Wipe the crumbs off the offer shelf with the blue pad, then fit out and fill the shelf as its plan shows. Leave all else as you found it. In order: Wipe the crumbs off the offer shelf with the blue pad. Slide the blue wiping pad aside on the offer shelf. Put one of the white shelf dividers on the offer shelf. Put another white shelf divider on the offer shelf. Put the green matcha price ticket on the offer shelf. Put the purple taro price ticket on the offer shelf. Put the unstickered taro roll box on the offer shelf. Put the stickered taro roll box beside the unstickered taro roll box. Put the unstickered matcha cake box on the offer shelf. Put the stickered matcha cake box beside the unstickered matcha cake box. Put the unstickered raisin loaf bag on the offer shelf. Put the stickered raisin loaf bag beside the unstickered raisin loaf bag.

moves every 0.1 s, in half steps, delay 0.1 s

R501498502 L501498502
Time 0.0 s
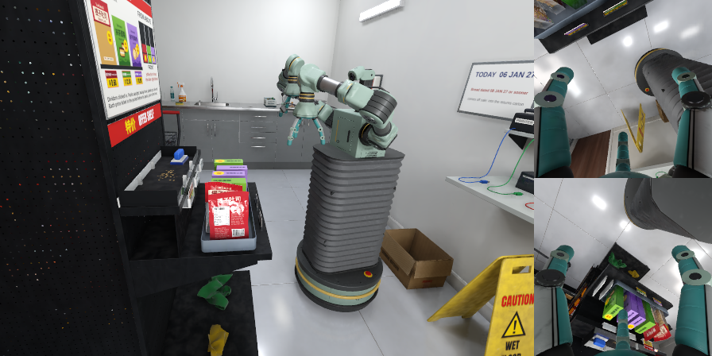C522 R537545596500600500525500403142t500418647i571541647m429541647e535511662 L541559507500600500475500597142t500582647i571459647m429459647e594520465

R501496502 L501494502
R503488501e499492498 L501488502e497490502
R504476502e499480498 L504476502e497480502
R504464502e497468499 L504464502e496468501
R502454503e497458499 L504454502e496458501
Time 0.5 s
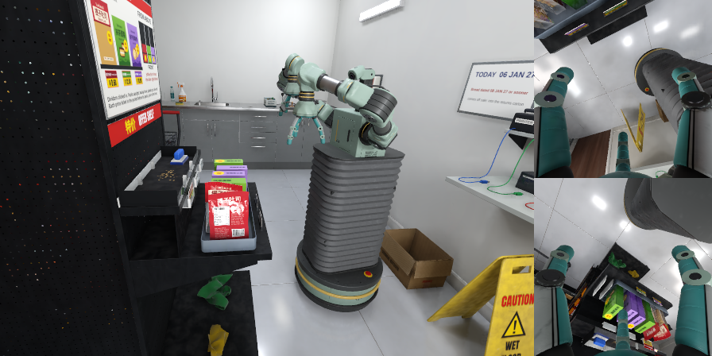C522 R537543596500600500525500403142t500418647i571541647m429541647e535508662 L541557507500600500475500597142t500582647i571459647m429459647e594517465

R501446502e499450498 L501444502e497450502
R501436502e503442498 L501436502e496442505
R503438501e503444498 L501436502e496444505
R504442502e502448499 L504442502e498448504
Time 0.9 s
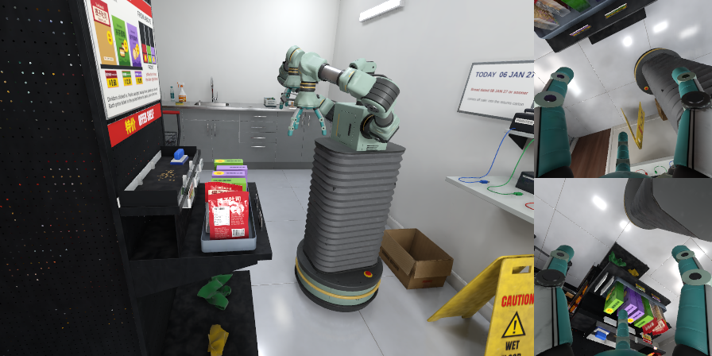C522 R537533596500600500525500403142t500418647i571541647m429541647e535497662 L541547507500600500475500597142t500582647i571459647m429459647e594507465

R504452502e499454498 L504452502e497454502
R501452502e499454498 L501452502e497454502
R501454502e497456499 L501452502e496454501
R501450502e497454499 L501448502e496452501
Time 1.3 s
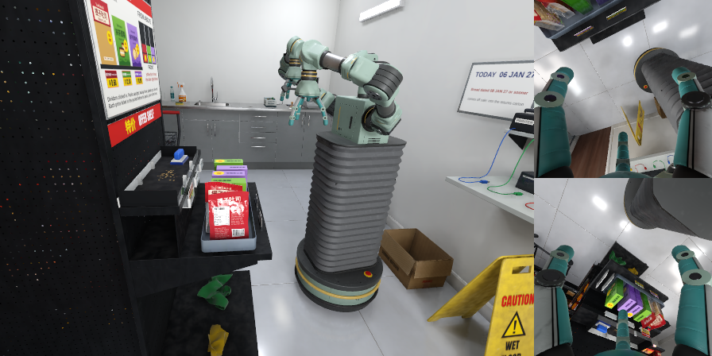C522 R537524596500600500525500403142t500418647i571541647m429541647e536489662 L541538507500600500475500597142t500582647i571459647m429459647e594498465

R503448501e497452499 L504448502e496450501
R503444501e499448498 L504446502e497450502
R504448502e499450498 L504448502e496452501
R502448503e497452499 L501448502e494452502
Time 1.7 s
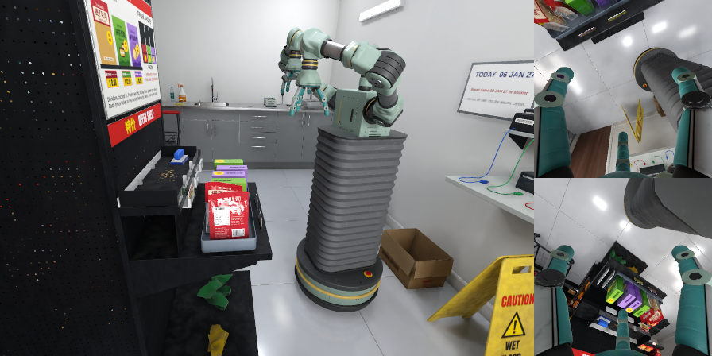C522 R537514596500600500525500403142t500418647i571541647m429541647e536479662 L541529507500600500475500597142t500582647i571459647m429459647e595489465

R502448503e497452499 L501448502e494450502
R501448502e497450499 L501446502e497448502
R503450501e497452499 L502448503e497450502
R503448501e499452498 L502446503e497450502
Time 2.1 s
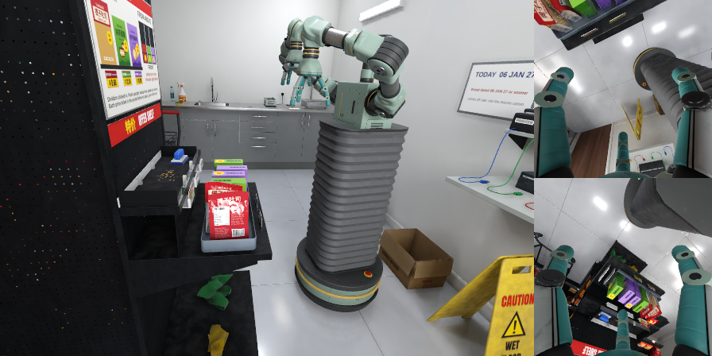C522 R537505596500600500525500403142t500418647i571541647m429541647e535470662 L541519507500600500475500597142t500582647i571459647m429459647e594479465

R504450502e499454498 L504450502e496454501
R502450503e497454499 L503450501e496454501
R502450503e497452499 L503450501e496452501
R501448502e497452499 L501448502e494450502
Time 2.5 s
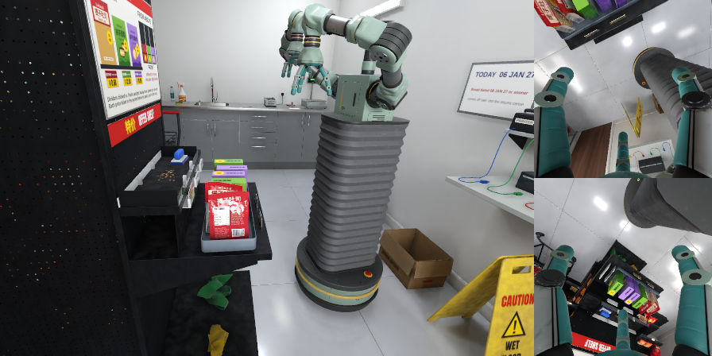C522 R537497596500600500525500403142t500418647i571541647m429541647e535461662 L541510507500600500475500597142t500582647i571459647m429459647e594471465

R503454501e496454498 L502452503e496454501
R503462501e493462500 L502462503e494462499
R504474502e493474500 L504474502e494474499
L503486501
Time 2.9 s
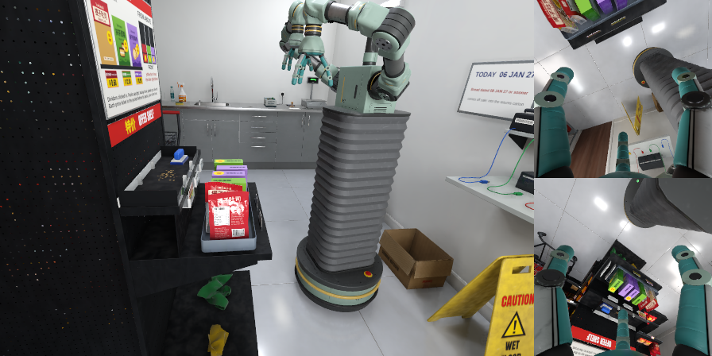C522 R537489596500600500525500403142t500418647i571541647m429541647e535454662 L541503507500600500475500597142t500582647i571459647m429459647e594463465

hold
hold
hold
hold
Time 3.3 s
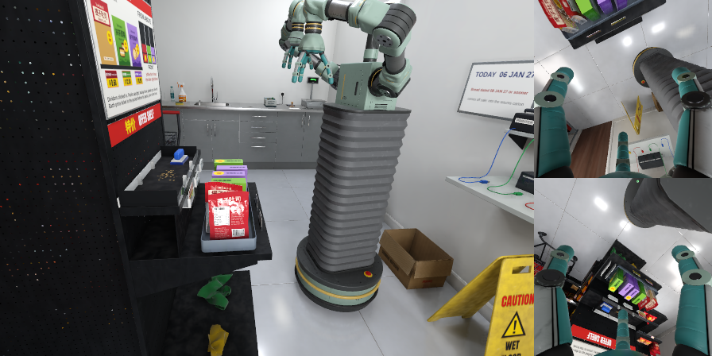C522 R537488596500600500525500403142t500418647i571541647m429541647e534454662 L541502506500600500475500597142t500582647i571459647m429459647e594463464

hold
hold
B503503502
B507508505
B514515509
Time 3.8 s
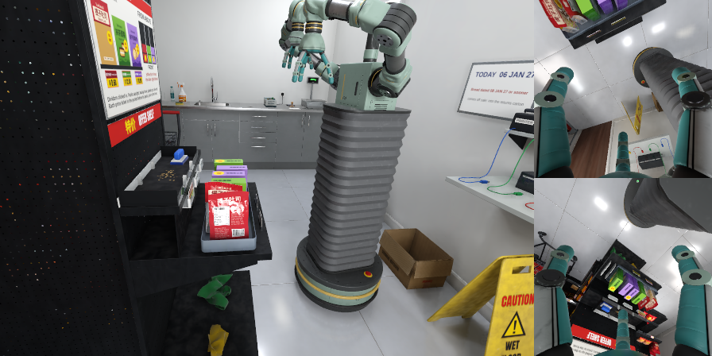C522 R537488595500600500526500403142t500418647i571541647m429541647e533453660 L542501506500600500474500597142t500582647i571459647m429459647e594463463

B520521512
B526527516
B530533520
B535539523
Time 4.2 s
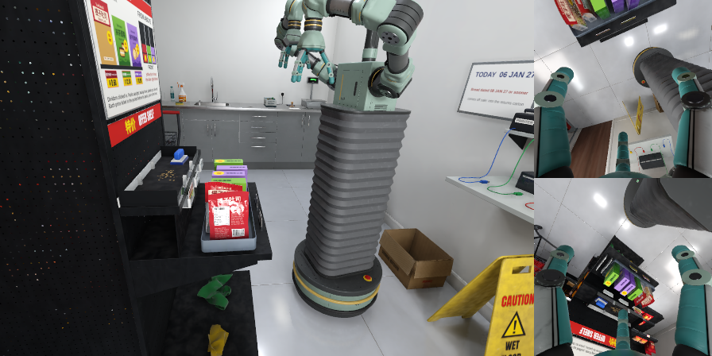C522 R529488578500600500530500405142t500418647i571541647m429541647e524454642 L538502489500600500470500595142t500582647i571459647m429459647e593463449

B539544526
B543547528
B545550530
B548553531
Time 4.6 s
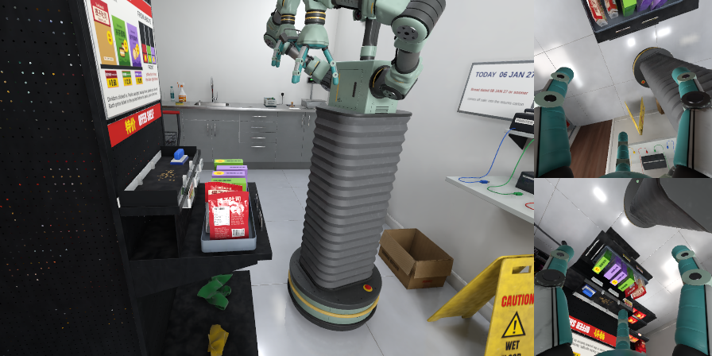C522 R520488547500600500537500407142t500418647i571541647m429541647e509453612 L535502459500600500463500593142t500582647i571459647m429459647e593463424

B549556533
B550557533
B550556533
B550555533
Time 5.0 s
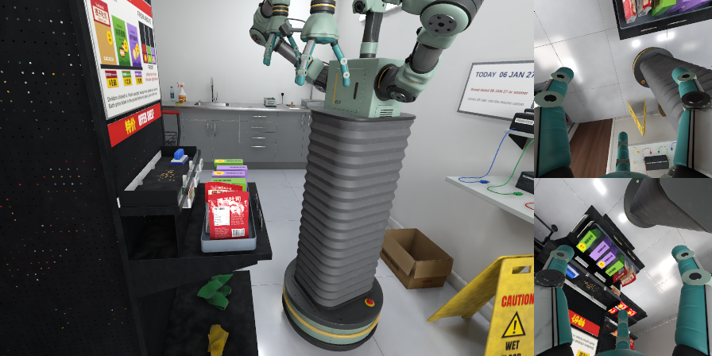C522 R510488509500600500546500411142t500418647i571541647m429541647e494453573 L534502422500600500454500589142t500582647i571459647m429459647e595463393

B549554532
B547552531
B544549529
B540545527
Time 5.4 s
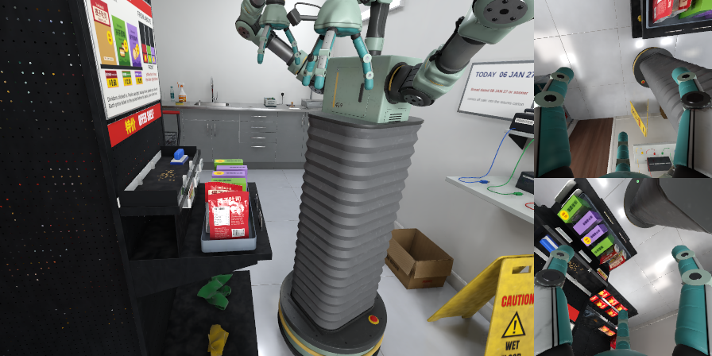C522 R505488473500600500553500415142t500418647i571541647m429541647e483453535 L537502388500600500447500585142t500582647i571459647m429459647e600463365

B536540523
B532535521
B527530518
B521524514
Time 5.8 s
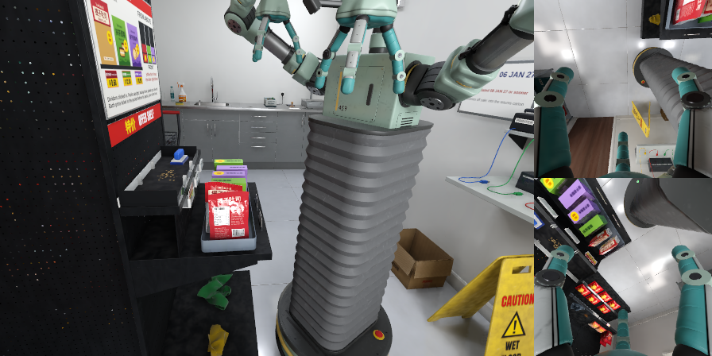C522 R504488447500600500559500419142t500418647i571541647m429541647e478453508 L540502365500600500442500581142t500582647i571459647m429459647e605462345

B516517510
B510510506
hold
hold
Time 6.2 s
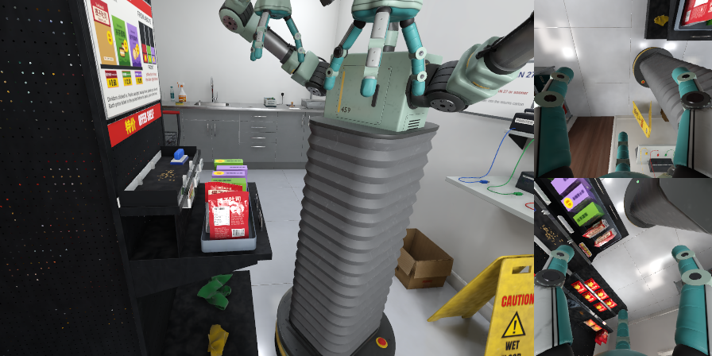C522 R504488438500600500560500420142t500418647i571541647m429541647e476453499 L542502357500600501440500580142t500582647i571459647m429459647e607462339

hold
hold
L501500497
hold
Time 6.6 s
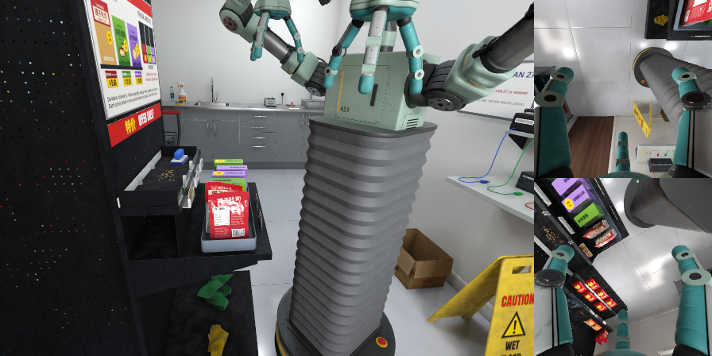C522 R504488440500600500560500420142t500418647i571541647m429541647e476453499 L542501359500600500440500580142t500582647i571459647m429459647e607463339

hold
hold
hold
hold
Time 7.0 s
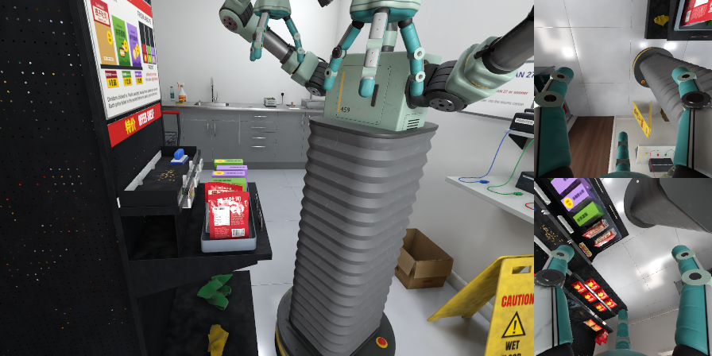C522 R504488439500600500560500420142t500418647i571541647m429541647e476453499 L541502357500600500440500580142t500582647i571459647m429459647e606463339

hold
hold
hold
R503500501500498500500
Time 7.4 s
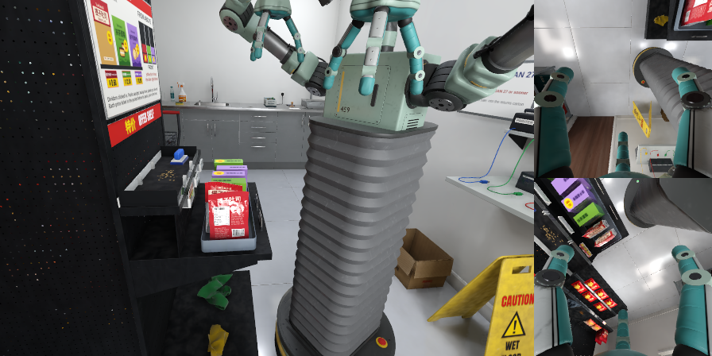C522 R504488439500600500560500420142t500418647i571541647m429541647e476453499 L542502358500600500440500580142t500582647i571459647m429459647e606463339

R506500501501496497500
R508502502499494496500e498502501
R511504502497492492500
R513506501496490491500e498502504
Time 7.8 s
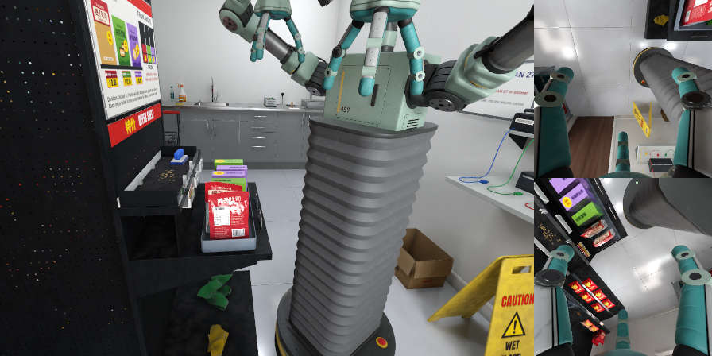C522 R505489439502600500563498422142t500418647i571541647m429541647e476454499 L541502358500600500440500580142t500582647i571459647m429459647e606463339

R517506500496486488500e498504504
R520506498497484485500e499502506
R525508497496482483500e496506505
R529508497494482480500e495506506
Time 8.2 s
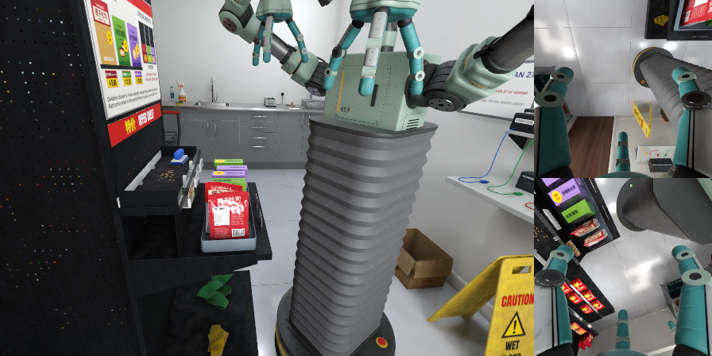C522 R508490438511599498569491428142t500418647i571541647m429541647e476454500 L542502358500600500440500580142t500582647i571459647m429459647e606463339

R534508496491482477500e496506508
R538506496490480475500e494508509
R541504493488480472500e494510509
R548498491487482467500e494510509
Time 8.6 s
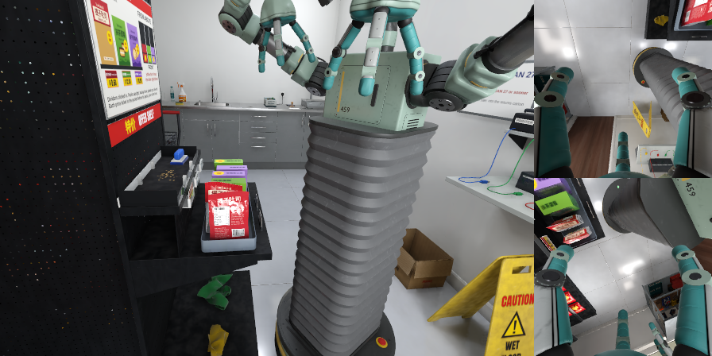C522 R515492437526596495575476438142t500418647i571541647m429541647e475455502 L541502358500600500440500580142t500582647i571459647m429459647e606463339

R551496489484484463500e494510512
R554490487483486461500e494512512
R557484485479488459500e492512513
R558476482478492454500e492512513
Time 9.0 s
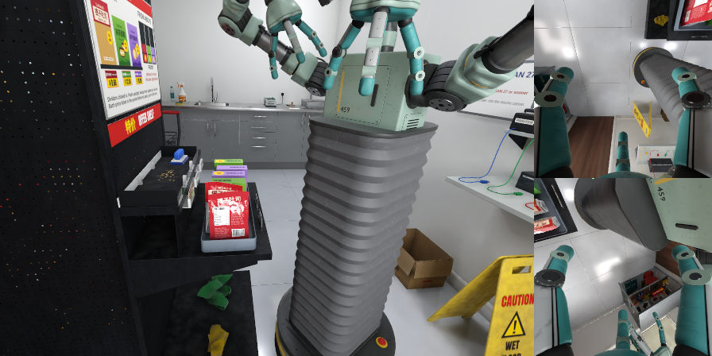C522 R525490434549587489572453449142t500418647i571541647m429541647e474457504 L541502358500600500440500580142t500582647i571459647m429459647e606463339

R556468479477496453500e493512515
R549460473475502449500e493514515
R545452467475508449500e493516515
R537444462475514447500e491516516
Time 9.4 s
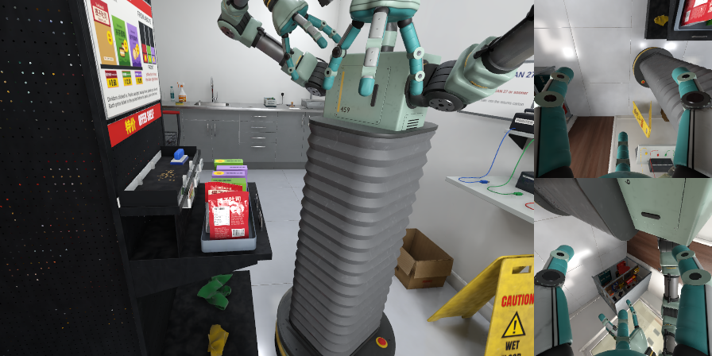C522 R535483428572565478554427458142t500418647i571541647m429541647e473458508 L542502358500600500440500580142t500582647i571459647m429459647e606463339

R525438456475520447500e491516516
R510436452477526445500e491518518
R493436444478534447500e491518516
R475438439484540448500e491518516
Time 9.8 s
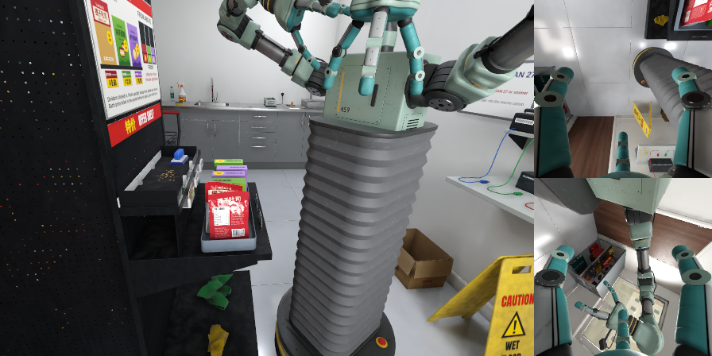C522 R538472419584535459520409465142t500418647i571541647m429541647e472460511 L541502358500600500440500580142t500582647i571459647m429459647e606463339

R457442437485546450500e493518517
R438454436490552451500e494516519
R420468436495556455500e492520520
R405482439502560457500e494518519
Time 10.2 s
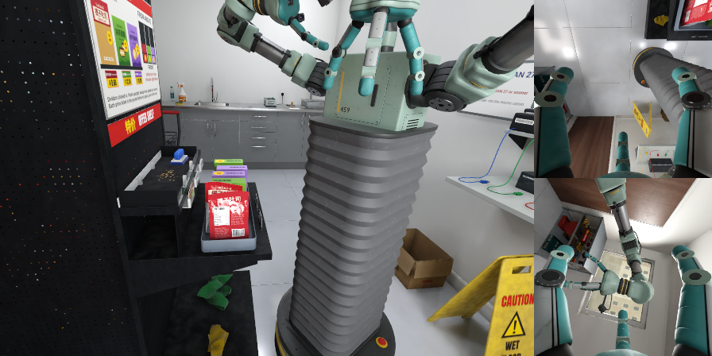C522 R527462406573507432481406471142t500418647i571541647m429541647e471463515 L541502358500600500440500580142t500582647i571459647m429459647e606463339

R391502444509562460500e493518517
R382524453515564463500e495516518
R376546461523564467500e495516518
R376566476530562470500e495516518
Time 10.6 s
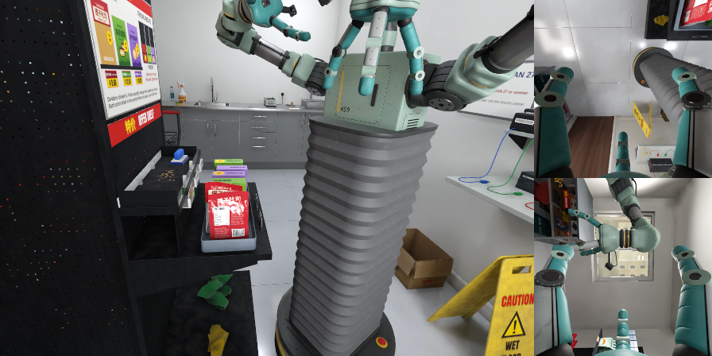C522 R506465395543499410450417477142t500418647i571541647m429541647e470466519 L541502358500600500440500580142t500582647i571459647m429459647e606463339

R378584489534560472500e495516518
R387598505541558474500e497514517
R395616521545554477500e497514517
R401628539552550484500e500510517
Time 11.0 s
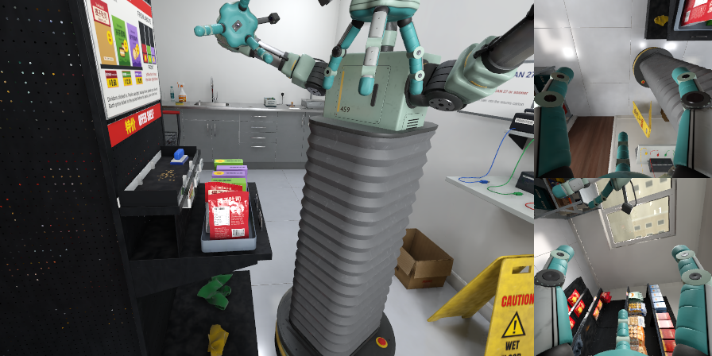C522 R483483394510518402430432481142t500418647i571541647m429541647e470469522 L541502358500600500440500580142t500582647i571459647m429459647e606463339

R398632556554548494500e501506519
R400628574557542505500e502506520
R408624588557538509500e503504522
R421620601559532508500e505502521
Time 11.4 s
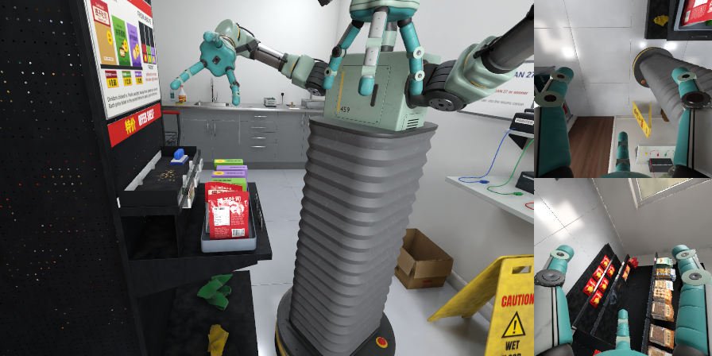C522 R464508407484549414423439479142t500418647i571541647m429541647e470470527 L541502358500600500440500580142t500582647i571459647m429459647e606463339

R436612608558526506500e504504519
R450604610558520504500e503504515
R462592611557516502500e502504513
R472582611555514499500e502502511
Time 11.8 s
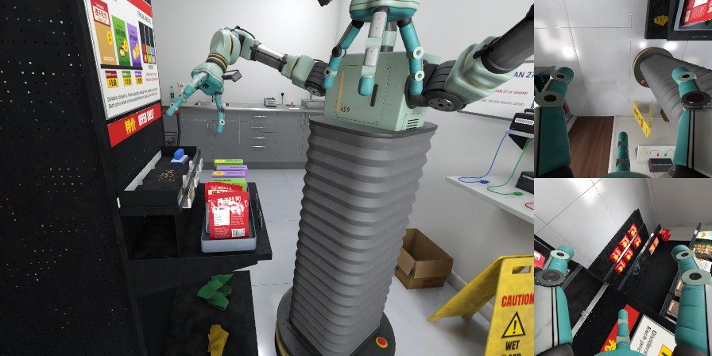C522 R453529427472575440422446469142t500418647i571541647m429541647e471471532 L541502358500600500440500580142t500582647i571459647m429459647e606463339

R483572609551510496500e502504513
R491564606548506496500e502502511
R498554599545504495500e500506507
R502546591540502494500
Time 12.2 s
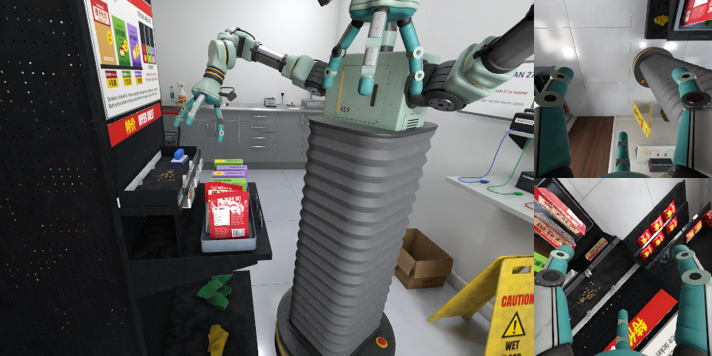C522 R450542447472590467419459458142t500418647i571541647m429541647e472472535 L541502358500600500440500580142t500582647i571459647m429459647e606463339

R505536581536500492500
R507530573532498493500
R507522566530498494500
R510518556525498495500e498504501
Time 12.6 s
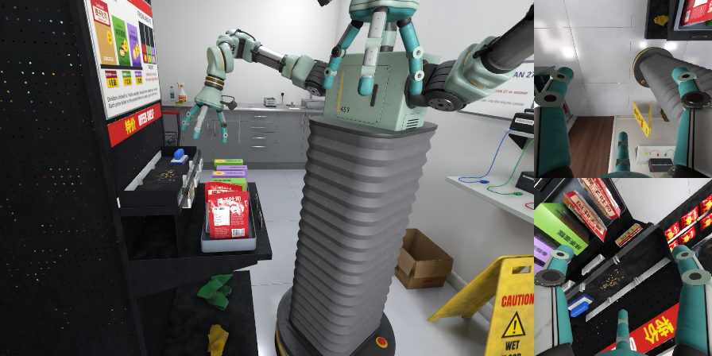C522 R451548461476596486418472450142t500418647i571541647m429541647e472473538 L541502358500600500440500580142t500582647i571459647m429459647e606463339

R509514545520498494500
R508510536515498494500
R505506525511500498500
R504502517506500498500
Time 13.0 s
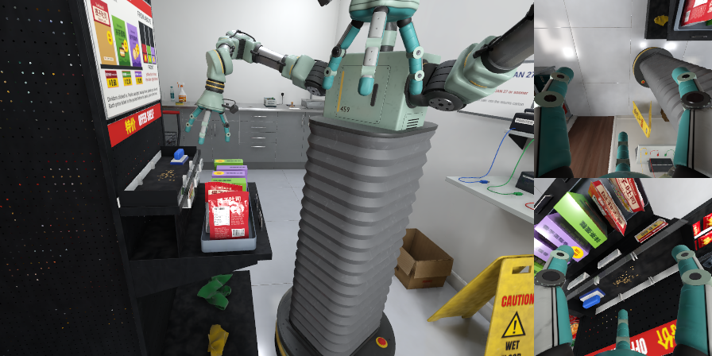C522 R452551469479598496418480447142t500418647i571541647m429541647e472473539 L541502358500600500440500580142t500582647i571459647m429459647e606462339

hold
R504498502502500499500
hold
hold
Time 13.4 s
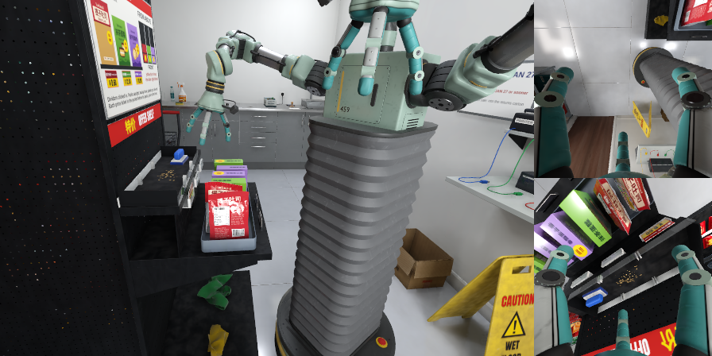C522 R452551470480598497417481447142t500418647i571541647m429541647e472473539 L541502358500600500440500580142t500582647i571459647m429459647e606462339

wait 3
R504496502
R504494502
hold
hold
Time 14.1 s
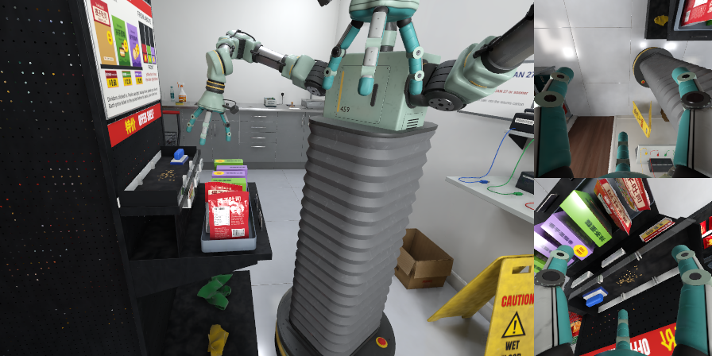C522 R452551470480598497417482447142t500418647i571541647m429541647e472473539 L541502358500600500440500580142t500582647i571459647m429459647e606462339

hold
R487502524499506498500t500503500i497498500m503498500e499528520
R466508550498514494500t500512500i490494500m510494500e502556545
R441518587496524491500t500512500i490494500m510494500e512574570
R421522611496532488500t500510499i491495499m509495499e519570574
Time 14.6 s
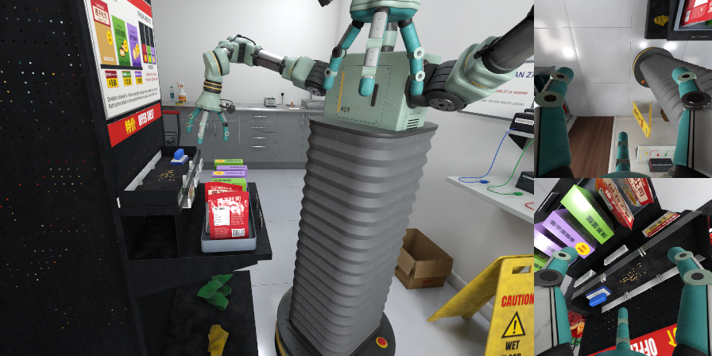C522 R447552477483598498413484453127t500429647i562536647m438536647e473481546 L542502358500600500440500580142t500582647i571459647m429459647e606463339

R411526627496536488500t500506500i491495500m509495500e523566569
R409526629497538485500t500505500i490494500m510494500e520548550
R409526629498538487500t500505500i490494500m510494500
R409526626500538486500t500506500i490494500m510494500
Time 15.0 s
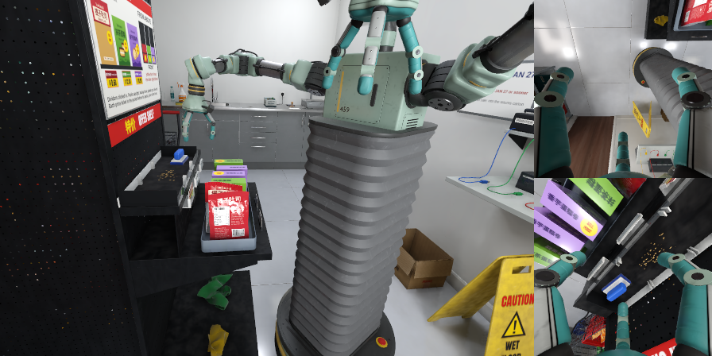C522 R430558500492600498404491475104t500436647i551529647m450529647e478490557 L541502359500600500440500580142t500582647i571459647m429459647e606463339

R409528621501536487500t500508500i490494500m510494500
R412530609502532489500t500508500i490494500m510494500
R423534575503524493500t500509500i496498500m504498500
R440536539501514497500t500509500i496498500m504498500
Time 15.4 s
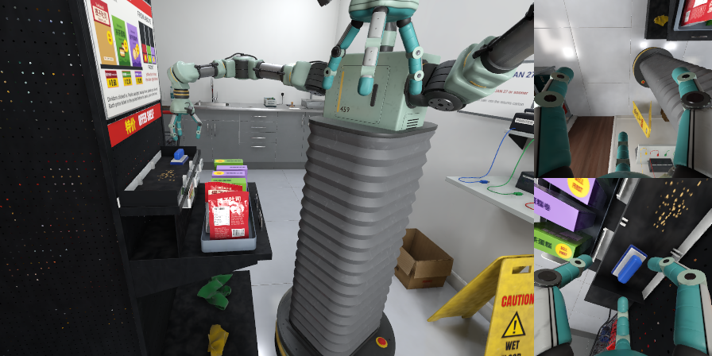C522 R414564520500600500400500495081t500446647i540523647m460523647e476494555 L541502358500600500440500580142t500582647i571459647m429459647e606463339

R464526511t500509500i496498500m504498500
Rt500500499i498499500m502499500
Rt500508499i487493498m513493498
R506494501501500502500t500504500i499499500m501499500
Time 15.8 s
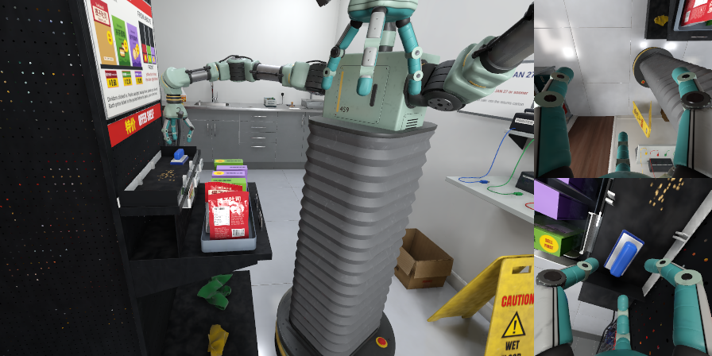C522 R409568521500600499400500497070t500453646i535520647m465520647e473495551 L541502358500600500440500580142t500582647i571459647m429459647e607463339

R506496501t500505500
hold
hold
Ri501501500m499501500
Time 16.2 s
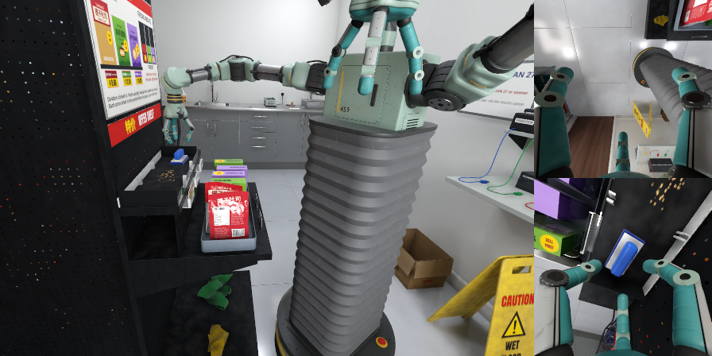C522 R410568522500600500400500497067t500458646i536520647m464520647e473495551 L541502358500600500440500580142t500582647i571459647m429459647e606463339

hold
R503494498
hold
hold
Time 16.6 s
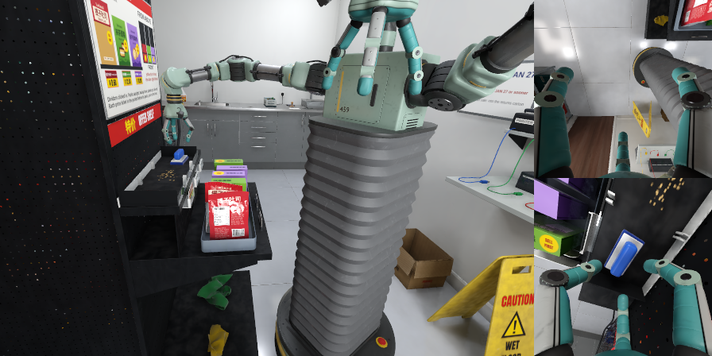C522 R409568521500600500400500497068t500458646i536521647m464521647e473495551 L541502358500600500440500580142t500582647i571459647m429459647e606463339

R504496499
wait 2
R502518496
R501542494
R501560494
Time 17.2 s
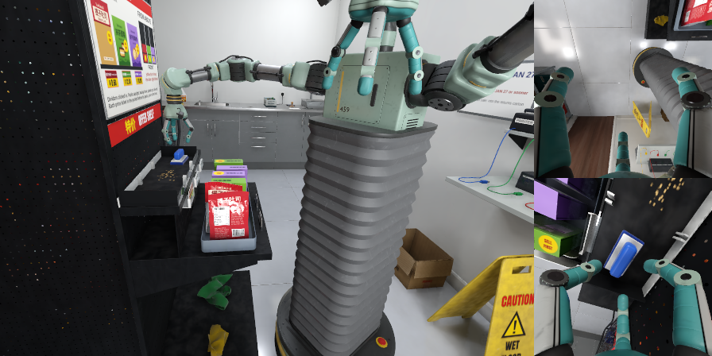C522 R409571521500600500400500497068t500458646i536521647m464521647e473496550 L541502358500600500440500580142t500582647i571459647m429459647e606463339

R501562497
R502556499
R504548499e490516478 Le496500501
R504528499500500500500
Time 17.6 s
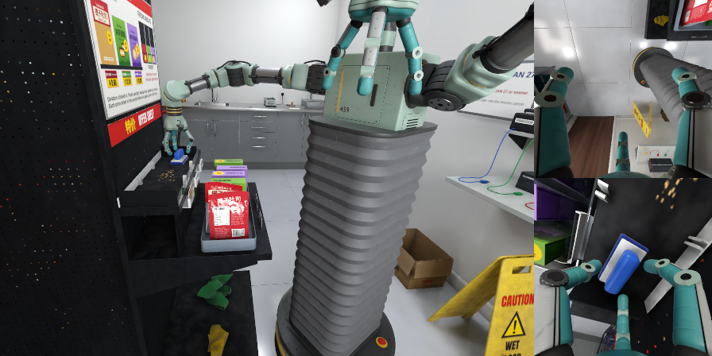C522 R409582521500600500400500497068t500458646i536521647m464521647e471501547 L541502358500600500440500580142t500582647i571459647m429459647e606463339

hold
hold
hold
Rt500508501i493496500m507496500
Rt500511501i489494500m511494500
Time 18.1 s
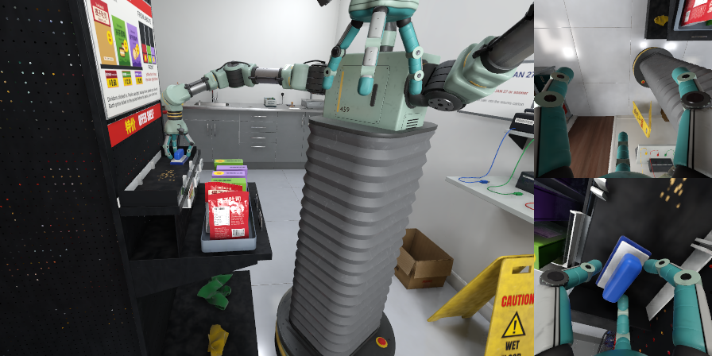C522 R409584521500600500400500497068t500458646i536521647m464521647e471501546 L541502358500600500440500580142t500582647i571459647m429459647e607462339

Rt500512500i489494500m511494500
Rt500513500i489494500m511494500
Rt500504499i496498499m504498499
Rt500511496i487492494m513492494
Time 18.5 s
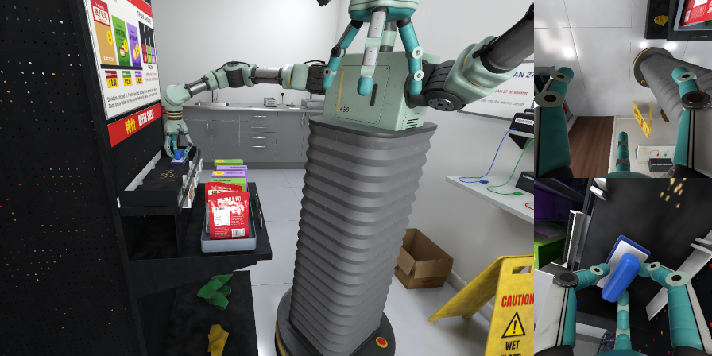C522 R409584521500600500400500497038t500474647i523514647m477514647e471501546 L541502358500600500440500580142t500582647i571459647m429459647e606462339

Rt500518492i478486488m522486488
Rt500524489i474484484m526484484
R500498490t500523489
R495502472500496500500t500524488i485486489m515486489
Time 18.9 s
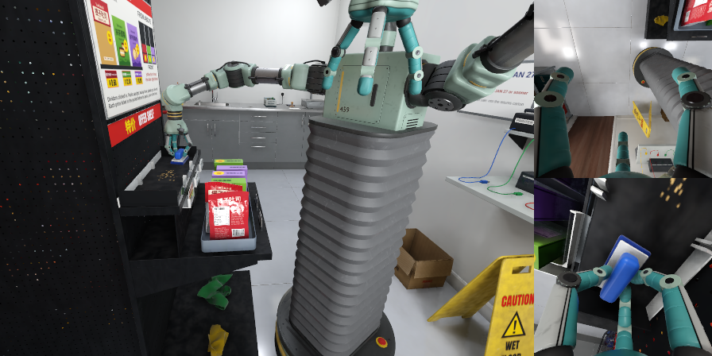C522 R409584521500600500400500497019t500475646i507511640m493511640e471501546 L541502358500600500440500580142t500582647i571459647m429459647e606462339

R486504444500492500500i489486491m511486491
R478502418500486500500t500524489
R477500399501486502500
R483500390501488502500
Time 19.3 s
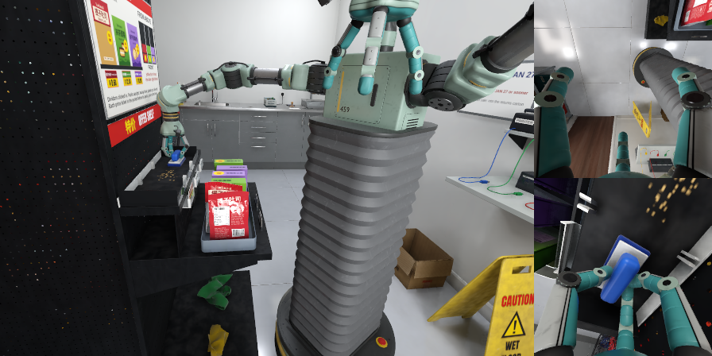C522 R406584511501600500400501492018t500476646i506511640m494512640e466502535 L541502358500600500440500580142t500582647i571459647m429459647e606462339

R496500389
R509500389500496500500
R516500389
R519500390
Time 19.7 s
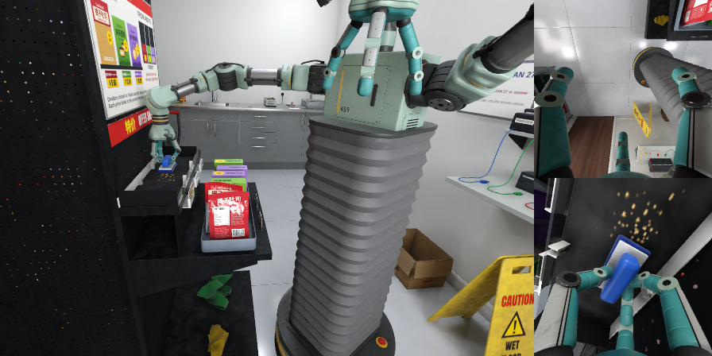C522 R404584491501600501401501487018t500476646i506511640m494512640e463503521 L541502358500600500440500580142t500582647i571459647m429459647e606462339

R519500390e491500414
R518502388
R518500388
R519502387
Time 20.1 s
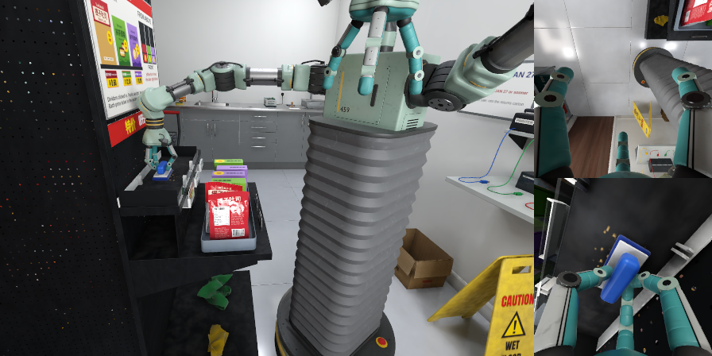C522 R407584471501600501401501487018t500476645i506511640m494512640e462503507 L541502358500600500440500580142t500582647i571459647m429459647e606463339

R536500407
R564502441t500523490i488485490m512485490
R574500495
R558502550
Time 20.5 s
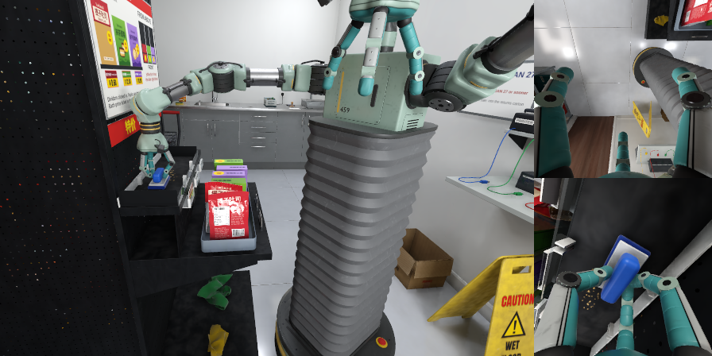C522 R414584456501600501401501487018t500476646i506512641m494512641e462500504 L541502358500600500440500580142t500582647i571459647m429459647e607462339

R526502591
R504502611t500522490i489486490m510485490e507494588
R490502616t500521491i490486491m510486491e510500581
R487502616i491487493m509487493e513498576
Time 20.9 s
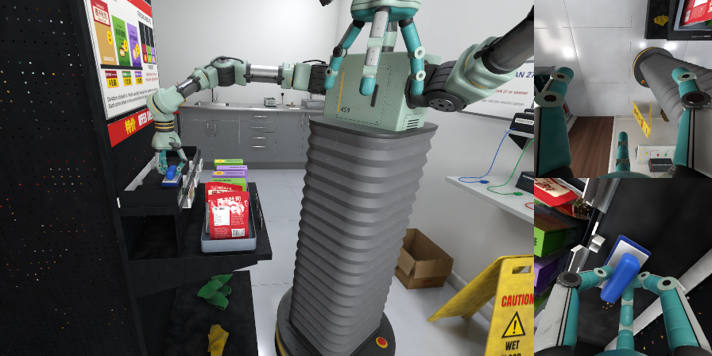C522 R418584470500600500401500487018t500476646i506512641m494512641e463498520 L542502358500600500440500580142t500582647i571459647m429459647e607462339

R487502616m508487493
R489502614i492487493
R489498617t500520491
R489492617t500519492i493488494m507488494
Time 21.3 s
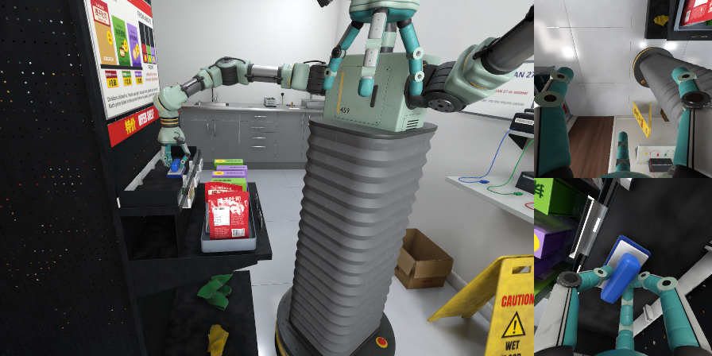C522 R416584490501600500401501487018t500476646i506512641m494512641e466498534 L541502358500600500440500580142t500582647i571459647m429459647e607463339

R490474612t500518492m506488494
R492444598i494488494
R493424578t500518492i495489495m505489495
R496422561
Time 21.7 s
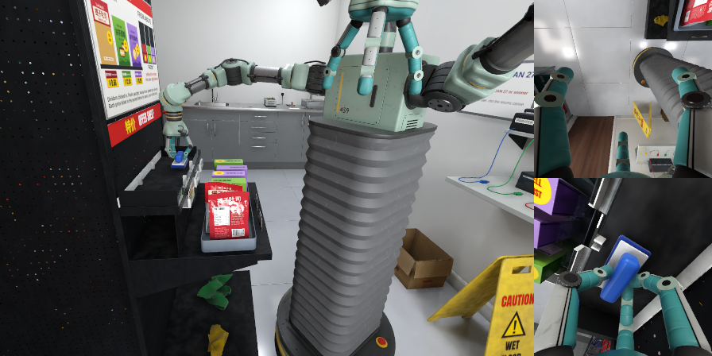C522 R413579509500600500401500487018t500475646i506512641m494512641e471497546 L541502358500600500440500580142t500582647i571459647m429459647e606463339

R500442542
R500468522
hold
hold
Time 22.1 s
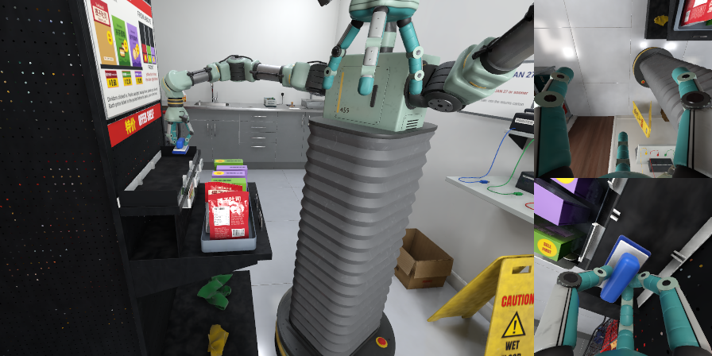C522 R412570516500600500401500487018t500475646i506512641m494512641e473495550 L541502358500600500440500580142t500582647i571459647m429459647e606463339

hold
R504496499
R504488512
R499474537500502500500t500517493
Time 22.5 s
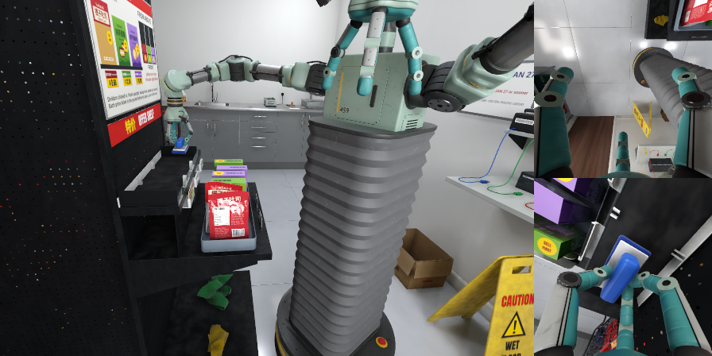C522 R412570516500600500401501487018t500475646i506512641m494512641e473495550 L541502358500600500440500580142t500582647i571459647m429459647e606463339

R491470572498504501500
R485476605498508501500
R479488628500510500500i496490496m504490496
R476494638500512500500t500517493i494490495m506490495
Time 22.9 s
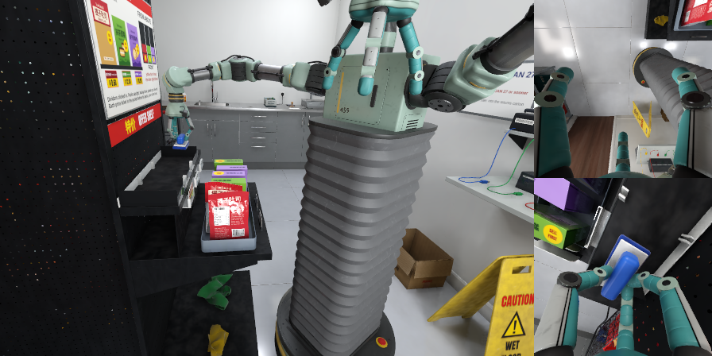C522 R410566530500600499401500490005t500485642i506506640m494506640e476496555 L541502358500600500440500580142t500582647i571459647m429459647e606463339

R476510631501512502500t500489506i512507507m488507507
R481532610501510502500
R490536573503506501500t500490505i511507506m489507506
R497522534
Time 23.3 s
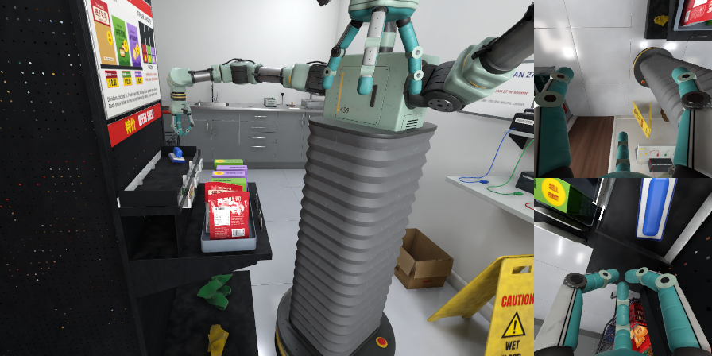C522 R405570553500600499400500497021t500480646i515509645m485509645e475500554 L541502358500600500440500580142t500582647i571459647m429459647e606463339

hold
hold
hold
R509492474500490500500t500493500i507504500m493504500
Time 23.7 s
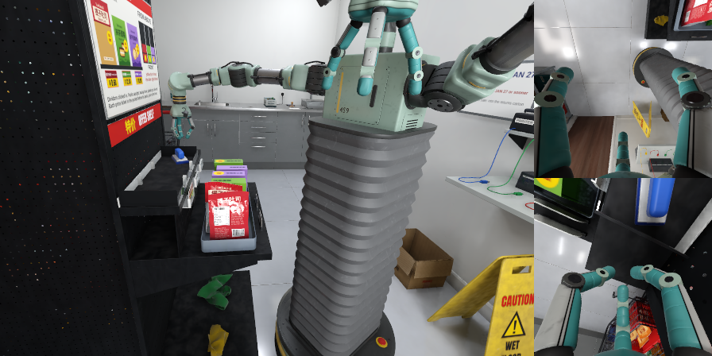C522 R405572555500600500400500497027t500478647i518510646m482510646e475501554 L541502358500600500440500580142t500582647i571459647m429459647e607463339

R511490449500478500500t500484500i514508500m486508500
R514484415500462500500t500481500i517510500m483510500
R516482397500454500500
R520480384500450500500
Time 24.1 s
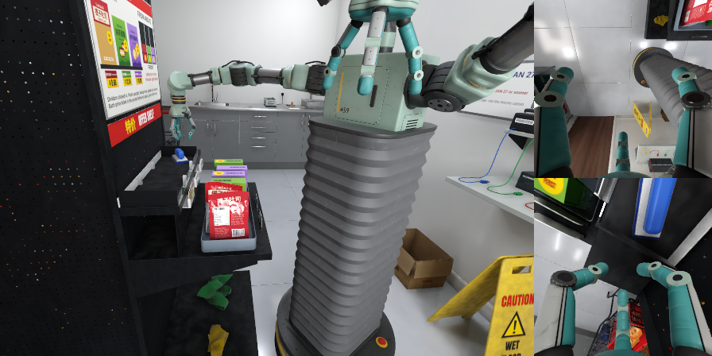C522 R406571545500600500402500482060t500461647i532518647m468519647e475499555 L541502358500600500440500580142t500582647i571459647m429459647e606463339

R518480385498450501500
R517484405498458501500
R513486428500468500500
R510492459500482500500
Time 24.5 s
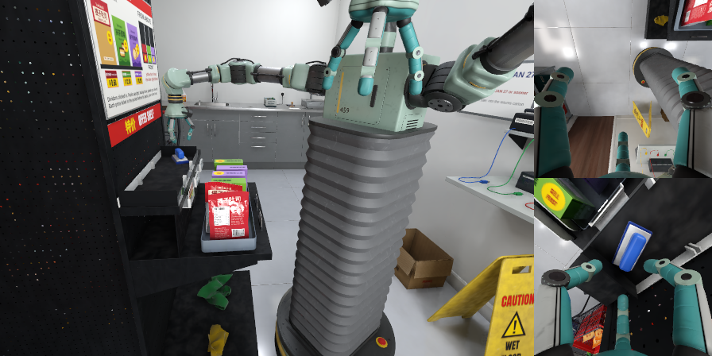C522 R408568526500600500411500454069t500458647i537521647m463521647e474498552 L541502358500600500440500580142t500582647i571459647m429459647e606463339

R506494481
hold
hold
hold
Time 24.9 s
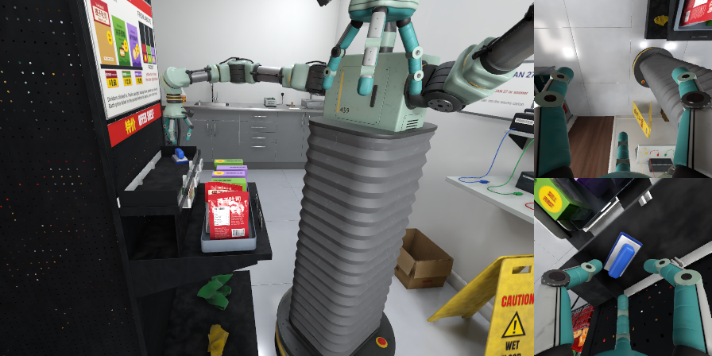C522 R409568522500600500414500450069t500458647i537521647m463521647e473497551 L541502358500600500440500580142t500582647i571459647m429459647e606463339

R503518501
R501542502
R501560502e488520479
R501562502500500500500e487520477
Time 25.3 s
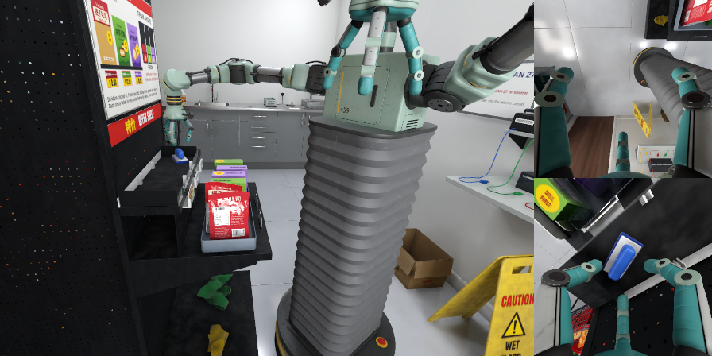C522 R409572523500600500414500450069t500458647i537521647m463521647e473500550 L541502358500600500440500580142t500582647i571459647m429459647e606463339

R503556501
R503546501
R504526499
R504510499
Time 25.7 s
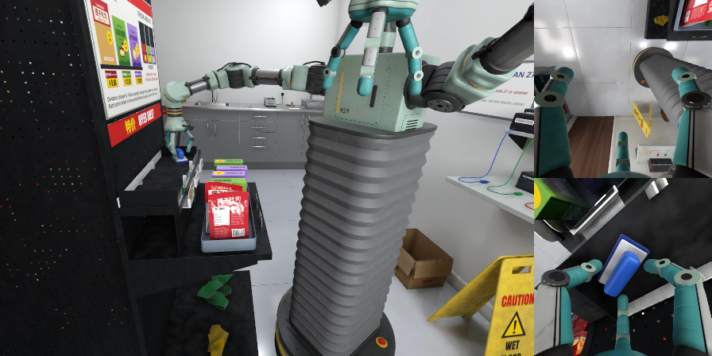C522 R408583523500600500414500450069t500458647i537521647m463521647e471503548 L541502358500600500440500580142t500582647i571459647m429459647e606463339

hold
hold
hold
Rt500509500i493496500m507496500
Rt500512500i490494500m510494500
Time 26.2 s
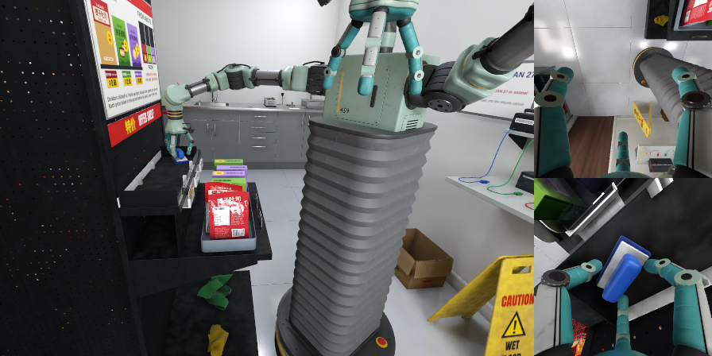C522 R409584523500600500414500450068t500458647i536521647m464521647e471503548 L541502358500600500440500580142t500582647i571459647m429459647e607463339

Rt500513500i490494500m510494500
Rt500513500i489494500m511494500
Rt500506500i490494500m510494500
Rt500506500i495497500m505497500
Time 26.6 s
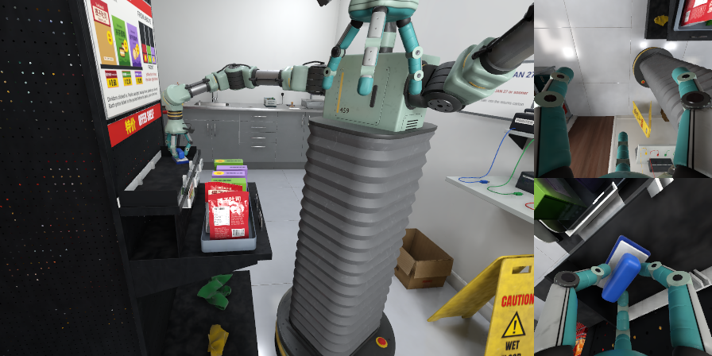C522 R409584523500600500414500450039t500474647i524514647m476514647e471503548 L541502358500600500440500580142t500582647i571459647m429459647e606463339

Rt500503499i499499499
Rt500512496i490493495m510493495
Rt500519491i479487488m520487488
Rt500523488i475484485m524484484
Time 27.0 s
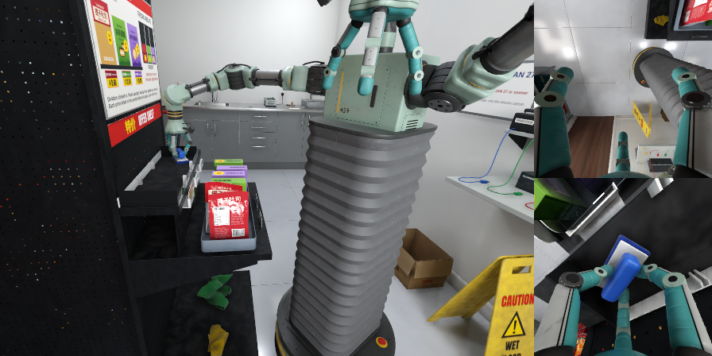C522 R409584523500600500414500450031t500476647i519513646m481513646e471503548 L541502358500600500440500580142t500582647i571459647m429459647e606463339

R503486501t500522489i481485487m519485487
R503470501t500521490i490486492m511486492
R503450501500504500500i496486496m504486496
R504434502500510500500t500520491i498486497m502487497
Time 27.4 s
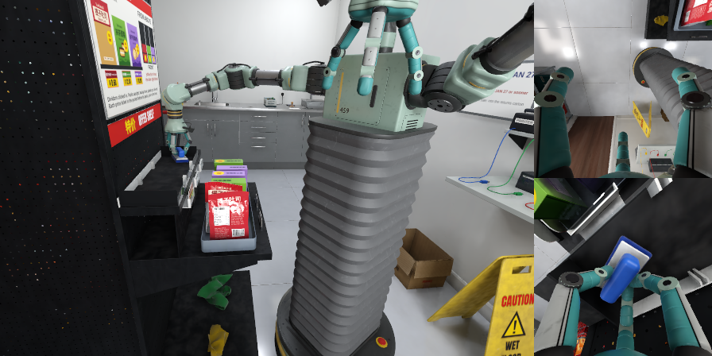C522 R408581523500600500414500450019t500476647i507512641m493512641e472502549 L541502358500600500440500580142t500582647i571459647m429459647e606463339

R504430502500514500500t500519491i499486497m501487497
R502438503500516500500t500518492i501486497m499487497
R504456502500512500500t500517493i503487498m497487498
Rt500516493i504488499m496488499
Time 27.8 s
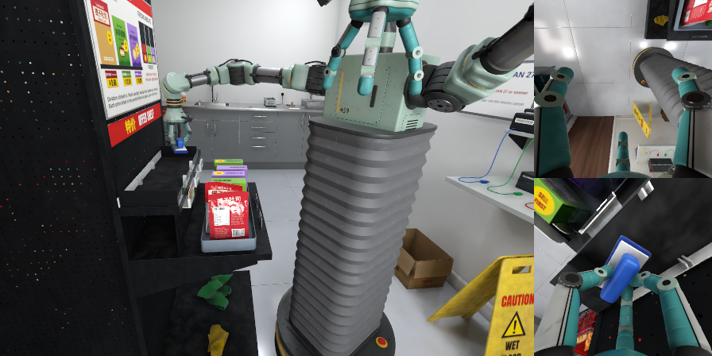C522 R408570523500600500410500457019t500475647i507512642m492511642e473498550 L541502358500600500440500580142t500582647i571459647m429459647e607463339

R503490501i505488499m495489500
Ri505489499m495489500
Ri506489500m494490500
hold
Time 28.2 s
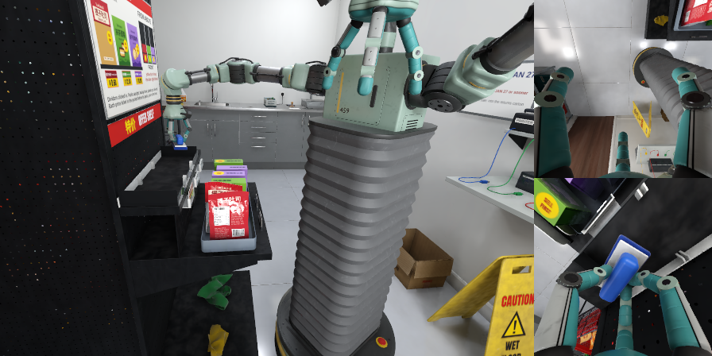C522 R408569524500600500409500458020t500474647i508511642m491511642e473497551 L541502358500600500440500580142t500582647i571459647m429459647e606463339

R504490512500502500500t500516494i498493497m502493497
R499480537500508500500
R495478567500516500500
R493484588500528500500
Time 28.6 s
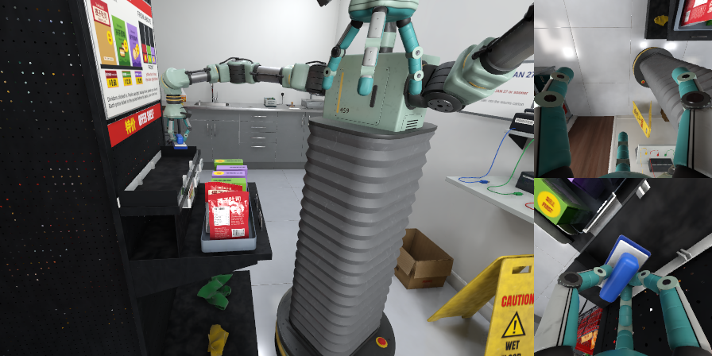C522 R408567527500600500408500461020t500474647i508511642m491511642e474497552 L541502358500600500440500580142t500582647i571459647m429459647e606463339

R492492598500536500500t500517493i497492497m503492497
R491496603501542502500
R492508598501540502500
R494528587501536502500
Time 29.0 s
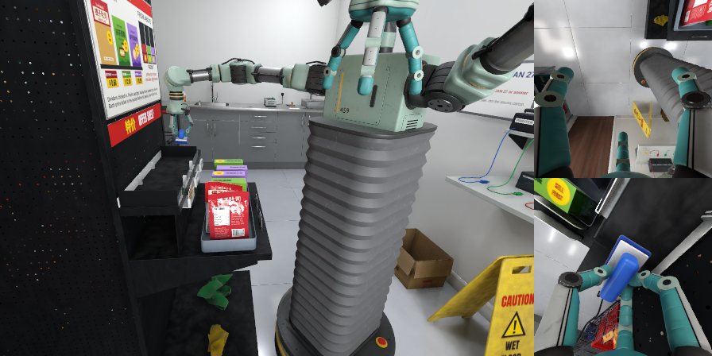C522 R405567545500600500402500482020t500475647i508511642m492511642e475499555 L541502358500600500440500580142t500582647i571459647m429459647e606463339

R497552563500526500500
R499572534500516500500
R502574511
R503562501e487530470
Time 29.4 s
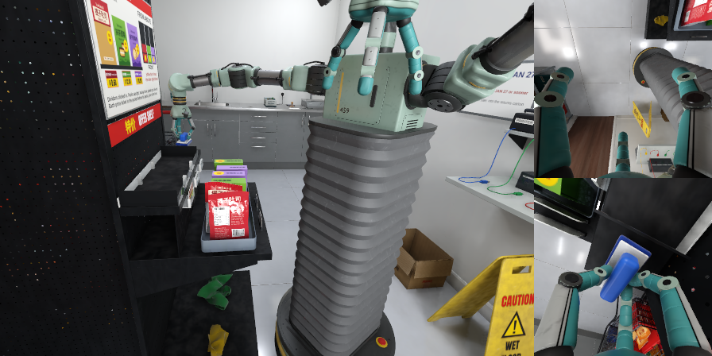C522 R404577556501600499400501498020t500475647i508511642m492511642e473505551 L541502358500600500440500580142t500582647i571459647m429459647e607463339

R504536499
R504514499
hold
hold
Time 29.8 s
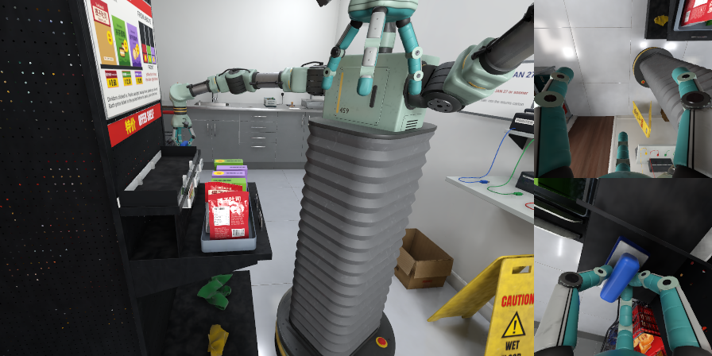C522 R404584556500600500400500498020t500475647i508512642m492512642e472507549 L541502358500600500440500580142t500582647i571459647m429459647e607463339

Rm503491497
hold
Rt500514494i498495498m503495498
R504496499t500505497i507500501m494500501
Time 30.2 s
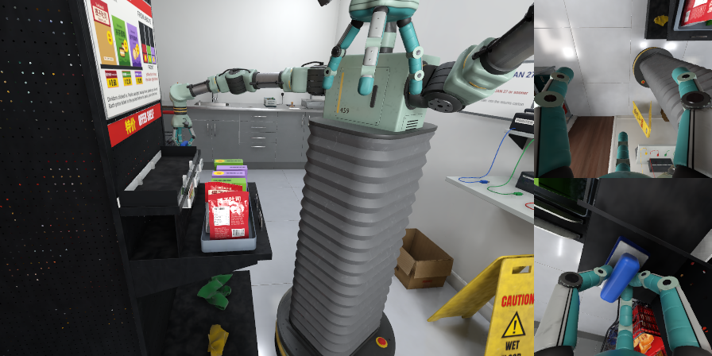C522 R404584556501600500400501498020t500475647i508512642m492512642e472507549 L541502358500600500440500580142t500582647i571459647m429459647e606463339

R504494499t500494499i517506504m483506504
R504492499t500490500i520507504m480507504
Rt500489501i519506504m481507504
R506492498t500494501i510501502m490501502
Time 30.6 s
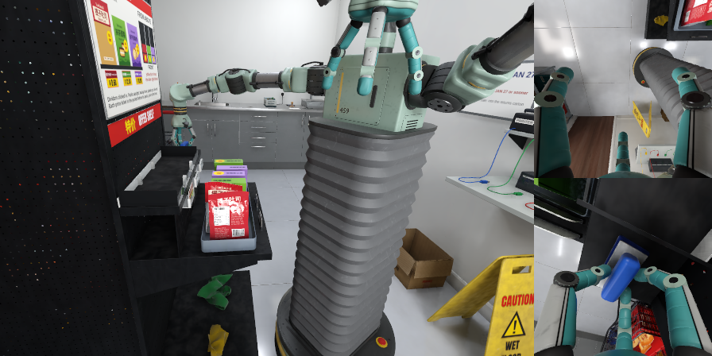C522 R404584556501600500400501498045t500468646i524518646m476518646e472507549 L541502358500600500440500580142t500582647i571459647m429459647e606463339

R506478498t500498500
R506454498i500499500m499498500
R513428501501494502500t500501500
R526414506501484502500
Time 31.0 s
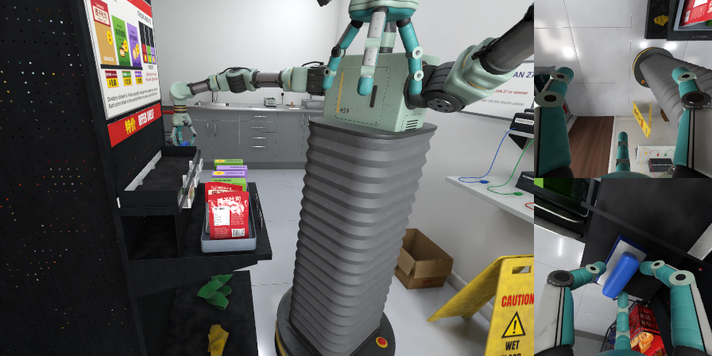C522 R404579556500600500400500498055t500465647i531518647m469518647e474504552 L541502358500600500440500580142t500582647i571459647m429459647e607463339

R552424515500466500500
R579456523500448500500
R601486530500432500500
R612502532500424500500
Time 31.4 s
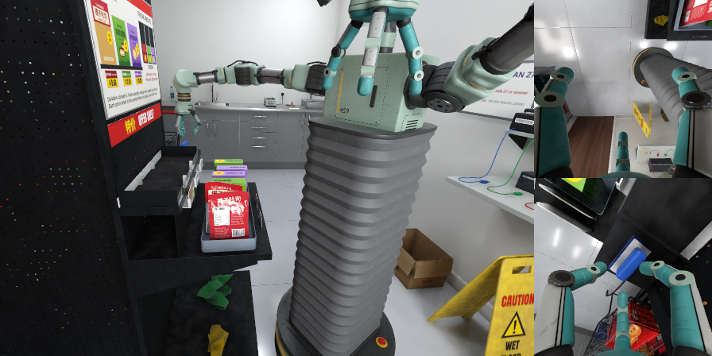C522 R413568559500600500403500475055t500465647i530518647m469517647e486501569 L541502358500600500440500580142t500582647i571459647m429459647e607463339

R615502533499420498500
R615502530499418498500
R613504529499418498500
R613508529500420500500e597540557
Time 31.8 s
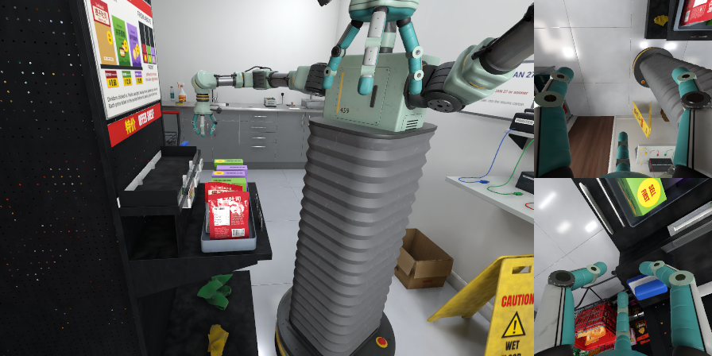C522 R434569565499600500427500431055t500465647i530518647m469517647e505507585 L541502358500600500440500580142t500582647i571459647m429459647e606463339

R608526530501422497500e591550544
R597554525501422497500
R577586517501428497500
R555614509500438500500e545552508
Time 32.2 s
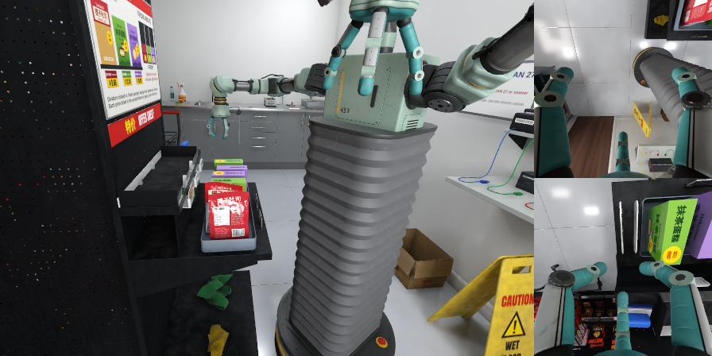C522 R452576570500600500469500405055t500465647i530518647m469517647e521516592 L541502358500600500440500580142t500582647i571459647m429459647e606463339

R536628502500448500500e525556497
R523630499498454501500e510558490
R518616497500462500500e504550488
R516594499500470500500e501544487
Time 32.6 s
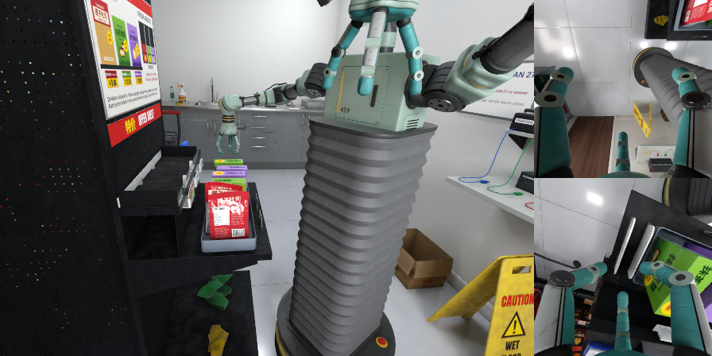C522 R458599570500600500501500400055t500465647i530518647m469517647e524526591 L541502358500600500440500580142t500582647i571459647m429459647e606463339

R513562498500480500500
R509530499
hold
hold
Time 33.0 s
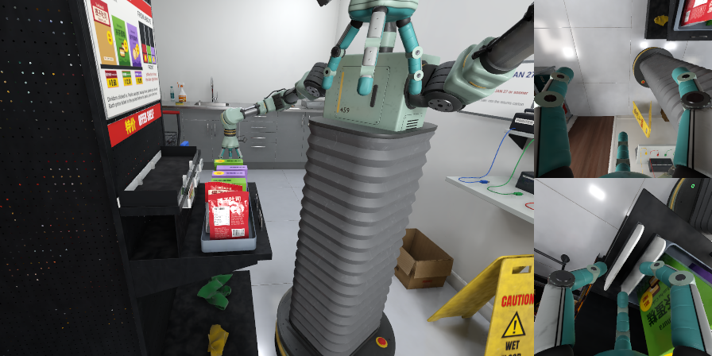C522 R460610570501600500513500401055t500465647i530518647m469517647e524530590 L541502358500600500440500580142t500582647i571459647m429459647e606463339

hold
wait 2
R501496502
hold
R501496502
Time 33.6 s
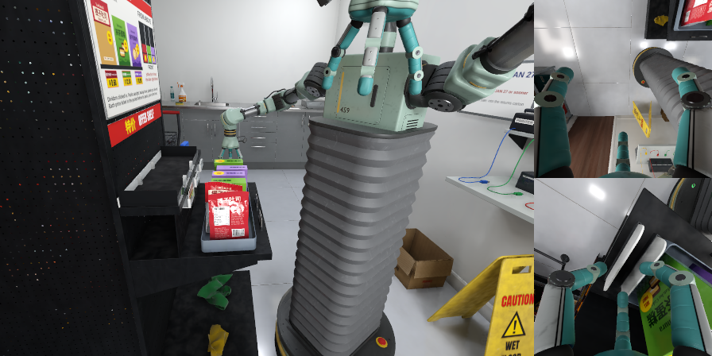C522 R460610570501600500513500401055t500465647i530518647m469517647e524530590 L541502358500600500440500580142t500582647i571459647m429459647e606463339

hold
hold
R501516502499500503500t500508500i493496500m508496500e501518494
R499536503t500513500i489493500m511494500e514568478
R501552502t500504499i497498499m503499499e523608460
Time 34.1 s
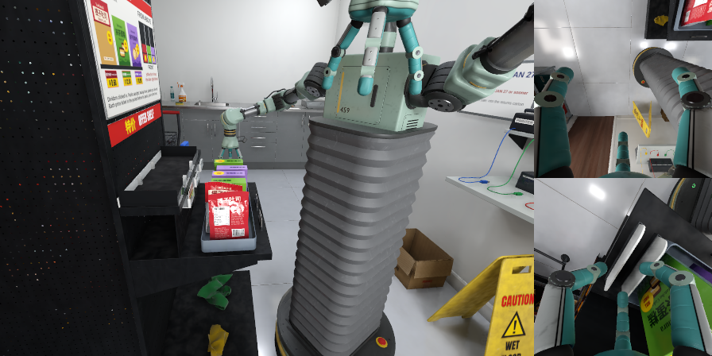C522 R459612571500600500513500401046t500470647i527516647m473516647e525534589 L541502358500600500440500580142t500582647i571459647m429459647e606463339

R501552497t500509496i488493495m512493495e521616449
R501548497t500503500i496498500m504498500e513592452
R502540499t500507498i491495497m509495497e508570458
R503524498t500515494i481489490m519489490e503542473
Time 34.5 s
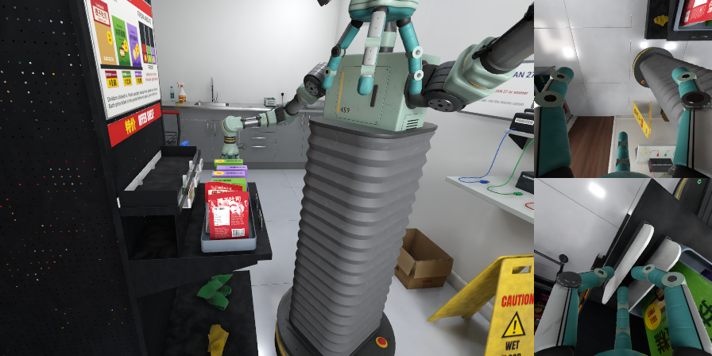C522 R459622571500600500513500401027t500478645i518510645m482511645e528552580 L541502358500600500440500580142t500582647i571459647m429459647e606463339

Rt500499501i502501501m499501501
R503500501t500502500i497498499m503498499
Rt500490504i512507506m488507506
Rt500495503i507504504m492504504
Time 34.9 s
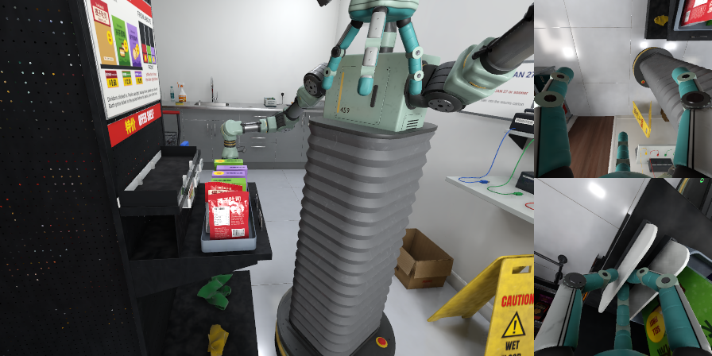C522 R459624571500600500513500401013t500483644i512507643m488507643e529554579 L541502358500600500440500580142t500582647i571459647m429459647e606463339

Rt500495502m493504503
Rm498501501
hold
Rt500505500i496498500m504498500
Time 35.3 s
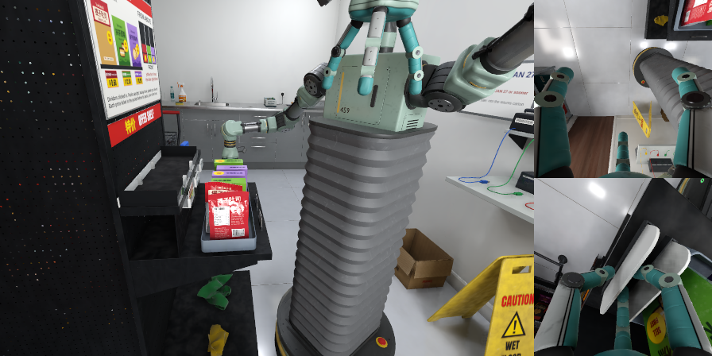C522 R459624571500600500513500401028t500478647i519511647m481511647e529554579 L541502358500600500440500580142t500582647i571459647m429459647e606463339

Ri495497500
Rt500505500i495497500m505497500
Rt500505500i495497500m504497500
Rt500505500i495497500m505497500
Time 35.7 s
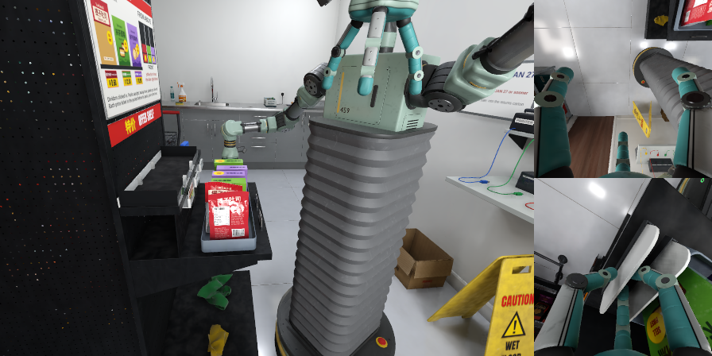C522 R459624571500600500513500401018t500483647i514508647m485509647e529554579 L541502358500600500440500580142t500582647i571459647m429459647e606463339

Rt500505500i495497500m505497500
Rt500505500i494497499m505497500
Rt500505500i494497499m505497500
Rt500500499i499499499m505497499
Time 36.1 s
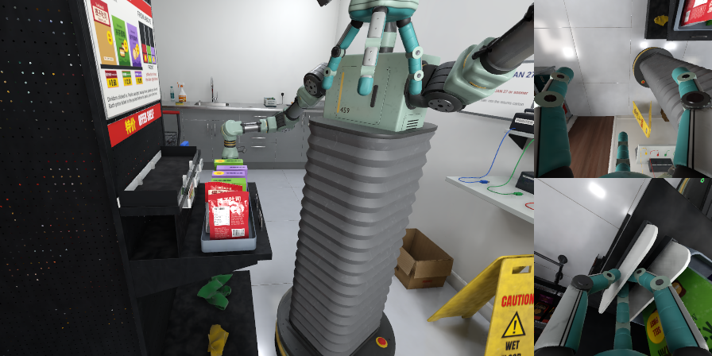C522 R459624571500600500513500401007t500488647i509506647m490506647e529554579 L541502358500600500440500580142t500582647i571459647m429459647e606463339

Rt500499499m506496499
Rt500513494i486491491m514491491
Rt500525486i473484479m525485479
R502492499t500531479i466480468m532481467
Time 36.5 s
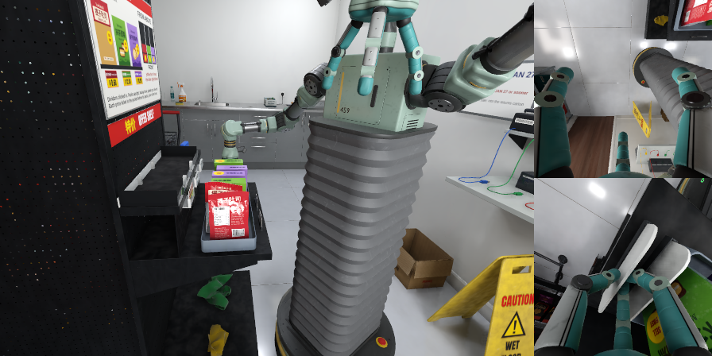C522 R459624571500600500513500401001t500489647i506504646m494504647e529554579 L541502358500600500440500580142t500582647i571459647m429459647e606463339

R502468499t500529480i468480469
R503436501m531481469e499466523
R503394501e496440537
R503362501e493422543
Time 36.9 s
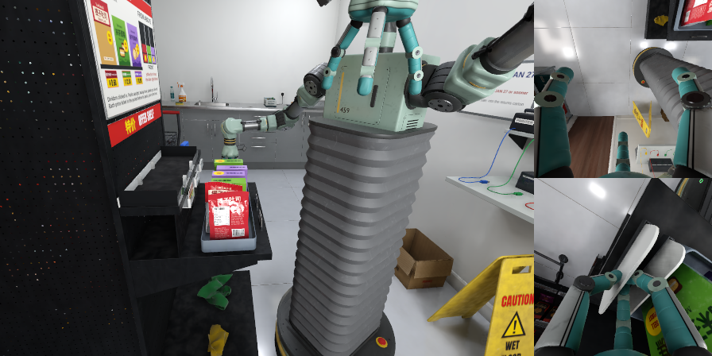C522 R459618571499600500513500401000t500491646i505504645m495504646e529549582 L541502358500600500440500580142t500582647i571459647m429459647e606463339

R504342499e490406546
R503336498e487402541
R503334493e479402534
R497336485e471402525
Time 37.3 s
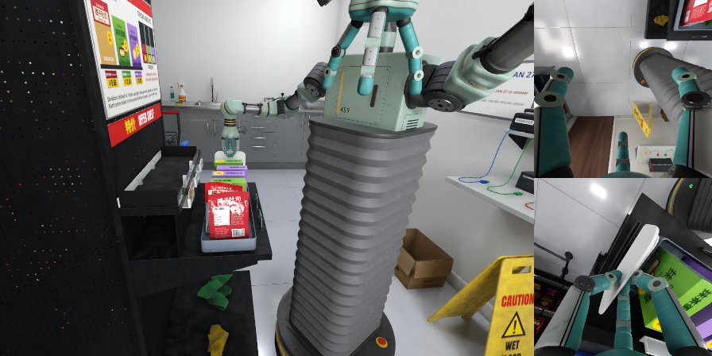C522 R459590571499600500513500401000t500491646i505504645m495504646e528532590 L541502358500600500440500580142t500582647i571459647m429459647e606463339

R487350456e452406511
R472372420e428412494
R457414381e405424475
R448454361e391432458
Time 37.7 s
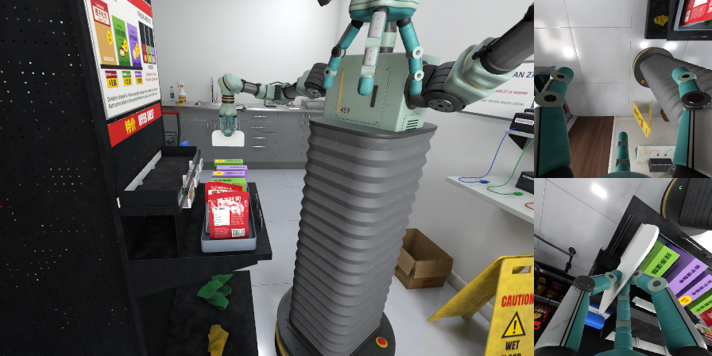C522 R456565561499600500513500401000t500491646i505504645m495504646e517517590 L541502358500600500440500580142t500582647i571459647m429459647e606463339

R444482349
R443492347
R445496346
R446498348
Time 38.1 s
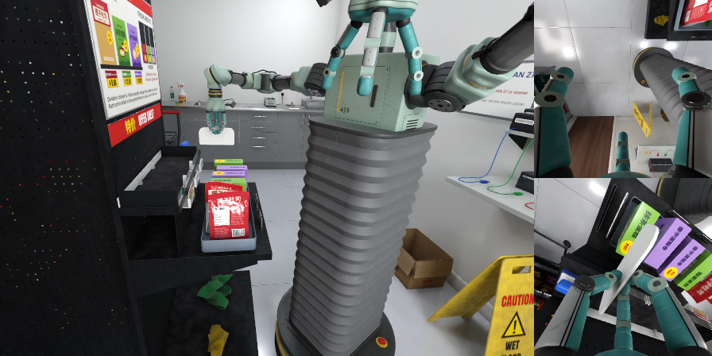C522 R445562534500600500513500401000t500491646i505504645m495504646e496504579 L541502358500600500440500580142t500582647i571459647m429459647e606463339

R444496349
R443496347e400438377
R443496347
R443496347
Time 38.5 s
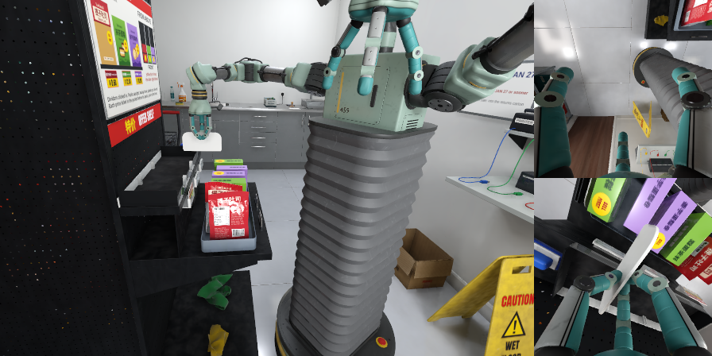C522 R435562507500600500513500401000t500491646i505504645m495504646e477493557 L541502358500600500440500580142t500582647i571459647m429459647e606463339

R443494347
R445496346
R445496351
R450496357
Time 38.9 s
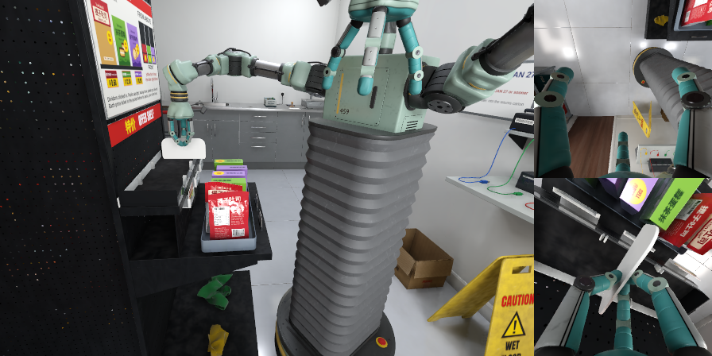C522 R424562479500600500513500401000t500491646i505504645m495504646e466489530 L541502358500600500440500580142t500582647i571459647m429459647e606463339

R458496383
R471496413
R485496454
hold
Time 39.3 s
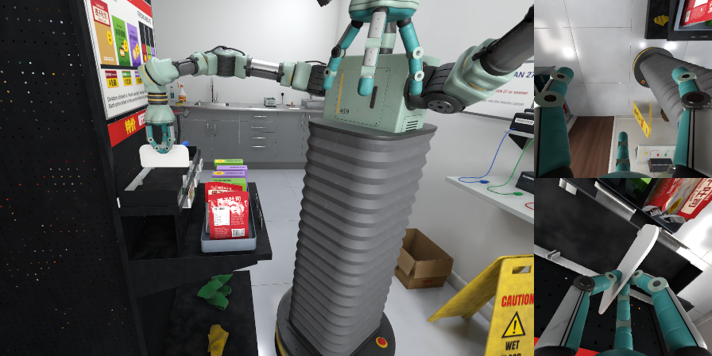C522 R416562458500600500513500401000t500491646i505504645m495504646e463491510 L541502358500600500440500580142t500582647i571459647m429459647e607463339

R501496502
hold
hold
hold
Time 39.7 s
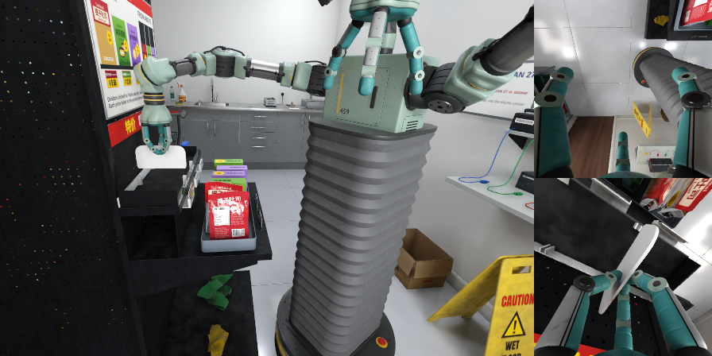C522 R416562457500600500513500401000t500491646i505504645m495504646e463491510 L542502358500600500440500580142t500582647i571459647m429459647e607463339

hold
R498506501502500496500
R494516502503500491500
R491524501505500487500
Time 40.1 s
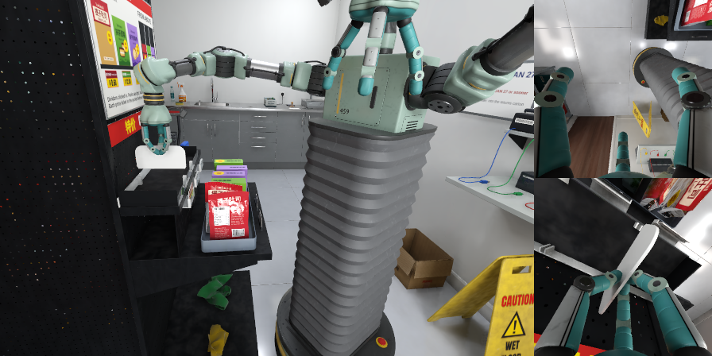C522 R415563457501600500513500401000t500491646i505504645m495504646e463492507 L541502358500600500440500580142t500582647i571459647m429459647e607463339

R493524500504498488500
R497520499503498493500
R501516502
R505516504
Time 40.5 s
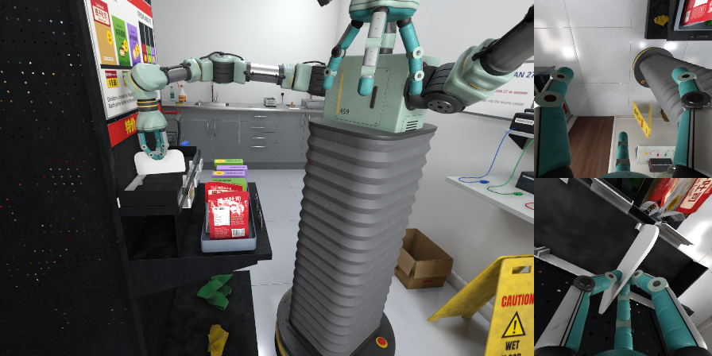C522 R413568457508600503514502401000t500491646i505504645m495504646e463497501 L541502358500600500440500580142t500582647i571459647m429459647e607463339

R503514505
R499510503
R497504499499500503500
R500504500500500507500e500496493
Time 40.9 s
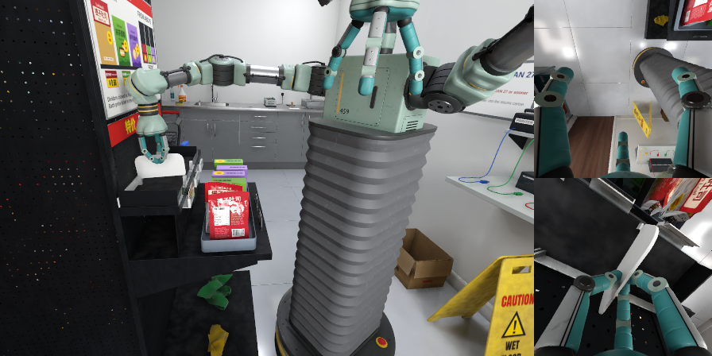C522 R413570458507600503514502401000t500491646i505504645m495504646e463499501 L541502358500600500440500580142t500582647i571459647m429459647e607463339

R507506503500500510500
R509510503498500511500
R509514503498500508500
R508520502499500506500
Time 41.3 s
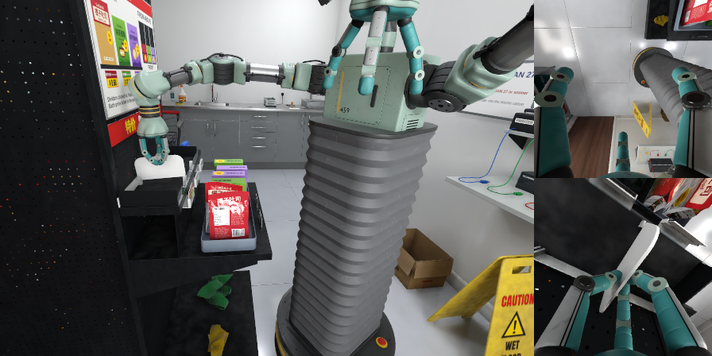C522 R413572457502600502514502401000t500491646i505504645m495504646e462497505 L541502358500600500440500580142t500582647i571459647m429459647e607463339

R507524503
R506526501
R504526502
R503522501
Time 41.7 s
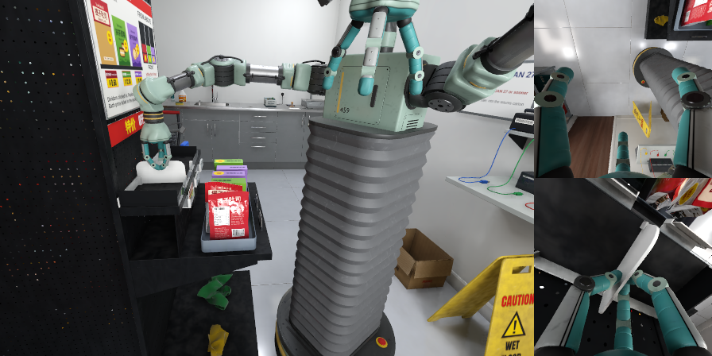C522 R414577457501600502513502401000t500491646i505504645m495504646e462499505 L541502358500600500440500580142t500582647i571459647m429459647e607463339

R504524502
R502524503500500500500
R501522502
R501512502
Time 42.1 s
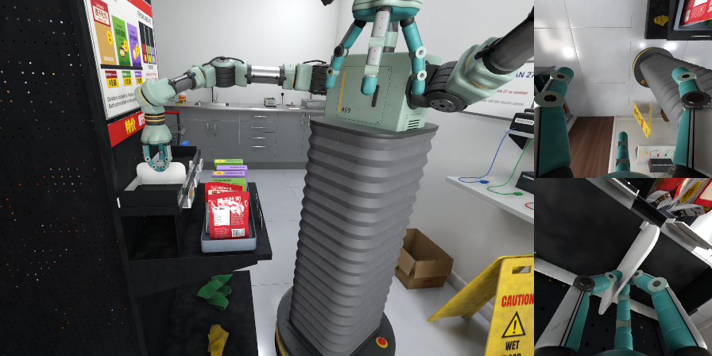C522 R414577457499600501513501401000t500491646i505504645m495504646e462500505 L542502358500600500440500580142t500582647i571459647m429459647e606463339

R502500503
R502494503
R502490503
R501488502
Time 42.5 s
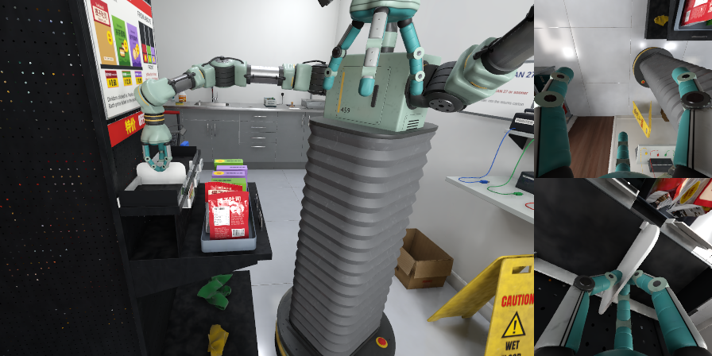C522 R414577457500600502513502401000t500491646i505504645m495504646e462499505 L541502358500600500440500580142t500582647i571459647m429459647e606463339

hold
hold
R503490501
hold
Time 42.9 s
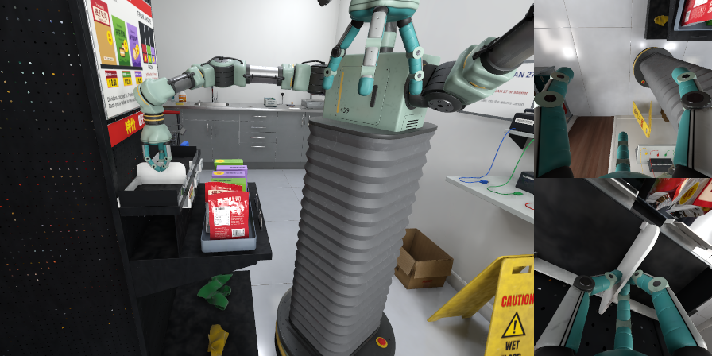C522 R414577458500600502513502401000t500491646i505504645m495504646e462499506 L541502358500600500440500580142t500582647i571459647m429459647e607463339

hold
R501492502t500522487i475484479m525485479
Rt500508496i491494494m509494494
R501494502t500499500i501500500m499500500
R501496502t500498500i501501500m498501500
R501498502t500497499i502501499m498501499
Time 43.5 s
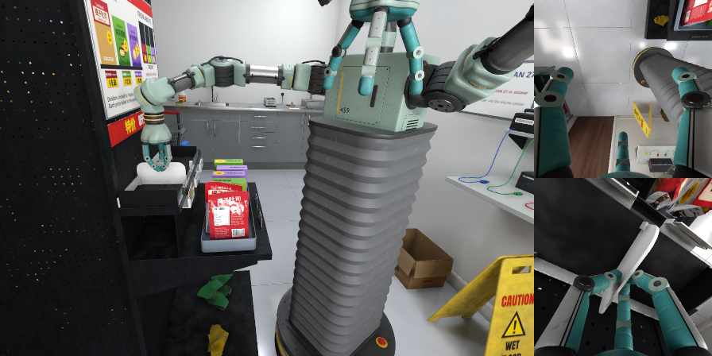C522 R414577457500600502513502401004t500489647i507506646m494506647e462499506 L542502358500600500440500580142t500582647i571459647m429459647e607463339

R504496502t500497499i503501499m497501499
R504470502t500489500i511505500m488505500
R506442508t500492501i512505501m487506501
R518426536t500495500i508504501m491504500
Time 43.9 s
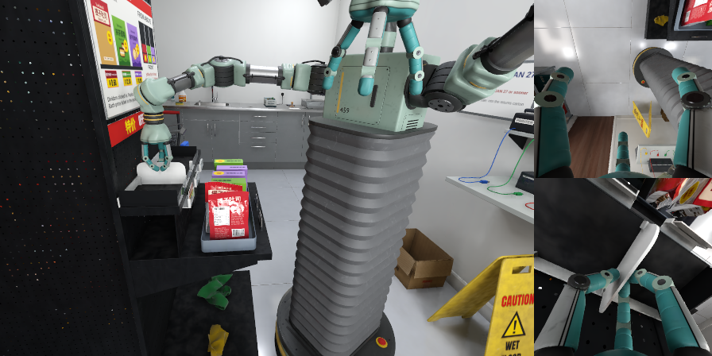C522 R414574458500600502513502401018t500481646i513509646m487509646e462497507 L541502358500600500440500580142t500582647i571459647m429459647e607463339

R533434572497500499500t500499500m497501500e509456586
R547462614i501500500e518468628
R557486638494500499500e528488650
R562504654494500499500e541506659
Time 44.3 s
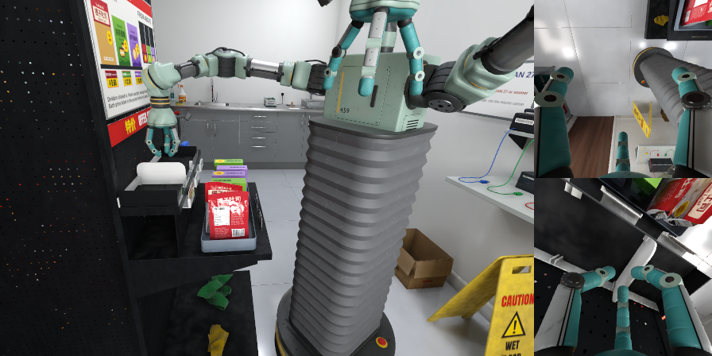C522 R419565471500600500513500401028t500478647i519511646m481511646e465490528 L542502358500600500440500580142t500582647i571459647m429459647e607463339

R562508654493500497500
R561510652493500497500
R563508651
R563506651494500499500
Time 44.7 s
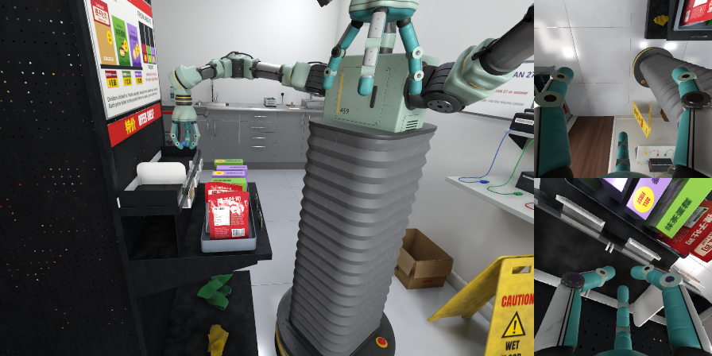C522 R430566499500600496513496401028t500478647i519511646m481511646e477495558 L541502358500600500440500580142t500582647i571459647m429459647e606463339

R565506650
R563508651494500499500
R563508651494500499500
R563508651494500499500
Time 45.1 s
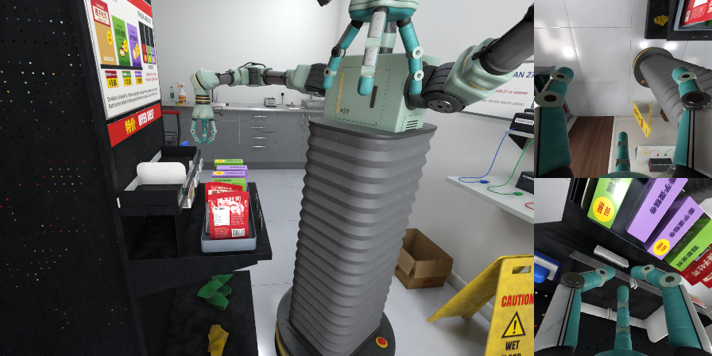C522 R441568526500600492513492401028t500478647i519511646m481511646e497505579 L541502358500600500440500580142t500582647i571459647m429459647e606463339

R562512649496500498500e609558566
R562534639496500498500
R560560622
R551598584497502499500e571554522
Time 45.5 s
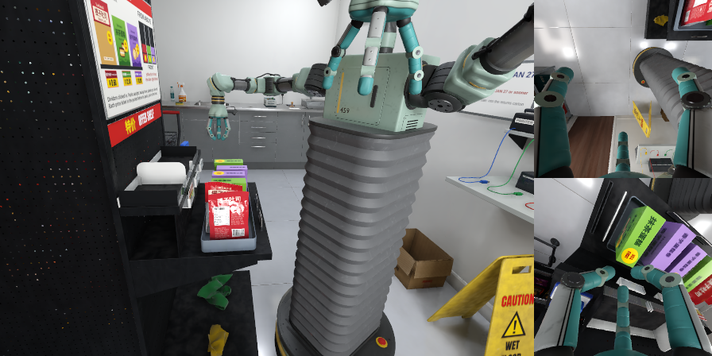C522 R452572553501599489513489402028t500478647i519511646m481511646e517516590 L541502358500600500440500580142t500582647i571459647m429459647e606463339

R540624548e543556507
R529640514e521556495
R523638499e506554488
R520616494e503550486
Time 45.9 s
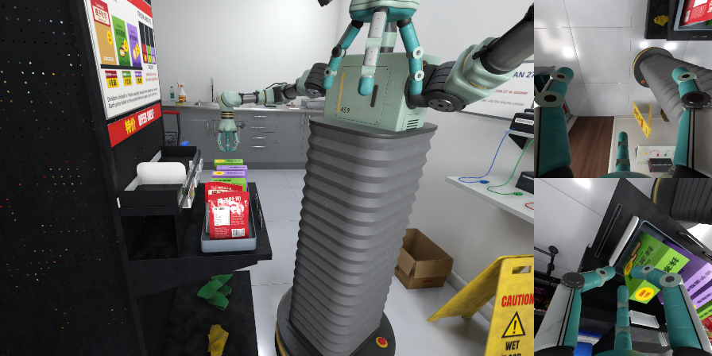C522 R459595561502599488512487402028t500478647i519511646m481511646e523526591 L541502358500600500440500580142t500582647i571459647m429459647e606463339

R515586494
R511546498
R506518498
R503500501
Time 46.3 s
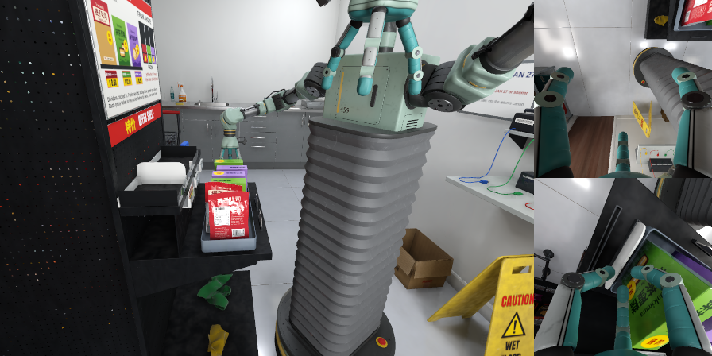C522 R461610561502599488513488402028t500478647i519511646m481511646e524531589 L541502358500600500440500580142t500582647i571459647m429459647e606463339

hold
hold
hold
R502514499e507544485
R502534496500498500500e524606461
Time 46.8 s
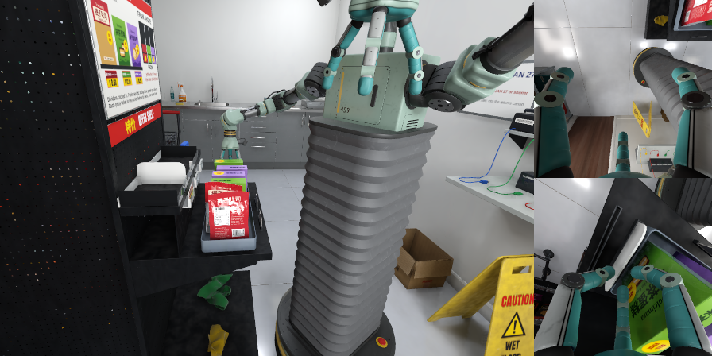C522 R461611561501599488513488402028t500478647i519511646m481511646e524532589 L541502358500600500440500580142t500582647i571459647m429459647e606463339

R504550492e527632445
R503552491e520616440
R503546491e509582450
R504540492e505560458
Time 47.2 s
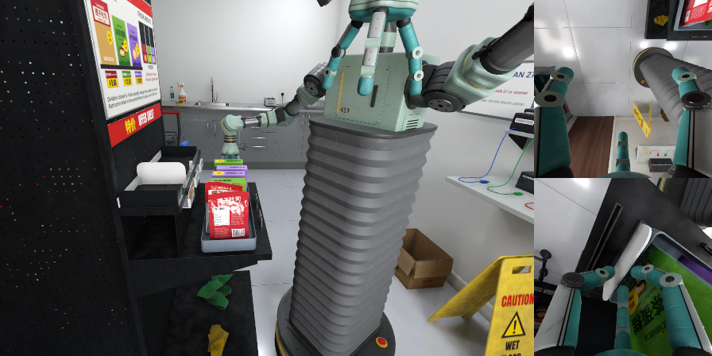C522 R461619560502599488513487402028t500478647i519511646m481511646e529553579 L541502358500600500440500580142t500582647i571459647m429459647e606463339

R504524495e502536474
Re498516487
hold
hold
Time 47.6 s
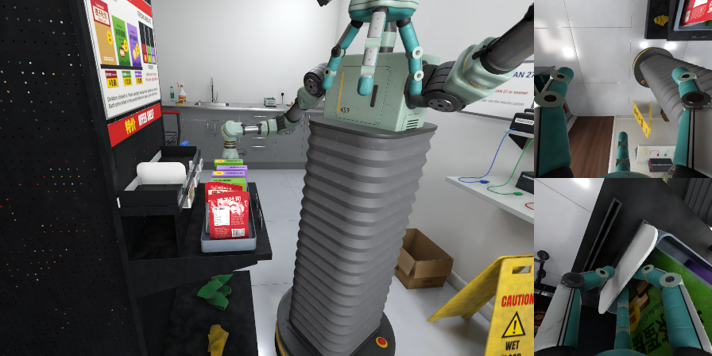C522 R461624559502599488513488402028t500478647i519511646m481511646e529558576 L541502358500600500440500580142t500582647i571459647m429459647e606463339

hold
hold
Rt500505500i496498500m504498500
hold
Rt500505500i496498500m504498500
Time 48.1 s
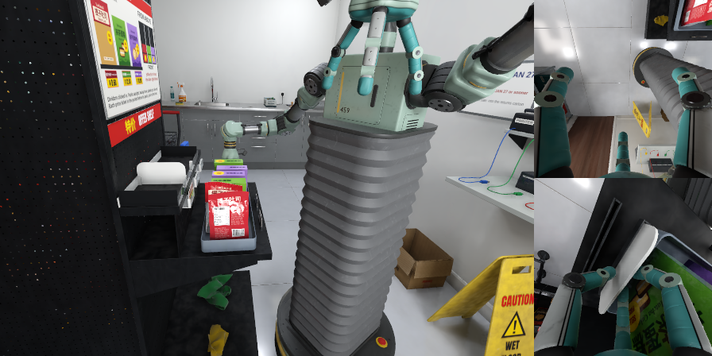C522 R461624559502599488513488402022t500482647i516510646m484510646e529558576 L541502358500600500440500580142t500582647i571459647m429459647e606463339

Rt500505500i496498500m504498500
Rt500505500i496498500m504498500
Rt500505500i496497500m504498500
Rt500505500i496497500m504498500
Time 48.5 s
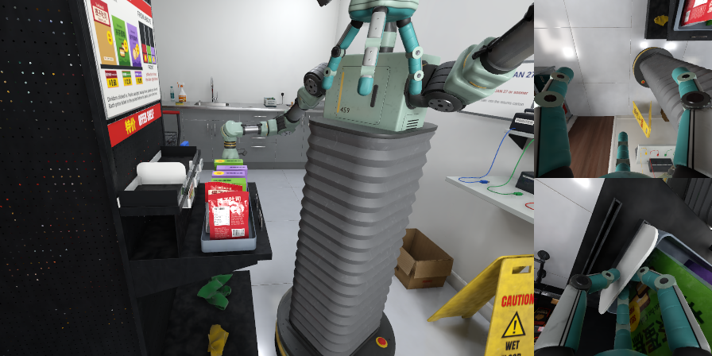C522 R461624559502599488513488402011t500488647i512507647m488507646e529558576 L541502358500600500440500580142t500582647i571459647m429459647e606463339

Rt500505500i496497500m504497500
Rt500500499i495497500m504497500
Rt500499499i495496499m500500499
Ri494496499m499500499
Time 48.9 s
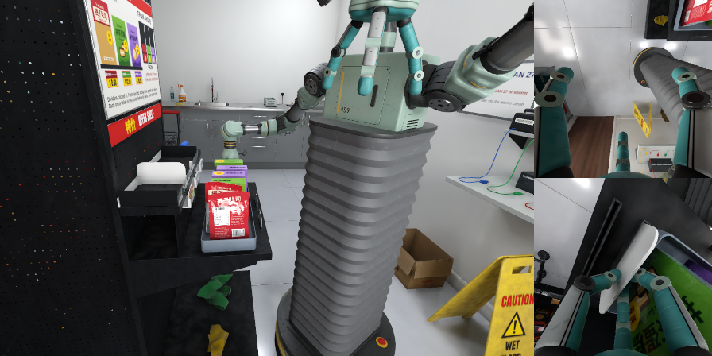C522 R461624559502599488513488402007t500488647i509506648m491506647e529558576 L541502358500600500440500580142t500582647i571459647m429459647e606463339

R502498499t500508497i492495495m508495496
Rt500519490i480488484m521487486
Rt500528482i471482472m531482474
R503482501t500529480i469480469m531481471
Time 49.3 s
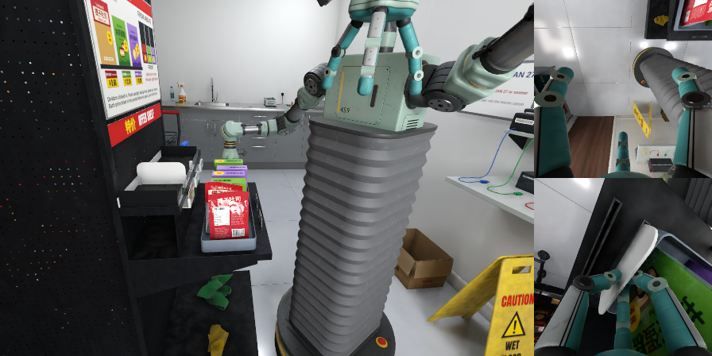C522 R461624559502599488513488402000t500490646i505504646m494505645e529558576 L541502358500600500440500580142t500582647i571459647m429459647e606463339

R503458501i470481470
R501422502e493454532
R501388502503500501500e488434542
R501364502e484416547
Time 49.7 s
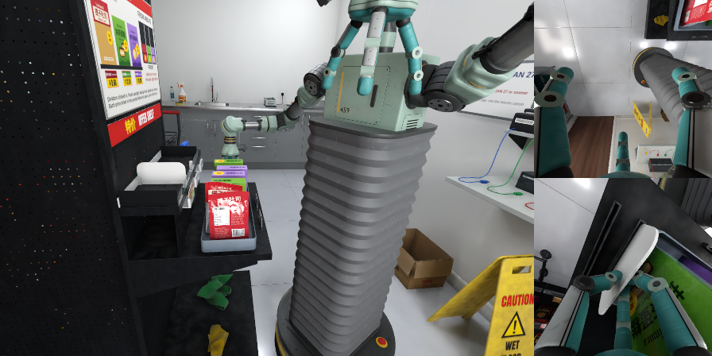C522 R461613559501599488513488402000t500491646i505504645m495504645e529551581 L541502358500600500440500580142t500582647i571459647m429459647e606463339

R502350503504500499500e481406547
R502346503504500499500e478400542
R501344502504500499500e475400534
R490348490504500499500e463400523
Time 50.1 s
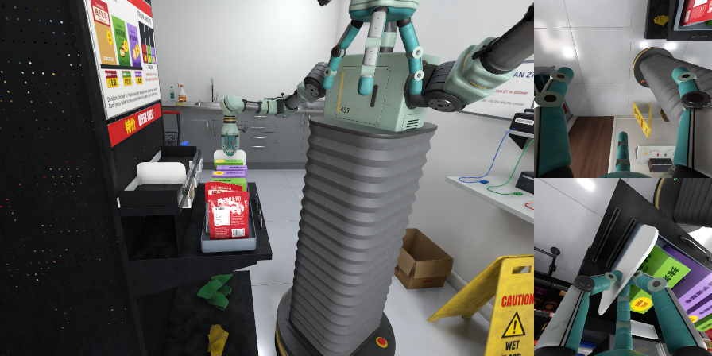C522 R461586560501600492513492401000t500491646i505504645m495504645e526534589 L541502358500600500440500580142t500582647i571459647m429459647e606463339

R475356471504500499500e444400510
R453380443504500499500e414408489
R433416413504500499500e394414469
R416452393504500499500e380418449
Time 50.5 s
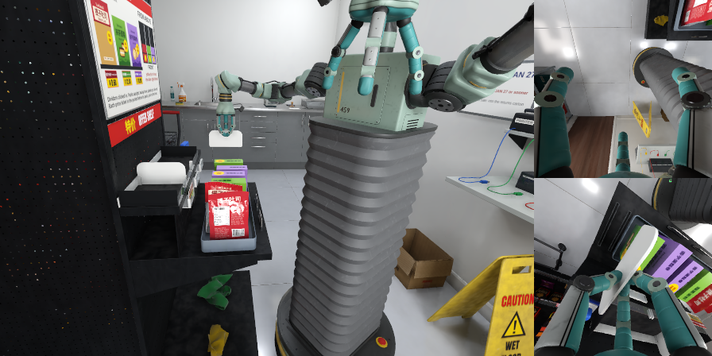C522 R453564551501600494513494401000t500491646i505504645m495504645e513517588 L541502358500600500440500580142t500582647i571459647m429459647e606463339

R409480383
R408492384504500502500
R409498383504500502500
R408498381
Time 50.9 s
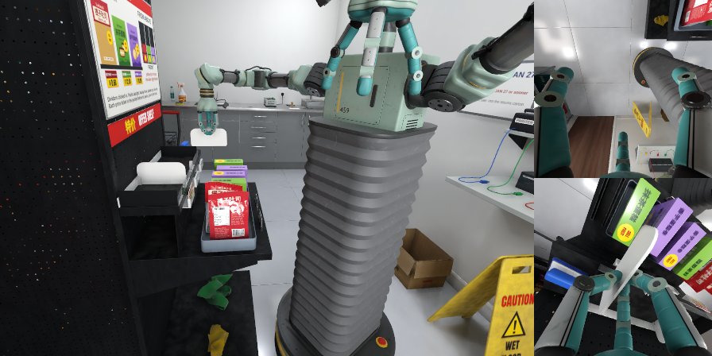C522 R436562530501600497513497401000t500491646i505504645m495504645e492501575 L541502358500600500440500580142t500582647i571459647m429459647e606463339

R407498379502500503500
R408498381502500503500
R410498384
R421498399501500502500
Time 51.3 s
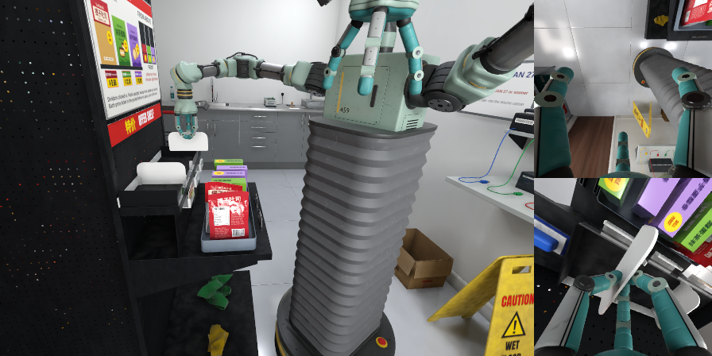C522 R419562509501600499513499401000t500491646i505504645m495504645e474491551 L541502358500600500440500580142t500582647i571459647m429459647e606463339

R439498423
R463498450
R484496477
hold
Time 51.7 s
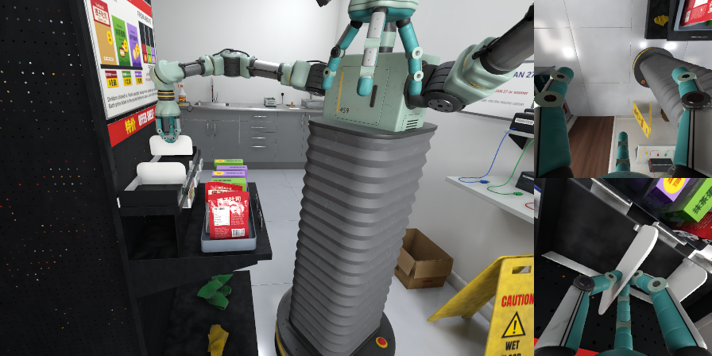C522 R410563497501600500513500401000t500491646i505504645m495504645e468490537 L541502358500600500440500580142t500582647i571459647m429459647e607463339

R504494502499500503500
hold
R503496501501500502500
hold
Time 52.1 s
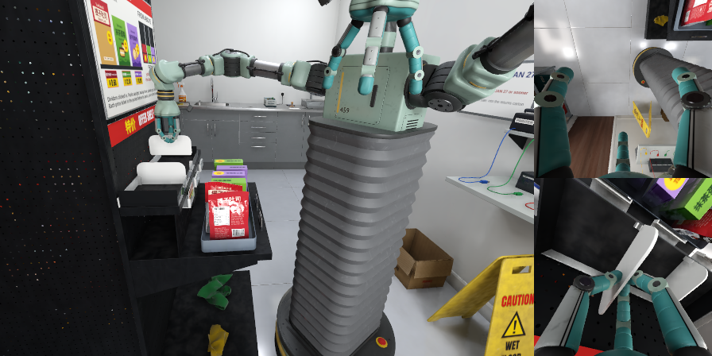C522 R410563498500600499513499401000t500491646i505504645m495504645e468490537 L541502358500600500440500580142t500582647i571459647m429459647e607463339

hold
R501506502501500494500
R499514503500500490500
R498518504499500488500
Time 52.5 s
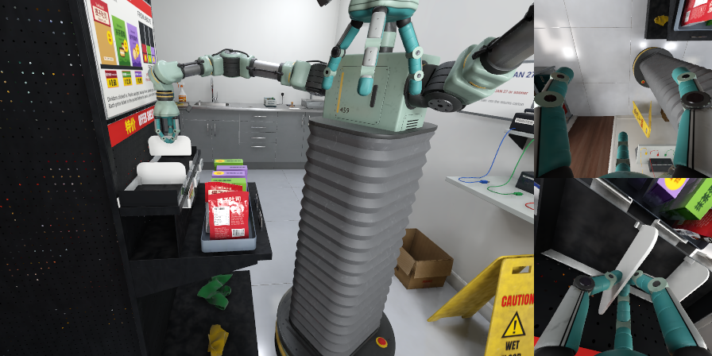C522 R409564498503600500513500401000t500491646i505504645m495504645e467491535 L541502358500600500440500580142t500582647i571459647m429459647e606463339

R497518502499500488500
R501516502e488526472
R503516501e493524483
R506516501e494524492
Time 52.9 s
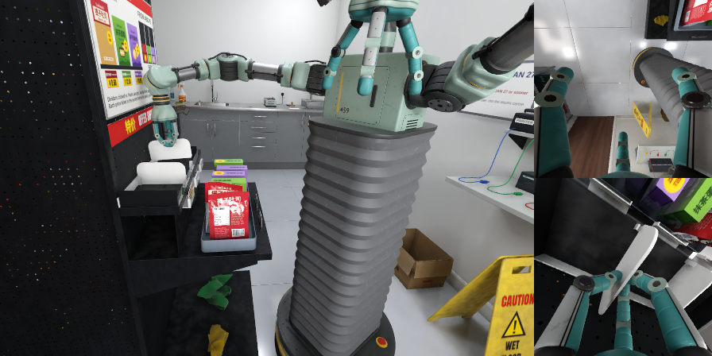C522 R409568498508600500513499401000t500491646i505504645m495504645e466495531 L541502358500600500440500580142t500582647i571459647m429459647e606463339

R504516502e494516487
R500510500e498512487
R497504499499500503500
R502502499500500507500
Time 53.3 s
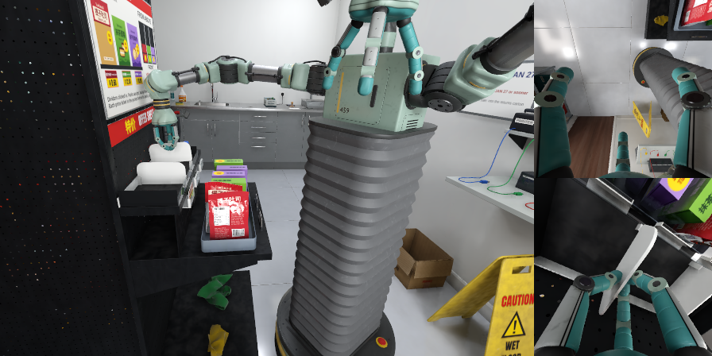C522 R408571498508600500513499401000t500491646i505504645m495504645e465497531 L541502358500600500440500580142t500582647i571459647m429459647e607463339

R507506500500500510500
R511510502499500513500
R509512503498500511500
R508518502
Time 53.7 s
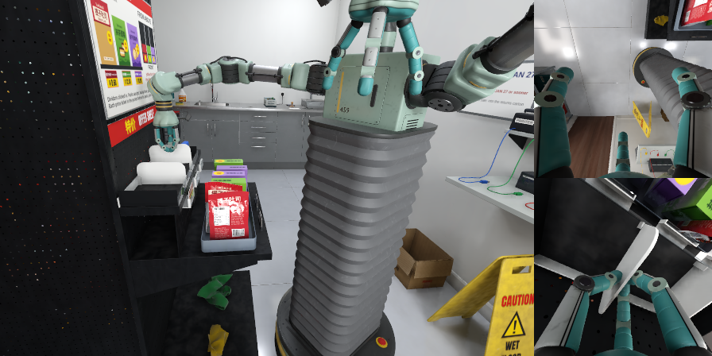C522 R409573498501600499513499401000t500491646i505504645m495504645e467497536 L541502358500600500440500580142t500582647i571459647m429459647e607463339

R507524500
R504526499
R504526499
R503520501
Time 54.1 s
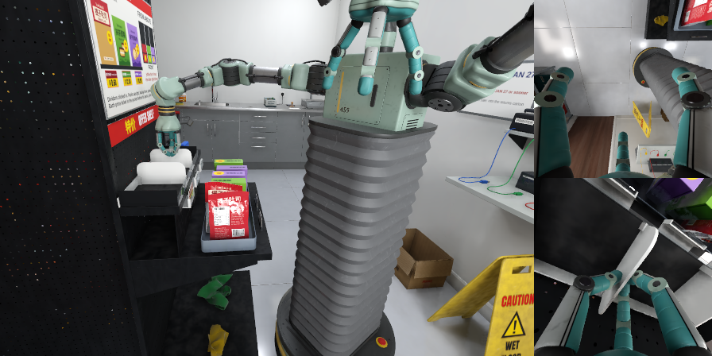C522 R409577498500600499513499401000t500491646i505504645m495504644e467499536 L541502358500600500440500580142t500582647i571459647m429459647e606463339

R504524502
R502524503
R502520503
R502510503
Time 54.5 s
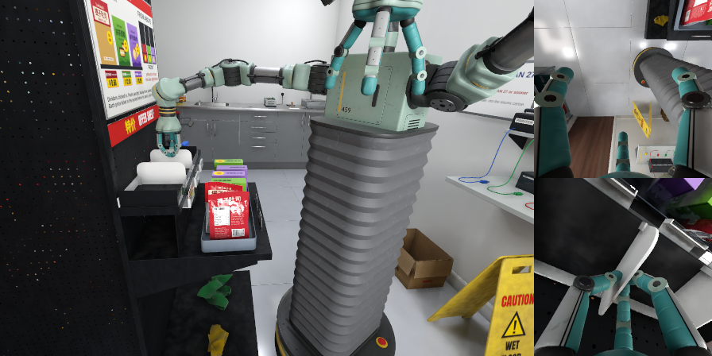C522 R410577498499600499513499401000t500491646i504504645m495504644e467500536 L542502358500600500440500580142t500582647i571459647m429459647e606463339

R502500503
R502494503
R502488503
hold
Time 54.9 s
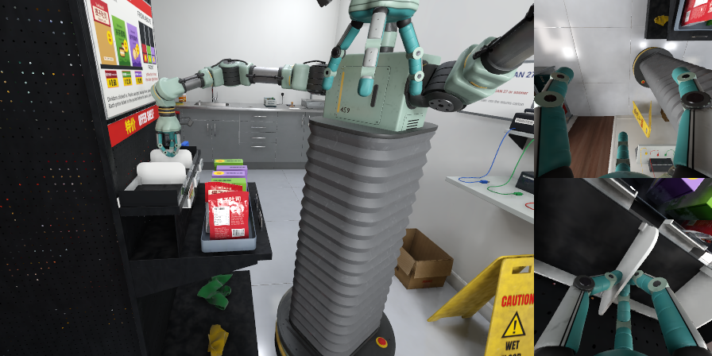C522 R409577498501600499513499401000t500491646i505505645m495505644e467499536 L541502358500600500440500580142t500582647i571459647m429459647e606463339

hold
hold
R503490501t500515492i483489487m517489488
R503492501t500500499i499500500m501500500
R503494501t500499500i501501500m499501500
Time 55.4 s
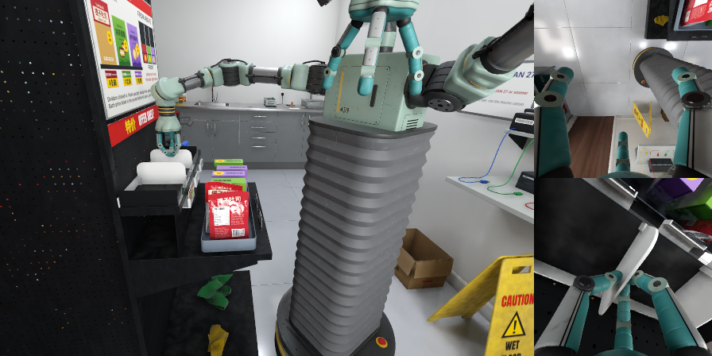C522 R410577498501600499513499401000t500490646i505505646m495505645e467499536 L541502358500600500440500580142t500582647i571459647m429459647e607463339

Rt500498499i502501499m498501499
R503498501t500497499i502501499m497501499
R503496501t500492500i508503500m493503500
R503472501t500491501i513505500m488504501
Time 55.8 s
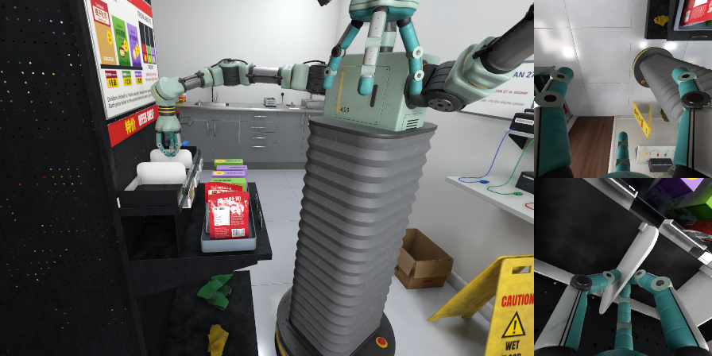C522 R409577498500600499513499401008t500487645i508507646m492507645e467499536 L541502358500600500440500580142t500582647i571459647m429459647e607463339

R508446502500502500500
R532428504500512500500i506502501
R564434509502526499500m498501501e523456547
R605460518502544496500t500499500e536466573
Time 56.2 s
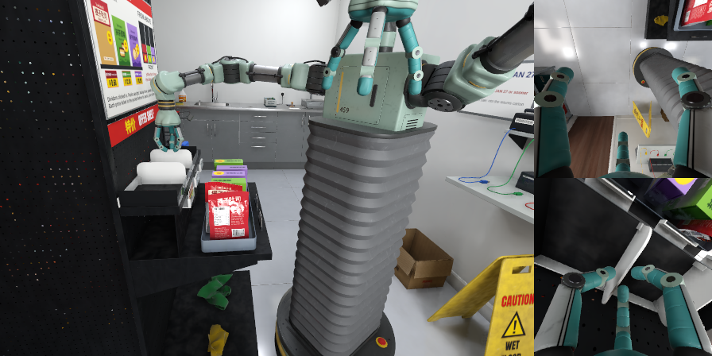C522 R412568499500600499509499400028t500479646i519512646m481511646e469494542 L541502358500600500440500580142t500582647i571459647m429459647e606463339

R632488523502556496500
R651508525503564493500
R654514525504566495500e550524587
R654514525504568495500
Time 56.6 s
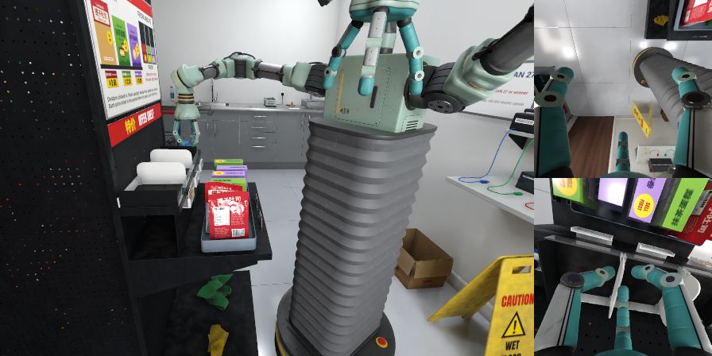C522 R435566502502600500475500403029t500478646i520511647m481511646e478494559 L541502358500600500440500580142t500582647i571459647m429459647e606463339

R654514525504568495500
R655516524504568495500
R654516525504566495500
R651518525505568494500
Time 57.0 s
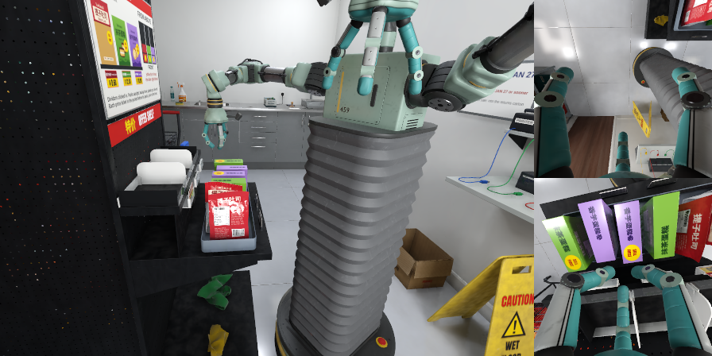C522 R462569507504600501438503422029t500478646i520511647m481511646e489500572 L541502358500600500440500580142t500582647i571459647m429459647e606463339

R645526524505570494500
R627550519506576491500
R603576516508576490500
R576598511507570493500
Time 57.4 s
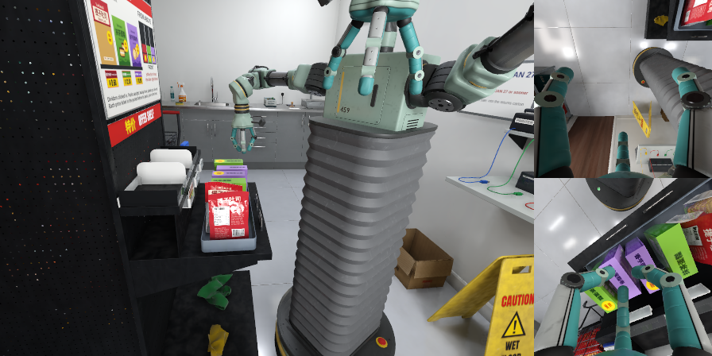C522 R487576511508600501410508456029t500478646i520511647m481511646e495505578 L542502358500600500440500580142t500582647i571459647m429459647e606463339

R555610509507556500500
R536616507502534511500e468514468
R525616505499516520500e466526465
R517612503495504525500e469542466
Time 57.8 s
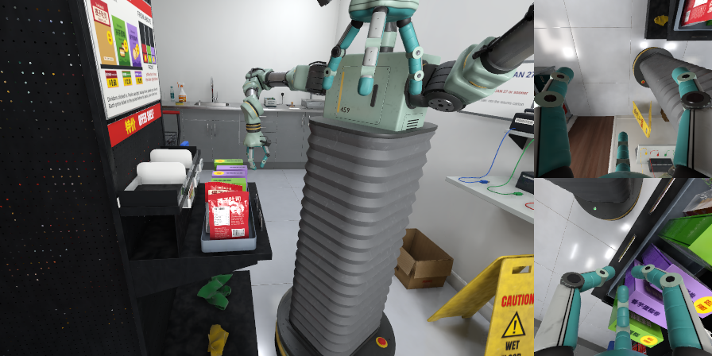C522 R496596512508600502401508487029t500478646i520511647m481511646e490507573 L541502358500600500440500580142t500582647i571459647m429459647e606463339

R510604500495500528500e468552461
R507594500495498525500
R504578499495498521500
R502542499497500514500
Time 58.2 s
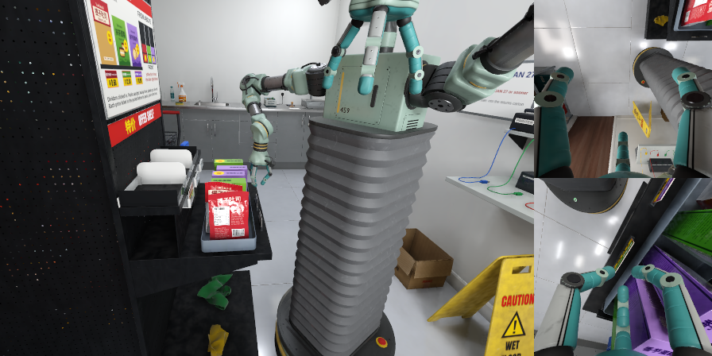C522 R497615512492600500401492487029t500478646i520511647m481511646e485516567 L541502358500600500440500580142t500582647i571459647m429459647e606463339

R501516502
R501500502499500503500
hold
R503498501
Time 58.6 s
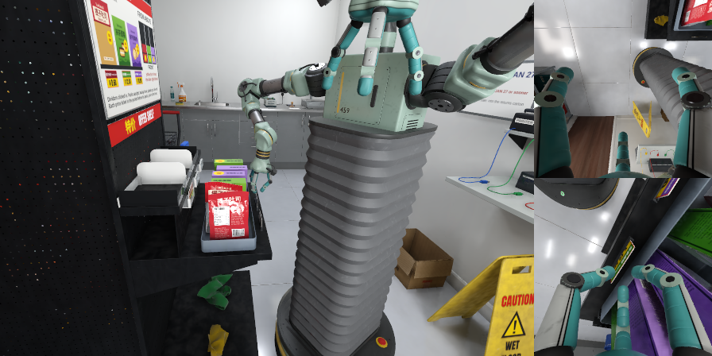C522 R497619512488599499401488488029t500478646i519511647m481511646e485518566 L541502358500600500440500580142t500582647i571459647m429459647e606463339

hold
hold
hold
R502514499
R502530499
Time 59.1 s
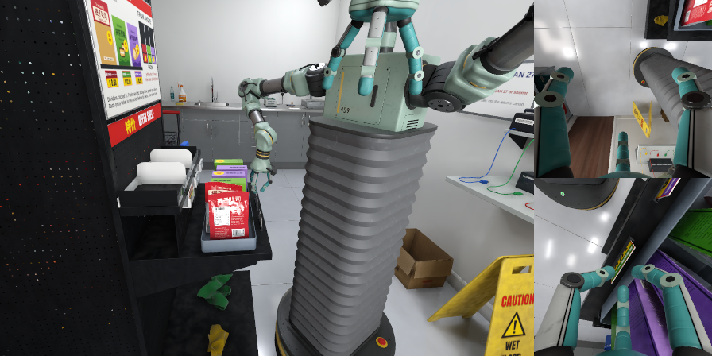C522 R497619512488599499401488488029t500478646i519511647m481511646e485518565 L541502358500600500440500580142t500582647i571459647m429459647e606463339

R502540499500498500500
R502538499
R502534499
R502530499
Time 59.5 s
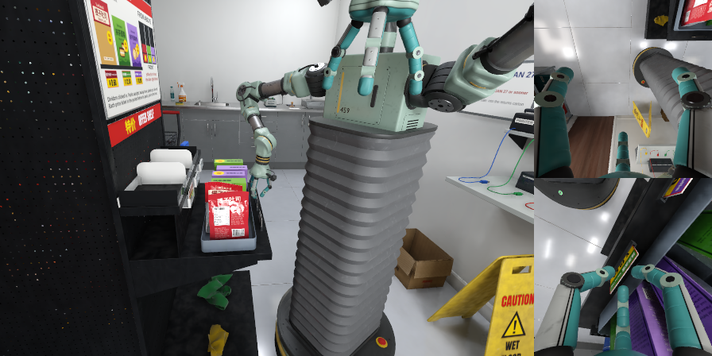C522 R497627512488599499402488487029t500478646i519511647m481511646e483523562 L541502358500600500440500580142t500582647i571459647m429459647e606463339

R503518501
hold
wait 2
Rt500505500i496497500m504497500
hold
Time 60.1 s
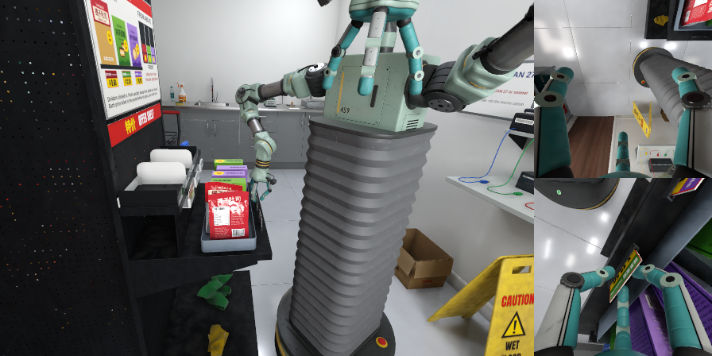C522 R497630512488599499402488487028t500478646i519511647m481511646e483524561 L541502358500600500440500580142t500582647i571459647m429459647e606463339

Rt500505500i495497500m504497500
Rt500505500i495498500m504498500
Rt500505500i495498500m504498500
Rt500505500i495497500m504498500
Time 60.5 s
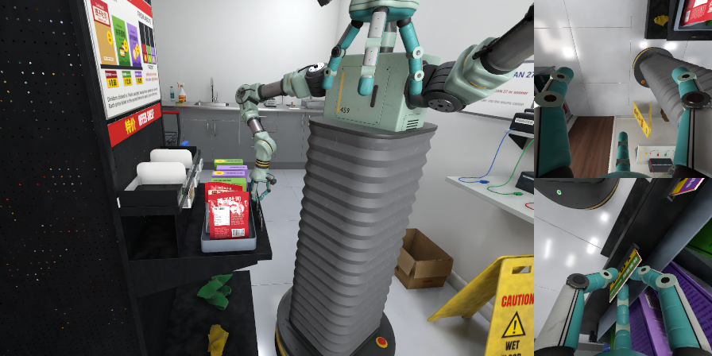C522 R497629512488599499402488487015t500485646i514508647m486508647e483524561 L541502358500600500440500580142t500582647i571459647m429459647e606463339

Rt500505500i495497500m505497500
Rt500505500i495497500m505497500
Rt500505500i495497500m505497500
Rt500499500i494496499m500500499
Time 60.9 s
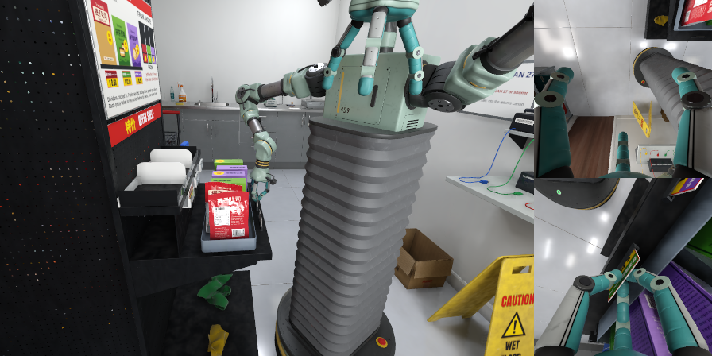C522 R497629512488599499402488487005t500491647i509506648m491506647e483524561 L541502358500600500440500580142t500582647i571459647m429459647e606463339

Rt500503498i496496497m504497497
Rt500507496i494495495m507495495
R503486501
R503462501i495495496m505495497
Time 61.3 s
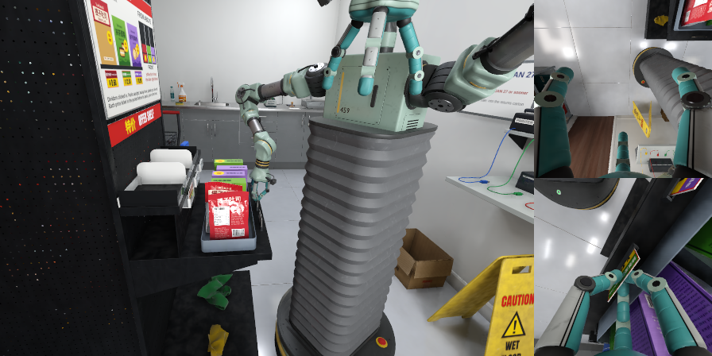C522 R497629512488599499402488487001t500491647i506505647m493505646e483524561 L541502358500600500440500580142t500582647i571459647m429459647e606463339

R502432499499500498500
R503410501500500493500
R500392500501500484500
R499378498504500478500
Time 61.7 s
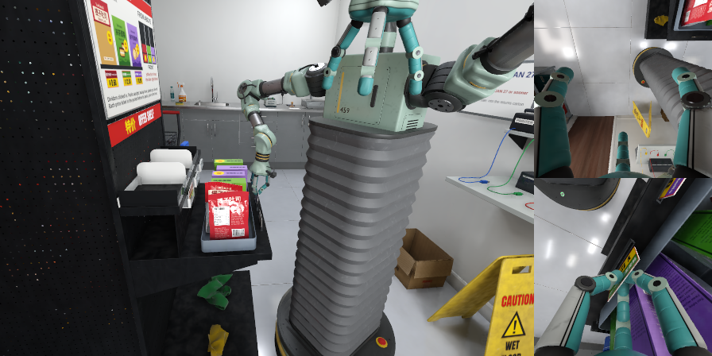C522 R497618512491600499401491487001t500491647i506505646m493505646e486515568 L541502358500600500440500580142t500582647i571459647m429459647e606463339

R495368496503500473500
R489364495503500473500
R476364487502500479500
R461364476
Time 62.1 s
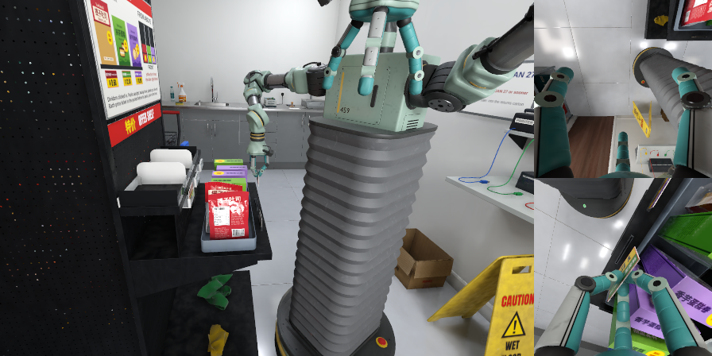C522 R495594512506600501401506487001t500491647i506505646m493505646e493506576 L541502358500600500440500580142t500582647i571459647m429459647e606463339

R440380459502500499500i496494497m504495498
R415404444500500507500
R390438432500500510500e432486433
R375468424t500506497i493496496m506496496e424486419
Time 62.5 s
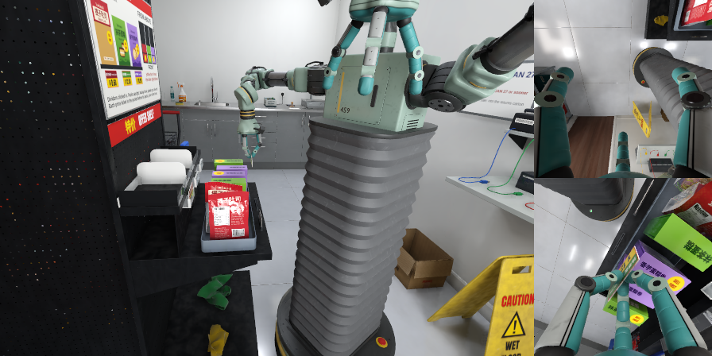C522 R484574504507600501401507487001t500491647i506504647m493504646e488504571 L541502358500600500440500580142t500582647i571459647m429459647e606463339

R365488421500500507500e423488410
R365498421500500507500e429494404
R368504426498500508500e440498406
R377510434498500508500
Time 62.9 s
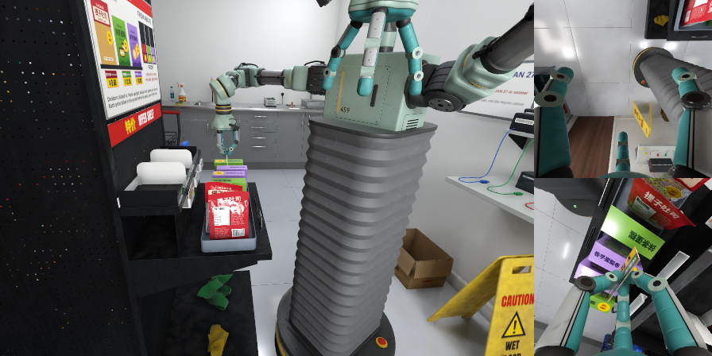C522 R459572490503600501401504486000t500491647i506505647m493505646e475502555 L541502358500600500440500580142t500582647i571459647m429459647e606463339

R394520452
R416528470
R445528487
hold
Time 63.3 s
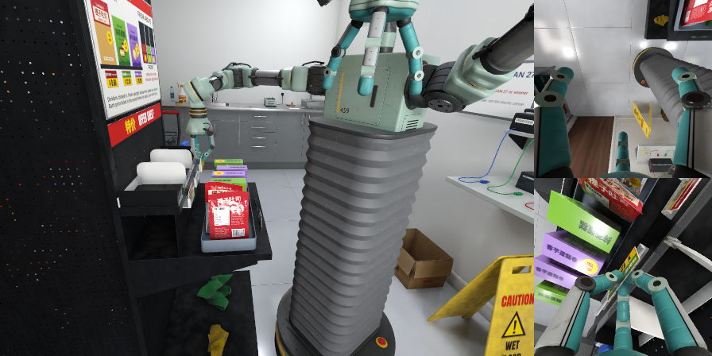C522 R440576482501600500401501486000t500491647i506505647m493505646e470504544 L541502358500600500440500580142t500582647i571459647m429459647e606463339

hold
hold
Ri494494496m505496497
hold
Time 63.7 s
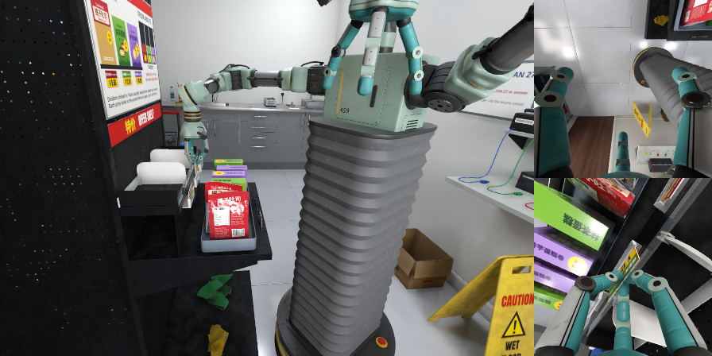C522 R438578481500600500401500486000t500491647i506505647m493505646e469504543 L541502358500600500440500580142t500582647i571459647m429459647e607463339

hold
R500506500502500503500
R498512501
R499516503502500503500
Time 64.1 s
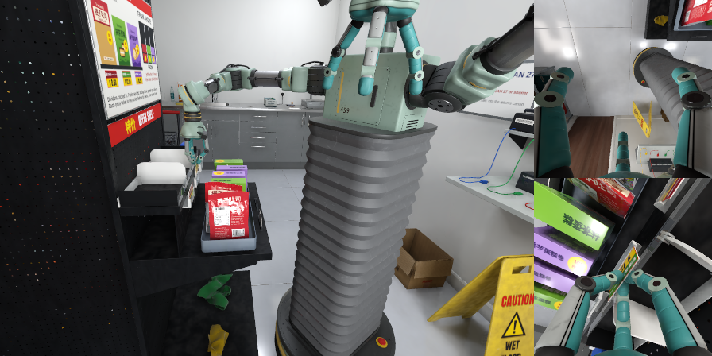C522 R438579481499600501401500486000t500491647i506504647m493505646e469505543 L541502358500600500440500580142t500582647i571459647m429459647e606463339

R501514502
R503516501
R503518501501500502500
R506524501499500513500
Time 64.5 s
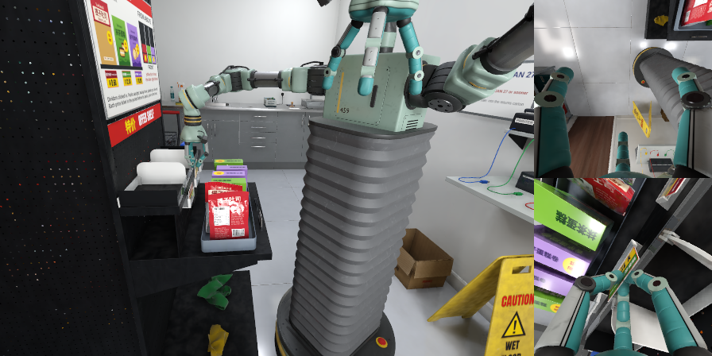C522 R438582482499600502401499486000t500491647i506504647m493505646e469506542 L541502358500600500440500580142t500582647i571459647m429459647e606463339

R508528502497500527500
R511528502496500537500
R511522502495500538500
R508512502497500527500
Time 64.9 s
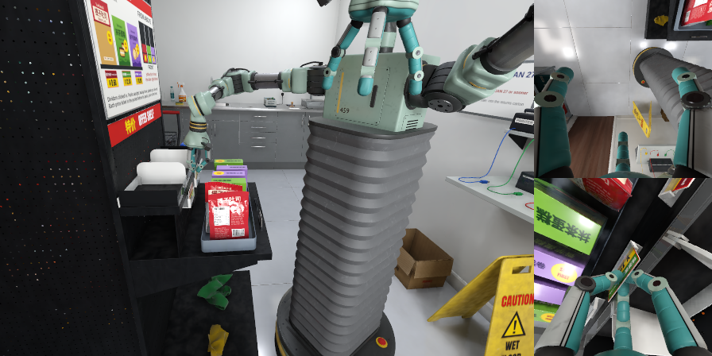C522 R438587482483599500402483487000t500491647i506504647m493505646e471509546 L541502358500600500440500580142t500582647i571459647m429459647e606463339

R506504501
hold
hold
hold
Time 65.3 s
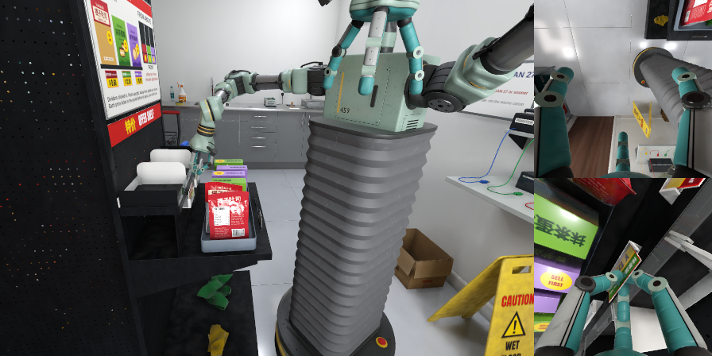C522 R438589482474597499404475487000t500491646i506505647m493505646e471510547 L541502358500600500440500580142t500582647i571459647m429459647e606463339

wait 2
Rt500504498i496496496m504496497
R506496501499500503500t500497499i502500498m498500499
Rt500490500i510505500m490504500
R507496500499500506500t500488501i512506501m488506501
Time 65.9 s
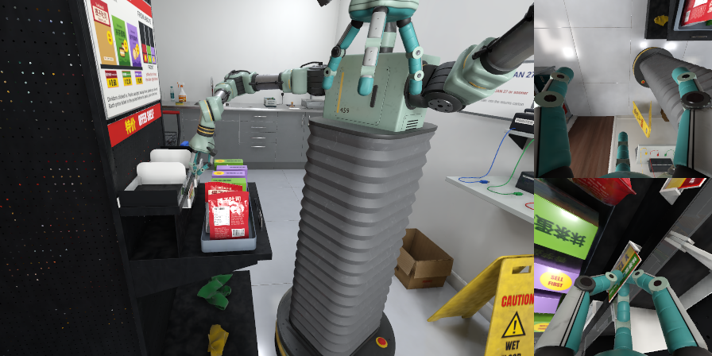C522 R438589482474596499404474487004t500489646i507506646m492506646e472510547 L541502358500600500440500580142t500582647i571459647m429459647e606463339

R508496502t500490501i512505501m488505501
R508490502i506503501m494503501
R506468501i502501500m498501500
R511444498501500497500
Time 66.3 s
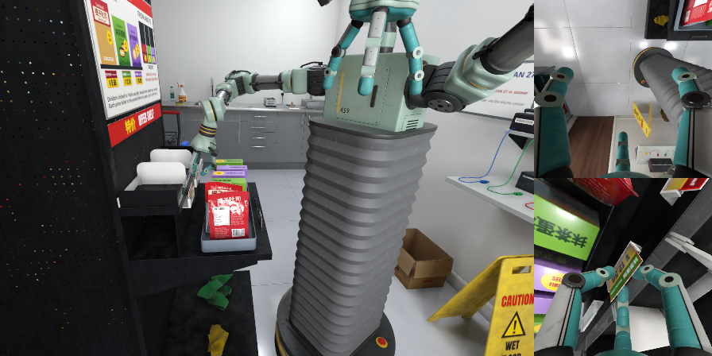C522 R439588482472596499405472487029t500478647i519511647m480511647e472509548 L541502358500600500440500580142t500582647i571459647m429459647e606463339

R540432492500500490500
R581438483501500484500
R618454474501500480500
R638470471501500480500
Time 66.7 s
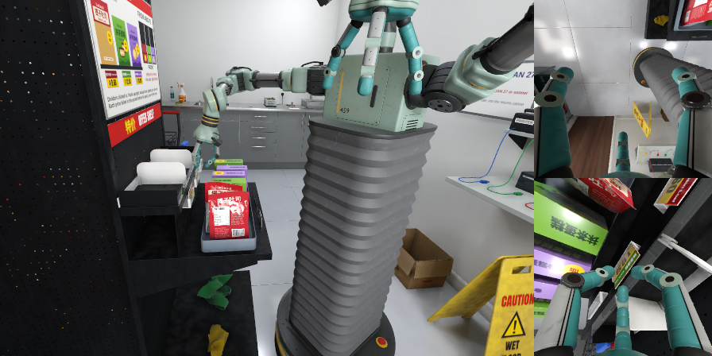C522 R448578480478598499403478487029t500478647i519511647m481511646e472505549 L541502358500600500440500580142t500582647i571459647m429459647e606463339

R647480469502500479500
R647484469502500479500
R644488469501502477500
R642498473500502478500
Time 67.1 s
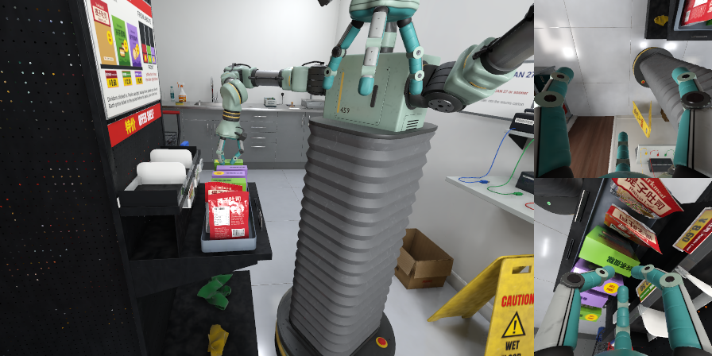C522 R474574475490600500401490487029t500478647i519511647m481511646e469503542 L541502358500600500440500580142t500582647i571459647m429459647e606463339

R626530481501502480500
R604566492501500484500
R576596501502500492500
R555610506498500501500
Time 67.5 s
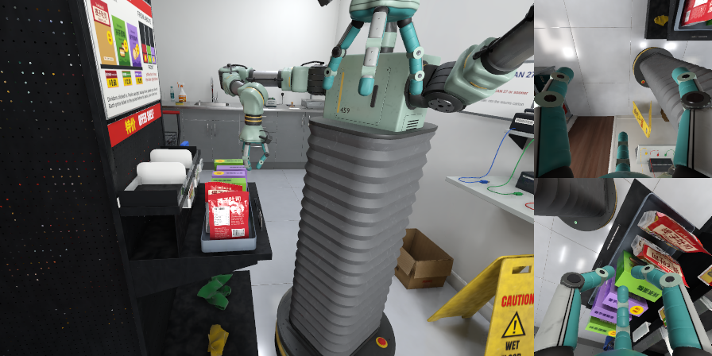C522 R496581471501600501401501488029t500478647i519511647m481511646e466509532 L541502358500600500440500580142t500582647i571459647m429459647e606463339

R538614505496500512500
R525616505496500519500
R514610503498500521500
R506604501497500517500e517574476
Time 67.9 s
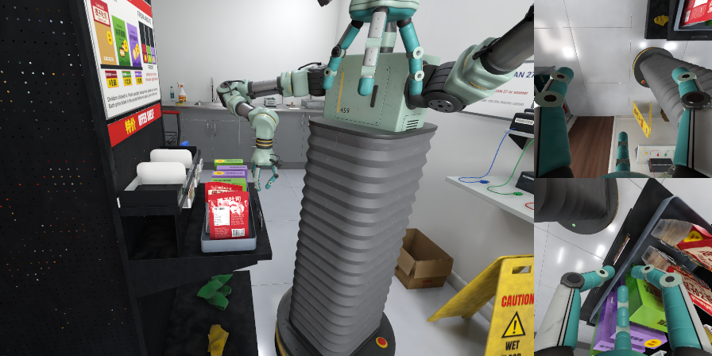C522 R502602472494600499401494488029t500478647i519511647m481511646e467526527 L541502358500600500440500580142t500582647i571459647m429459647e606463339

R503588501498500511500e515558487
R500570500
R499542503
hold
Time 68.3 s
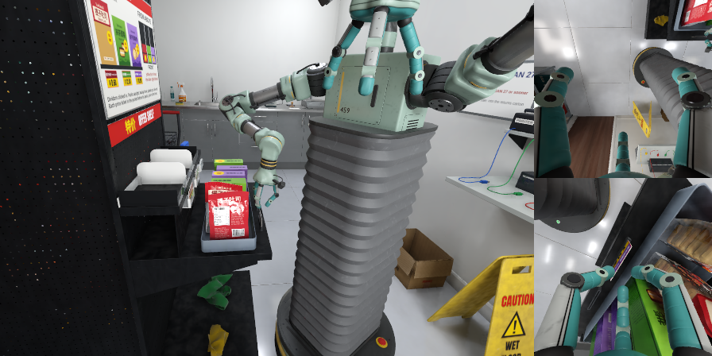C522 R502618472488599499401488488029t500478647i519511647m481511646e470535525 L541502358500600500440500580142t500582647i571459647m429459647e606463339

R501500502
hold
hold
R501512502
R501528504498498501500
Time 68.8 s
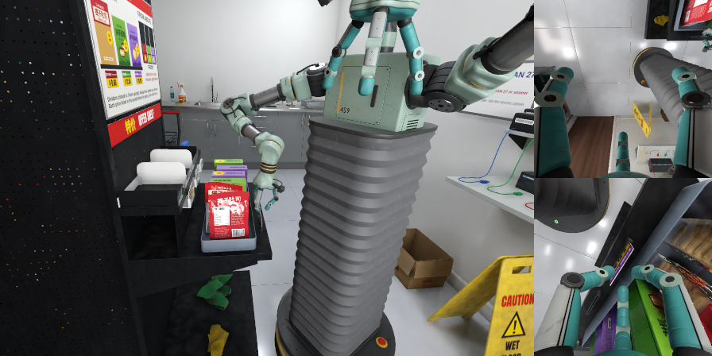C522 R502619472488599499402488488029t500478647i519511647m481511646e470536525 L541502358500600500440500580142t500582647i571459647m429459647e606463339

R501538504
R502536503
R501534502500500500500
R503530501
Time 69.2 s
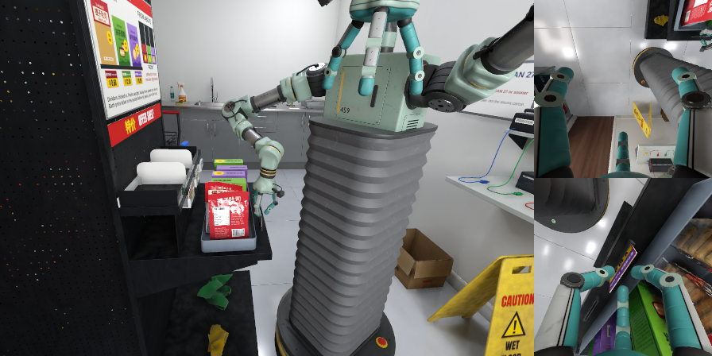C522 R502626472487599498402487487029t500478647i519511647m481511646e472540526 L541502358500600500440500580142t500582647i571459647m429459647e606463339

R503518501
R503506501
hold
R501498502
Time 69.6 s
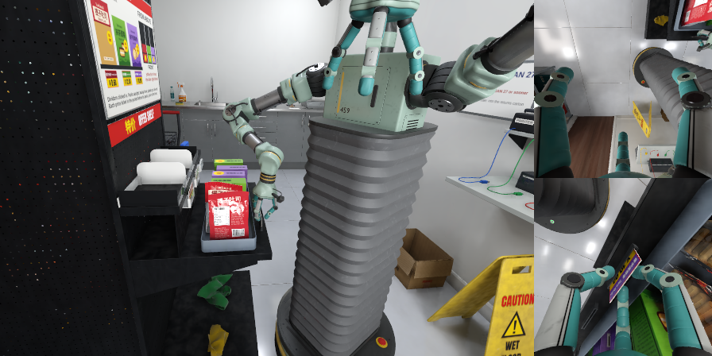C522 R502630472488599498402487487029t500478647i519511647m481511646e473541525 L541502358500600500440500580142t500582647i571459647m429459647e606463339

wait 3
R501498502
hold
hold
R501498502t500506500i496497500m504498500
hold
Rt500506500i496497500m504498500
Rt500506500i495498500m504498500
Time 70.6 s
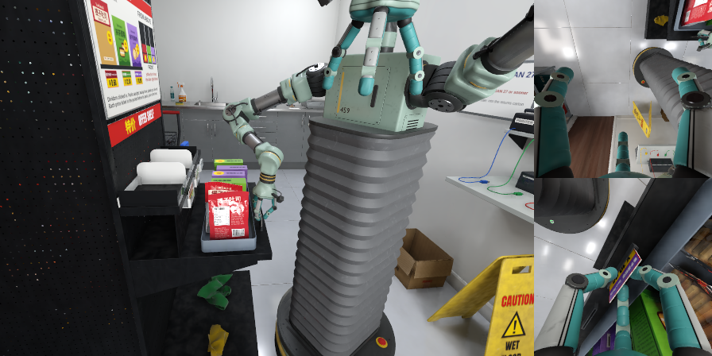C522 R502630472488599498402487487019t500483647i516509647m484509646e473541526 L541502358500600500440500580142t500582647i571459647m429459647e606463339

Rt500506500i495498500m504498500
Rt500506500i495498500m504498500
Rt500506500i495497500m504497500
Rt500506500i495497500m504497500
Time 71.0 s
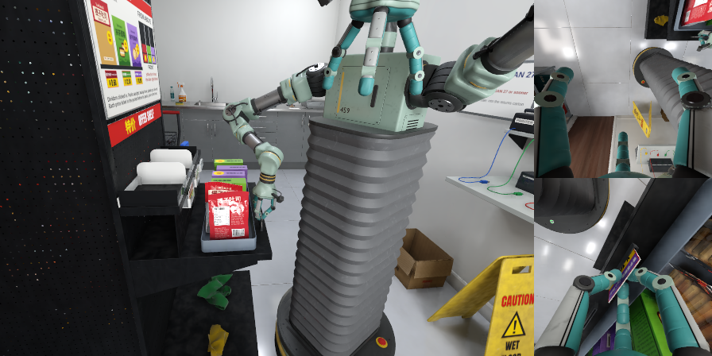C522 R502630472488599498402487487008t500491647i510506647m488507647e473541526 L541502358500600500440500580142t500582647i571459647m429459647e606463339

Rt500501500i499499500m504497500
Rt500500499m505497500
Rm506496499
Rt500503499i498498499m502498499
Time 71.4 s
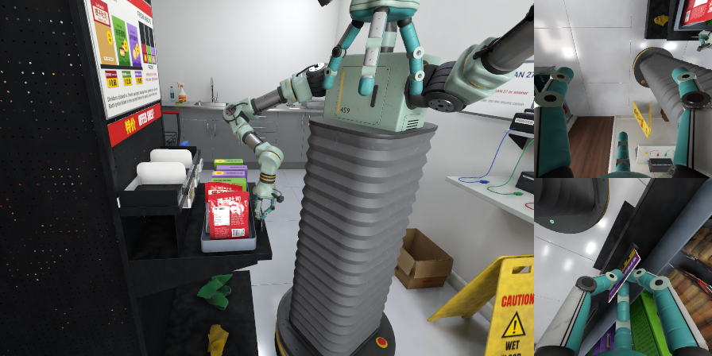C522 R502630472488599498402487487005t500490647i509506647m492505648e473541526 L541502358500600500440500580142t500582647i571459647m429459647e606463339

Rt500507497i494496497m504497497
Rt500509496i492495495m506495495
R501486502m507495495
R501460502
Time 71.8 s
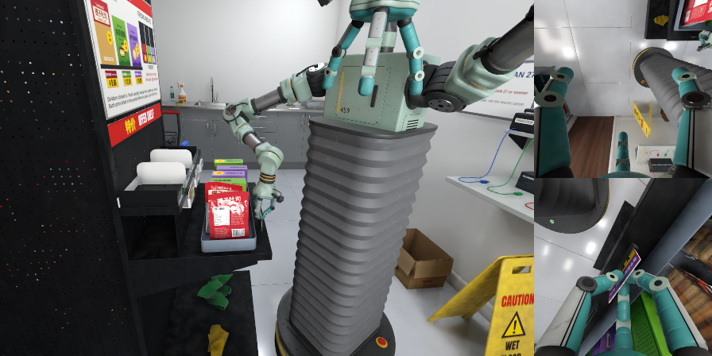C522 R502629473488599498402487487001t500492647i507505646m493505646e473541526 L541502358500600500440500580142t500582647i571459647m429459647e606463339

R503430501500500500500
R504406499e477446499
R504388499501500494500
R501374502502500492500
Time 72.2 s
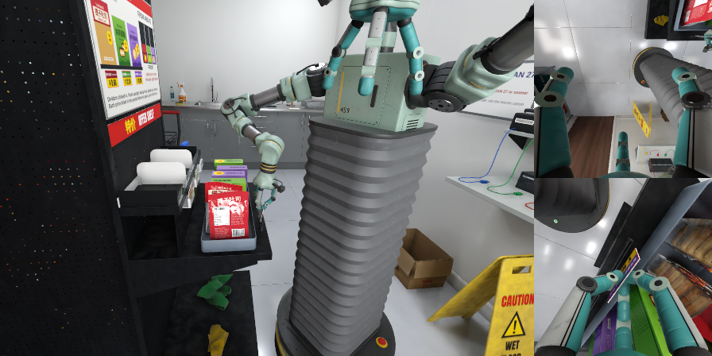C522 R502614472488599498402488487000t500492647i507505646m494505646e469533527 L541502358500600500440500580142t500582647i571459647m429459647e606463339

R495366503503500483500
R486362507502500479500
R470364520504500481500
R454370539
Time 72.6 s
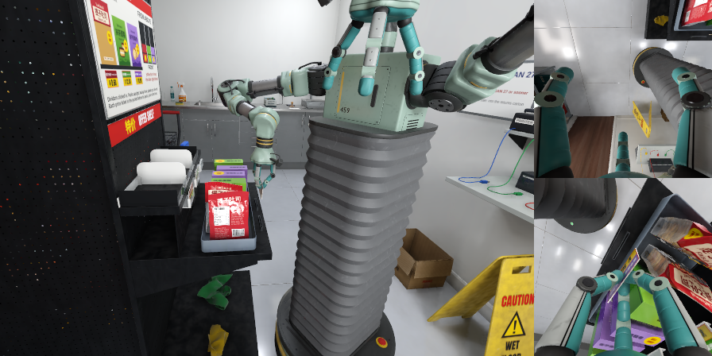C522 R499590474499600499401499487000t500492647i507505646m494505646e467514533 L541502358500600500440500580142t500582647i571459647m429459647e606463339

R435388564
R416410582501500502500
R398442595
R384470600
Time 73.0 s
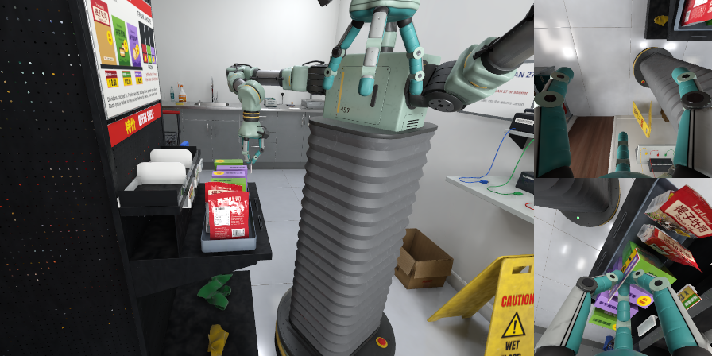C522 R485573487500600500401500487000t500492647i507505646m494505646e476502556 L541502358500600500440500580142t500582647i571459647m429459647e606463339

R376490602
R373498602
R373500602501500502500
R375500601
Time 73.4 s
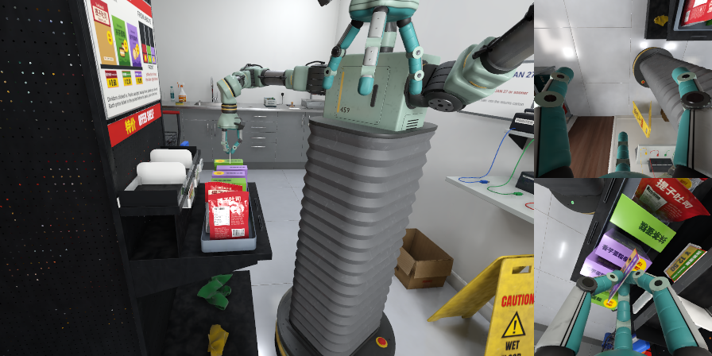C522 R462572505500600500401500487000t500492647i507505646m494505646e487503570 L541502358500600500440500580142t500582647i571459647m429459647e606463339

R379502596
R381510585
R396518560
R416528529
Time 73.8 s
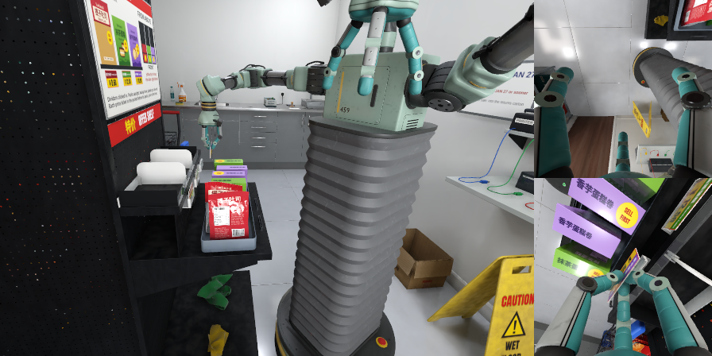C522 R440574521500600499401500488000t500492647i507505646m494505646e488503572 L541502358500600500440500580142t500582647i571459647m429459647e606463339

R446526506
R473516497
hold
hold
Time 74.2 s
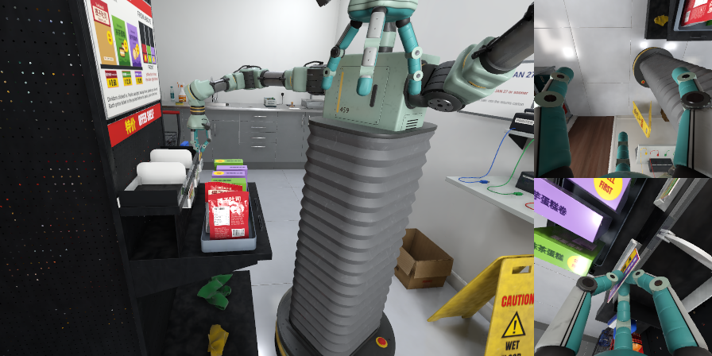C522 R432578522500600500401500487000t500492647i507505646m494505646e485504568 L541502358500600500440500580142t500582647i571459647m429459647e606463339

hold
hold
hold
hold
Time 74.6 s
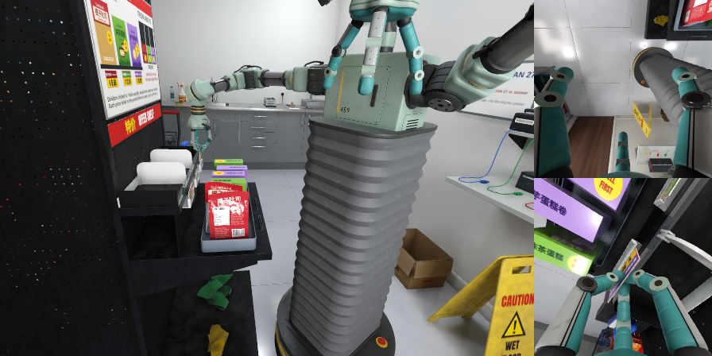C522 R433578522500600500401500487000t500492647i507505646m494505646e485504568 L541502358500600500440500580142t500582647i571459647m429459647e606463339

hold
hold
R506494498
hold
hold
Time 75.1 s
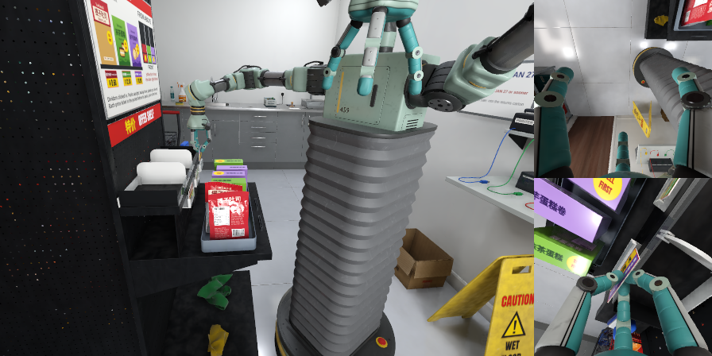C522 R433578522500600500401500487000t500492647i507505646m494505646e485504568 L541502358500600500440500580142t500582647i571459647m429459647e606463339

hold
R502506499499500496500
R500516500499500491500
R500520500499500491500
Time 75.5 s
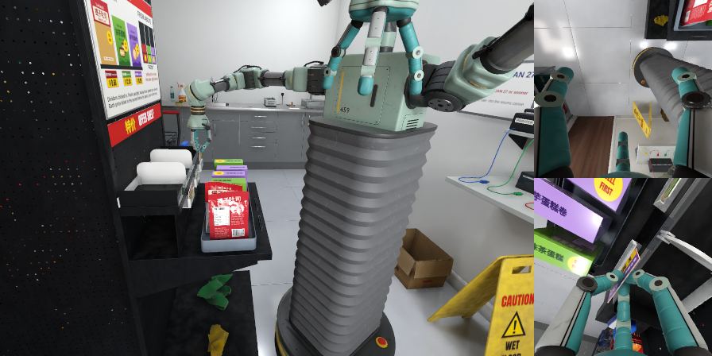C522 R433579522502600500401502487000t500492647i507505646m494505646e484504567 L541502358500600500440500580142t500582647i571459647m429459647e606463339

R501516502
R503516501501500497500
R504518499501500502500
R507524500499500513500
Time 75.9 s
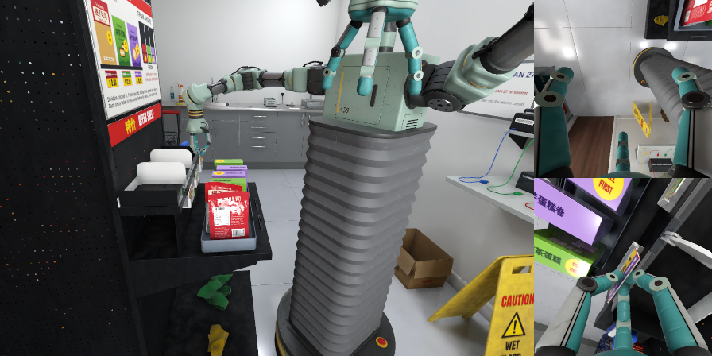C522 R433583522505600500401505487000t500492647i507505646m494505646e483505566 L541502358500600500440500580142t500582647i571459647m429459647e606463339

R510526500497500527500
R511526502496500537500
R511522502495500538500
R509512499497500527500
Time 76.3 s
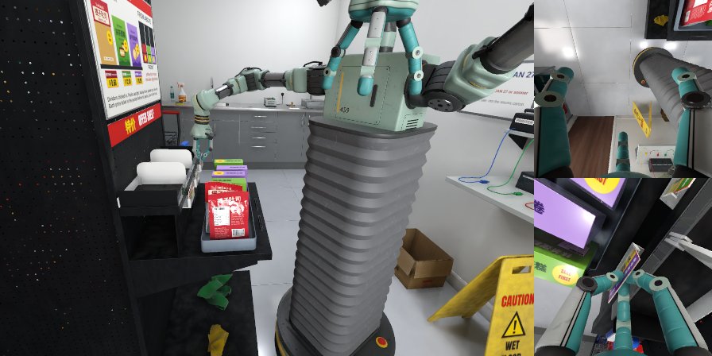C522 R433588522486599498402486487000t500492647i507506646m494505646e488506571 L541502358500600500440500580142t500582647i571459647m429459647e606463339

hold
hold
hold
hold
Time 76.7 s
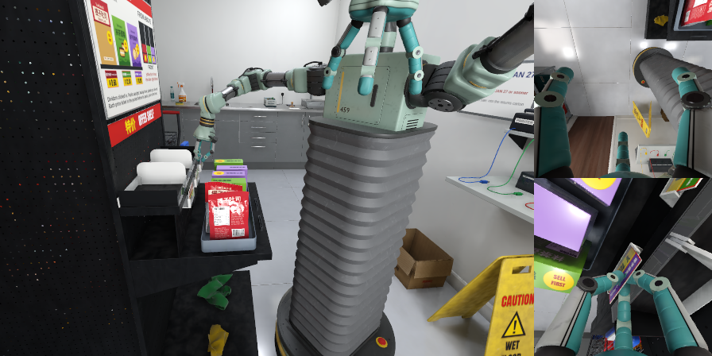C522 R433589522480598497403480487001t500493647i506506646m494506646e489506573 L541502358500600500440500580142t500582647i571459647m429459647e606463339

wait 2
R506496501498500501500t500499500i500497500m500498499
R506496501499500503500t500470507i525512507m475512507
R507496500498500504500t500441505i554529504m446529504
R507496500499500506500t500434498i559532499m441532499
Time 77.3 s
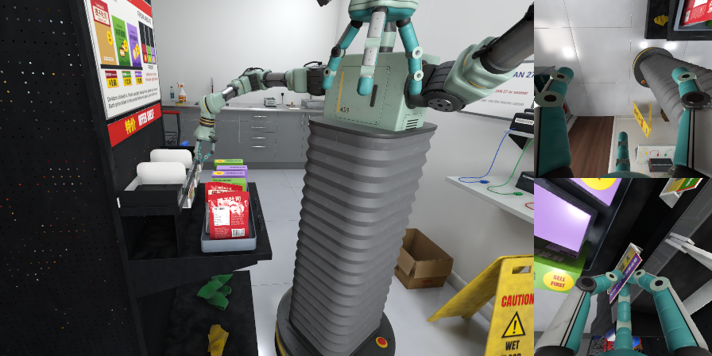C522 R434589522480598497403480487030t500475652i519512651m481512651e490506573 L541502358500600500440500580142t500582647i571459647m429459647e606463339

R503494501t500456493i548529491m451530490
R496488501t500478493i535525486m463526485
R490468500t500488495i528523486m471524485
R490442500502496499500t500492496i522522486m477523485
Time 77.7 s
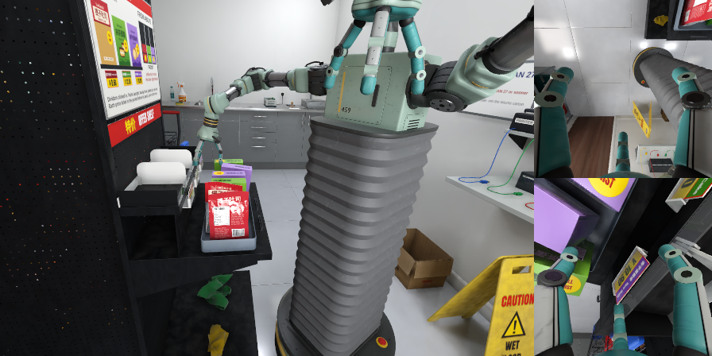C522 R437589522479598496403479487138t500420647i569529648m430529648e491505574 L542502358500600500440500580142t500582647i571459647m429459647e606463339

R508422502504480492500t500493496i517522487m483523486
R529416504509458484500i512522489m488523488
R553432510512438479500t500501501i501512496m494519493
R570454513513426476500t500505503i489496507m508502504
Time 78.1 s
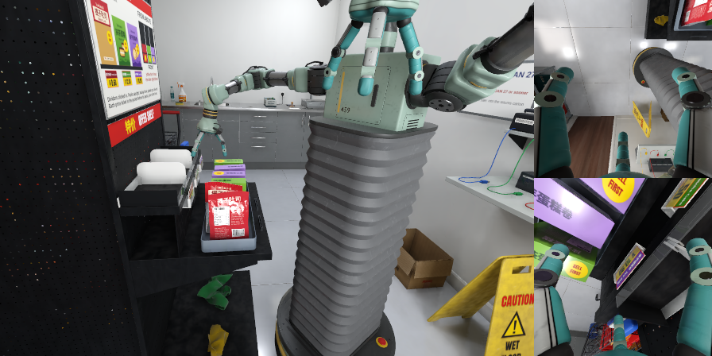C522 R440577523487599497405486472142t500412643i588551636m413549637e493503577 L541502358500600500440500580142t500582647i571459647m429459647e606463339

R573470515511422480500i485490510m515491510
R568480514510420486500i488491507m514490509
R560490512510420490500i493494504m508493505
R551498511510420493500e511504509
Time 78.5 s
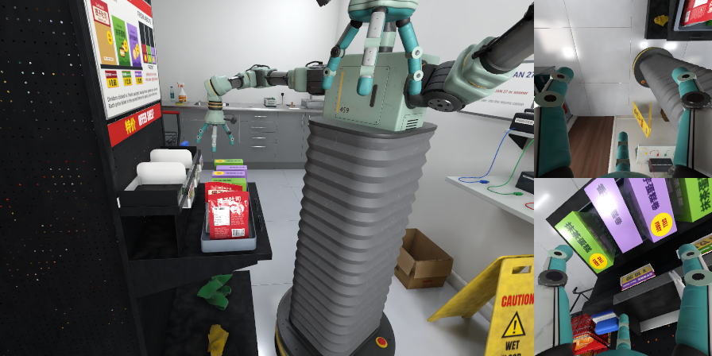C522 R452572525498600501428499430142t500417646i573543645m426544645e497502580 L541502358500600500440500580142t500582647i571459647m429459647e606463339

R547504509509420496500m502498501e511508509 Le494502502
R546506510508418497500e516508509
R546504510508418497500e514502510
R546510510508422494500e512500506
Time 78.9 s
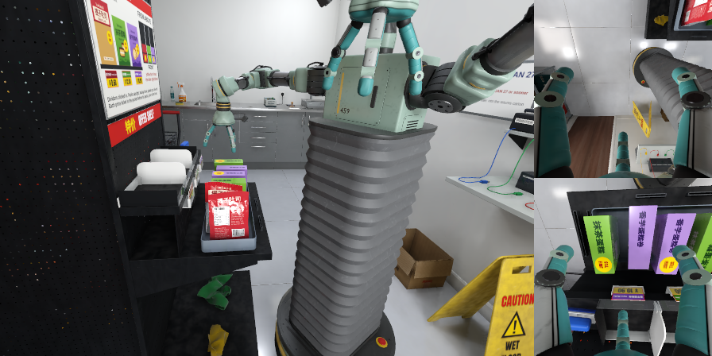C522 R460573527499600506472505404142t500418646i571541647m429541646e501503582 L541502358500600500440500580142t500582647i571459647m429459647e606463339

R540538509508434494500e503502501
R531568506507452495500e493506493
R517580503503472498500e484508487
R507570500
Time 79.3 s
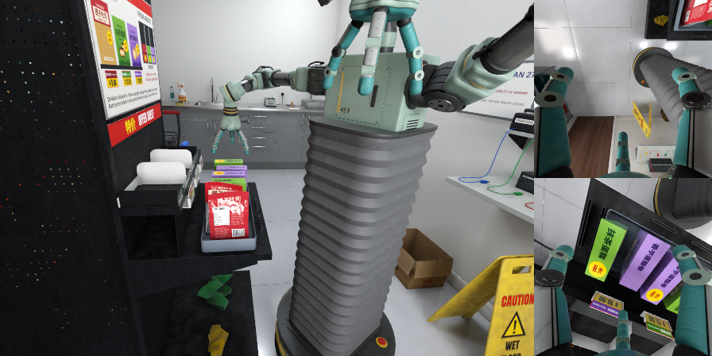C522 R467582529499599510510510401142t500418646i571541647m429541646e500504582 L541502358500600500440500580142t500582647i571459647m429459647e606463339

R503542501
hold
hold
hold
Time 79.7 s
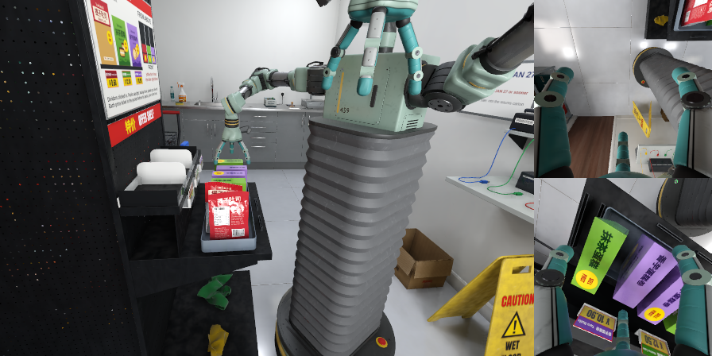C522 R467589529499599510513510401142t500418646i571541647m429541646e499505581 L541502358500600500440500580142t500582647i571459647m429459647e606463339

hold
hold
hold
hold
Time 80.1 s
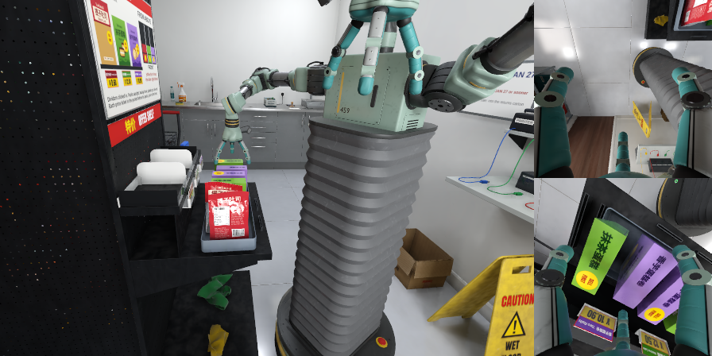C522 R467589529499599510513510401142t500418646i571541647m429541646e499505581 L541502358500600500440500580142t500582647i571459647m429459647e606463339

hold
Rt500494497i504503498m496503498
hold
Rt500494497i504502498m496502498
Rt500494497i504502498m496502498
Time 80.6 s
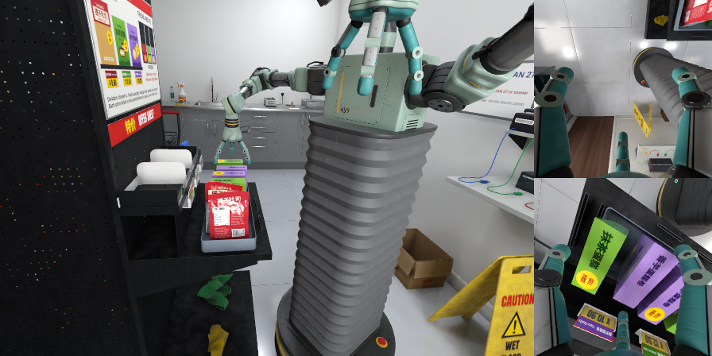C522 R467589529499599510513510401142t500413644i574543645m426543645e499505581 L541502358500600500440500580142t500582647i571459647m429459647e606463339

Rt500494497i504502498m496502498
Rt500495497i504502498m496502498
Rt500495497i504502498m496502498
Rt500495497i503502498m496502498
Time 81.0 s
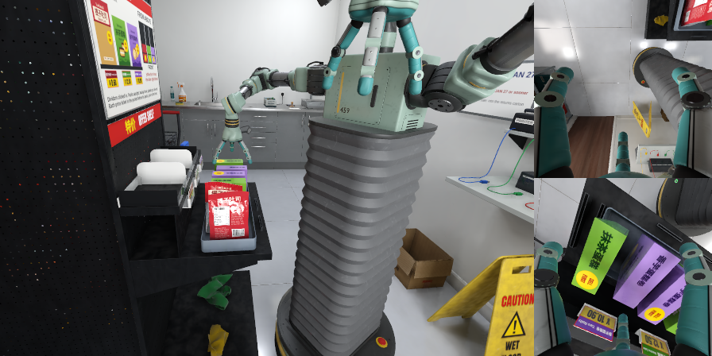C522 R467589529499599510513510401142t500406640i579545643m421545643e499505581 L541502358500600500440500580142t500582647i571459647m429459647e606463339

Rt500495496m497502497
Rt500495496m498501498
Rt500495496i502501498m498501498
Rt500495496m496502497
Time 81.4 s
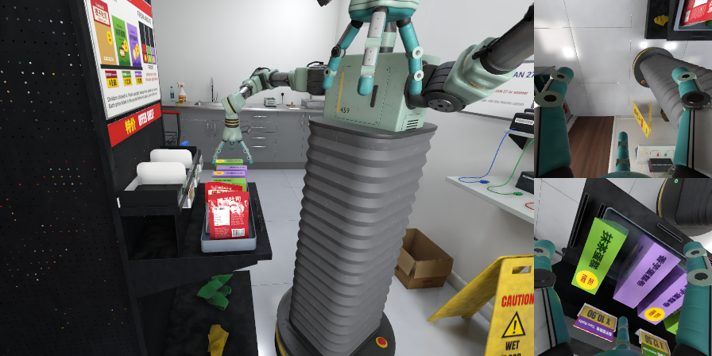C522 R467589529499599510513510401142t500399636i581547641m418547640e499505581 L541502358500600500440500580142t500582647i571459647m429459647e606463339

Rt500495496i503501498m496502497
R502500499t500493494i505503496m496502497
R500518500t500493494
R498538501501502502500m499501499
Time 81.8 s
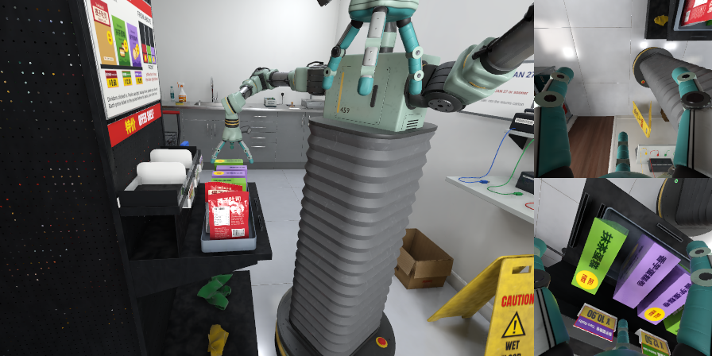C522 R467589529499599510513510401142t500392630i585549638m414549637e499505581 L541502358500600500440500580142t500582647i571459647m429459647e606463339

R499550503
R501548502t500499499
R503532501
hold
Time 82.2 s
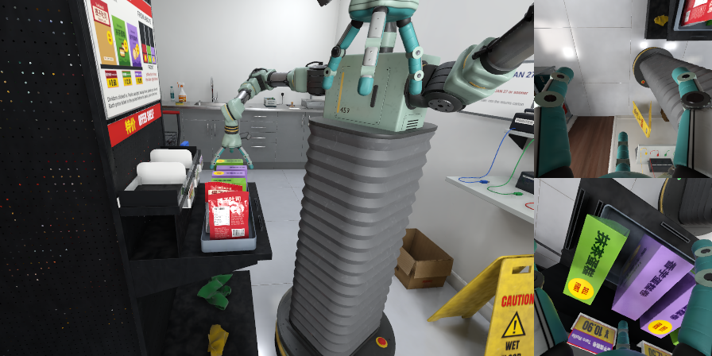C522 R466598530499599511512511401142t500388626i587550637m413550636e495506578 L541502358500600500440500580142t500582647i571459647m429459647e606463339

hold
hold
Ri495497504m504498504
Ri493496505m507496505
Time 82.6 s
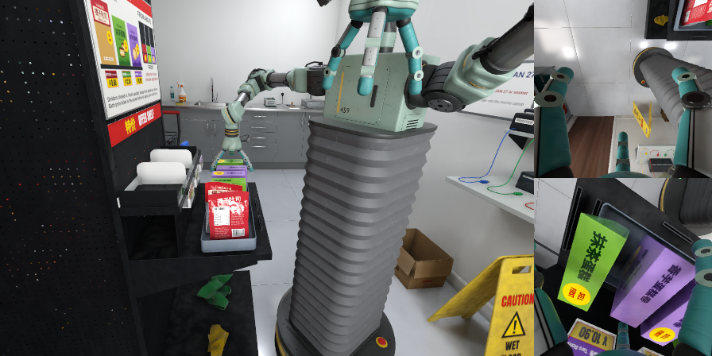C522 R466599529498599511512511401142t500388626i587550637m413550637e495506578 L541502358500600500440500580142t500582647i571459647m429459647e606463339

Ri493496505
Ri493496504m507496504
Ri494496504m506496504
Ri495497503m506496503
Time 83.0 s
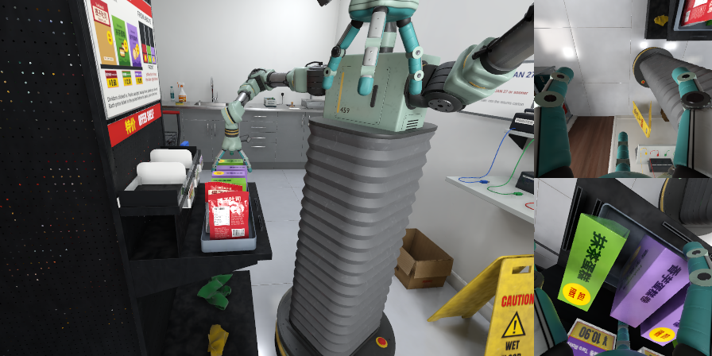C522 R466599529498599511512511401142t500388626i578545642m421545642e495506578 L541502358500600500440500580142t500582647i571459647m429459647e606463339

Ri496497502
Ri497499501
Ri497499501m504498502
Ri496499501m505498502
hold
Ri496498502
Ri495498502
Rm504499501
hold
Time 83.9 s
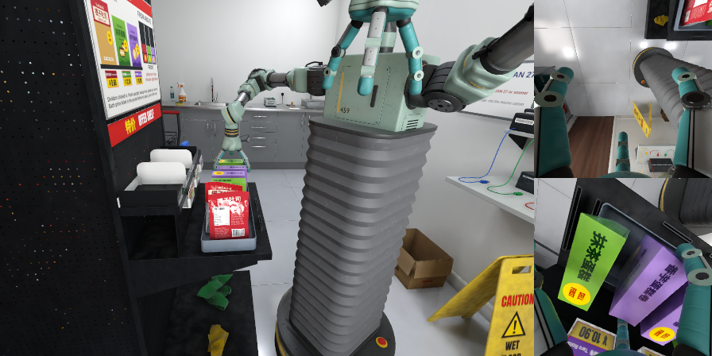C522 R466599529498599510512511401142t500388626i574541644m426541644e495506578 L541502358500600500440500580142t500582647i571459647m429459647e606463339

R503498501m505498502
Ri495498502
Rm506498502
R503498501
hold
Rm506498502
hold
R503488501
R503468501
R503438501m506498502
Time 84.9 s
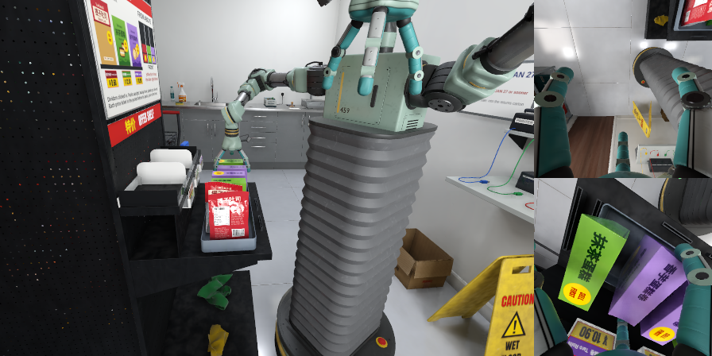C522 R466598530499599511512511401142t500388626i574541644m428540645e496506579 L541502358500600500440500580142t500582647i571459647m429459647e606463339

R502404499
R502376499
R503358498
R503348498500502500500
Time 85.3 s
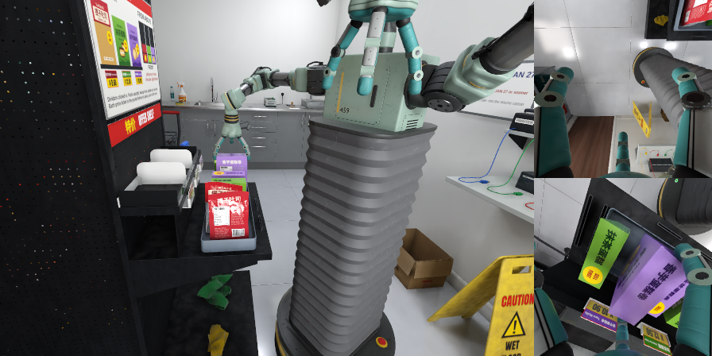C522 R466578530498599510512511401142t500388626i574541644m429539645e502503583 L541502358500600500440500580142t500582647i571459647m429459647e606463339

R502344499500504500500e506492505
R499350498499514498500e492494496
R495360496497532499500e481494486
R491384494497550499500
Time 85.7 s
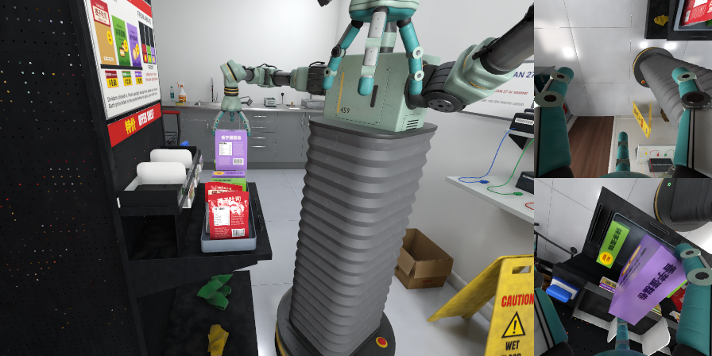C522 R466552529499600510503510401142t500388626i574540645m429539645e503502584 L541502358500600500440500580142t500582647i571459647m429459647e606463339

R487420492497564499500
R487456492497570499500
R487480492497572499500
R485488493498572501500
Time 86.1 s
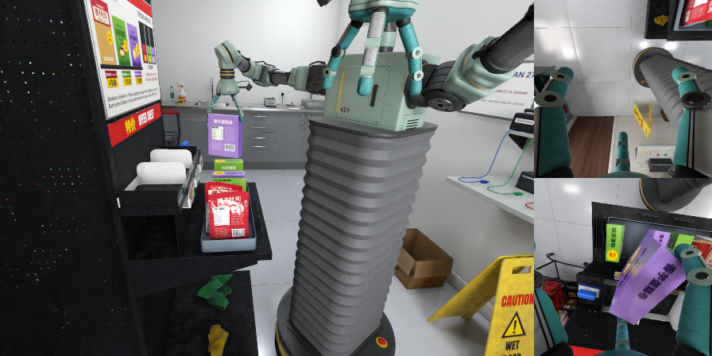C522 R463541528502600507463508407142t500388626i574540645m429539645e499500581 L541502358500600500440500580142t500582647i571459647m429459647e606463339

R485492493499572498500
R485492493499572498500
R487494492499572498500
R487494492500572500500
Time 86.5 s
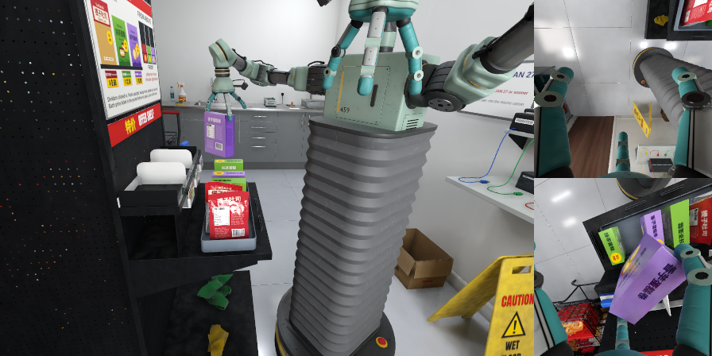C522 R460541527506600505426508433142t500388626i574540645m429539645e496500579 L541502358500600500440500580142t500582647i571459647m429459647e606463339

R487492492502572499500
R480492492502570499500
R467492491502568499500
R453492489502556499500
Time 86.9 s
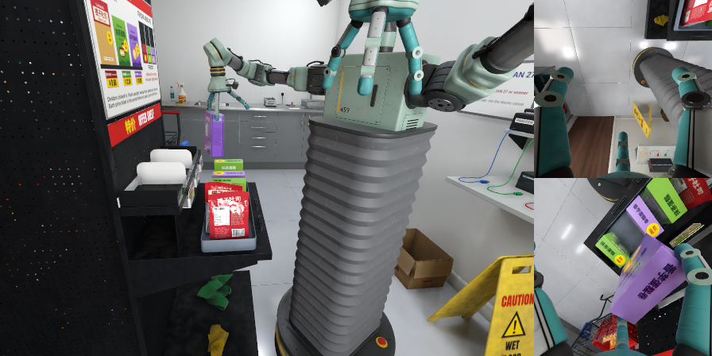C522 R456540525509600503405510471142t500388626i574540645m429539645e493500576 L541502358500600500440500580142t500582647i571459647m429459647e606463339

R444492490502536499500
R453494491500516500500
R472494495
hold
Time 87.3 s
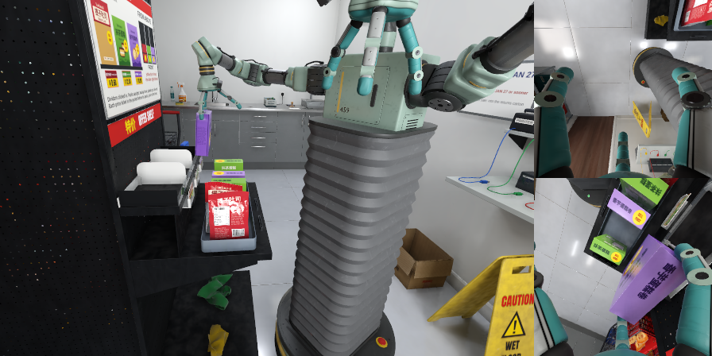C522 R447540524511599501401511487142t500388626i574540645m429539645e488500572 L541502358500600500440500580142t500582647i571459647m429459647e606463339

hold
hold
hold
hold
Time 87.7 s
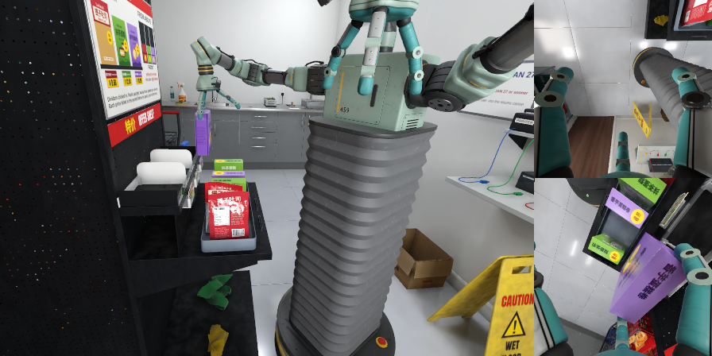C522 R447539524510599501401510487142t500388626i574540645m429539645e488500572 L541502358500600500440500580142t500582647i571459647m429459647e606463339

hold
hold
hold
hold
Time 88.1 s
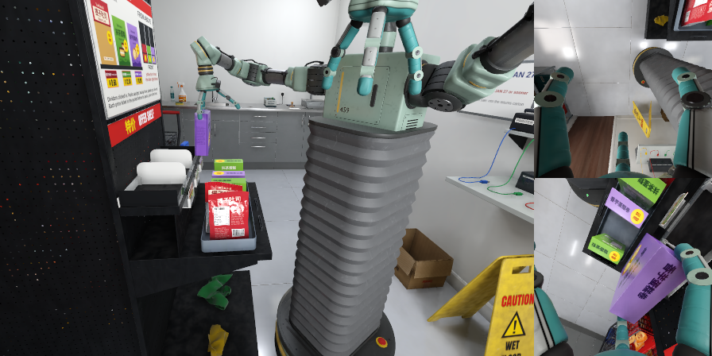C522 R446540523510599501401510487142t500388626i574540645m429539645e488500571 L541502358500600500440500580142t500582647i571459647m429459647e606463339

R478498496506500501500
R447500490508502502500 L504498499
R409502485508502502500
R388502482
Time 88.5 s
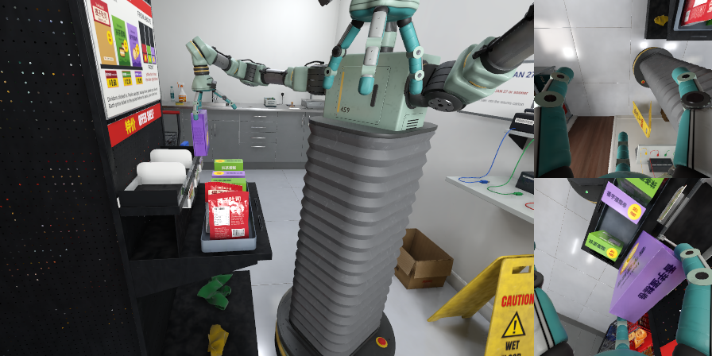C522 R438540522510599505401511488142t500388626i574540645m429539645e483500565 L541502358500600500440500580142t500582647i571459647m429459647e606463339

R379508484
R390516486
R426534491
R465548495
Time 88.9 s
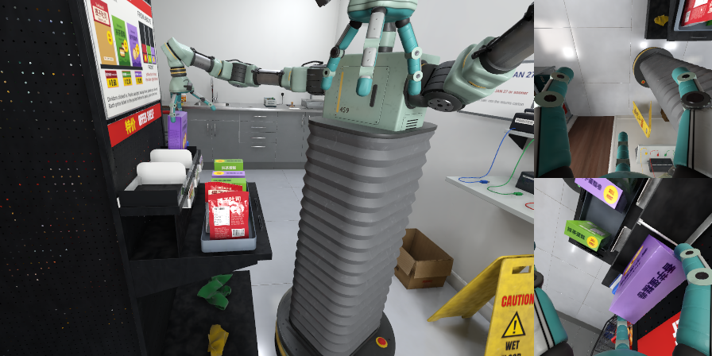C522 R418544520511599505401512488142t500388626i574540645m429539645e472502550 L541502358500600500440500580142t500582647i571459647m429459647e606463339

R493548500
R503536501
R503518501
hold
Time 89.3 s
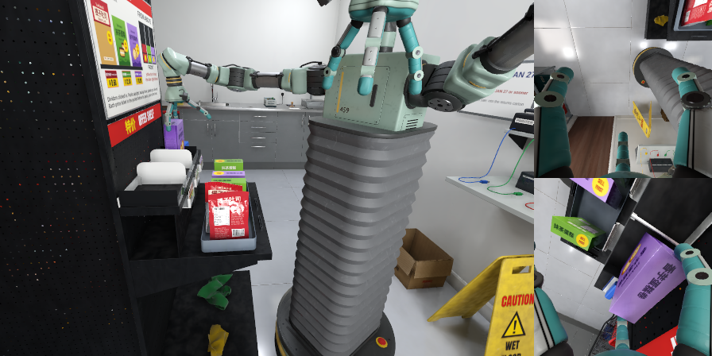C522 R417552520510599505401511488142t500388626i574540645m429539645e472506549 L541502358500600500440500580142t500582647i571459647m429459647e607463339

hold
hold
hold
hold
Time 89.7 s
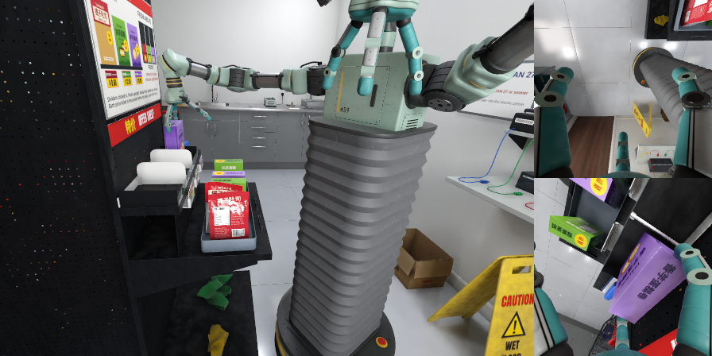C522 R416552520510599505401510488142t500388626i573540645m429539645e472506549 L541502358500600500440500580142t500582647i571459647m429459647e606463339

hold
hold
R506496498
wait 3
Ri502503499m500502500
Rm499503499
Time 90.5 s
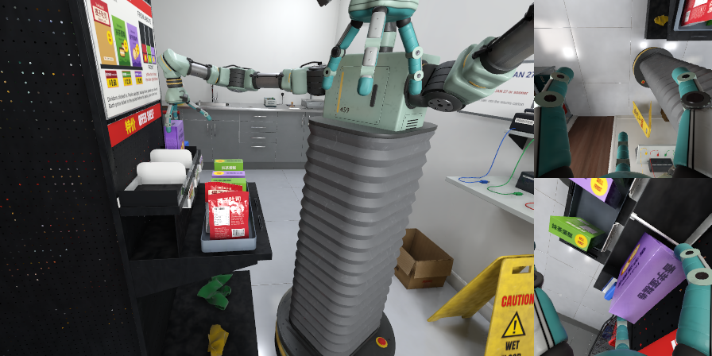C522 R417552520510599505401510488142t500388626i574540645m429539645e472506549 L541502358500600500440500580142t500582647i571459647m429459647e606463339

Ri502503499m499503499
Ri501502499m499502500
Ri501502499
Rm499501500
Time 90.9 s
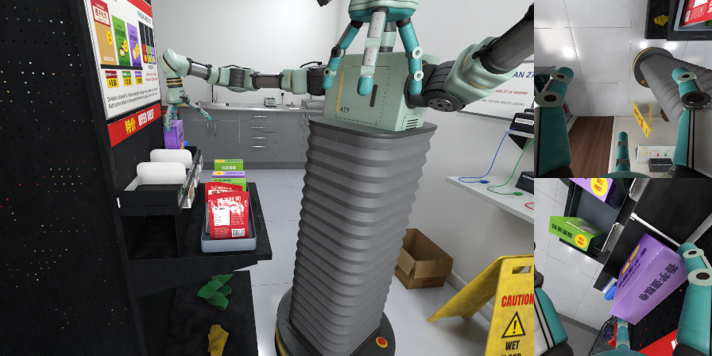C522 R417552520510599505401510488142t500388626i577544643m426542644e472506549 L541502358500600500440500580142t500582647i571459647m429459647e606463339

Ri501501500m499501500
Rm498502499
hold
Ri501500500m498502499
hold
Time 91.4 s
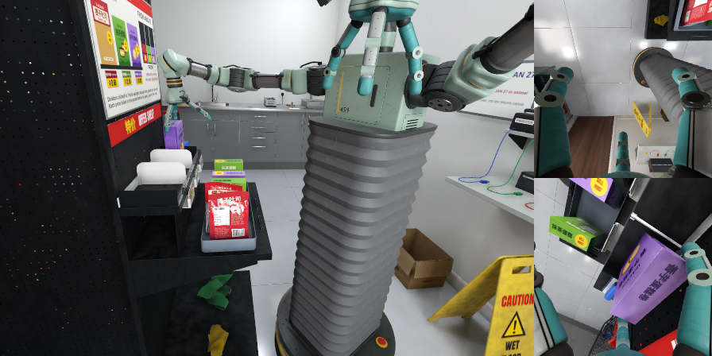C522 R417552520510599505401510488142t500388626i578545643m423544643e472506549 L541502358500600500440500580142t500582647i571459647m429459647e606463339

hold
Rm499501500
R503482501
R503458501
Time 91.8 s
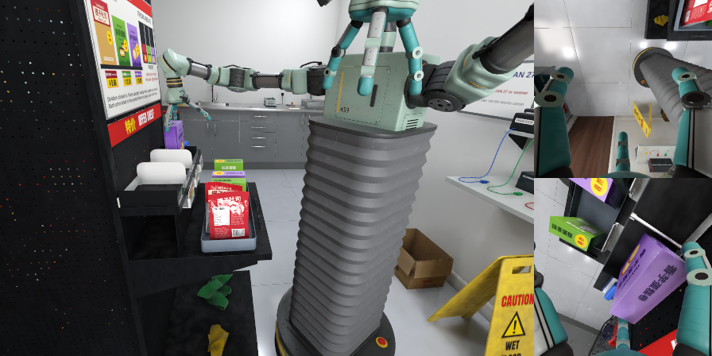C522 R417552520510599505401510488142t500388626i579545642m421546642e472506549 L541502358500600500440500580142t500582647i571459647m429459647e606463339

R504438499
R504430499
R504444499
R504466499
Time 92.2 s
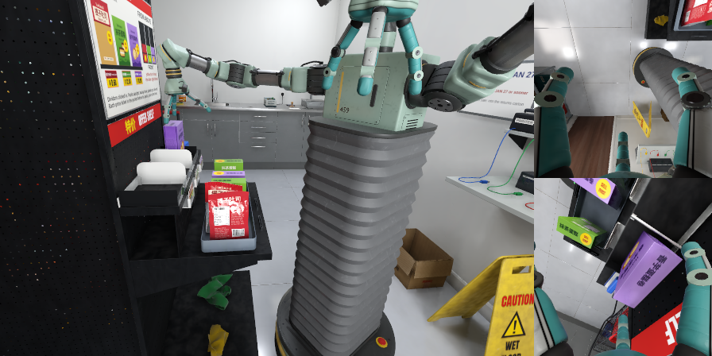C522 R417541520510599505401510488142t500388626i579545642m421546642e472500548 L541502358500600500440500580142t500582647i571459647m429459647e606463339

hold
hold
hold
R529496492497482502500t500532519i485491504m515491504e511492519
R557496485495464503500t500542520i481490504m518489504e526494545
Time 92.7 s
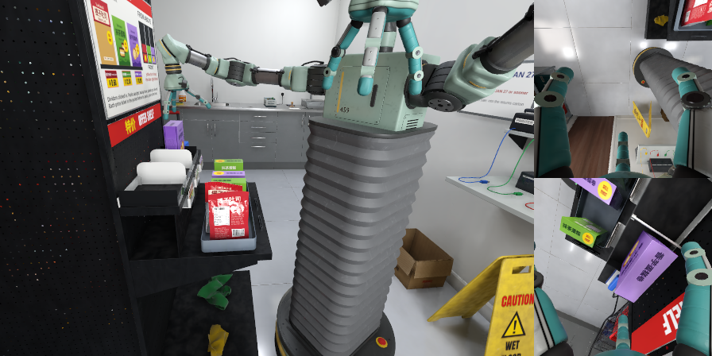C522 R417540520510599505401510488142t500389627i579545643m422546643e472499549 L541502358500600500440500580142t500582647i571459647m429459647e606463339

R592496478493444507500i484491503m515491503
R610498473491432508500i488493500m512493500
R617506468488424508500t500506501i489494500m511494500
R613522466492422506500i489494500m510494500
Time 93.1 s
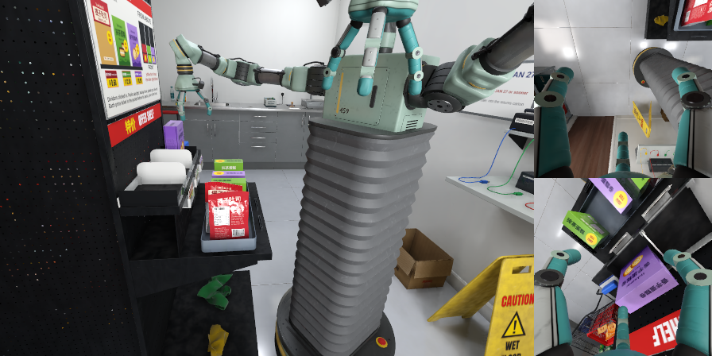C522 R432540515503600503411504454120t500430646i557533646m442533646e480500562 L541502358500600500440500580142t500582647i571459647m429459647e607463339

R599548463493422505500t500503500i489494500m511494500
R588574461497422502500t500504500i495497500m505497500
R576596459497422499500t500507500i496498500m505497500
R574608459499420498500t500510500i498499500
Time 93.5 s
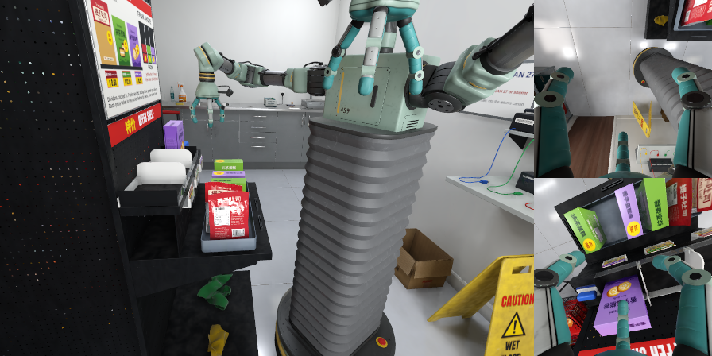C522 R449550509499600501443500418101t500435647i547527646m453527646e485503568 L541502358500600500440500580142t500582647i571459647m429459647e606463339

R572614460499420498500t500512500
R570616461500422500500t500502500i495497500m505497500
R563616464500430500500t500501500i500499500m501500500
R552612469500442500500t500503500m499500500
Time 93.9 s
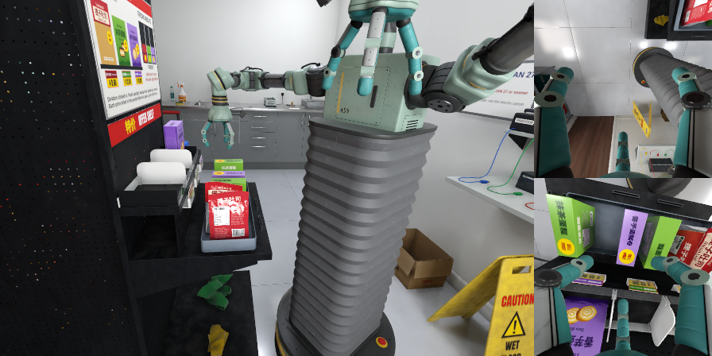C522 R461571502500600501489501401089t500444647i544525646m457525646e485509567 L541502358500600500440500580142t500582647i571459647m429459647e606463339

R534594482500464500500t500503500i498499500m502499500
R519572492500482500500t500507500i491495500m508495500
R507540500t500501500i501501500m499501500
R503516501
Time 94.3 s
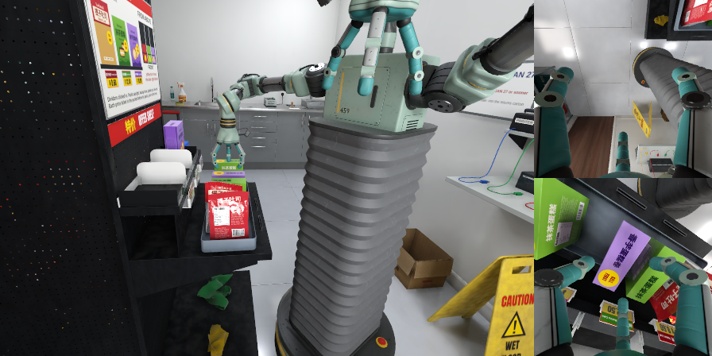C522 R467588498500600501511501401080t500449647i540523646m460523647e483514565 L541502358500600500440500580142t500582647i571459647m429459647e606463339

R503500501498500501500m495503500
hold
hold
hold
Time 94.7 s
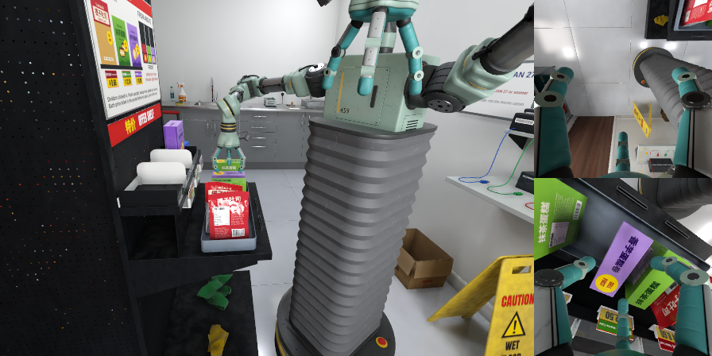C522 R467589498499600500511500401088t500448647i545526646m455526647e483514565 L541502358500600500440500580142t500582647i571459647m429459647e606463339

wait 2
R500496500
hold
R500498500
hold
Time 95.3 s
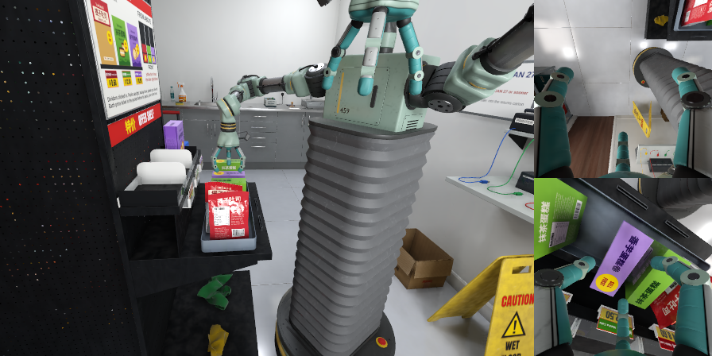C522 R467589498500600500511500401088t500448647i545526646m455526647e483514565 L541502358500600500440500580142t500582647i571459647m429459647e606463339

hold
hold
R502518499
R502540499499500498500
R503554498
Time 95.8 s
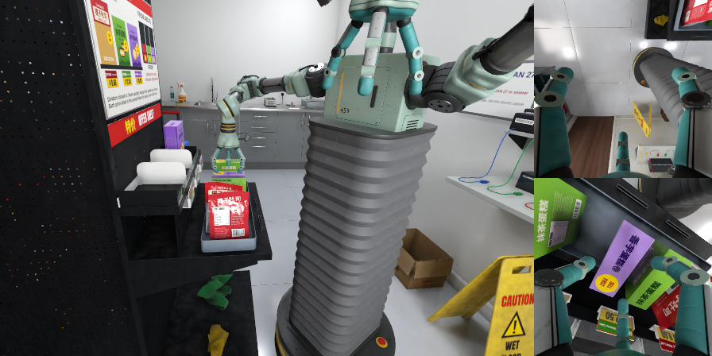C522 R467592498500600500511500401088t500448647i545526646m455526647e483516564 L541502358500600500440500580142t500582647i571459647m429459647e606463339

R503550501
R503532501
R503514501
hold
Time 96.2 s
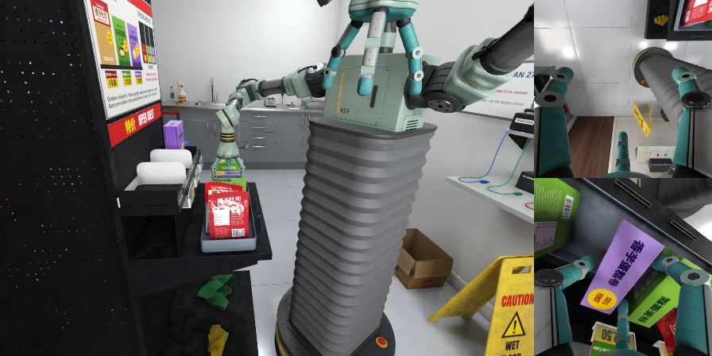C522 R467600498501600500511500401088t500448647i545526646m455526647e483519563 L541502358500600500440500580142t500582647i571459647m429459647e606463339

hold
hold
Rt500504500i496498500m504498500
Rt500512500i489494500m510494500
Rt500512500m510494500
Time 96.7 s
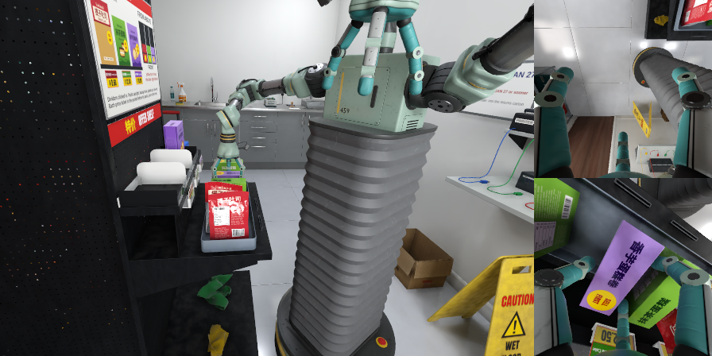C522 R467600498500600500511500401084t500450647i543525646m457525647e483519563 L541502358500600500440500580142t500582647i571459647m429459647e606463339

Rt500501500i498499500m502499500
Rt500505499i494496499m507496499
Rt500510498i489493498m511493498
hold
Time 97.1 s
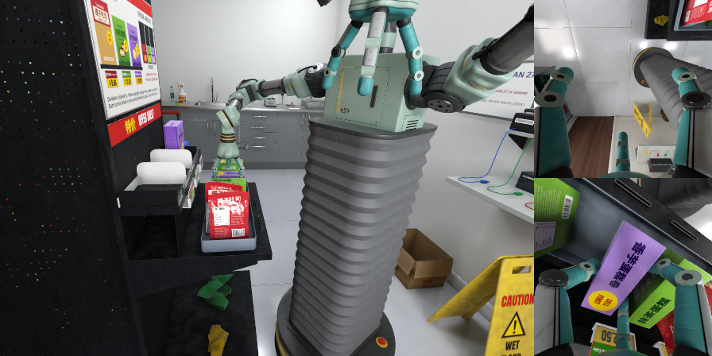C522 R467600498500600500511500401068t500457647i536521646m465521646e483519563 L541502358500600500440500580142t500582647i571459647m429459647e606463339

Rt500509499i490494498m510494498
Rt500509499i491494498m510494498
Rt500510498i493495498
R503494501i493495498
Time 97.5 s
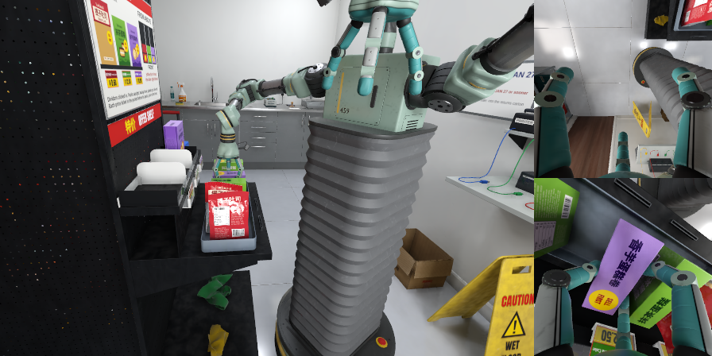C522 R467600498500600500511500401058t500460647i529518645m469520646e483519563 L541502358500600500440500580142t500582647i571459647m429459647e606463339

R503476501t500508498i496497499m506494498
R503454501t500506499i498498500m504495499
R503418501t500505499i500499500m502496499
R503392501t500504499i500499500
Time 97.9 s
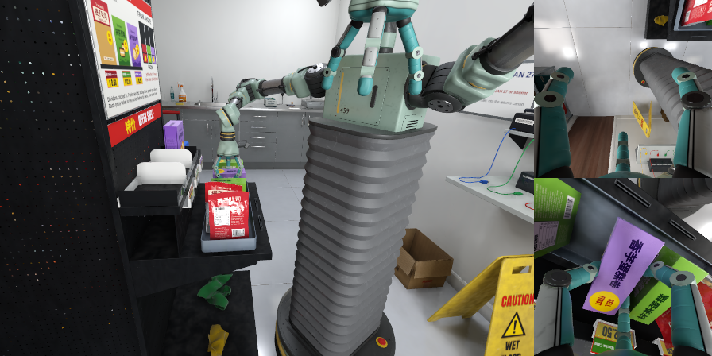C522 R467595498500600500511500401057t500461646i529518646m470520646e483516565 L541502358500600500440500580142t500582647i571459647m429459647e606463339

R502364499t500503500i501500501m501497500
R502350499i501500500m501497500
R501344502500502500500
R499346506500508500500m501497500
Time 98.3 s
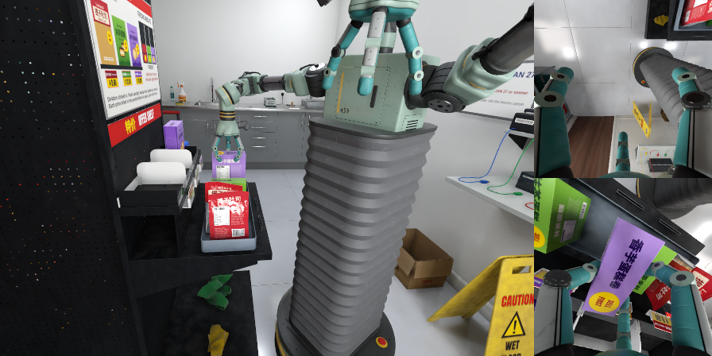C522 R467571498500600499511499401059t500460647i530518646m469521647e484508567 L541502358500600500440500580142t500582647i571459647m429459647e606463339

R491354516500526500500i501500500
R481368525501546502500t500503499m500497499
R475402537501564502500
R469440543501574502500
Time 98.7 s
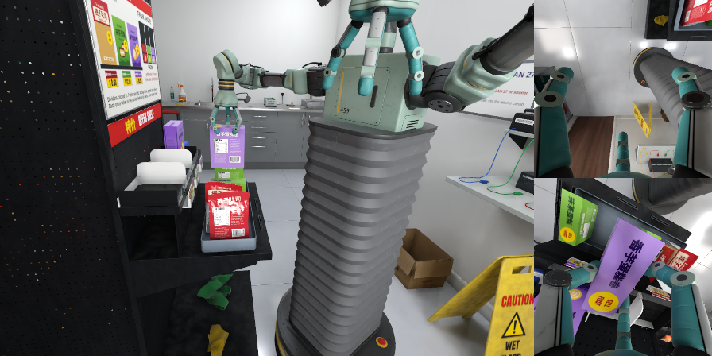C522 R464546501499600499492499400059t500460647i530519646m468520647e485502568 L541502358500600500440500580142t500582647i571459647m429459647e606463339

R467472547499580503500
R467486547498582504500t500504500i500499500m502497500
R467492547498584504500i499498500m503496500
R467494547497584502500t500505499
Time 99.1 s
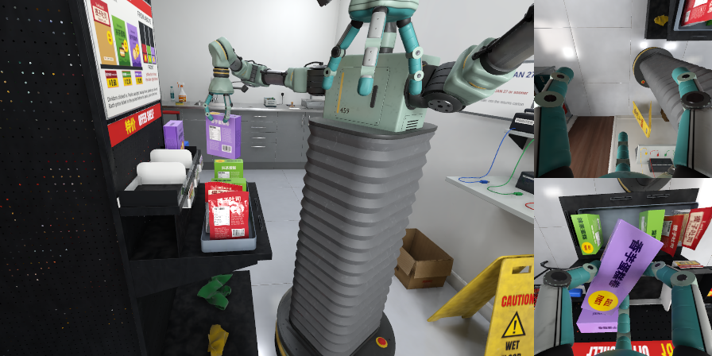C522 R457541510497600499446498416059t500461647i530519646m468520646e489501572 L541502358500600500440500580142t500582647i571459647m429459647e606463339

R466494545497582502500t500504499m502497499
R466494545496582505500i500499500
R463494545496580505500
R461492542495578506500m501497500
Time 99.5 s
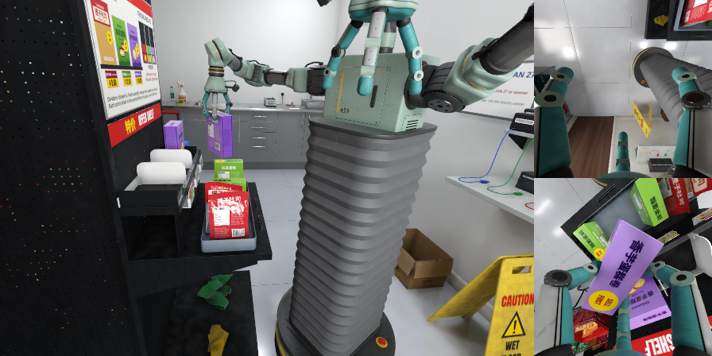C522 R450540518495600499411495454059t500461647i530519646m469520646e492500575 L541502358500600500440500580142t500582647i571459647m429459647e606463339

R453490530495558511500t500503499i501499500
R450490515496536515500
R463492503m501498500
R482494498498504508500
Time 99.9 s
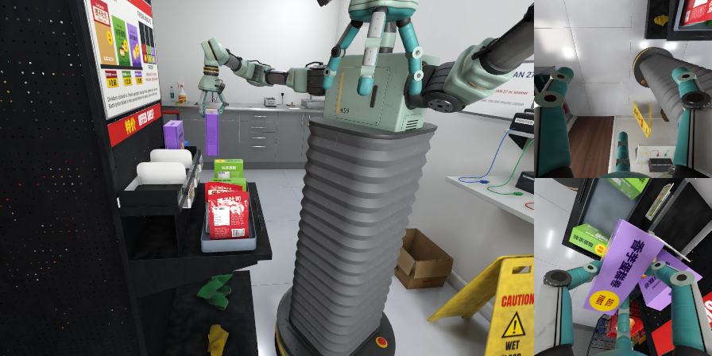C522 R441540523488599498402488487060t500460647i531519647m469520647e492500575 L541502358500600500440500580142t500582647i571459647m429459647e606463339

hold
hold
R506494501500500500500
hold
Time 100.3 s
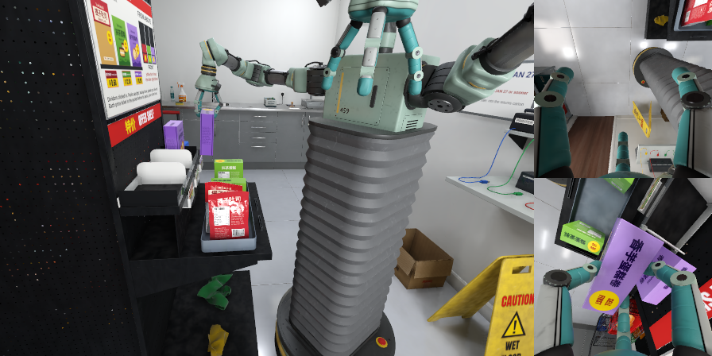C522 R440540523486599498402486487060t500460647i531519647m468520647e492500576 L541502358500600500440500580142t500582647i571459647m429459647e606463339

hold
Rt500503500
hold
R506496498
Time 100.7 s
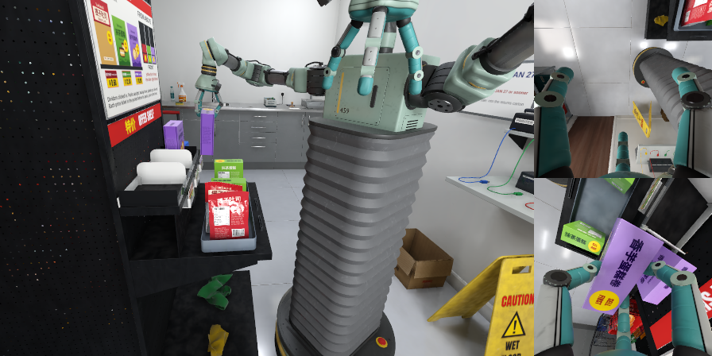C522 R440539523486599498402486488060t500460647i531519647m468520647e492500575 L541502358500600500440500580142t500582647i571459647m429459647e606463339

hold
R506496498
hold
hold
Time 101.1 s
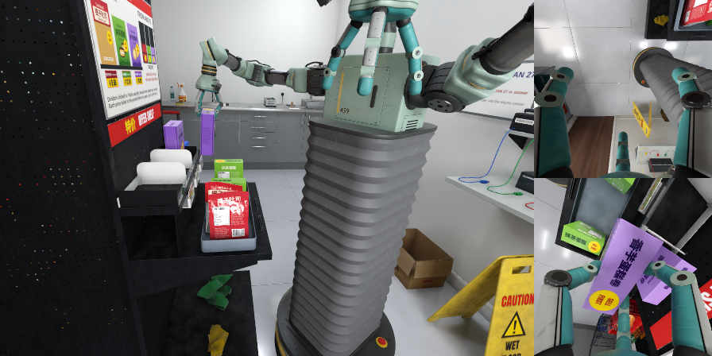C522 R440539523486599498402486488060t500460647i531519647m468520647e492500576 L541502358500600500440500580142t500582647i571459647m429459647e606463339

R486500500496504505500
R465504502494510509500
R436506498494510509500
R419506492
R420506490
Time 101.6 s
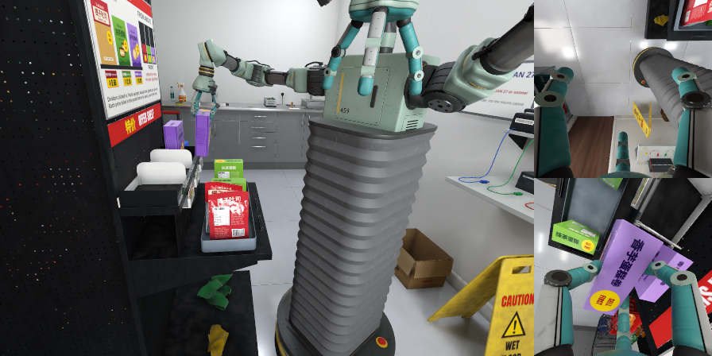C522 R432541523482598496402482493060t500460647i531519647m468520647e489501573 L541502358500600500440500580142t500582647i571459647m429459647e606463339

R434506489498500501500
R462510495
R486516497
R503528501
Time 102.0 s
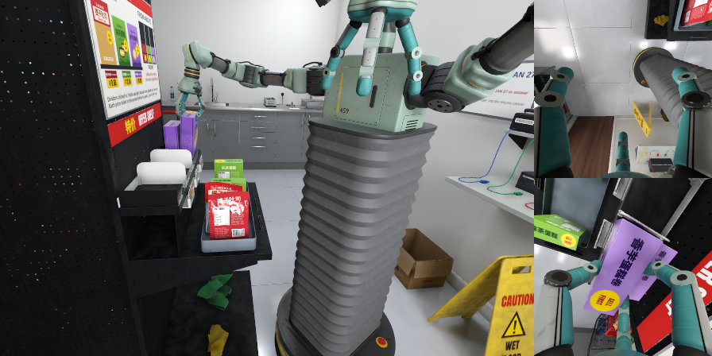C522 R420543521482598495402482493060t500460647i531519647m468520647e485502568 L541502358500600500440500580142t500582647i571459647m429459647e606463339

R508538502
R507540500501500502500
R504532499
R503520501
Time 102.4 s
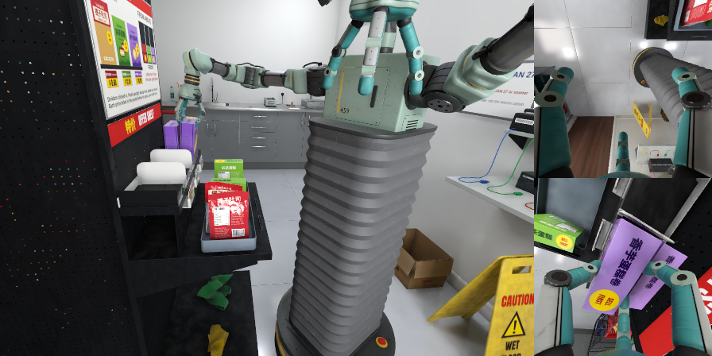C522 R421550521482598495402481493060t500460647i531519647m468520647e486504569 L541502358500600500440500580142t500582647i571459647m429459647e606463339

R504512499
hold
hold
hold
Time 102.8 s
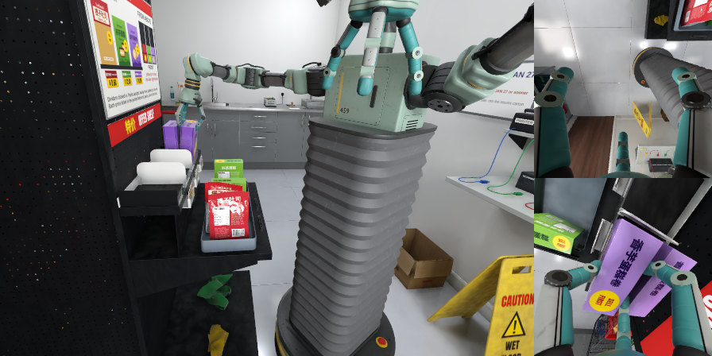C522 R421552521481598495402481493060t500461647i531519646m468521647e486504569 L541502358500600500440500580142t500582647i571459647m429459647e606463339

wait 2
Rt500501499i501500500m499498499
R504496499t500496500i506503501m494501500
R504494499t500489500i512506500m489504500
Rt500488500i513506500m488505500
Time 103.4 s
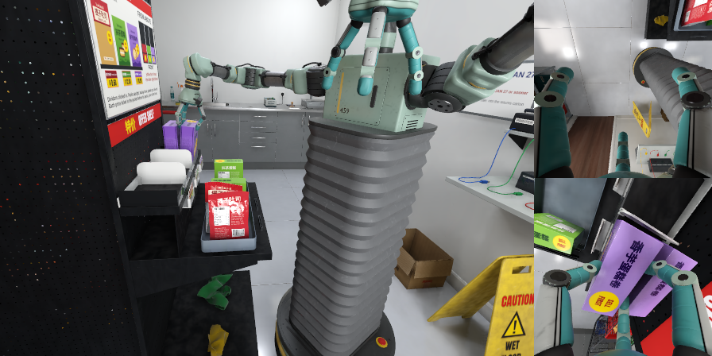C522 R421552521481598496402481493070t500456647i536521647m463522647e486504569 L541502358500600500440500580142t500582647i571459647m429459647e606463339

R503492501m490504500
R503488501i505503500m495502500
R503466501
R507444495500496500500
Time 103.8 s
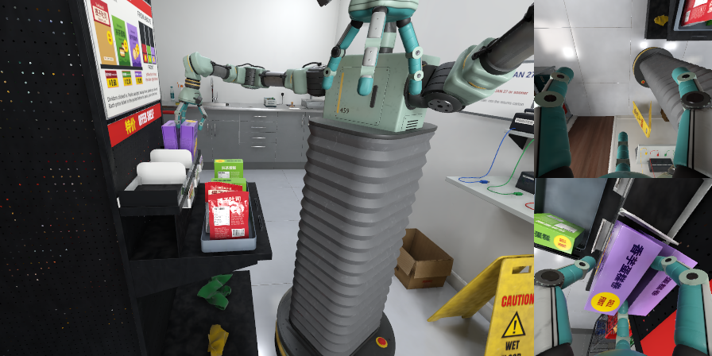C522 R421551521482598495402481493088t500448647i545525647m455526647e486503569 L541502358500600500440500580142t500582647i571459647m429459647e606463339

R530434480504478495500
R556442459509456489500e484484480 Le496498501
R580464440513438484500
R592482432515428483500
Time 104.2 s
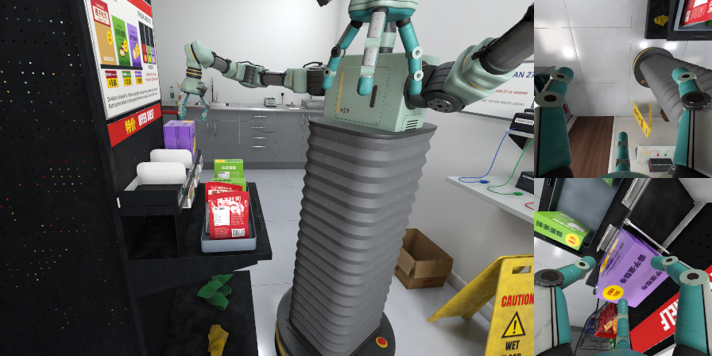C522 R429541516488599496405487471089t500448647i545526647m455526647e484501567 L541502358500600500440500580142t500582647i571459647m429459647e606463339

R595504430512422482500
R594522428510420483500
R588548427506420488500
R584574425504420492500
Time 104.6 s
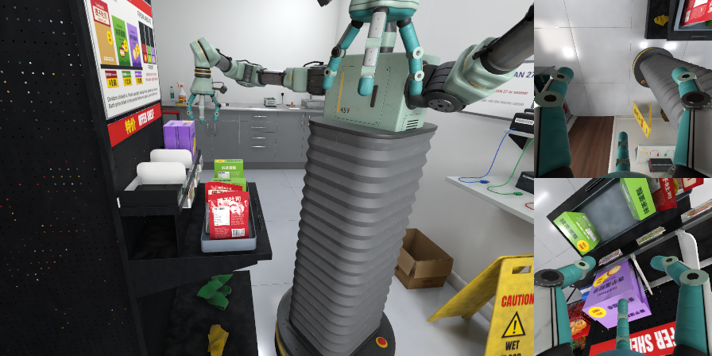C522 R445544503498600500430499428089t500448647i545526647m455526647e480502562 L541502358500600500440500580142t500582647i571459647m429459647e606463339

R580596425501420494500
R575606426501422497500
R574610427499424498500
R572612428497424499500
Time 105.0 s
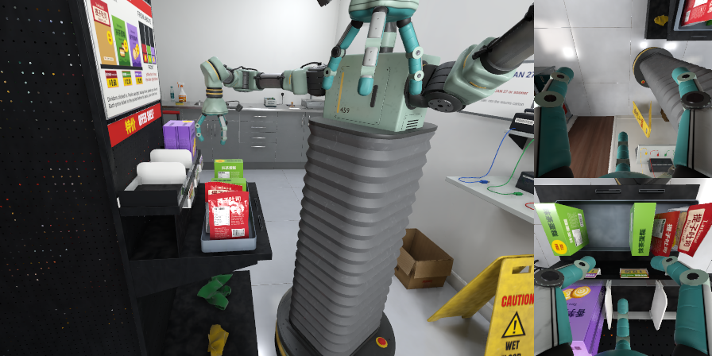C522 R459563489500600501473501404089t500448647i545526647m455526647e477510557 L541502358500600500440500580142t500582647i571459647m429459647e606463339

R567612435497430499500
R557610446499442498500
R538594464500462500500
R522574482
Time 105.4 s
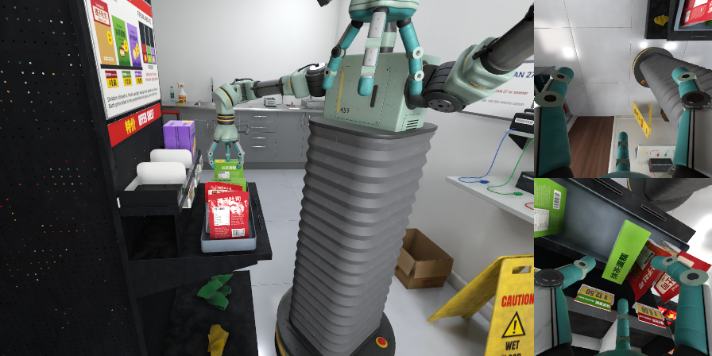C522 R469583479501600501510501401089t500448647i545526647m455526647e474522549 L541502358500600500440500580142t500582647i571459647m429459647e606463339

R507544495498494501500
R503518501
hold
hold
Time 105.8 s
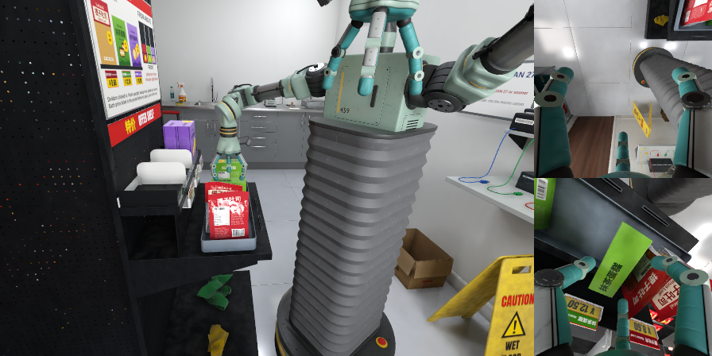C522 R470589478500600500513500401089t500448647i545526647m455526647e475525548 L541502358500600500440500580142t500582647i571459647m429459647e606463339

hold
hold
hold
R501496502
hold
hold
R501498502
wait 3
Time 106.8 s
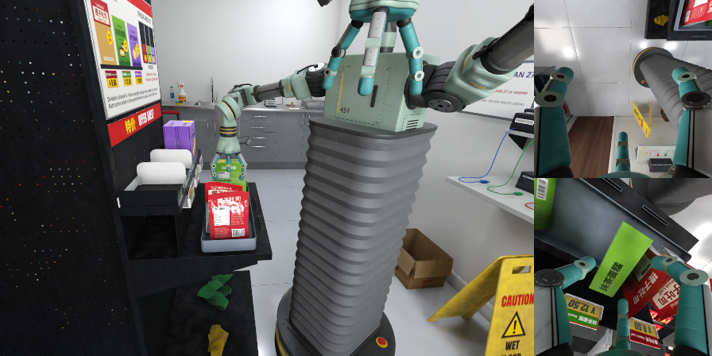C522 R470589478500600500513500401089t500448647i545526647m455526647e475525548 L541502358500600500440500580142t500582647i571459647m429459647e606463339

R502518503
R502540503
R502554503501500502500
R503550501
R503532501
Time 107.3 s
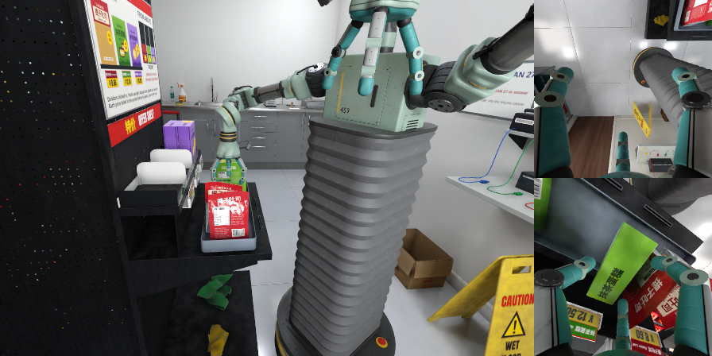C522 R470596479500600500513500401089t500448647i545526647m455526647e476529548 L541502358500600500440500580142t500582647i571459647m429459647e606463339

R503514501
hold
R503498501
hold
Rt500504500i497498500m503498500
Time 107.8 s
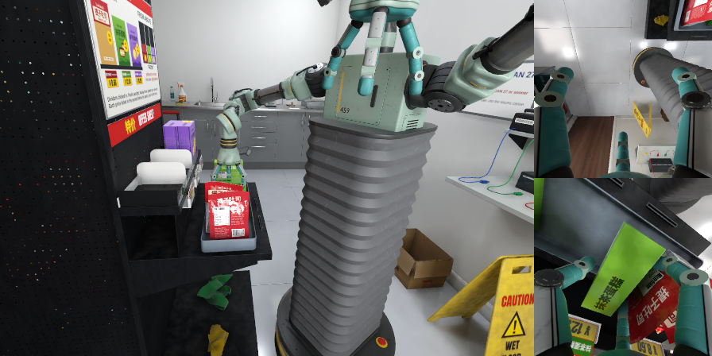C522 R470600479500600500513500401089t500448647i545526647m455526647e476530548 L541502358500600500440500580142t500582647i571459647m429459647e606463339

Rt500512500i490494500m510494500
Rt500512500i490494500m510494500
Rt500502500i498499500m502499500
Rt500505499i494496499m506497499
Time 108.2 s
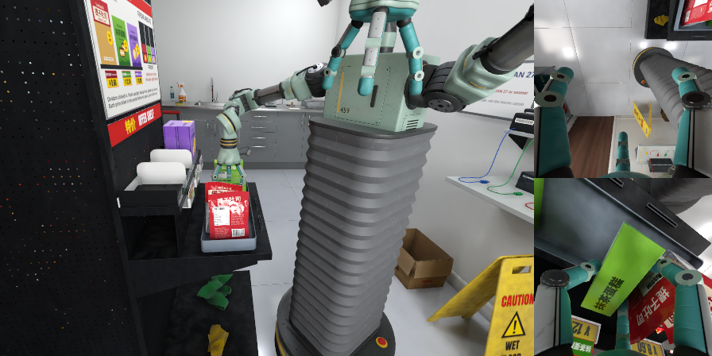C522 R470600479500600500513500401073t500456647i539523647m462522647e476530548 L541502358500600500440500580142t500582647i571459647m429459647e606463339

Rt500509498i489494498m511494498
Rt500510498i488493497m511493497
Rt500510499i490494498m510493498
Rt500509499i491494498m510493498
Rt500510498i492493498
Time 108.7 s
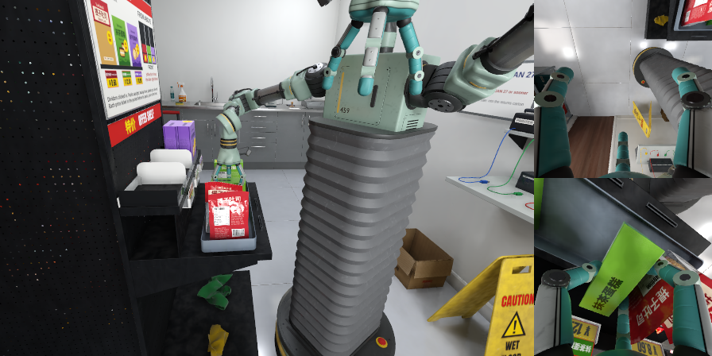C522 R470600479500600500513500401060t500460647i532521646m469519646e476530548 L541502358500600500440500580142t500582647i571459647m429459647e606463339

R503492501t500510498i491493498m507495498
R503476501t500509499i493494499m505496499
R503452501t500507499i495495499m503497499
R502418499t500505499i497496499m502498500
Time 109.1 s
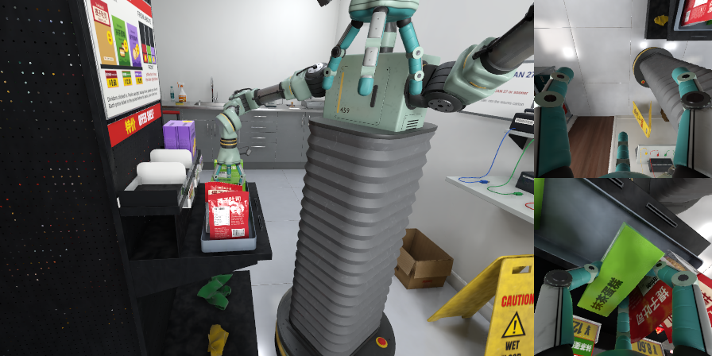C522 R470598479500600500513500401057t500462647i531520646m470518646e476528548 L541502358500600500440500580142t500582647i571459647m429459647e606463339

R502388499i497496499m501498500
R502362499t500504499i498497499m501499500
R503348501i498497500m500499500
R503342501502496499500t500503499i499497500
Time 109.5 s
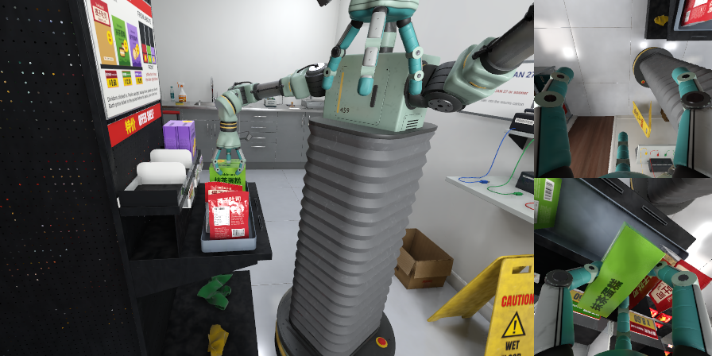C522 R470578479499600500513500401059t500462647i532521646m470519646e473517549 L541502358500600500440500580142t500582647i571459647m429459647e606463339

R500344500502490499500
R492354503502470499500m500499500
R487372506500450500500m499499500
R482408510500430500500t500503500i499497500
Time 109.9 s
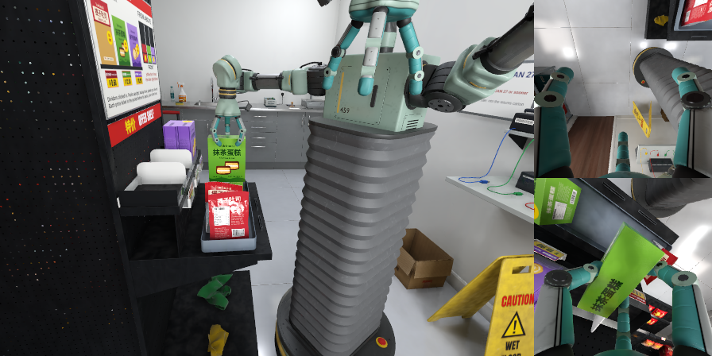C522 R468551479500600500524501403059t500461647i532521647m469519646e471504548 L541502358500600500440500580142t500582647i571459647m429459647e606463339

R480444509500422500500
R478474510502418499500
R478488510502416499500
R478494510502416499500
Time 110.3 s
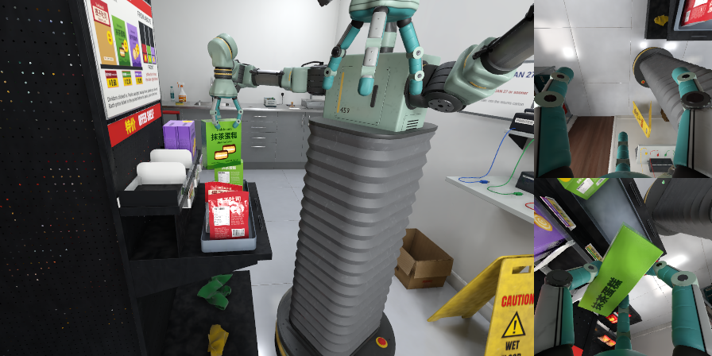C522 R464541481500600500566500425060t500461647i532521647m469519646e471503548 L541502358500600500440500580142t500582647i571459647m429459647e606463339

R478494510500416500500e499504498
R478494510500418500500e500498500
R476494511500418500500e500496500
R465494509500418500500e498500497
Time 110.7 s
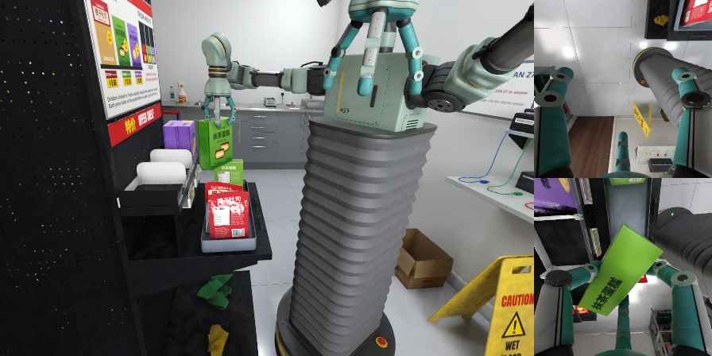C522 R460541482500600500595500468060t500461647i532520647m469519646e472503548 L541502358500600500440500580142t500582647i571459647m429459647e606463339

R453494506498424501500e495500489
R442494501499444503500
R442494496499470503500
R461496496501488502500
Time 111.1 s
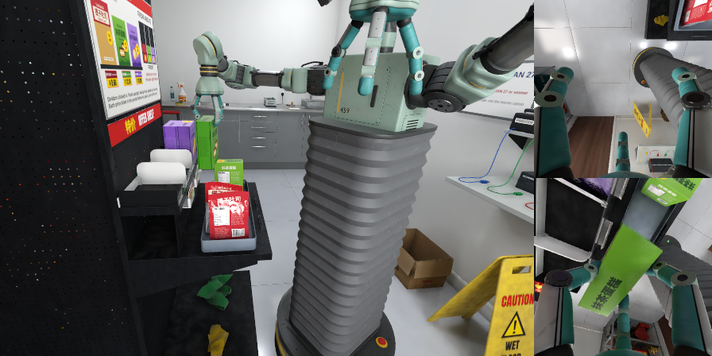C522 R451540483500600500600500510060t500461647i532520647m469519646e471503546 L541502358500600500440500580142t500582647i571459647m429459647e606463339

hold
hold
hold
hold
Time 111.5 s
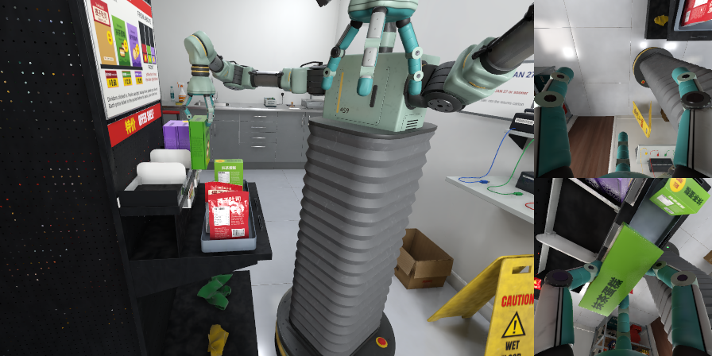C522 R447541483500600501599500513060t500461647i532520647m469519646e470503545 L541502358500600500440500580142t500582647i571459647m429459647e607463339

hold
hold
hold
hold
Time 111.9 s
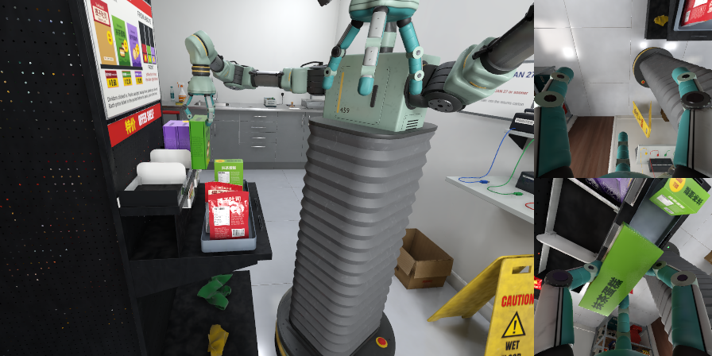C522 R447540483500600501599500513060t500461647i532520647m469519646e470503545 L541502358500600500440500580142t500582647i571459647m429459647e607463339

hold
hold
R481498501499496498500
R453502499499492496500
R421504494499492496500e482504456
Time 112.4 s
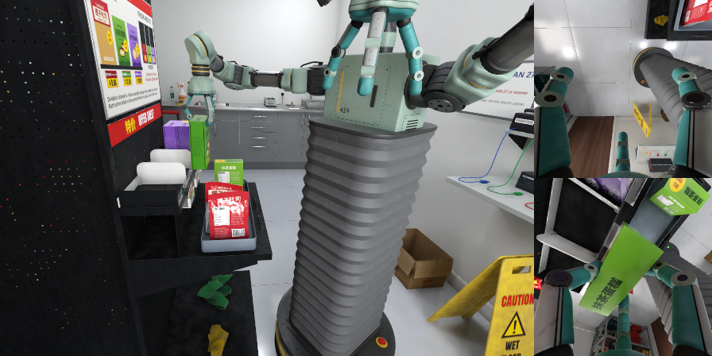C522 R445541483500600500599500514060t500461647i532520647m469519646e470504544 L541502358500600500440500580142t500582647i571459647m429459647e606463339

R403504489e479496444
R392502487
R393502486
R409514488
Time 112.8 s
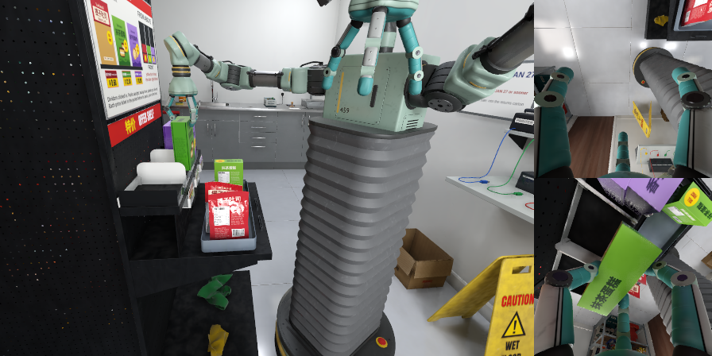C522 R427542481503600500599497517060t500461647i532520647m469519646e466504533 L541502358500600500440500580142t500582647i571459647m429459647e606463339

R430528490
R458542495
R482544498
R497540499
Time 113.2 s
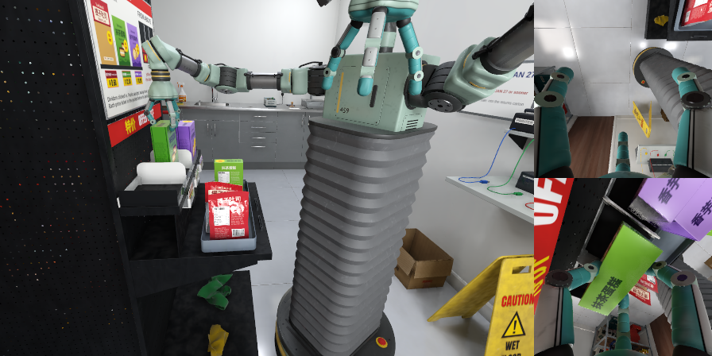C522 R414548479503600500599497517060t500461647i532520647m469519646e464508525 L541502358500600500440500580142t500582647i571459647m429459647e607463339

R503528501
R504514499
R504504499
hold
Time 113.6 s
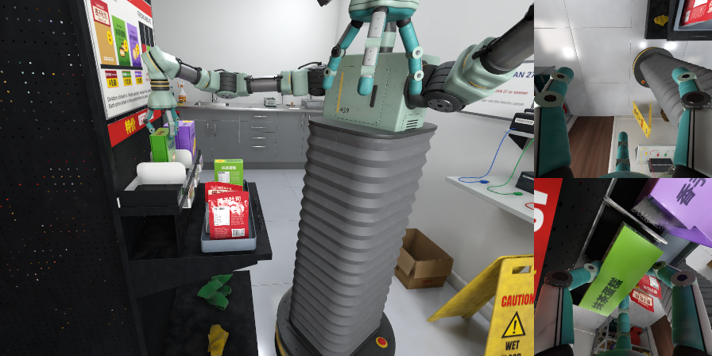C522 R414553479502600500599498517060t500461647i532520647m469519646e464511525 L541502358500600500440500580142t500582647i571459647m429459647e607462339

hold
R503498501
hold
Ri500498499
Rt500499500i503500500m496501501
R503496501t500492499i509503500m490504500
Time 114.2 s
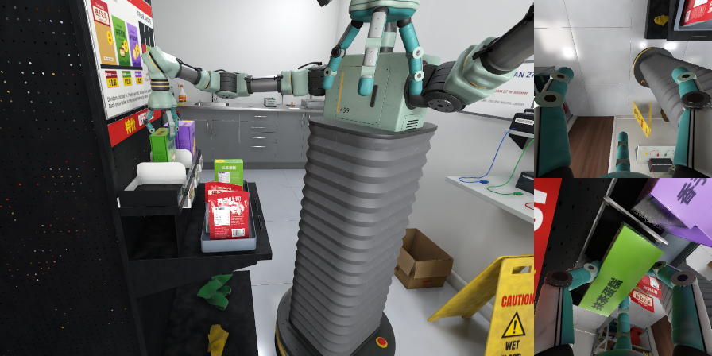C522 R414553479502600500599498517061t500461647i532521647m468520647e464511525 L541502358500600500440500580142t500582647i571459647m429459647e607463339

R503494501t500488499i513505500m487506500
Rt500489500i511505500
R504492499t500494500
R504488499m497502500
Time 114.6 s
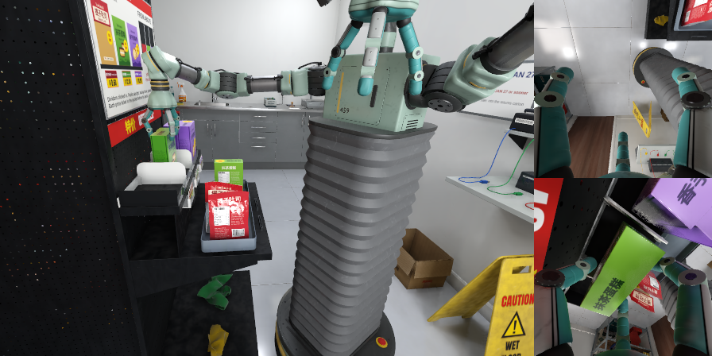C522 R414553479502600500599498517086t500448647i544525647m456525647e464511525 L541502358500600500440500580142t500582647i571459647m429459647e607463339

R504464502
R509442506500504500500
R537432528500522500500
R571444553500542500500
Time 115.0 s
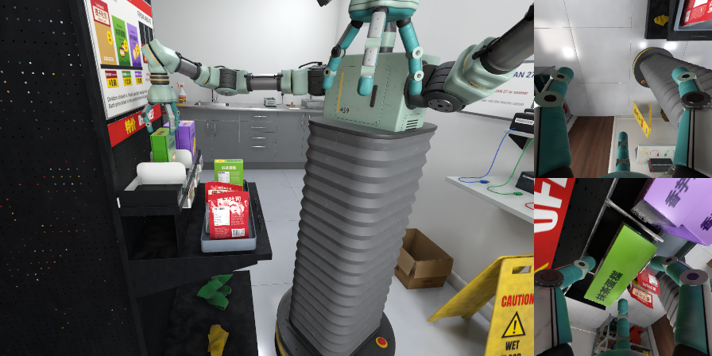C522 R415545480502600500599498513088t500448647i545526647m455526647e464506527 L541502358500600500440500580142t500582647i571459647m429459647e607462339

R603464582501560502500
R619484595501570502500
R624502602500576500500
R619520602500578500500
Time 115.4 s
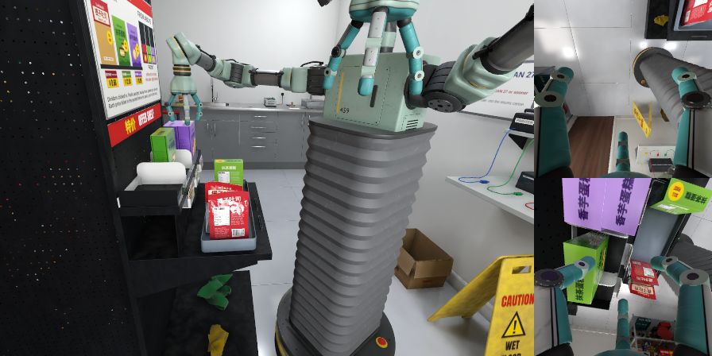C522 R434541496500600500596500473088t500448647i545526647m455526647e474501552 L541502358500600500440500580142t500582647i571459647m429459647e607463339

R602546602500580500500
R584574600500580500500
R567596600499580498500
R557604600499578498500
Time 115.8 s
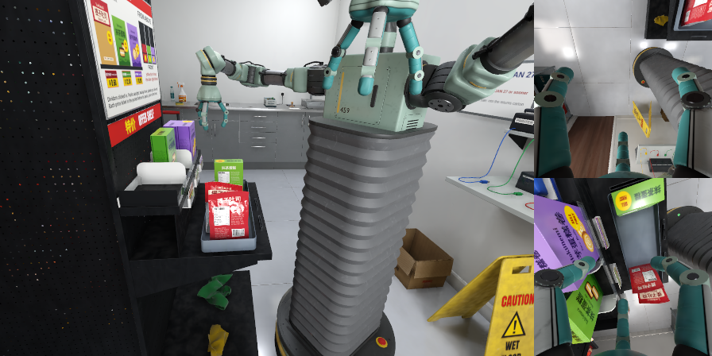C522 R450553514500600500572500430088t500448647i545526647m455526647e489502573 L541502358500600500440500580142t500582647i571459647m429459647e606463339

R552608600499576498500
R551608596500574500500
R549610588500568500500
R541606574500560500500
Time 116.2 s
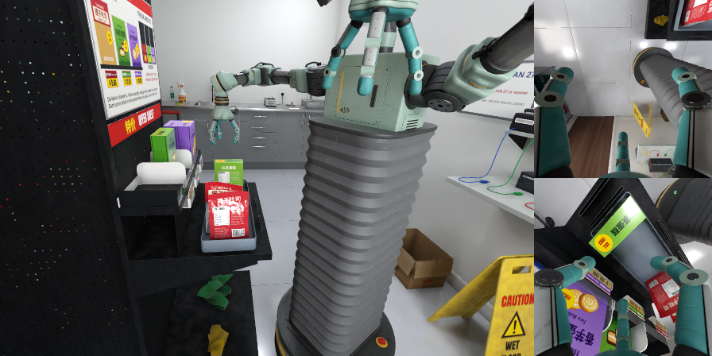C522 R459574532500600500532500405088t500448647i545526647m455526647e504499584 L541502358500600500440500580142t500582647i571459647m429459647e606463339

R527594549500540500500
R514574524500520500500
R506544505
hold
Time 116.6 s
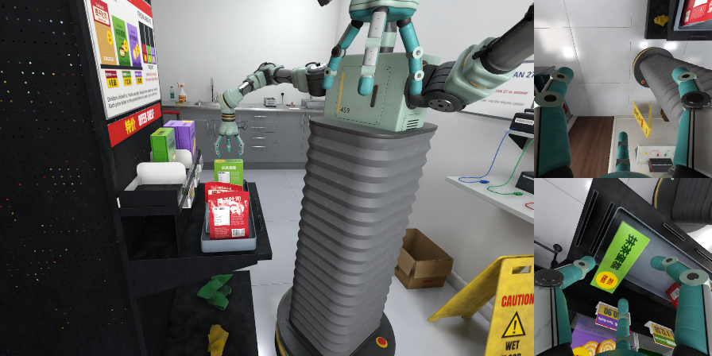C522 R462589538500600500515500401088t500448647i545526647m455526647e505499585 L541502358500600500440500580142t500582647i571459647m429459647e606463339

hold
R504496499
hold
hold
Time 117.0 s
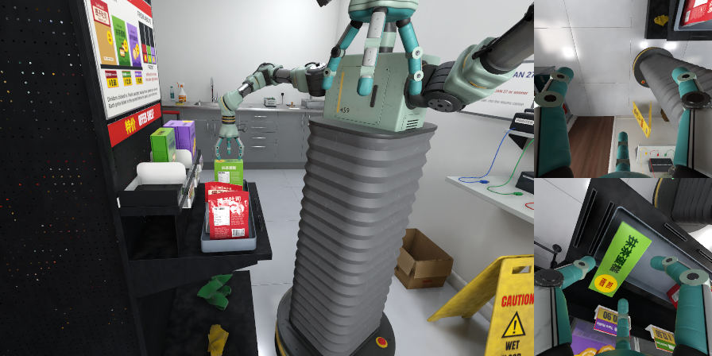C522 R462589538500600500515500401088t500448647i545526647m455526647e505499585 L541502358500600500440500580142t500582647i571459647m429459647e606463339

hold
hold
hold
R502498499
hold
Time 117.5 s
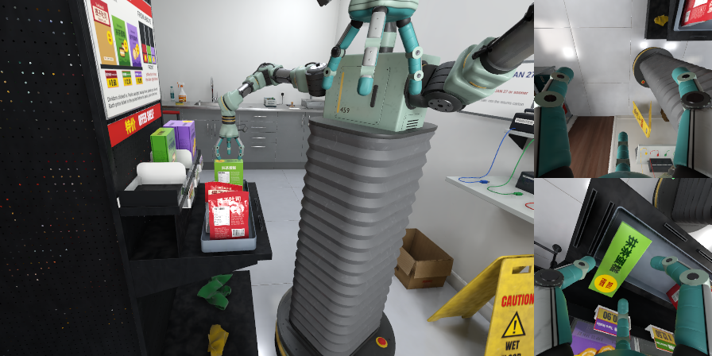C522 R462589538500600500515500401088t500448647i545526647m455526647e505499585 L541502358500600500440500580142t500582647i571459647m429459647e606463339

R502498499
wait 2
R501518502
R499538503501500502500
R502554503
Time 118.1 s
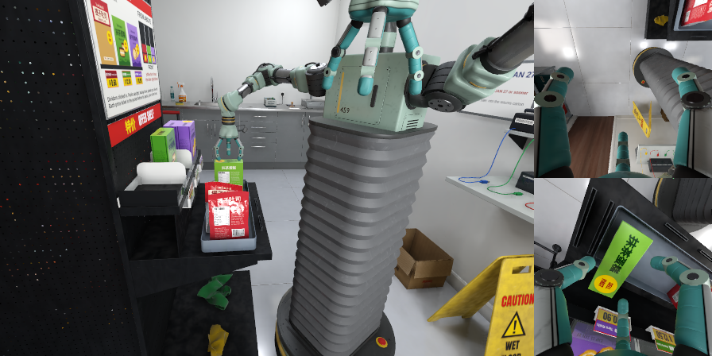C522 R462592538500600500515500401088t500448647i545526647m455526647e504500585 L541502358500600500440500580142t500582647i571459647m429459647e606463339

R503550501
R503532501
hold
R503500501
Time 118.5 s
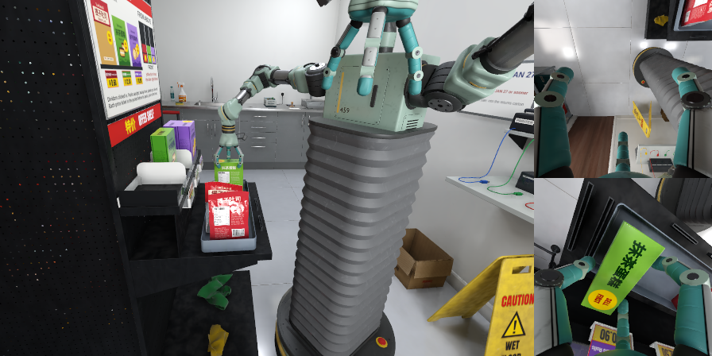C522 R462600539500600500515500401088t500448647i545526647m455526647e501502583 L541502358500600500440500580142t500582647i571459647m429459647e606463339

hold
hold
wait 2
Rt500508500i493496500m507496500
Rt500512500i490494500m510494500
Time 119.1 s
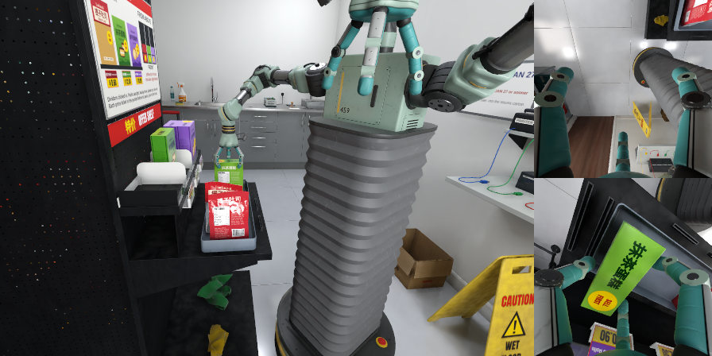C522 R462600539500600500515500401088t500448647i545526647m455526647e501502583 L541502358500600500440500580142t500582647i571459647m429459647e606463339

Rt500512500i490494500m510494500
Rt500502500i497498500m503498500
Rt500506498i492495498m508495498
Rt500510498i489493497m511493497
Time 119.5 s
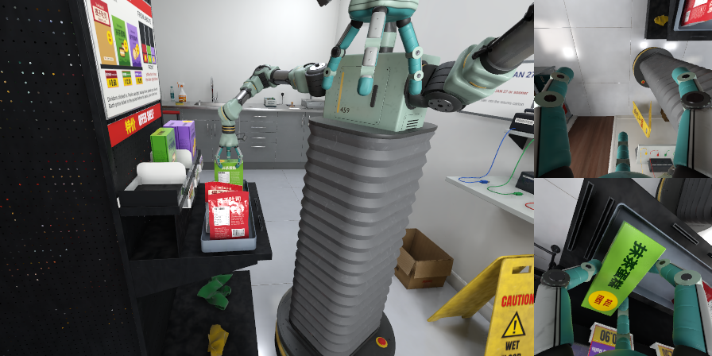C522 R462600539500600500515500401069t500457647i536521647m464521647e501502583 L541502358500600500440500580142t500582647i571459647m429459647e606463339

hold
Ri490494498m509494498
Rt500509498i491494498m508495498
Rt500509498i491493498
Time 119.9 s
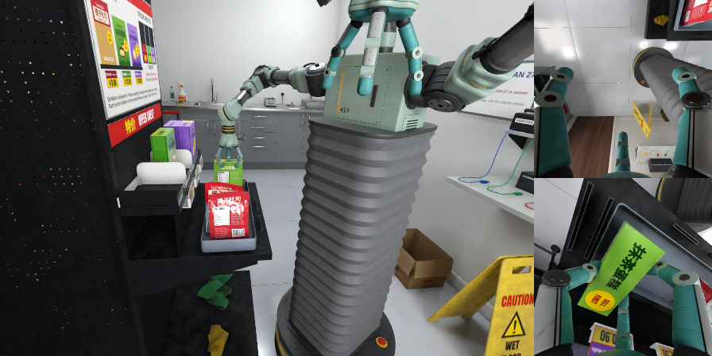C522 R462600539500600500515500401059t500461646i532520646m470518645e501502583 L541502358500600500440500580142t500582647i571459647m429459647e606463339

R503484501t500509498m506495499
R503466501
R502434499m505496499e520492515
R503400498t500507499i494495499m503497499e530490518
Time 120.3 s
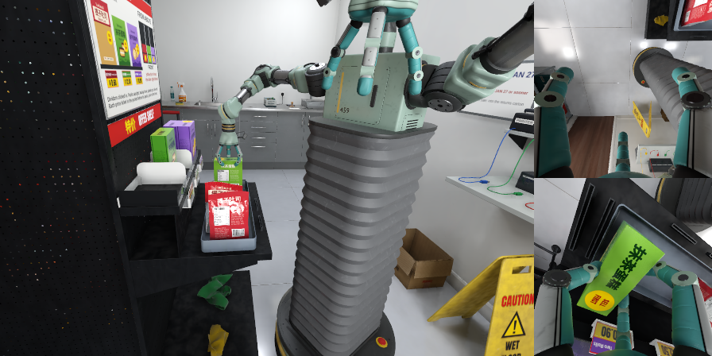C522 R462595539500600500515500401057t500461646i531520646m471517645e503500584 L541502358500600500440500580142t500582647i571459647m429459647e606463339

R503370498t500506499i496496499m502498499
R504352499t500505499i497496499m501499500
R502344496500502500500t500504500i498497500m500499501
R503340493502506499500t500503500m499500501
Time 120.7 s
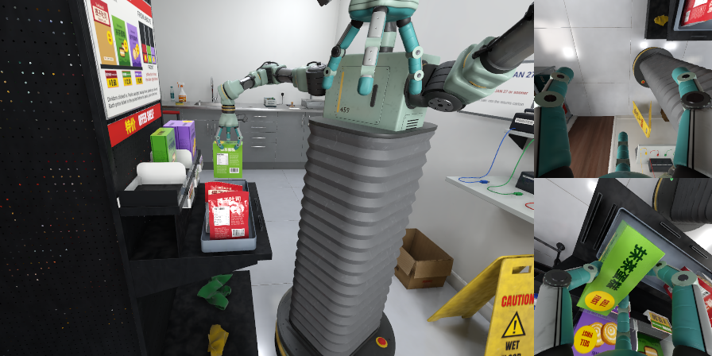C522 R462570539499600500514500401058t500461646i532520646m470518646e510497588 L541502358500600500440500580142t500582647i571459647m429459647e606463339

R499346477502518499500i499497500e488490494
R494358456500536500500e459500475
R487390429498556501500
R486430413499572503500i499498500m499500500
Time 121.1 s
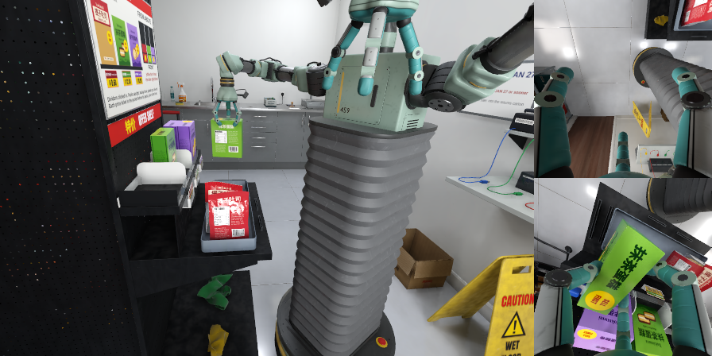C522 R460545532499600500495500400059t500461647i532520647m470518647e506496585 L541502358500600500440500580142t500582647i571459647m429459647e606463339

R485466401499580503500
R486484398498584504500
R486492398498586504500
R486494398495586503500t500503500
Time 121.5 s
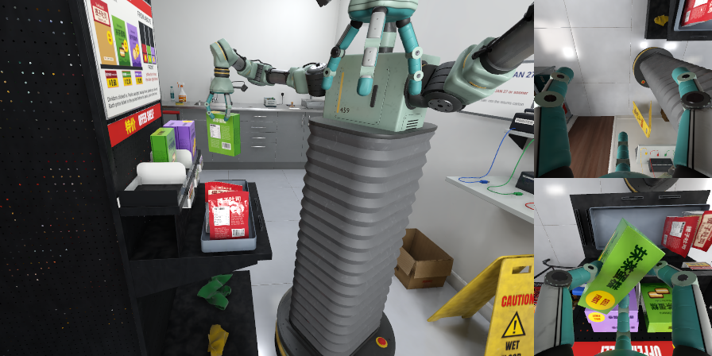C522 R457541514497600500447499415060t500461647i532521647m470519647e490501574 L541502358500600500440500580142t500582647i571459647m429459647e606463339

R486494398495586503500
R486492398495586503500
R484492399496586505500t500503499
R478492398495586506500
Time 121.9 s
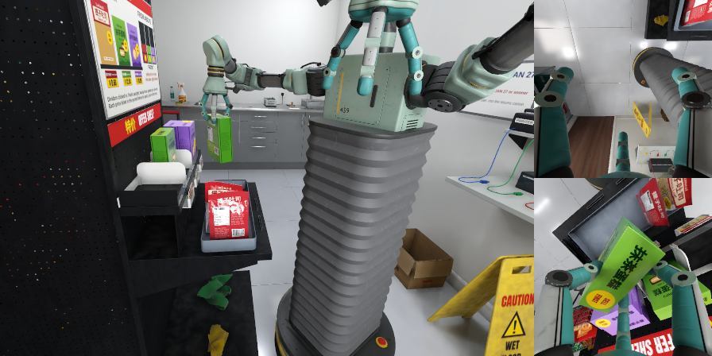C522 R454540495495600500412495453060t500461647i532521647m469519647e478505558 L541502358500600500440500580142t500582647i571459647m429459647e606463339

R470492414494572509500
R458490439492548513500
R461490468495524513500
R475492488
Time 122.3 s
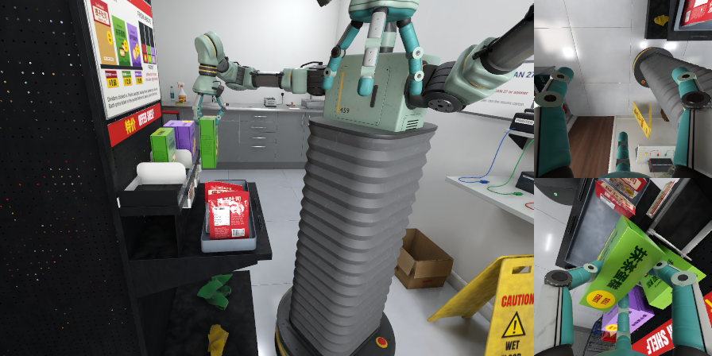C522 R446540483488599499402488486060t500461647i532521647m469519647e471504548 L541502358500600500440500580142t500582647i571459647m429459647e606463339

hold
R501496502499500503500
hold
hold
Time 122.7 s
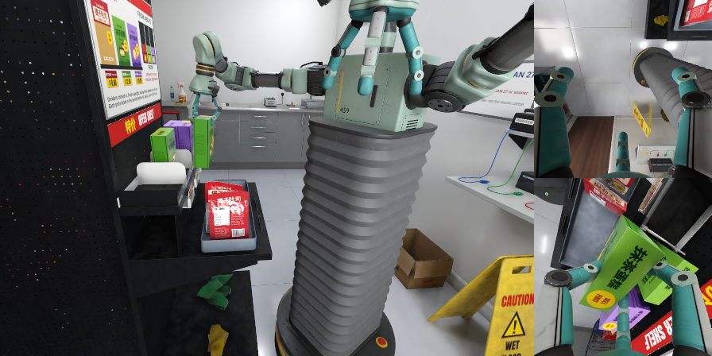C522 R445539482486599499402486487060t500461647i532521647m469519647e471505547 L541502358500600500440500580142t500582647i571459647m429459647e607463339

hold
hold
hold
R506496501
hold
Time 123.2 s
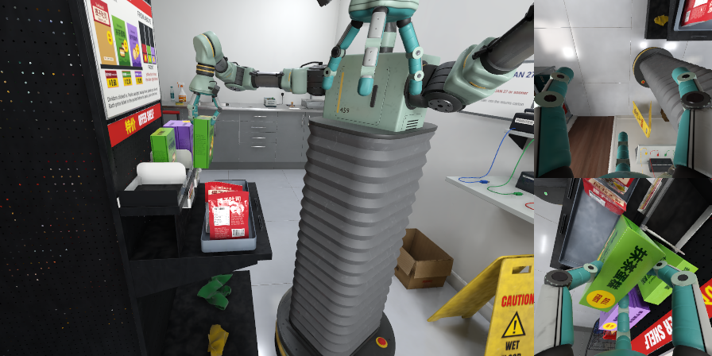C522 R445539482486599499402486487060t500461647i532521647m469519647e471505547 L541502358500600500440500580142t500582647i571459647m429459647e606463339

hold
hold
R491498497506496505500
R475500493511492512500
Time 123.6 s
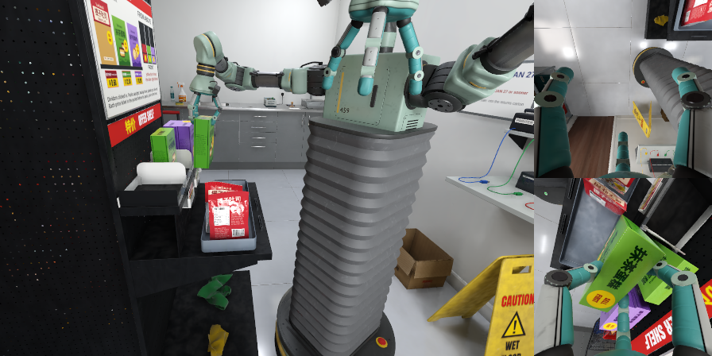C522 R445540482485599499402485487060t500461647i532521647m469519647e471505547 L541502358500600500440500580142t500582647i571459647m429459647e606463339

R446504489512492514500
R422506486508494509500
R414506489
R426506491
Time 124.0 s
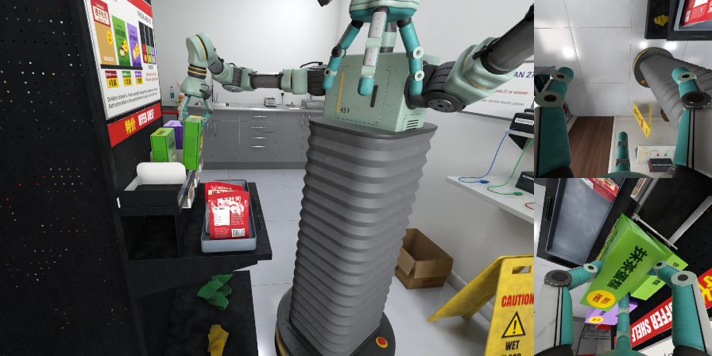C522 R432541480480598504404481482060t500461647i532521647m469519647e468507540 L541502358500600500440500580142t500582647i571459647m429459647e606463339

R456510496501500502500
R484518499
R501530502
R507540500499500503500e503538498
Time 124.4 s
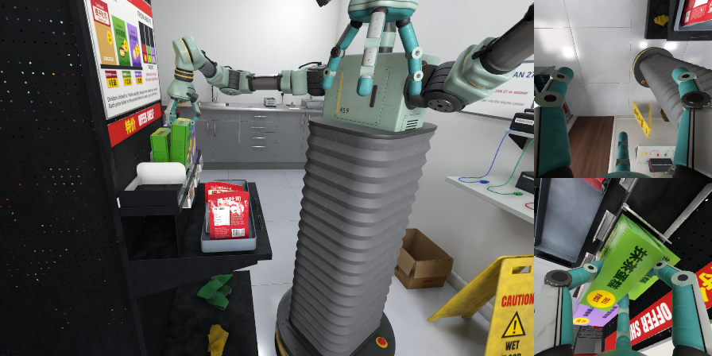C522 R426545480479598505404481482060t500461647i532521647m469519647e467510537 L541502358500600500440500580142t500582647i571459647m429459647e607463339

R506540501e503536498
R504532499e502532492
R504518499e501520494
R504510499e499512491
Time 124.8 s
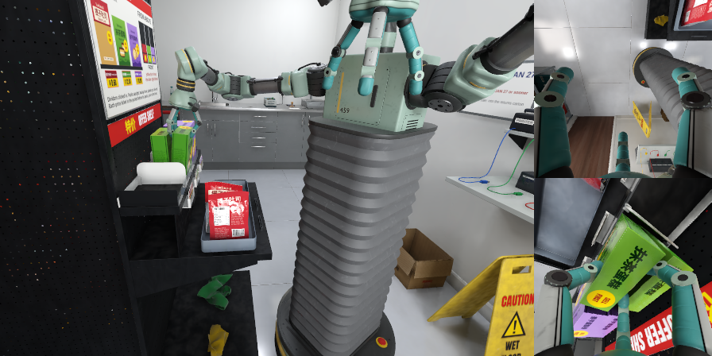C522 R426552480479598505404480482060t500461647i532521647m469519647e468515537 L541502358500600500440500580142t500582647i571459647m429459647e607462339

hold
hold
hold
hold
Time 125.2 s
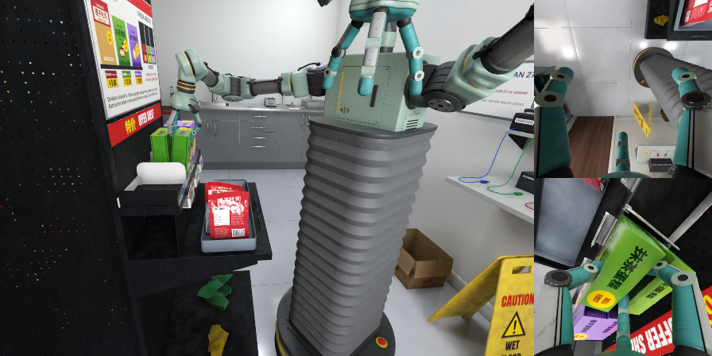C522 R426552480479598505404480482060t500461647i532521647m469519647e468515538 L541502358500600500440500580142t500582647i571459647m429459647e607463339

hold
Rt500502500i500498500m499499500
R503496501t500498500i503500500m496501500
Rt500494500i506502500m492503500
R503494501t500493500i507502500m492504500
R503492501
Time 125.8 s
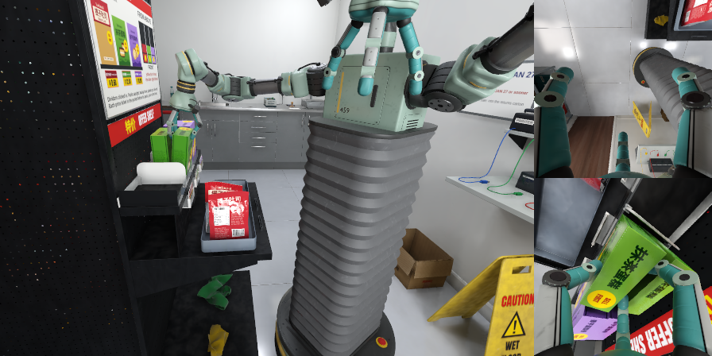C522 R426552480479598505404480482071t500456647i537522647m463521647e468515538 L541502358500600500440500580142t500582647i571459647m429459647e607463339

R504488499
R504464499
R509440499501496497500
R535432491502476489500
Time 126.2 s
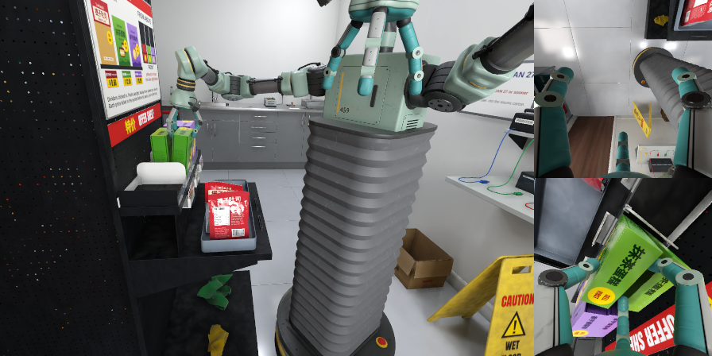C522 R427547480479598505404480481076t500454647i540523647m461523647e468512537 L541502358500600500440500580142t500582647i571459647m429459647e607463339

R567446481504454481500
R593470472505434475500e497462499
R600492470503424473500e498476497
R598520466502418474500e497500492
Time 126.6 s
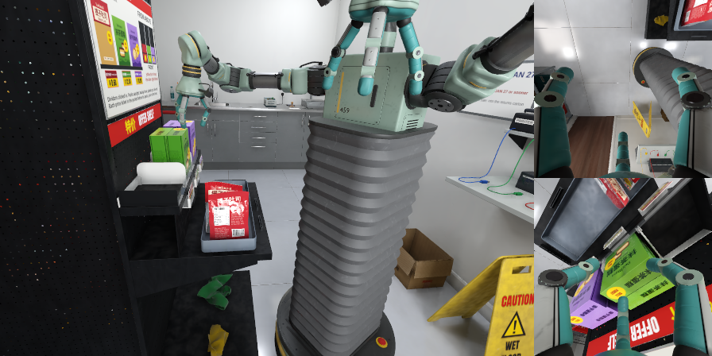C522 R441541475491600502415493448076t500454647i540523647m460523647e467505538 L541502358500600500440500580142t500582647i571459647m429459647e607462339

R590546465501416480500e497538485
R579576463499416488500
R569596459498416494500
R564610458499416498500
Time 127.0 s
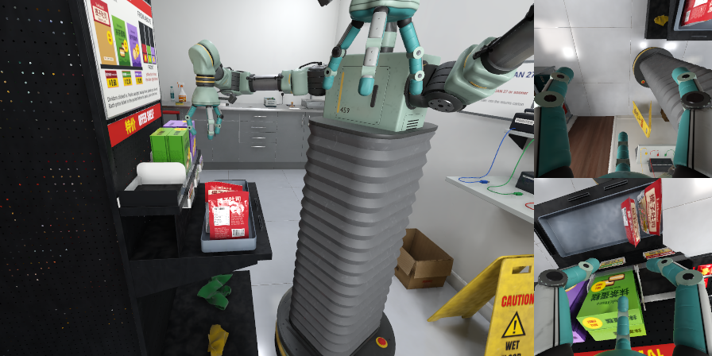C522 R455553468500600500452500412076t500454647i540523647m460523647e467514535 L541502358500600500440500580142t500582647i571459647m429459647e606462339

R562614460500416500500e513610462
R560614464500422500500e521616464
R552614469500430500500e529616465
R534600479500454500500e532600476
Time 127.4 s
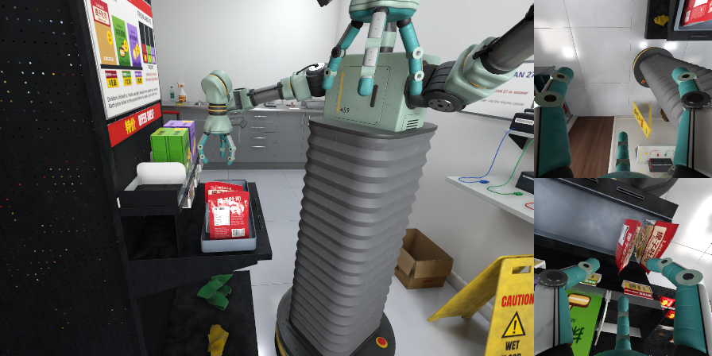C522 R466574461500600500500500400076t500454647i540523647m460523647e470534529 L541502358500600500440500580142t500582647i571459647m429459647e607463339

R519580489500476500500
R506546498
R503520501
hold
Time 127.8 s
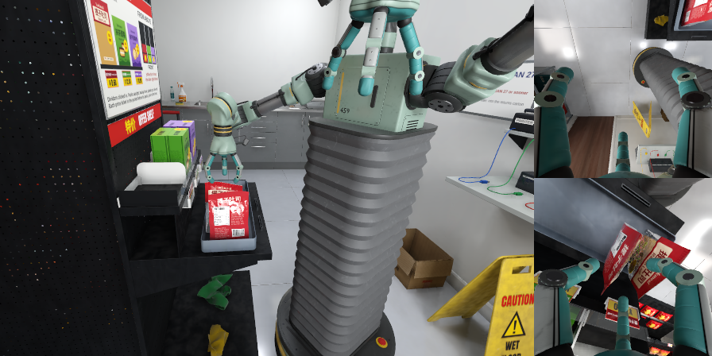C522 R468585460500600500511500401076t500454647i540523647m460523647e474543528 L541502358500600500440500580142t500582647i571459647m429459647e606463339

hold
hold
R499516503500498500500
R498538504
R499558503
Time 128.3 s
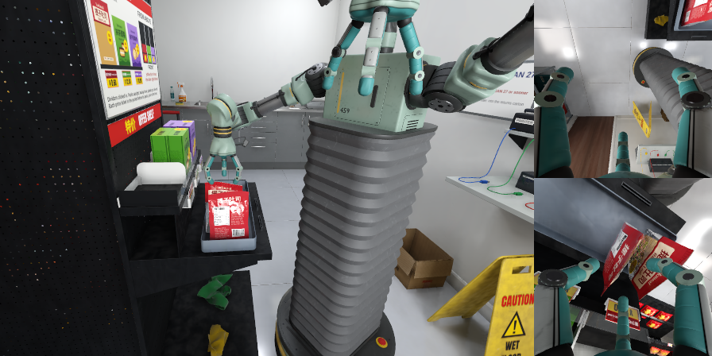C522 R467588460501600500511500401076t500454647i540523647m460523647e476546528 L541502358500600500440500580142t500582647i571459647m429459647e606463339

R501562502e534556493
R503564501e538558491
R501564502e540558492
R501566502
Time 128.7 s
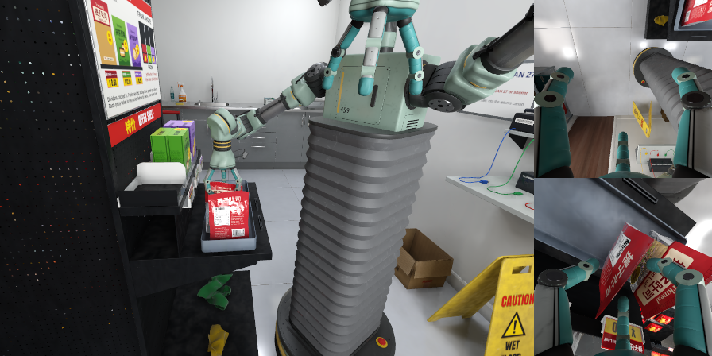C522 R467600460501600500512500401076t500454647i540523647m460523647e482555527 L541502358500600500440500580142t500582647i571459647m429459647e606462339

R501564502499500503500
R503560501
R503552501
R501532502
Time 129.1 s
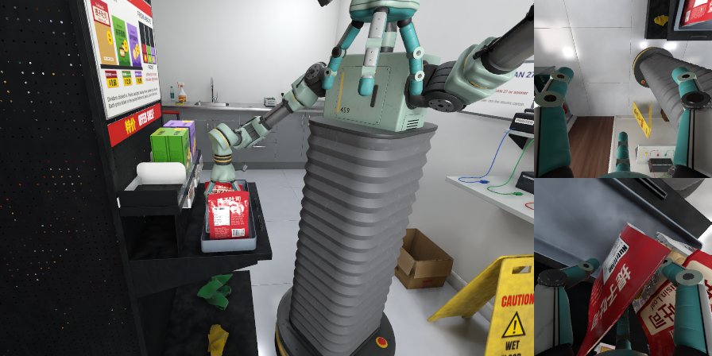C522 R467611460500600500512500401076t500454647i540523647m461523647e488563527 L541502358500600500440500580142t500582647i571459647m429459647e606463339

R501514502
R501500502
hold
hold
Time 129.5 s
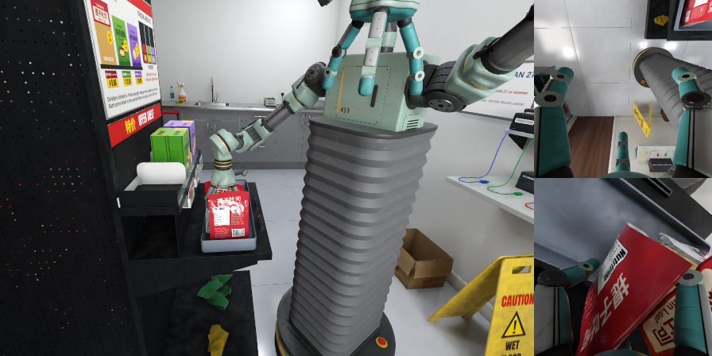C522 R467614460500600500512500401076t500454647i540523647m460523647e489564526 L541502358500600500440500580142t500582647i571459647m429459647e606462339

hold
hold
R499496503
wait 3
Rt500505500i496498500m503498500
Rt500512500i489494500m510494500
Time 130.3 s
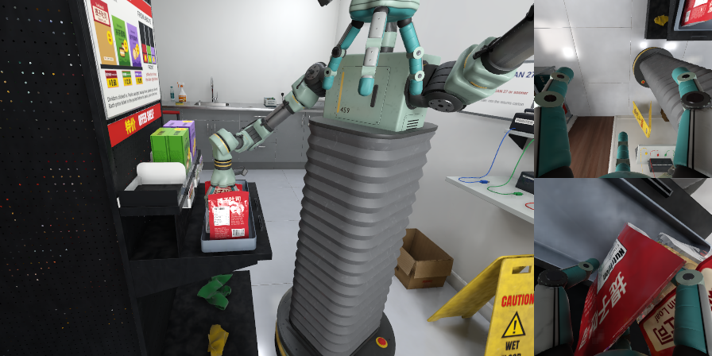C522 R467613460500600500512500401076t500454647i540523647m461523647e489564527 L541502358500600500440500580142t500582647i571459647m429459647e606462339

Rt500512500m510494500
Rt500513500i489493500m510493500
Rt500508499i488493499m511493499
Rt500500499i489492499m511492499
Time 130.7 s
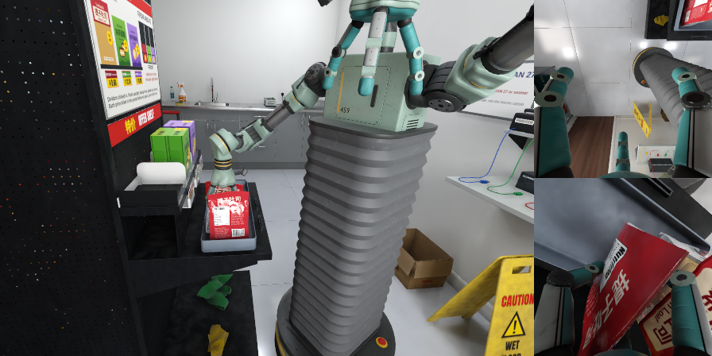C522 R467613460500600500512500401057t500465648i530518648m468520647e489564527 L541502358500600500440500580142t500582647i571459647m429459647e606462339

Rt500507498i495496498m505496498
Rt500513497i493495497m508494497
Rt500517496i491493495m511492495
hold
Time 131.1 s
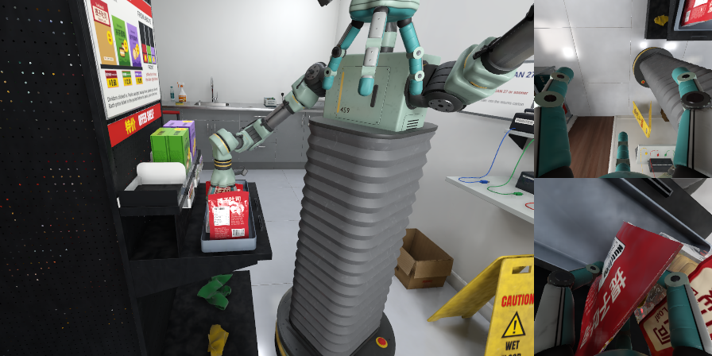C522 R467613460500600500512500401046t500467647i523515646m473518647e489564527 L541502358500600500440500580142t500582647i571459647m429459647e606462339

Rt500512496i492494496
Rt500511497
R501494502
R501476502i495494498
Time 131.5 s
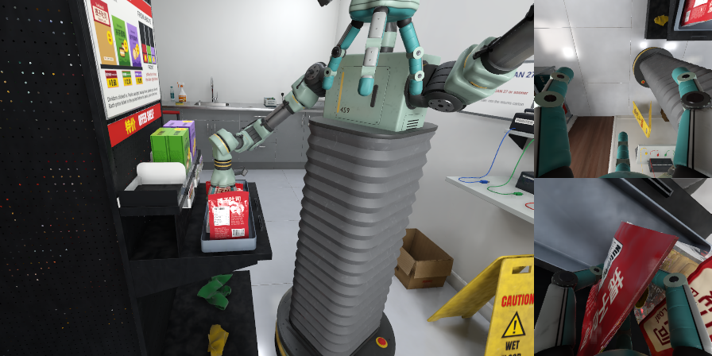C522 R467614460500600500512500401039t500470646i519514644m477516645e489564527 L541502358500600500440500580142t500582647i571459647m429459647e606462339

R500452500t500511497
R500414500m507493498e457452498
R503384501i495494498e441428499
R503358501e430402500
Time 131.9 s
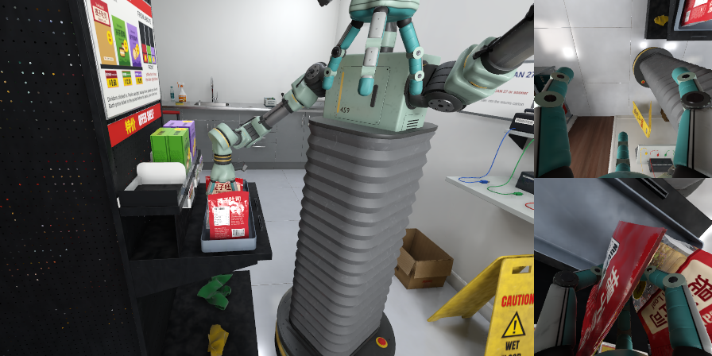C522 R467604460499600500511500401038t500471647i518514645m478516645e483557527 L541502358500600500440500580142t500582647i571459647m429459647e607463339

R503346501t500511496m507492497e426382498
R500338500502498499500i495494497e429372493
R501338497502490499500
R498350489500470500500e449372482
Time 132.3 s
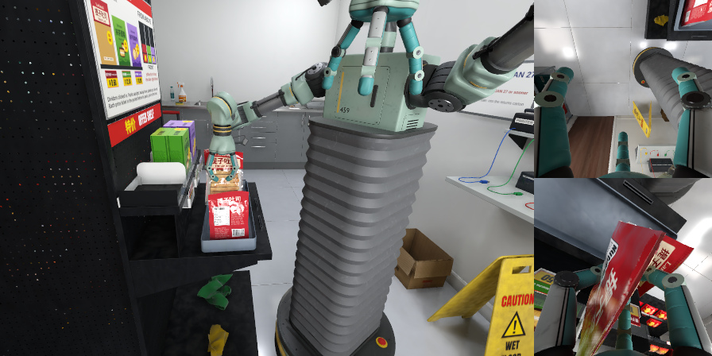C522 R467577460499600500512500401037t500471647i518514645m479516645e470535527 L541502358500600500440500580142t500582647i571459647m429459647e607463339

R495368482500450500500e460380477
R492406474501430502500e472408470
R490440471501422502500t500511497e482440464
R490472468502416503500e489474464
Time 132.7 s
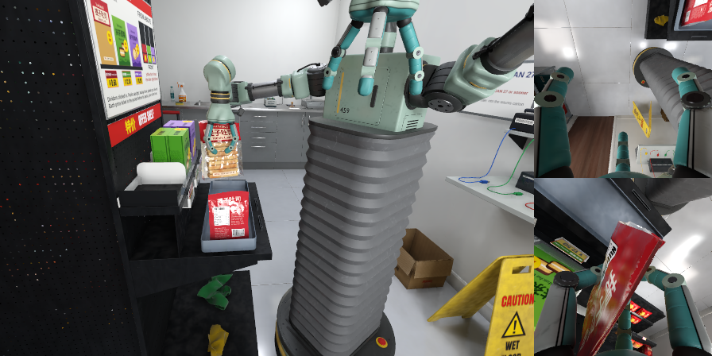C522 R465556457498600500543501410036t500471647i518514645m479516645e465516523 L541502358500600500440500580142t500582647i571459647m429459647e607462339

R489488466501416504500e494494463
R490494468501414504500t500512496i495494497e496500462
R488494469501414504500m507492497e497502463
R488494469503414505500e497502463
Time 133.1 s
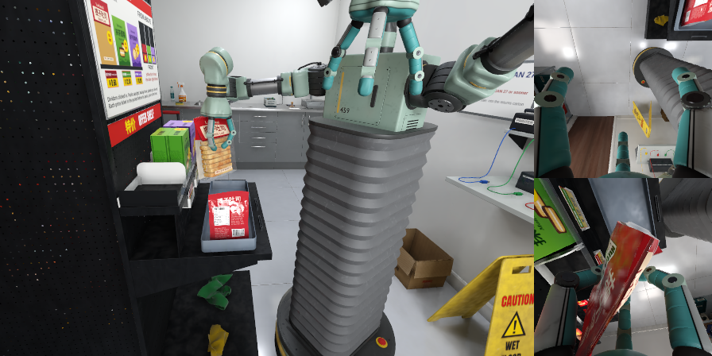C522 R463554450496600499583503444036t500471647i517514644m479516645e464515517 L541502358500600500440500580142t500582647i571459647m429459647e607462339

R487494467503416505500e497502461
R475494464503418505500e498502458
R461492461503424505500e499506452
R447490466503444505500e499506457
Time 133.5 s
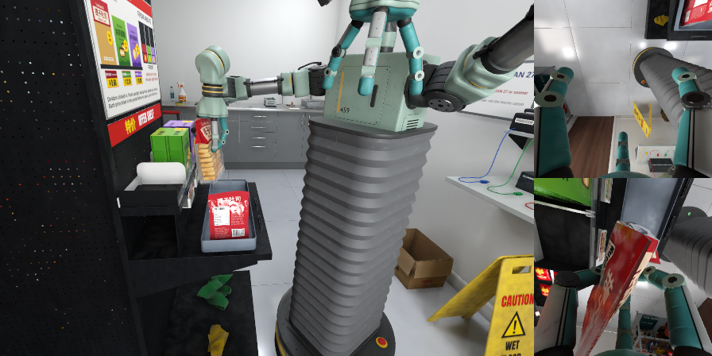C522 R459553444494600499600506493035t500471647i517514644m479516645e463515511 L541502358500600500440500580142t500582647i571459647m429459647e607462339

R445490473502468503500e499498464
R459492487e500496478
Re499494488
hold
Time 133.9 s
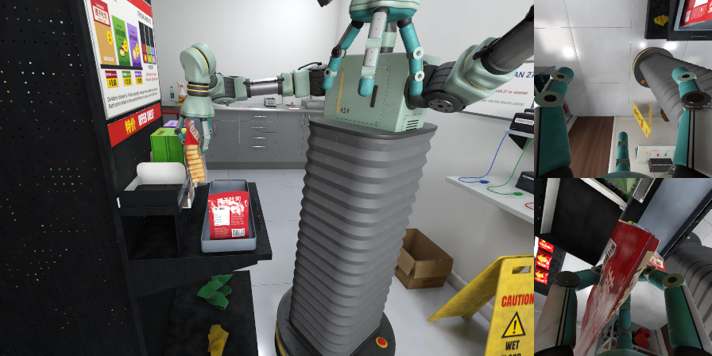C522 R450552439493600500599507513035t500471647i517514644m479516645e463515507 L541502358500600500440500580142t500582647i571459647m429459647e607462339

hold
hold
Ri495493498
hold
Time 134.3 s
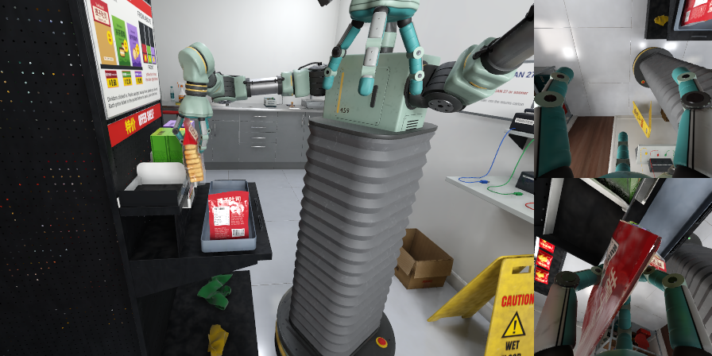C522 R450552440493600499599507513035t500471647i517514644m480516645e463514507 L541502358500600500440500580142t500582647i571459647m429459647e607463339

hold
hold
hold
hold
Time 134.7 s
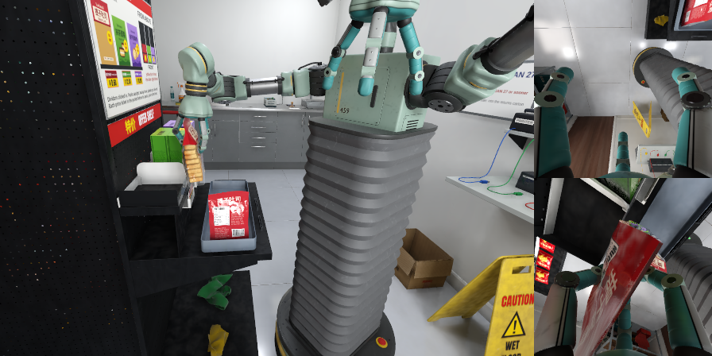C522 R450553439493600499599507513035t500471647i517513645m480516645e463514507 L541502358500600500440500580142t500582647i571459647m429459647e607463339

R472496498
R438498492
R399498487
R383502486498500501500
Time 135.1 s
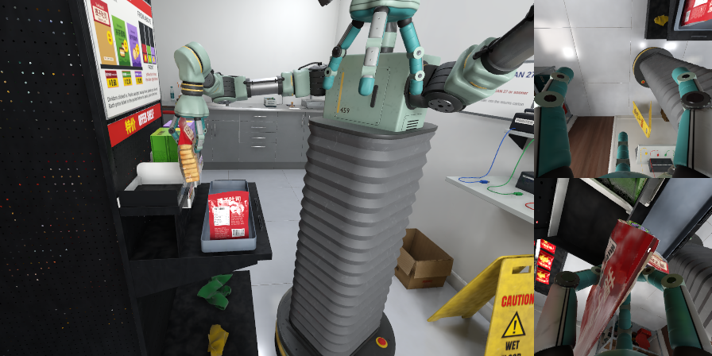C522 R443553438493600499599507513035t500471647i517513645m480516645e463515503 L542502358500600500440500580142t500582647i571459647m429459647e607463339

R381512492498500501500
R394528498
R425546503
R456560503
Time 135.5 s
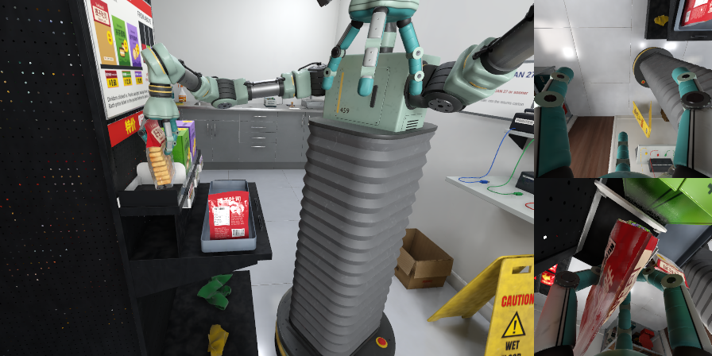C522 R422556437494600499599506513035t500471647i517513645m480516645e465519492 L541502358500600500440500580142t500582647i571459647m429459647e607463339

R485558503
R499548503
R504526502
hold
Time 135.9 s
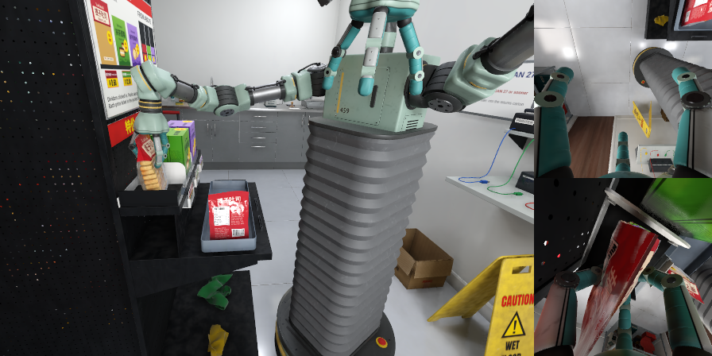C522 R418567437493600499599507513035t500471647i517513645m480516645e466525491 L541502358500600500440500580142t500582647i571459647m429459647e607463339

hold
Rt500512496
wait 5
R504496502t500506498i501497500m501495499
R504494502t500492500i514504502m489502501
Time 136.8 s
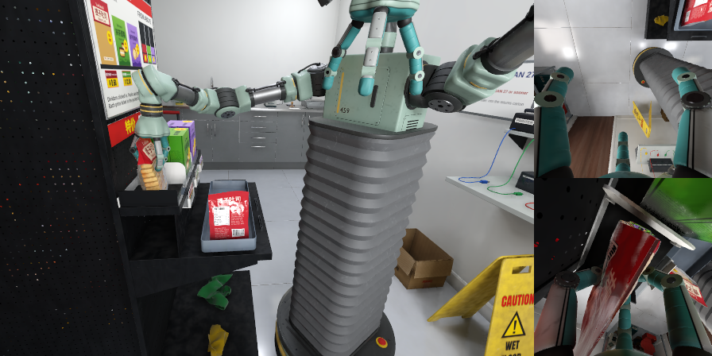C522 R418567437493600499599507513035t500471647i517514645m480516646e467525491 L541502358500600500440500580142t500582647i571459647m429459647e607463339

Rt500483500i523510502m480507501
R504492502t500484499i523509501m481507501
R504488502t500489499i519508500m483506500
R503466501t500495499i508504499m488504499
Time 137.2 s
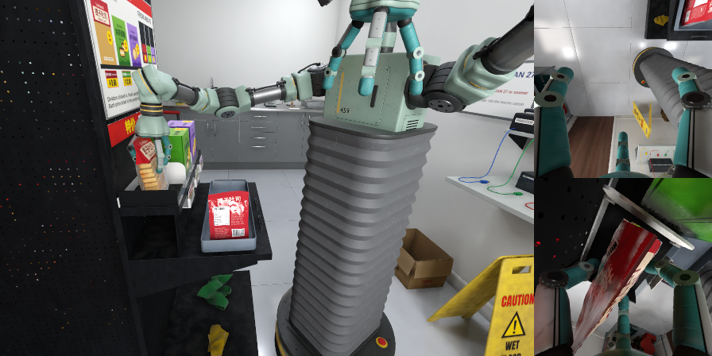C522 R418567437493600499599507513079t500452647i541524647m459524647e466524491 L541502358500600500440500580142t500582647i571459647m429459647e607463339

R503440501t500500499i501501500m496501500
R502410503t500502500m502499500
R505392504
R512384504500504500500i499499500m503499500
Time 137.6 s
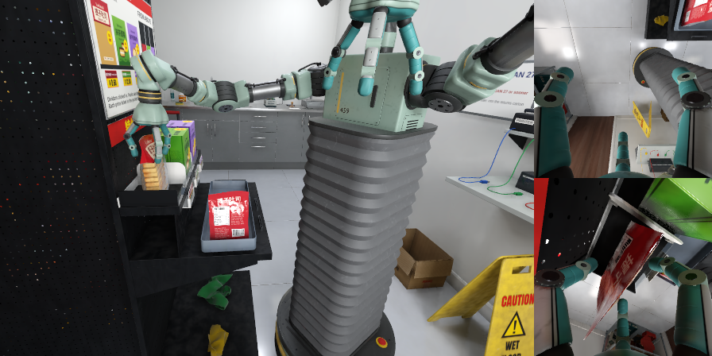C522 R418554437493600499599507513082t500452646i542525647m457525647e465516491 L541502358500600500440500580142t500582647i571459647m429459647e607463339

R525388505499512498500e491416501
R563420507499532496500e488420540
R604456513497554492500
R638492517498570489500
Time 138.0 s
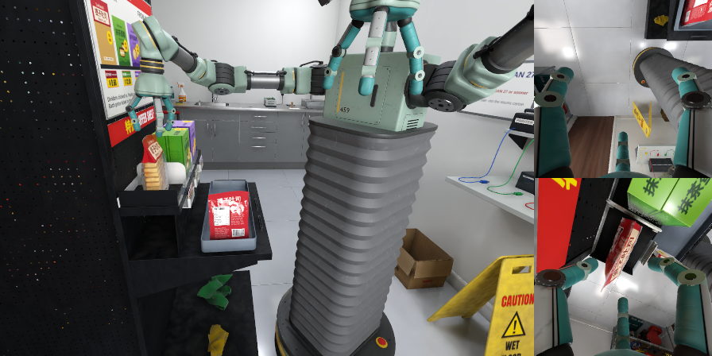C522 R427538437494600499600506496081t500452646i542524647m458524647e463502498 L541502358500600500440500580142t500582647i571459647m429459647e607463339

R649506519498578489500
R641526514500580490500
R624552511499584491500
R602582507500584493500
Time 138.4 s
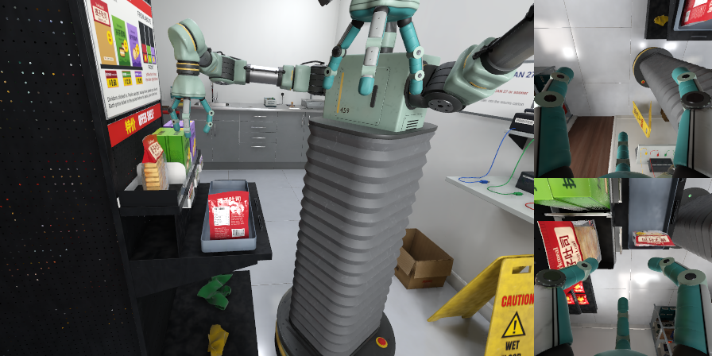C522 R452542440498600500586501449081t500452646i542524647m458524647e462497509 L542502358500600500440500580142t500582647i571459647m429459647e607463339

R584602505499584496500
R573616503501584497500
R568618504499584498500
R564620505499578498500e503568498
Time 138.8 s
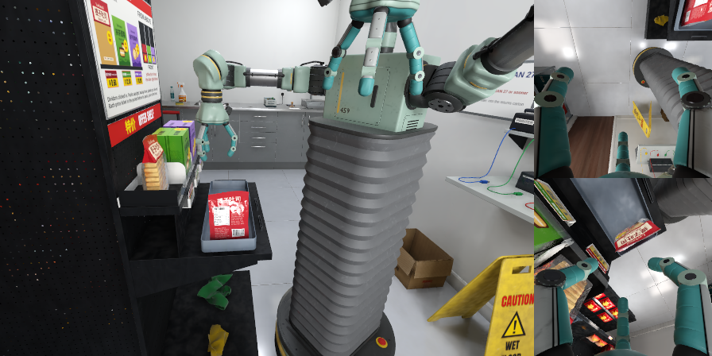C522 R466562441500600500549500413081t500452646i542524647m458524647e462505511 L541502358500600500440500580142t500582647i571459647m429459647e607463339

R558618506500568500500e505574494
R542604505500548500500
R524584503500526500500
R510550500
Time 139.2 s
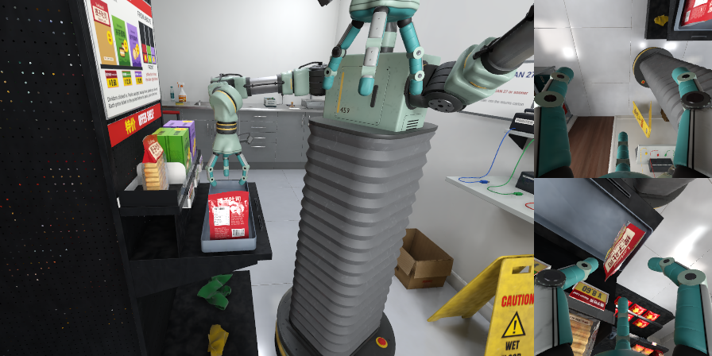C522 R474582442500600500517500401081t500452646i542524647m458524647e463516511 L541502358500600500440500580142t500582647i571459647m429459647e607463339

R503522501498502501500
hold
R501498502
hold
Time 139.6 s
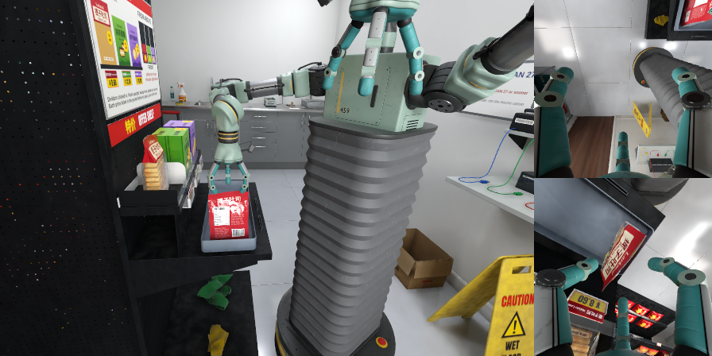C522 R474585441500600500516500401081t500452646i542524647m458524647e464519511 L541502358500600500440500580142t500582647i571459647m429459647e607463339

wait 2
R501516502500502500500
R503536501502504499500
R503556501
R501562502
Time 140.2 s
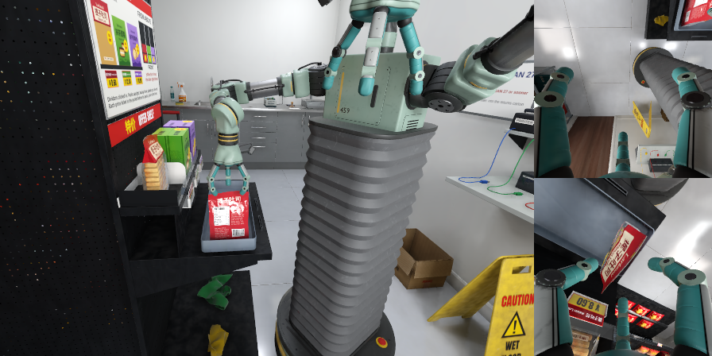C522 R474589441500600500515500401081t500452646i542524647m458524647e464522510 L541502358500600500440500580142t500582647i571459647m429459647e607463339

R501564502
R501564502
R503564501
R502564503
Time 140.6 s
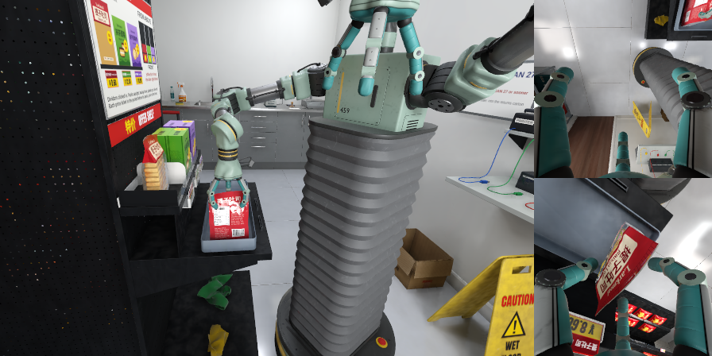C522 R474602441501600501515501401081t500452646i542524647m458524647e466530510 L541502358500600500440500580142t500582647i571459647m429459647e607463339

R502560503
R502552503
R503532501
R503514501
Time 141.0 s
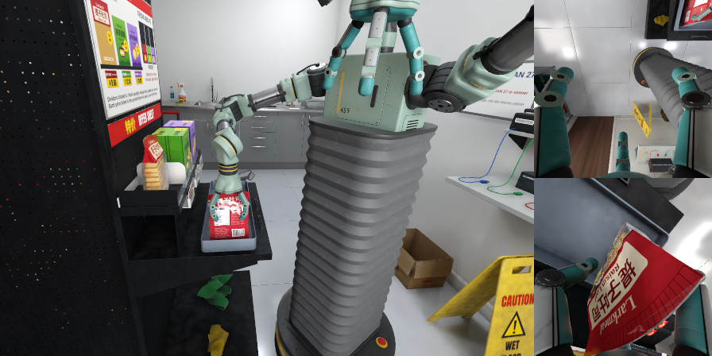C522 R475612441501600501515501401081t500452646i542524647m458524647e469536509 L541502358500600500440500580142t500582647i571459647m429459647e607463339

hold
hold
hold
hold
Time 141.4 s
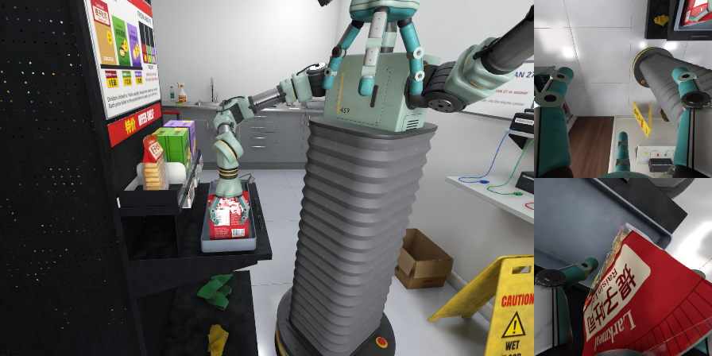C522 R475614441500600500515500401081t500452646i542524647m458524647e469536509 L541502358500600500440500580142t500582647i571459647m429459647e607463339

hold
Rt500508500i493496500m507496500
Rt500512500i490494500m510494500
Rt500512500i490494500m510494500
Rt500512500i489494500m511494500
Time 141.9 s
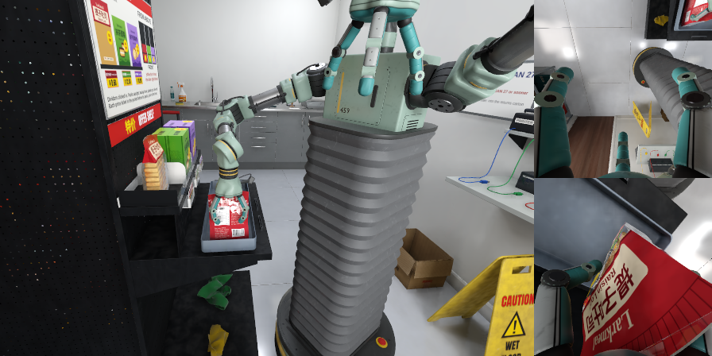C522 R475614441500600500515500401064t500461647i535520647m465521647e469536509 L541502358500600500440500580142t500582647i571459647m429459647e607463339

Rt500513500i489493500m511493500
Rt500500499i489493499m511493499
Rt500504499i496497499m503497499
Rt500510497i492494497m506495497
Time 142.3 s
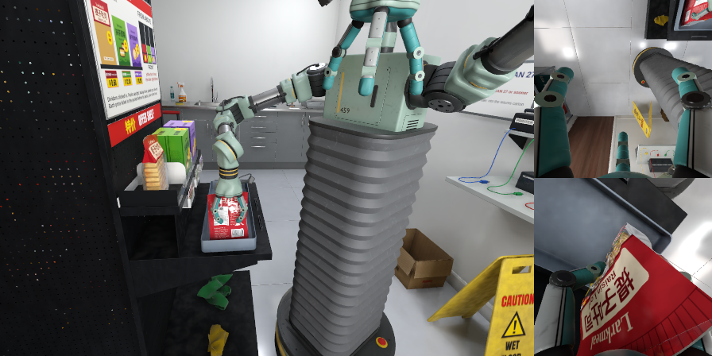C522 R475614441500600500515500401053t500462648i529518648m474517647e469536509 L541502358500600500440500580142t500582647i571459647m429459647e607463339

Rt500516496i489492495m509494496
Rt500515496i487491495m511492496
hold
hold
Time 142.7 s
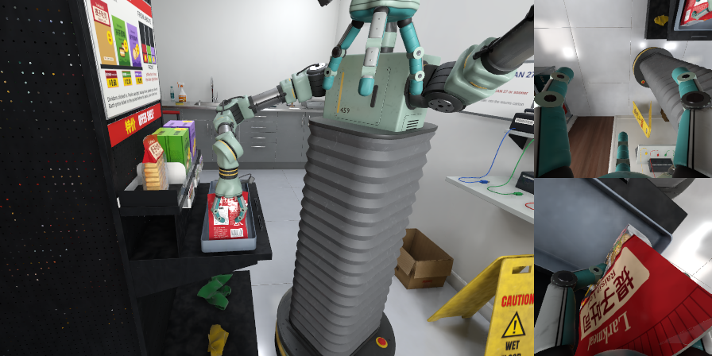C522 R475614441500600501515500401041t500470646i524516646m479514645e469536509 L541502358500600500440500580142t500582647i571459647m429459647e607463339

Rt500511497
Ri491493496
R501486502
R501466502m506495497
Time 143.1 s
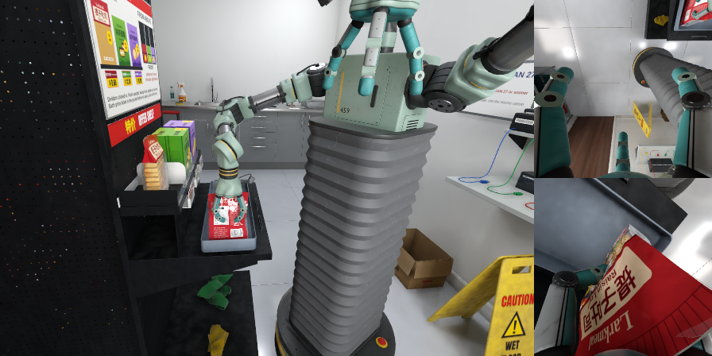C522 R475613441500600501515500401039t500471646i523516646m479514645e469536509 L541502358500600500440500580142t500582647i571459647m429459647e607463339

R500434500i491492497
R500400500
R501370502
R501352502
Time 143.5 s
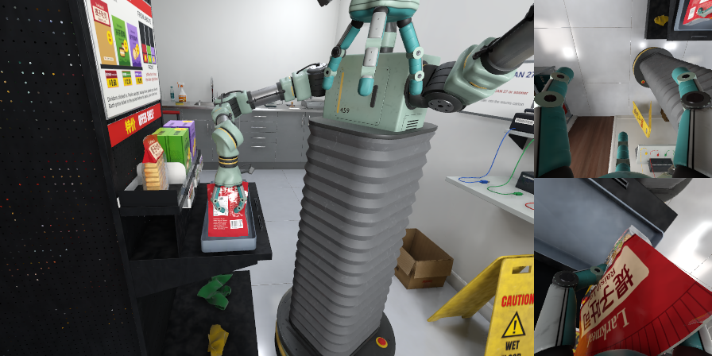C522 R474598441500600500515500401039t500470647i523516646m480514645e466527510 L541502358500600500440500580142t500582647i571459647m429459647e607463339

R501342502500502500500t500511497
R498340501500506500500
R494344502500518500500
R487356502502538499500i491492496
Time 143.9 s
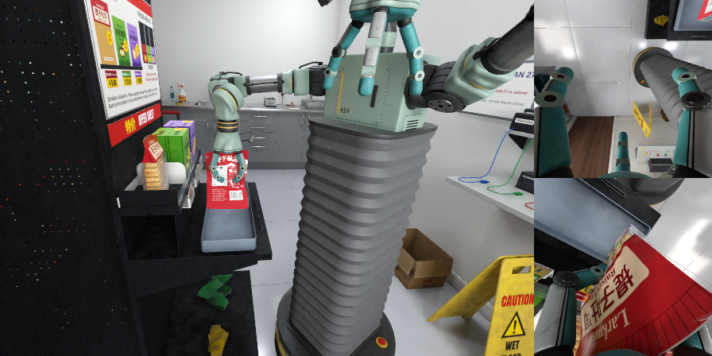C522 R474570441500600500511500401039t500471647i523516646m480514645e462507511 L541502358500600500440500580142t500582647i571459647m429459647e607463339

R480384502502560499500m506494497
R473422504502574499500e502438503
R472458505500582500500m506494498e502466503
R470482506500584500500
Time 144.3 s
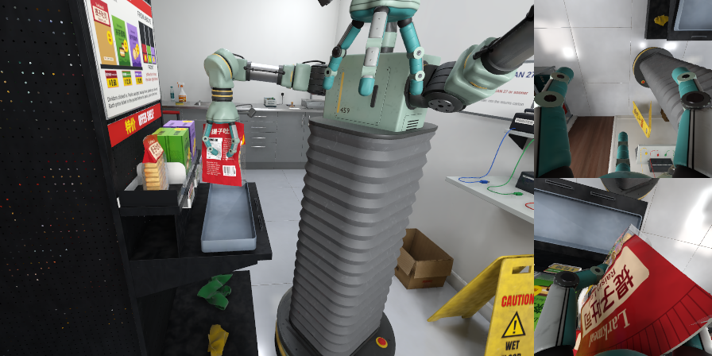C522 R469554442500600500469500405038t500471647i523516646m480514645e463494512 L541502358500600500440500580142t500582647i571459647m429459647e607463339

R469490504500584500500
R469494504500584500500t500511496
R471494503500584500500m507494497
R473494504500584500500
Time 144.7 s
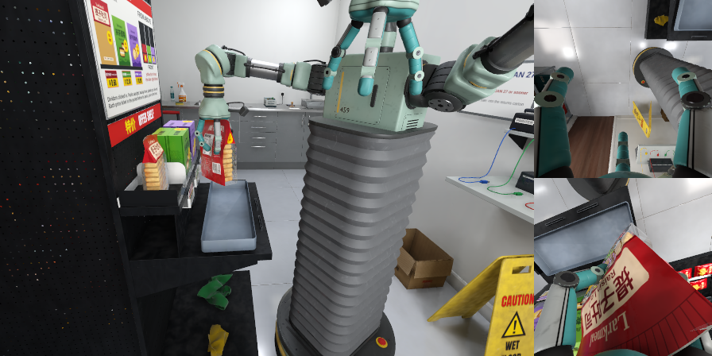C522 R463554442501600500425500433038t500471647i522516646m480514645e463490513 L541502358500600500440500580142t500582647i571459647m429459647e607462339

R467492501499584503500
R460492498499582503500
R449490494498568508500
R443488488498544511500
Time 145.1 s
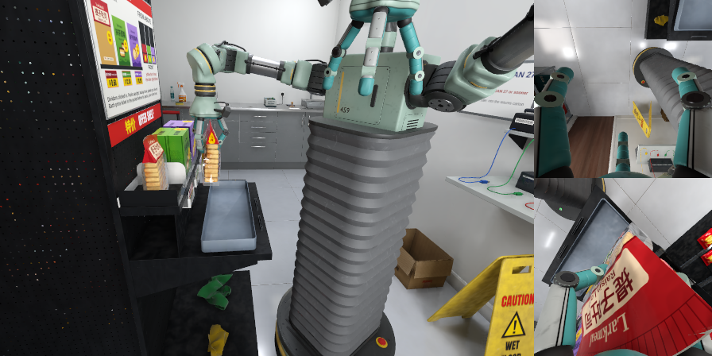C522 R456553442499600500402499478038t500471647i522516646m480514645e464486512 L541502358500600500440500580142t500582647i571459647m429459647e607462339

R452488487498522511500
R472492490498508508500
hold
hold
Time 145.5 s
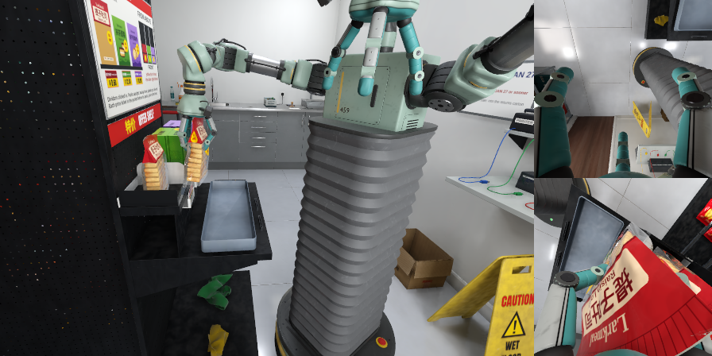C522 R449552440494600499401494488038t500471647i522516646m480514645e464485510 L541502358500600500440500580142t500582647i571459647m429459647e607462339

hold
hold
hold
hold
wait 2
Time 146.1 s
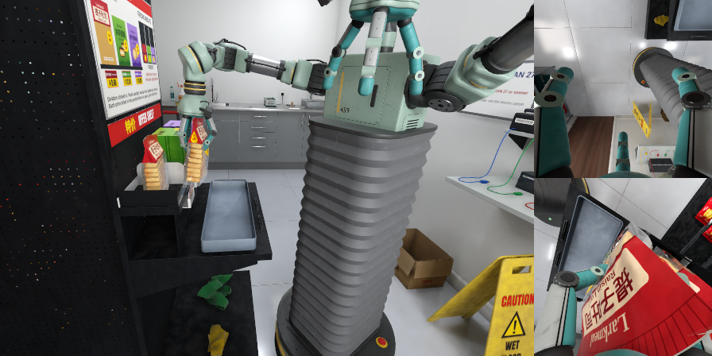C522 R449552440493600499401493488038t500471647i522516646m480514645e464485510 L541502358500600500440500580142t500582647i571459647m429459647e607462339

hold
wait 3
R480498502
R453498499
R422500496
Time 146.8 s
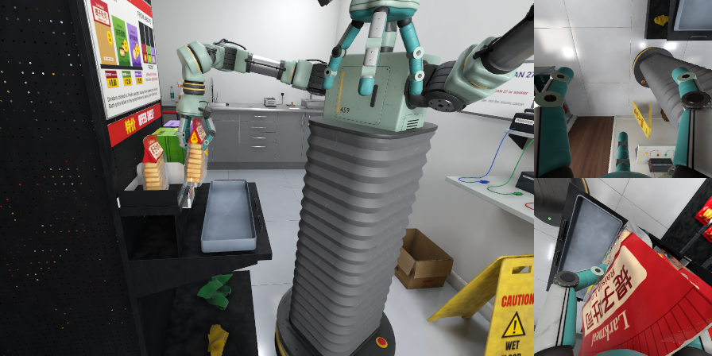C522 R446552440493600499401493488036t500471647i521515645m481514645e463486509 L541502358500600500440500580142t500582647i571459647m429459647e607462339

R408504498500498500500
R423520505t500511497
R452538511
R484550509498500501500
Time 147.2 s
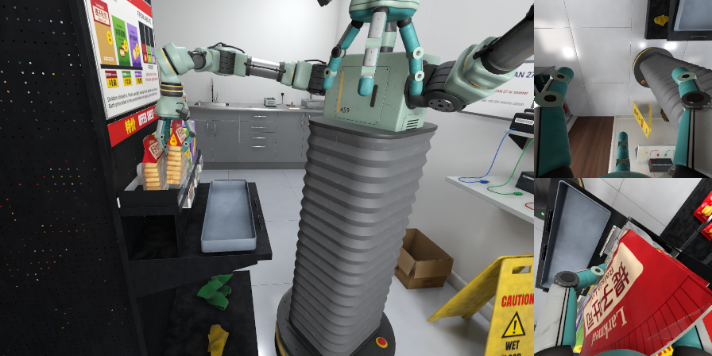C522 R432556439494600499401494487034t500471647i519514645m482514644e463491505 L541502358500600500440500580142t500582647i571459647m429459647e607462339

R503552505t500512496
R511548502i494493498m505494498
R511540502
R506522501
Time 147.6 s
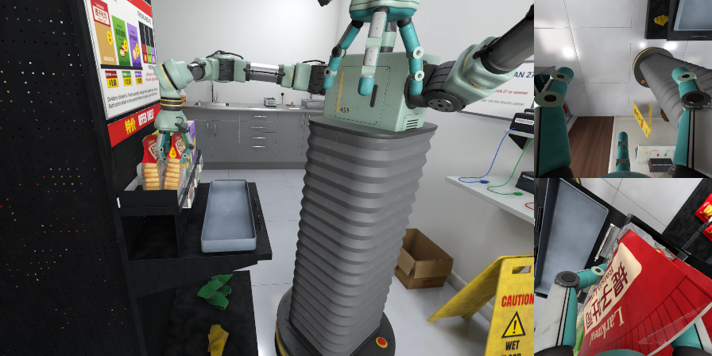C522 R432565440494600499401493487033t500471647i518514645m483514644e462496506 L541502358500600500440500580142t500582647i571459647m429459647e607462339

R506508501t500512496
R503500501
Ri494493497m505493498
Rt500512496
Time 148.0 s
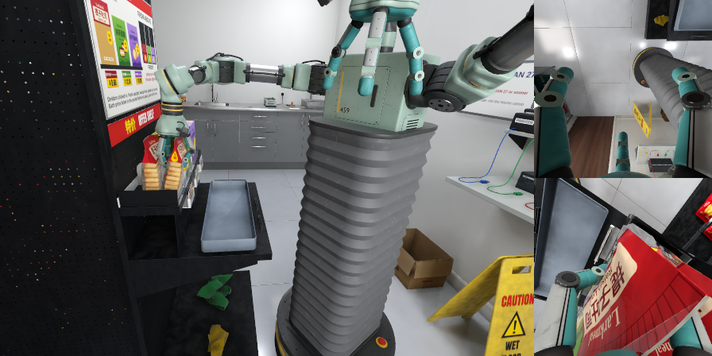C522 R432566440493600499401493487032t500472647i517514645m483513644e462497506 L541502358500600500440500580142t500582647i571459647m429459647e607462339

R504498502
hold
R504498502t500509497i498494498m502495499
R506498501t500498499i508501501m491501501
R508496502t500485500i520508502m479508502
R508496502t500482499i522509501m477509501
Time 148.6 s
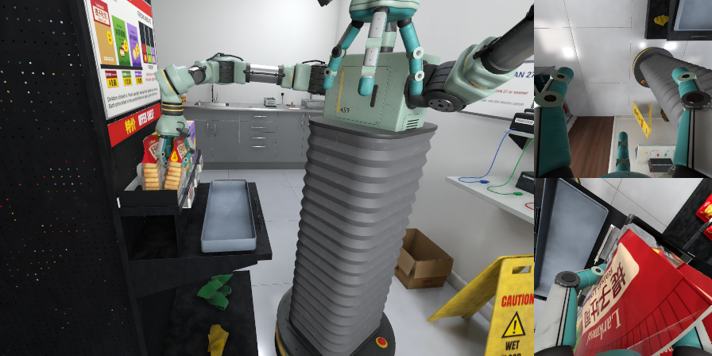C522 R432567440493600499401493487042t500467647i521516646m478516646e462497506 L541502358500600500440500580142t500582647i571459647m429459647e607462339

R509496503t500485499i521508500m480508500
Ri516505499m485506499
R507482503t500498500i505502500m495502500
R501458502t500502500i499500500m501500500
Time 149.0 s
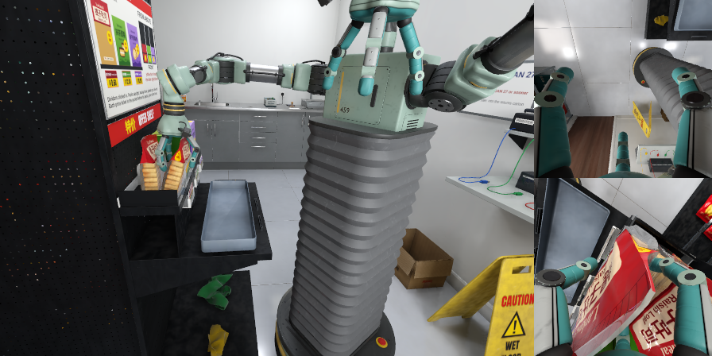C522 R433566440493600499401493487085t500450647i544525646m456525646e462497507 L541502358500600500440500580142t500582647i571459647m429459647e607462339

R500430500t500502500
R498408501
R498396501
R498390501
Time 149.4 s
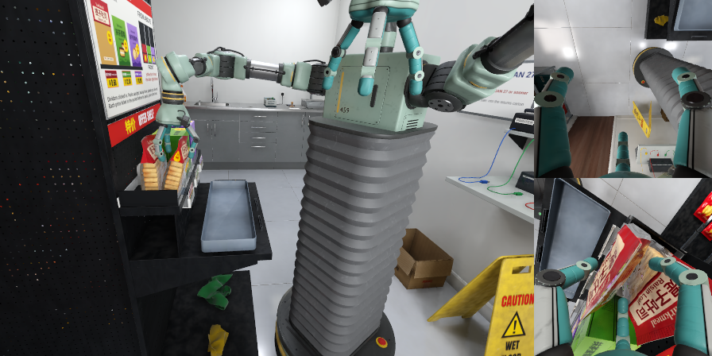C522 R433554440493600499401493487082t500452647i542525646m458524646e463489507 L541502358500600500440500580142t500582647i571459647m429459647e607462339

R519402514499500503500
R557422536498500508500
R594448559499500513500
R616466573499500516500
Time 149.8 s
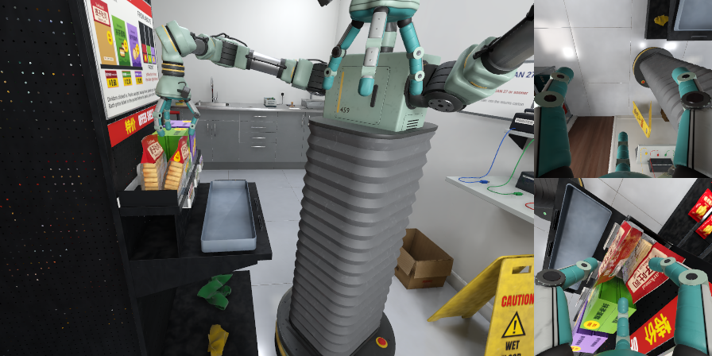C522 R438538443490600498401490487082t500452647i542525646m458524646e465479515 L541502358500600500440500580142t500582647i571459647m429459647e607462339

R623478576499500516500
R622484574499500516500
R606488563499500513500
R585490549500500510500
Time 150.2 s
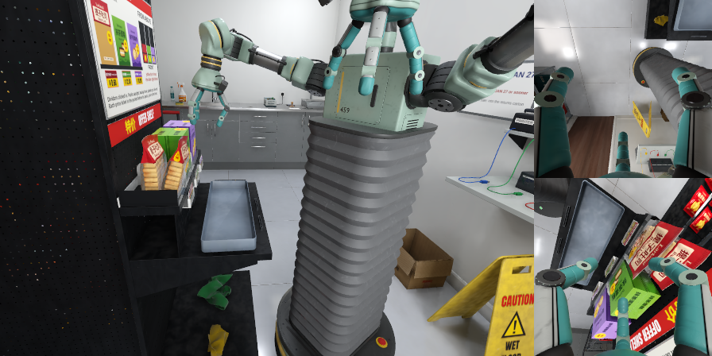C522 R459534457480598497403479487082t500452647i542525646m458524646e470474530 L542502358500600500440500580142t500582647i571459647m429459647e607462339

R553494531
R527496515
hold
hold
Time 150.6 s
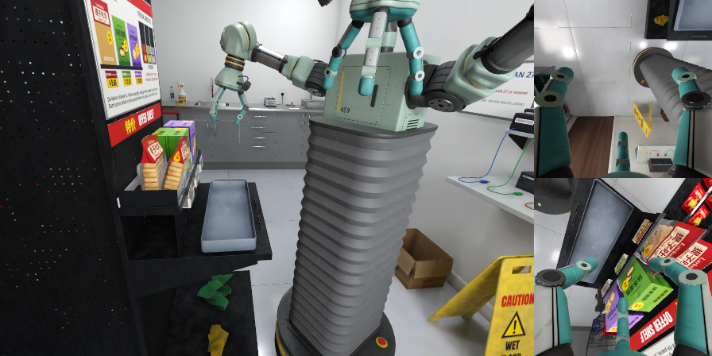C522 R468533462476597497404476487082t500452647i542525646m458524646e471472533 L541502358500600500440500580142t500582647i571459647m429459647e606463339

hold
hold
R480498482t500508500i493496500m507496500
R455500463t500512500i490494500m510494500e484516463
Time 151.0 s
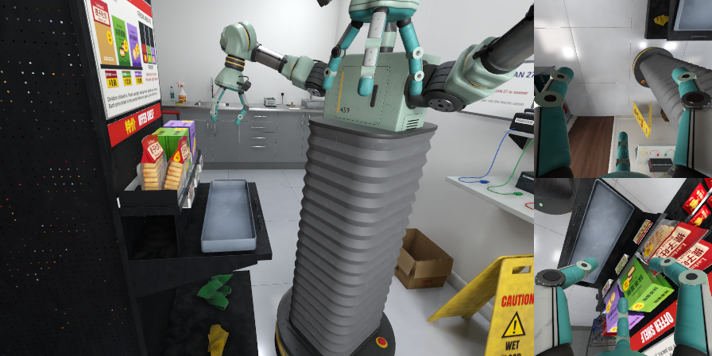C522 R468533462477597497404476487081t500452647i542524646m458524646e471472533 L541502358500600500440500580142t500582647i571459647m429459647e606462339

R424504439t500512500i490494500m510494500
R407506428t500512500i490494500m510494500
R398510422499502503500t500502500i498498500m502499500
R403516426t500505499i494497499m506497499
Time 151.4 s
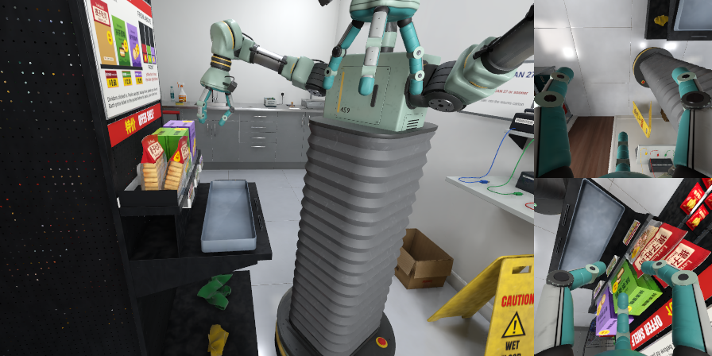C522 R454534451477597497404477487052t500467647i530517646m470517646e467475521 L541502358500600500440500580142t500582647i571459647m429459647e606462339

R425536447t500501500i499499500m501499500
R450554469t500505499i496498499m504498499
R473562489t500501501i498499501m501499501
R483558497t500502500i497499500m502499500
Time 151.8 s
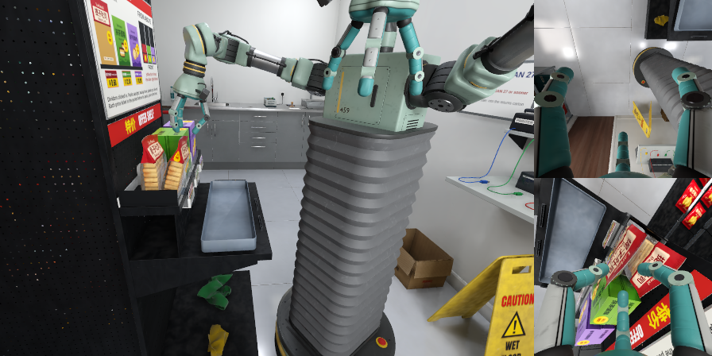C522 R440542441476597498404476488046t500470646i527516646m473516646e465482513 L541502358500600500440500580142t500582647i571459647m429459647e607462339

R483544500t500504499i495497499m505497499
R478530500t500499500i499500500m501500500
R474514498i501500501
R473504497i502501501m498501501
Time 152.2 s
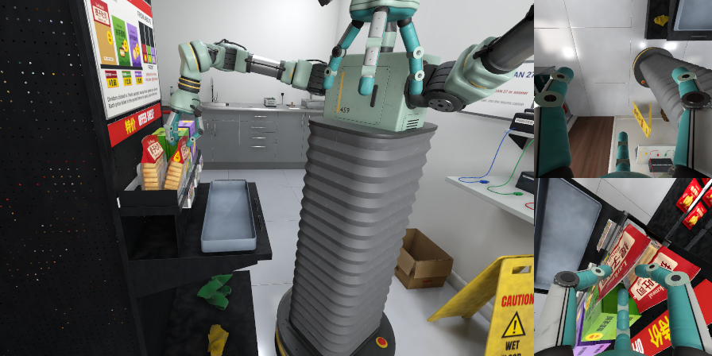C522 R436550441476597497404476488041t500471646i524514646m476514646e464487512 L541502358500600500440500580142t500582647i571459647m429459647e607462339

R471498496t500499500
R472498498
R472500498
R473500499
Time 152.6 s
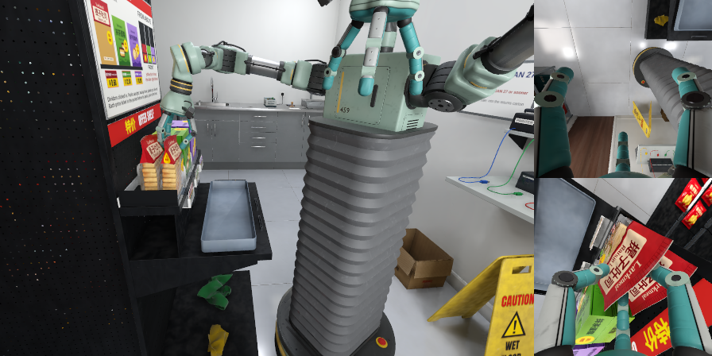C522 R431550440476597497404476488044t500470646i526515647m474515646e463488510 L541502358500600500440500580142t500582647i571459647m429459647e607462339

R480498499
hold
hold
hold
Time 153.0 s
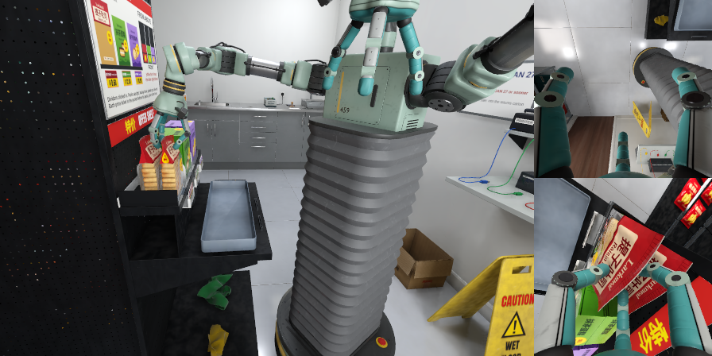C522 R427551440476597497404476488044t500470646i526515647m474515646e463489509 L541502358500600500440500580142t500582647i571459647m429459647e607462339

hold
hold
hold
R503468501t500492500i508505500m492504500
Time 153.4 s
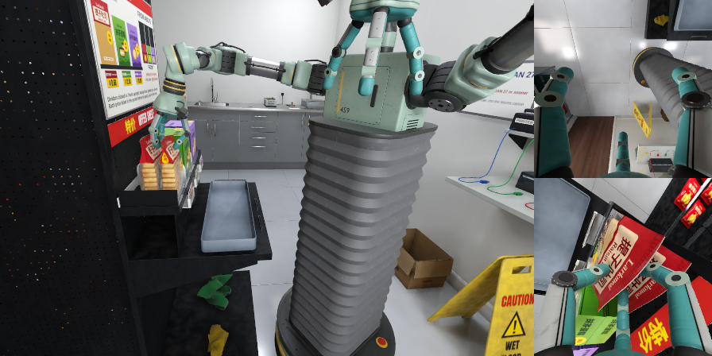C522 R427551440476597497404476488044t500470646i526515647m474515646e463489509 L541502358500600500440500580142t500582647i571459647m429459647e607462339

R506438501t500483500i515509500m485509500
R519408506t500482500i516509500m484509500
R541408518
R584428537
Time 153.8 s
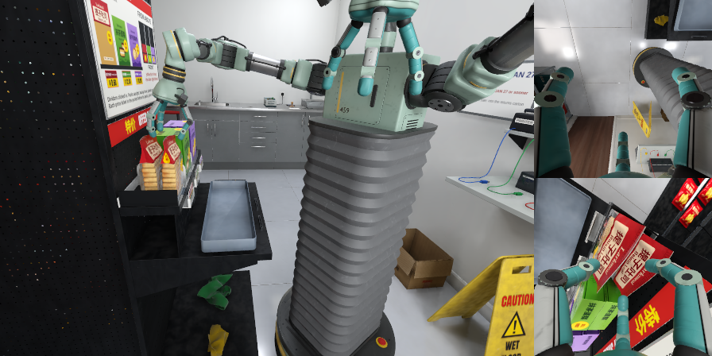C522 R430538441476597497404475488080t500451647i541524647m459524647e465481511 L541502358500600500440500580142t500582647i571459647m429459647e607462339

R621458555
R648480566
R654488569
R653488567
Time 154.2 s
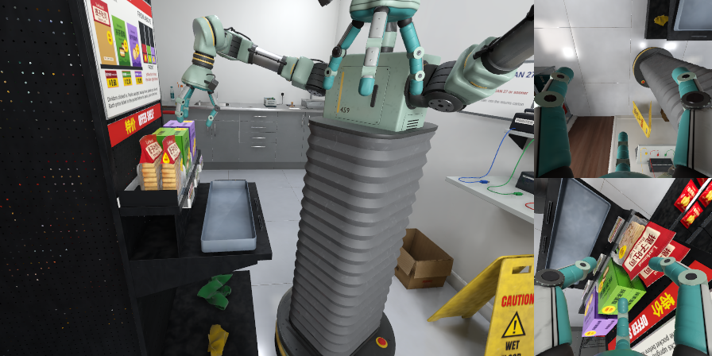C522 R453532451475597496404475488084t500450646i543525647m457525647e468474524 L542502358500600500440500580142t500582647i571459647m429459647e607462339

R644490564
R620492551e517476527
R589494538
R552496522
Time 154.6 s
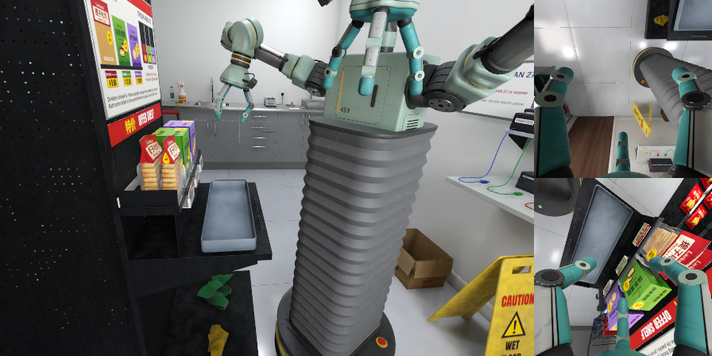C522 R475531461475597496404475488084t500450646i543525647m457525647e472468531 L542502358500600500440500580142t500582647i571459647m429459647e606463339

hold
R507498503
hold
hold
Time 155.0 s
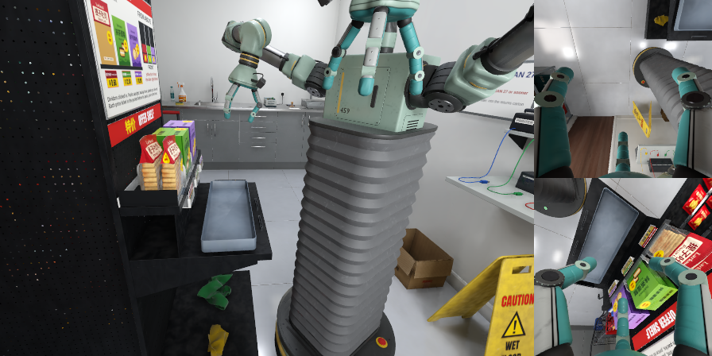C522 R478531462476597497404475488084t500450646i543525647m457525647e472467531 L541502358500600500440500580142t500582647i571459647m429459647e606463339

hold
hold
hold
R504498502
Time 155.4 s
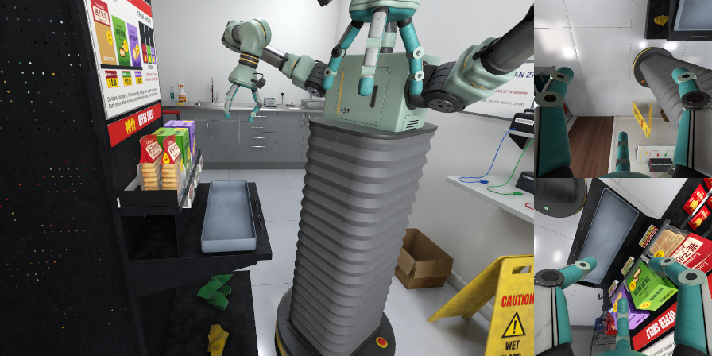C522 R478531462476597497404476488084t500450646i543525647m457525647e472467531 L541502358500600500440500580142t500582647i571459647m429459647e606463339

hold
hold
R503496501
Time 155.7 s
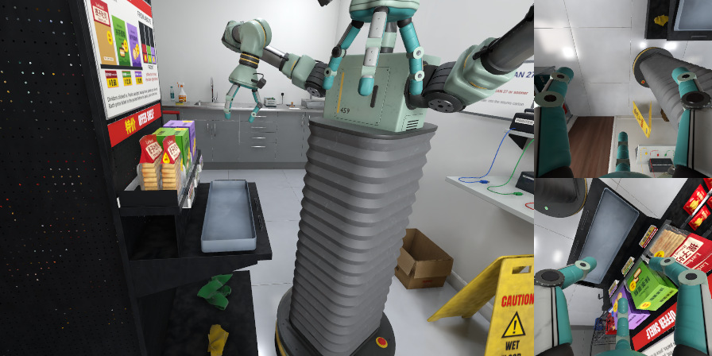C522 R478531462476597497404476488084t500450646i543525647m457525647e472467531 L541502358500600500440500580142t500582647i571459647m429459647e606463339

hold
hold
hold
hold
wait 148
done
